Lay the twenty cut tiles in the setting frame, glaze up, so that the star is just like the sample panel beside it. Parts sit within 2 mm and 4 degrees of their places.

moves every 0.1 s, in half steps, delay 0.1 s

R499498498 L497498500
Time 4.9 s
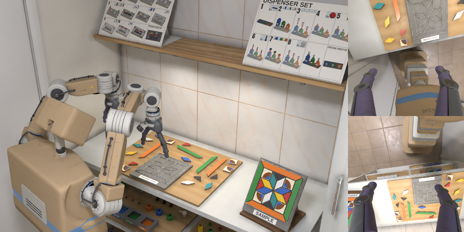C527 R476731633500600500430500571126t500426646i500574647e449676585 L426734692500600500570500429126t500575646i500426647e372680667

R497496497 L497496500
R496490498e500492503 L497490497e494488502
R496480498e501482502 L497480497e485474504
R496470498e501474502 L496468498e485466504
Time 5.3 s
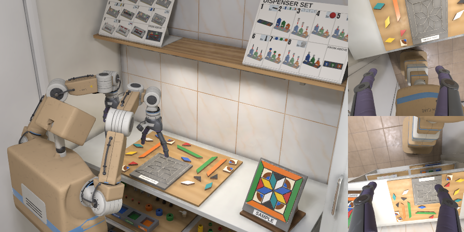C527 R476730633500600500430500571126t500426646i500574647e448675585 L426733692500600500570500429126t500575646i500426647e372679666

R497462497e500466503 L496462498e490460503
R499456498e498460504 L497456497e493456501
R499448498e490458506 L499448498e496454498
R499442498e489454499 L497442500e502458496
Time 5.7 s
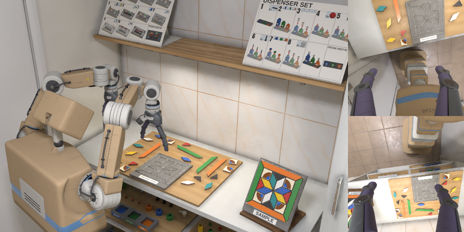C527 R476722633500600500430500571126t500426646i500574647e447668584 L426725692500600500570501429126t500575646i500426647e369670666

R499444498e495454497 L497446500e506458498
R499448498e500454497 L499448498e507458499
R499450498e500454500 L499450498e507458499
R497450500e501456502 L497450497500500500500e504458499
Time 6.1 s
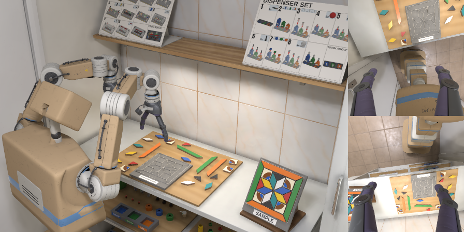C527 R476711633500600501430500571126t500426646i500574647e446658583 L426714692500600500570500429126t500575646i500426647e369661666

R497452500e501456502 L497452497e503456500
R499448498e500456500 L497446497e499454498
R499446498e501456502 L496444495502500499500e497454497
R499446498e501456504 L495442497e499452496
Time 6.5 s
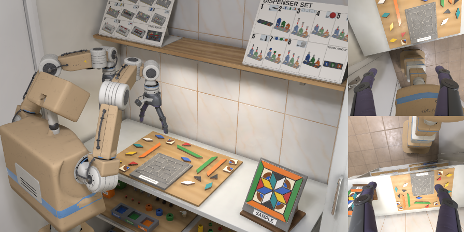C527 R476701633500600501430500571126t500426646i500574647e446648583 L426704692501600500570500429126t500575646i500426647e369651665

R496448498e500456506 L495446497e500454497
R496448498e500456506 L496448498e502456499
R496448498e498456504 L497448497500500500500e502456499
R497446497499500498500e498456504 L497446497e502454499
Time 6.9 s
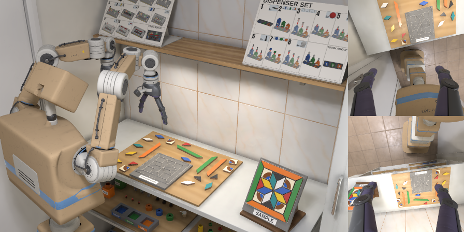C527 R476691633500600501430499571126t500426646i500574647e445638583 L425693691502600501570500429126t500575646i500426647e368640664

R497450497e500456506 L497450497e502456499
R497448497e500456506 L496450498e502454499
R496448498e501456504 L496448498e502456499
R496446498e500454503 L496446498502500499500e500454497
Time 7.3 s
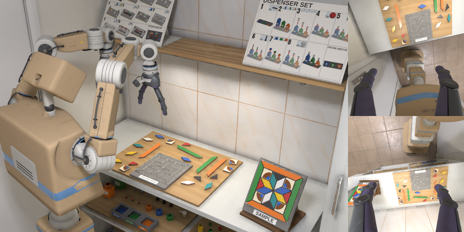C527 R476681633501600501430500571126t500426646i500574647e445628583 L425683691502600501570500429126t500575646i500426647e367630664

R497446497e500454500 L496444498e500454497
R497450497e503456503 L497450497e503456500
R499448498500500500500e501456504 L497448497e503456500
R497450500e501458504 L497452497e503456500
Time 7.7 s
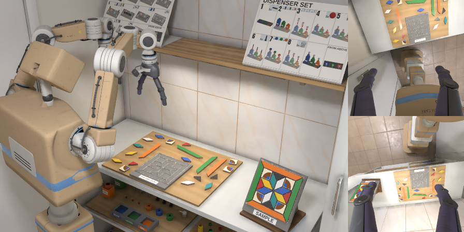C527 R475671633501600501430500571126t500426646i500574647e444618582 L425672691502600502570500429126t500575646i500426647e367620664

R497452497e501458507 L496454498e503456500
R497458497e504460515 L496458498e504456505
R496468498e509468511 L496468498e502464506
R497478500e505478506 L497478500e503476503
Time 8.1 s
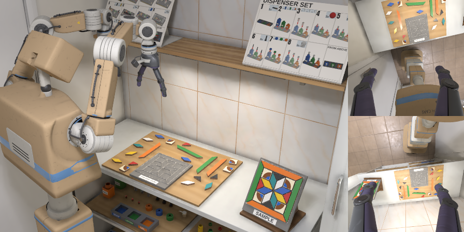C527 R475662633501600501430500571126t500426646i500574647e445608583 L425663691502600502570500429126t500575646i500426647e367610664

R497488497e501490504 L496488498e504490502
hold
L497496497
hold
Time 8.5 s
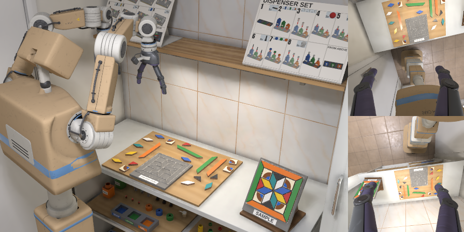C527 R475660633501600501430500571126t500426646i500574647e446605583 L425662691502600502570500429126t500575646i500426647e366607664

hold
hold
B500500497
B501501490
B502502479
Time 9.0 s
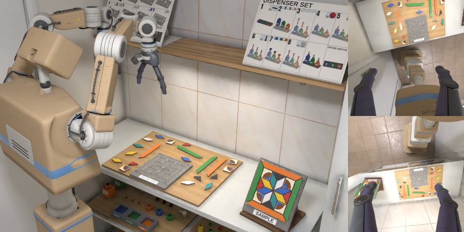C527 R475660632501600501430500572126t500426646i500574647e446605583 L425661690502600502570500428126t500575646i500426647e367607664

B502504468
B503505458
B504506449
B505506441
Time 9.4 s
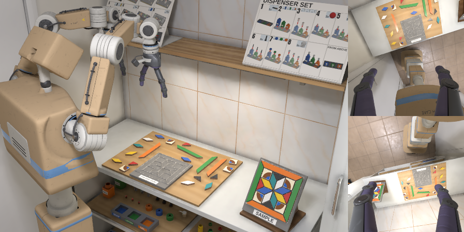C527 R478660624501600501438500578126t500426646i500574647e443605579 L434661687502600502562500422126t500575646i500426647e372607667

B505507433
B506508427
B506509422
B507509417
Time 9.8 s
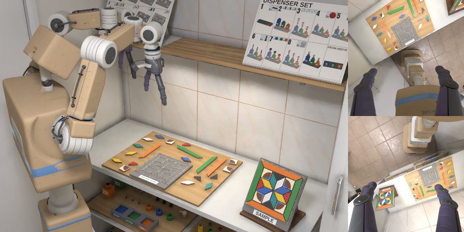C527 R480660608502600501454500589126t500426646i500574647e438605571 L449661679502600501546500411126t500575646i500426647e384607670

B507509417
B507509415
B506509418
B506509419
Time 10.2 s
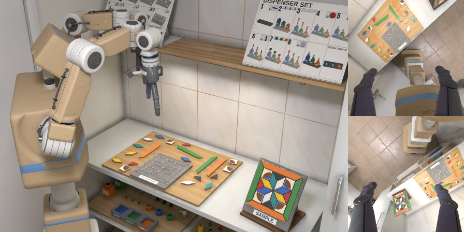C527 R478660589502600501477500597126t500426646i500574647e429605562 L466661664503600500523500403126t500575646i500426647e400607672

B506508425
B506507428
B506507436
B505507442
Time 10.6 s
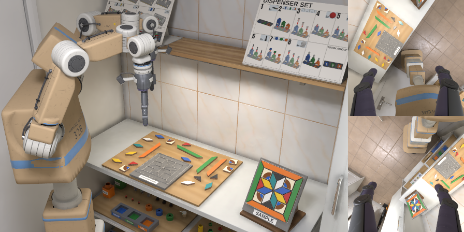C527 R473660572502600500498500600126t500426646i500574647e418605557 L476661649503600500502500400126t500575646i500426647e414607670

B504506451
B503504461
B502503472
B501502482
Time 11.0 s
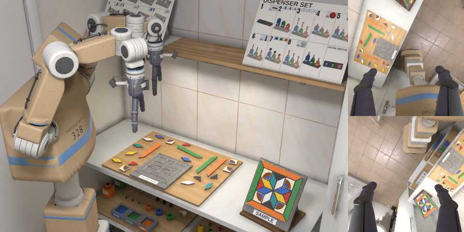C527 R468660562502600500511500599126t500426646i500574647e411605554 L482661638503600500489500401126t500575646i500426647e424607667

B500501492
B500502490
B500506478
B499510462
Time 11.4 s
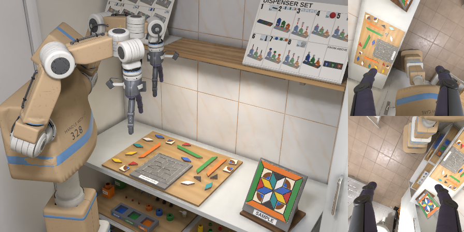C527 R466660560502600500515500599126t500426646i500574647e409605554 L482661635503600499485500401126t500575646i500426647e426607666

B499514447
B499517437
B500519430
B500520425
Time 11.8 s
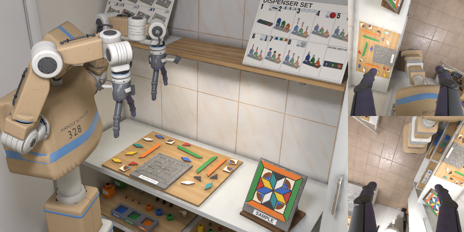C527 R457660553502600500530500595126t500426646i500574647e400605556 L485661625503600499469500405126t500575646i500426647e433607665

B499520425
B499519429
B499517434
B500514445
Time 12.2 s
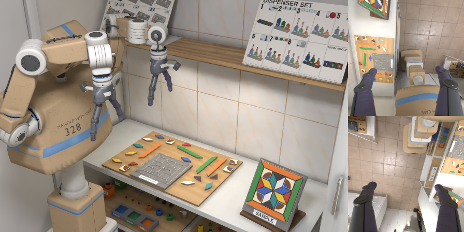C527 R443660548502600499550500587126t500426646i500574647e388605562 L485661612502600499450500413126t500575646i500426647e443607661

B500511458
B500508473
B499503489
hold
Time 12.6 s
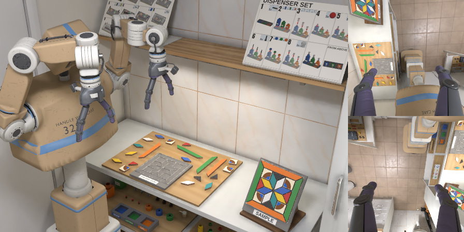C527 R436660546502600499559500581126t500426646i500574647e382605567 L485661605502600498441500419126t500575646i500426647e449607658

hold
hold
hold
hold
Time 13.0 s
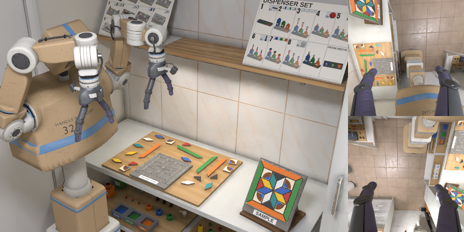C527 R435660546502600499559500581126t500426646i500574647e381605567 L484661605502600498441500419126t500575646i500426647e449607658

hold
hold
hold
E503501
E521506
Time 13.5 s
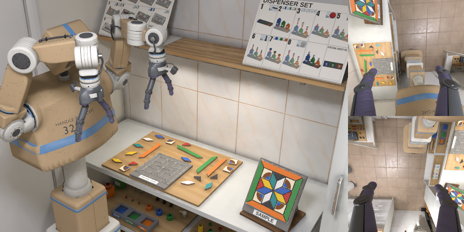C527 R435660546502600499559500581126t500426646i500574647e382605567 L484661605502600498441500419126t500575646i500426647e449607658

E551515
E584524
E607531
E611532
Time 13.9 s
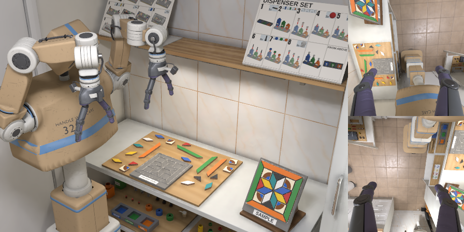C527 R435660546502600499559500581126t500426646i500574647e382605567 L484661605502600498441500419126t500575646i500426647e449607658

E594527
E561517
hold
hold
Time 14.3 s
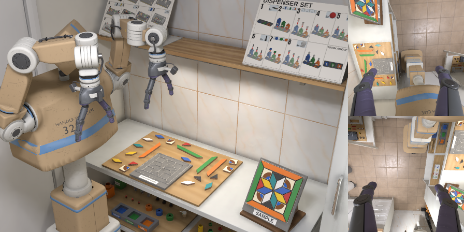C527 R435660546502600499559500581126t500426646i500574647e382605567 L484661605502600498441500419126t500575646i500426647e449607658

hold
hold
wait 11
L500508496t500495500i500506500
L503518490t500488500i500512500
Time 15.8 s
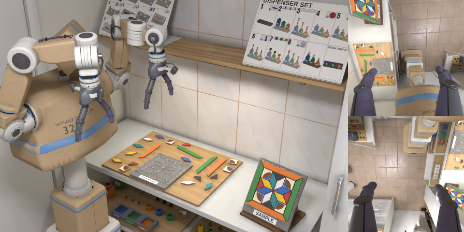C527 R435660546502600499559500581126t500426646i500574647e382605567 L484661605502600498441500419126t500575646i500426647e449607658

L503528484t500488500i500512500
L503530484t500490500i500511500
L503520490t500493500i500511500
Lt500495500i500511500
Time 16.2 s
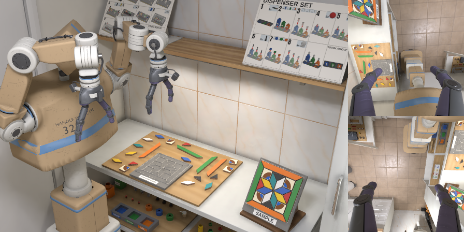C527 R435660546502600499559500581126t500426646i500574647e382605567 L485667602502600498441500419106t500562646i500439647e452609656

Lt500495500i500511500
L496498504t500494499i500511498
Lt500493500i500511494
Lt500492500i500512489
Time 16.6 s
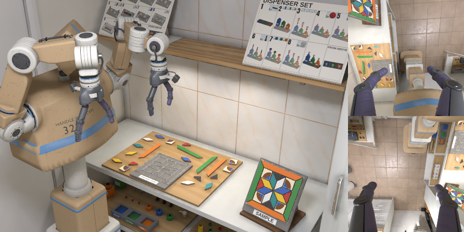C527 R435660546502600499559500581126t500426646i500574647e381605567 L486668601502600498441500419086t500554646i500452647e452609656

Lt500492499i500513486
L498504500t500492496i500511489
L501516492498502502500t500492493i500510494
L503532482496502506500t500492490i500508498
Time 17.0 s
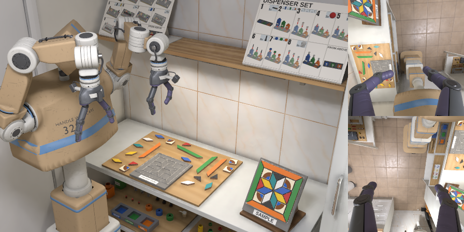C527 R435660546502600499559500581126t500426646i500574647e382605567 L486668601502600498441500419059t500544645i500469633e453609656

L504548472493502510500t500488487
L503566462489502513500t500490491
L500578452485500515500t500492495i500501500
L496584444479496518500t500495499
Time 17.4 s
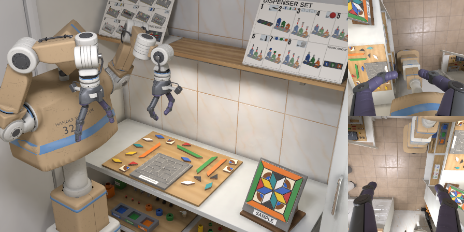C527 R435660546502600499559500581126t500426646i500574647e382605567 L486678595496600494440493420038t500531631i500476631e462613654

L494586439472490522500t500495500e600574501
L497582436468480526500t500503502i500507497e606592508
L505576436466472528500t500498500i500500499e599602513
L517570437464462529500t500498499i500499500e595614523
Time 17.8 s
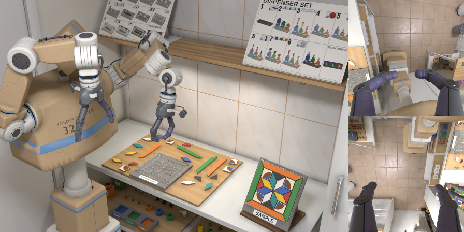C527 R435660546502600499559500581126t500426646i500574647e381605567 L486696582482596477448471420032t500526631i500477630e481627654

L534560446464450529500e586622534
L555554460466440530500e573628544
L578552478470434528500e558628550
L598552499476430524500e544620557
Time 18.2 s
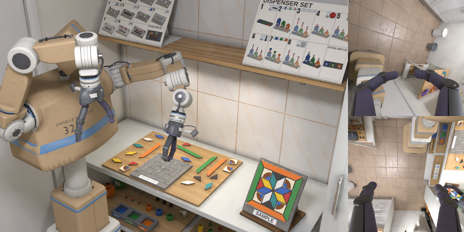C527 R436660546502600499559500581126t500426646i500574647e381605567 L492709569476582448485444419031t500524630i500477630e498651661

L613556520482426523500e530614560
L617560541486426521500e519604566
L616560557491430517500e509592565
L605554566495438512500e502574558
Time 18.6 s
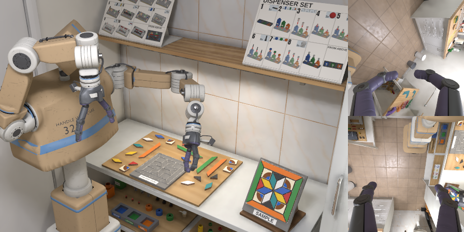C527 R436660546502600499559500581126t500426646i500574647e381605567 L515721571494571430534435432031t500524630i500477630e505674673

L585548566497448508500e499556546
L566536559500458506500e495542538
L545526545502470504500e494532524
L522514526502484500500
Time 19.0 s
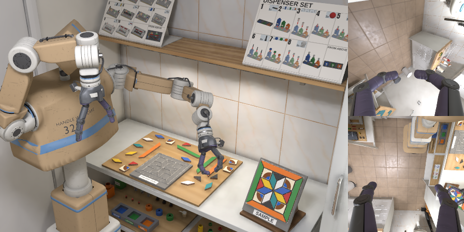C527 R436660546501600499559500581126t500426646i500574647e381605567 L535732585516570430562438452031t500524630i500477630e505687685

hold
L498498502500498500500
L496496500
hold
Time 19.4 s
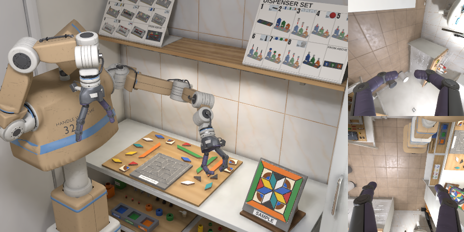C527 R436660546501600499559500581126t500426646i500574647e382605567 L538734588521570432565438456031t500524630i500477630e505689687

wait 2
L494494498
L492492497
L492494499
hold
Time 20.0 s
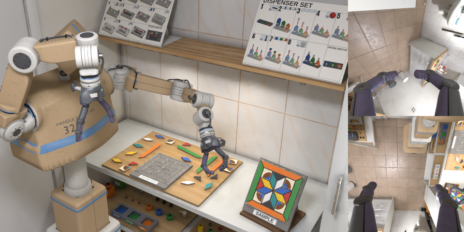C527 R436660546501600499559500581126t500426646i500574647e382605567 L538733588520570432566438456031t500524630i500477630e505689687

hold
hold
L496496498
L493494489496496502500
L490492475488490503500
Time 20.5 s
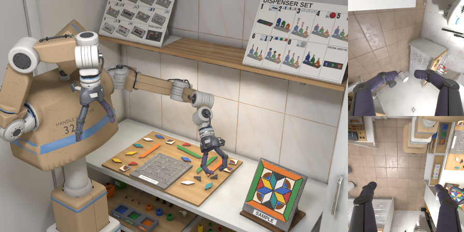C527 R436660546501600499559500581126t500426646i500574647e382605567 L538733588521570432566438457031t500524630i500477630e505689687

L487488463479482508500e489536489
L483482453471472514500e483550487
L484476451462464521500e477562486
L489472455456452529500e469572488
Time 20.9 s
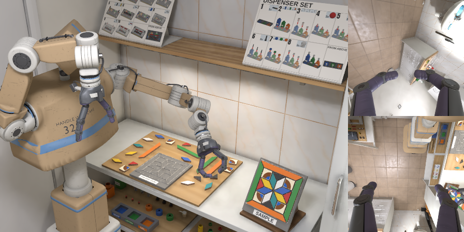C527 R436660546501600499559500581126t500426646i500574647e381605567 L536731579527560425576439478031t500524630i500477630e503695685

L500472474449442538500e459582491
L512476499442428550500e446592496
L530490534439416562500e434598501
L543512575441406572500e423596506
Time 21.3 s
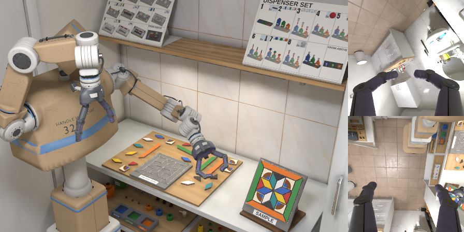C527 R436660546501600499559500581126t500426646i500574647e382605567 L538726576546543422588467534031t500524630i500477630e495711684

L547546622440394582500e409596513
L538582665441386590500e396590522
L515618704445378594500e388578528
L483644731449372596500e383566535
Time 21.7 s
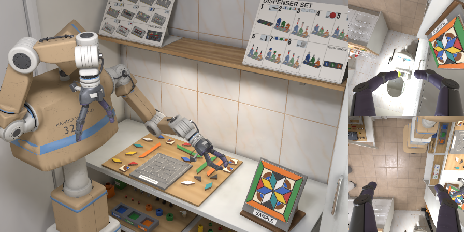C527 R436660546501600499559500581126t500426646i500574647e382605567 L547738604569551448537536585031t500524630i500477630e477731687

L440654740455370593500e385550540
L400654745461368589500
L365636731470372584500
L344610705476380574500
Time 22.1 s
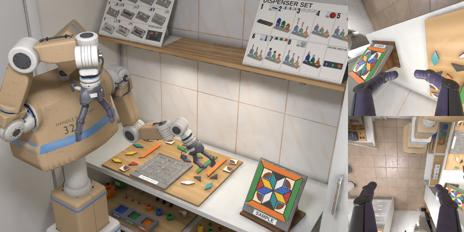C527 R435660546501600499559500581126t500426646i500574647e382605567 L533771654552584486434551555031t500524630i500477630e449743693

L337582676481390565500
L341558647488400555500
L359534614493416544500
L383518588495430534500
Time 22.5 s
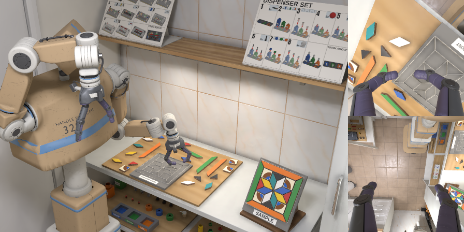C527 R435660546501600499559500581126t500426646i500574647e382605567 L500787688516599499402516485031t500524630i500477630e429743701

L411506562498448526500
L443500536499466516500
L473498518501484508500
hold
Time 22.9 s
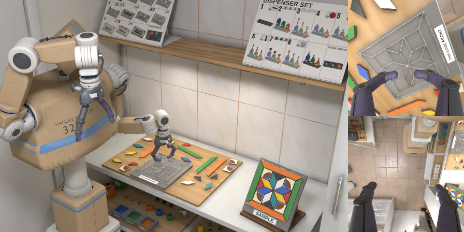C527 R436660546501600499559500581126t500426646i500574647e382606567 L483789700501600499412501453031t500524630i500477630e419741705

hold
L498498500500500500500
hold
L499498518500498500500
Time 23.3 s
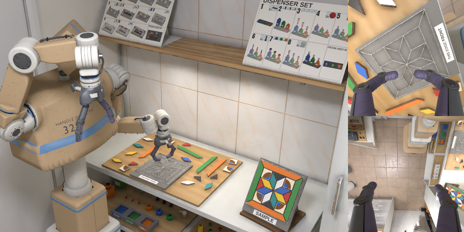C527 R436660546501600499559500581126t500426646i500574647e382606567 L483789700500600500412500453031t500524630i500477630e419741706

L501500546500496500500
L498504580500492500500
L494506604500490500500
L487508615500488500500
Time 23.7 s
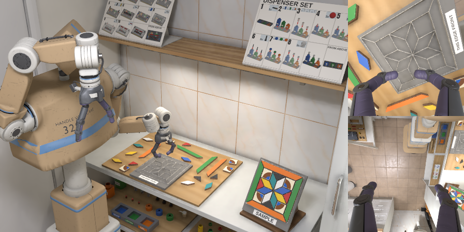C527 R436660546501600499559500581126t500426646i500574647e382606567 L483790711500600499414499449031t500524630i500477630e419741704

L481508619502488500500
L473508618502488500500
L467506620502488500500
L461506615502488500500
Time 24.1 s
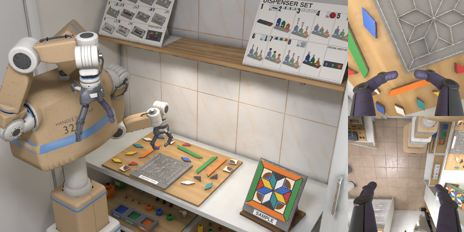C527 R436660546502600499559500581126t500426646i500574647e382606567 L479792736500600498419499442031t500524630i500477630e425743702

L456506613504488500500
L447506614504488500500
L444506608504488500500
L440506600502488500500
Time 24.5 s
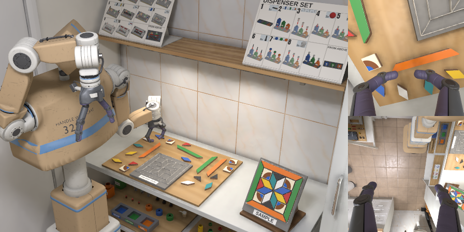C527 R436660546502600499559500581126t500426646i500574647e382606567 L470794759500600499424499435031t500524630i500477630e432742706

L443506586502490500500
L455502567502492502500
L471500542
L484498521
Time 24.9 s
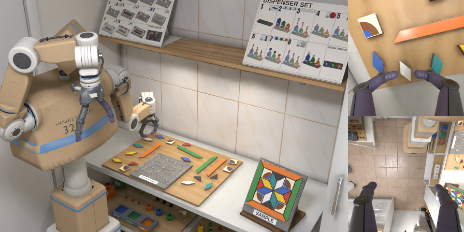C527 R436660546501600499559500581126t500426646i500574647e382606567 L460796775500600499429499430031t500524630i500477630e438740714

L491496507502498500500
hold
hold
hold
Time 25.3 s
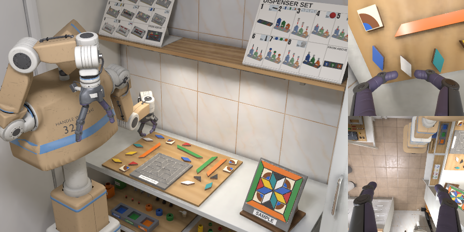C527 R436660546501600499559500581126t500426646i500574647e382606567 L459796776500600499429499429031t500524630i500477630e439739715

hold
L498498500
L500498502
hold
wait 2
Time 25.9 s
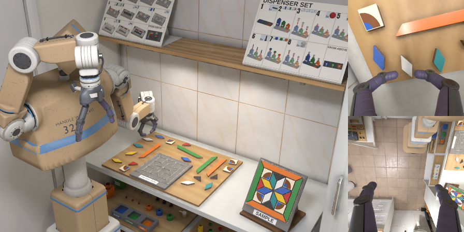C527 R436660546501600499559500581126t500426646i500574647e382606567 L459796777500600499429500429031t500524630i500477630e439739716

L496520500502500500500
L494540500
L496540498
L498526498
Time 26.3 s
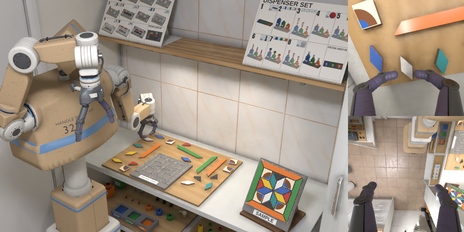C527 R435660546502600499559500581126t500426646i500574647e382606567 L459800777500600500429500429031t500524630i500477630e441740715

hold
L496502500
hold
hold
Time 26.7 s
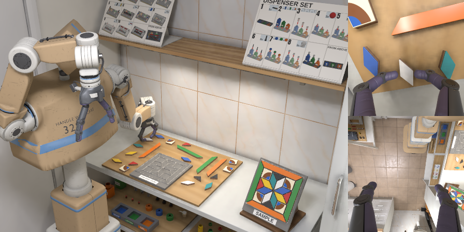C527 R436660546501600499559500581126t500426646i500574647e382606567 L459804777500600500429500429031t500524630i500477630e443740714

Lt500496500i500505500
hold
Lt500496500
Lt500497500i500505500
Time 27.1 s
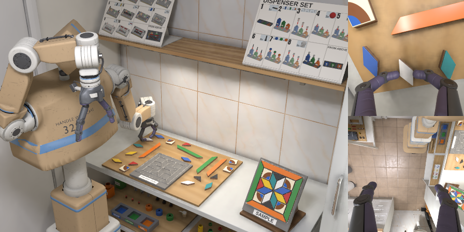C527 R436660546501600499559500581126t500426646i500574647e382606567 L459804777500600500429500429024t500521630i500480630e443740714

Lt500502500i500500501
Lt500500499i500503499
Lt500499498i500505497
Le510496507
Lt500497499i500505498
Le517492513
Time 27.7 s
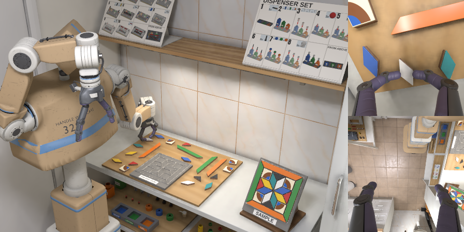C527 R436660546501600499559500581126t500426646i500574647e382606567 L459804777500600500429500429022t500521629i500482630e443739714

L498494500
L498486500
L498474500
L498464500e479496514
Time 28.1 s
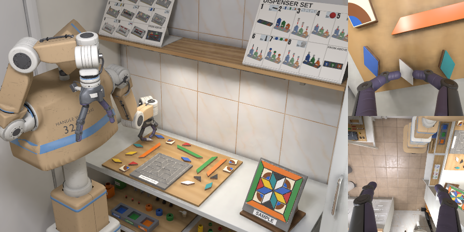C527 R436660546501600499559500581126t500426646i500574647e382606567 L459803777500600500429500429022t500521630i500482630e445738716

L505460492500508500500e475498514
L526470474500528500500
L550482448498550500500
L570490421498572500500
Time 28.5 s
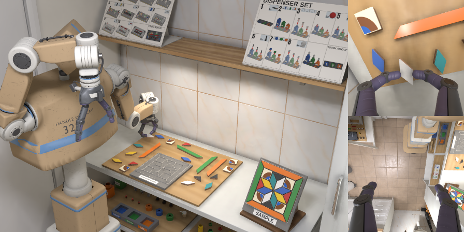C527 R435660546501600499559500581126t500426646i500574647e382606567 L461797775499600501424500435022t500521630i500482630e439739717

L578494399500588500500
L572496389500592498500
L563498380498594498500
L545498377498592498500
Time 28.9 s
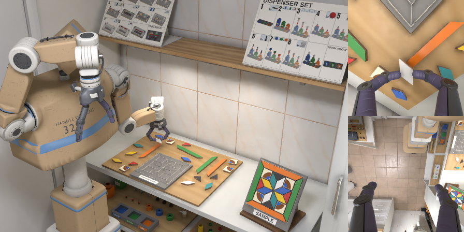C527 R436660546501600499559500581126t500426646i500574647e382606567 L476796756499600501401499487022t500521630i500482630e435742708

L530498370498594500500e459506461
L512496369498594500500e448502466
L496498369498592500500e442498468
L478498366498594498500e432494469
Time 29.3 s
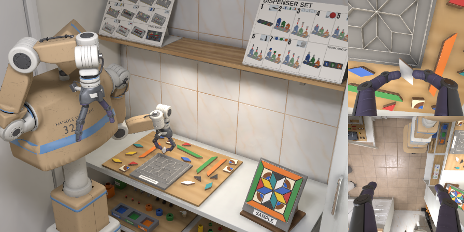C527 R436660546501600499559500581126t500426646i500574647e382606567 L483796730499600501413499550022t500521630i500482630e426743701

L465498373498592498500
L460496391498582500500
L459498409498570500500e449482508
L468498439498548500500e467486512
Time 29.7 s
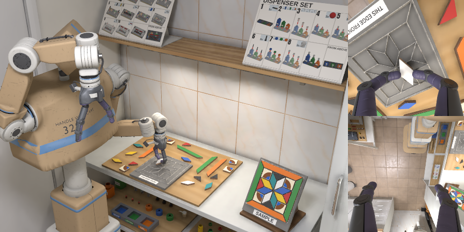C527 R435660546501600499559500581126t500426646i500574647e382606567 L478796704500600501461499592022t500521630i500482630e412741698

L480498466498528500500
L493498485
L496498496
hold
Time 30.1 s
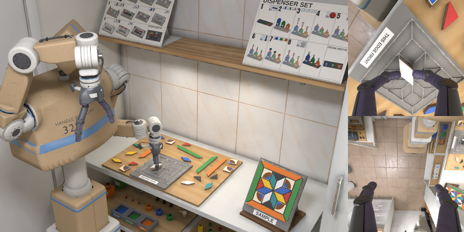C527 R435660546501600499559500581126t500426646i500574647e382606567 L473796695500600500483500599022t500521630i500482630e407739700

hold
L496510500500502500500
L496522500
L496524500
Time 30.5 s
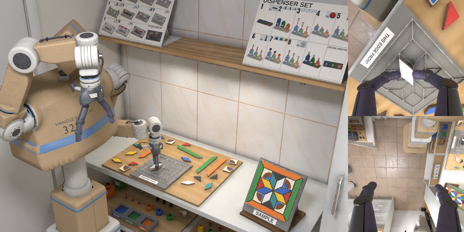C527 R435660546501600499559500581126t500426646i500574647e382606567 L473797695500600500484500599022t500521630i500482630e407739699

L496516500
hold
hold
hold
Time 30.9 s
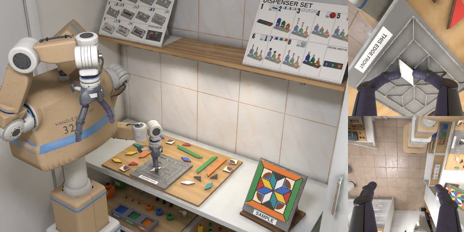C527 R436660546501600499559500581126t500426646i500574647e382606567 L473800695500600500484500599022t500521630i500483630e407739696

L498498500t500498499i500502500
Lt500501500i500501500
Lt500502500i500498500
Lt500505500i500495500
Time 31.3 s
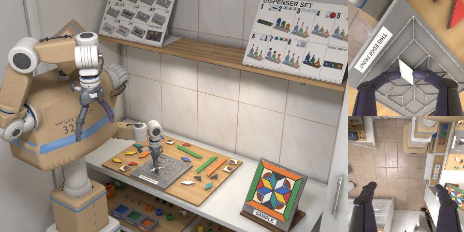C527 R435660546501600499559500581126t500426646i500574647e382606567 L473801695500600500484500599022t500521630i500483630e407739696

Lt500503500
Li500496500
Li500497500
hold
L498490500
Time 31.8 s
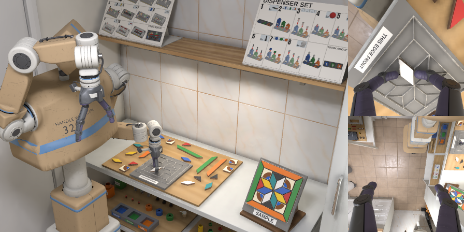C527 R435660546501600499559500581126t500426646i500574647e382606567 L473801695500600500484500599031t500525630i500477630e407739696

L498476500
L513472491500506498500
L538480477500516498500
L565488457500530500500
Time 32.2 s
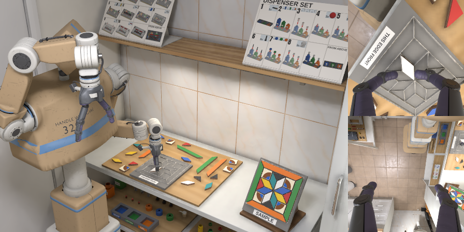C527 R435660546502600499559500581126t500426646i500574647e382606567 L475797693500600500487500599032t500525630i500476630e407739699

L588492442500540502500
L603494435500544500500
L605494434498546500500
L595494437498544500500
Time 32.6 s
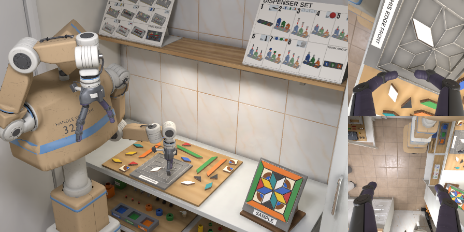C527 R436660546501600499559500581126t500426646i500574647e382606567 L494796682500600501515499599032t500525630i500476630e426743698

L587494442498540498500
L568496455500530498500
L542496471500520498500
L521496486
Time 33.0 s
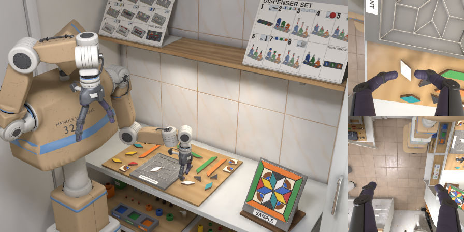C527 R436660546502600499559500581126t500426646i500574647e382605567 L510796671499600501539500592032t500525630i500476630e444744690

L504496494498504498500
hold
L496498500
hold
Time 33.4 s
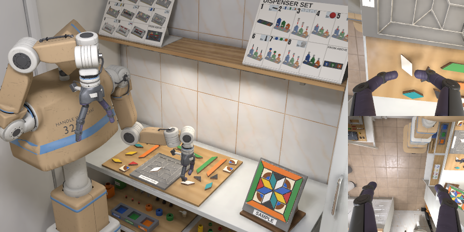C527 R435660546502600499559500581126t500426646i500574647e382605567 L512796670500600500543500590032t500525630i500476630e447743688

L498510500
L496532502
L496540502
L496532500
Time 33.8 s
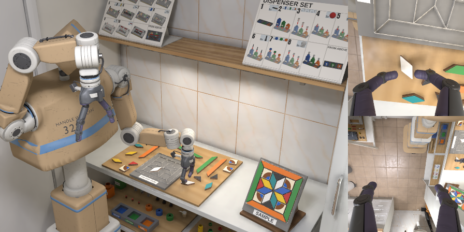C527 R436660546501600499559500581126t500426646i500574647e382605567 L512800670500600500542500591032t500525630i500476630e447743688

L498518500
hold
hold
hold
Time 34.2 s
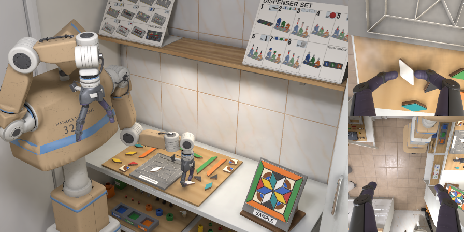C527 R436660546501600499559500581126t500426646i500574647e382605567 L512804670500600500542500591032t500525630i500476630e446743687

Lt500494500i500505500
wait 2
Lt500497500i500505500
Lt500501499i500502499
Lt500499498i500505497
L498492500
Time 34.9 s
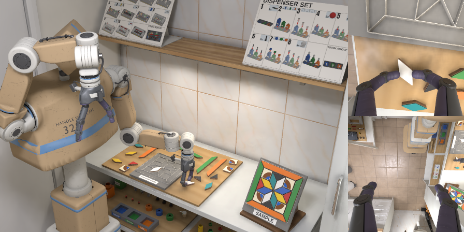C527 R436660546501600499559500581126t500426646i500574647e382605567 L512804670500600500542500591023t500520630i500480631e446743687

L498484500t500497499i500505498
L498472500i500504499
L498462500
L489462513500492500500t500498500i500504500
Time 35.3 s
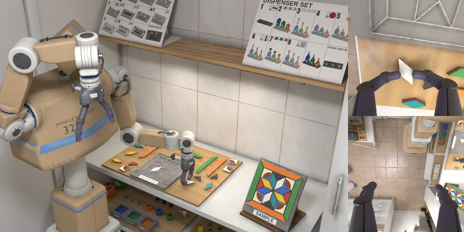C527 R436660546501600499559500581126t500426646i500574647e382605567 L512801670500600500542500591018t500519629i500484629e446743687

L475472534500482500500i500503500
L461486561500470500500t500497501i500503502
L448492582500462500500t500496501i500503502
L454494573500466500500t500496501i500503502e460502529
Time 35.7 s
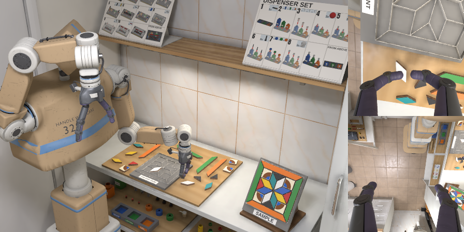C527 R436660546501600499559500581126t500426646i500574647e382605567 L508796677501600500531500595013t500516629i500487629e442744691

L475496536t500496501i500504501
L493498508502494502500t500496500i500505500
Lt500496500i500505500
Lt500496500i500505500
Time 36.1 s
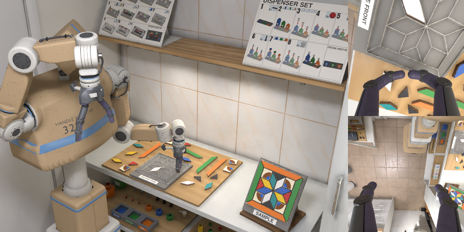C527 R435660546502600499559500581126t500426646i500574647e382606567 L502796686500600500516500599003t500511630i500491631e436744695

Lt500496500
L498496498500498500500t500503500i500495500
L514496469500470500500t500515500i500483499
L537496433500438500500t500516501i500483499
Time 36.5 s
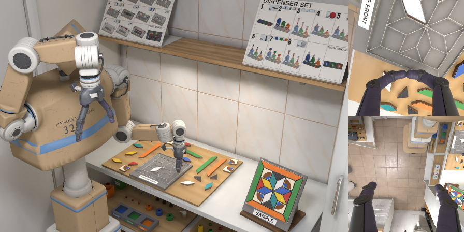C527 R436660546501600499559500581126t500426646i500574647e382605567 L502796686500600500515500599000t500508631i500494632e436744695

L546496419500426498500
L539496431500434498500
L523496456498458498500t500501500
Lt500500499
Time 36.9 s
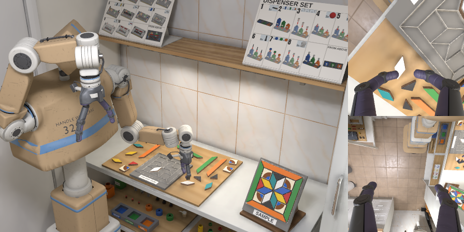C527 R436660546501600499559500581126t500426646i500574647e382606567 L511796672500600501471499596030t500524631i500478631e448743692

hold
Lt500500499
L498498500500500500500
L498516500
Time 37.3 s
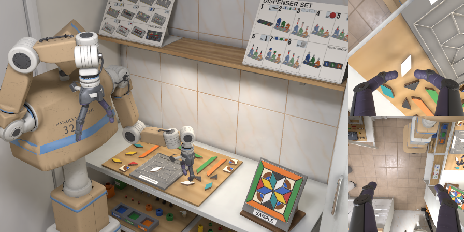C527 R435660546502600499559500581126t500426646i500574647e382605567 L512796670500600500464500593031t500524630i500477631e449743691

L498538500500502500500
L496540500
L496528500
L498512500
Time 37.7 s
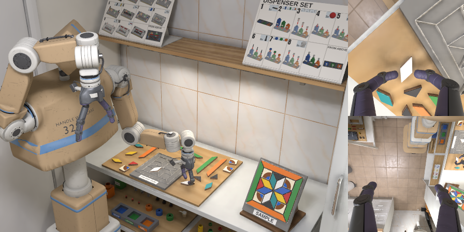C527 R436660546501600499559500581126t500426646i500574647e382605567 L512802670500600500464500593031t500524630i500477631e448743688

L498502500
hold
hold
Lt500495500i500505500
hold
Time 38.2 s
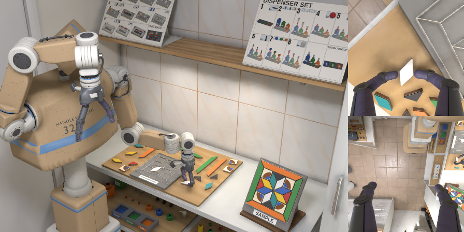C527 R436660546501600499559500581126t500426646i500574647e382605567 L512804670500600500464500593031t500524630i500477631e448743687

Li500505500
Lt500497500i500505500
Lt500501499i500502499
Lt500499498i500505497
L498494500i500505497
L498486500t500497499i500506498
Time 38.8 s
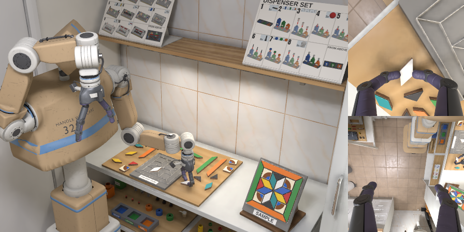C527 R436660546501600499559500581126t500426646i500574647e382605567 L512804670500600500464500593022t500520629i500482630e448743687

L498474500i500505499
L498462500
L491460509500496500500i500505498
L480472531500486500500t500496499
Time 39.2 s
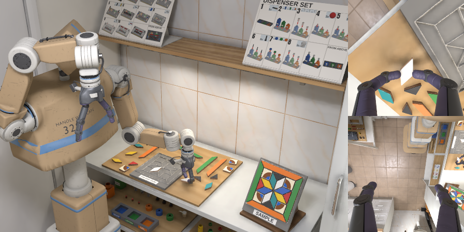C527 R436660546501600499559500581126t500426646i500574647e382605567 L512798670500600500464500593022t500520630i500482631e448743689

L464484555500474500500
L450492579500464502500
L443494592500456500500
L441496596500454500500e445498540
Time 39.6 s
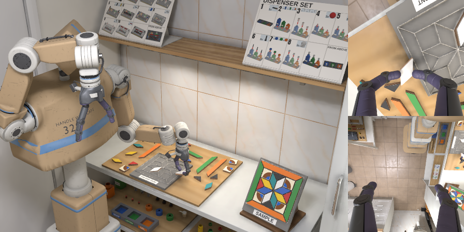C527 R436660546501600499559500581126t500426646i500574647e382605567 L504796682500600500446500584021t500520630i500482631e442744696

L441498592500456500500e447496534
L446498582500460502500e454496523
L455498569502468502500
L471498546502478500500
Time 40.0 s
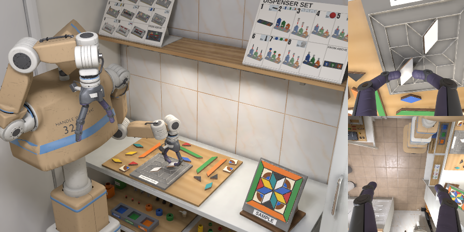C527 R436660546501600499559500581126t500426646i500574647e382606567 L493795701500600499423501564021t500520631i500482631e430743702

L482498525502488500500
L493498510
hold
hold
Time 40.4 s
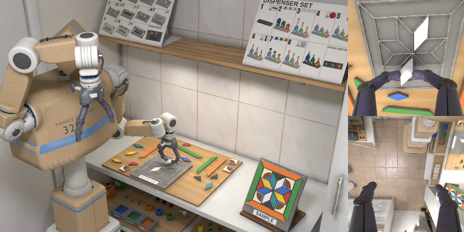C527 R436660546501600499559500581126t500426646i500574647e382606567 L490796705500600500419500558021t500520631i500482631e427743703

hold
L498510502
L498522502
L498522500
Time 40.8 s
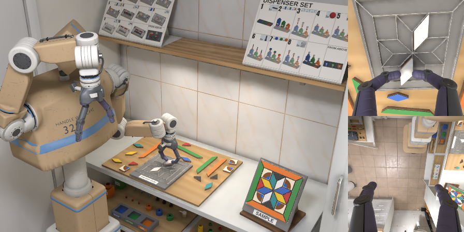C527 R436660546501600499559500581126t500426646i500574647e382606567 L491797706500600500419500558021t500520631i500482631e427743702

L498514498
hold
hold
hold
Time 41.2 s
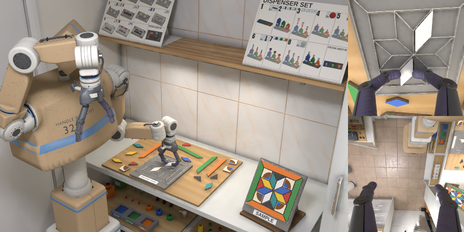C527 R436660546501600499559500581126t500426646i500574647e382606567 L491800706500600500419500558021t500520631i500482631e427744699

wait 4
Lt500498499i500503499
Lt500501500i500501500
Lt500502500i500498500
Lt500505500i500495500
Lt500510501i500488500
Lt500509500i500489500
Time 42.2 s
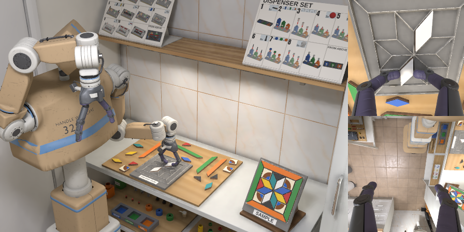C527 R436660546501600499559500581126t500426646i500574647e382606567 L491800706500600500419500558027t500524631i500480631e427744699

hold
Lt500502499
L498490498
L498476498
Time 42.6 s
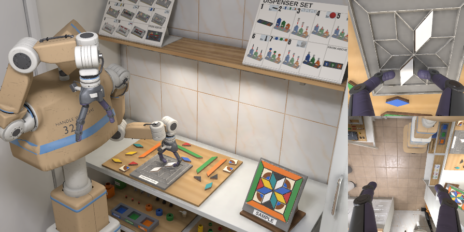C527 R436660546501600499559500581126t500426646i500574647e382606567 L491800706500600500419500558044t500531630i500470631e427744699

L499472518500498500500
L498478552
L498486586500498500500
L498492612500496500500
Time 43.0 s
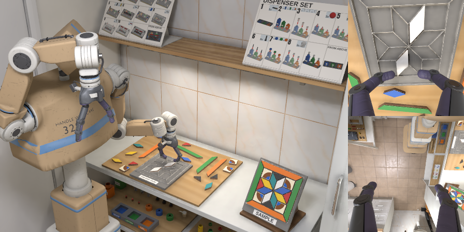C527 R436660546501600499559500581126t500426646i500574647e382606567 L491796712500600500418500558044t500531630i500470631e428743702

L499494628
L498496632502496500500
L500496636502496500500
L500496632502496500500
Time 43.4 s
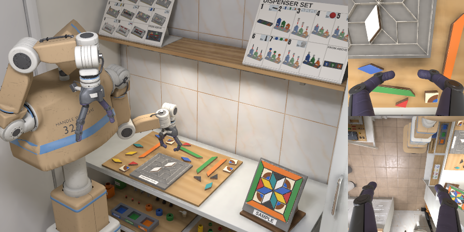C527 R436660546502600499559500581126t500426646i500574647e382606567 L491796738500600499417500555045t500531630i500470631e436743703

L498496630502496500500
L498496612
L497496588504498500500
L498496558504498498500
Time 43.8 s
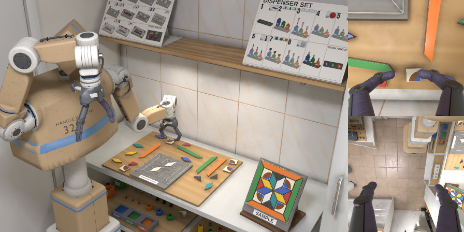C527 R436660546502600499559500581126t500426646i500574647e382606567 L491796763500600498416501554045t500531630i500470631e449739712

L498496532
hold
hold
L498496500
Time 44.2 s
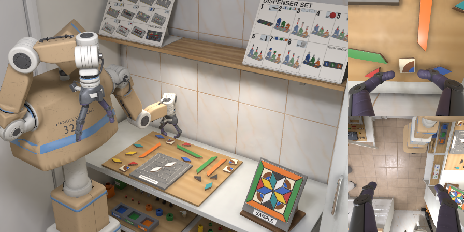C527 R436660546501600499559500581126t500426646i500574647e382606567 L491796769500600500415500553045t500531630i500470631e453737716

hold
L498508500
L496530500
L494542498
L496534498
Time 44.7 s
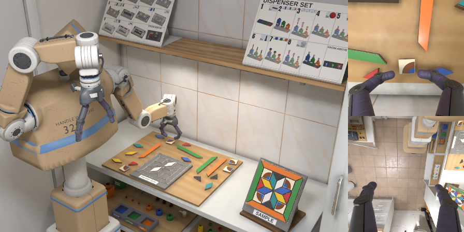C527 R436660546501600499559500581126t500426646i500574647e382606567 L491799769500600500415500553045t500531630i500470631e454737715

L498518498
hold
hold
hold
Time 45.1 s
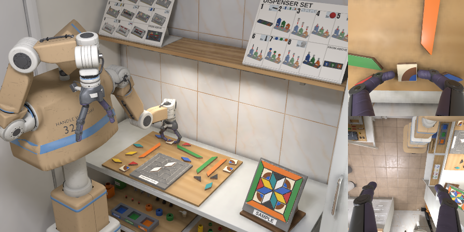C527 R436660546501600499559500581126t500426646i500574647e382606567 L491804769500600500415500553045t500531630i500470631e455737714

hold
hold
L496496502
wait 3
Lt500497500i500505500
hold
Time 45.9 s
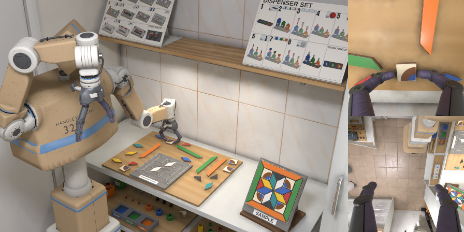C527 R436660546501600499559500581126t500426646i500574647e382606567 L491804769500600500415500553045t500531630i500470631e455737714

Lt500493500i500505500
Li500505500
Li500505500
Lt500501500i500503499
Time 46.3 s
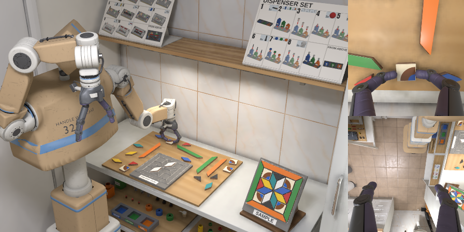C527 R436660546501600499559500581126t500426646i500574647e382606567 L491804769500600500415500553035t500526630i500475631e455737714

Lt500499498i500506497
Lt500498498
L496492500t500496498i500506498
L496482500
L498470500
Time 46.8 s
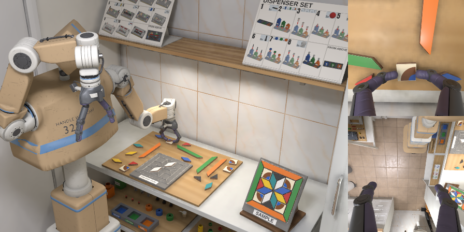C527 R436660546501600499559500581126t500426646i500574647e382606567 L491803769500600500415500553034t500527630i500476630e455737714

L498462498
L497462482
L493474453
L492486417500502500500
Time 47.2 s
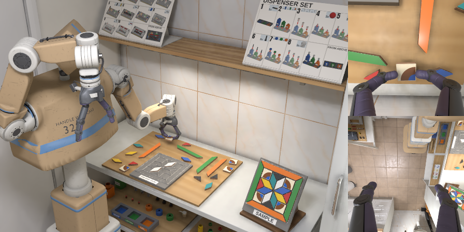C527 R436660546501600499559500581126t500426646i500574647e382606567 L491796767500600500415500553034t500527630i500476631e452738714

L490492391e441522462
L489494377498504500500e434518465
L490498371e432514467
L490500369e436508471
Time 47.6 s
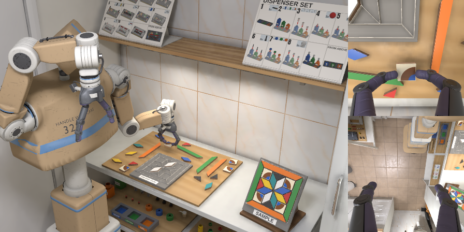C527 R436660546501600499559500581126t500426646i500574647e382605567 L489795744500600501416500555034t500527630i500476631e440742707

L490498371498502500500e441502480
L489498375498504500500
L490498371
L489498373498502500500
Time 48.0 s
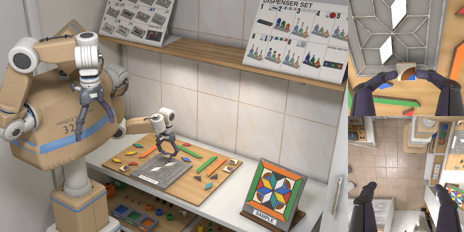C527 R436660546501600499559500581126t500426646i500574647e382605567 L487795718500600501417499556034t500527630i500476631e427743703

L490496371498502500500
L491498381498502500500
L492498393498504500500
L494496417
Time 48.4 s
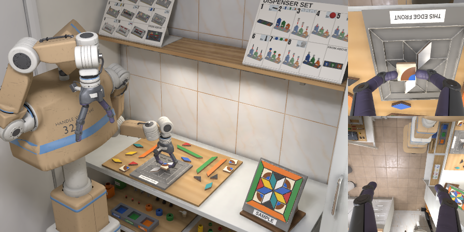C527 R436660546501600499559500581126t500426646i500574647e382605567 L486796692500600501418499557034t500527630i500476631e423742706

L496496444
L498498472
L499498490
hold
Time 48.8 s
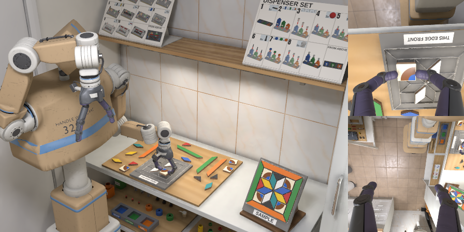C527 R436660546501600499559500581126t500426646i500574647e382605567 L485795682500600500419500558034t500527630i500476631e425742707

L498496500
hold
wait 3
L500498500
hold
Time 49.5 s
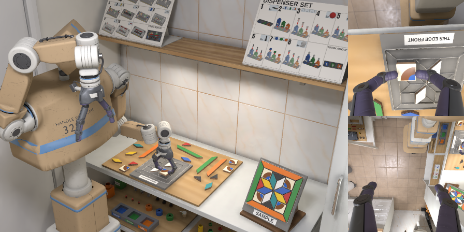C527 R436660546501600499559500581126t500426646i500574647e382605567 L485795682500600500419500558034t500527630i500476631e425742707

hold
hold
L498512500
L500524500
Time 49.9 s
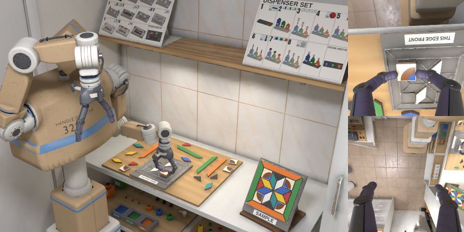C527 R436660546501600499559500581126t500426646i500574647e382605567 L485796682500600500419500558034t500527630i500476631e426742706

L498524500
L498514500
hold
L498500500
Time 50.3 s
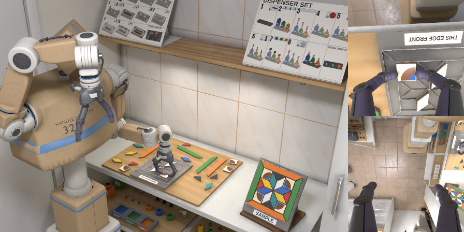C527 R435660546501600499559500581126t500426646i500574647e382605567 L485800682500600500419500558034t500527630i500477631e424743703

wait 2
Lt500498499i500503499
Lt500499500i500501500
Lt500502500i500498500
Lt500505500i500495500
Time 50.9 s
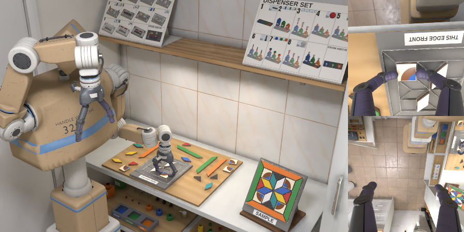C527 R436660546501600499559500581126t500426646i500574647e382605567 L485800682500600500419500558034t500527630i500477630e424743702

hold
Lt500502500i500495500
hold
Lt500499500
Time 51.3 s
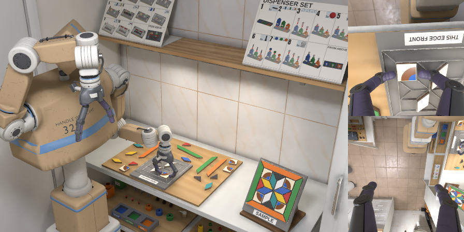C527 R436660546501600499559500581126t500426646i500574647e382605567 L485801682500600500419500558043t500531630i500471631e424743702

L498490500
L498476500
L512472495500496500500
L539478485500492500500
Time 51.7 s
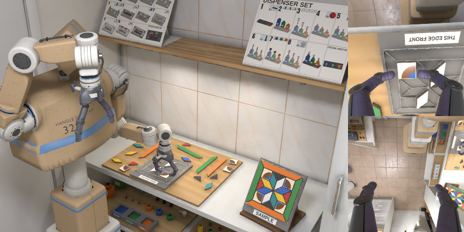C527 R436660546501600499559500581126t500426646i500574647e382605567 L485798682500600500418500558044t500531630i500470631e425742704

L568486473500486500500
L593492467500482500500
L603494462500478500500
L607494460500478498500
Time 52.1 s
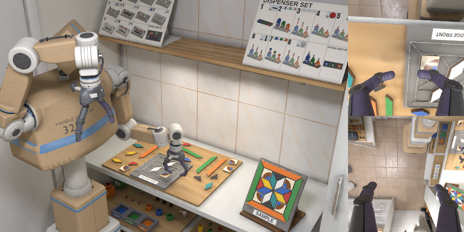C527 R436660546502600499559500581126t500426646i500574647e382606567 L501796676499600500413499549044t500531630i500470631e438743700

L605494462500478498500
L607496460498478498500
L601496461498480498500
L591496465500482498500
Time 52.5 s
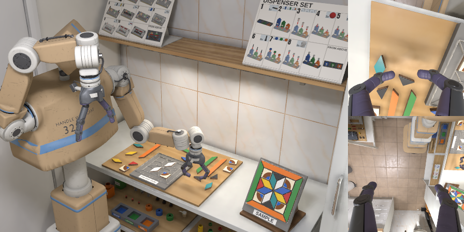C527 R436660546502600499559500581126t500426646i500574647e382605567 L524796668499600500406499534044t500531630i500470631e459740687

L568496473500486498500
L543496483500490498500
L521496492
L506494496
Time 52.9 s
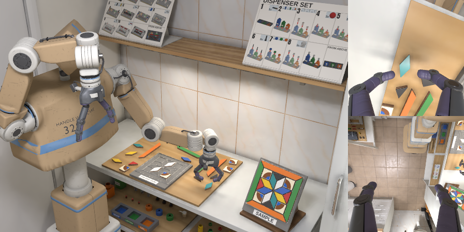C527 R436660546501600499559500581126t500426646i500574647e382605567 L537796663499600500403499526044t500531630i500470631e473732676

hold
L496496500
hold
hold
hold
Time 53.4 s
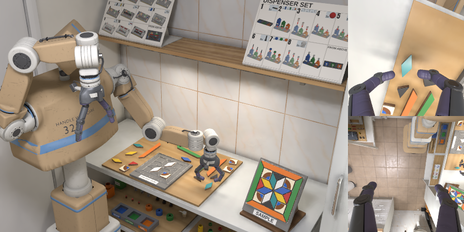C527 R436660546501600499559500581126t500426646i500574647e382605567 L538796663499600500403499526044t500531630i500470631e473731676

L496496500
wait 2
L496510500t500494500i500505500
L496524502
L496528502i500505500
L498524502500500498500t500500499i500502499
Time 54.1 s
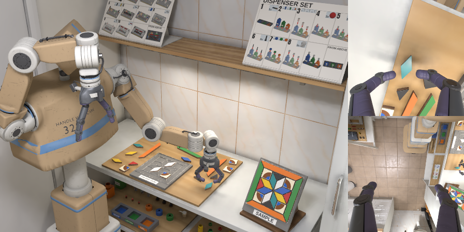C527 R436660546501600499559500581126t500426646i500574647e382605567 L537799663499600500403499526037t500526630i500473631e473731675

L496520500t500498499i500504498
L496514500t500502500i500502500
Lt500499500i500504499
L496498500i500501500
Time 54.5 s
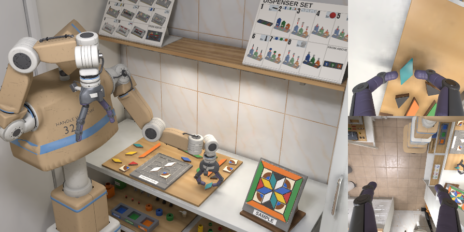C527 R436660546501600499559500581126t500426646i500574647e382605567 L537804663500600500403500526031t500525629i500477629e473731674

Lt500499501i500499501
hold
Lt500495500i500504501
Lt500495500
Lt500495500i500505500
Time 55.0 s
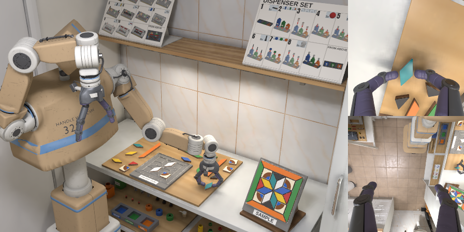C527 R436660546501600499559500581126t500426646i500574647e382605567 L537804663500600500403500526030t500524630i500478631e473731674

Lt500497500i500505500
Lt500501499i500502499
Lt500499498i500505497
L498496500
L498488500t500497499i500505498
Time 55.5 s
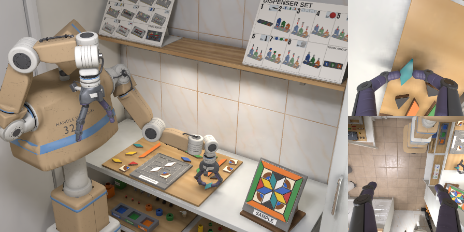C527 R436660546501600499559500581126t500426646i500574647e382605567 L537804663500600500403500526022t500521629i500482630e473731674

L496476500
L496464500
L492458503500498500500
L469466516500494500500t500496499
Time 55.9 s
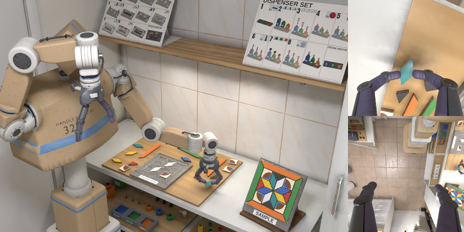C527 R436660546501600499559500581126t500426646i500574647e382605567 L537799663500600500403500526022t500521630i500482630e473731675

L438480529500488500500
L405490543500480500500
L384494554500476500500e420540580
L373496559500474502500e413530592
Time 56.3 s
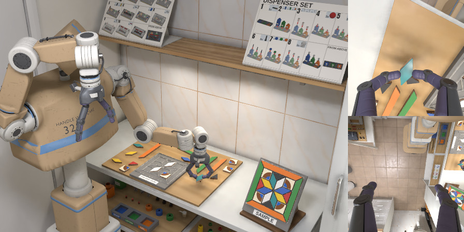C527 R436660546501600499559500581126t500426646i500574647e382605567 L524796670501600500401501515022t500520630i500482630e463738684

L375498559500474502500e411518592
L375500557500474502500e407506587
L377500557500474502500
L388498552500476502500
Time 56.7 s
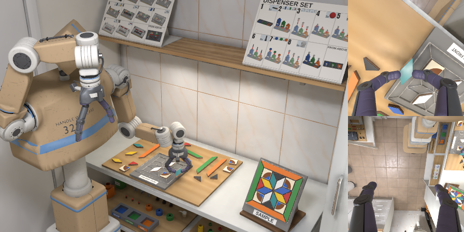C527 R436660546501600499559500581126t500426646i500574647e382605567 L498795682501600500400501497022t500520630i500482630e443742703

L404498545502480502500
L432498531502486502500
L460498519500492502500
L481498509
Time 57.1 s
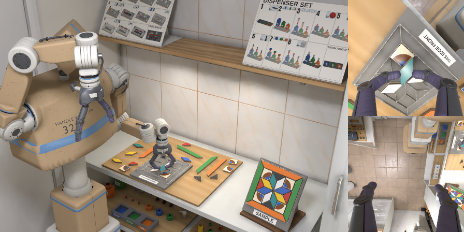C527 R435660546501600499559500581126t500426646i500574647e382605567 L481795690500600500401500485022t500520630i500482630e427740714

L492498503
L496498500502500500500
hold
hold
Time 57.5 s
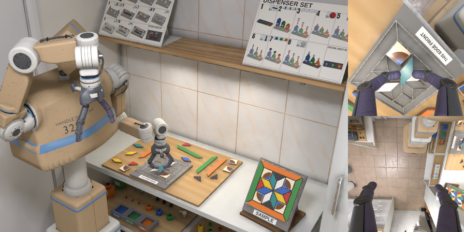C527 R436660546501600499559500581126t500426646i500574647e382606567 L480796690500600500401500484022t500520630i500482630e424739715

L498510500
L498522502500498500500
L498522500
L496514500
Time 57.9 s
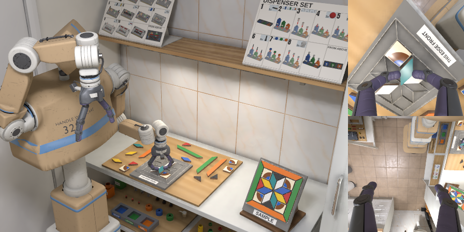C527 R436660546501600499559500581126t500426646i500574647e382605567 L480799691500600500401500483022t500520630i500482630e423740712

hold
hold
hold
L498498500t500498499i500503499
Lt500499500i500501500
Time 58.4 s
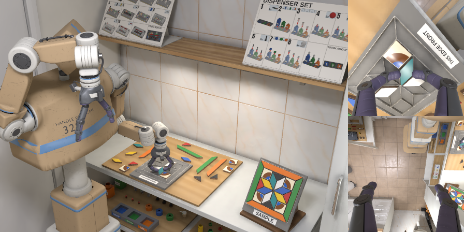C527 R436660546501600499559500581126t500426646i500574647e382605567 L480800691500600500401500483022t500520630i500482630e422741709

Lt500502500i500498500
L498496500t500505500i500496500
Lt500504500i500495500
hold
hold
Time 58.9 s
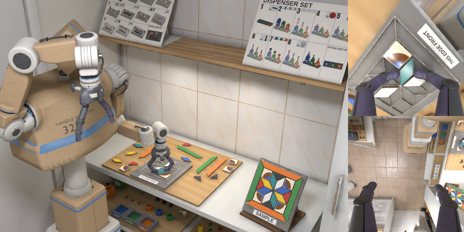C527 R436660546501600499559500581126t500426646i500574647e382605567 L480800691500600500401500483028t500524630i500479631e423741709

hold
L498490500
L498478500
L507472515500496500500
L525480540498486500500
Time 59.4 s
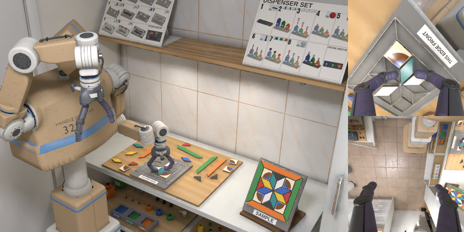C527 R436660546501600499559500581126t500426646i500574647e382605567 L480798691500600500401500483031t500524630i500477631e423740712

L547488568498476500500e534506495
L561492591500468500500
L573494604502464498500e562508481
L574496608502462500500e570506473
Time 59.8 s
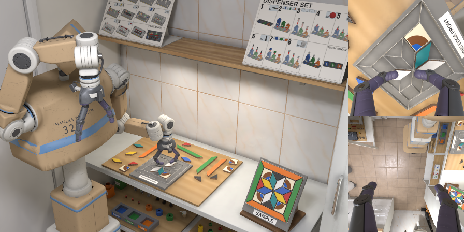C527 R435660546502600499559500581126t500426646i500574647e382606567 L489796703500600499405500469031t500524630i500477631e430741712

L572496608502462500500e586500480
L572496608502464498500e597490491
L569496603502464498500
L563496593502468498500
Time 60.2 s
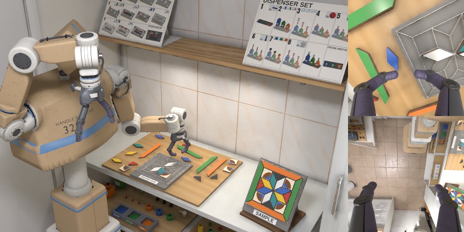C527 R436660546502600499559500581126t500426646i500574647e382605567 L504796725500600499417499445031t500524630i500477631e447741707

L547496572504476500500
L529496546504484500500
L514494525504490498500
L503494508502496498500
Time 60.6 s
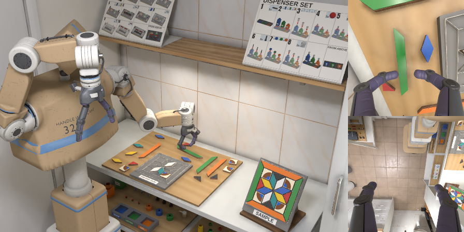C527 R436660546501600499559500581126t500426646i500574647e382605567 L515796740499600499428499430031t500524630i500477631e463736708

hold
L498496500
hold
L498510502t500496499i500502499
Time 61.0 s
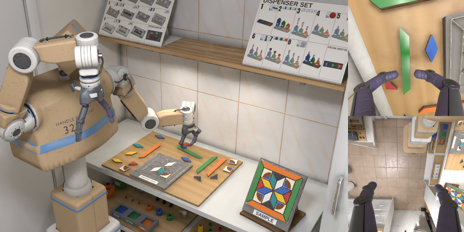C527 R436660546501600499559500581126t500426646i500574647e382605567 L516796741500600500430500429031t500524630i500477631e464735708

L496530504t500494498i500506498
L496540502500502500500t500497499i500502499
L496532498t500498499i500504499
L498518498t500502501i500498501
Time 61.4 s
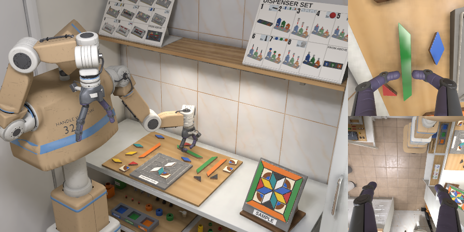C527 R436660546501600499559500581126t500426646i500574647e382606567 L516802742500600499429499430023t500520629i500480629e467735704

hold
Li500498501
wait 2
Lt500494500i500505500
hold
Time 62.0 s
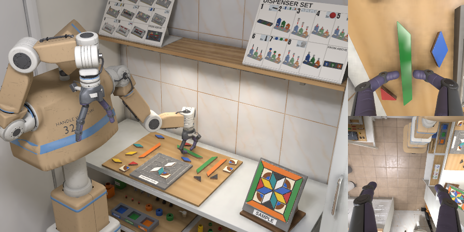C527 R436660546501600499559500581126t500426646i500574647e382605567 L516804742500600500429500430026t500521630i500479630e468735703

hold
Lt500502500i500505500
Lt500501499i500502499
L496498500t500499498i500505497
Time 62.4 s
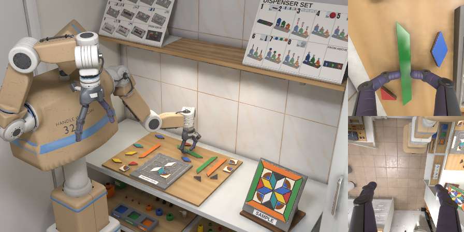C527 R436660546501600499559500581126t500426646i500574647e382605567 L516804742500600500429500430018t500517630i500483631e468735703

L496492500
L496482500t500497499i500504498
L498470500i500504499
L498460500
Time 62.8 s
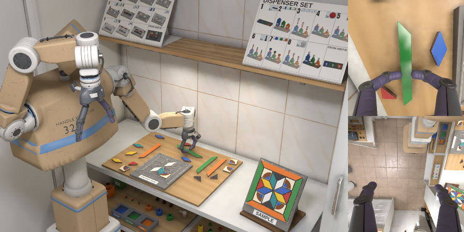C527 R436660546501600499559500581126t500426646i500574647e382605567 L516803742500600500429500430017t500518629i500485630e467735704

L493460485500510500500t500497499
L485474459500530500500
L475486426500554500500
L469492401500572500500t500496499i500505498
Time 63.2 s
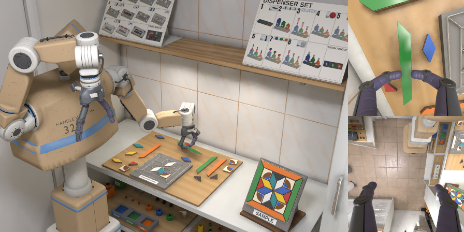C527 R436660546501600499559500581126t500426646i500574647e382605567 L515796738500600500423500436017t500517630i500484631e462737707

L466494387500582500500
L464496385498584500500
L464498385498586500500
L466498385498588500500e457508489
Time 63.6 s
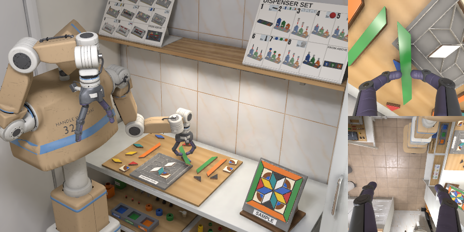C527 R435660546501600499559500581126t500426646i500574647e382606567 L508796717500600501401500486016t500517630i500484631e447742704

L468496393500582500500
L471496402500574500500
L478498424498556500500
L486498451498536500500
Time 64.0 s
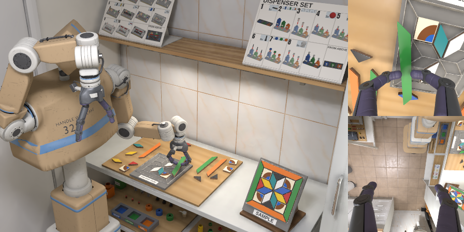C527 R436660546501600499559500581126t500426646i500574647e382606567 L502796695500600501409500542016t500517630i500484631e439743703

L490496473498520500500
hold
hold
hold
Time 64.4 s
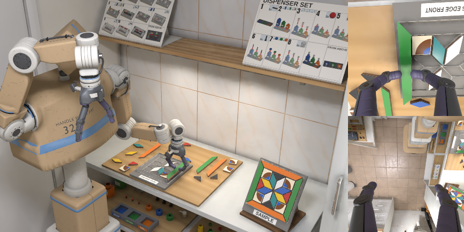C527 R436660546501600499559500581126t500426646i500574647e382606567 L500796688500600500419500558016t500517630i500484631e437743702

hold
L498496500500500500500
L500498500
hold
hold
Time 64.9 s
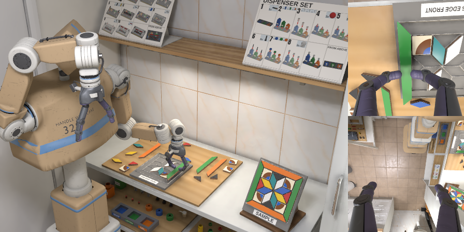C527 R436660546501600499559500581126t500426646i500574647e382606567 L500796688500600500419500558016t500517630i500484631e437743701

hold
L498510500
L496522500
L496522500
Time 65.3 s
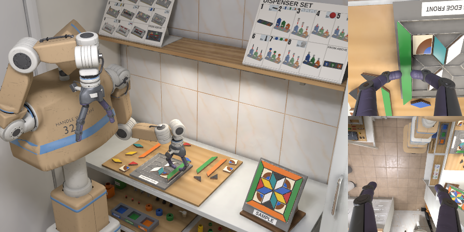C527 R436660546501600499559500581126t500426646i500574647e382606567 L500797688500600500419500558016t500517630i500484631e437744701

L498514500
hold
hold
hold
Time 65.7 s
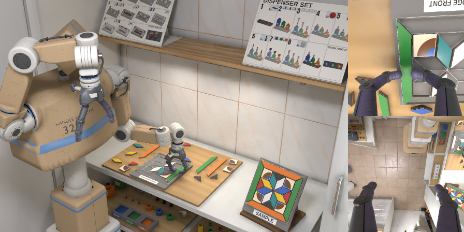C527 R435660546502600499559500581126t500426646i500574647e382606567 L500800688500600500418500558016t500517630i500484631e436744698

Lt500497498i500504498
Lt500499499i500501499
Lt500501500i500499500
Lt500503500i500496500
Lt500506501i500494501
Lt500507500i500493500
Lt500504500
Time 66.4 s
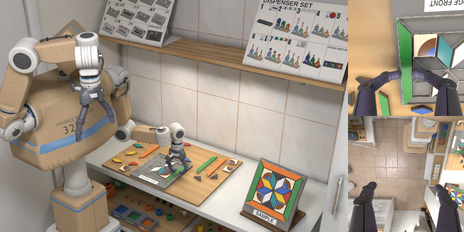C527 R436660546501600499559500581126t500426646i500574647e382606567 L500801688500600500419500558022t500520630i500482631e436744697

hold
hold
hold
L498494500
L498484500
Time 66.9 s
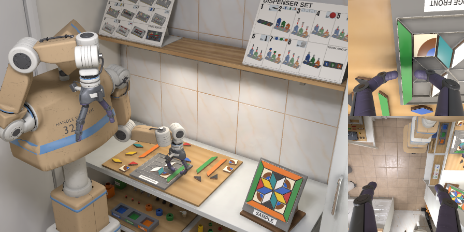C527 R436660546501600499559500581126t500426646i500574647e382606567 L500801688500600500418500558031t500524630i500477631e436744698

L498472504500496500500
L504474522500480500500
L515480547500458500500
L523490570500438500500
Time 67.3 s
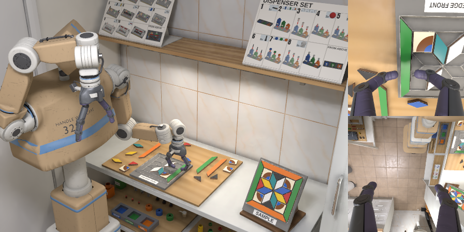C527 R436660546501600499559500581126t500426646i500574647e382606567 L501797691500600500413500550031t500524630i500477631e437743701

L528492586500422500500
L529494592500416500500
L529496590500418500500
L526496584502424500500
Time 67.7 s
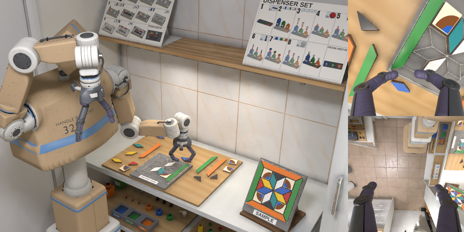C527 R436660546501600499559500581126t500426646i500574647e382606567 L507796708500600499400500497031t500524630i500477631e444743703

L523496572502434500500
L514496551502452498500
L508496531502472498500
L501496512502488500500
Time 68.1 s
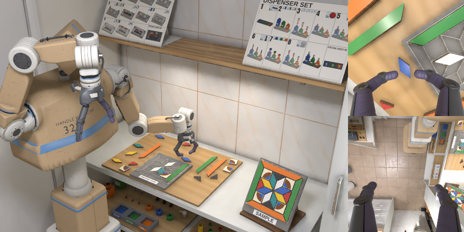C527 R436660546501600499559500581126t500426646i500574647e382605567 L512796722500600500410500457031t500524630i500477631e452740704

hold
hold
L500502502495500508500
L502508504491500513500
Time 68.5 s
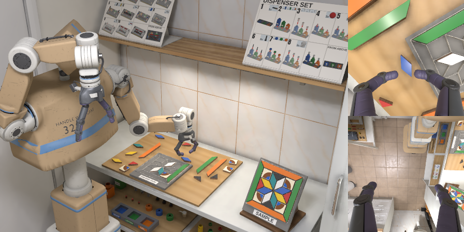C527 R436660546501600499559500581126t500426646i500574647e382605567 L512796723499600500411499454031t500524630i500477631e453740705

L502514504493500512500
L498518502
L496522500
L494524498
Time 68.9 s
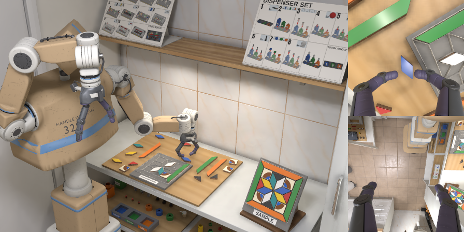C527 R436660546501600499559500581126t500426646i500574647e382605567 L513800723492600496412491454031t500524630i500477631e459739703

L496522498
L498514500
L504504502504500494500
L506498504507500488500
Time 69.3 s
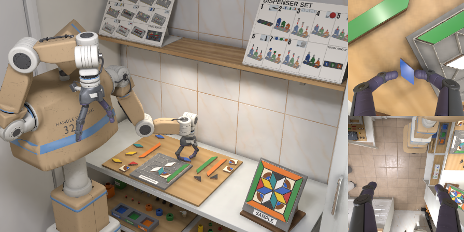C527 R436660546501600499559500581126t500426646i500574647e382605567 L513804723493600496412492454031t500524630i500477631e460739700

hold
hold
Lt500499500
hold
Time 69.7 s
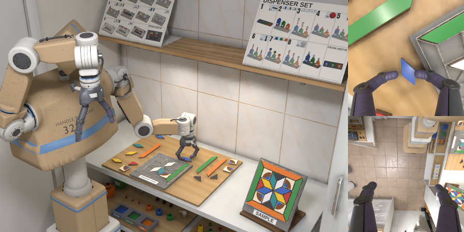C527 R435660546501600499559500581126t500426646i500574647e382605567 L514804724497600499411497454031t500525630i500477631e459740698

Lt500498500i500505500
Lt500499500
Li500505500
Li500505500
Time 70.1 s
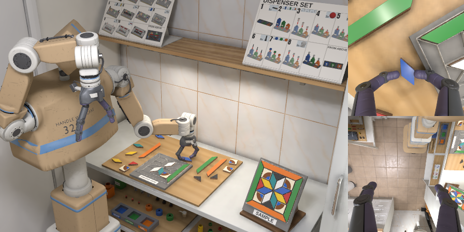C527 R436660546501600499559500581126t500426646i500574647e382605567 L514804724497600499411497454027t500524630i500480631e459740698

Li500505500
Li500505500
Li500502500
Lt500497499i500503498
L498496500t500495498i500505497
L498488500
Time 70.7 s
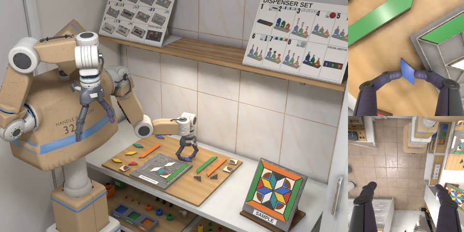C527 R436660546501600499559500581126t500426646i500574647e382605567 L514804724497600499411497454023t500524630i500485631e458740698

L498476500t500495499i500505498
L496464500
L492458495500498498500
L478468476500486498500i500506497e476502530
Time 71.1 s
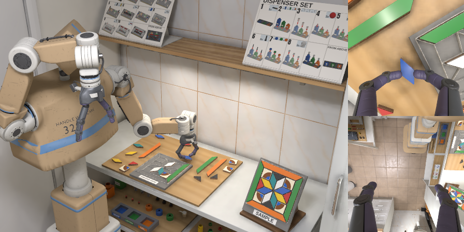C527 R436660546501600499559500581126t500426646i500574647e382605567 L514800724498600499411497454021t500522630i500485631e457740701

L457480453500474498500
L437490427500462498500e432510523
L424494414500456498500e419510516
L424496414500456500500e425506512
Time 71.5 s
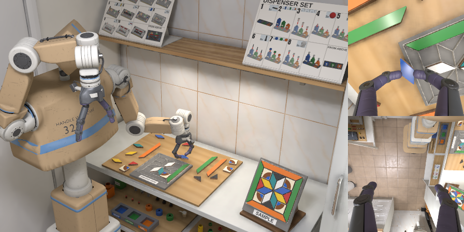C527 R436660546501600499559500581126t500426646i500574647e382605567 L507796715500600500420500440021t500522630i500485631e447741707

L431498425500460500500e443500516
L454498448498472500500e467498514
L472498470498482500500e485498509
L487498485
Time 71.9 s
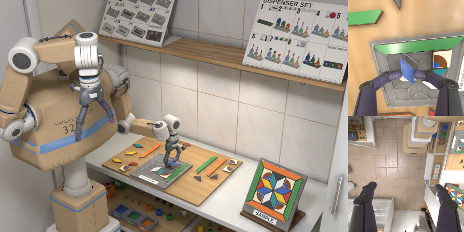C527 R435660546501600499559500581126t500426646i500574647e382606567 L493796700500600501439501421021t500522630i500485631e435741711

hold
hold
hold
L498510502
L500522504
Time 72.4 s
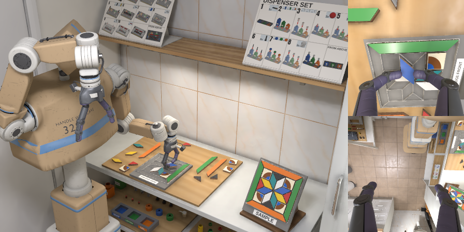C527 R436660546501600499559500581126t500426646i500574647e382606567 L492796699500600500442500419021t500522630i500485631e434741712

L498522502
L498514500
hold
hold
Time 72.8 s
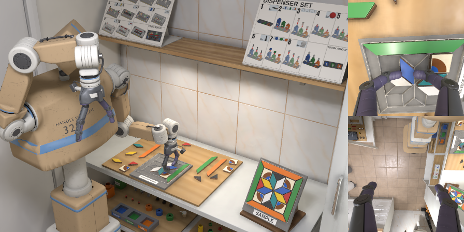C527 R436660546501600499559500581126t500426646i500574647e382606567 L492800699500600500442500419021t500522630i500485631e433743706

hold
Lt500498499i500503499
Lt500499500i500501500
Lt500502500i500498500
Lt500505500i500495500
Lt500506500i500491500
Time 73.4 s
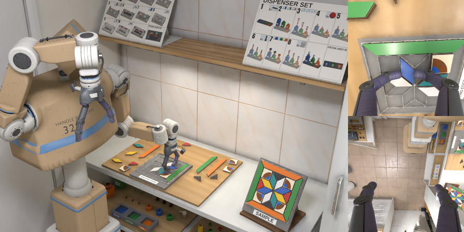C527 R436660546501600499559500581126t500426646i500574647e382606567 L492800699500600500442500419022t500522630i500484631e433743706

Lt500501500
hold
hold
hold
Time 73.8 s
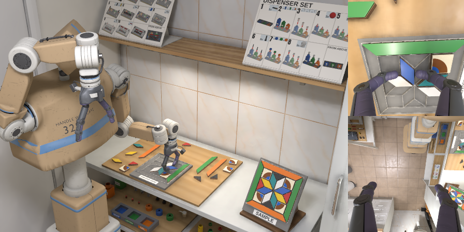C527 R436660546501600499559500581126t500426646i500574647e382606567 L492801699500600500442500419033t500526630i500476631e433743706

hold
L498490500
L498476500500500498500
L510472495500502498500
L531478482500506500500
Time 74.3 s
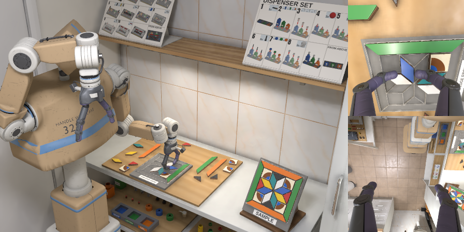C527 R436660546501600499559500581126t500426646i500574647e382606567 L492798699501600500442501419033t500525630i500475631e433742708

L557486466500512500500
L575492455500516500500
L588494448500518500500
L588494448500518500500
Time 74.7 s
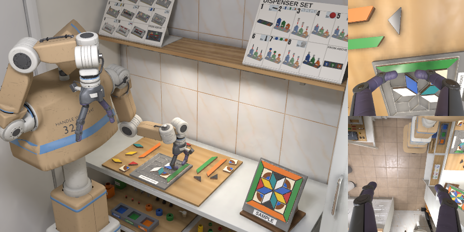C527 R436660546501600499559500581126t500426646i500574647e382606567 L506796692500600500435500424033t500525630i500475631e444742705

L584494452500518498500
L573496457498516498500
L557496466498512498500
L538494477500508498500
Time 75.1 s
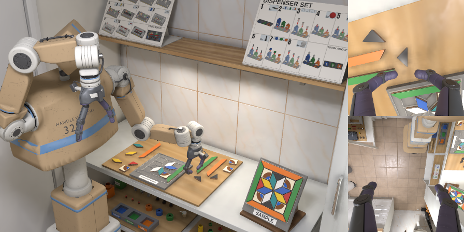C527 R436660546502600499559500581126t500426646i500574647e382605567 L523796682500600500426500433033t500525630i500475631e460740693

L517496487500504498500
hold
hold
hold
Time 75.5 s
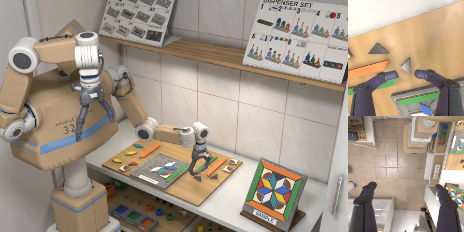C527 R436660546501600499559500581126t500426646i500574647e382605567 L527796680500600500424500435033t500525630i500475631e464738688

L498496500
L498508502
L500530504
L498540504
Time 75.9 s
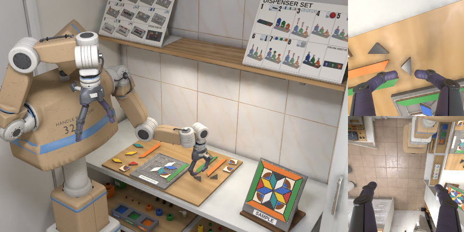C527 R436660546501600499559500581126t500426646i500574647e382605567 L527798680500600500424500435033t500525630i500475631e464738687

L496532500
L496518500
hold
hold
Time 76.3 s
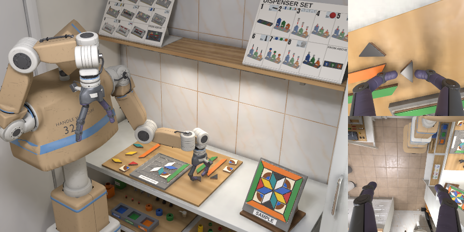C527 R436660546501600499559500581126t500426646i500574647e382605567 L527804681500600500424500435033t500525630i500475631e463738682

hold
hold
hold
L496496500
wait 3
Lt500494500i500506500
hold
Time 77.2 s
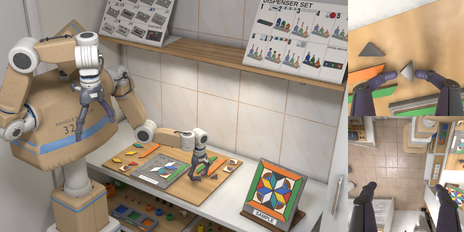C527 R436660546501600499559500581126t500426646i500574647e382605567 L527804681500600500424500435033t500525630i500475631e463738682

hold
Lt500497499i500506499
Lt500503499i500503499
Lt500501499i500503498
Lt500499498i500505497
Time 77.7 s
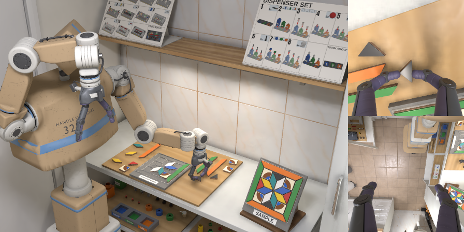C527 R436660546501600499559500581126t500426646i500574647e382605567 L527804681500600500424500435022t500520630i500482631e463738682

Lt500497499i500506498
L498490500t500497499
L498482500
L496472500t500496499
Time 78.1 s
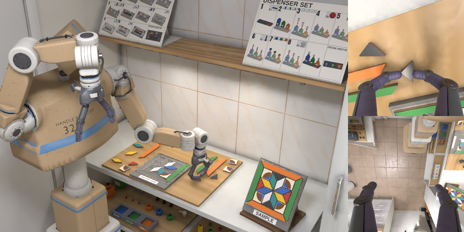C527 R436660546501600499559500581126t500426646i500574647e382605567 L527803681500600500424500435020t500521630i500484630e463738683

L496460500i500505498
L482462503500498500500
L457474507500494500500
L427486511500490500500
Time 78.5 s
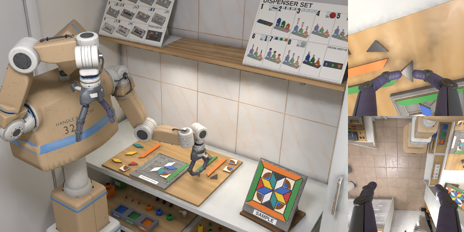C527 R436660546501600499559500581126t500426646i500574647e382605567 L525797681501600500425501434020t500520630i500484631e463738688

L403492513500488500500e439516570
L389496514500486502500
L385496515500486502500
L386498518500486502500
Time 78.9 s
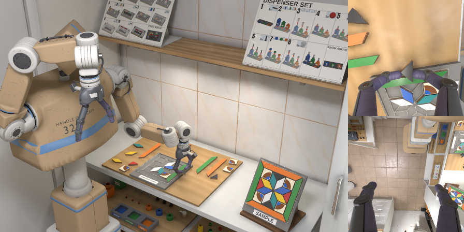C527 R435660546501600499559500581126t500426646i500574647e382605567 L505796684501600501431501428020t500520630i500484631e450742702

L384498518498486502500e408492555
L391498516500486502500e410488546
L403498513500488500500e423482538
L425498510500490500500
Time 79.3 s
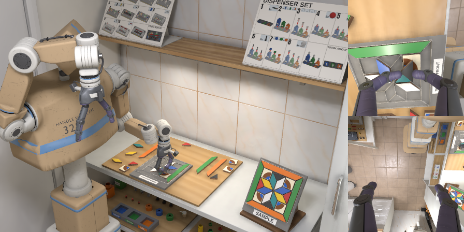C527 R435660546501600499559500581126t500426646i500574647e382606567 L482795687501600500439501421020t500520630i500484631e431740715

L451498506
L476498502500496502500
L490498501
hold
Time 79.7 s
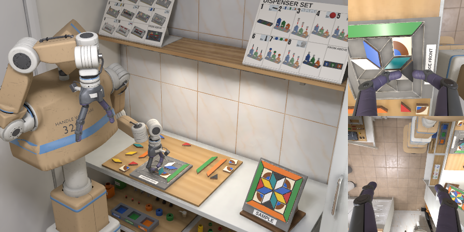C527 R436660546501600499559500581126t500426646i500574647e382606567 L473796688500600500442500418020t500520630i500484631e423737720

hold
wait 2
L498498500
L498500500
hold
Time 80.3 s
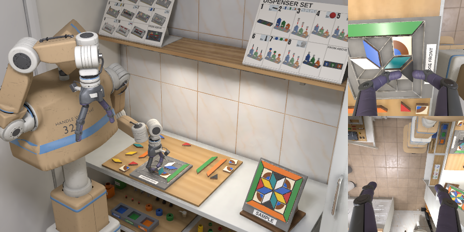C527 R436660546501600499559500581126t500426646i500574647e382605567 L473796689500600500442500418020t500520630i500484631e423737720

hold
hold
L498508500
L498520502
L498520502
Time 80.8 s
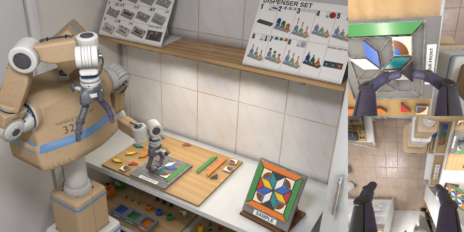C527 R436660546501600499559500581126t500426646i500574647e382605567 L473797689500600500442500418020t500520630i500484631e422737718

L496512500
Le491504487
hold
L498498502
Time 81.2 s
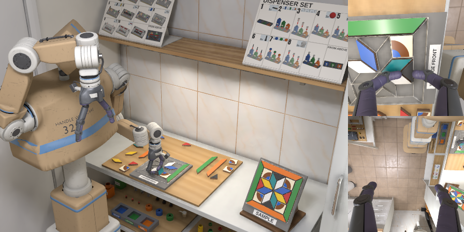C527 R436660546501600499559500581126t500426646i500574647e382606567 L473800689500600500442500418020t500520630i500484631e419739713

hold
hold
Lt500497499i500504498
Lt500499500i500502500
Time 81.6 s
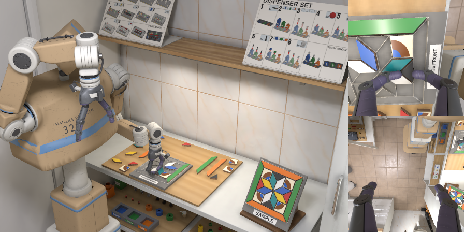C527 R436660546501600499559500581126t500426646i500574647e382606567 L473800689500600500442500418020t500520630i500484631e419739713

Lt500501500i500499500
Lt500503500i500496500
Lt500506500i500494500
Lt500503500i500493500
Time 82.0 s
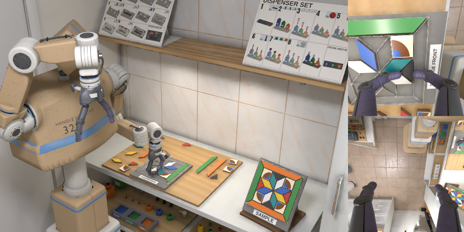C527 R436660546501600499559500581126t500426646i500574647e382606567 L473800689500600500442500418024t500522630i500482630e419739713

Li500494500
hold
Li500497501
hold
L498494500
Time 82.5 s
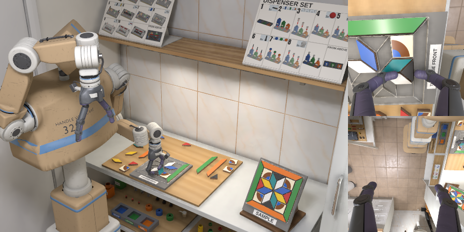C527 R436660546501600499559500581126t500426646i500574647e382606567 L473800689500600500442500418032t500525630i500476630e419739713

L498484500
L500476504500502500500
L512478529500504500500i500501500
L528484558500506500500
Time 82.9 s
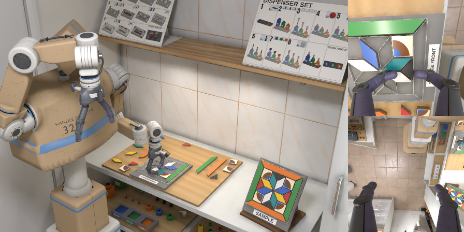C527 R436660546501600499559500581126t500426646i500574647e382606567 L474798689500600500442500419033t500525630i500475631e420738716

L536490587500508500500e500512470
L534494609500512500500e505514462
L519496626502512500500
L501496628502512500500
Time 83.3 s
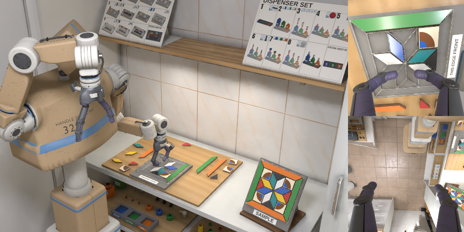C527 R436660546501600499559500581126t500426646i500574647e382606567 L480796705500600499437499422032t500525630i500476631e421740712

L477498627502512500500
L457498621502514498500
L436498612504514498500
L420498604504512500500
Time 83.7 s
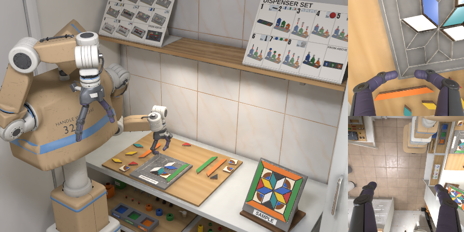C527 R436660546501600499559500581126t500426646i500574647e382606567 L477796731501600498430499428032t500524630i500476631e423741707

L409498594504512502500
L403498585502512502500
L402498573502512502500e494498504
L415498558502510500500e496498506
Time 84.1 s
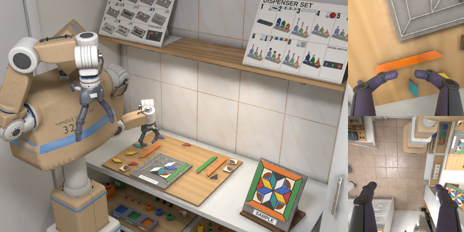C527 R435660546501600499559500581126t500426646i500574647e382606567 L460796751501600499424500435032t500524630i500476631e422742705

L437498539
L460498523502504502500
L481498511
hold
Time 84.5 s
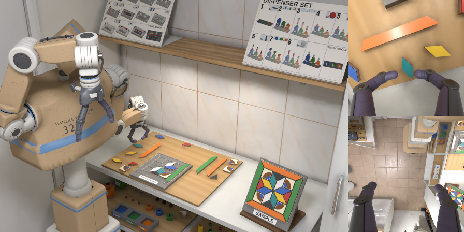C527 R435660546501600499559500581126t500426646i500574647e382606567 L447796759501600499421500438032t500524630i500476631e422742706

hold
hold
L496520500502500500500
L494540500
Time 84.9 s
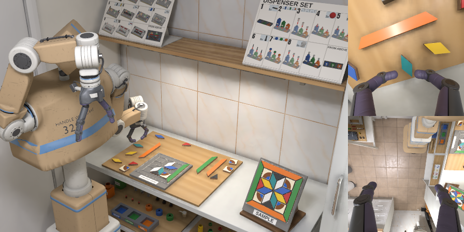C527 R436660546501600499559500581126t500426646i500574647e382606567 L446796760500600500421500439032t500524630i500476631e421742706

L496540498
L498526498
L498512500
hold
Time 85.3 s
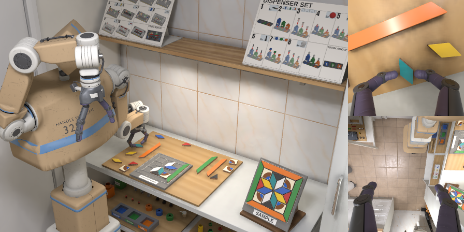C527 R436660546501600499559500581126t500426646i500574647e382606567 L446804760500600500421500439032t500524630i500476631e430743702

hold
hold
Lt500495500i500506500
hold
hold
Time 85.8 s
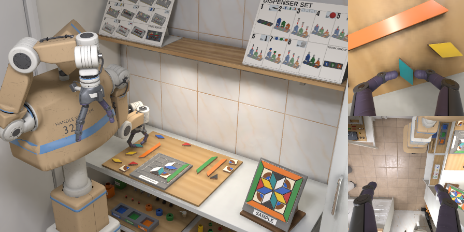C527 R436660546501600499559500581126t500426646i500574647e382606567 L446804760500600500421500439030t500524630i500477631e431743702

Lt500497500i500506500
Lt500501499i500503498
Lt500499498i500506497
L498496500
L498488500t500497499i500505498
L498478500
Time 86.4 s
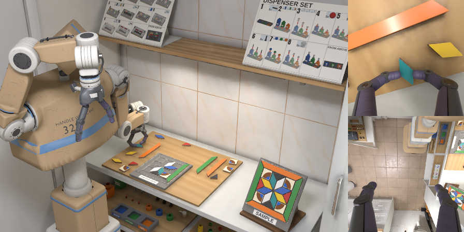C527 R436660546501600499559500581126t500426646i500574647e382606567 L446804760500600500421500439022t500521630i500483630e430743702

L496466500t500496499
L500460494500502500500
L518468473500518500500i500505498
L538480447498538500500
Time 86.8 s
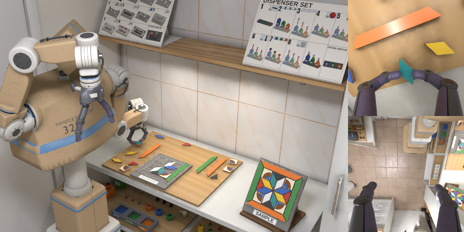C527 R436660546501600499559500581126t500426646i500574647e382606567 L446798760500600501421500439022t500521630i500483630e423742704

L560490420498560498500e472498474
L573494405500572498500
L580496396500578498500
L580496394498578500500
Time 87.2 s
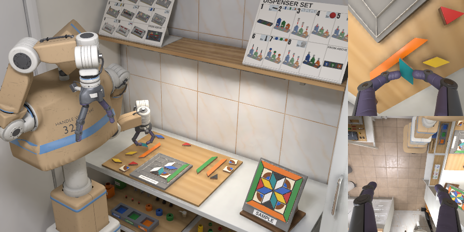C527 R436660546501600499559500581126t500426646i500574647e382606567 L458796745500600501404500472022t500521630i500483631e417742700

L578496397498576500500
L578496399498578498500
L573496409498572498500
L562496420498560498500
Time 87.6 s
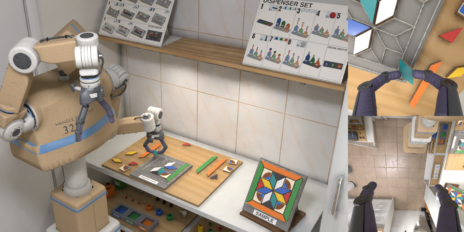C527 R436660546501600499559500581126t500426646i500574647e382606567 L474796724499600501404499528022t500521630i500483631e416742700

L544496443500542498500
L527496466498526498500
L511496487498512498500
hold
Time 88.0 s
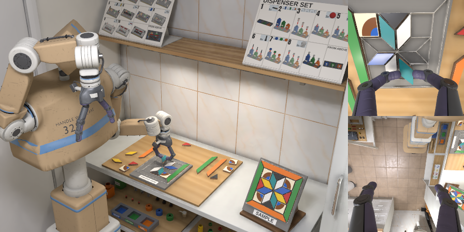C527 R436660546501600499559500581126t500426646i500574647e382606567 L484796711500600501418499557022t500521630i500483631e420742701

hold
L498510500
L498520498
L498518498
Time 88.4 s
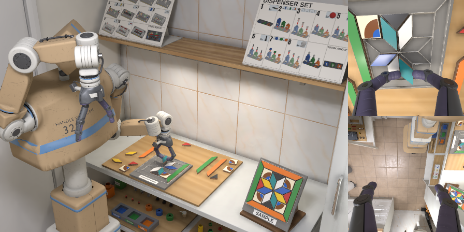C527 R435660546502600499559500581126t500426646i500574647e382606567 L484796710500600500419500558022t500521630i500483631e421743699

L496510498
L496504500
hold
hold
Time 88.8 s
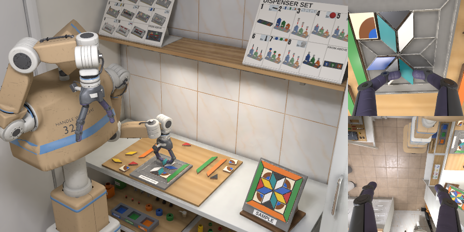C527 R436660546501600499559500581126t500426646i500574647e382606567 L484800710500600500419500558022t500521630i500483631e421743697

hold
Lt500498499i500503499
Lt500501500i500501500
Lt500502500i500498500
Lt500505500i500495500
Lt500503500i500494500
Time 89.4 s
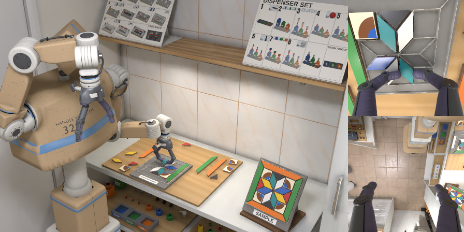C527 R436660546501600499559500581126t500426646i500574647e382606567 L484800710500600500419500558023t500522630i500482631e421743697

hold
hold
Lt500499500
L498490500
L498478500
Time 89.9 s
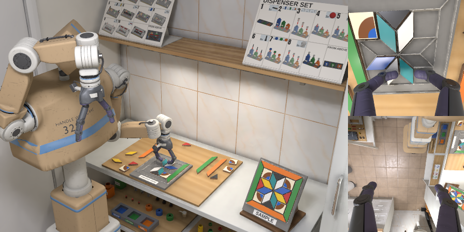C527 R436660546501600499559500581126t500426646i500574647e382606567 L484800710500600500419500558031t500524630i500477631e421743697

L512474499
L540482495e544502525
L571490493
L595492491
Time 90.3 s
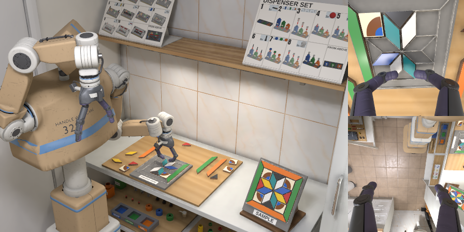C527 R435660546502600499559500581126t500426646i500574647e382606567 L488796710500600500419500558030t500523630i500477631e424743701

L607494488
L611494486
L609494488
L611494488500502498500
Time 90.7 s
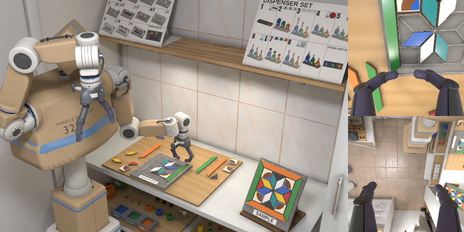C527 R436660546501600499559500581126t500426646i500574647e382606567 L509796708500600500419499558030t500523630i500477631e445743700

L609496488
L607496488
L603494490
L595494491
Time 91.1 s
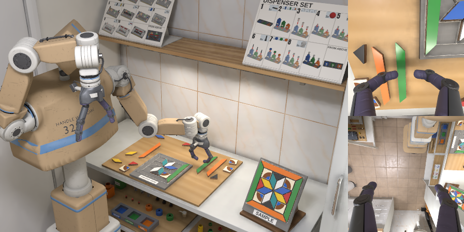C527 R436660546502600499559500581126t500426646i500574647e382605567 L533796705499600500419499559030t500523630i500477631e468736694

L571496491
L545496493
L520496495
L504494498
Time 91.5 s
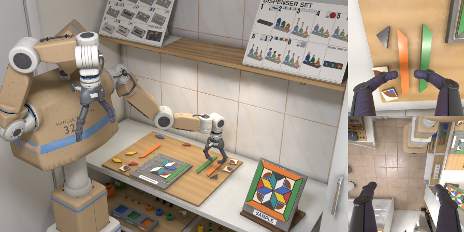C527 R436660546501600499559500581126t500426646i500574647e382605567 L549796704499600500419499559030t500523630i500477631e484724691

hold
R496500500
hold
hold
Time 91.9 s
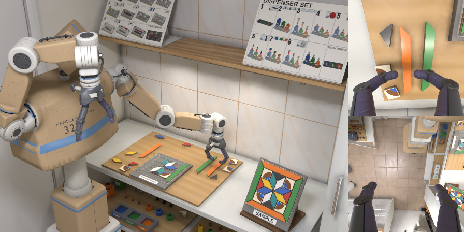C527 R436660546501600499559500581126t500426646i500574647e382605567 L550796704500600500419500559030t500523630i500477631e485723691

hold
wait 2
L494518502t500499499i500502499
L496538504t500497499i500506498
L496538502t500499499i500502499
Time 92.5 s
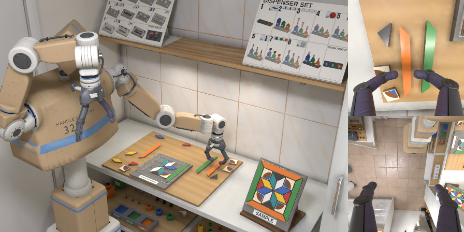C527 R436660546501600499559500581126t500426646i500574647e382605567 L550799704500600500419500559029t500523630i500478630e485723691

L498524498t500497500i500504499
L496510498t500500501i500499501
hold
hold
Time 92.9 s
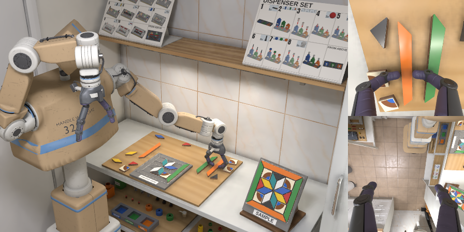C527 R436660546501600499559500581126t500426646i500574647e382605567 L550804704500600500419500559024t500521630i500481630e488720692

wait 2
Lt500495500i500505500
hold
Lt500495500
Lt500502500i500505500
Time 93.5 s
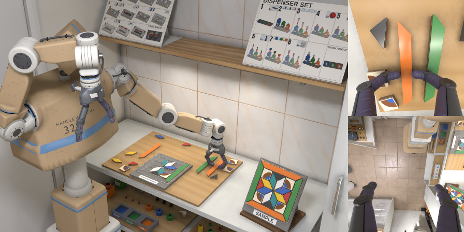C527 R436660546501600499559500581126t500426646i500574647e382605567 L550804704500600500419500559019t500518630i500483630e488720692

Lt500501499i500501499
Lt500499498i500504498
Li500504498
L496486500t500497499i500505498
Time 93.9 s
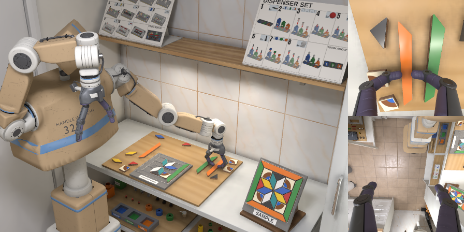C527 R436660546501600499559500581126t500426646i500574647e382605567 L550804704500600500419500559017t500518629i500485630e488720692

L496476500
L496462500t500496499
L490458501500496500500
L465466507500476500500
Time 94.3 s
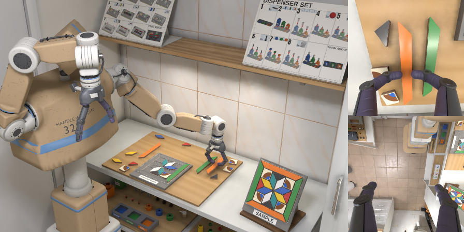C527 R436660546501600499559500581126t500426646i500574647e382605567 L550799704501600500419500559017t500518630i500485630e486722691

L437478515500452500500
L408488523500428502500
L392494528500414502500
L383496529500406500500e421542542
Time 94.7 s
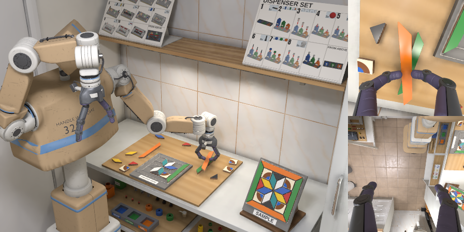C527 R436660546501600499559500581126t500426646i500574647e382605567 L536795708500600500403500525017t500518630i500485630e475731693

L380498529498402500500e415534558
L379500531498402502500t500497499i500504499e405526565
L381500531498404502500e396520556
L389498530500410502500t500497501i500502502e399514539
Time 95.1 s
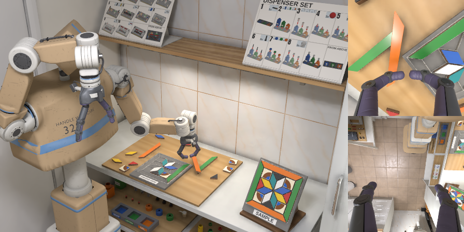C527 R436660546501600499559500581126t500426646i500574647e382606567 L513795714501600500409501459007t500514629i500490628e456740704

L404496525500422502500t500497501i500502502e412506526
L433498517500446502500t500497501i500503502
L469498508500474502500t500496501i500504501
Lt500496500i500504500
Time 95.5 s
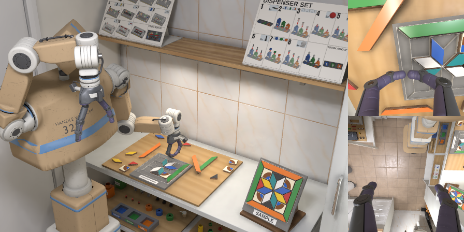C527 R435660546501600499559500581126t500426646i500574647e382605567 L496795718501600500438500421002t500511630i500492630e438741710

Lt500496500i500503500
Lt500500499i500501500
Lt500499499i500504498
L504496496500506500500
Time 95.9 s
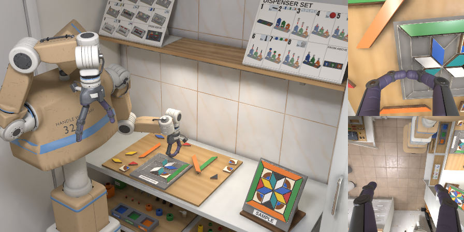C527 R436660546501600499559500581126t500426646i500574647e382606567 L496795718500600500439500421000t500508630i500494631e437741710

L529496490500526500500t500503500i500498499
L557498482500548500500t500509501i500489500
L582498474500568500500t500512500i500484500
L593496469500580498500t500510500
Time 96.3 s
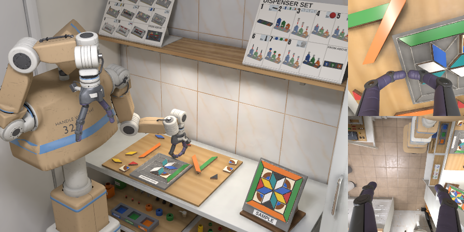C527 R436660546502600499559500581126t500426646i500574647e382606567 L504796716499600500422499437008t500514630i500490630e443741708

L590494471500578498500
L574496475500564498500
L549496484500544498500
L527496490500526498500
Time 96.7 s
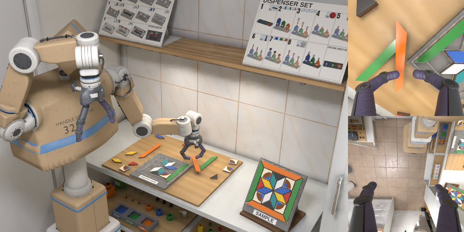C527 R436660546501600499559500581126t500426646i500574647e382605567 L522796710499600500402499483026t500522630i500479631e458739699

L510496497
hold
L496496500500500498500
hold
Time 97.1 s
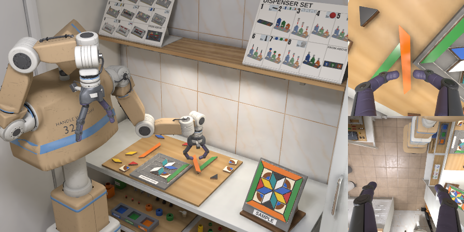C527 R436660546502600499559500581126t500426646i500574647e382605567 L524796710500600500401500490026t500522630i500479631e461738698

hold
L498500500501500492500
L496506500501500484500
L496516500
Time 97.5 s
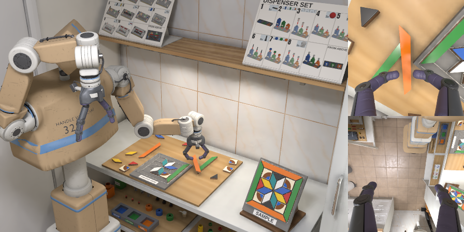C527 R436660546501600499559500581126t500426646i500574647e382605567 L525796709504600500401504490026t500522630i500479631e460739697

L496524500502500494500
L498524500
L498518500
L498506500
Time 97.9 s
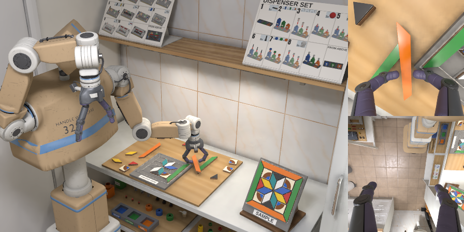C527 R436660546501600499559500581126t500426646i500574647e382605567 L524801710507600501401508490026t500522630i500479631e458740692

hold
hold
L496496496
L498496494
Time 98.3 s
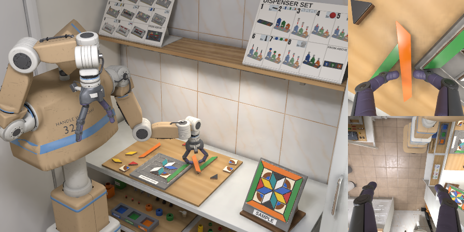C527 R436660546501600499559500581126t500426646i500574647e382605567 L524802710508600501401508490026t500522630i500479631e458740691

hold
L498498498
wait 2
Lt500494500i500505500
hold
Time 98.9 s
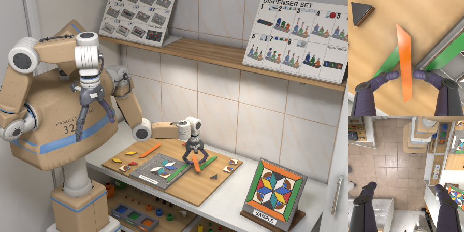C527 R436660546501600499559500581126t500426646i500574647e382605567 L524802709508600501401508491026t500521630i500479631e458740691

Li500505500
Lt500497500i500505500
Lt500501500i500502500
Lt500500499i500503498
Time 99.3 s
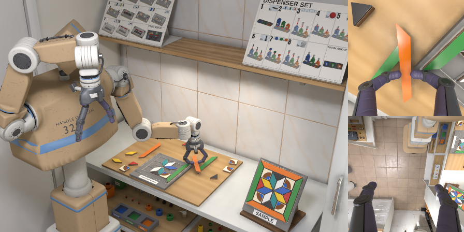C527 R436660546501600499559500581126t500426646i500574647e382605567 L524802709508600501401508490017t500517630i500484631e458740691

L498496500t500499498i500505497
L496490500t500498498
L496480500t500496498i500505498
L496472500
L494468502500496500500
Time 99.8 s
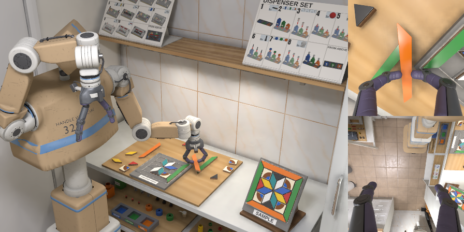C527 R436660546501600499559500581126t500426646i500574647e382605567 L524800709508600501401508490017t500518630i500485630e457740692

L471474508498478502500
L443482518498454504500
L414490528498432506500
L399492535498418506500
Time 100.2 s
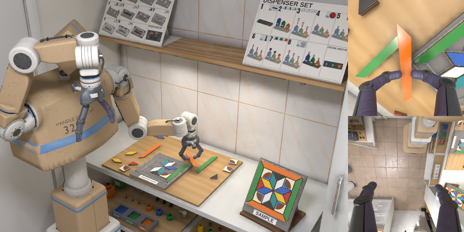C527 R436660546501600499559500581126t500426646i500574647e382605567 L517796711506600502405506469017t500517630i500484631e453741698

L399496533496418506500e440498558
L412498530496428506500e445496542
L438498519496450506500e459498517
L463498511498470504500
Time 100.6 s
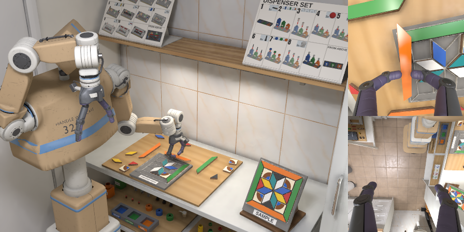C527 R435660546501600499559500581126t500426646i500574647e382605567 L498795718501600501434502424017t500517630i500484631e439741709

L482496505500486502500
hold
hold
hold
hold
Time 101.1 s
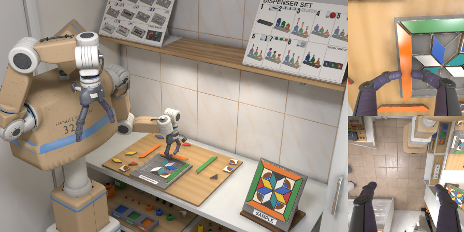C527 R436660546501600499559500581126t500426646i500574647e382605566 L495795719500600500442500419017t500517630i500484631e435741710

L498498500
L500498500
hold
hold
hold
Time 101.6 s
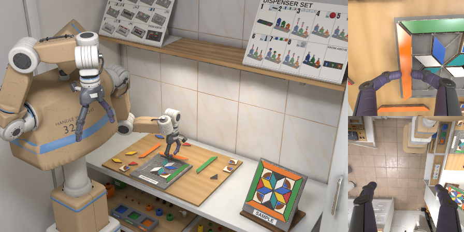C527 R436660546501600499559500581126t500426646i500574647e382605566 L495796719500600500442500419017t500517630i500484631e436741710

L498498498504500506500
L498502498509502513500
L500510500507500511500
L498516500504500504500
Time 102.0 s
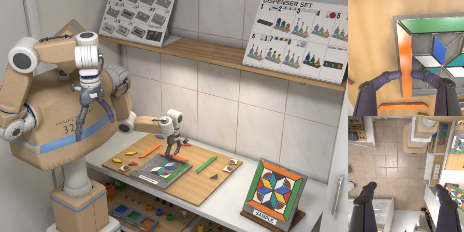C527 R436660546502600499559500581126t500426646i500574647e382605566 L495796719494600505441500419017t500517630i500484631e438741712

L496516500
L496510500
L496504500
hold
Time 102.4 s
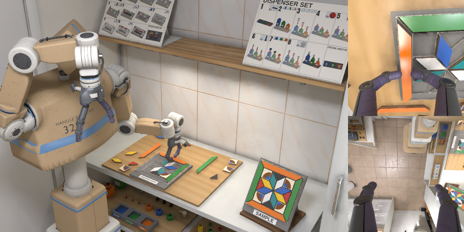C527 R436660546501600499559500581126t500426646i500574647e382605566 L495800719493600505441500419017t500517630i500484631e439741709

hold
L496496500
L496494500
L496496498
L496498498
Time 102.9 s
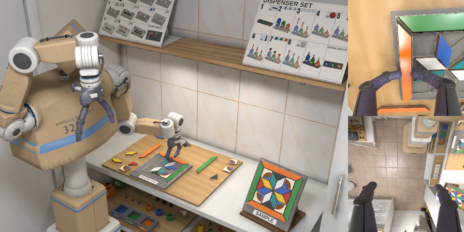C527 R436660546501600499559500581126t500426646i500574647e382605566 L495800719493600505441500419017t500517630i500484631e438741710

L496500500
hold
hold
L498498500
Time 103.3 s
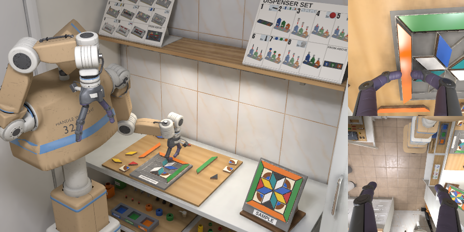C527 R436660546501600499559500581126t500426646i500574647e382605566 L494800719494600505441500419017t500517630i500484631e438741709

Lt500498500i500505498
Lt500499500i500502499
Lt500501500i500499500
Lt500503499i500496500
Lt500506500i500494500
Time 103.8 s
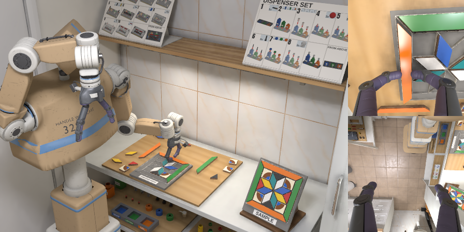C527 R436660546501600499559500581126t500426646i500574647e382605566 L495800719493600505441500419017t500518630i500484631e438741709

Li500493500
hold
hold
Li500499500
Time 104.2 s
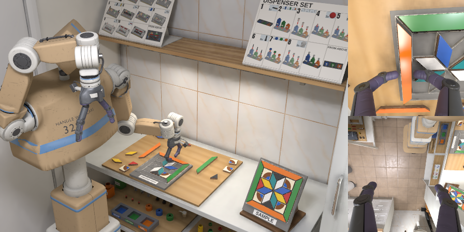C527 R436660546501600499559500581126t500426646i500574647e382605566 L495800719494600505441500419030t500523630i500477631e438741709

hold
L498494500
L498484500
L500476504500498500500
L510476529498490498500
L524484558498480498500
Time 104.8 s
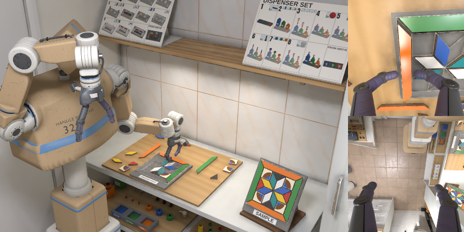C527 R436660546501600499559500581126t500426646i500574647e382605566 L495798719493600505442500419030t500524630i500477631e438741712

L540490587498470496500
L550492610498462494500
L549494618498460494500
L549496618498460494500
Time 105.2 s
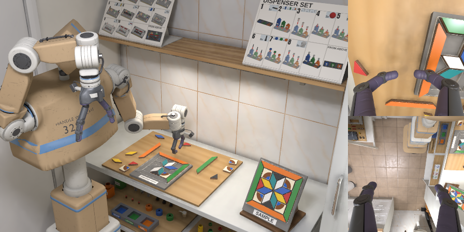C527 R436660546502600499559500581126t500426646i500574647e382605566 L502796735495600502459500409030t500524630i500477631e449739711

L542496603500464494500
L537494591502468494500
L525494562502478496500
L515496537502488498500
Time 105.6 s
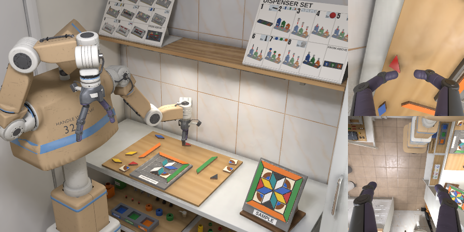C527 R436660546501600499559500581126t500426646i500574647e382605566 L512796757499600499484499401030t500523630i500477631e469730714

L505496516
L500494506502498498500
hold
L498496500
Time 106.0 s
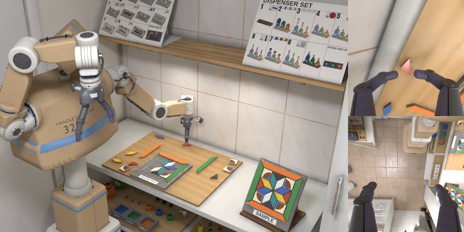C527 R436660546501600499559500581126t500426646i500574647e382605566 L515796762500600499489499401030t500524630i500477631e474726716

L498498500
L494502502
L490508505502498500500
L490520503
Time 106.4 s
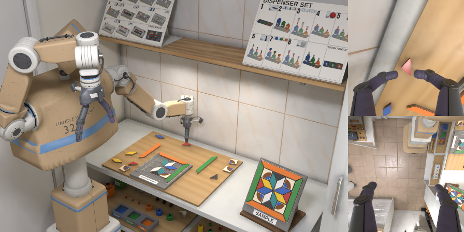C527 R436660546501600499559500581126t500426646i500574647e382605566 L514797762500600500490500401030t500524630i500477631e474726716

L494532502500498500500
L496532500
L498522498
L498508498
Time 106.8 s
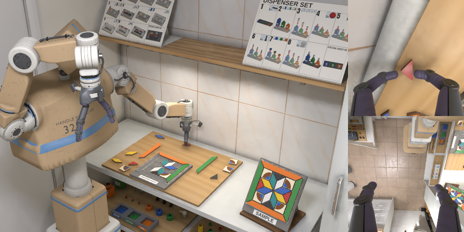C527 R436660546501600499559500581126t500426646i500574647e382605566 L514803763500600500491500400030t500523630i500477631e475726715

L498500500
hold
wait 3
Lt500495500i500505500
hold
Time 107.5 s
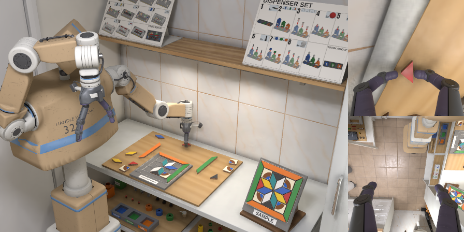C527 R436660546501600499559500581126t500426646i500574647e382605566 L514804763500600500491500400030t500523630i500477631e475725715

Lt500495500i500505500
Li500505500
Lt500502499i500502499
Lt500500498i500505497
L496492500t500499498
L496482500t500497499i500505498
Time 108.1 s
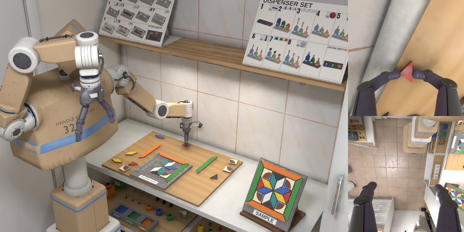C527 R436660546501600499559500581126t500426646i500574647e382605566 L514804763500600500491500400022t500520629i500482630e475725715

L496470498
L496460498
L491462483500492500500t500496499
L485472455500480500500
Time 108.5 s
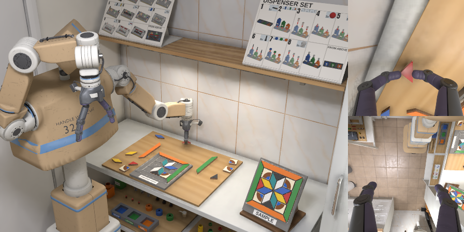C527 R436660546501600499559500581126t500426646i500574647e382605566 L514799763500600500491500400020t500520630i500483630e474726715

L476484422500468500500
L470490395500458500500e432546477
L465494379498450500500e411548487
L463498375498448500500e408538495
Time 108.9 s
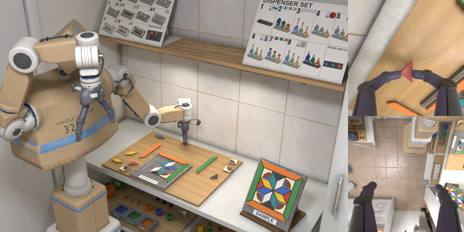C527 R436660546501600499559500581126t500426646i500574647e382605566 L510795749500600501511501401020t500519630i500483630e464734711

L461500377498448500500e416528494
L461500375496448500500e425520490
L461498373496446500500e433516487
L463498373498446500500e448508494
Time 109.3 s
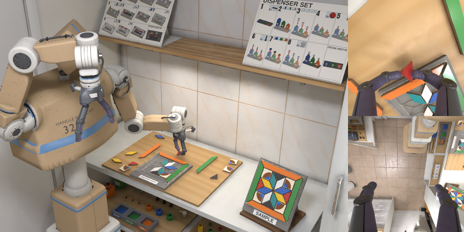C527 R436660546501600499559500581126t500426646i500574647e382605567 L503796724500600501546501411020t500519630i500483630e446740710

L464498385498450500500e466502499
L468498395498454500500e480500501
L474496416498464500500
L486496447498478500500
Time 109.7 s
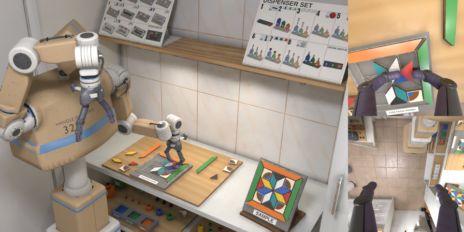C527 R436660546501600499559500581126t500426646i500574647e382605567 L496796699500600501574501433020t500519630i500483630e437741710

L492496473498488500500
hold
L496496498
hold
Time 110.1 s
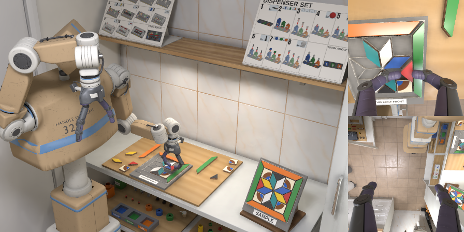C527 R436660546501600499559500581126t500426646i500574647e382605567 L494796692500600500581500441020t500519630i500483630e437741711

hold
L500508500500498498500
L498518500
L496518500
L496512500500500500500
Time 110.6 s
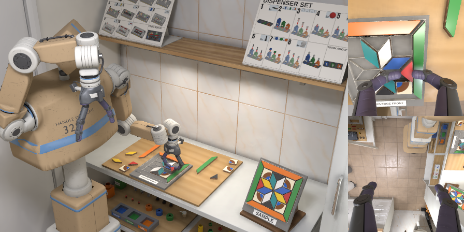C527 R436660546501600499559500581126t500426646i500574647e382605567 L494798692500600500581500442020t500519630i500483630e436742708

hold
L498500500
hold
hold
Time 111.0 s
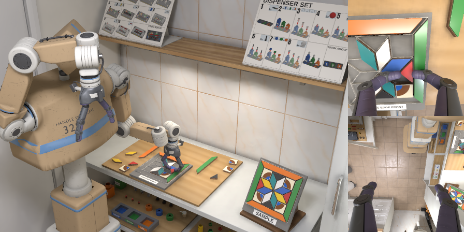C527 R436660546501600499559500581126t500426646i500574647e382605567 L494800692500600500581500442020t500519630i500483630e436742706

Lt500497499i500504499
Lt500499500i500501500
L498496500t500501500i500499500
Lt500504500i500497500
Lt500505500i500495500
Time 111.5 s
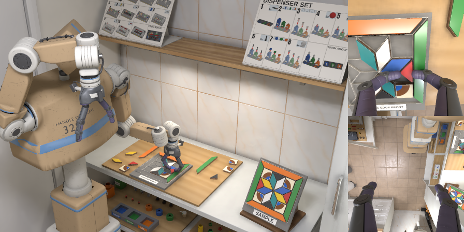C527 R436660546501600499559500581126t500426646i500574647e382605567 L494800692500600500581500442020t500519630i500482631e436742706

hold
Lt500501500
hold
L498494500
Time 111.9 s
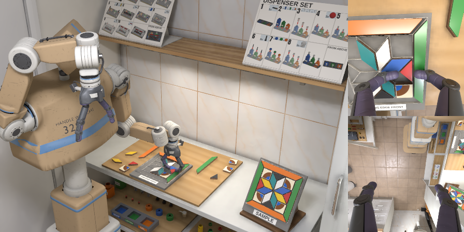C527 R436660546501600499559500581126t500426646i500574647e382605567 L494800692500600500581500442030t500524630i500478631e436742706

L498484500
L502476498
L525478494500504500500
L553484488500508500500
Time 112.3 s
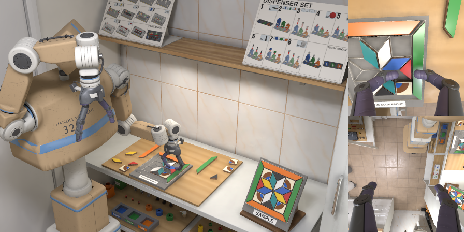C527 R436660546501600499559500581126t500426646i500574647e382605567 L495797692500600500581500442029t500523630i500477631e437742708

L582490482500512500500
L600492477500516500500
L608494476500518500500
L610494476500518498500
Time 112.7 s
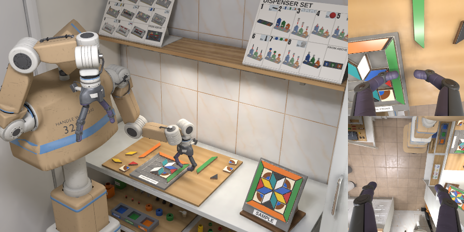C527 R436660546501600499559500581126t500426646i500574647e382605567 L513796688499600500575501434029t500523630i500477631e450741701

L606496476500516498500
L604496476500516498500
L598494477500516498500
L582494480500514496500
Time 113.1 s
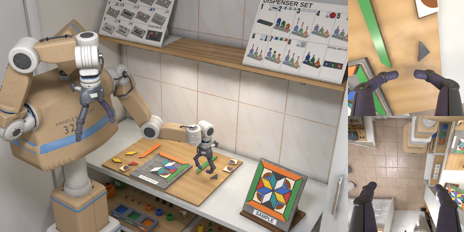C527 R436660546502600499559500581126t500426646i500574647e382605567 L535796683498600500567501426029t500523630i500477631e470734686

L557496486500508496500
L533496492500504496500
L512496499
hold
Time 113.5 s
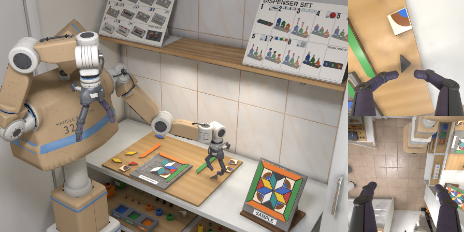C527 R436660546501600499559500581126t500426646i500574647e382605567 L547796680499600500562500422029t500523630i500477631e482725679

hold
hold
L498500502
R496500500 L500506506
L502520506
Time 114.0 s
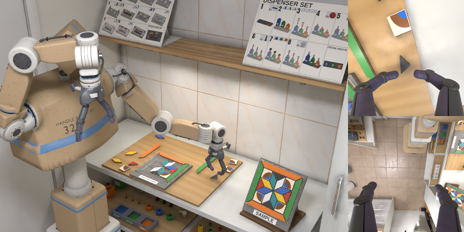C527 R436660546501600499559500581126t500426646i500574647e382605567 L547796681500600500562500422029t500523630i500477631e483724679

L498532502
L496530500
L496522500
hold
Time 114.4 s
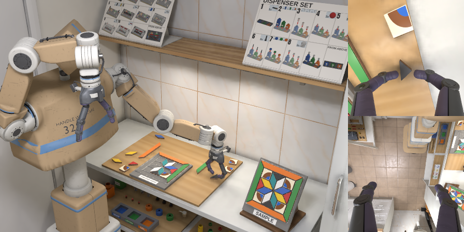C527 R436660546501600499559500581126t500426646i500574647e382605566 L547802681500600500562500422029t500523630i500477631e485723679

L496500500
hold
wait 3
L494496500
L494494500
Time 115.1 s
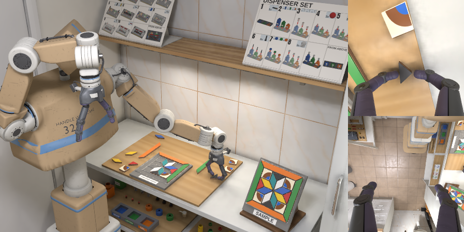C527 R436660546501600499559500581126t500426646i500574647e382605566 L548804681500600500562500422029t500523630i500477631e485722679

L494494500
hold
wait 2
Lt500494500i500505500
hold
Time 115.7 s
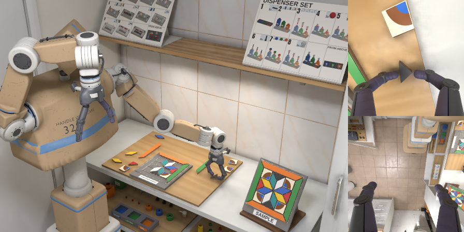C527 R436660546501600499559500581126t500426646i500574647e382605566 L547804681500600500562500422029t500523630i500477631e485723679

Li500505500
Lt500497500i500505500
Lt500501499i500503498
Lt500499498i500506497
L496492502i500505497
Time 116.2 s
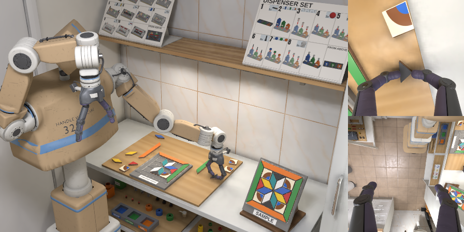C527 R436660546501600499559500581126t500426646i500574647e382605566 L547803681500600500562500422020t500519630i500482631e485722679

L496482502t500497498i500505498
L496470500
L496460498
L483460507502508500500
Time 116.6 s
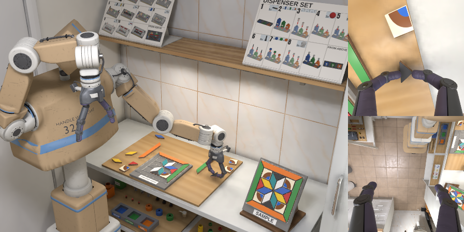C527 R436660546501600499559500581126t500426646i500574647e382605566 L547800681500600500562500422020t500519630i500483630e484723679

L460474521502524500500
L435484535500540500500
L412492548500554502500
L400494555500564502500
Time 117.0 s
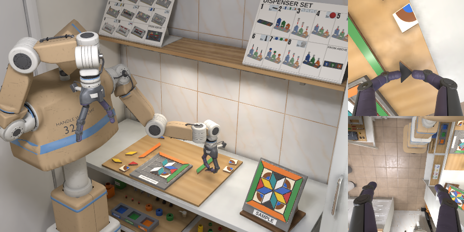C527 R436660546501600499559500581126t500426646i500574647e382605566 L538795686501600500546500411020t500519630i500483630e475731684

L398496557500566502500
L400496555500566502500
L398498555502566502500
L400498555502564500500
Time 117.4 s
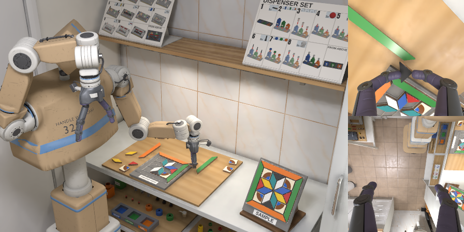C527 R436660546501600499559500581126t500426646i500574647e382605566 L518795698501600500500500400020t500519630i500483630e455741695

L402498555500564500500e406514503
L406498553500562502500e415508490
L416500546502554502500
L433500537502544502500
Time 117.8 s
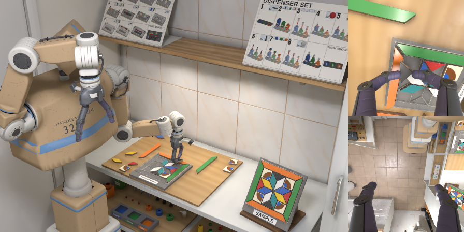C527 R436660546501600499559500581126t500426646i500574647e382606567 L498795709501600500457500410020t500519630i500483630e435744697

L456498523502528502500
L477496512502514500500
L490498505500506500500
hold
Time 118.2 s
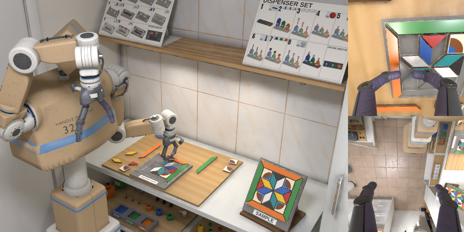C527 R436660546501600499559500581126t500426646i500574647e382606567 L491795713501600500442501419020t500519630i500483630e427744695

hold
hold
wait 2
L500498498
hold
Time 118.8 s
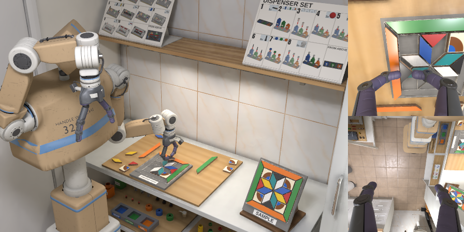C527 R436660546501600499559500581126t500426646i500574647e382606567 L491795713500600500441500419020t500519630i500483630e427744694

hold
hold
L498510500500498500500
L498520500
L498520498
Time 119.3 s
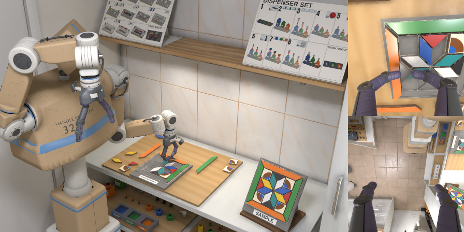C527 R436660546501600499559500581126t500426646i500574647e382606567 L491796713500600500442500419020t500519630i500483630e427744694

L500512498
hold
hold
hold
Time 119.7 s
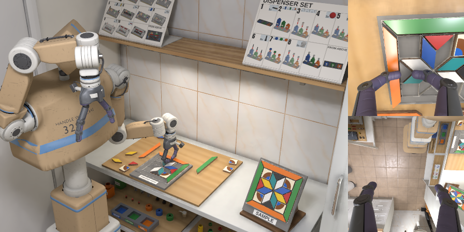C527 R436660546501600499559500581126t500426646i500574647e382606567 L491800713500600500442500419020t500520630i500483630e427744693

Lt500497499i500504499
Lt500499500i500501500
Lt500501500i500499500
Lt500504500i500497500
Lt500505500i500495500
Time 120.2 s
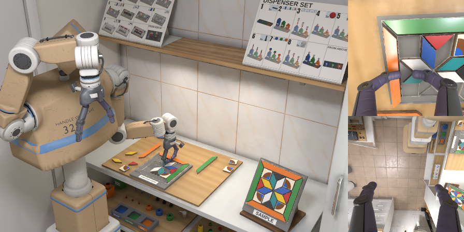C527 R436660546501600499559500581126t500426646i500574647e382606567 L491800713500600500442500419021t500520630i500483630e427744693

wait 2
Li500497501
hold
Li500497501
L498496502
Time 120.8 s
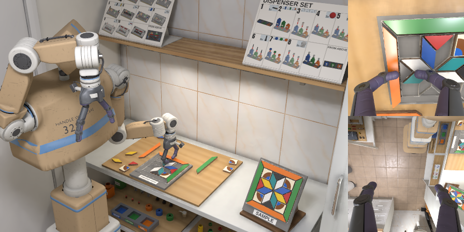C527 R436660546501600499559500581126t500426646i500574647e382606567 L491800713500600500442500419030t500525630i500478630e427744693

L496486502
L496476506
L490476529500504500500
L485482561500510500500i500501500
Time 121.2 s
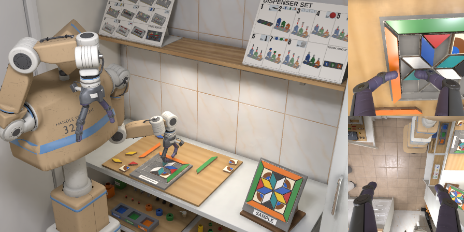C527 R436660546501600499559500581126t500426646i500574647e382606567 L491797714500600500442500419032t500525630i500476631e427744694

L479490593500514500500
L476494613500518500500t500499500
L471496624502520500500
L471496624502520500500
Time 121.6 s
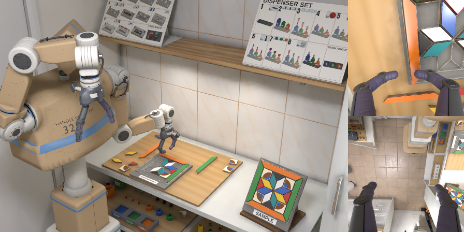C527 R436660546502600499559500581126t500426646i500574647e382606567 L487796734500600499433500426031t500524630i500477631e432744694

L471496624502520500500
L473496624502520500500i500499500
L473496626502520500500
L473496624502518502500
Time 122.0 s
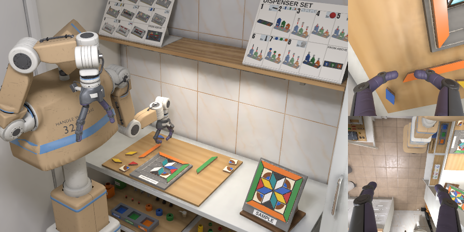C527 R436660546502600499559500581126t500426646i500574647e382606566 L482796759501600499423500436031t500524630i500477631e441743703

L473494614504518500500
L477494597504516500500
L483494567502510500500
L489496543502506500500
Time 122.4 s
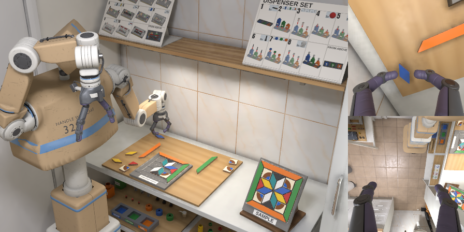C527 R436660546501600499559500581126t500426646i500574647e382606566 L477795781500600499416500445031t500524630i500476631e448737718

L493496518
L496496506
hold
hold
L494502500
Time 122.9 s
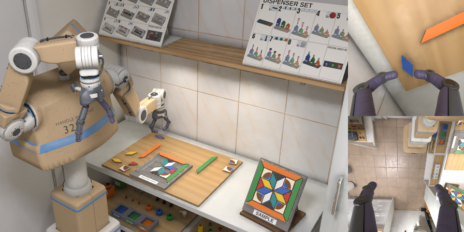C527 R436660546501600499559500581126t500426646i500574647e382606566 L476795785500600500415500447031t500524630i500476631e449735722

L490510499500498500500
L492524499
L496534500
L498530500
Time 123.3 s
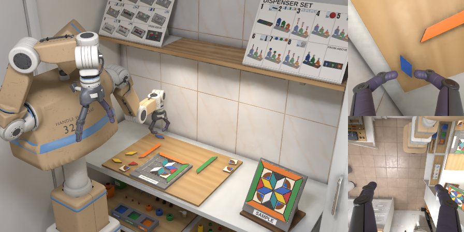C527 R436660546501600499559500581126t500426646i500574647e382606566 L475798785500600500416500446031t500524630i500476631e449735722

L498522498
L498510498
hold
hold
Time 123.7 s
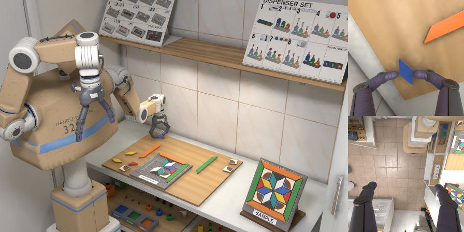C527 R436660546501600499559500581126t500426646i500574647e382606566 L475804785500600500416500446031t500524630i500476631e449734723

hold
Lt500495500i500505500
hold
Li500505500
Lt500498500i500505500
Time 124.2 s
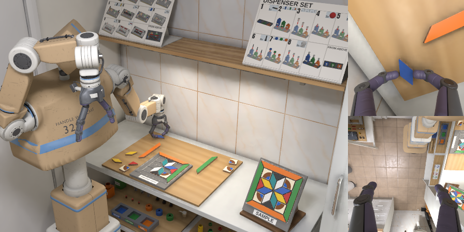C527 R436660546501600499559500581126t500426646i500574647e382606566 L475804784500600500416500446025t500520630i500479631e449734723

Lt500498500i500505500
Lt500501499i500502499
Lt500499498i500505497
hold
L496492500t500496499i500506498
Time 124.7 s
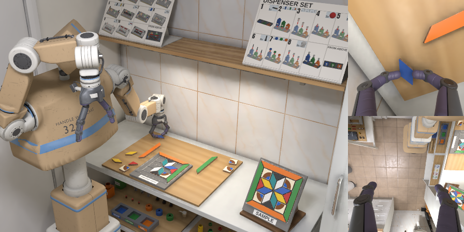C527 R436660546501600499559500581126t500426646i500574647e382606566 L475804784500600500416500446022t500520630i500482630e449734723

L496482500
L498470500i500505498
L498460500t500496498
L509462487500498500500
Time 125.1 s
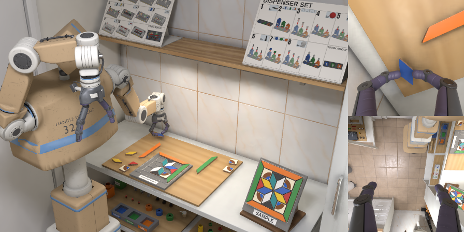C527 R436660546501600499559500581126t500426646i500574647e382606566 L475800785500600500416500446021t500520630i500482631e449735722

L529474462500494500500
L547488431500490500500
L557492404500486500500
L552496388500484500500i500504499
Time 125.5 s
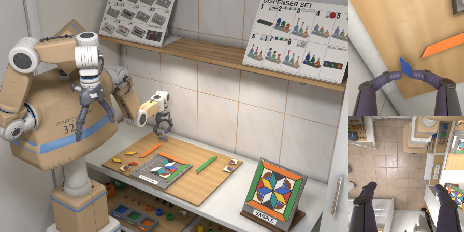C527 R436660546501600499559500581126t500426646i500574647e382606566 L482796775500600501419500442014t500517629i500486629e449737717

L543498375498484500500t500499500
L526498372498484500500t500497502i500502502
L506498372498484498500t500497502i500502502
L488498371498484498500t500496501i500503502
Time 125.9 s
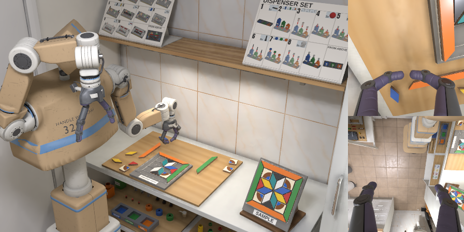C527 R436660546501600499559500581126t500426646i500574647e382606566 L491795750499600501426500433010t500515629i500489629e443742705

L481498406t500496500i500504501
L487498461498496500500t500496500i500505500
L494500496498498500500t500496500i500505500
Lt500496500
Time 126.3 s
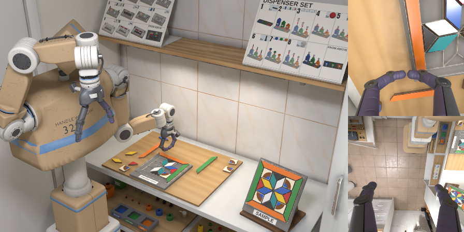C527 R435660546502600499559500581126t500426646i500574647e382606567 L488795734500600501430500429000t500510630i500493631e433744697

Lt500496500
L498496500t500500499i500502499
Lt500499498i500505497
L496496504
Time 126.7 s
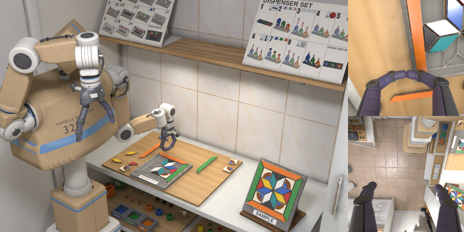C527 R436660546501600499559500581126t500426646i500574647e382606567 L489796734500600500430500428000t500508630i500494631e434744697

L492498529500504500500t500502500i500499499
L488498559500508500500t500510500i500488500
L483498591500512500500t500515502i500482500
L482496609500514500500t500513500i500483500
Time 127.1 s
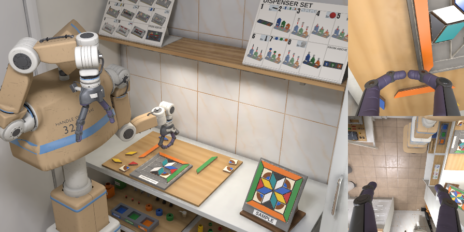C527 R436660546501600499559500581126t500426646i500574647e382606567 L487796742500600500428500431007t500514630i500490630e436744698

L479494617500516500500
L479494617502516500500
L480496607502516500500t500501500
L483496591502512500500
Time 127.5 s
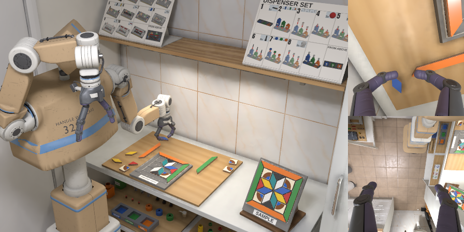C527 R436660546502600499559500581126t500426646i500574647e382606566 L484796766500600499421500439031t500524630i500476630e445741709

L487494565502508500500
L491494539502506500500
L495496516
hold
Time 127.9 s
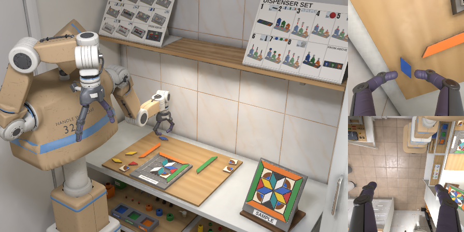C527 R436660546501600499559500581126t500426646i500574647e382606566 L482795778500600499417500444032t500525630i500476630e450736718

hold
hold
L494502504
L492510505
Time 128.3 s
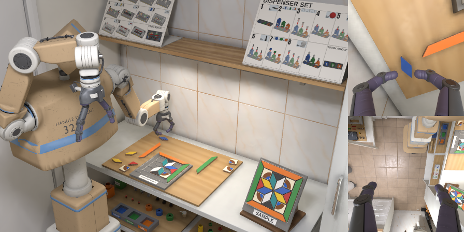C527 R436660546501600499559500581126t500426646i500574647e382606566 L482795778500600500417500444032t500525630i500476630e450736719

L494522504
L496532502
L498532500
L498524500
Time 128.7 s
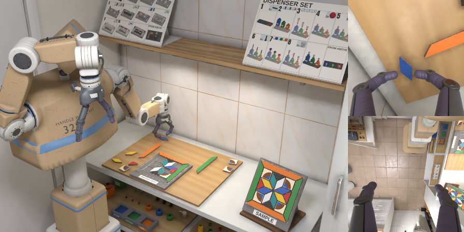C527 R436660546501600499559500581126t500426646i500574647e382606566 L481801779500600499417499444032t500525630i500476630e450736719

L498510498502500498500
hold
hold
hold
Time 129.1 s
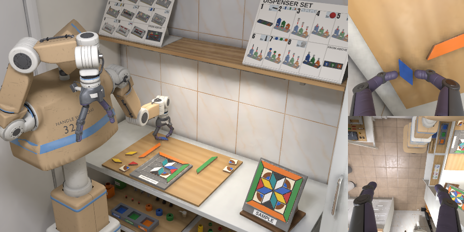C527 R436660546501600499559500581126t500426646i500574647e382606566 L481804779500600500417500444032t500525630i500476630e451736719

Lt500494500i500505501
hold
Li500505500
Lt500497500i500506500
Lt500503499i500501499
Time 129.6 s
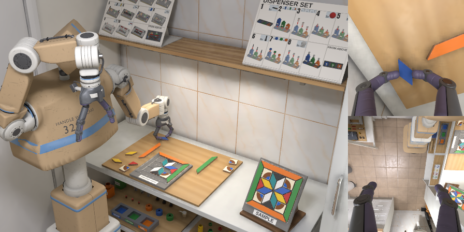C527 R436660546501600499559500581126t500426646i500574647e382606566 L481804779500600500417501444022t500519630i500481631e451736719

Lt500501499i500504498
Lt500499498i500505497
Lt500497499i500506498
hold
L498494500e510496503
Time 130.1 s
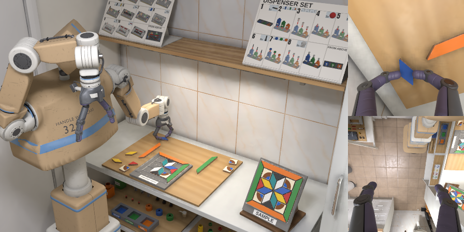C527 R436660546501600499559500581126t500426646i500574647e382606566 L481804779500600500417500444022t500521630i500483630e451736719

L498488500t500496499
L498476500
L496464500
L500460494
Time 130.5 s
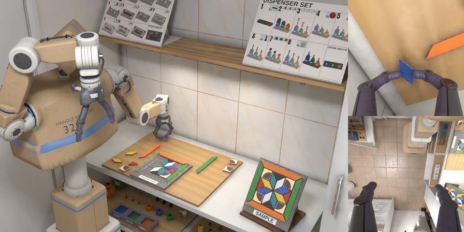C527 R436660546501600499559500581126t500426646i500574647e382606566 L481801779500600500417501444021t500521630i500483631e451736719

L514468471500496500500
L530482446498492500500
L540490417498488500500
L542494395500486500500
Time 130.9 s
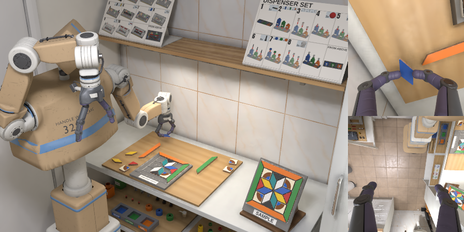C527 R436660546501600499559500581126t500426646i500574647e382606566 L486796771500600500419500441021t500520630i500483631e450737716

L529496384500486500500
L515498381498484500500
L499498380498484500500
L485498381498484498500
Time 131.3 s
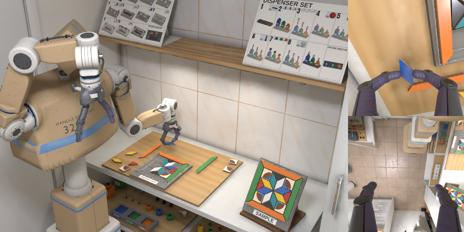C527 R436660546501600499559500581126t500426646i500574647e382605566 L491795748500600501426500433021t500520630i500483631e443742705

L469498381498486498500
L458498385498486500500
L448498390498486500500
L441500397498486500500
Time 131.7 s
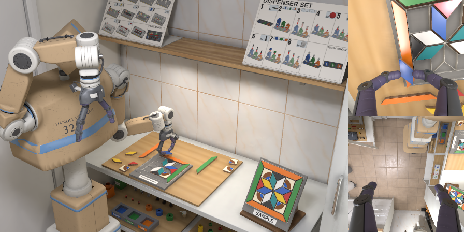C527 R436660546501600499559500581126t500426646i500574647e382605566 L485795723500600501433501426021t500520630i500483631e427744698

L441500409498486500500
L445498426498488500500
L460498449498492500500
L474498470498496500500
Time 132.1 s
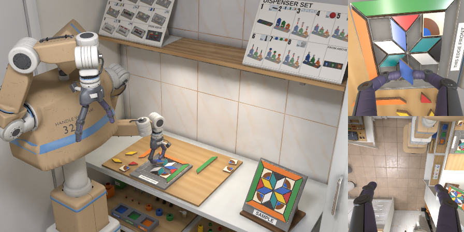C527 R436660546501600499559500581126t500426646i500574647e382606567 L474796705500600501440501420021t500520630i500483631e410740696

L489498489
hold
hold
hold
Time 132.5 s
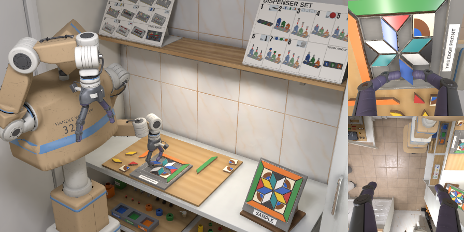C527 R436660546501600499559500581126t500426646i500574647e382606567 L472796703500600500441500419021t500520630i500483631e407739696

hold
hold
L498498502
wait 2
L498500500
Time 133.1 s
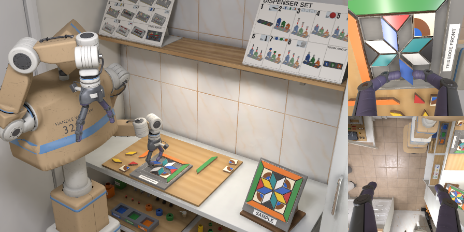C527 R436660546501600499559500581126t500426646i500574647e382606567 L472796703500600500441500419021t500520630i500483631e407739696

L498510500500498500500
L500522500
L498522500
L498514500
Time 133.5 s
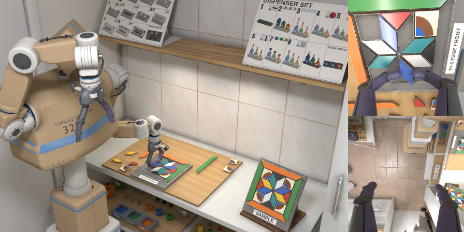C527 R436660546502600499559500581126t500426646i500574647e382606567 L473799703500600500442500419021t500520630i500483631e407739694

hold
L498500502
hold
hold
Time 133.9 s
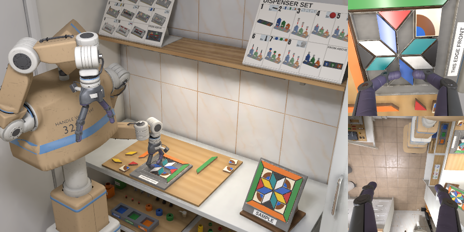C527 R436660546501600499559500581126t500426646i500574647e382606567 L472800703500600500442500419021t500520630i500483631e408740692

Lt500497498i500504498
Lt500499499i500501499
Lt500501500i500499500
Lt500503500i500496500
Lt500505500i500495500
Lt500503500i500495500
Lt500501500
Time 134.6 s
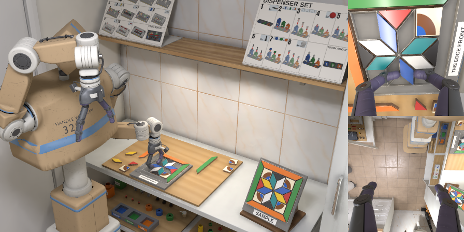C527 R436660546502600499559500581126t500426646i500574647e382606567 L472801703500600500442500419029t500524630i500479631e408740692

Lt500499500
L498494500
L498482500
L502472504500504500500
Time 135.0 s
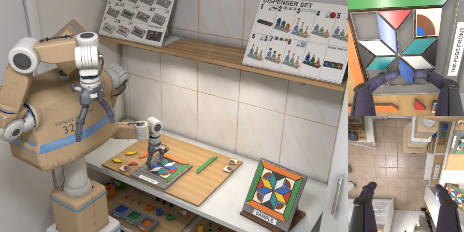C527 R436660546501600499559500581126t500426646i500574647e382606567 L472800703500600500442500419030t500524630i500477631e408740692

L516474523500524500500
L535484545500548500500
L547490572500570500500
L547494592502586500500
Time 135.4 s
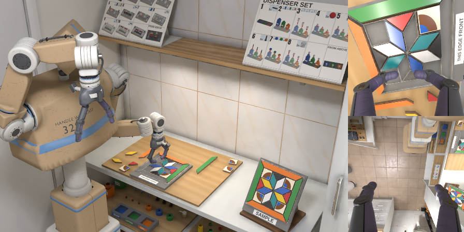C527 R435660546502600499559500581126t500426646i500574647e382606567 L477796709500600500425500434030t500524630i500477631e412741694

L528496606502596500500
L500496610502598500500
L464496604502596500500
L439496592502594500500
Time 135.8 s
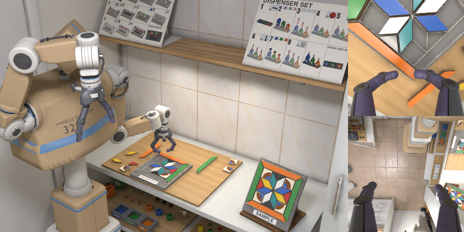C527 R436660546501600499559500581126t500426646i500574647e382605566 L482796731500600499400500495030t500524630i500477631e426744693

L424498575502586500500
L428498555504574500500
L443498536504554502500
L464496519504532502500
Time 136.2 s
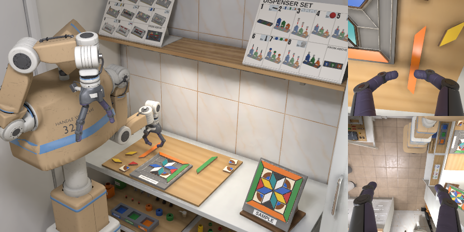C527 R436660546502600499559500581126t500426646i500574647e382605566 L468796745501600499413501550030t500524630i500477631e430744690

L481496509502516500500
L492498503
hold
hold
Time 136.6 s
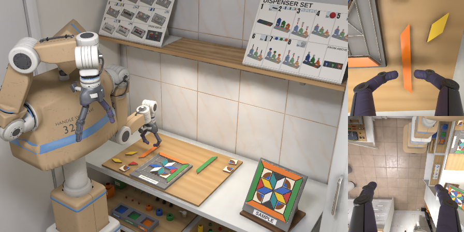C527 R436660546501600499559500581126t500426646i500574647e382606566 L465796747501600500419501559030t500524630i500477631e430744689

L494502498t500499500i500501500
L492508495500498502500t500497499i500504499
L492522495t500499500i500501500
L494532498t500498499i500503499
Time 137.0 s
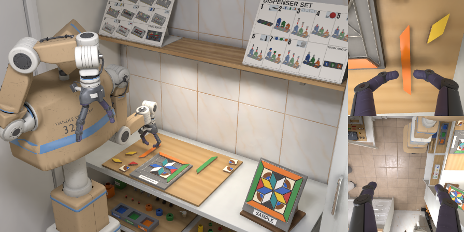C527 R436660546501600499559500581126t500426646i500574647e382606566 L464797746499600500419500558027t500522630i500479630e430744689

L498532500t500501500i500500501
L498524500t500499499i500503499
L498510500t500500501i500499501
L498502500i500499500
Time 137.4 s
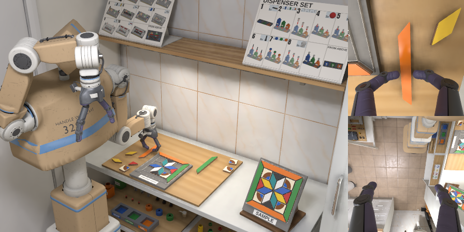C527 R436660546501600499559500581126t500426646i500574647e382606566 L464804746499600500419500558025t500522629i500480630e431744688

L498498500
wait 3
Lt500495500i500505500
hold
Li500505500
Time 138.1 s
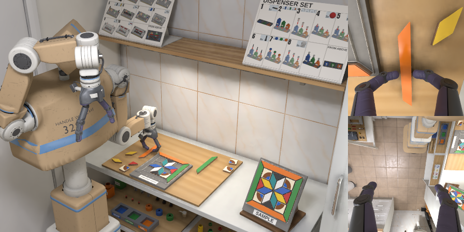C527 R436660546501600499559500581126t500426646i500574647e382606566 L464804746499600500419500558025t500521630i500479631e431744688

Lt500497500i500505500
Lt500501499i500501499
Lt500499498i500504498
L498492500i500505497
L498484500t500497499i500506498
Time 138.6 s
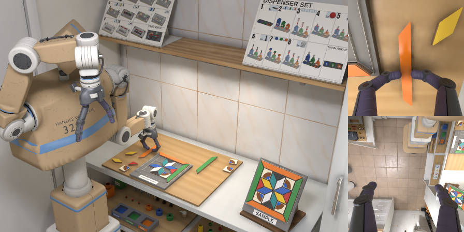C527 R436660546501600499559500581126t500426646i500574647e382606566 L464804746499600500419500558017t500518629i500484630e431744688

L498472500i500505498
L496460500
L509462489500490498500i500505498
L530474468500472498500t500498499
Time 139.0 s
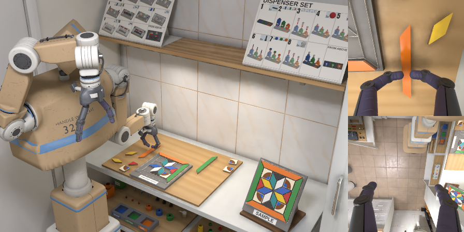C527 R436660546501600499559500581126t500426646i500574647e382606566 L464798746500600500418499558010t500515629i500488628e430744688

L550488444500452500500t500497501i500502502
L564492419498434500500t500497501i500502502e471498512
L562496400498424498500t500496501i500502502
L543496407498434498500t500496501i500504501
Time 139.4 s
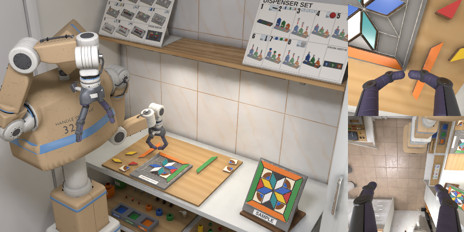C527 R436660546501600499559500581126t500426646i500574647e382606567 L476796733499600501403499524005t500512630i500491630e426744689

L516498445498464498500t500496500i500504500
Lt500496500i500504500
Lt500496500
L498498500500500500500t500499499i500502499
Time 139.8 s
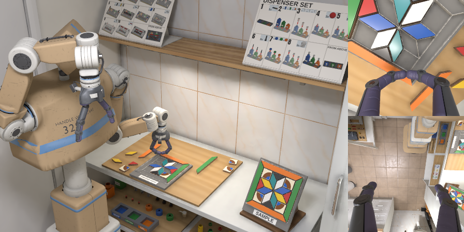C527 R436660546501600499559500581126t500426646i500574647e382606567 L479796723500600500400500501000t500508630i500494631e421743691

L487498517500512500500t500502499i500500499
L469496542500534500500t500507499i500494499
L451496569500556500500t500512502i500487500
L435496591500574500500t500512500i500486500
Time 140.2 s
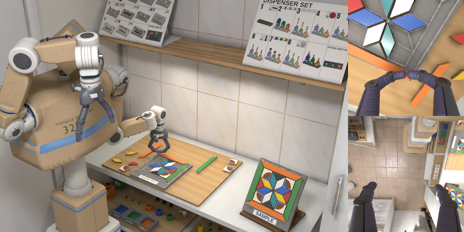C527 R436660546501600499559500581126t500426646i500574647e382606567 L476796729500600500401500516004t500512630i500491630e422743689

L435498587500570500500t500508500
L449498564502554500500
L471498536502532500500
L487496515
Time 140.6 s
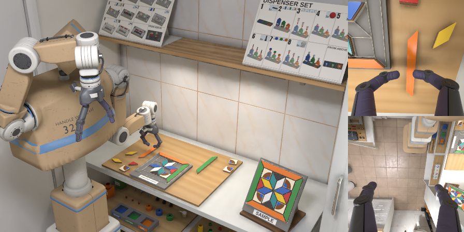C527 R436660546501600499559500581126t500426646i500574647e382606567 L465796744501600499417501556026t500522630i500480630e428744688

L496496504
hold
hold
L498500504502500500500
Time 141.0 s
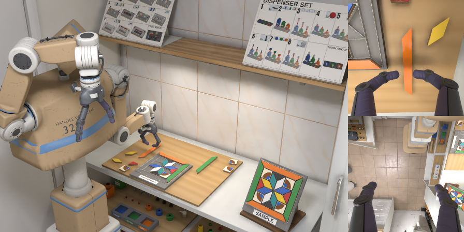C527 R436660546501600499559500581126t500426646i500574647e382606567 L464796745500600500419501558026t500522630i500479630e429744688

L497506510502502500500
L497516510
L498530506500502500500
L498534500
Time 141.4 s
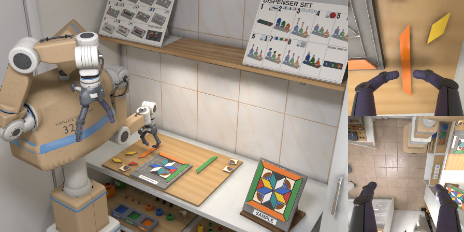C527 R436660546501600499559500581126t500426646i500574647e382606567 L464798746500600500419500559026t500522630i500479630e429744689

L498526498
L496516498
hold
hold
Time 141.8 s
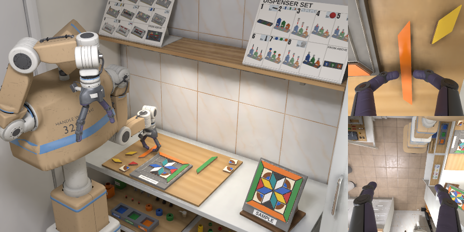C527 R436660546501600499559500581126t500426646i500574647e382606567 L464804746500600500420500559026t500522630i500479630e431744688

hold
Lt500494500i500505500
hold
Li500505500
Lt500502500i500505500
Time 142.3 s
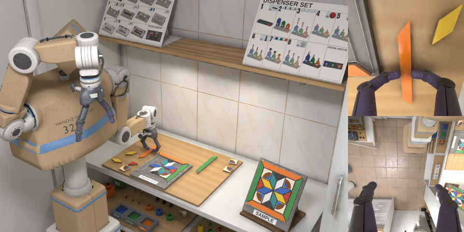C527 R436660546501600499559500581126t500426646i500574647e382606567 L464804746500600500420500559018t500517630i500483631e431744688

Lt500501499i500502499
Lt500499498i500505497
L498496502
L498486502t500496499i500504498
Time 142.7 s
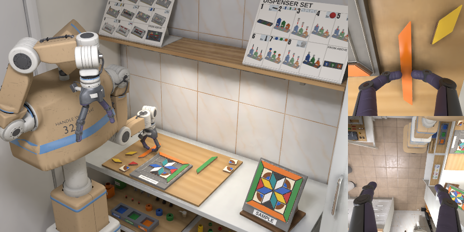C527 R436660546501600499559500581126t500426646i500574647e382606567 L464804746500600500420500560017t500518629i500485630e431744688

L498476500
L498464498
L502460494500496500500i500505498
L526468478500478500500
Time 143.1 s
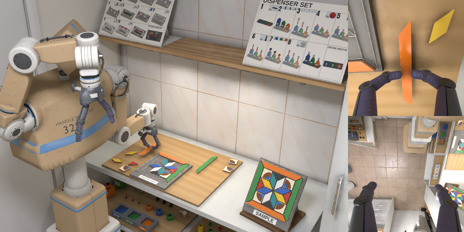C527 R436660546501600499559500581126t500426646i500574647e382606567 L464799746500600501419500559017t500518630i500485630e430744688

L549482458500458500500
L567490431500440500500
L573494409500428498500
L562496390498420498500
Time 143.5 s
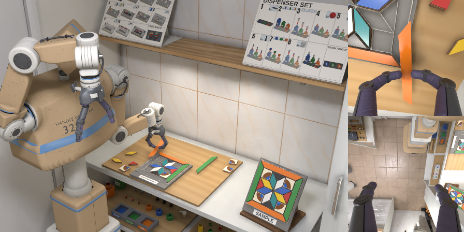C527 R436660546501600499559500581126t500426646i500574647e382606567 L476796736499600501405499530017t500518630i500485630e426744691

L543496385498422498500
L517496379498422496500
L491498375498422496500
L467498377498420498500
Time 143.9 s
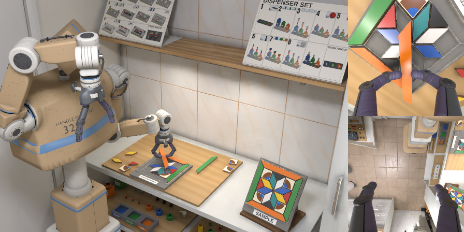C527 R436660546501600499559500581126t500426646i500574647e382606567 L483796712499600502403500475017t500518630i500485630e420743695

L450498384498422498500
L443496400496428498500e458478549
L446496418496440498500e472480548
L458496445496458500500e485486535
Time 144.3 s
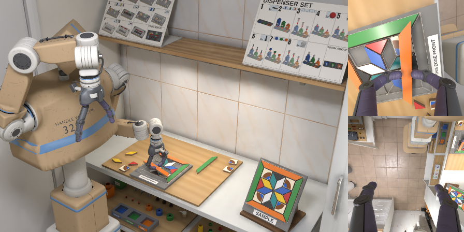C527 R435660546501600499559500581126t500426646i500574647e382606567 L473796690500600501429501429017t500518630i500485630e410739704

L472498468498476500500e493492518
L487498485498488500500e496498504
hold
L498496500498500500500
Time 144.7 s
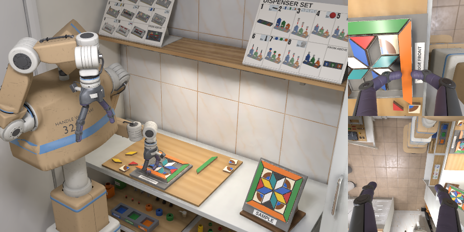C527 R436660546501600499559500581126t500426646i500574647e382606567 L469796683500600501442500419017t500518630i500485630e408737710

hold
hold
L500508500
L500520500
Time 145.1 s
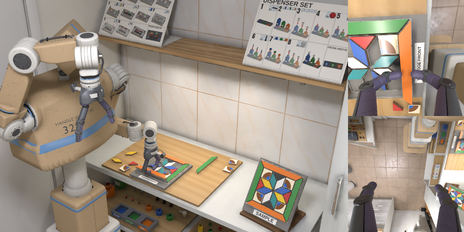C527 R436660546501600499559500581126t500426646i500574647e382606567 L469796683500600500441500419017t500518630i500485630e408737709

L498520500
L498512500
hold
hold
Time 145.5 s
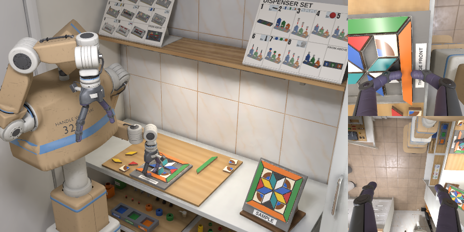C527 R436660546501600499559500581126t500426646i500574647e382606567 L469800683499600500441500419017t500518630i500485630e407737706

hold
Lt500498499i500502500
Lt500501500i500501500
Lt500502500i500498500
Lt500505500i500495499
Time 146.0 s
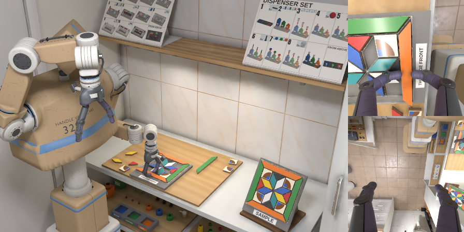C527 R436660546501600499559500581126t500426646i500574647e382606567 L469800683500600500441500419017t500518630i500484631e407737706

Lt500504500i500495500
Lt500502500i500496500
hold
hold
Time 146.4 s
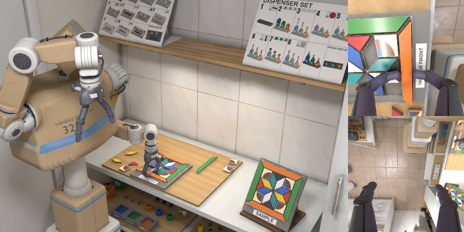C527 R436660546501600499559500581126t500426646i500574647e382606567 L469800683500600500441500419025t500522630i500480630e407737706

L498492500
L498480500
L514476507500510500500
L543480517500530500500
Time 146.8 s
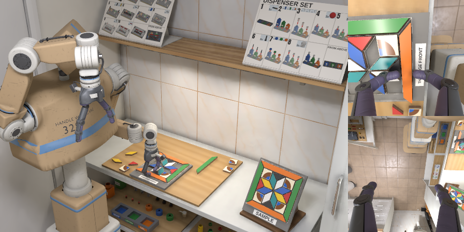C527 R436660546501600499559500581126t500426646i500574647e382606567 L469798683500600500441500419026t500522630i500479630e407737707

L576488528500550500500
L600494537500566500500
L611496544500576500500
L619496549502580500500
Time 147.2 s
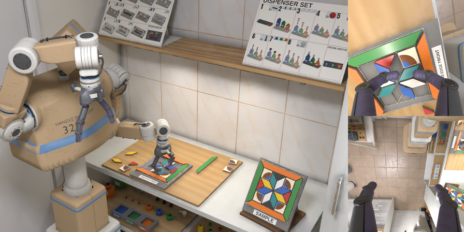C527 R436660546502600499559500581126t500426646i500574647e383606567 L486796690500600500415499447026t500522630i500479630e418742701

L619496549502582498500
L619494549502582498500
L617494547500582498500
L615496545500580498500
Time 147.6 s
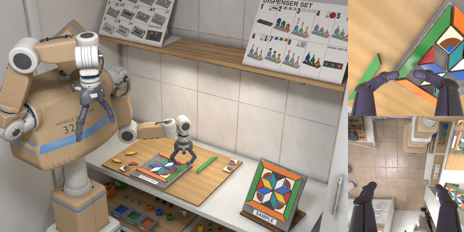C527 R436660546502600499559500581126t500426646i500574647e382606567 L511796699499600500400499502026t500522630i500479630e441744694

L611496544500576498500
L599494539502568498500
L578494532502554498500
L547494520502534498500
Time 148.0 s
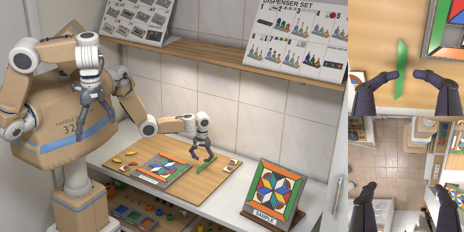C527 R436660546502600499559500581126t500426646i500574647e382605567 L533796708499600500414499551026t500522630i500479630e464737695

L523494510500518496500
hold
L498496502500502498500
hold
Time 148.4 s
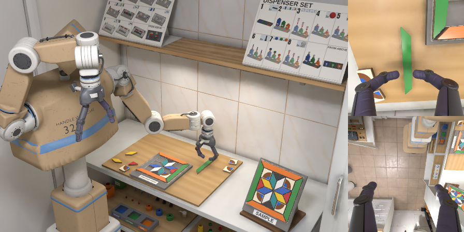C527 R436660546502600499559500581126t500426646i500574647e382605566 L538796710500600500421500561026t500522630i500479630e471734697

hold
L496520502
L496540504
L494540502
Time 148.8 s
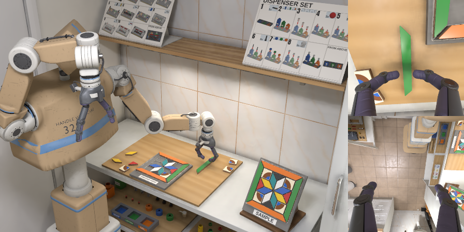C527 R436660546501600499559500581126t500426646i500574647e382605567 L538799710500600500421500561026t500522630i500479630e471734697

L496524500
L496510500
hold
hold
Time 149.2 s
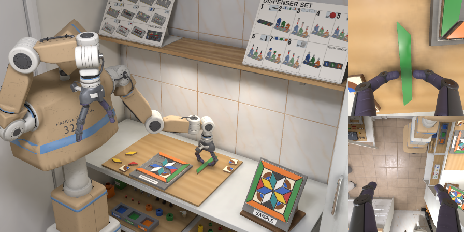C527 R436660546501600499559500581126t500426646i500574647e382605566 L538804711500600500421500561026t500522630i500479630e471733698

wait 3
L496496498
hold
hold
L498496500
hold
Lt500493500i500505500
hold
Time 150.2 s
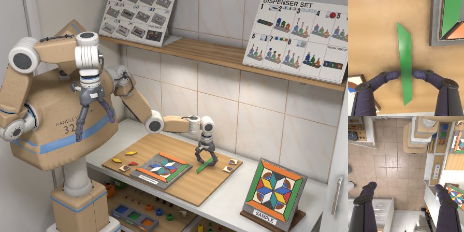C527 R436660546501600499559500581126t500426646i500574647e382605566 L538804710500600500421500561026t500522630i500479630e471733697

hold
Lt500502499i500505500
Lt500501499i500503499
Lt500499498i500505497
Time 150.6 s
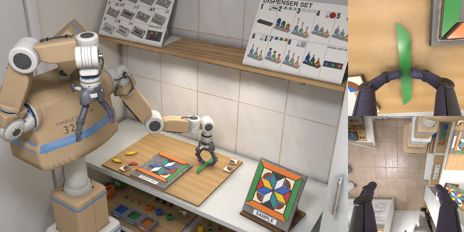C527 R436660546501600499559500581126t500426646i500574647e382605566 L538804710500600500421500561017t500517630i500484631e471733697

L496496500
L496486500t500496499i500505498
L496476500
L496464500
L498458500
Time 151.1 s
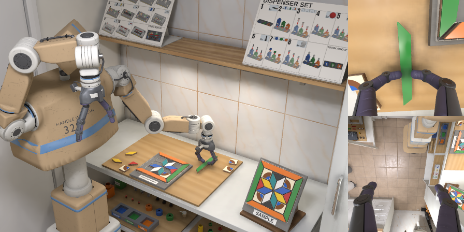C527 R436660546501600499559500581126t500426646i500574647e382605567 L537802710500600500421500561017t500517630i500484630e471734697

L498464498
L498478498
L496488500
hold
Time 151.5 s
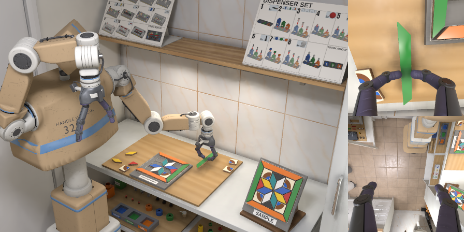C527 R436660546501600499559500581126t500426646i500574647e382605566 L537796710500600500421500561017t500517630i500484631e470734697

hold
hold
B501496500
B503485500
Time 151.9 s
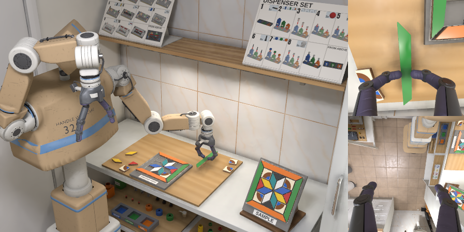C527 R436660546501600499559500581126t500426646i500574647e382605566 L537796710500600500421500561017t500517630i500484631e470734697

B506470500
L495492492502500500500 B509457500
B511447500
B512442501
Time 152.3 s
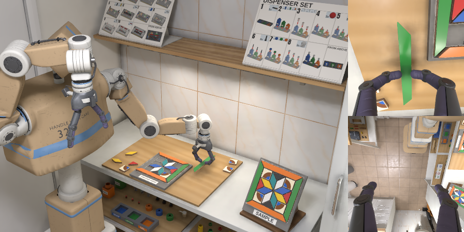C527 R430660534501600499559500581126t500426646i500574647e377605556 L532796698500600500421500561017t500517630i500484631e466734687

B512445501
B510452500
B507464500
B504479500
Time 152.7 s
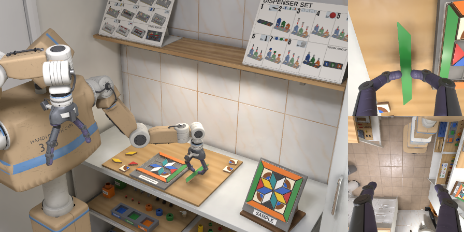C527 R421660512502600499559500581126t500426646i500574647e368605536 L522795677500600501421499561017t500517630i500484631e457734666

hold
hold
hold
hold
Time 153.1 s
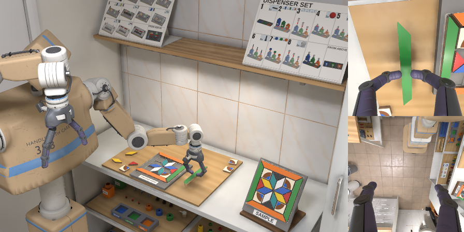C527 R420660511502600499558500581126t500426646i500574647e366605531 L521796675500600500421500561017t500517630i500484631e455734662

hold
hold
hold
hold
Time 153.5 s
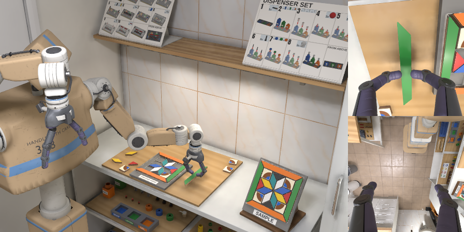C527 R420660510501600499559500581126t500426646i500574647e366605530 L521795674500600501421499561017t500517630i500484631e454734661

hold
hold
L481496509500478500500
L466496520500452500500
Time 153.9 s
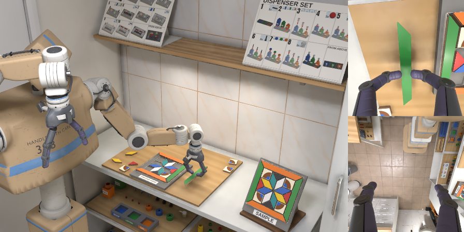C527 R420660510501600499558500581126t500426646i500574647e366605531 L521796675500600500420500560017t500517630i500484631e454734662

L452496528500430500500
L443496536500416500500
L439496539500408500500
L439496539500408500500
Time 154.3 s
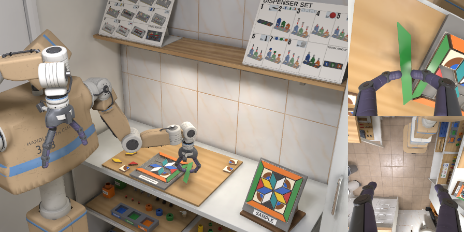C527 R420660510501600499558500581126t500426646i500574647e366605531 L511795681500600500401500511017t500517630i500484631e447737662

L441496538500410500500t500496497i500504498
L441498538500410500500
L439498537500406500500
L439498537500408502500
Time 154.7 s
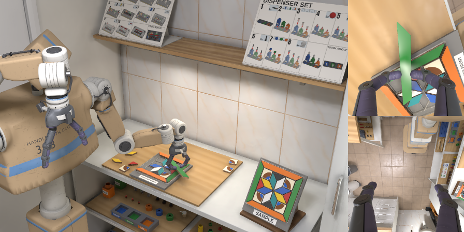C527 R420660510501600499559500581126t500426646i500574647e366605531 L500796689500600499414500449017t500517630i500484631e439740664

L439496539500408502500
L441496538500410500500
L439496537502408500500
L439496539502408500500
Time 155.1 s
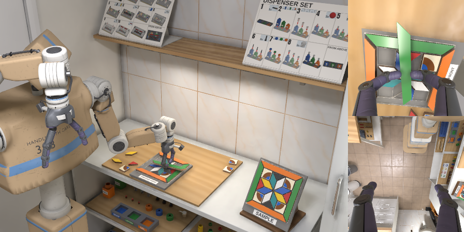C527 R420660510501600499558500581126t500426646i500574647e366606531 L487795697501600499465500406017t500516629i500483631e431742668

L441496538500410500500
L441498538500410500500
L441498538500408502500
L441496538500410502500
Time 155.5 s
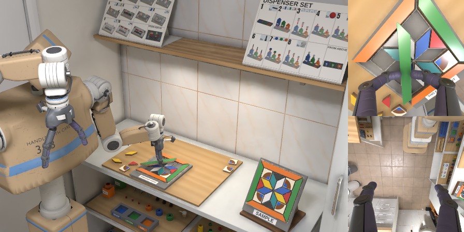C527 R420660510501600499559500581126t500426646i500574647e366606531 L475796705501600500529500404017t500516629i500483631e424742671

L445496536500418500500
L454496531500428500500
L468498520500452500500
L479498512500470502500
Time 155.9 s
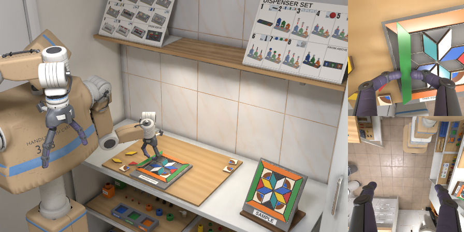C527 R420660510501600499559500581126t500426646i500574647e366606531 L466795712501600500576499434017t500516629i500483631e419741675

L488498505500486502500
hold
hold
hold
L498510498
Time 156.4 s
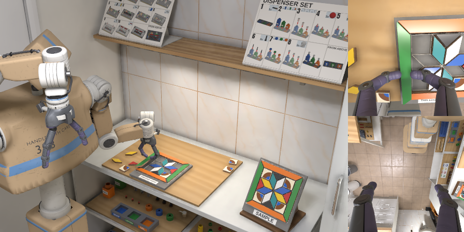C527 R420660510501600499558500581126t500426646i500574647e366606531 L464796713500600500581500442017t500516629i500483631e418741676

L500522498
L498524498
L498514498
hold
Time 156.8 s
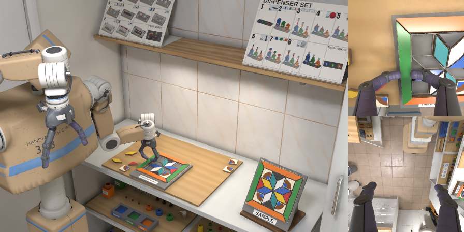C527 R420660510501600499559500581126t500426646i500574647e366606531 L464799713500600500581500442017t500516629i500483631e421742672

hold
hold
L498488500502500498500
L498482500
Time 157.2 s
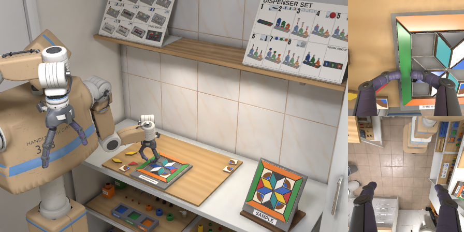C527 R420660510501600499558500581126t500426646i500574647e366606531 L464800713500600500581500441017t500516629i500483631e421742671

L496484500
hold
L498496500
hold
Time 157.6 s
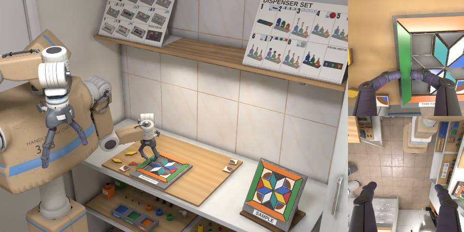C527 R420660510501600499559500581126t500426646i500574647e366606531 L464798713500600501581500441017t500516629i500483631e419742673

hold
hold
L498504500498500502500
L500512500496500504500t500498499i500506497
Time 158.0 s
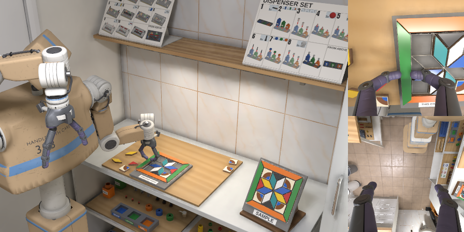C527 R420660510501600499558500581126t500426646i500574647e366606531 L464798713500600500581500441017t500516629i500483631e420742673

L500514500
L498508500498500500500
L496504498
hold
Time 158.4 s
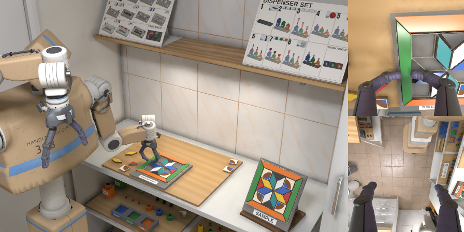C527 R420660510501600499558500581126t500426646i500574647e366606531 L464801713499600498581500441017t500517630i500484630e423742672

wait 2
Lt500498500i500503500
L498500498t500500501i500501500
Lt500502500i500498500
Lt500505500i500496500
Lt500508501i500493500
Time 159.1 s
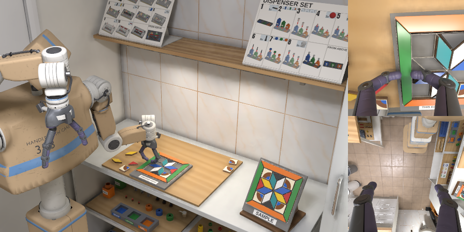C527 R420660510501600499558500581126t500426646i500574647e366606531 L464801713499600498581500441017t500517630i500483630e423742672

Lt500505500i500493501
Li500496501
hold
hold
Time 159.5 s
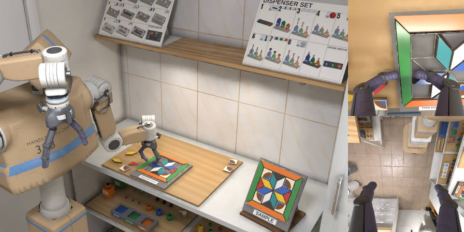C527 R420660510501600499559500581126t500426646i500574647e366606531 L464801713499600498581500441031t500524630i500477630e423742671

hold
L498488500
L498472500
L487466509500502500500
L470476526500508500500
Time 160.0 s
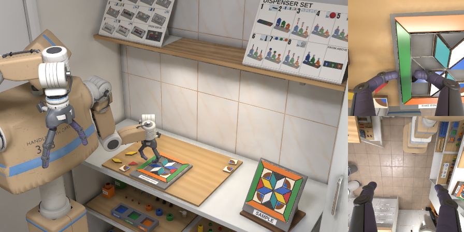C527 R420660510501600499558500581126t500426646i500574647e366606531 L464799713499600498581500441031t500524630i500476631e421742673

L452484547500512500500
L439492560500516498500
L431494567502518498500
L426496571502518498500
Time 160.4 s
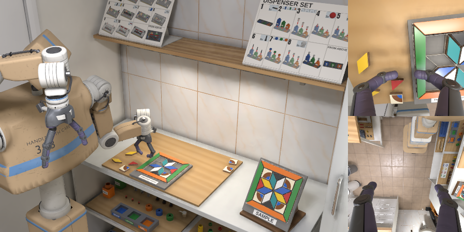C527 R420660510501600499559500581126t500426646i500574647e366606531 L456796722499600498576500435031t500524630i500476631e418741676

L431498567502516500500
L439498560502516500500
L452498547504512500500
L468496530502508500500
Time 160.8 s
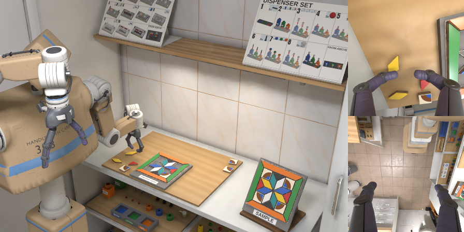C527 R420660510501600499559500581126t500426646i500574647e366606531 L443796735500600499568499427031t500524630i500476631e419740679

L481496517502504500500
hold
hold
hold
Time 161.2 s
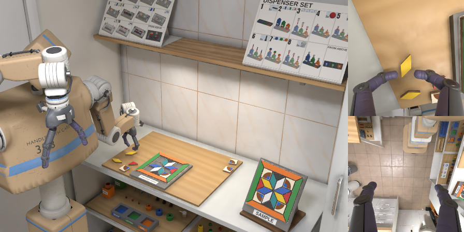C527 R420660510501600499559500581126t500426646i500574647e366606531 L438796740501600500565500424031t500524630i500476631e420739680

L494502500
L492510501
L494522502
L496532502
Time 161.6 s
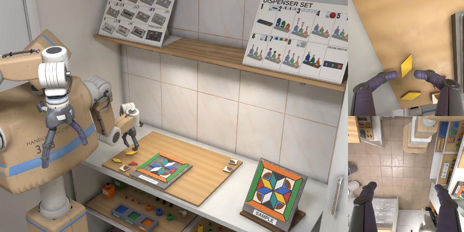C527 R420660510501600499558500581126t500426646i500574647e366606531 L438797740500600500565500424031t500524630i500476631e421739680

L498532500
L500524500
L498510500
hold
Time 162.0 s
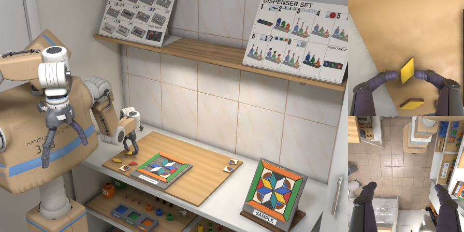C527 R420660510501600499558500581126t500426646i500574647e366606531 L438803740500600500565500424031t500524630i500476631e426739678

hold
hold
Lt500493501i500505500
L498498498
Lt500494500i500505500
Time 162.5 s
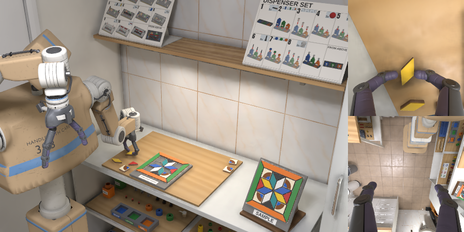C527 R420660510501600499559500581126t500426646i500574647e366606531 L438804740500600500565500424029t500523630i500477631e426740678

Lt500502500i500505500
Lt500502499i500503499
Lt500499498i500506497
L498494500i500504497
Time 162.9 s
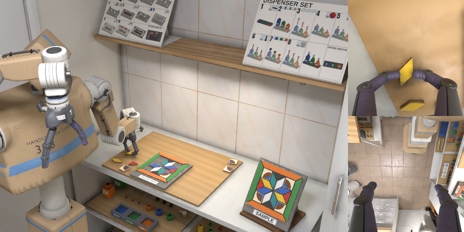C527 R420660510501600499558500581126t500426646i500574647e366606531 L437804740500600500565500424023t500520630i500481631e426740678

L498484500t500496499i500504498
L498470500
L498460500
L509462491500510500500
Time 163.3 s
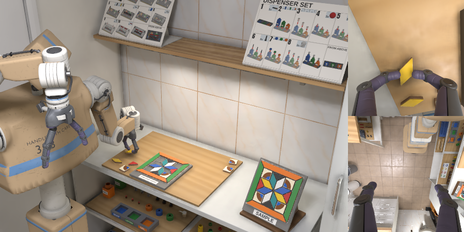C527 R420660510501600499558500581126t500426646i500574647e366606531 L438800740500600500565500424022t500520630i500482630e424740679

L528474476500530500500
L549486458500552500500
L568492445500568500500
L577496436498576500500
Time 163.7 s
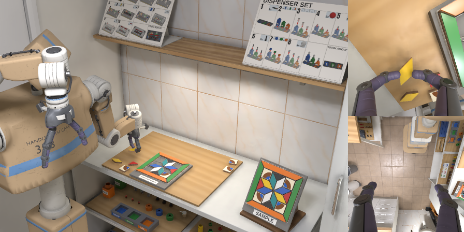C527 R420660510501600499559500581126t500426646i500574647e366606531 L445796734500600501543501410022t500519630i500481630e419740677

L579496436498580500500
L579496436500580498500
L579496436500580498500
L575498437498576498500
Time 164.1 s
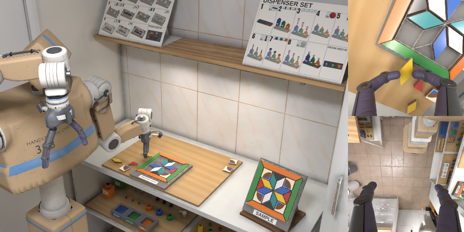C527 R420660510501600499558500581126t500426646i500574647e366606531 L462796721500600501487501401022t500519630i500481630e421742671

L566498445498568500500
L553496458498554500500
L532496472500534498500
L515496485500518498500
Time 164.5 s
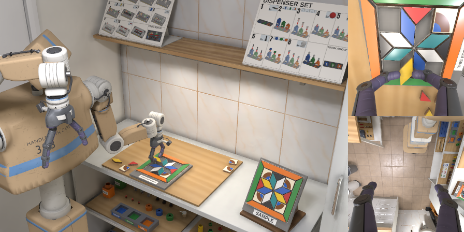C527 R420660510501600499558500581126t500426646i500574647e366606531 L475796710499600500445500416022t500519630i500481630e425742669

hold
hold
L498498500
hold
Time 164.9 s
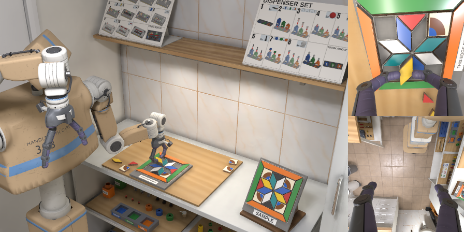C527 R420660510502600499558500581126t500426646i500574647e366606531 L477796709500600501441500419022t500519630i500481630e425743668

L498504500
L498514502
L496518500498498500500
L498514500
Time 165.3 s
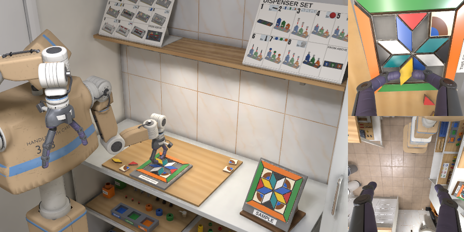C527 R420660510501600499558500581126t500426646i500574647e366606531 L477798709500600500441500419022t500519630i500481630e426743667

L498508498
L498502500502500498500
L496498500
hold
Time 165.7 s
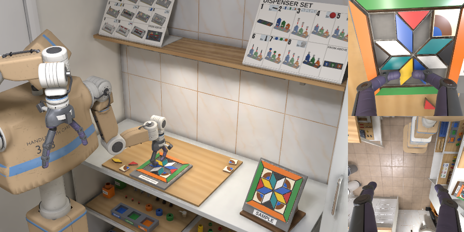C527 R420660510501600499558500581126t500426646i500574647e366606531 L477800709500600500442500419022t500520630i500481630e427743666

hold
Lt500498499i500502499
Lt500501500i500501500
Lt500502500i500498500
Lt500504500i500496500
hold
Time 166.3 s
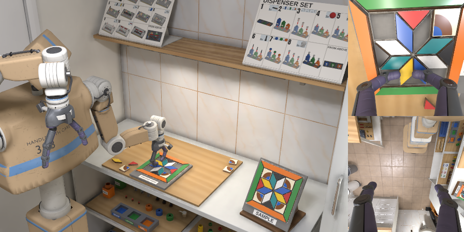C527 R420660510501600499558500581126t500426646i500574647e366606531 L477800709500600500442500419022t500520630i500482630e427743666

Li500497500
hold
hold
L498490500
L498478500
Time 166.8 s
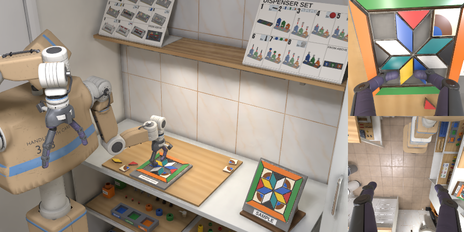C527 R420660510501600499558500581126t500426646i500574647e366606531 L477800709500600500442500419030t500523630i500477630e427743666

L480474502500490500500
L449480508500472500500
L417490516498454500500
L390494520498438500500
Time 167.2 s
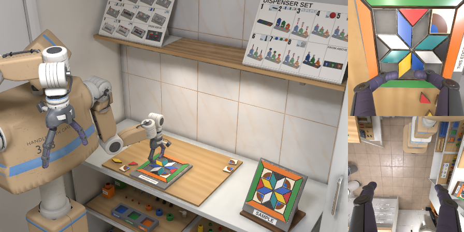C527 R420660510501600499558500581126t500426646i500574647e366606531 L473796710500600501449501414030t500524630i500477630e423743667

L382496521500434500500e436500491
L390496520500438502500e444498492
L415498516500452502500e460498493
L443498510500468502500
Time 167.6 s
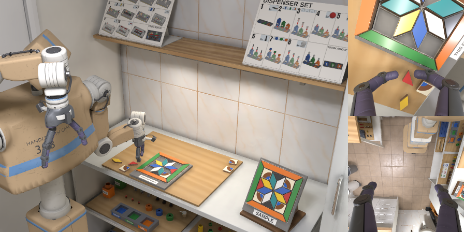C527 R419660510502600499559500581126t500426646i500574647e366606531 L451796714501600500491500400030t500524630i500477630e411743664

L469498506500484500500
hold
L496498500500498500500
hold
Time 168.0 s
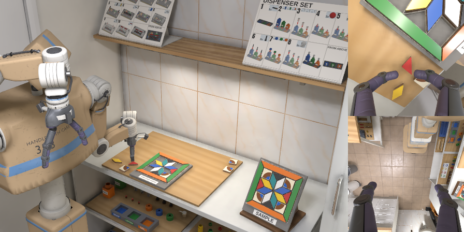C527 R420660510501600499559500581126t500426646i500574647e367606531 L443796715501600500507500400030t500524630i500477630e408743663

hold
L498520500
L498540498500498500500
L498542496
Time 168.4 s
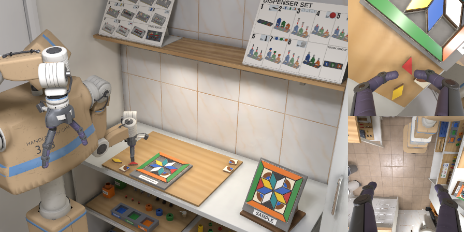C527 R420660510501600499558500581126t500426646i500574647e367606531 L443797716500600500507500400030t500524630i500477630e409743662

L498526498
L496512500
hold
hold
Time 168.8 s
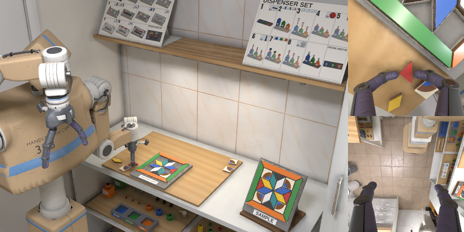C527 R420660510501600499558500581126t500426646i500574647e366606531 L443804715500600500508500400030t500524630i500477630e414744659

hold
Lt500493500i500505500
hold
Li500505500
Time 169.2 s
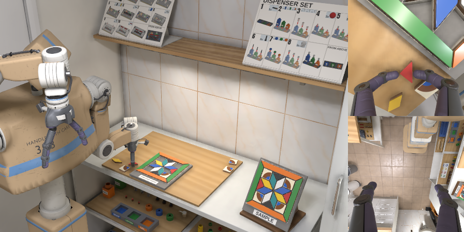C527 R420660510501600499559500581126t500426646i500574647e366606531 L443804715500600500508500400025t500520630i500479630e414744659

Lt500502500i500501500
Lt500500498i500503498
Lt500499498i500505497
L498496500
L498488500t500498500i500504499
L498478500t500497499i500504499
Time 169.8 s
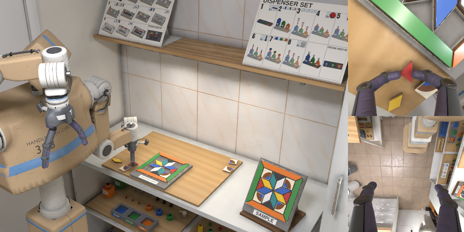C527 R420660510501600499558500581126t500426646i500574647e366606531 L443804715500600500508500400021t500519629i500482629e414744659

L498466500
L500460498500504500500i500504499
L508468497500524500500
L516480495500548500500
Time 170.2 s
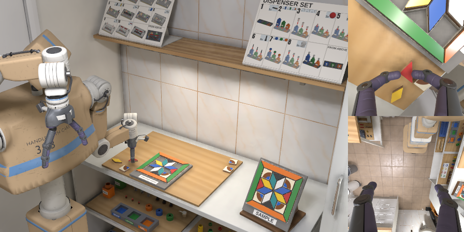C527 R420660510501600499558500581126t500426646i500574647e366606531 L443797715500600500505500400020t500519630i500482630e409744662

L527490494500572500500
L535492491500588500500
L537494491500594500500
L537496491500596500500
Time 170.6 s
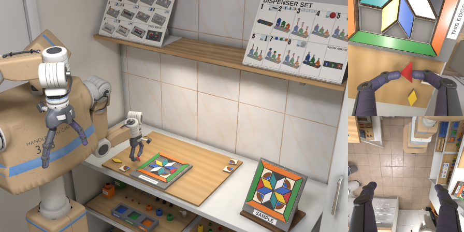C527 R420660510501600499559500581126t500426646i500574647e367606531 L450796714500600500453500412020t500519630i500482630e410744662

L537498491500596500500
L539498489500598500500
L537498491500594500500
L537496491500594498500
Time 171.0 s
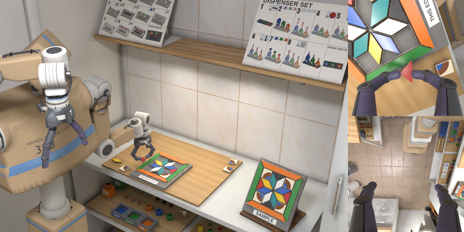C527 R420660510501600499558500581126t500426646i500574647e366606531 L458796712499600500408500462020t500519630i500482630e415744661

L537496491498596498500
L537498491500594500500
L533498492500584500500
L529496492500574500500
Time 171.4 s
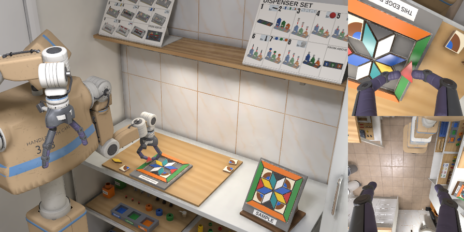C527 R420660510501600499558500581126t500426646i500574647e366606531 L466796710500600500404500528020t500519630i500482630e420744660

L518496495500552500500
L508496499500532498500
L502496498500514498500
hold
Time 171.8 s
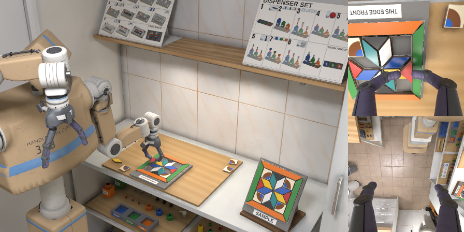C527 R420660510501600499558500581126t500426646i500574647e366606531 L470796709500600500419500558020t500519630i500482630e423744660

L498498500500500500500
hold
hold
L496508498
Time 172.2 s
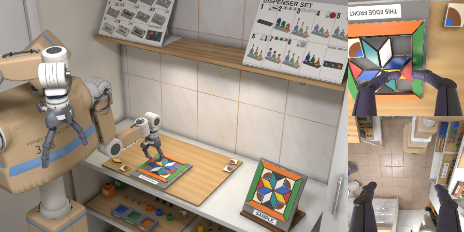C527 R420660510501600499559500581126t500426646i500574647e366606531 L470796709500600500419500559020t500519630i500482630e423744660

L496518498
L496520498
L498512500
L498504500
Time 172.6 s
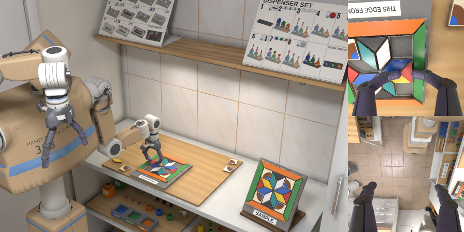C527 R420660510501600499558500581126t500426646i500574647e366606531 L470800709500600500419500559020t500519630i500482630e423744660

hold
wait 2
Lt500499500i500501500
Lt500501500i500499500
Lt500504500i500497500
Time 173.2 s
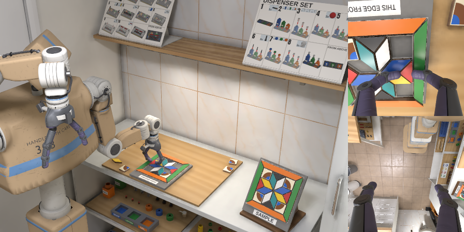C527 R420660510501600499558500581126t500426646i500574647e366606531 L470800709500600500419500559020t500519630i500482630e423744660

Lt500506501i500494500
Lt500505500i500494500
Lt500503500
hold
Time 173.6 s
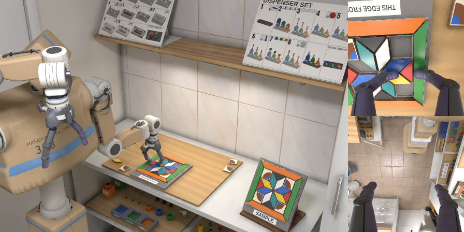C527 R420660510501600499558500581126t500426646i500574647e366606531 L470800709500600500419500559030t500524630i500477631e423744660

Lt500501500
hold
L498494500
L498482500
L498470504500496500500
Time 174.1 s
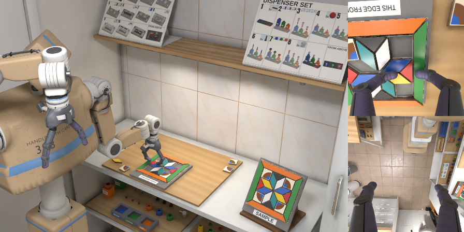C527 R420660510501600499558500581126t500426646i500574647e366606531 L470799709500600500419500559034t500526630i500475631e423744660

L504472524500480500500
L512482547500460500500
L523490572500442500500
L528492586500428500500
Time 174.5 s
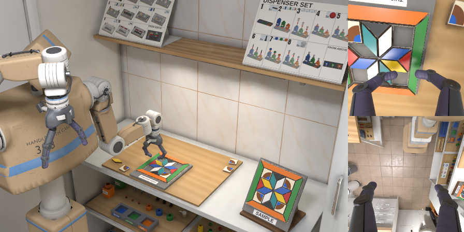C527 R420660510501600499558500581126t500426646i500574647e366606531 L472795715500600500410500543034t500526630i500475631e426743664

L526494586500428500500
L520494574500440500500
L514494551502456498500
L508498529502474498500
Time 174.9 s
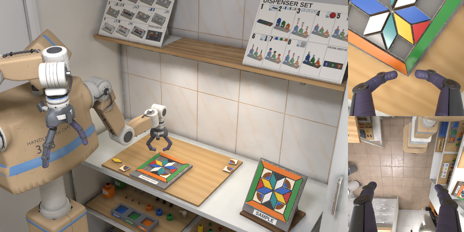C527 R420660510502600499558500581126t500426646i500574647e366606531 L477795732499600499400499497034t500526630i500475631e436738678

L501512512502488500500
L500522504
L498522500
L498514500
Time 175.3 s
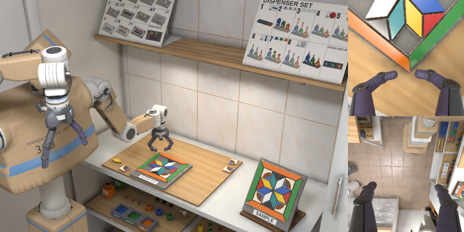C527 R420660510501600499559500581126t500426646i500574647e366606531 L478798735499600500401499489034t500526630i500475631e438736681

L502506500
L508498501
L512496501
L512496501
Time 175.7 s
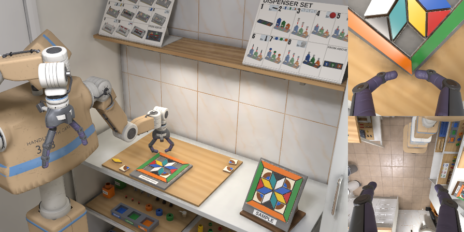C527 R420660510501600499558500581126t500426646i500574647e366606531 L480800735499600500401499489034t500526630i500475631e439736681

L510498501
L508496501
L504492500
L498488500
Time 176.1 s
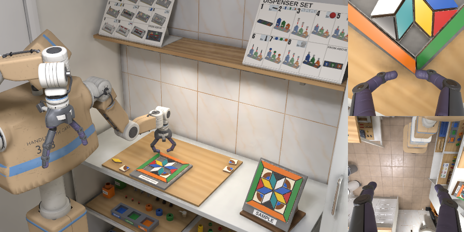C527 R420660510501600499558500581126t500426646i500574647e366606531 L482800735499600500401499489034t500526630i500475631e441734682

L498476500
L498466498
L500472498
hold
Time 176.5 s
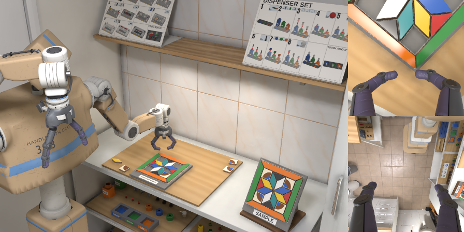C527 R420660510501600499558500581126t500426646i500574647e366606531 L482795735499600501401500489034t500526630i500475631e441735682

hold
hold
L509496485500480498500
L523496468500456498500
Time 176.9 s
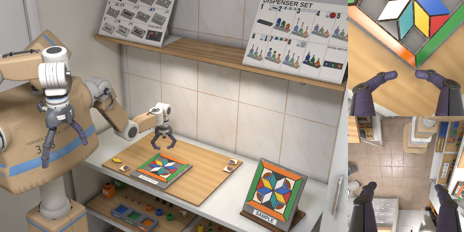C527 R420660510501600499558500581126t500426646i500574647e366606531 L483795735499600500401499488034t500526630i500475631e441735682

L536496451500436500500
L540496443500426500500
L540498443498426500500
L536498449498434498500
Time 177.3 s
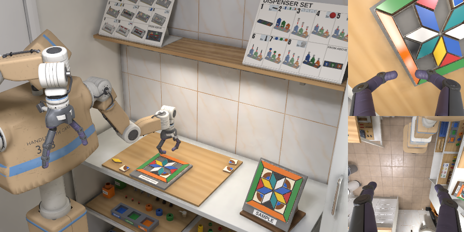C527 R420660510501600499559500581126t500426646i500574647e366606531 L491795725500600501417500445034t500526630i500475631e443735679

L523496466500454498500
L512498479500472500500
L503512490
L500524496
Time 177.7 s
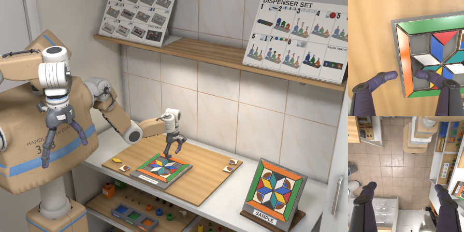C527 R420660510501600499558500581126t500426646i500574647e366606531 L496795718500600500437500422034t500526630i500475631e446735676

L498522498
L498512500500500498500
L500504504
L502498506e518488503
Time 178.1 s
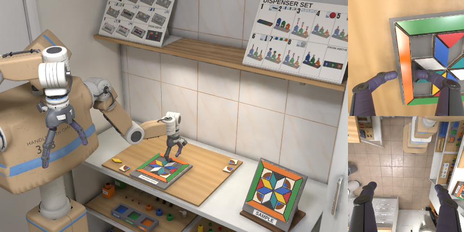C527 R420660510501600499558500581126t500426646i500574647e366606531 L496800718500600500437500422034t500526630i500475631e448735674

L503496508e520488506
L503496508
L502494504
L498488500
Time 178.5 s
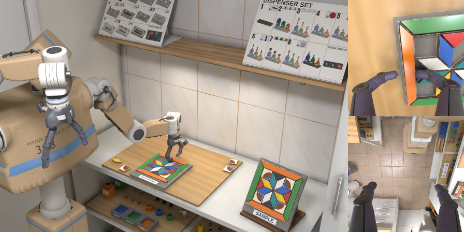C527 R420660510501600499559500581126t500426646i500574647e366606531 L497800720500600500437500422034t500526630i500475631e450733675

L496474498
L498464500
L498472502
hold
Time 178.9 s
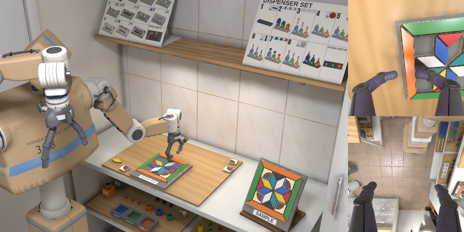C527 R420660510501600499558500581126t500426646i500574647e366606531 L497795720500600500437500422034t500526630i500475631e449733676

hold
hold
L492496497500474500500
L488496495500452500500
L486496495500446500500
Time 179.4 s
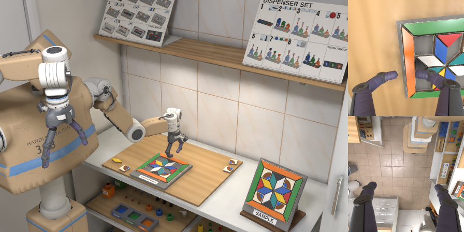C527 R420660510501600499558500581126t500426646i500574647e366606531 L497795720500600500442500419034t500526630i500475631e449733677

L488500495500456500500
L492512497500476500500
L494524498
L496522498
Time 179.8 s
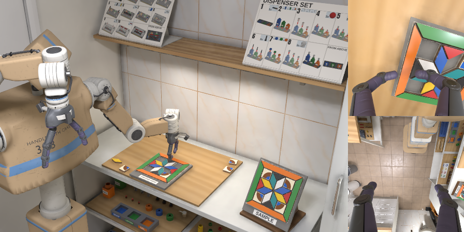C527 R420660510501600499559500581126t500426646i500574647e366606531 L495796719500600500469500405034t500526630i500475631e449733676

L498512500500500500500
L500504504
L499498508
L499496510
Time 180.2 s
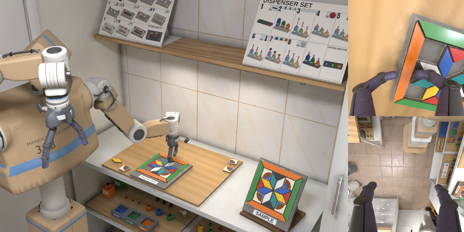C527 R420660510501600499558500581126t500426646i500574647e366606531 L495800719500600500470500405034t500526630i500475631e451733675

L499494508
hold
L496488498
L496476498
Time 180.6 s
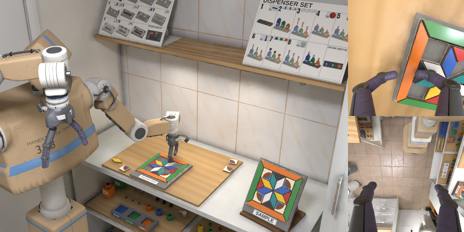C527 R420660510501600499558500581126t500426646i500574647e366606531 L495800721500600500470500405034t500526630i500475631e452732676

L498466502
L500474502
L498488500
hold
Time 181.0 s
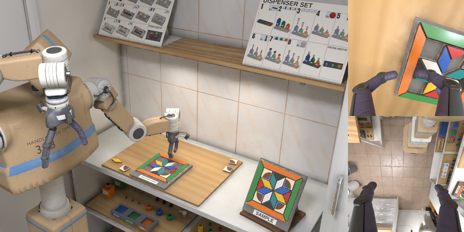C527 R420660510501600499559500581126t500426646i500574647e366606531 L496795721500600500470500405034t500526630i500475631e450732677

hold
L494492494500534500500t500498500i500502500
L493488489500564500500t500496499i500505498
L493488489500554500500t500498500i500502500
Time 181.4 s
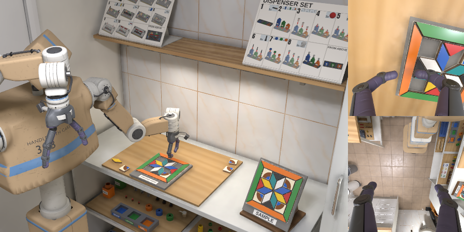C527 R420660510501600499558500581126t500426646i500574647e366606531 L495794720500600500456500410032t500525630i500476630e449733677

Lt500497499i500504499
Lt500501500i500500501
Lt500498499i500504499
L498498500t500501500i500501500
L498500498500502500500t500500501i500500501
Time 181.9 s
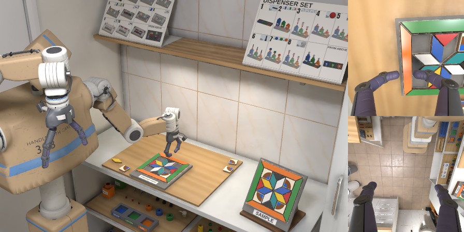C527 R420660510501600499559500581126t500426646i500574647e366606531 L495794719500600500442500419027t500523629i500479630e447734677

L498506494t500499501i500498501
L498516494t500499501
L496526496
L496524498
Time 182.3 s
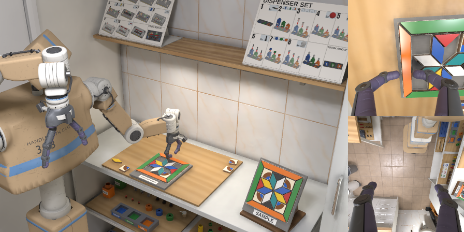C527 R420660510501600499558500581126t500426646i500574647e366606531 L495796719499600500441500419026t500522630i500479631e447734676

L498516498
L498508500
hold
hold
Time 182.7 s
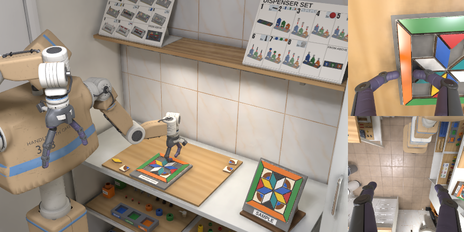C527 R420660510501600499558500581126t500426646i500574647e366606531 L495800718500600500441500419026t500521630i500479631e449734674

hold
Lt500495500i500505500
hold
Li500505500
Lt500497500i500505500
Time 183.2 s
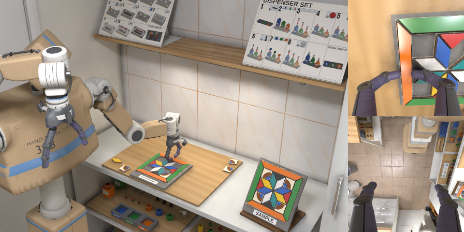C527 R420660510501600499558500581126t500426646i500574647e366606531 L495800718500600500441500419018t500517630i500483631e449734674

Li500505500
Lt500498500i500505500
Lt500497501i500500499
Lt500497500i500499499
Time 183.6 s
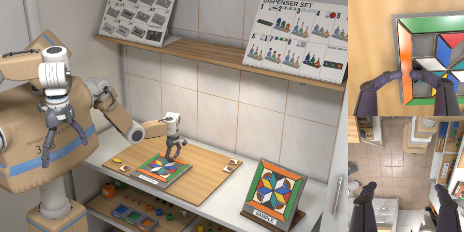C527 R420660510501600499558500581126t500426646i500574647e366606531 L495800719500600500441500419013t500515630i500485632e449734674

Lt500496500
Lt500496500
hold
Lt500497501
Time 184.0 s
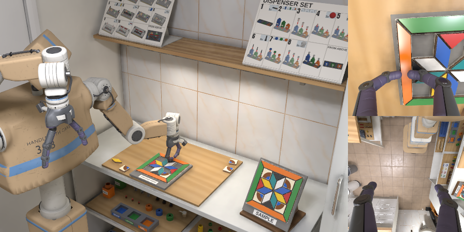C527 R420660510501600499559500581126t500426646i500574647e366606531 L495800718500600500441500419009t500510630i500484631e449734674

Lt500497501
hold
Lt500497500
Lt500501499i500503499
Lt500499498i500506497
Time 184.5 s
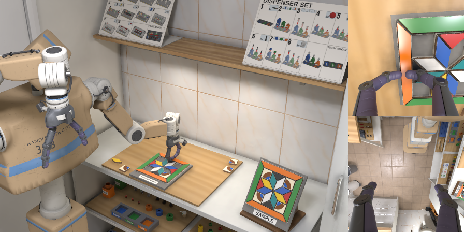C527 R420660510501600499559500581126t500426646i500574647e366606531 L495800718500600500441500419005t500506630i500484631e449734674

hold
L496496498
L496490498
L496484498i500504499
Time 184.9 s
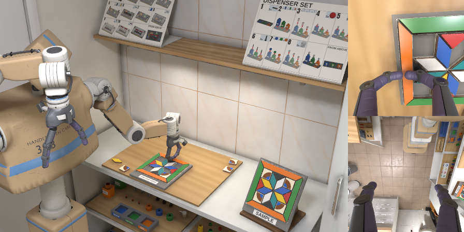C527 R420660510501600499558500581126t500426646i500574647e366606531 L495800719500600500441500419003t500505628i500486629e449734674

L496476498
L496472500
L500476500t500499500i500502500
L502484498t500499502i500502502
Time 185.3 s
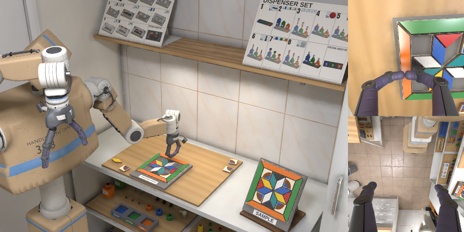C527 R420660510501600499558500581126t500426646i500574647e366606531 L495796718500600500441500419000t500505628i500490628e447734676

Li500502502
Li500503502
Li500505500
Lt500501500i500503500
Lt500498498i500504497
Lt500497498
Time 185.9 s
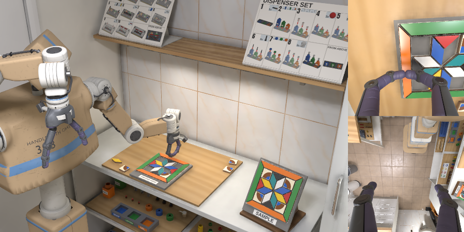C527 R420660510501600499558500581126t500426646i500574647e366606531 L496795718500600500441500419000t500506631i500492632e447734676

Le490506497
hold
Le484508495
hold
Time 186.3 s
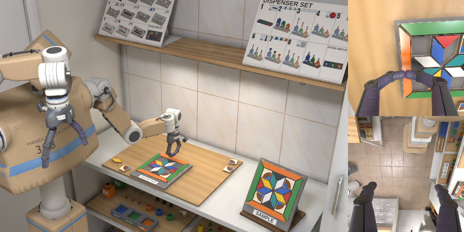C527 R420660510501600499559500581126t500426646i500574647e366606531 L496795718499600500441500419000t500505630i500492630e446735676

Lt500498499i500503499
Le494504498
hold
L494496500t500499499i500502498
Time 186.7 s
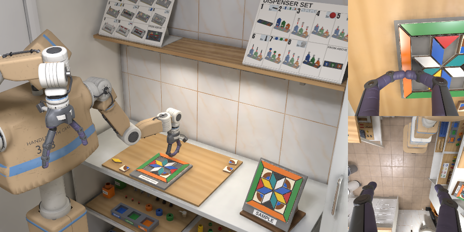C527 R420660510501600499559500581126t500426646i500574647e366606531 L496795718499600500441500419000t500505630i500492631e444736675

L474496494t500503500i500498499
L449498488500502500500t500515501i500487500
L419498482t500523500i500479500e449526458
L400498476500504500500t500522501i500480501
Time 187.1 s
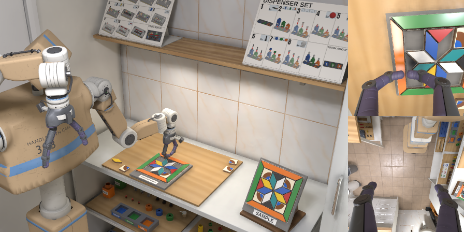C527 R420660510501600499558500581126t500426646i500574647e366606531 L489795717499600500440500420011t500513631i500486630e439738673

L386500473i500487500
L388498473500504500500i500495500
L390498474498504500500
L390500474
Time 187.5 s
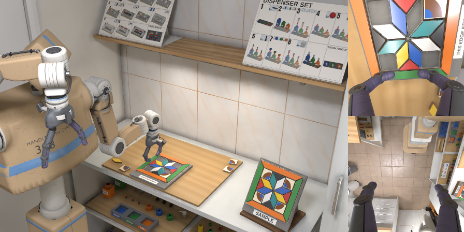C527 R420660510501600499559500581126t500426646i500574647e366606531 L467795712500600501439501421045t500531631i500470631e427743660

L388500473500504502500t500499499
L390500476500504502500
L400498476500504500500
L411498479
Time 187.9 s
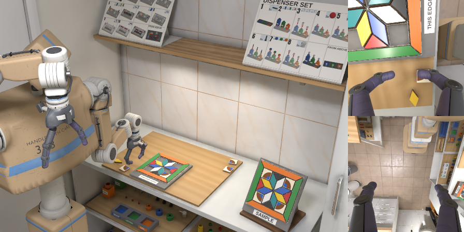C527 R420660510501600499559500581126t500426646i500574647e366606531 L444795706500600500437500423044t500531630i500470631e420744646

L435500485500502502500
L459500491500502502500
L480498496
hold
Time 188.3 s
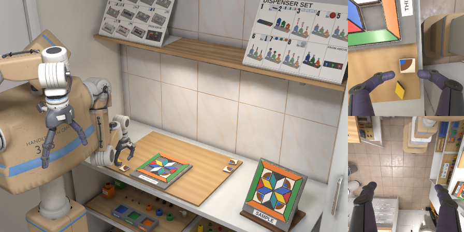C527 R420660510501600499558500581126t500426646i500574647e367606531 L433795703501600500436500424044t500531630i500470631e419743638

hold
hold
hold
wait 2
L500500500
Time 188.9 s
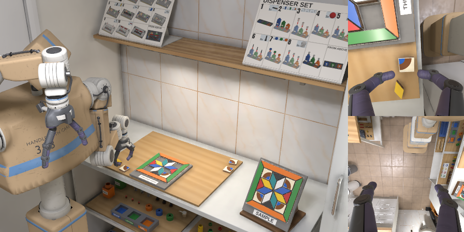C527 R420660510501600499558500581126t500426646i500574647e366606531 L432795703500600500435500424044t500531630i500470631e419743638

hold
L498498500
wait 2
Le512500501
hold
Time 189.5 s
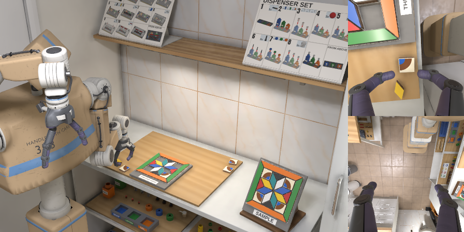C527 R420660510501600499559500581126t500426646i500574647e366606531 L433796703500600500435500424044t500531630i500470631e419743638

L498500500e520500502
L498516498e508500499
L498536496
L498540496500498500500
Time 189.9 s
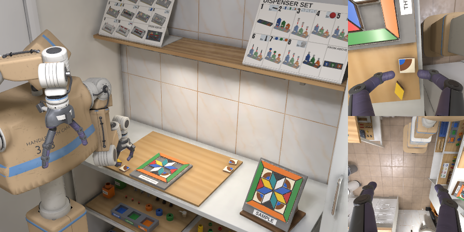C527 R420660510501600499559500581126t500426646i500574647e366606531 L433797703500600500435500424044t500531630i500470631e422743638

L498528498
L498514500
hold
hold
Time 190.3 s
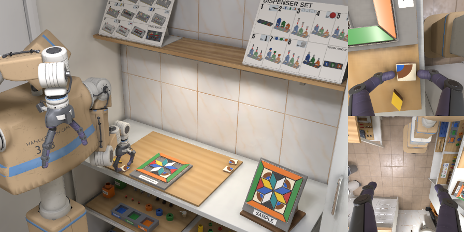C527 R420660510502600499558500581126t500426646i500574647e367606531 L433804703500600500436500423044t500531630i500470631e418743638

hold
Lt500493500i500505500
hold
Li500505500
Lt500502500i500502500
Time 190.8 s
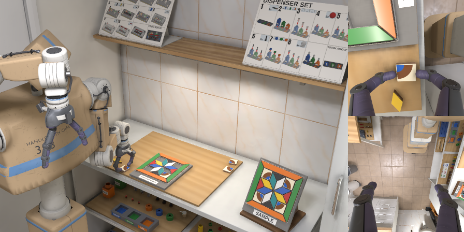C527 R420660510501600499558500581126t500426646i500574647e367606531 L433804703500600500436500423036t500526630i500473631e418743638

Lt500501499i500504498
Lt500499498i500506497
L498494500i500505498
L496486500t500497499i500504499
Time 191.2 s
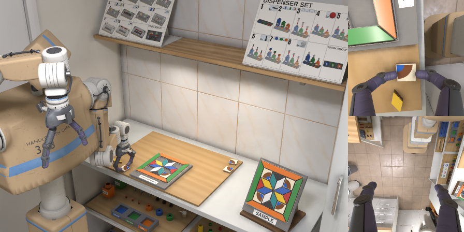C527 R420660510501600499558500581126t500426646i500574647e367606531 L433804703500600500436500423034t500526630i500476630e418743638

L496474500
L498464500t500496499i500505499
L508460499
L535472495500498500500
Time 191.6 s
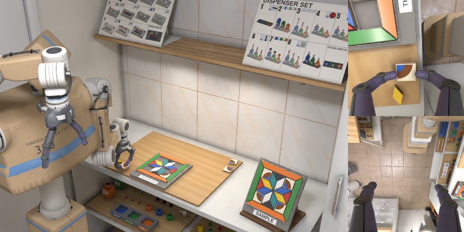C527 R420660510501600499559500581126t500426646i500574647e367606531 L433798703500600500436500423034t500526630i500475630e420743637

L565484491500496500500
L591492485500494500500
L602494484498494500500
L596496483498494498500
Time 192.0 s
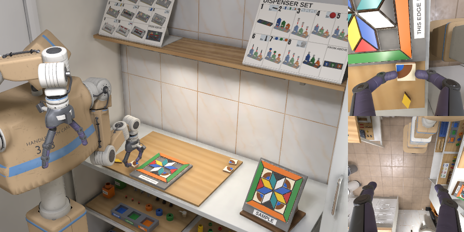C527 R420660510501600499558500581126t500426646i500574647e367606531 L448796700499600500438500421034t500526630i500475631e419743640

L581496486
L553496490500496498500
L528496496
L510498497
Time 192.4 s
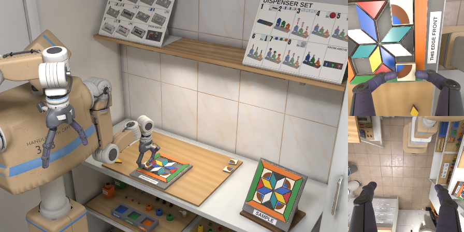C527 R420660510501600499558500581126t500426646i500574647e366606531 L462795698499600500441500419034t500526630i500475631e421744646

hold
hold
hold
L498508500
L498520498
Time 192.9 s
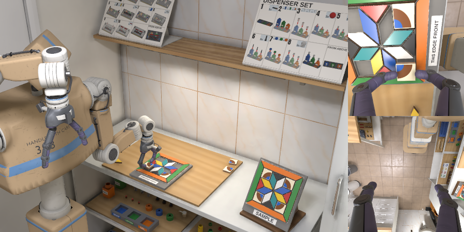C527 R420660510501600499559500581126t500426646i500574647e366606531 L463796698500600500441500419034t500526630i500475631e421744647

L498520496
L498512498
L498504500
hold
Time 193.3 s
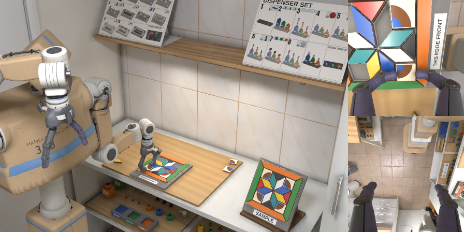C527 R420660510501600499558500581126t500426646i500574647e366606531 L464800697500600500441500419034t500526630i500475631e420744648

hold
hold
Lt500498500i500503499
Lt500499500i500501500
Lt500502500i500498500
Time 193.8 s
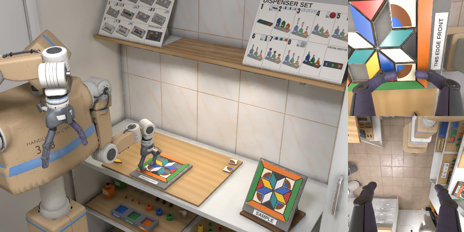C527 R420660510501600499558500581126t500426646i500574647e366606531 L464800697500600500441500419034t500526630i500475631e419744648

Lt500505500i500495500
Lt500504500
hold
hold
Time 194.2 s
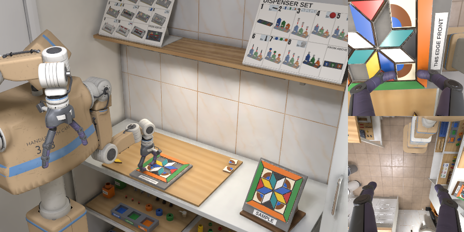C527 R420660510501600499558500581126t500426646i500574647e366606531 L464800697500600500441500419042t500530630i500471631e419744648

hold
L496490500
L496478500
L481474507500502500500
L456480523500508500500e515498487
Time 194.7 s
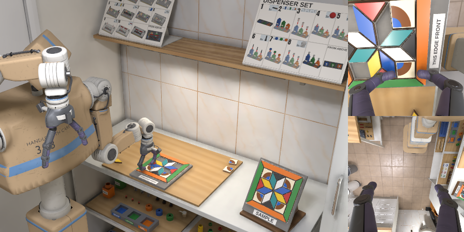C527 R420660510501600499558500581126t500426646i500574647e366606531 L463797698500600500441500419043t500530630i500470631e420744647

L425488542500516500500
L401492557500522500500
L387494564500524500500
L381496567500526500500
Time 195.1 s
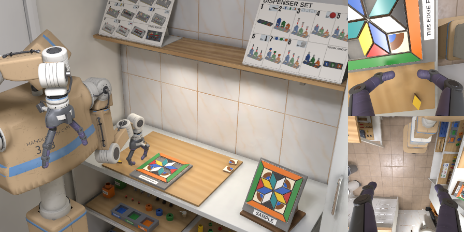C527 R420660510501600499558500581126t500426646i500574647e366606531 L447796707501600500432500427043t500530630i500470631e423744645

L387498564502524502500
L397498556502522502500
L418496544502516502500
L448496528500510502500e482500525
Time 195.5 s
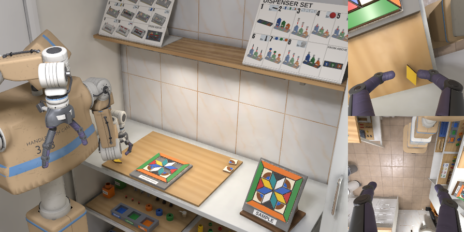C527 R420660510501600499559500581126t500426646i500574647e366606531 L426796719501600499421501439043t500530630i500470631e426744653

L471496516500506502500
hold
L496496502
hold
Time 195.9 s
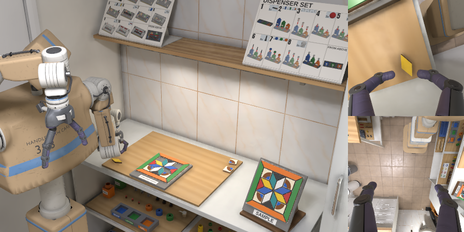C527 R420660510501600499559500581126t500426646i500574647e367606531 L421796722501600499419500442043t500530630i500470631e424744656

hold
hold
L496512498t500494500i500505500
L496526498502498500500
L496532498i500505500
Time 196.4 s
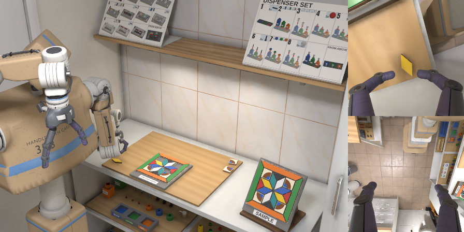C527 R420660510501600499558500581126t500426646i500574647e367606531 L421796722500600499419500442041t500529630i500471631e424744656

L498528498t500499499i500502499
L498520500t500498499i500504498
L498514500t500502500i500502500
Lt500500499i500505499
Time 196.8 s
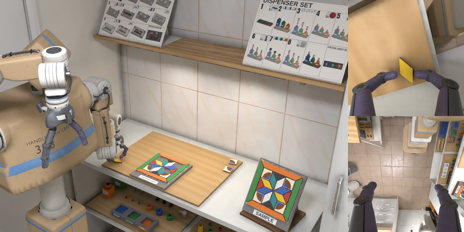C527 R420660510501600499559500581126t500426646i500574647e367606531 L421803722500600500419500441032t500524629i500476630e421744655

Lt500501500i500501500
Lt500499501i500499501
Lt500500501
Lt500495501i500504501
Lt500495500
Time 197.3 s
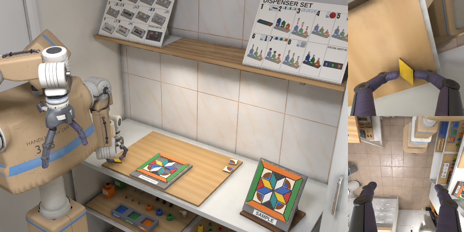C527 R420660510501600499558500581126t500426646i500574647e367606531 L421804722500600500419500441030t500524630i500478630e420744655

Lt500495500i500505500
Lt500496500i500505500
Lt500501499i500502499
Lt500499498i500505497
Li500505497
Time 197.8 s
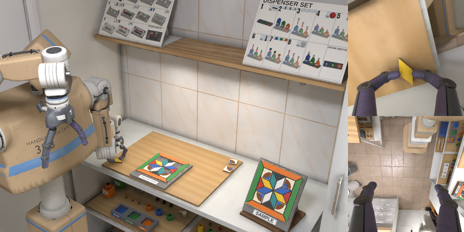C527 R420660510501600499558500581126t500426646i500574647e367606531 L421804722500600500419500441022t500520631i500482631e420744655

L496490500t500497499i500505498
L496478500
L498466500t500496499
L502460498i500505498
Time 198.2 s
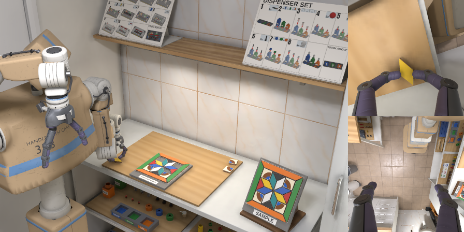C527 R420660510501600499558500581126t500426646i500574647e367606531 L421802722500600500419500441022t500521630i500483630e421744655

L527468486500506500500e505500488
L556480474500512500500
L583490460498518500500
L602492454500522500500
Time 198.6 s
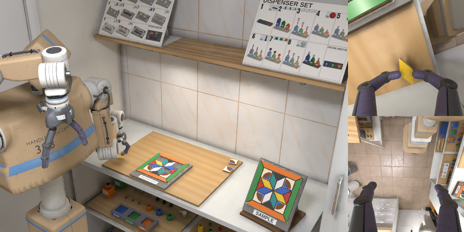C527 R420660510501600499559500581126t500426646i500574647e367606531 L427796719500600500417500444022t500520630i500482630e423744652

L612496448500524498500
L616496449500524498500
L616498449498524498500
L614498450498524498500
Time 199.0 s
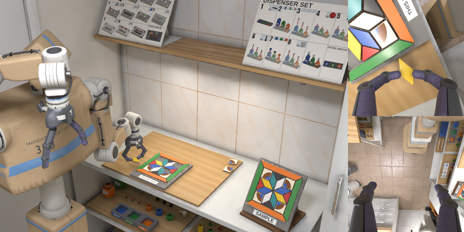C527 R420660510501600499558500581126t500426646i500574647e366606531 L449795709499600501409500459022t500520630i500482630e422744648

L614498450498524498500
L610496450500522498500
L604496452500520498500
L587496460498518498500
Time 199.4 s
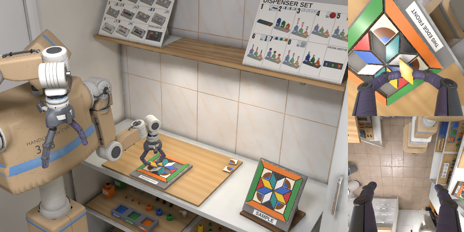C527 R420660510501600499558500581126t500426646i500574647e366606531 L473796698499600500403499474022t500520630i500482630e425744653

L560496472498514498500
L537496483
L515496493500504498500
hold
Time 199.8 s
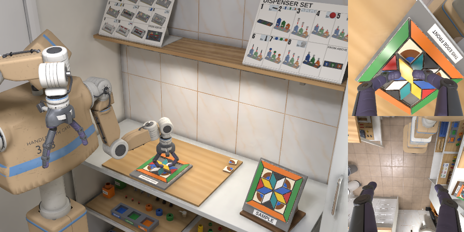C527 R420660510501600499558500581126t500426646i500574647e366606531 L487796692499600500401499484022t500520630i500482630e431743656

hold
L498498500498500498500
hold
hold
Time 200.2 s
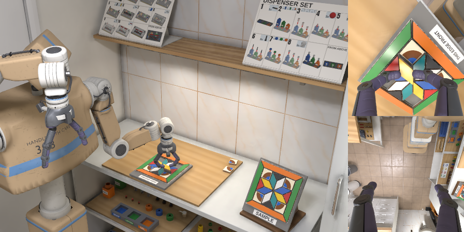C527 R420660510502600499559500581126t500426646i500574647e366606531 L487796692500600500401500485022t500520630i500482630e431743656

L498508500
L500520498
L500520500
L498512500
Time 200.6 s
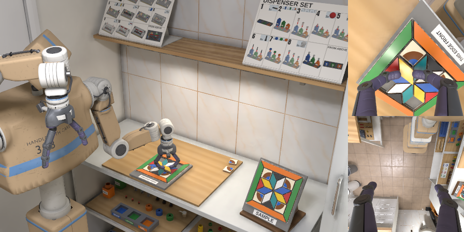C527 R420660510501600499558500581126t500426646i500574647e366606531 L488798692500600500401500485022t500520630i500482630e431743657

L498504500
hold
hold
hold
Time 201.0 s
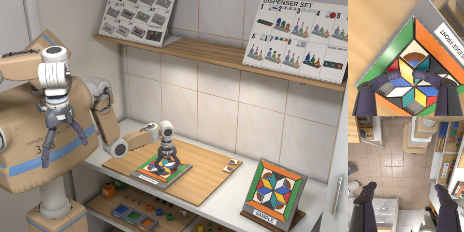C527 R420660510501600499558500581126t500426646i500574647e366606531 L488800692500600500401500485021t500520630i500482630e430743658

Lt500497499i500504499
Lt500499500i500501500
Lt500501500i500499500
Lt500503500i500496500
Lt500506500i500494500
Lt500507500i500493500
hold
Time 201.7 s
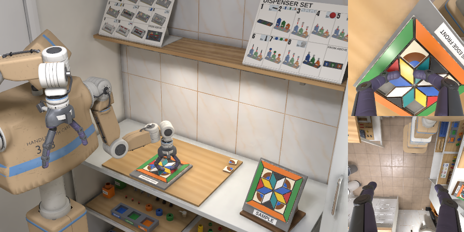C527 R420660510501600499558500581126t500426646i500574647e366606531 L488800692500600500401500485027t500523630i500480631e431743658

Lt500504500
Lt500502500
Lt500499500
L498494500t500498500
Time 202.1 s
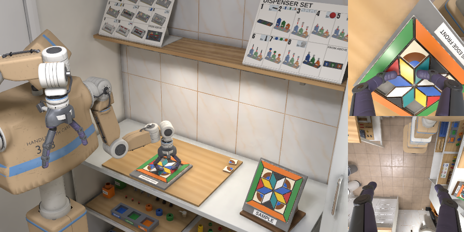C527 R420660510501600499558500581126t500426646i500574647e366606531 L488800692500600500401500485038t500529630i500475631e431743658

L496482500t500497500
L494470502502504500500
L477472518502524500500
L455482539500548500500
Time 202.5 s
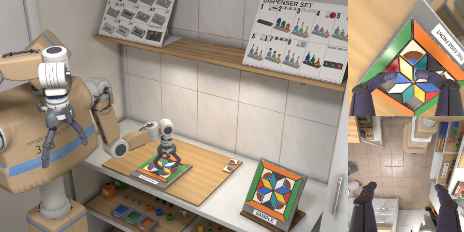C527 R420660510501600499558500581126t500426646i500574647e366606531 L487796692500600500401500487035t500526630i500475631e431743657

L433490559500570500500
L423492568500584500500
L421494568502586502500
L431496559502576502500
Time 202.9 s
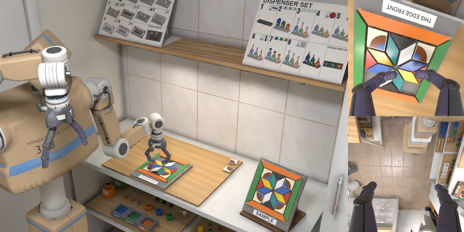C527 R420660510501600499558500581126t500426646i500574647e366606531 L474795705501600500407501538035t500526630i500475631e431743655

L451496540502554502500
L470498526500532500500
L485512511500514500500
L494524504
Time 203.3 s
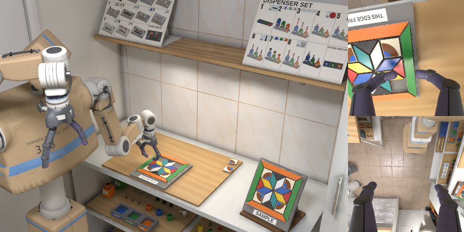C527 R420660510501600499559500581126t500426646i500574647e366606531 L465795712501600499425501566035t500526630i500475631e433743657

L496522500
L498514500
L494504504
L487500509
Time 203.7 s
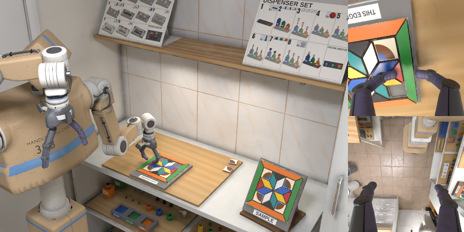C527 R420660510501600499558500581126t500426646i500574647e366606531 L465800713500600500426500567035t500526630i500475631e430743659

L485496511
L485496511
L492494505
L496490502
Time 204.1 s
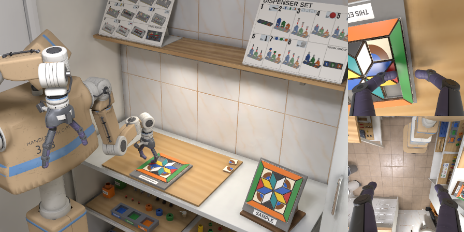C527 R420660510501600499558500581126t500426646i500574647e366606531 L463800715500600500426501567035t500526630i500475631e430743660

L498476500
L496466500e527496494
L496472500e522496496
L496488500e510498501
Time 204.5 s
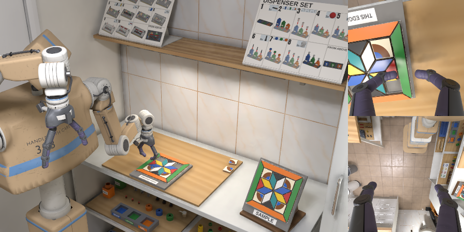C527 R420660510501600499559500581126t500426646i500574647e366606531 L463795715501600500426501567034t500526630i500475631e433743659

hold
hold
L503492492500514500500
L507490485500526500500
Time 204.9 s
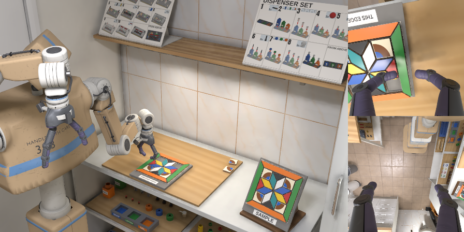C527 R420660510501600499558500581126t500426646i500574647e366606531 L462795715500600500426500568034t500526630i500475631e434742659

L505506486500520500500
L500526494
L496528500500502500500
L496518500
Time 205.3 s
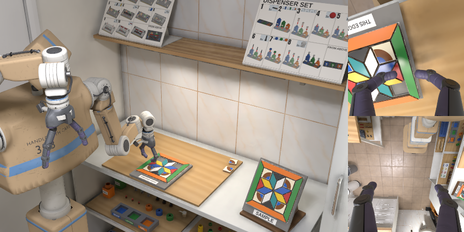C527 R420660510501600499558500581126t500426646i500574647e366606531 L464798713500600500435500576034t500526630i500475631e433743658

L500506496
L505500492
L507498490
L505496492
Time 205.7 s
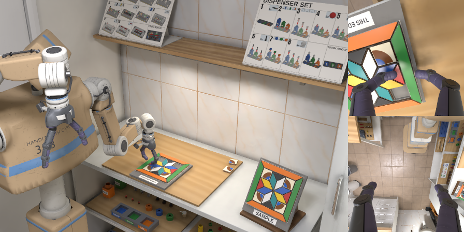C527 R420660510501600499559500581126t500426646i500574647e366606531 L465800712500600500435500576034t500526630i500475631e431743659

L500494496
L496488500
L498472500
L500458498
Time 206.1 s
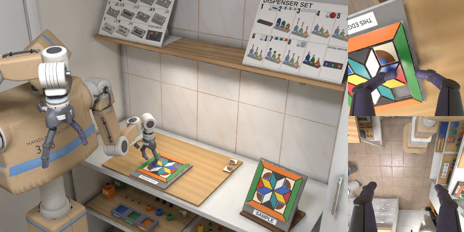C527 R420660510501600499558500581126t500426646i500574647e366606531 L465799711500600500435500576034t500526630i500475631e431743658

L500466498
hold
hold
L496498500
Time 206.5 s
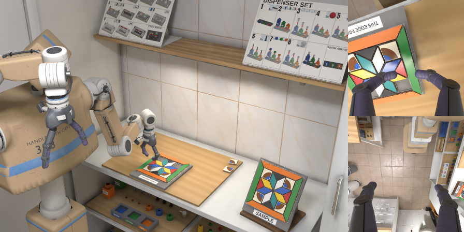C527 R420660510501600499558500581126t500426646i500574647e366606531 L465794711500600500435500576034t500526630i500475631e435742656

hold
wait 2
L496496498
hold
hold
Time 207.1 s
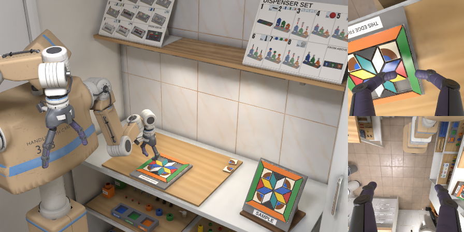C527 R420660510501600499559500581126t500426646i500574647e366606531 L465794711500600500435500576034t500526630i500475631e435742656

hold
L496498504500478500500
L496498506500456500500
L495498508500436500500
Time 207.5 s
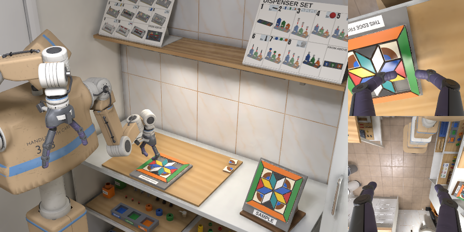C527 R420660510501600499558500581126t500426646i500574647e366606531 L465794711500600500428500569034t500526630i500475631e435742656

L495498508500426500500
L495498508500426500500
L495498508500436498500
L496498506500454498500
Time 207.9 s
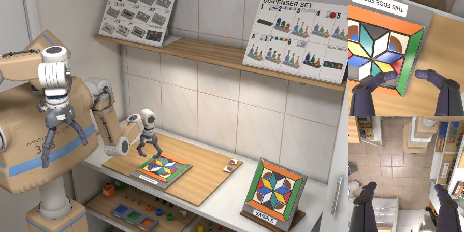C527 R420660510501600499558500581126t500426646i500574647e366606531 L465794713500600500403500526034t500526630i500475631e432743657

L496500504500472500500
L496514500
L498526500
L498526500
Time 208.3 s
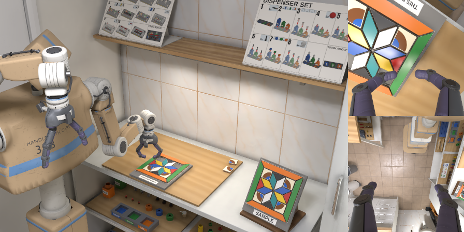C527 R420660510501600499558500581126t500426646i500574647e366606531 L464796713500600500400500509034t500526630i500475631e430743658

L498516500
L502506500
L506500498
L508496499
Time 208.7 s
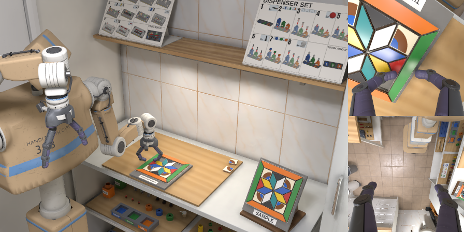C527 R420660510501600499558500581126t500426646i500574647e366606531 L465800713500600500400500509034t500526630i500475631e428743660

L506496498
L502494500
L496488500
L496472500
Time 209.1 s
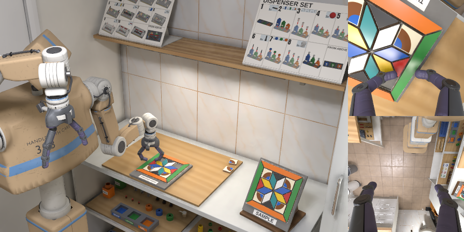C527 R420660510501600499558500581126t500426646i500574647e366606531 L466799713500600500400500509034t500526630i500475631e428743660

L498460498
L500470498
hold
L498496500
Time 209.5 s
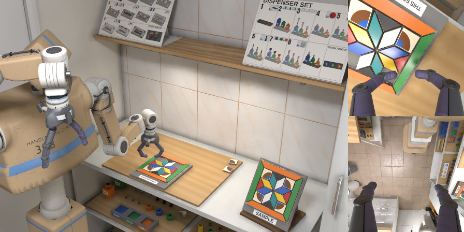C527 R420660510501600499559500581126t500426646i500574647e366606531 L466794713500600500400500509034t500526630i500475631e431743659

hold
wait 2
B502502500
B508507500
B518515500
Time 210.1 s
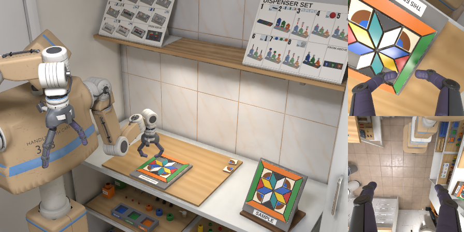C527 R420660510502600499558500581126t500426646i500574647e367606531 L467794713500600500400500509034t500526630i500475631e431743659

B527523500
B534530500
B541535500
B545539500
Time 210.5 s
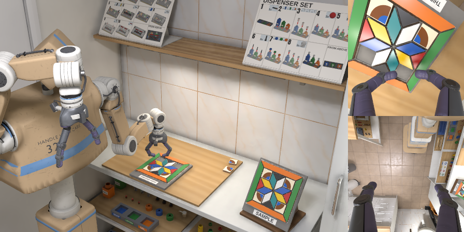C527 R432660511502600499558500581126t500426646i500574647e380606532 L479794714500600500400500509034t500526630i500475631e444743660

B546540500
B547540500
B544537500
B539534500
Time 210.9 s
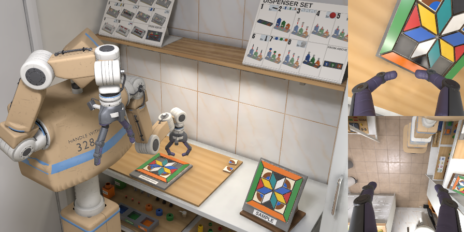C527 R458660514501600499558500581126t500426646i500574647e405606534 L505794716500600500400500509034t500526630i500475631e469743662

B533529500
B525522500
B516513501
hold
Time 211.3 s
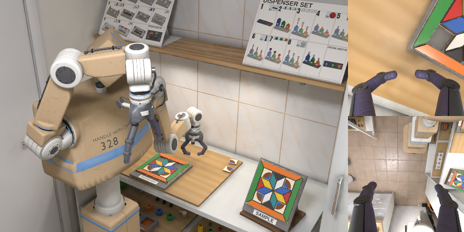C527 R477660515501600499558500581126t500426646i500574647e422605535 L523794718499600500400500509034t500526630i500475631e487743663

hold
hold
hold
hold
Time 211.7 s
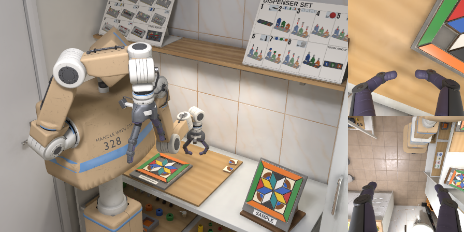C527 R478660515502600499558500581126t500426646i500574647e424605535 L524794718500600500400500509034t500526630i500475631e490743663

hold
hold
hold
hold
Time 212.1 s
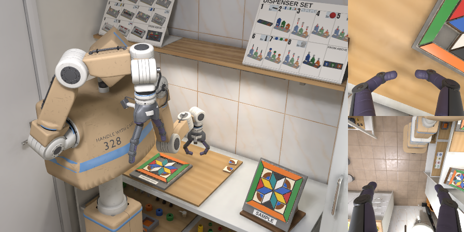C527 R479660515501600499558500581126t500426646i500574647e425606536 L525794718500600500400500509034t500526630i500475631e489743664

hold
L502498500500496500500t500502500i500498500
L524498498500480500500t500505500i500495500
L550498496500462500500
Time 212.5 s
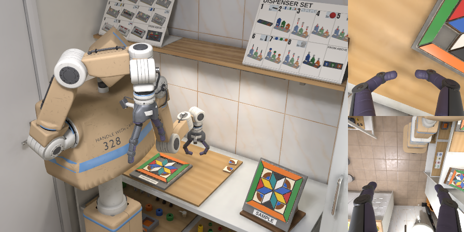C527 R478660515502600499558500581126t500426646i500574647e425606536 L525794718500600500400500508035t500526630i500475631e489743664

L577498492500442498500
L593500491500426498500
L599500490500422498500
L601498490500422498500
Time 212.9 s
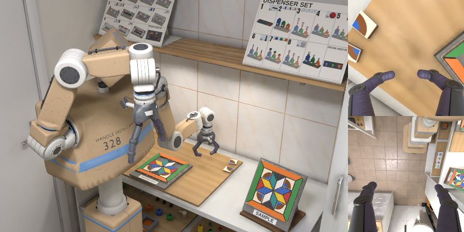C527 R479660515501600499558500581126t500426646i500574647e425606536 L540795717499600500405499470044t500531630i500470631e493742670

L603498490500420498500
L599498490500422498500
L593498491500428498500
L579498492500440498500
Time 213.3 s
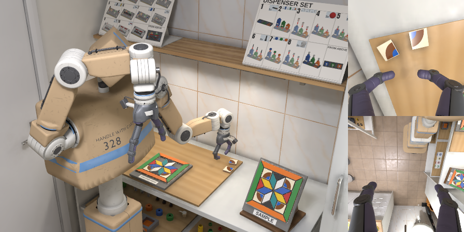C527 R479660515502600499558500581126t500426646i500574647e425606536 L561795715499600500436499424044t500531630i500470631e505736678

L555496494500458498500
L530494496500474496500
L512494497500488496500
L502496498500496498500
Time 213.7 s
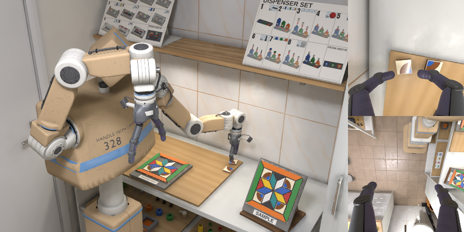C527 R479660515501600499558500581126t500426646i500574647e425605535 L574796714499600500464500407044t500531630i500470631e515729680

hold
hold
L494502506
L489508511
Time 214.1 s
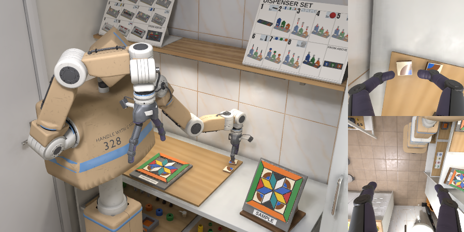C527 R479660515501600499558500581126t500426646i500574647e425605536 L575796714500600500466500406044t500531630i500470631e516729680

L489520509500498500500
L494530504
L496530500
L498522500
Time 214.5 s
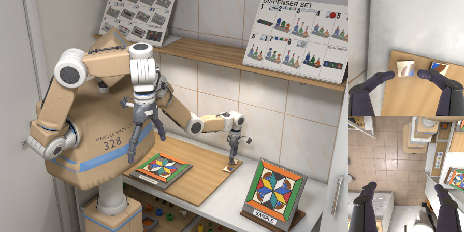C527 R478660515501600499558500581126t500426646i500574647e425605536 L573800716500600500467500406044t500531630i500470631e516728681

L496510498
hold
L496496500
hold
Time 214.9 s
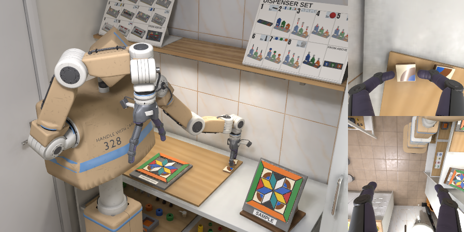C527 R479660515501600499558500581126t500426646i500574647e425605536 L573804715500600500467500406044t500531630i500470631e517727681

hold
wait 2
Lt500492500i500505500
hold
Li500505500
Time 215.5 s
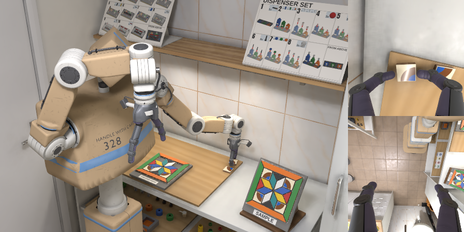C527 R479660515501600499558500581126t500426646i500574647e425605536 L574804716500600500467500406039t500527630i500472631e517727681

Lt500502500i500505500
Lt500501499i500503499
Lt500499498i500505497
Li500503498
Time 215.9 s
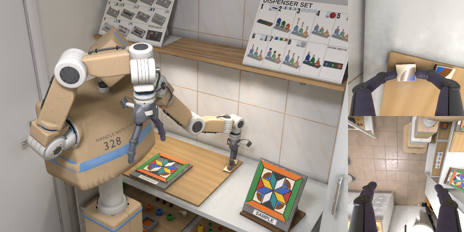C527 R479660515501600499558500581126t500426646i500574647e425605536 L573804716500600500467500406035t500526630i500475631e517727682

Lt500496499i500504499e511496493
Le519492487
Le523486488
Le527480490
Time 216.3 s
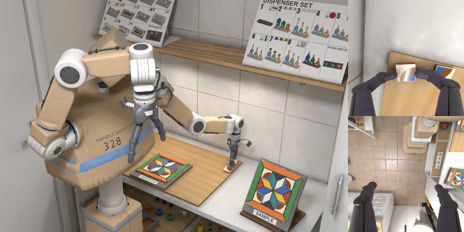C527 R479660515501600499558500581126t500426646i500574647e425606536 L573804716500600500467500406034t500526630i500475630e519727680

Le527478492
L496488500
L496476500
L496464500
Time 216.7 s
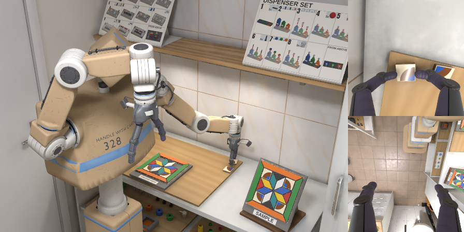C527 R479660515501600499558500581126t500426646i500574647e425606536 L573803716500600500467500406034t500525630i500475631e522724678

L492458497
L466466493500504500500
L435478489500508500500
L401490484500512500500
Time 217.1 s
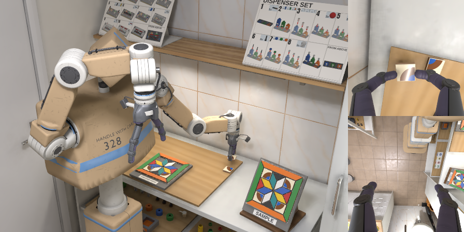C527 R479660515501600499558500581126t500426646i500574647e425605536 L570796715500600500465500406034t500525630i500475631e518728678

L379494481500514500500
L369498478500514500500
L371498478500514502500
L373498478500514502500
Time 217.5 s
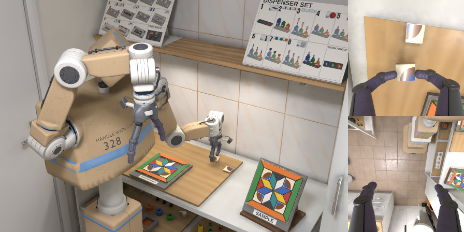C527 R478660515501600499558500581126t500426646i500574647e425605536 L546795711501600500456501410034t500525630i500475631e495740676

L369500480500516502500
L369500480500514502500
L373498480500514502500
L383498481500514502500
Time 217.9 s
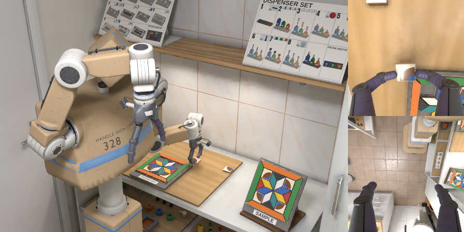C527 R478660515501600499558500581126t500426646i500574647e425606536 L521795707501600501447501415034t500525630i500475631e471743671

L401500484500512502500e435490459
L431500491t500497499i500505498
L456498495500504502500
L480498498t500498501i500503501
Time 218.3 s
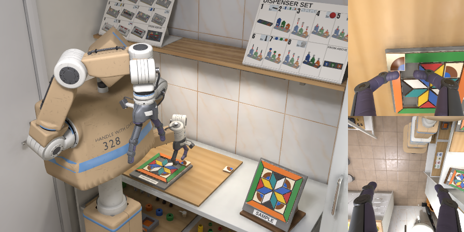C527 R478660515501600499558500581126t500426646i500574647e425606536 L503795704501600500442501419025t500522629i500480629e457742661

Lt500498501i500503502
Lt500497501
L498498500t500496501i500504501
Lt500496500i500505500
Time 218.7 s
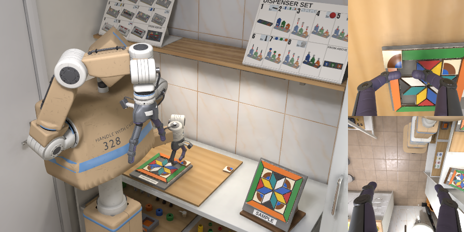C527 R479660515501600499558500581126t500426646i500574647e425606536 L501796704500600500441500419020t500519630i500483630e455741660

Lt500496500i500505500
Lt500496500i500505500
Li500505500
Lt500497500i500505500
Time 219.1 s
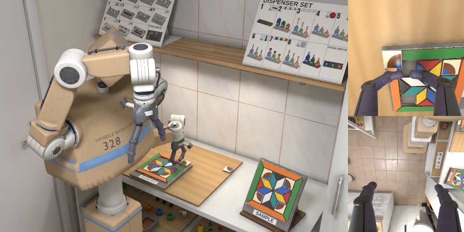C527 R478660515501600499558500581126t500426646i500574647e425606536 L501796703500600500441500419009t500514630i500488631e455741660

Lt500496500i500505500
Lt500496500i500505500
Lt500501500i500499500
L498492500t500514500i500482500
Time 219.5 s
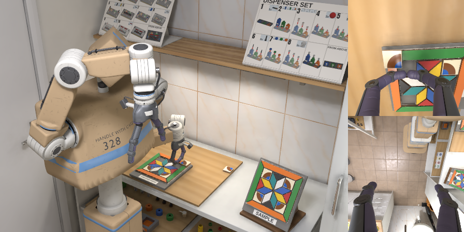C527 R478660515501600499558500581126t500426646i500574647e425606536 L501796703500600500441500419000t500510630i500494631e455741660

L498484500t500521501i500476500
L524482504500502500500
L559486511500506500500
L557492512498506500500
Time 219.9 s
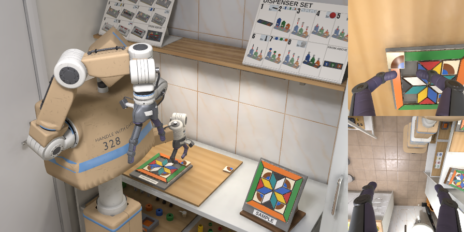C527 R478660515502600499558500581126t500426646i500574647e425606536 L505793704500600501440501420041t500530631i500473631e455741663

L528496506
L504496500
Lt500499499
hold
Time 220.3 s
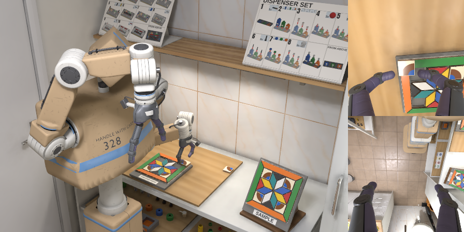C527 R479660515501600499558500581126t500426646i500574647e425606536 L511793705500600500438500421045t500531631i500470631e460742668

L498508500
L498524500
L498528500
L496520500502500498500
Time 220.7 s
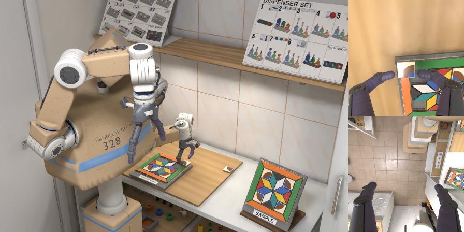C527 R479660515501600499558500581126t500426646i500574647e425606536 L511796705500600499438500421044t500530630i500470631e462743666

L496510500
hold
hold
hold
hold
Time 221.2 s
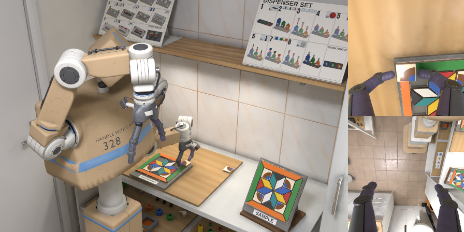C527 R478660515501600499558500581126t500426646i500574647e425606536 L511798705501600500438501421044t500530630i500470631e463743663

hold
L498496500
L498496502
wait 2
Lt500496500i500503500
Lt500493500i500505500
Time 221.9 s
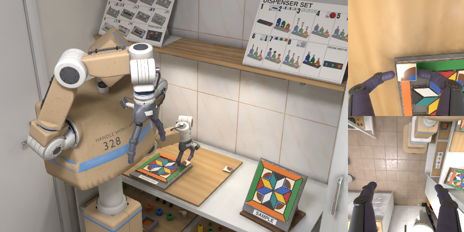C527 R479660515501600499558500581126t500426646i500574647e425606536 L511798706501600500438501421044t500530630i500470631e463743663

Li500505500
Li500505500
Lt500502499i500501499
Lt500500498i500504498
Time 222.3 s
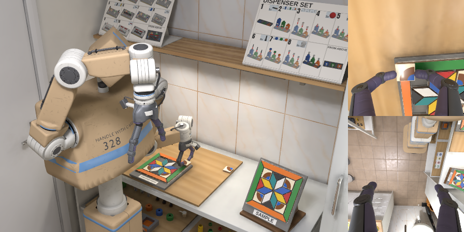C527 R478660515501600499558500581126t500426646i500574647e425606536 L511798706501600500438501421035t500526630i500475630e463743663

Lt500499499i500505498
L498494500t500497499i500505498
L498486498i500505499
L498478500
L496472500
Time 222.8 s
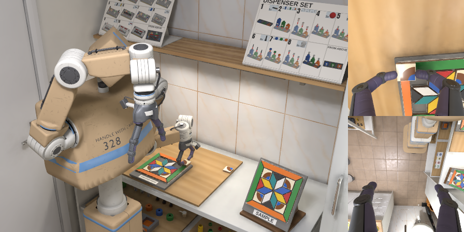C527 R479660515501600499558500581126t500426646i500574647e425606536 L511797705501600500438501421034t500526630i500475630e463743664

L470476496500498500500t500496499i500506498
L435482487500494500500
L435490487500494500500
L464494493
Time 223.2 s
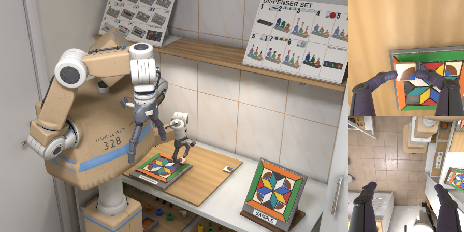C527 R479660516501600499558500581126t500426646i500574647e425606536 L503793704501600501440501420034t500526630i500475630e456741664

L490498499
L498498502498500502500
hold
hold
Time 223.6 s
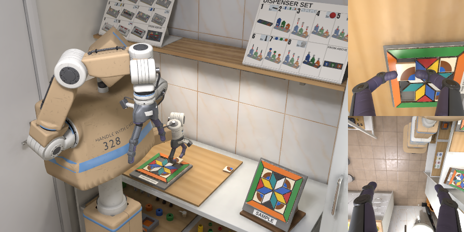C527 R479660515501600499558500581126t500426646i500574647e425606536 L501793704500600500441500419034t500526630i500475630e454741662

L498518500
L496536500500498500500
L496536500
L496522500
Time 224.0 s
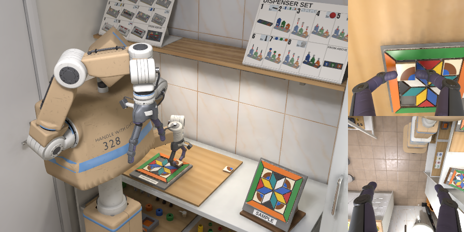C527 R478660515502600499558500581126t500426646i500574647e425606536 L501798704500600499442499419034t500526630i500475630e456742660

hold
hold
L498498500
hold
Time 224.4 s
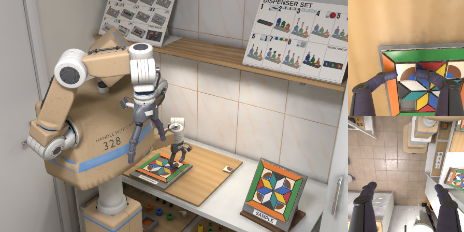C527 R478660515501600499558500581126t500426646i500574647e425606536 L501800704500600500442500419034t500526630i500475630e458742657

Lt500497499i500504499
Lt500499500i500501500
Lt500501500i500499500
Lt500504500i500497500
Lt500505501i500495500
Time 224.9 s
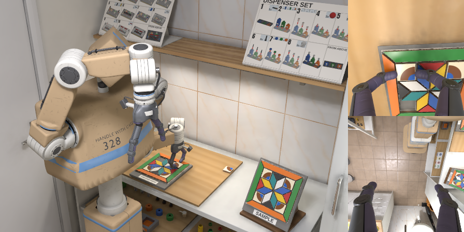C527 R478660515501600499558500581126t500426646i500574647e425606536 L501800704500600500442500419035t500526630i500475631e458742657

Lt500504500
hold
hold
L498494500
L498484500
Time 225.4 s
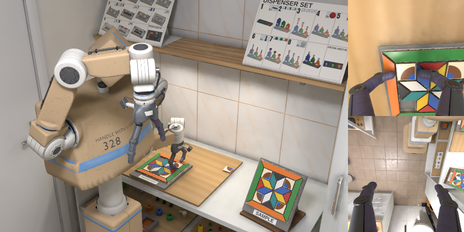C527 R478660515501600499558500581126t500426646i500574647e425606536 L501800704500600500442500419044t500531630i500471631e458742657

L502476500
L524478498
L553484494500498498500
L583490490
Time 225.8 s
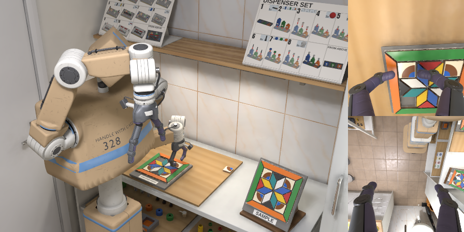C527 R478660515502600499558500581126t500426646i500574647e425606536 L503797703500600500442500419044t500531630i500470631e457742661

L599494490500498500500
L607496488500498500500
L611496489500498498500
L611494489500498498500
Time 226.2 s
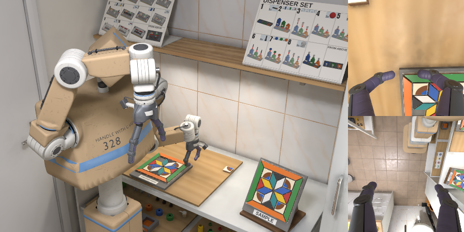C527 R479660515501600499558500581126t500426646i500574647e425606536 L522796701499600500443500418044t500531630i500470631e467743670

L607494488500498498500
L607494488500498498500
L605496488498498498500
L595496489498498498500
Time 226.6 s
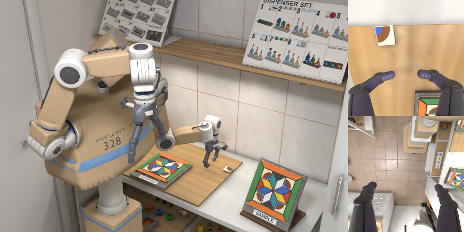C527 R479660515502600499558500581126t500426646i500574647e425606536 L546796699499600501444500417044t500531630i500470631e487742674

L583494490500498498500
L557494492
L533496495
L512496497
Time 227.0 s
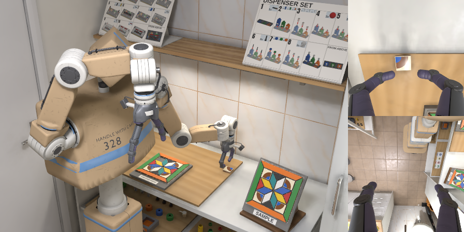C527 R479660515501600499558500581126t500426646i500574647e425605535 L563796697499600500445500416044t500531630i500470631e504737672

hold
hold
hold
L496502504
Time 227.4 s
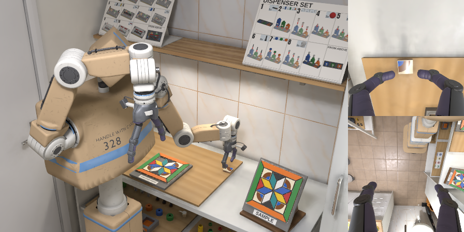C527 R478660515502600499558500581126t500426646i500574647e425605535 L565795697500600500445500416044t500531630i500470631e505737672

L495510508
L496522506500498498500
L496532502
L496532500
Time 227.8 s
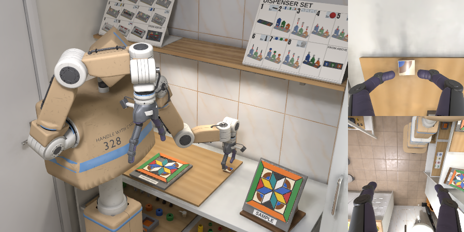C527 R479660515501600499558500581126t500426646i500574647e425605536 L565799698500600500446500416044t500531630i500470631e506737671

L498522500
L498510500
hold
hold
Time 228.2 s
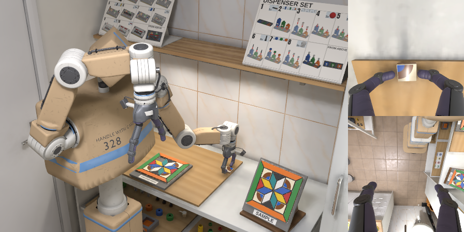C527 R479660515501600499558500581126t500426646i500574647e425605536 L565804698500600500446500416044t500531630i500470631e507737668

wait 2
Lt500493500i500505500
hold
Lt500494500i500505500
Lt500502500i500505500
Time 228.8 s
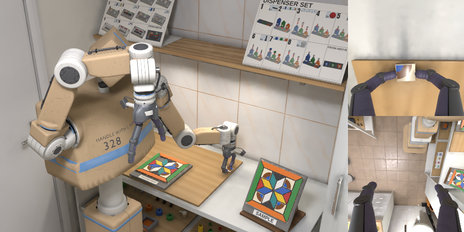C527 R479660515501600499558500581126t500426646i500574647e425605536 L565804698500600500446500416035t500525630i500474631e507737668

Lt500501499i500503499
Lt500498498i500505497
L496496498i500504498
L496488498t500495499i500504499
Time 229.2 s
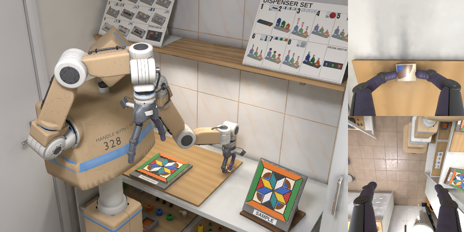C527 R479660515501600499558500581126t500426646i500574647e425605536 L565804698500600500446500416034t500526630i500476630e507737668

L498476500t500496499
L498464502
L492458501500504500500i500506498
L465466507500518500500
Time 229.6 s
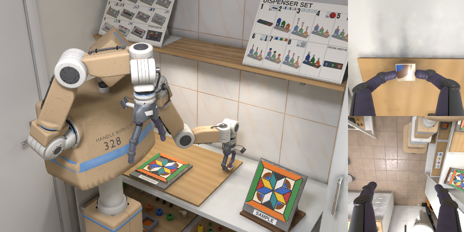C527 R479660515501600499558500581126t500426646i500574647e425605536 L565799698501600500446501416034t500525630i500475631e506737670

L435480515500534500500
L402490522500550500500
L384494527500562502500
L373496530500568502500
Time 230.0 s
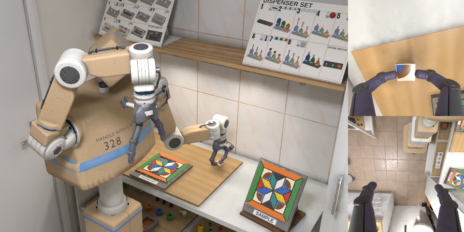C527 R479660515501600499558500581126t500426646i500574647e425605536 L550795702501600500425501434034t500526630i500475631e494741672

L371498530500570502500e413512477
L373498530500568502500
L375500530500568502500
L371500530502568502500
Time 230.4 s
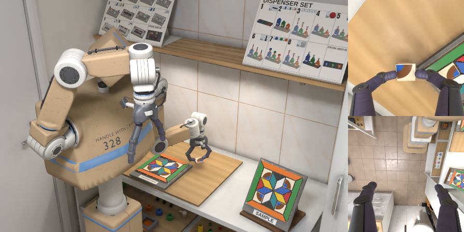C527 R478660515501600499558500581126t500426646i500574647e425605536 L524795708501600500403501477034t500526630i500475631e475744667

L371500530502570502500
L371498530502570502500
L375498530500568502500
L386500527500560502500
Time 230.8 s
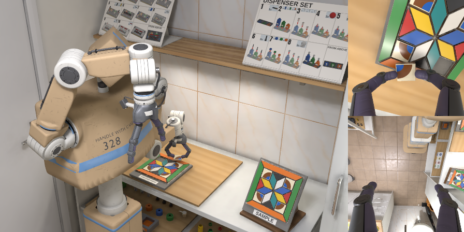C527 R478660515501600499558500581126t500426646i500574647e425606536 L498795714501600500404501526034t500526630i500475631e468744656

L402500522500552502500
L433500515502538502500
L459500511502524502500
L482500505500510500500
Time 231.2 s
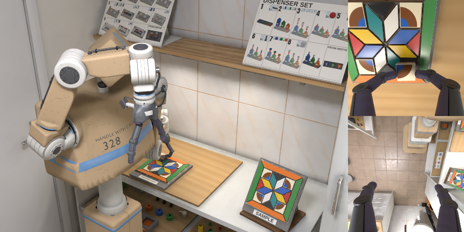C527 R478660515501600499558500581126t500426646i500574647e425606536 L480795719500600500418500557034t500526630i500475631e471744653

hold
hold
L500498500500500502500
L498498500
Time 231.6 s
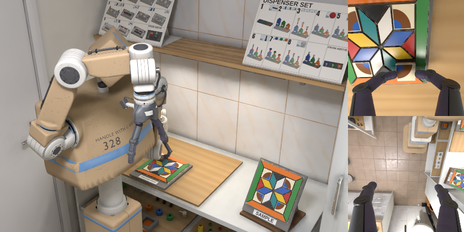C527 R479660515501600499558500581126t500426646i500574647e425606536 L479796719500600500419500559034t500526630i500475631e471744653

hold
hold
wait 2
L500498498
hold
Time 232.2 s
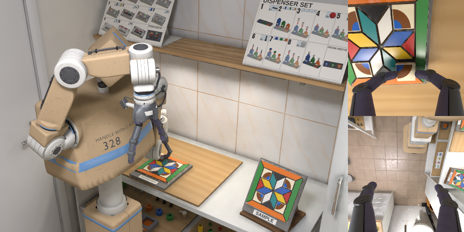C527 R479660515501600499558500581126t500426646i500574647e425606536 L479796719500600500419500559034t500526630i500475631e471744653

hold
hold
L496508500
L496520498
L496520498
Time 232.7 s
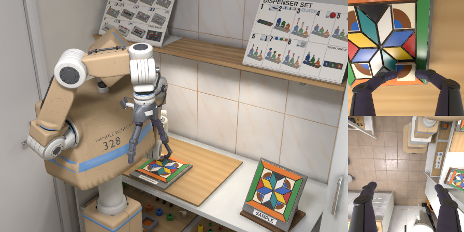C527 R478660515501600499558500581126t500426646i500574647e425606536 L479797719500600500419500559034t500526630i500475631e471744653

L496512500
hold
L498500500
hold
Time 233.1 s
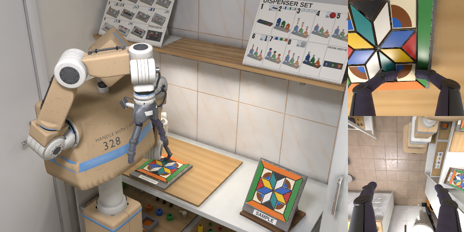C527 R478660515501600499558500581126t500426646i500574647e425606536 L479800719500600500419500559034t500526630i500476631e472744652

hold
Lt500497499i500504498
Lt500499500i500501500
Lt500501500i500499500
Lt500503500i500496500
Lt500506500i500494500
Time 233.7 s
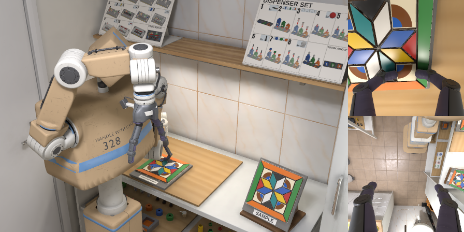C527 R478660515501600499558500581126t500426646i500574647e425606536 L479800719500600500419500559034t500526630i500476631e472744652

Lt500506500i500494500
Lt500503500
hold
L498494500
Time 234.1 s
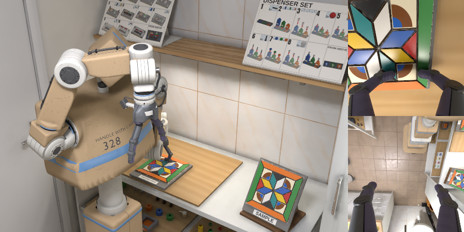C527 R479660515501600499558500581126t500426646i500574647e425606536 L479800719500600500419500559046t500532630i500470631e472744652

L498484500i500499500
L496474500
L496460500
L498452500
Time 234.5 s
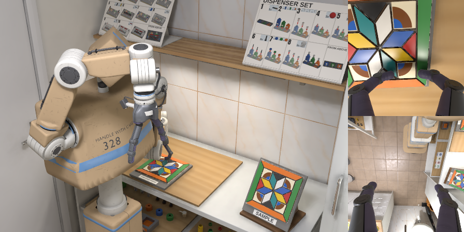C527 R479660515501600499558500581126t500426646i500574647e425606536 L479797719500600500419500559047t500532630i500469631e471744652

L498466500
hold
L498496500
hold
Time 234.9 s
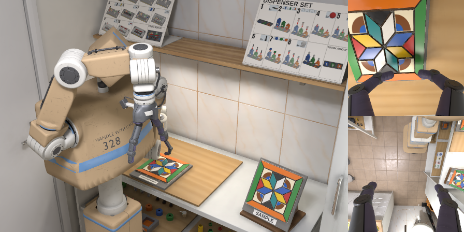C527 R478660515501600499558500581126t500426646i500574647e425606536 L479791719500600500419500559047t500532630i500469631e469744653

hold
R496490500e498492500 L498490500e498492500
R496474500e496476500 L498474500e502478498
R496458500e496460502 L496458500e504462498
R496446500e497454508 L496446500e504456498
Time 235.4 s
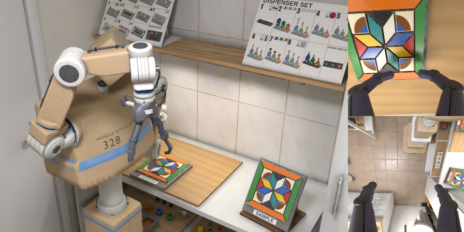C527 R479658515501600499558500581126t500426646i500574647e425604536 L479789719500600500419500559047t500532630i500469631e469742653

R496444500e494450506 L498444500e504454500
R496444500e492450501 L498444500e504454500
R496448498e496452498 L498450500e504454498
R496450498e498454498 L498450500e504454498
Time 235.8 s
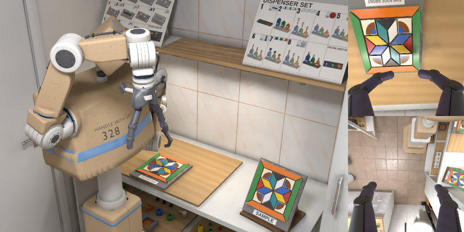C527 R478647516502600499558500581126t500426646i500574647e424593537 L479778719500600500419500559047t500532630i500469631e470732653

R498452498e500454498 L498452500e504454498
R496454500e502454498 L498454500e504454498
R496464500e503458490 L496466500e504456494
R496480500e501474490 L496480500e504472496
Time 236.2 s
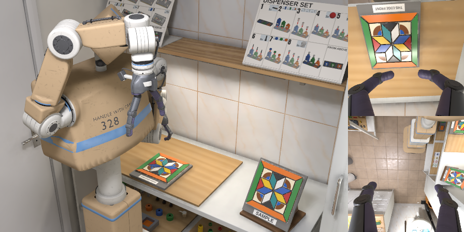C527 R479637515502600499558500581126t500426646i500574647e424583537 L479768719500600500419500559047t500532630i500469631e471723653

Re500490494 Le502490496
hold
hold
hold
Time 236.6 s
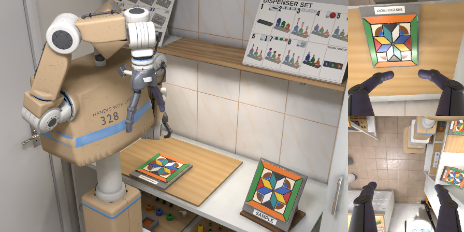C527 R479635515501600499558500581126t500426646i500574647e424580535 L479766719500600500419500559047t500532630i500469631e472719653

hold
Le510500497
Le526500496
Le538500497
Le540500499
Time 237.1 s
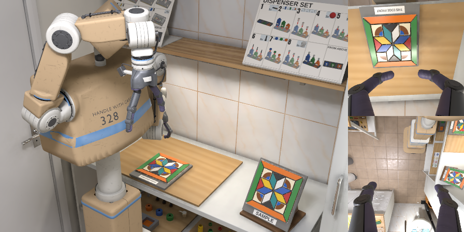C527 R478635515502600499558500581126t500426646i500574647e424580535 L479766719500600500419500559047t500532630i500469631e474719652

L496498498e538498501
L489498485e523498486
L479496466e509496467
L466496445e504492446
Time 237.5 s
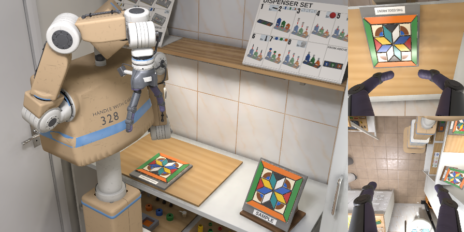C527 R479635515501600499558500581126t500426646i500574647e424580535 L479766718500600500419500559047t500532630i500469631e482719652

L457498428e511486431
L457498428
L465498439e526484450
L475498462
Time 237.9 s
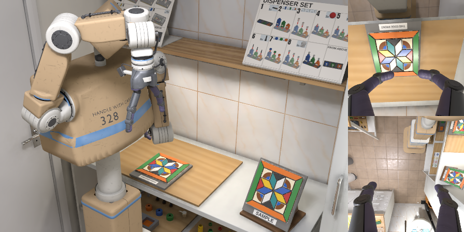C527 R478635515502600499558500581126t500426646i500574647e424580535 L472766705500600500419500559047t500532630i500469631e484716639

hold
hold
hold
L498498500
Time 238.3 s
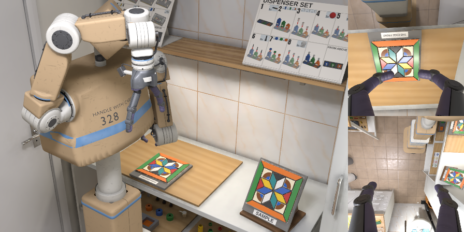C527 R479635515501600499558500581126t500426646i500574647e423580535 L469766700500600500419500559047t500532630i500469631e487715636

hold
hold
hold
hold
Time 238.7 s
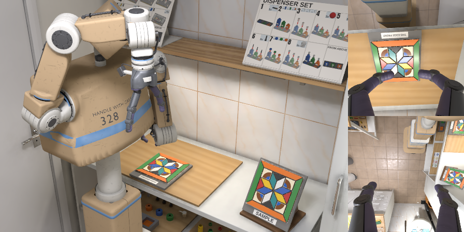C527 R478635515502600499558500581126t500426646i500574647e424580535 L469766700500600500419500559047t500532630i500469631e487715636

hold
hold
hold
hold
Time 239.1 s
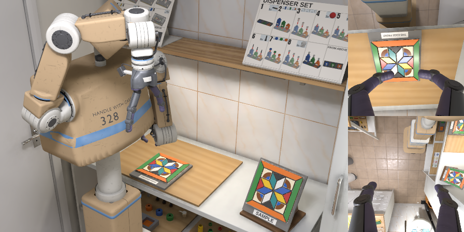C527 R478635515501600499558500581126t500426646i500574647e423580535 L469766700500600500419500559047t500532630i500469631e487715636

hold
hold
hold
hold
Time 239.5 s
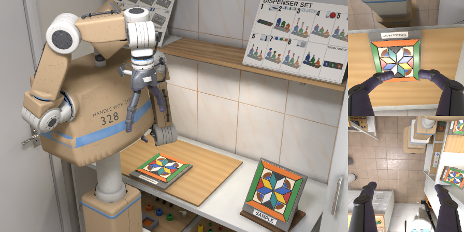C527 R478635515502600499558500581126t500426646i500574647e423580535 L469766700500600500419500559047t500532630i500469631e487715636

done
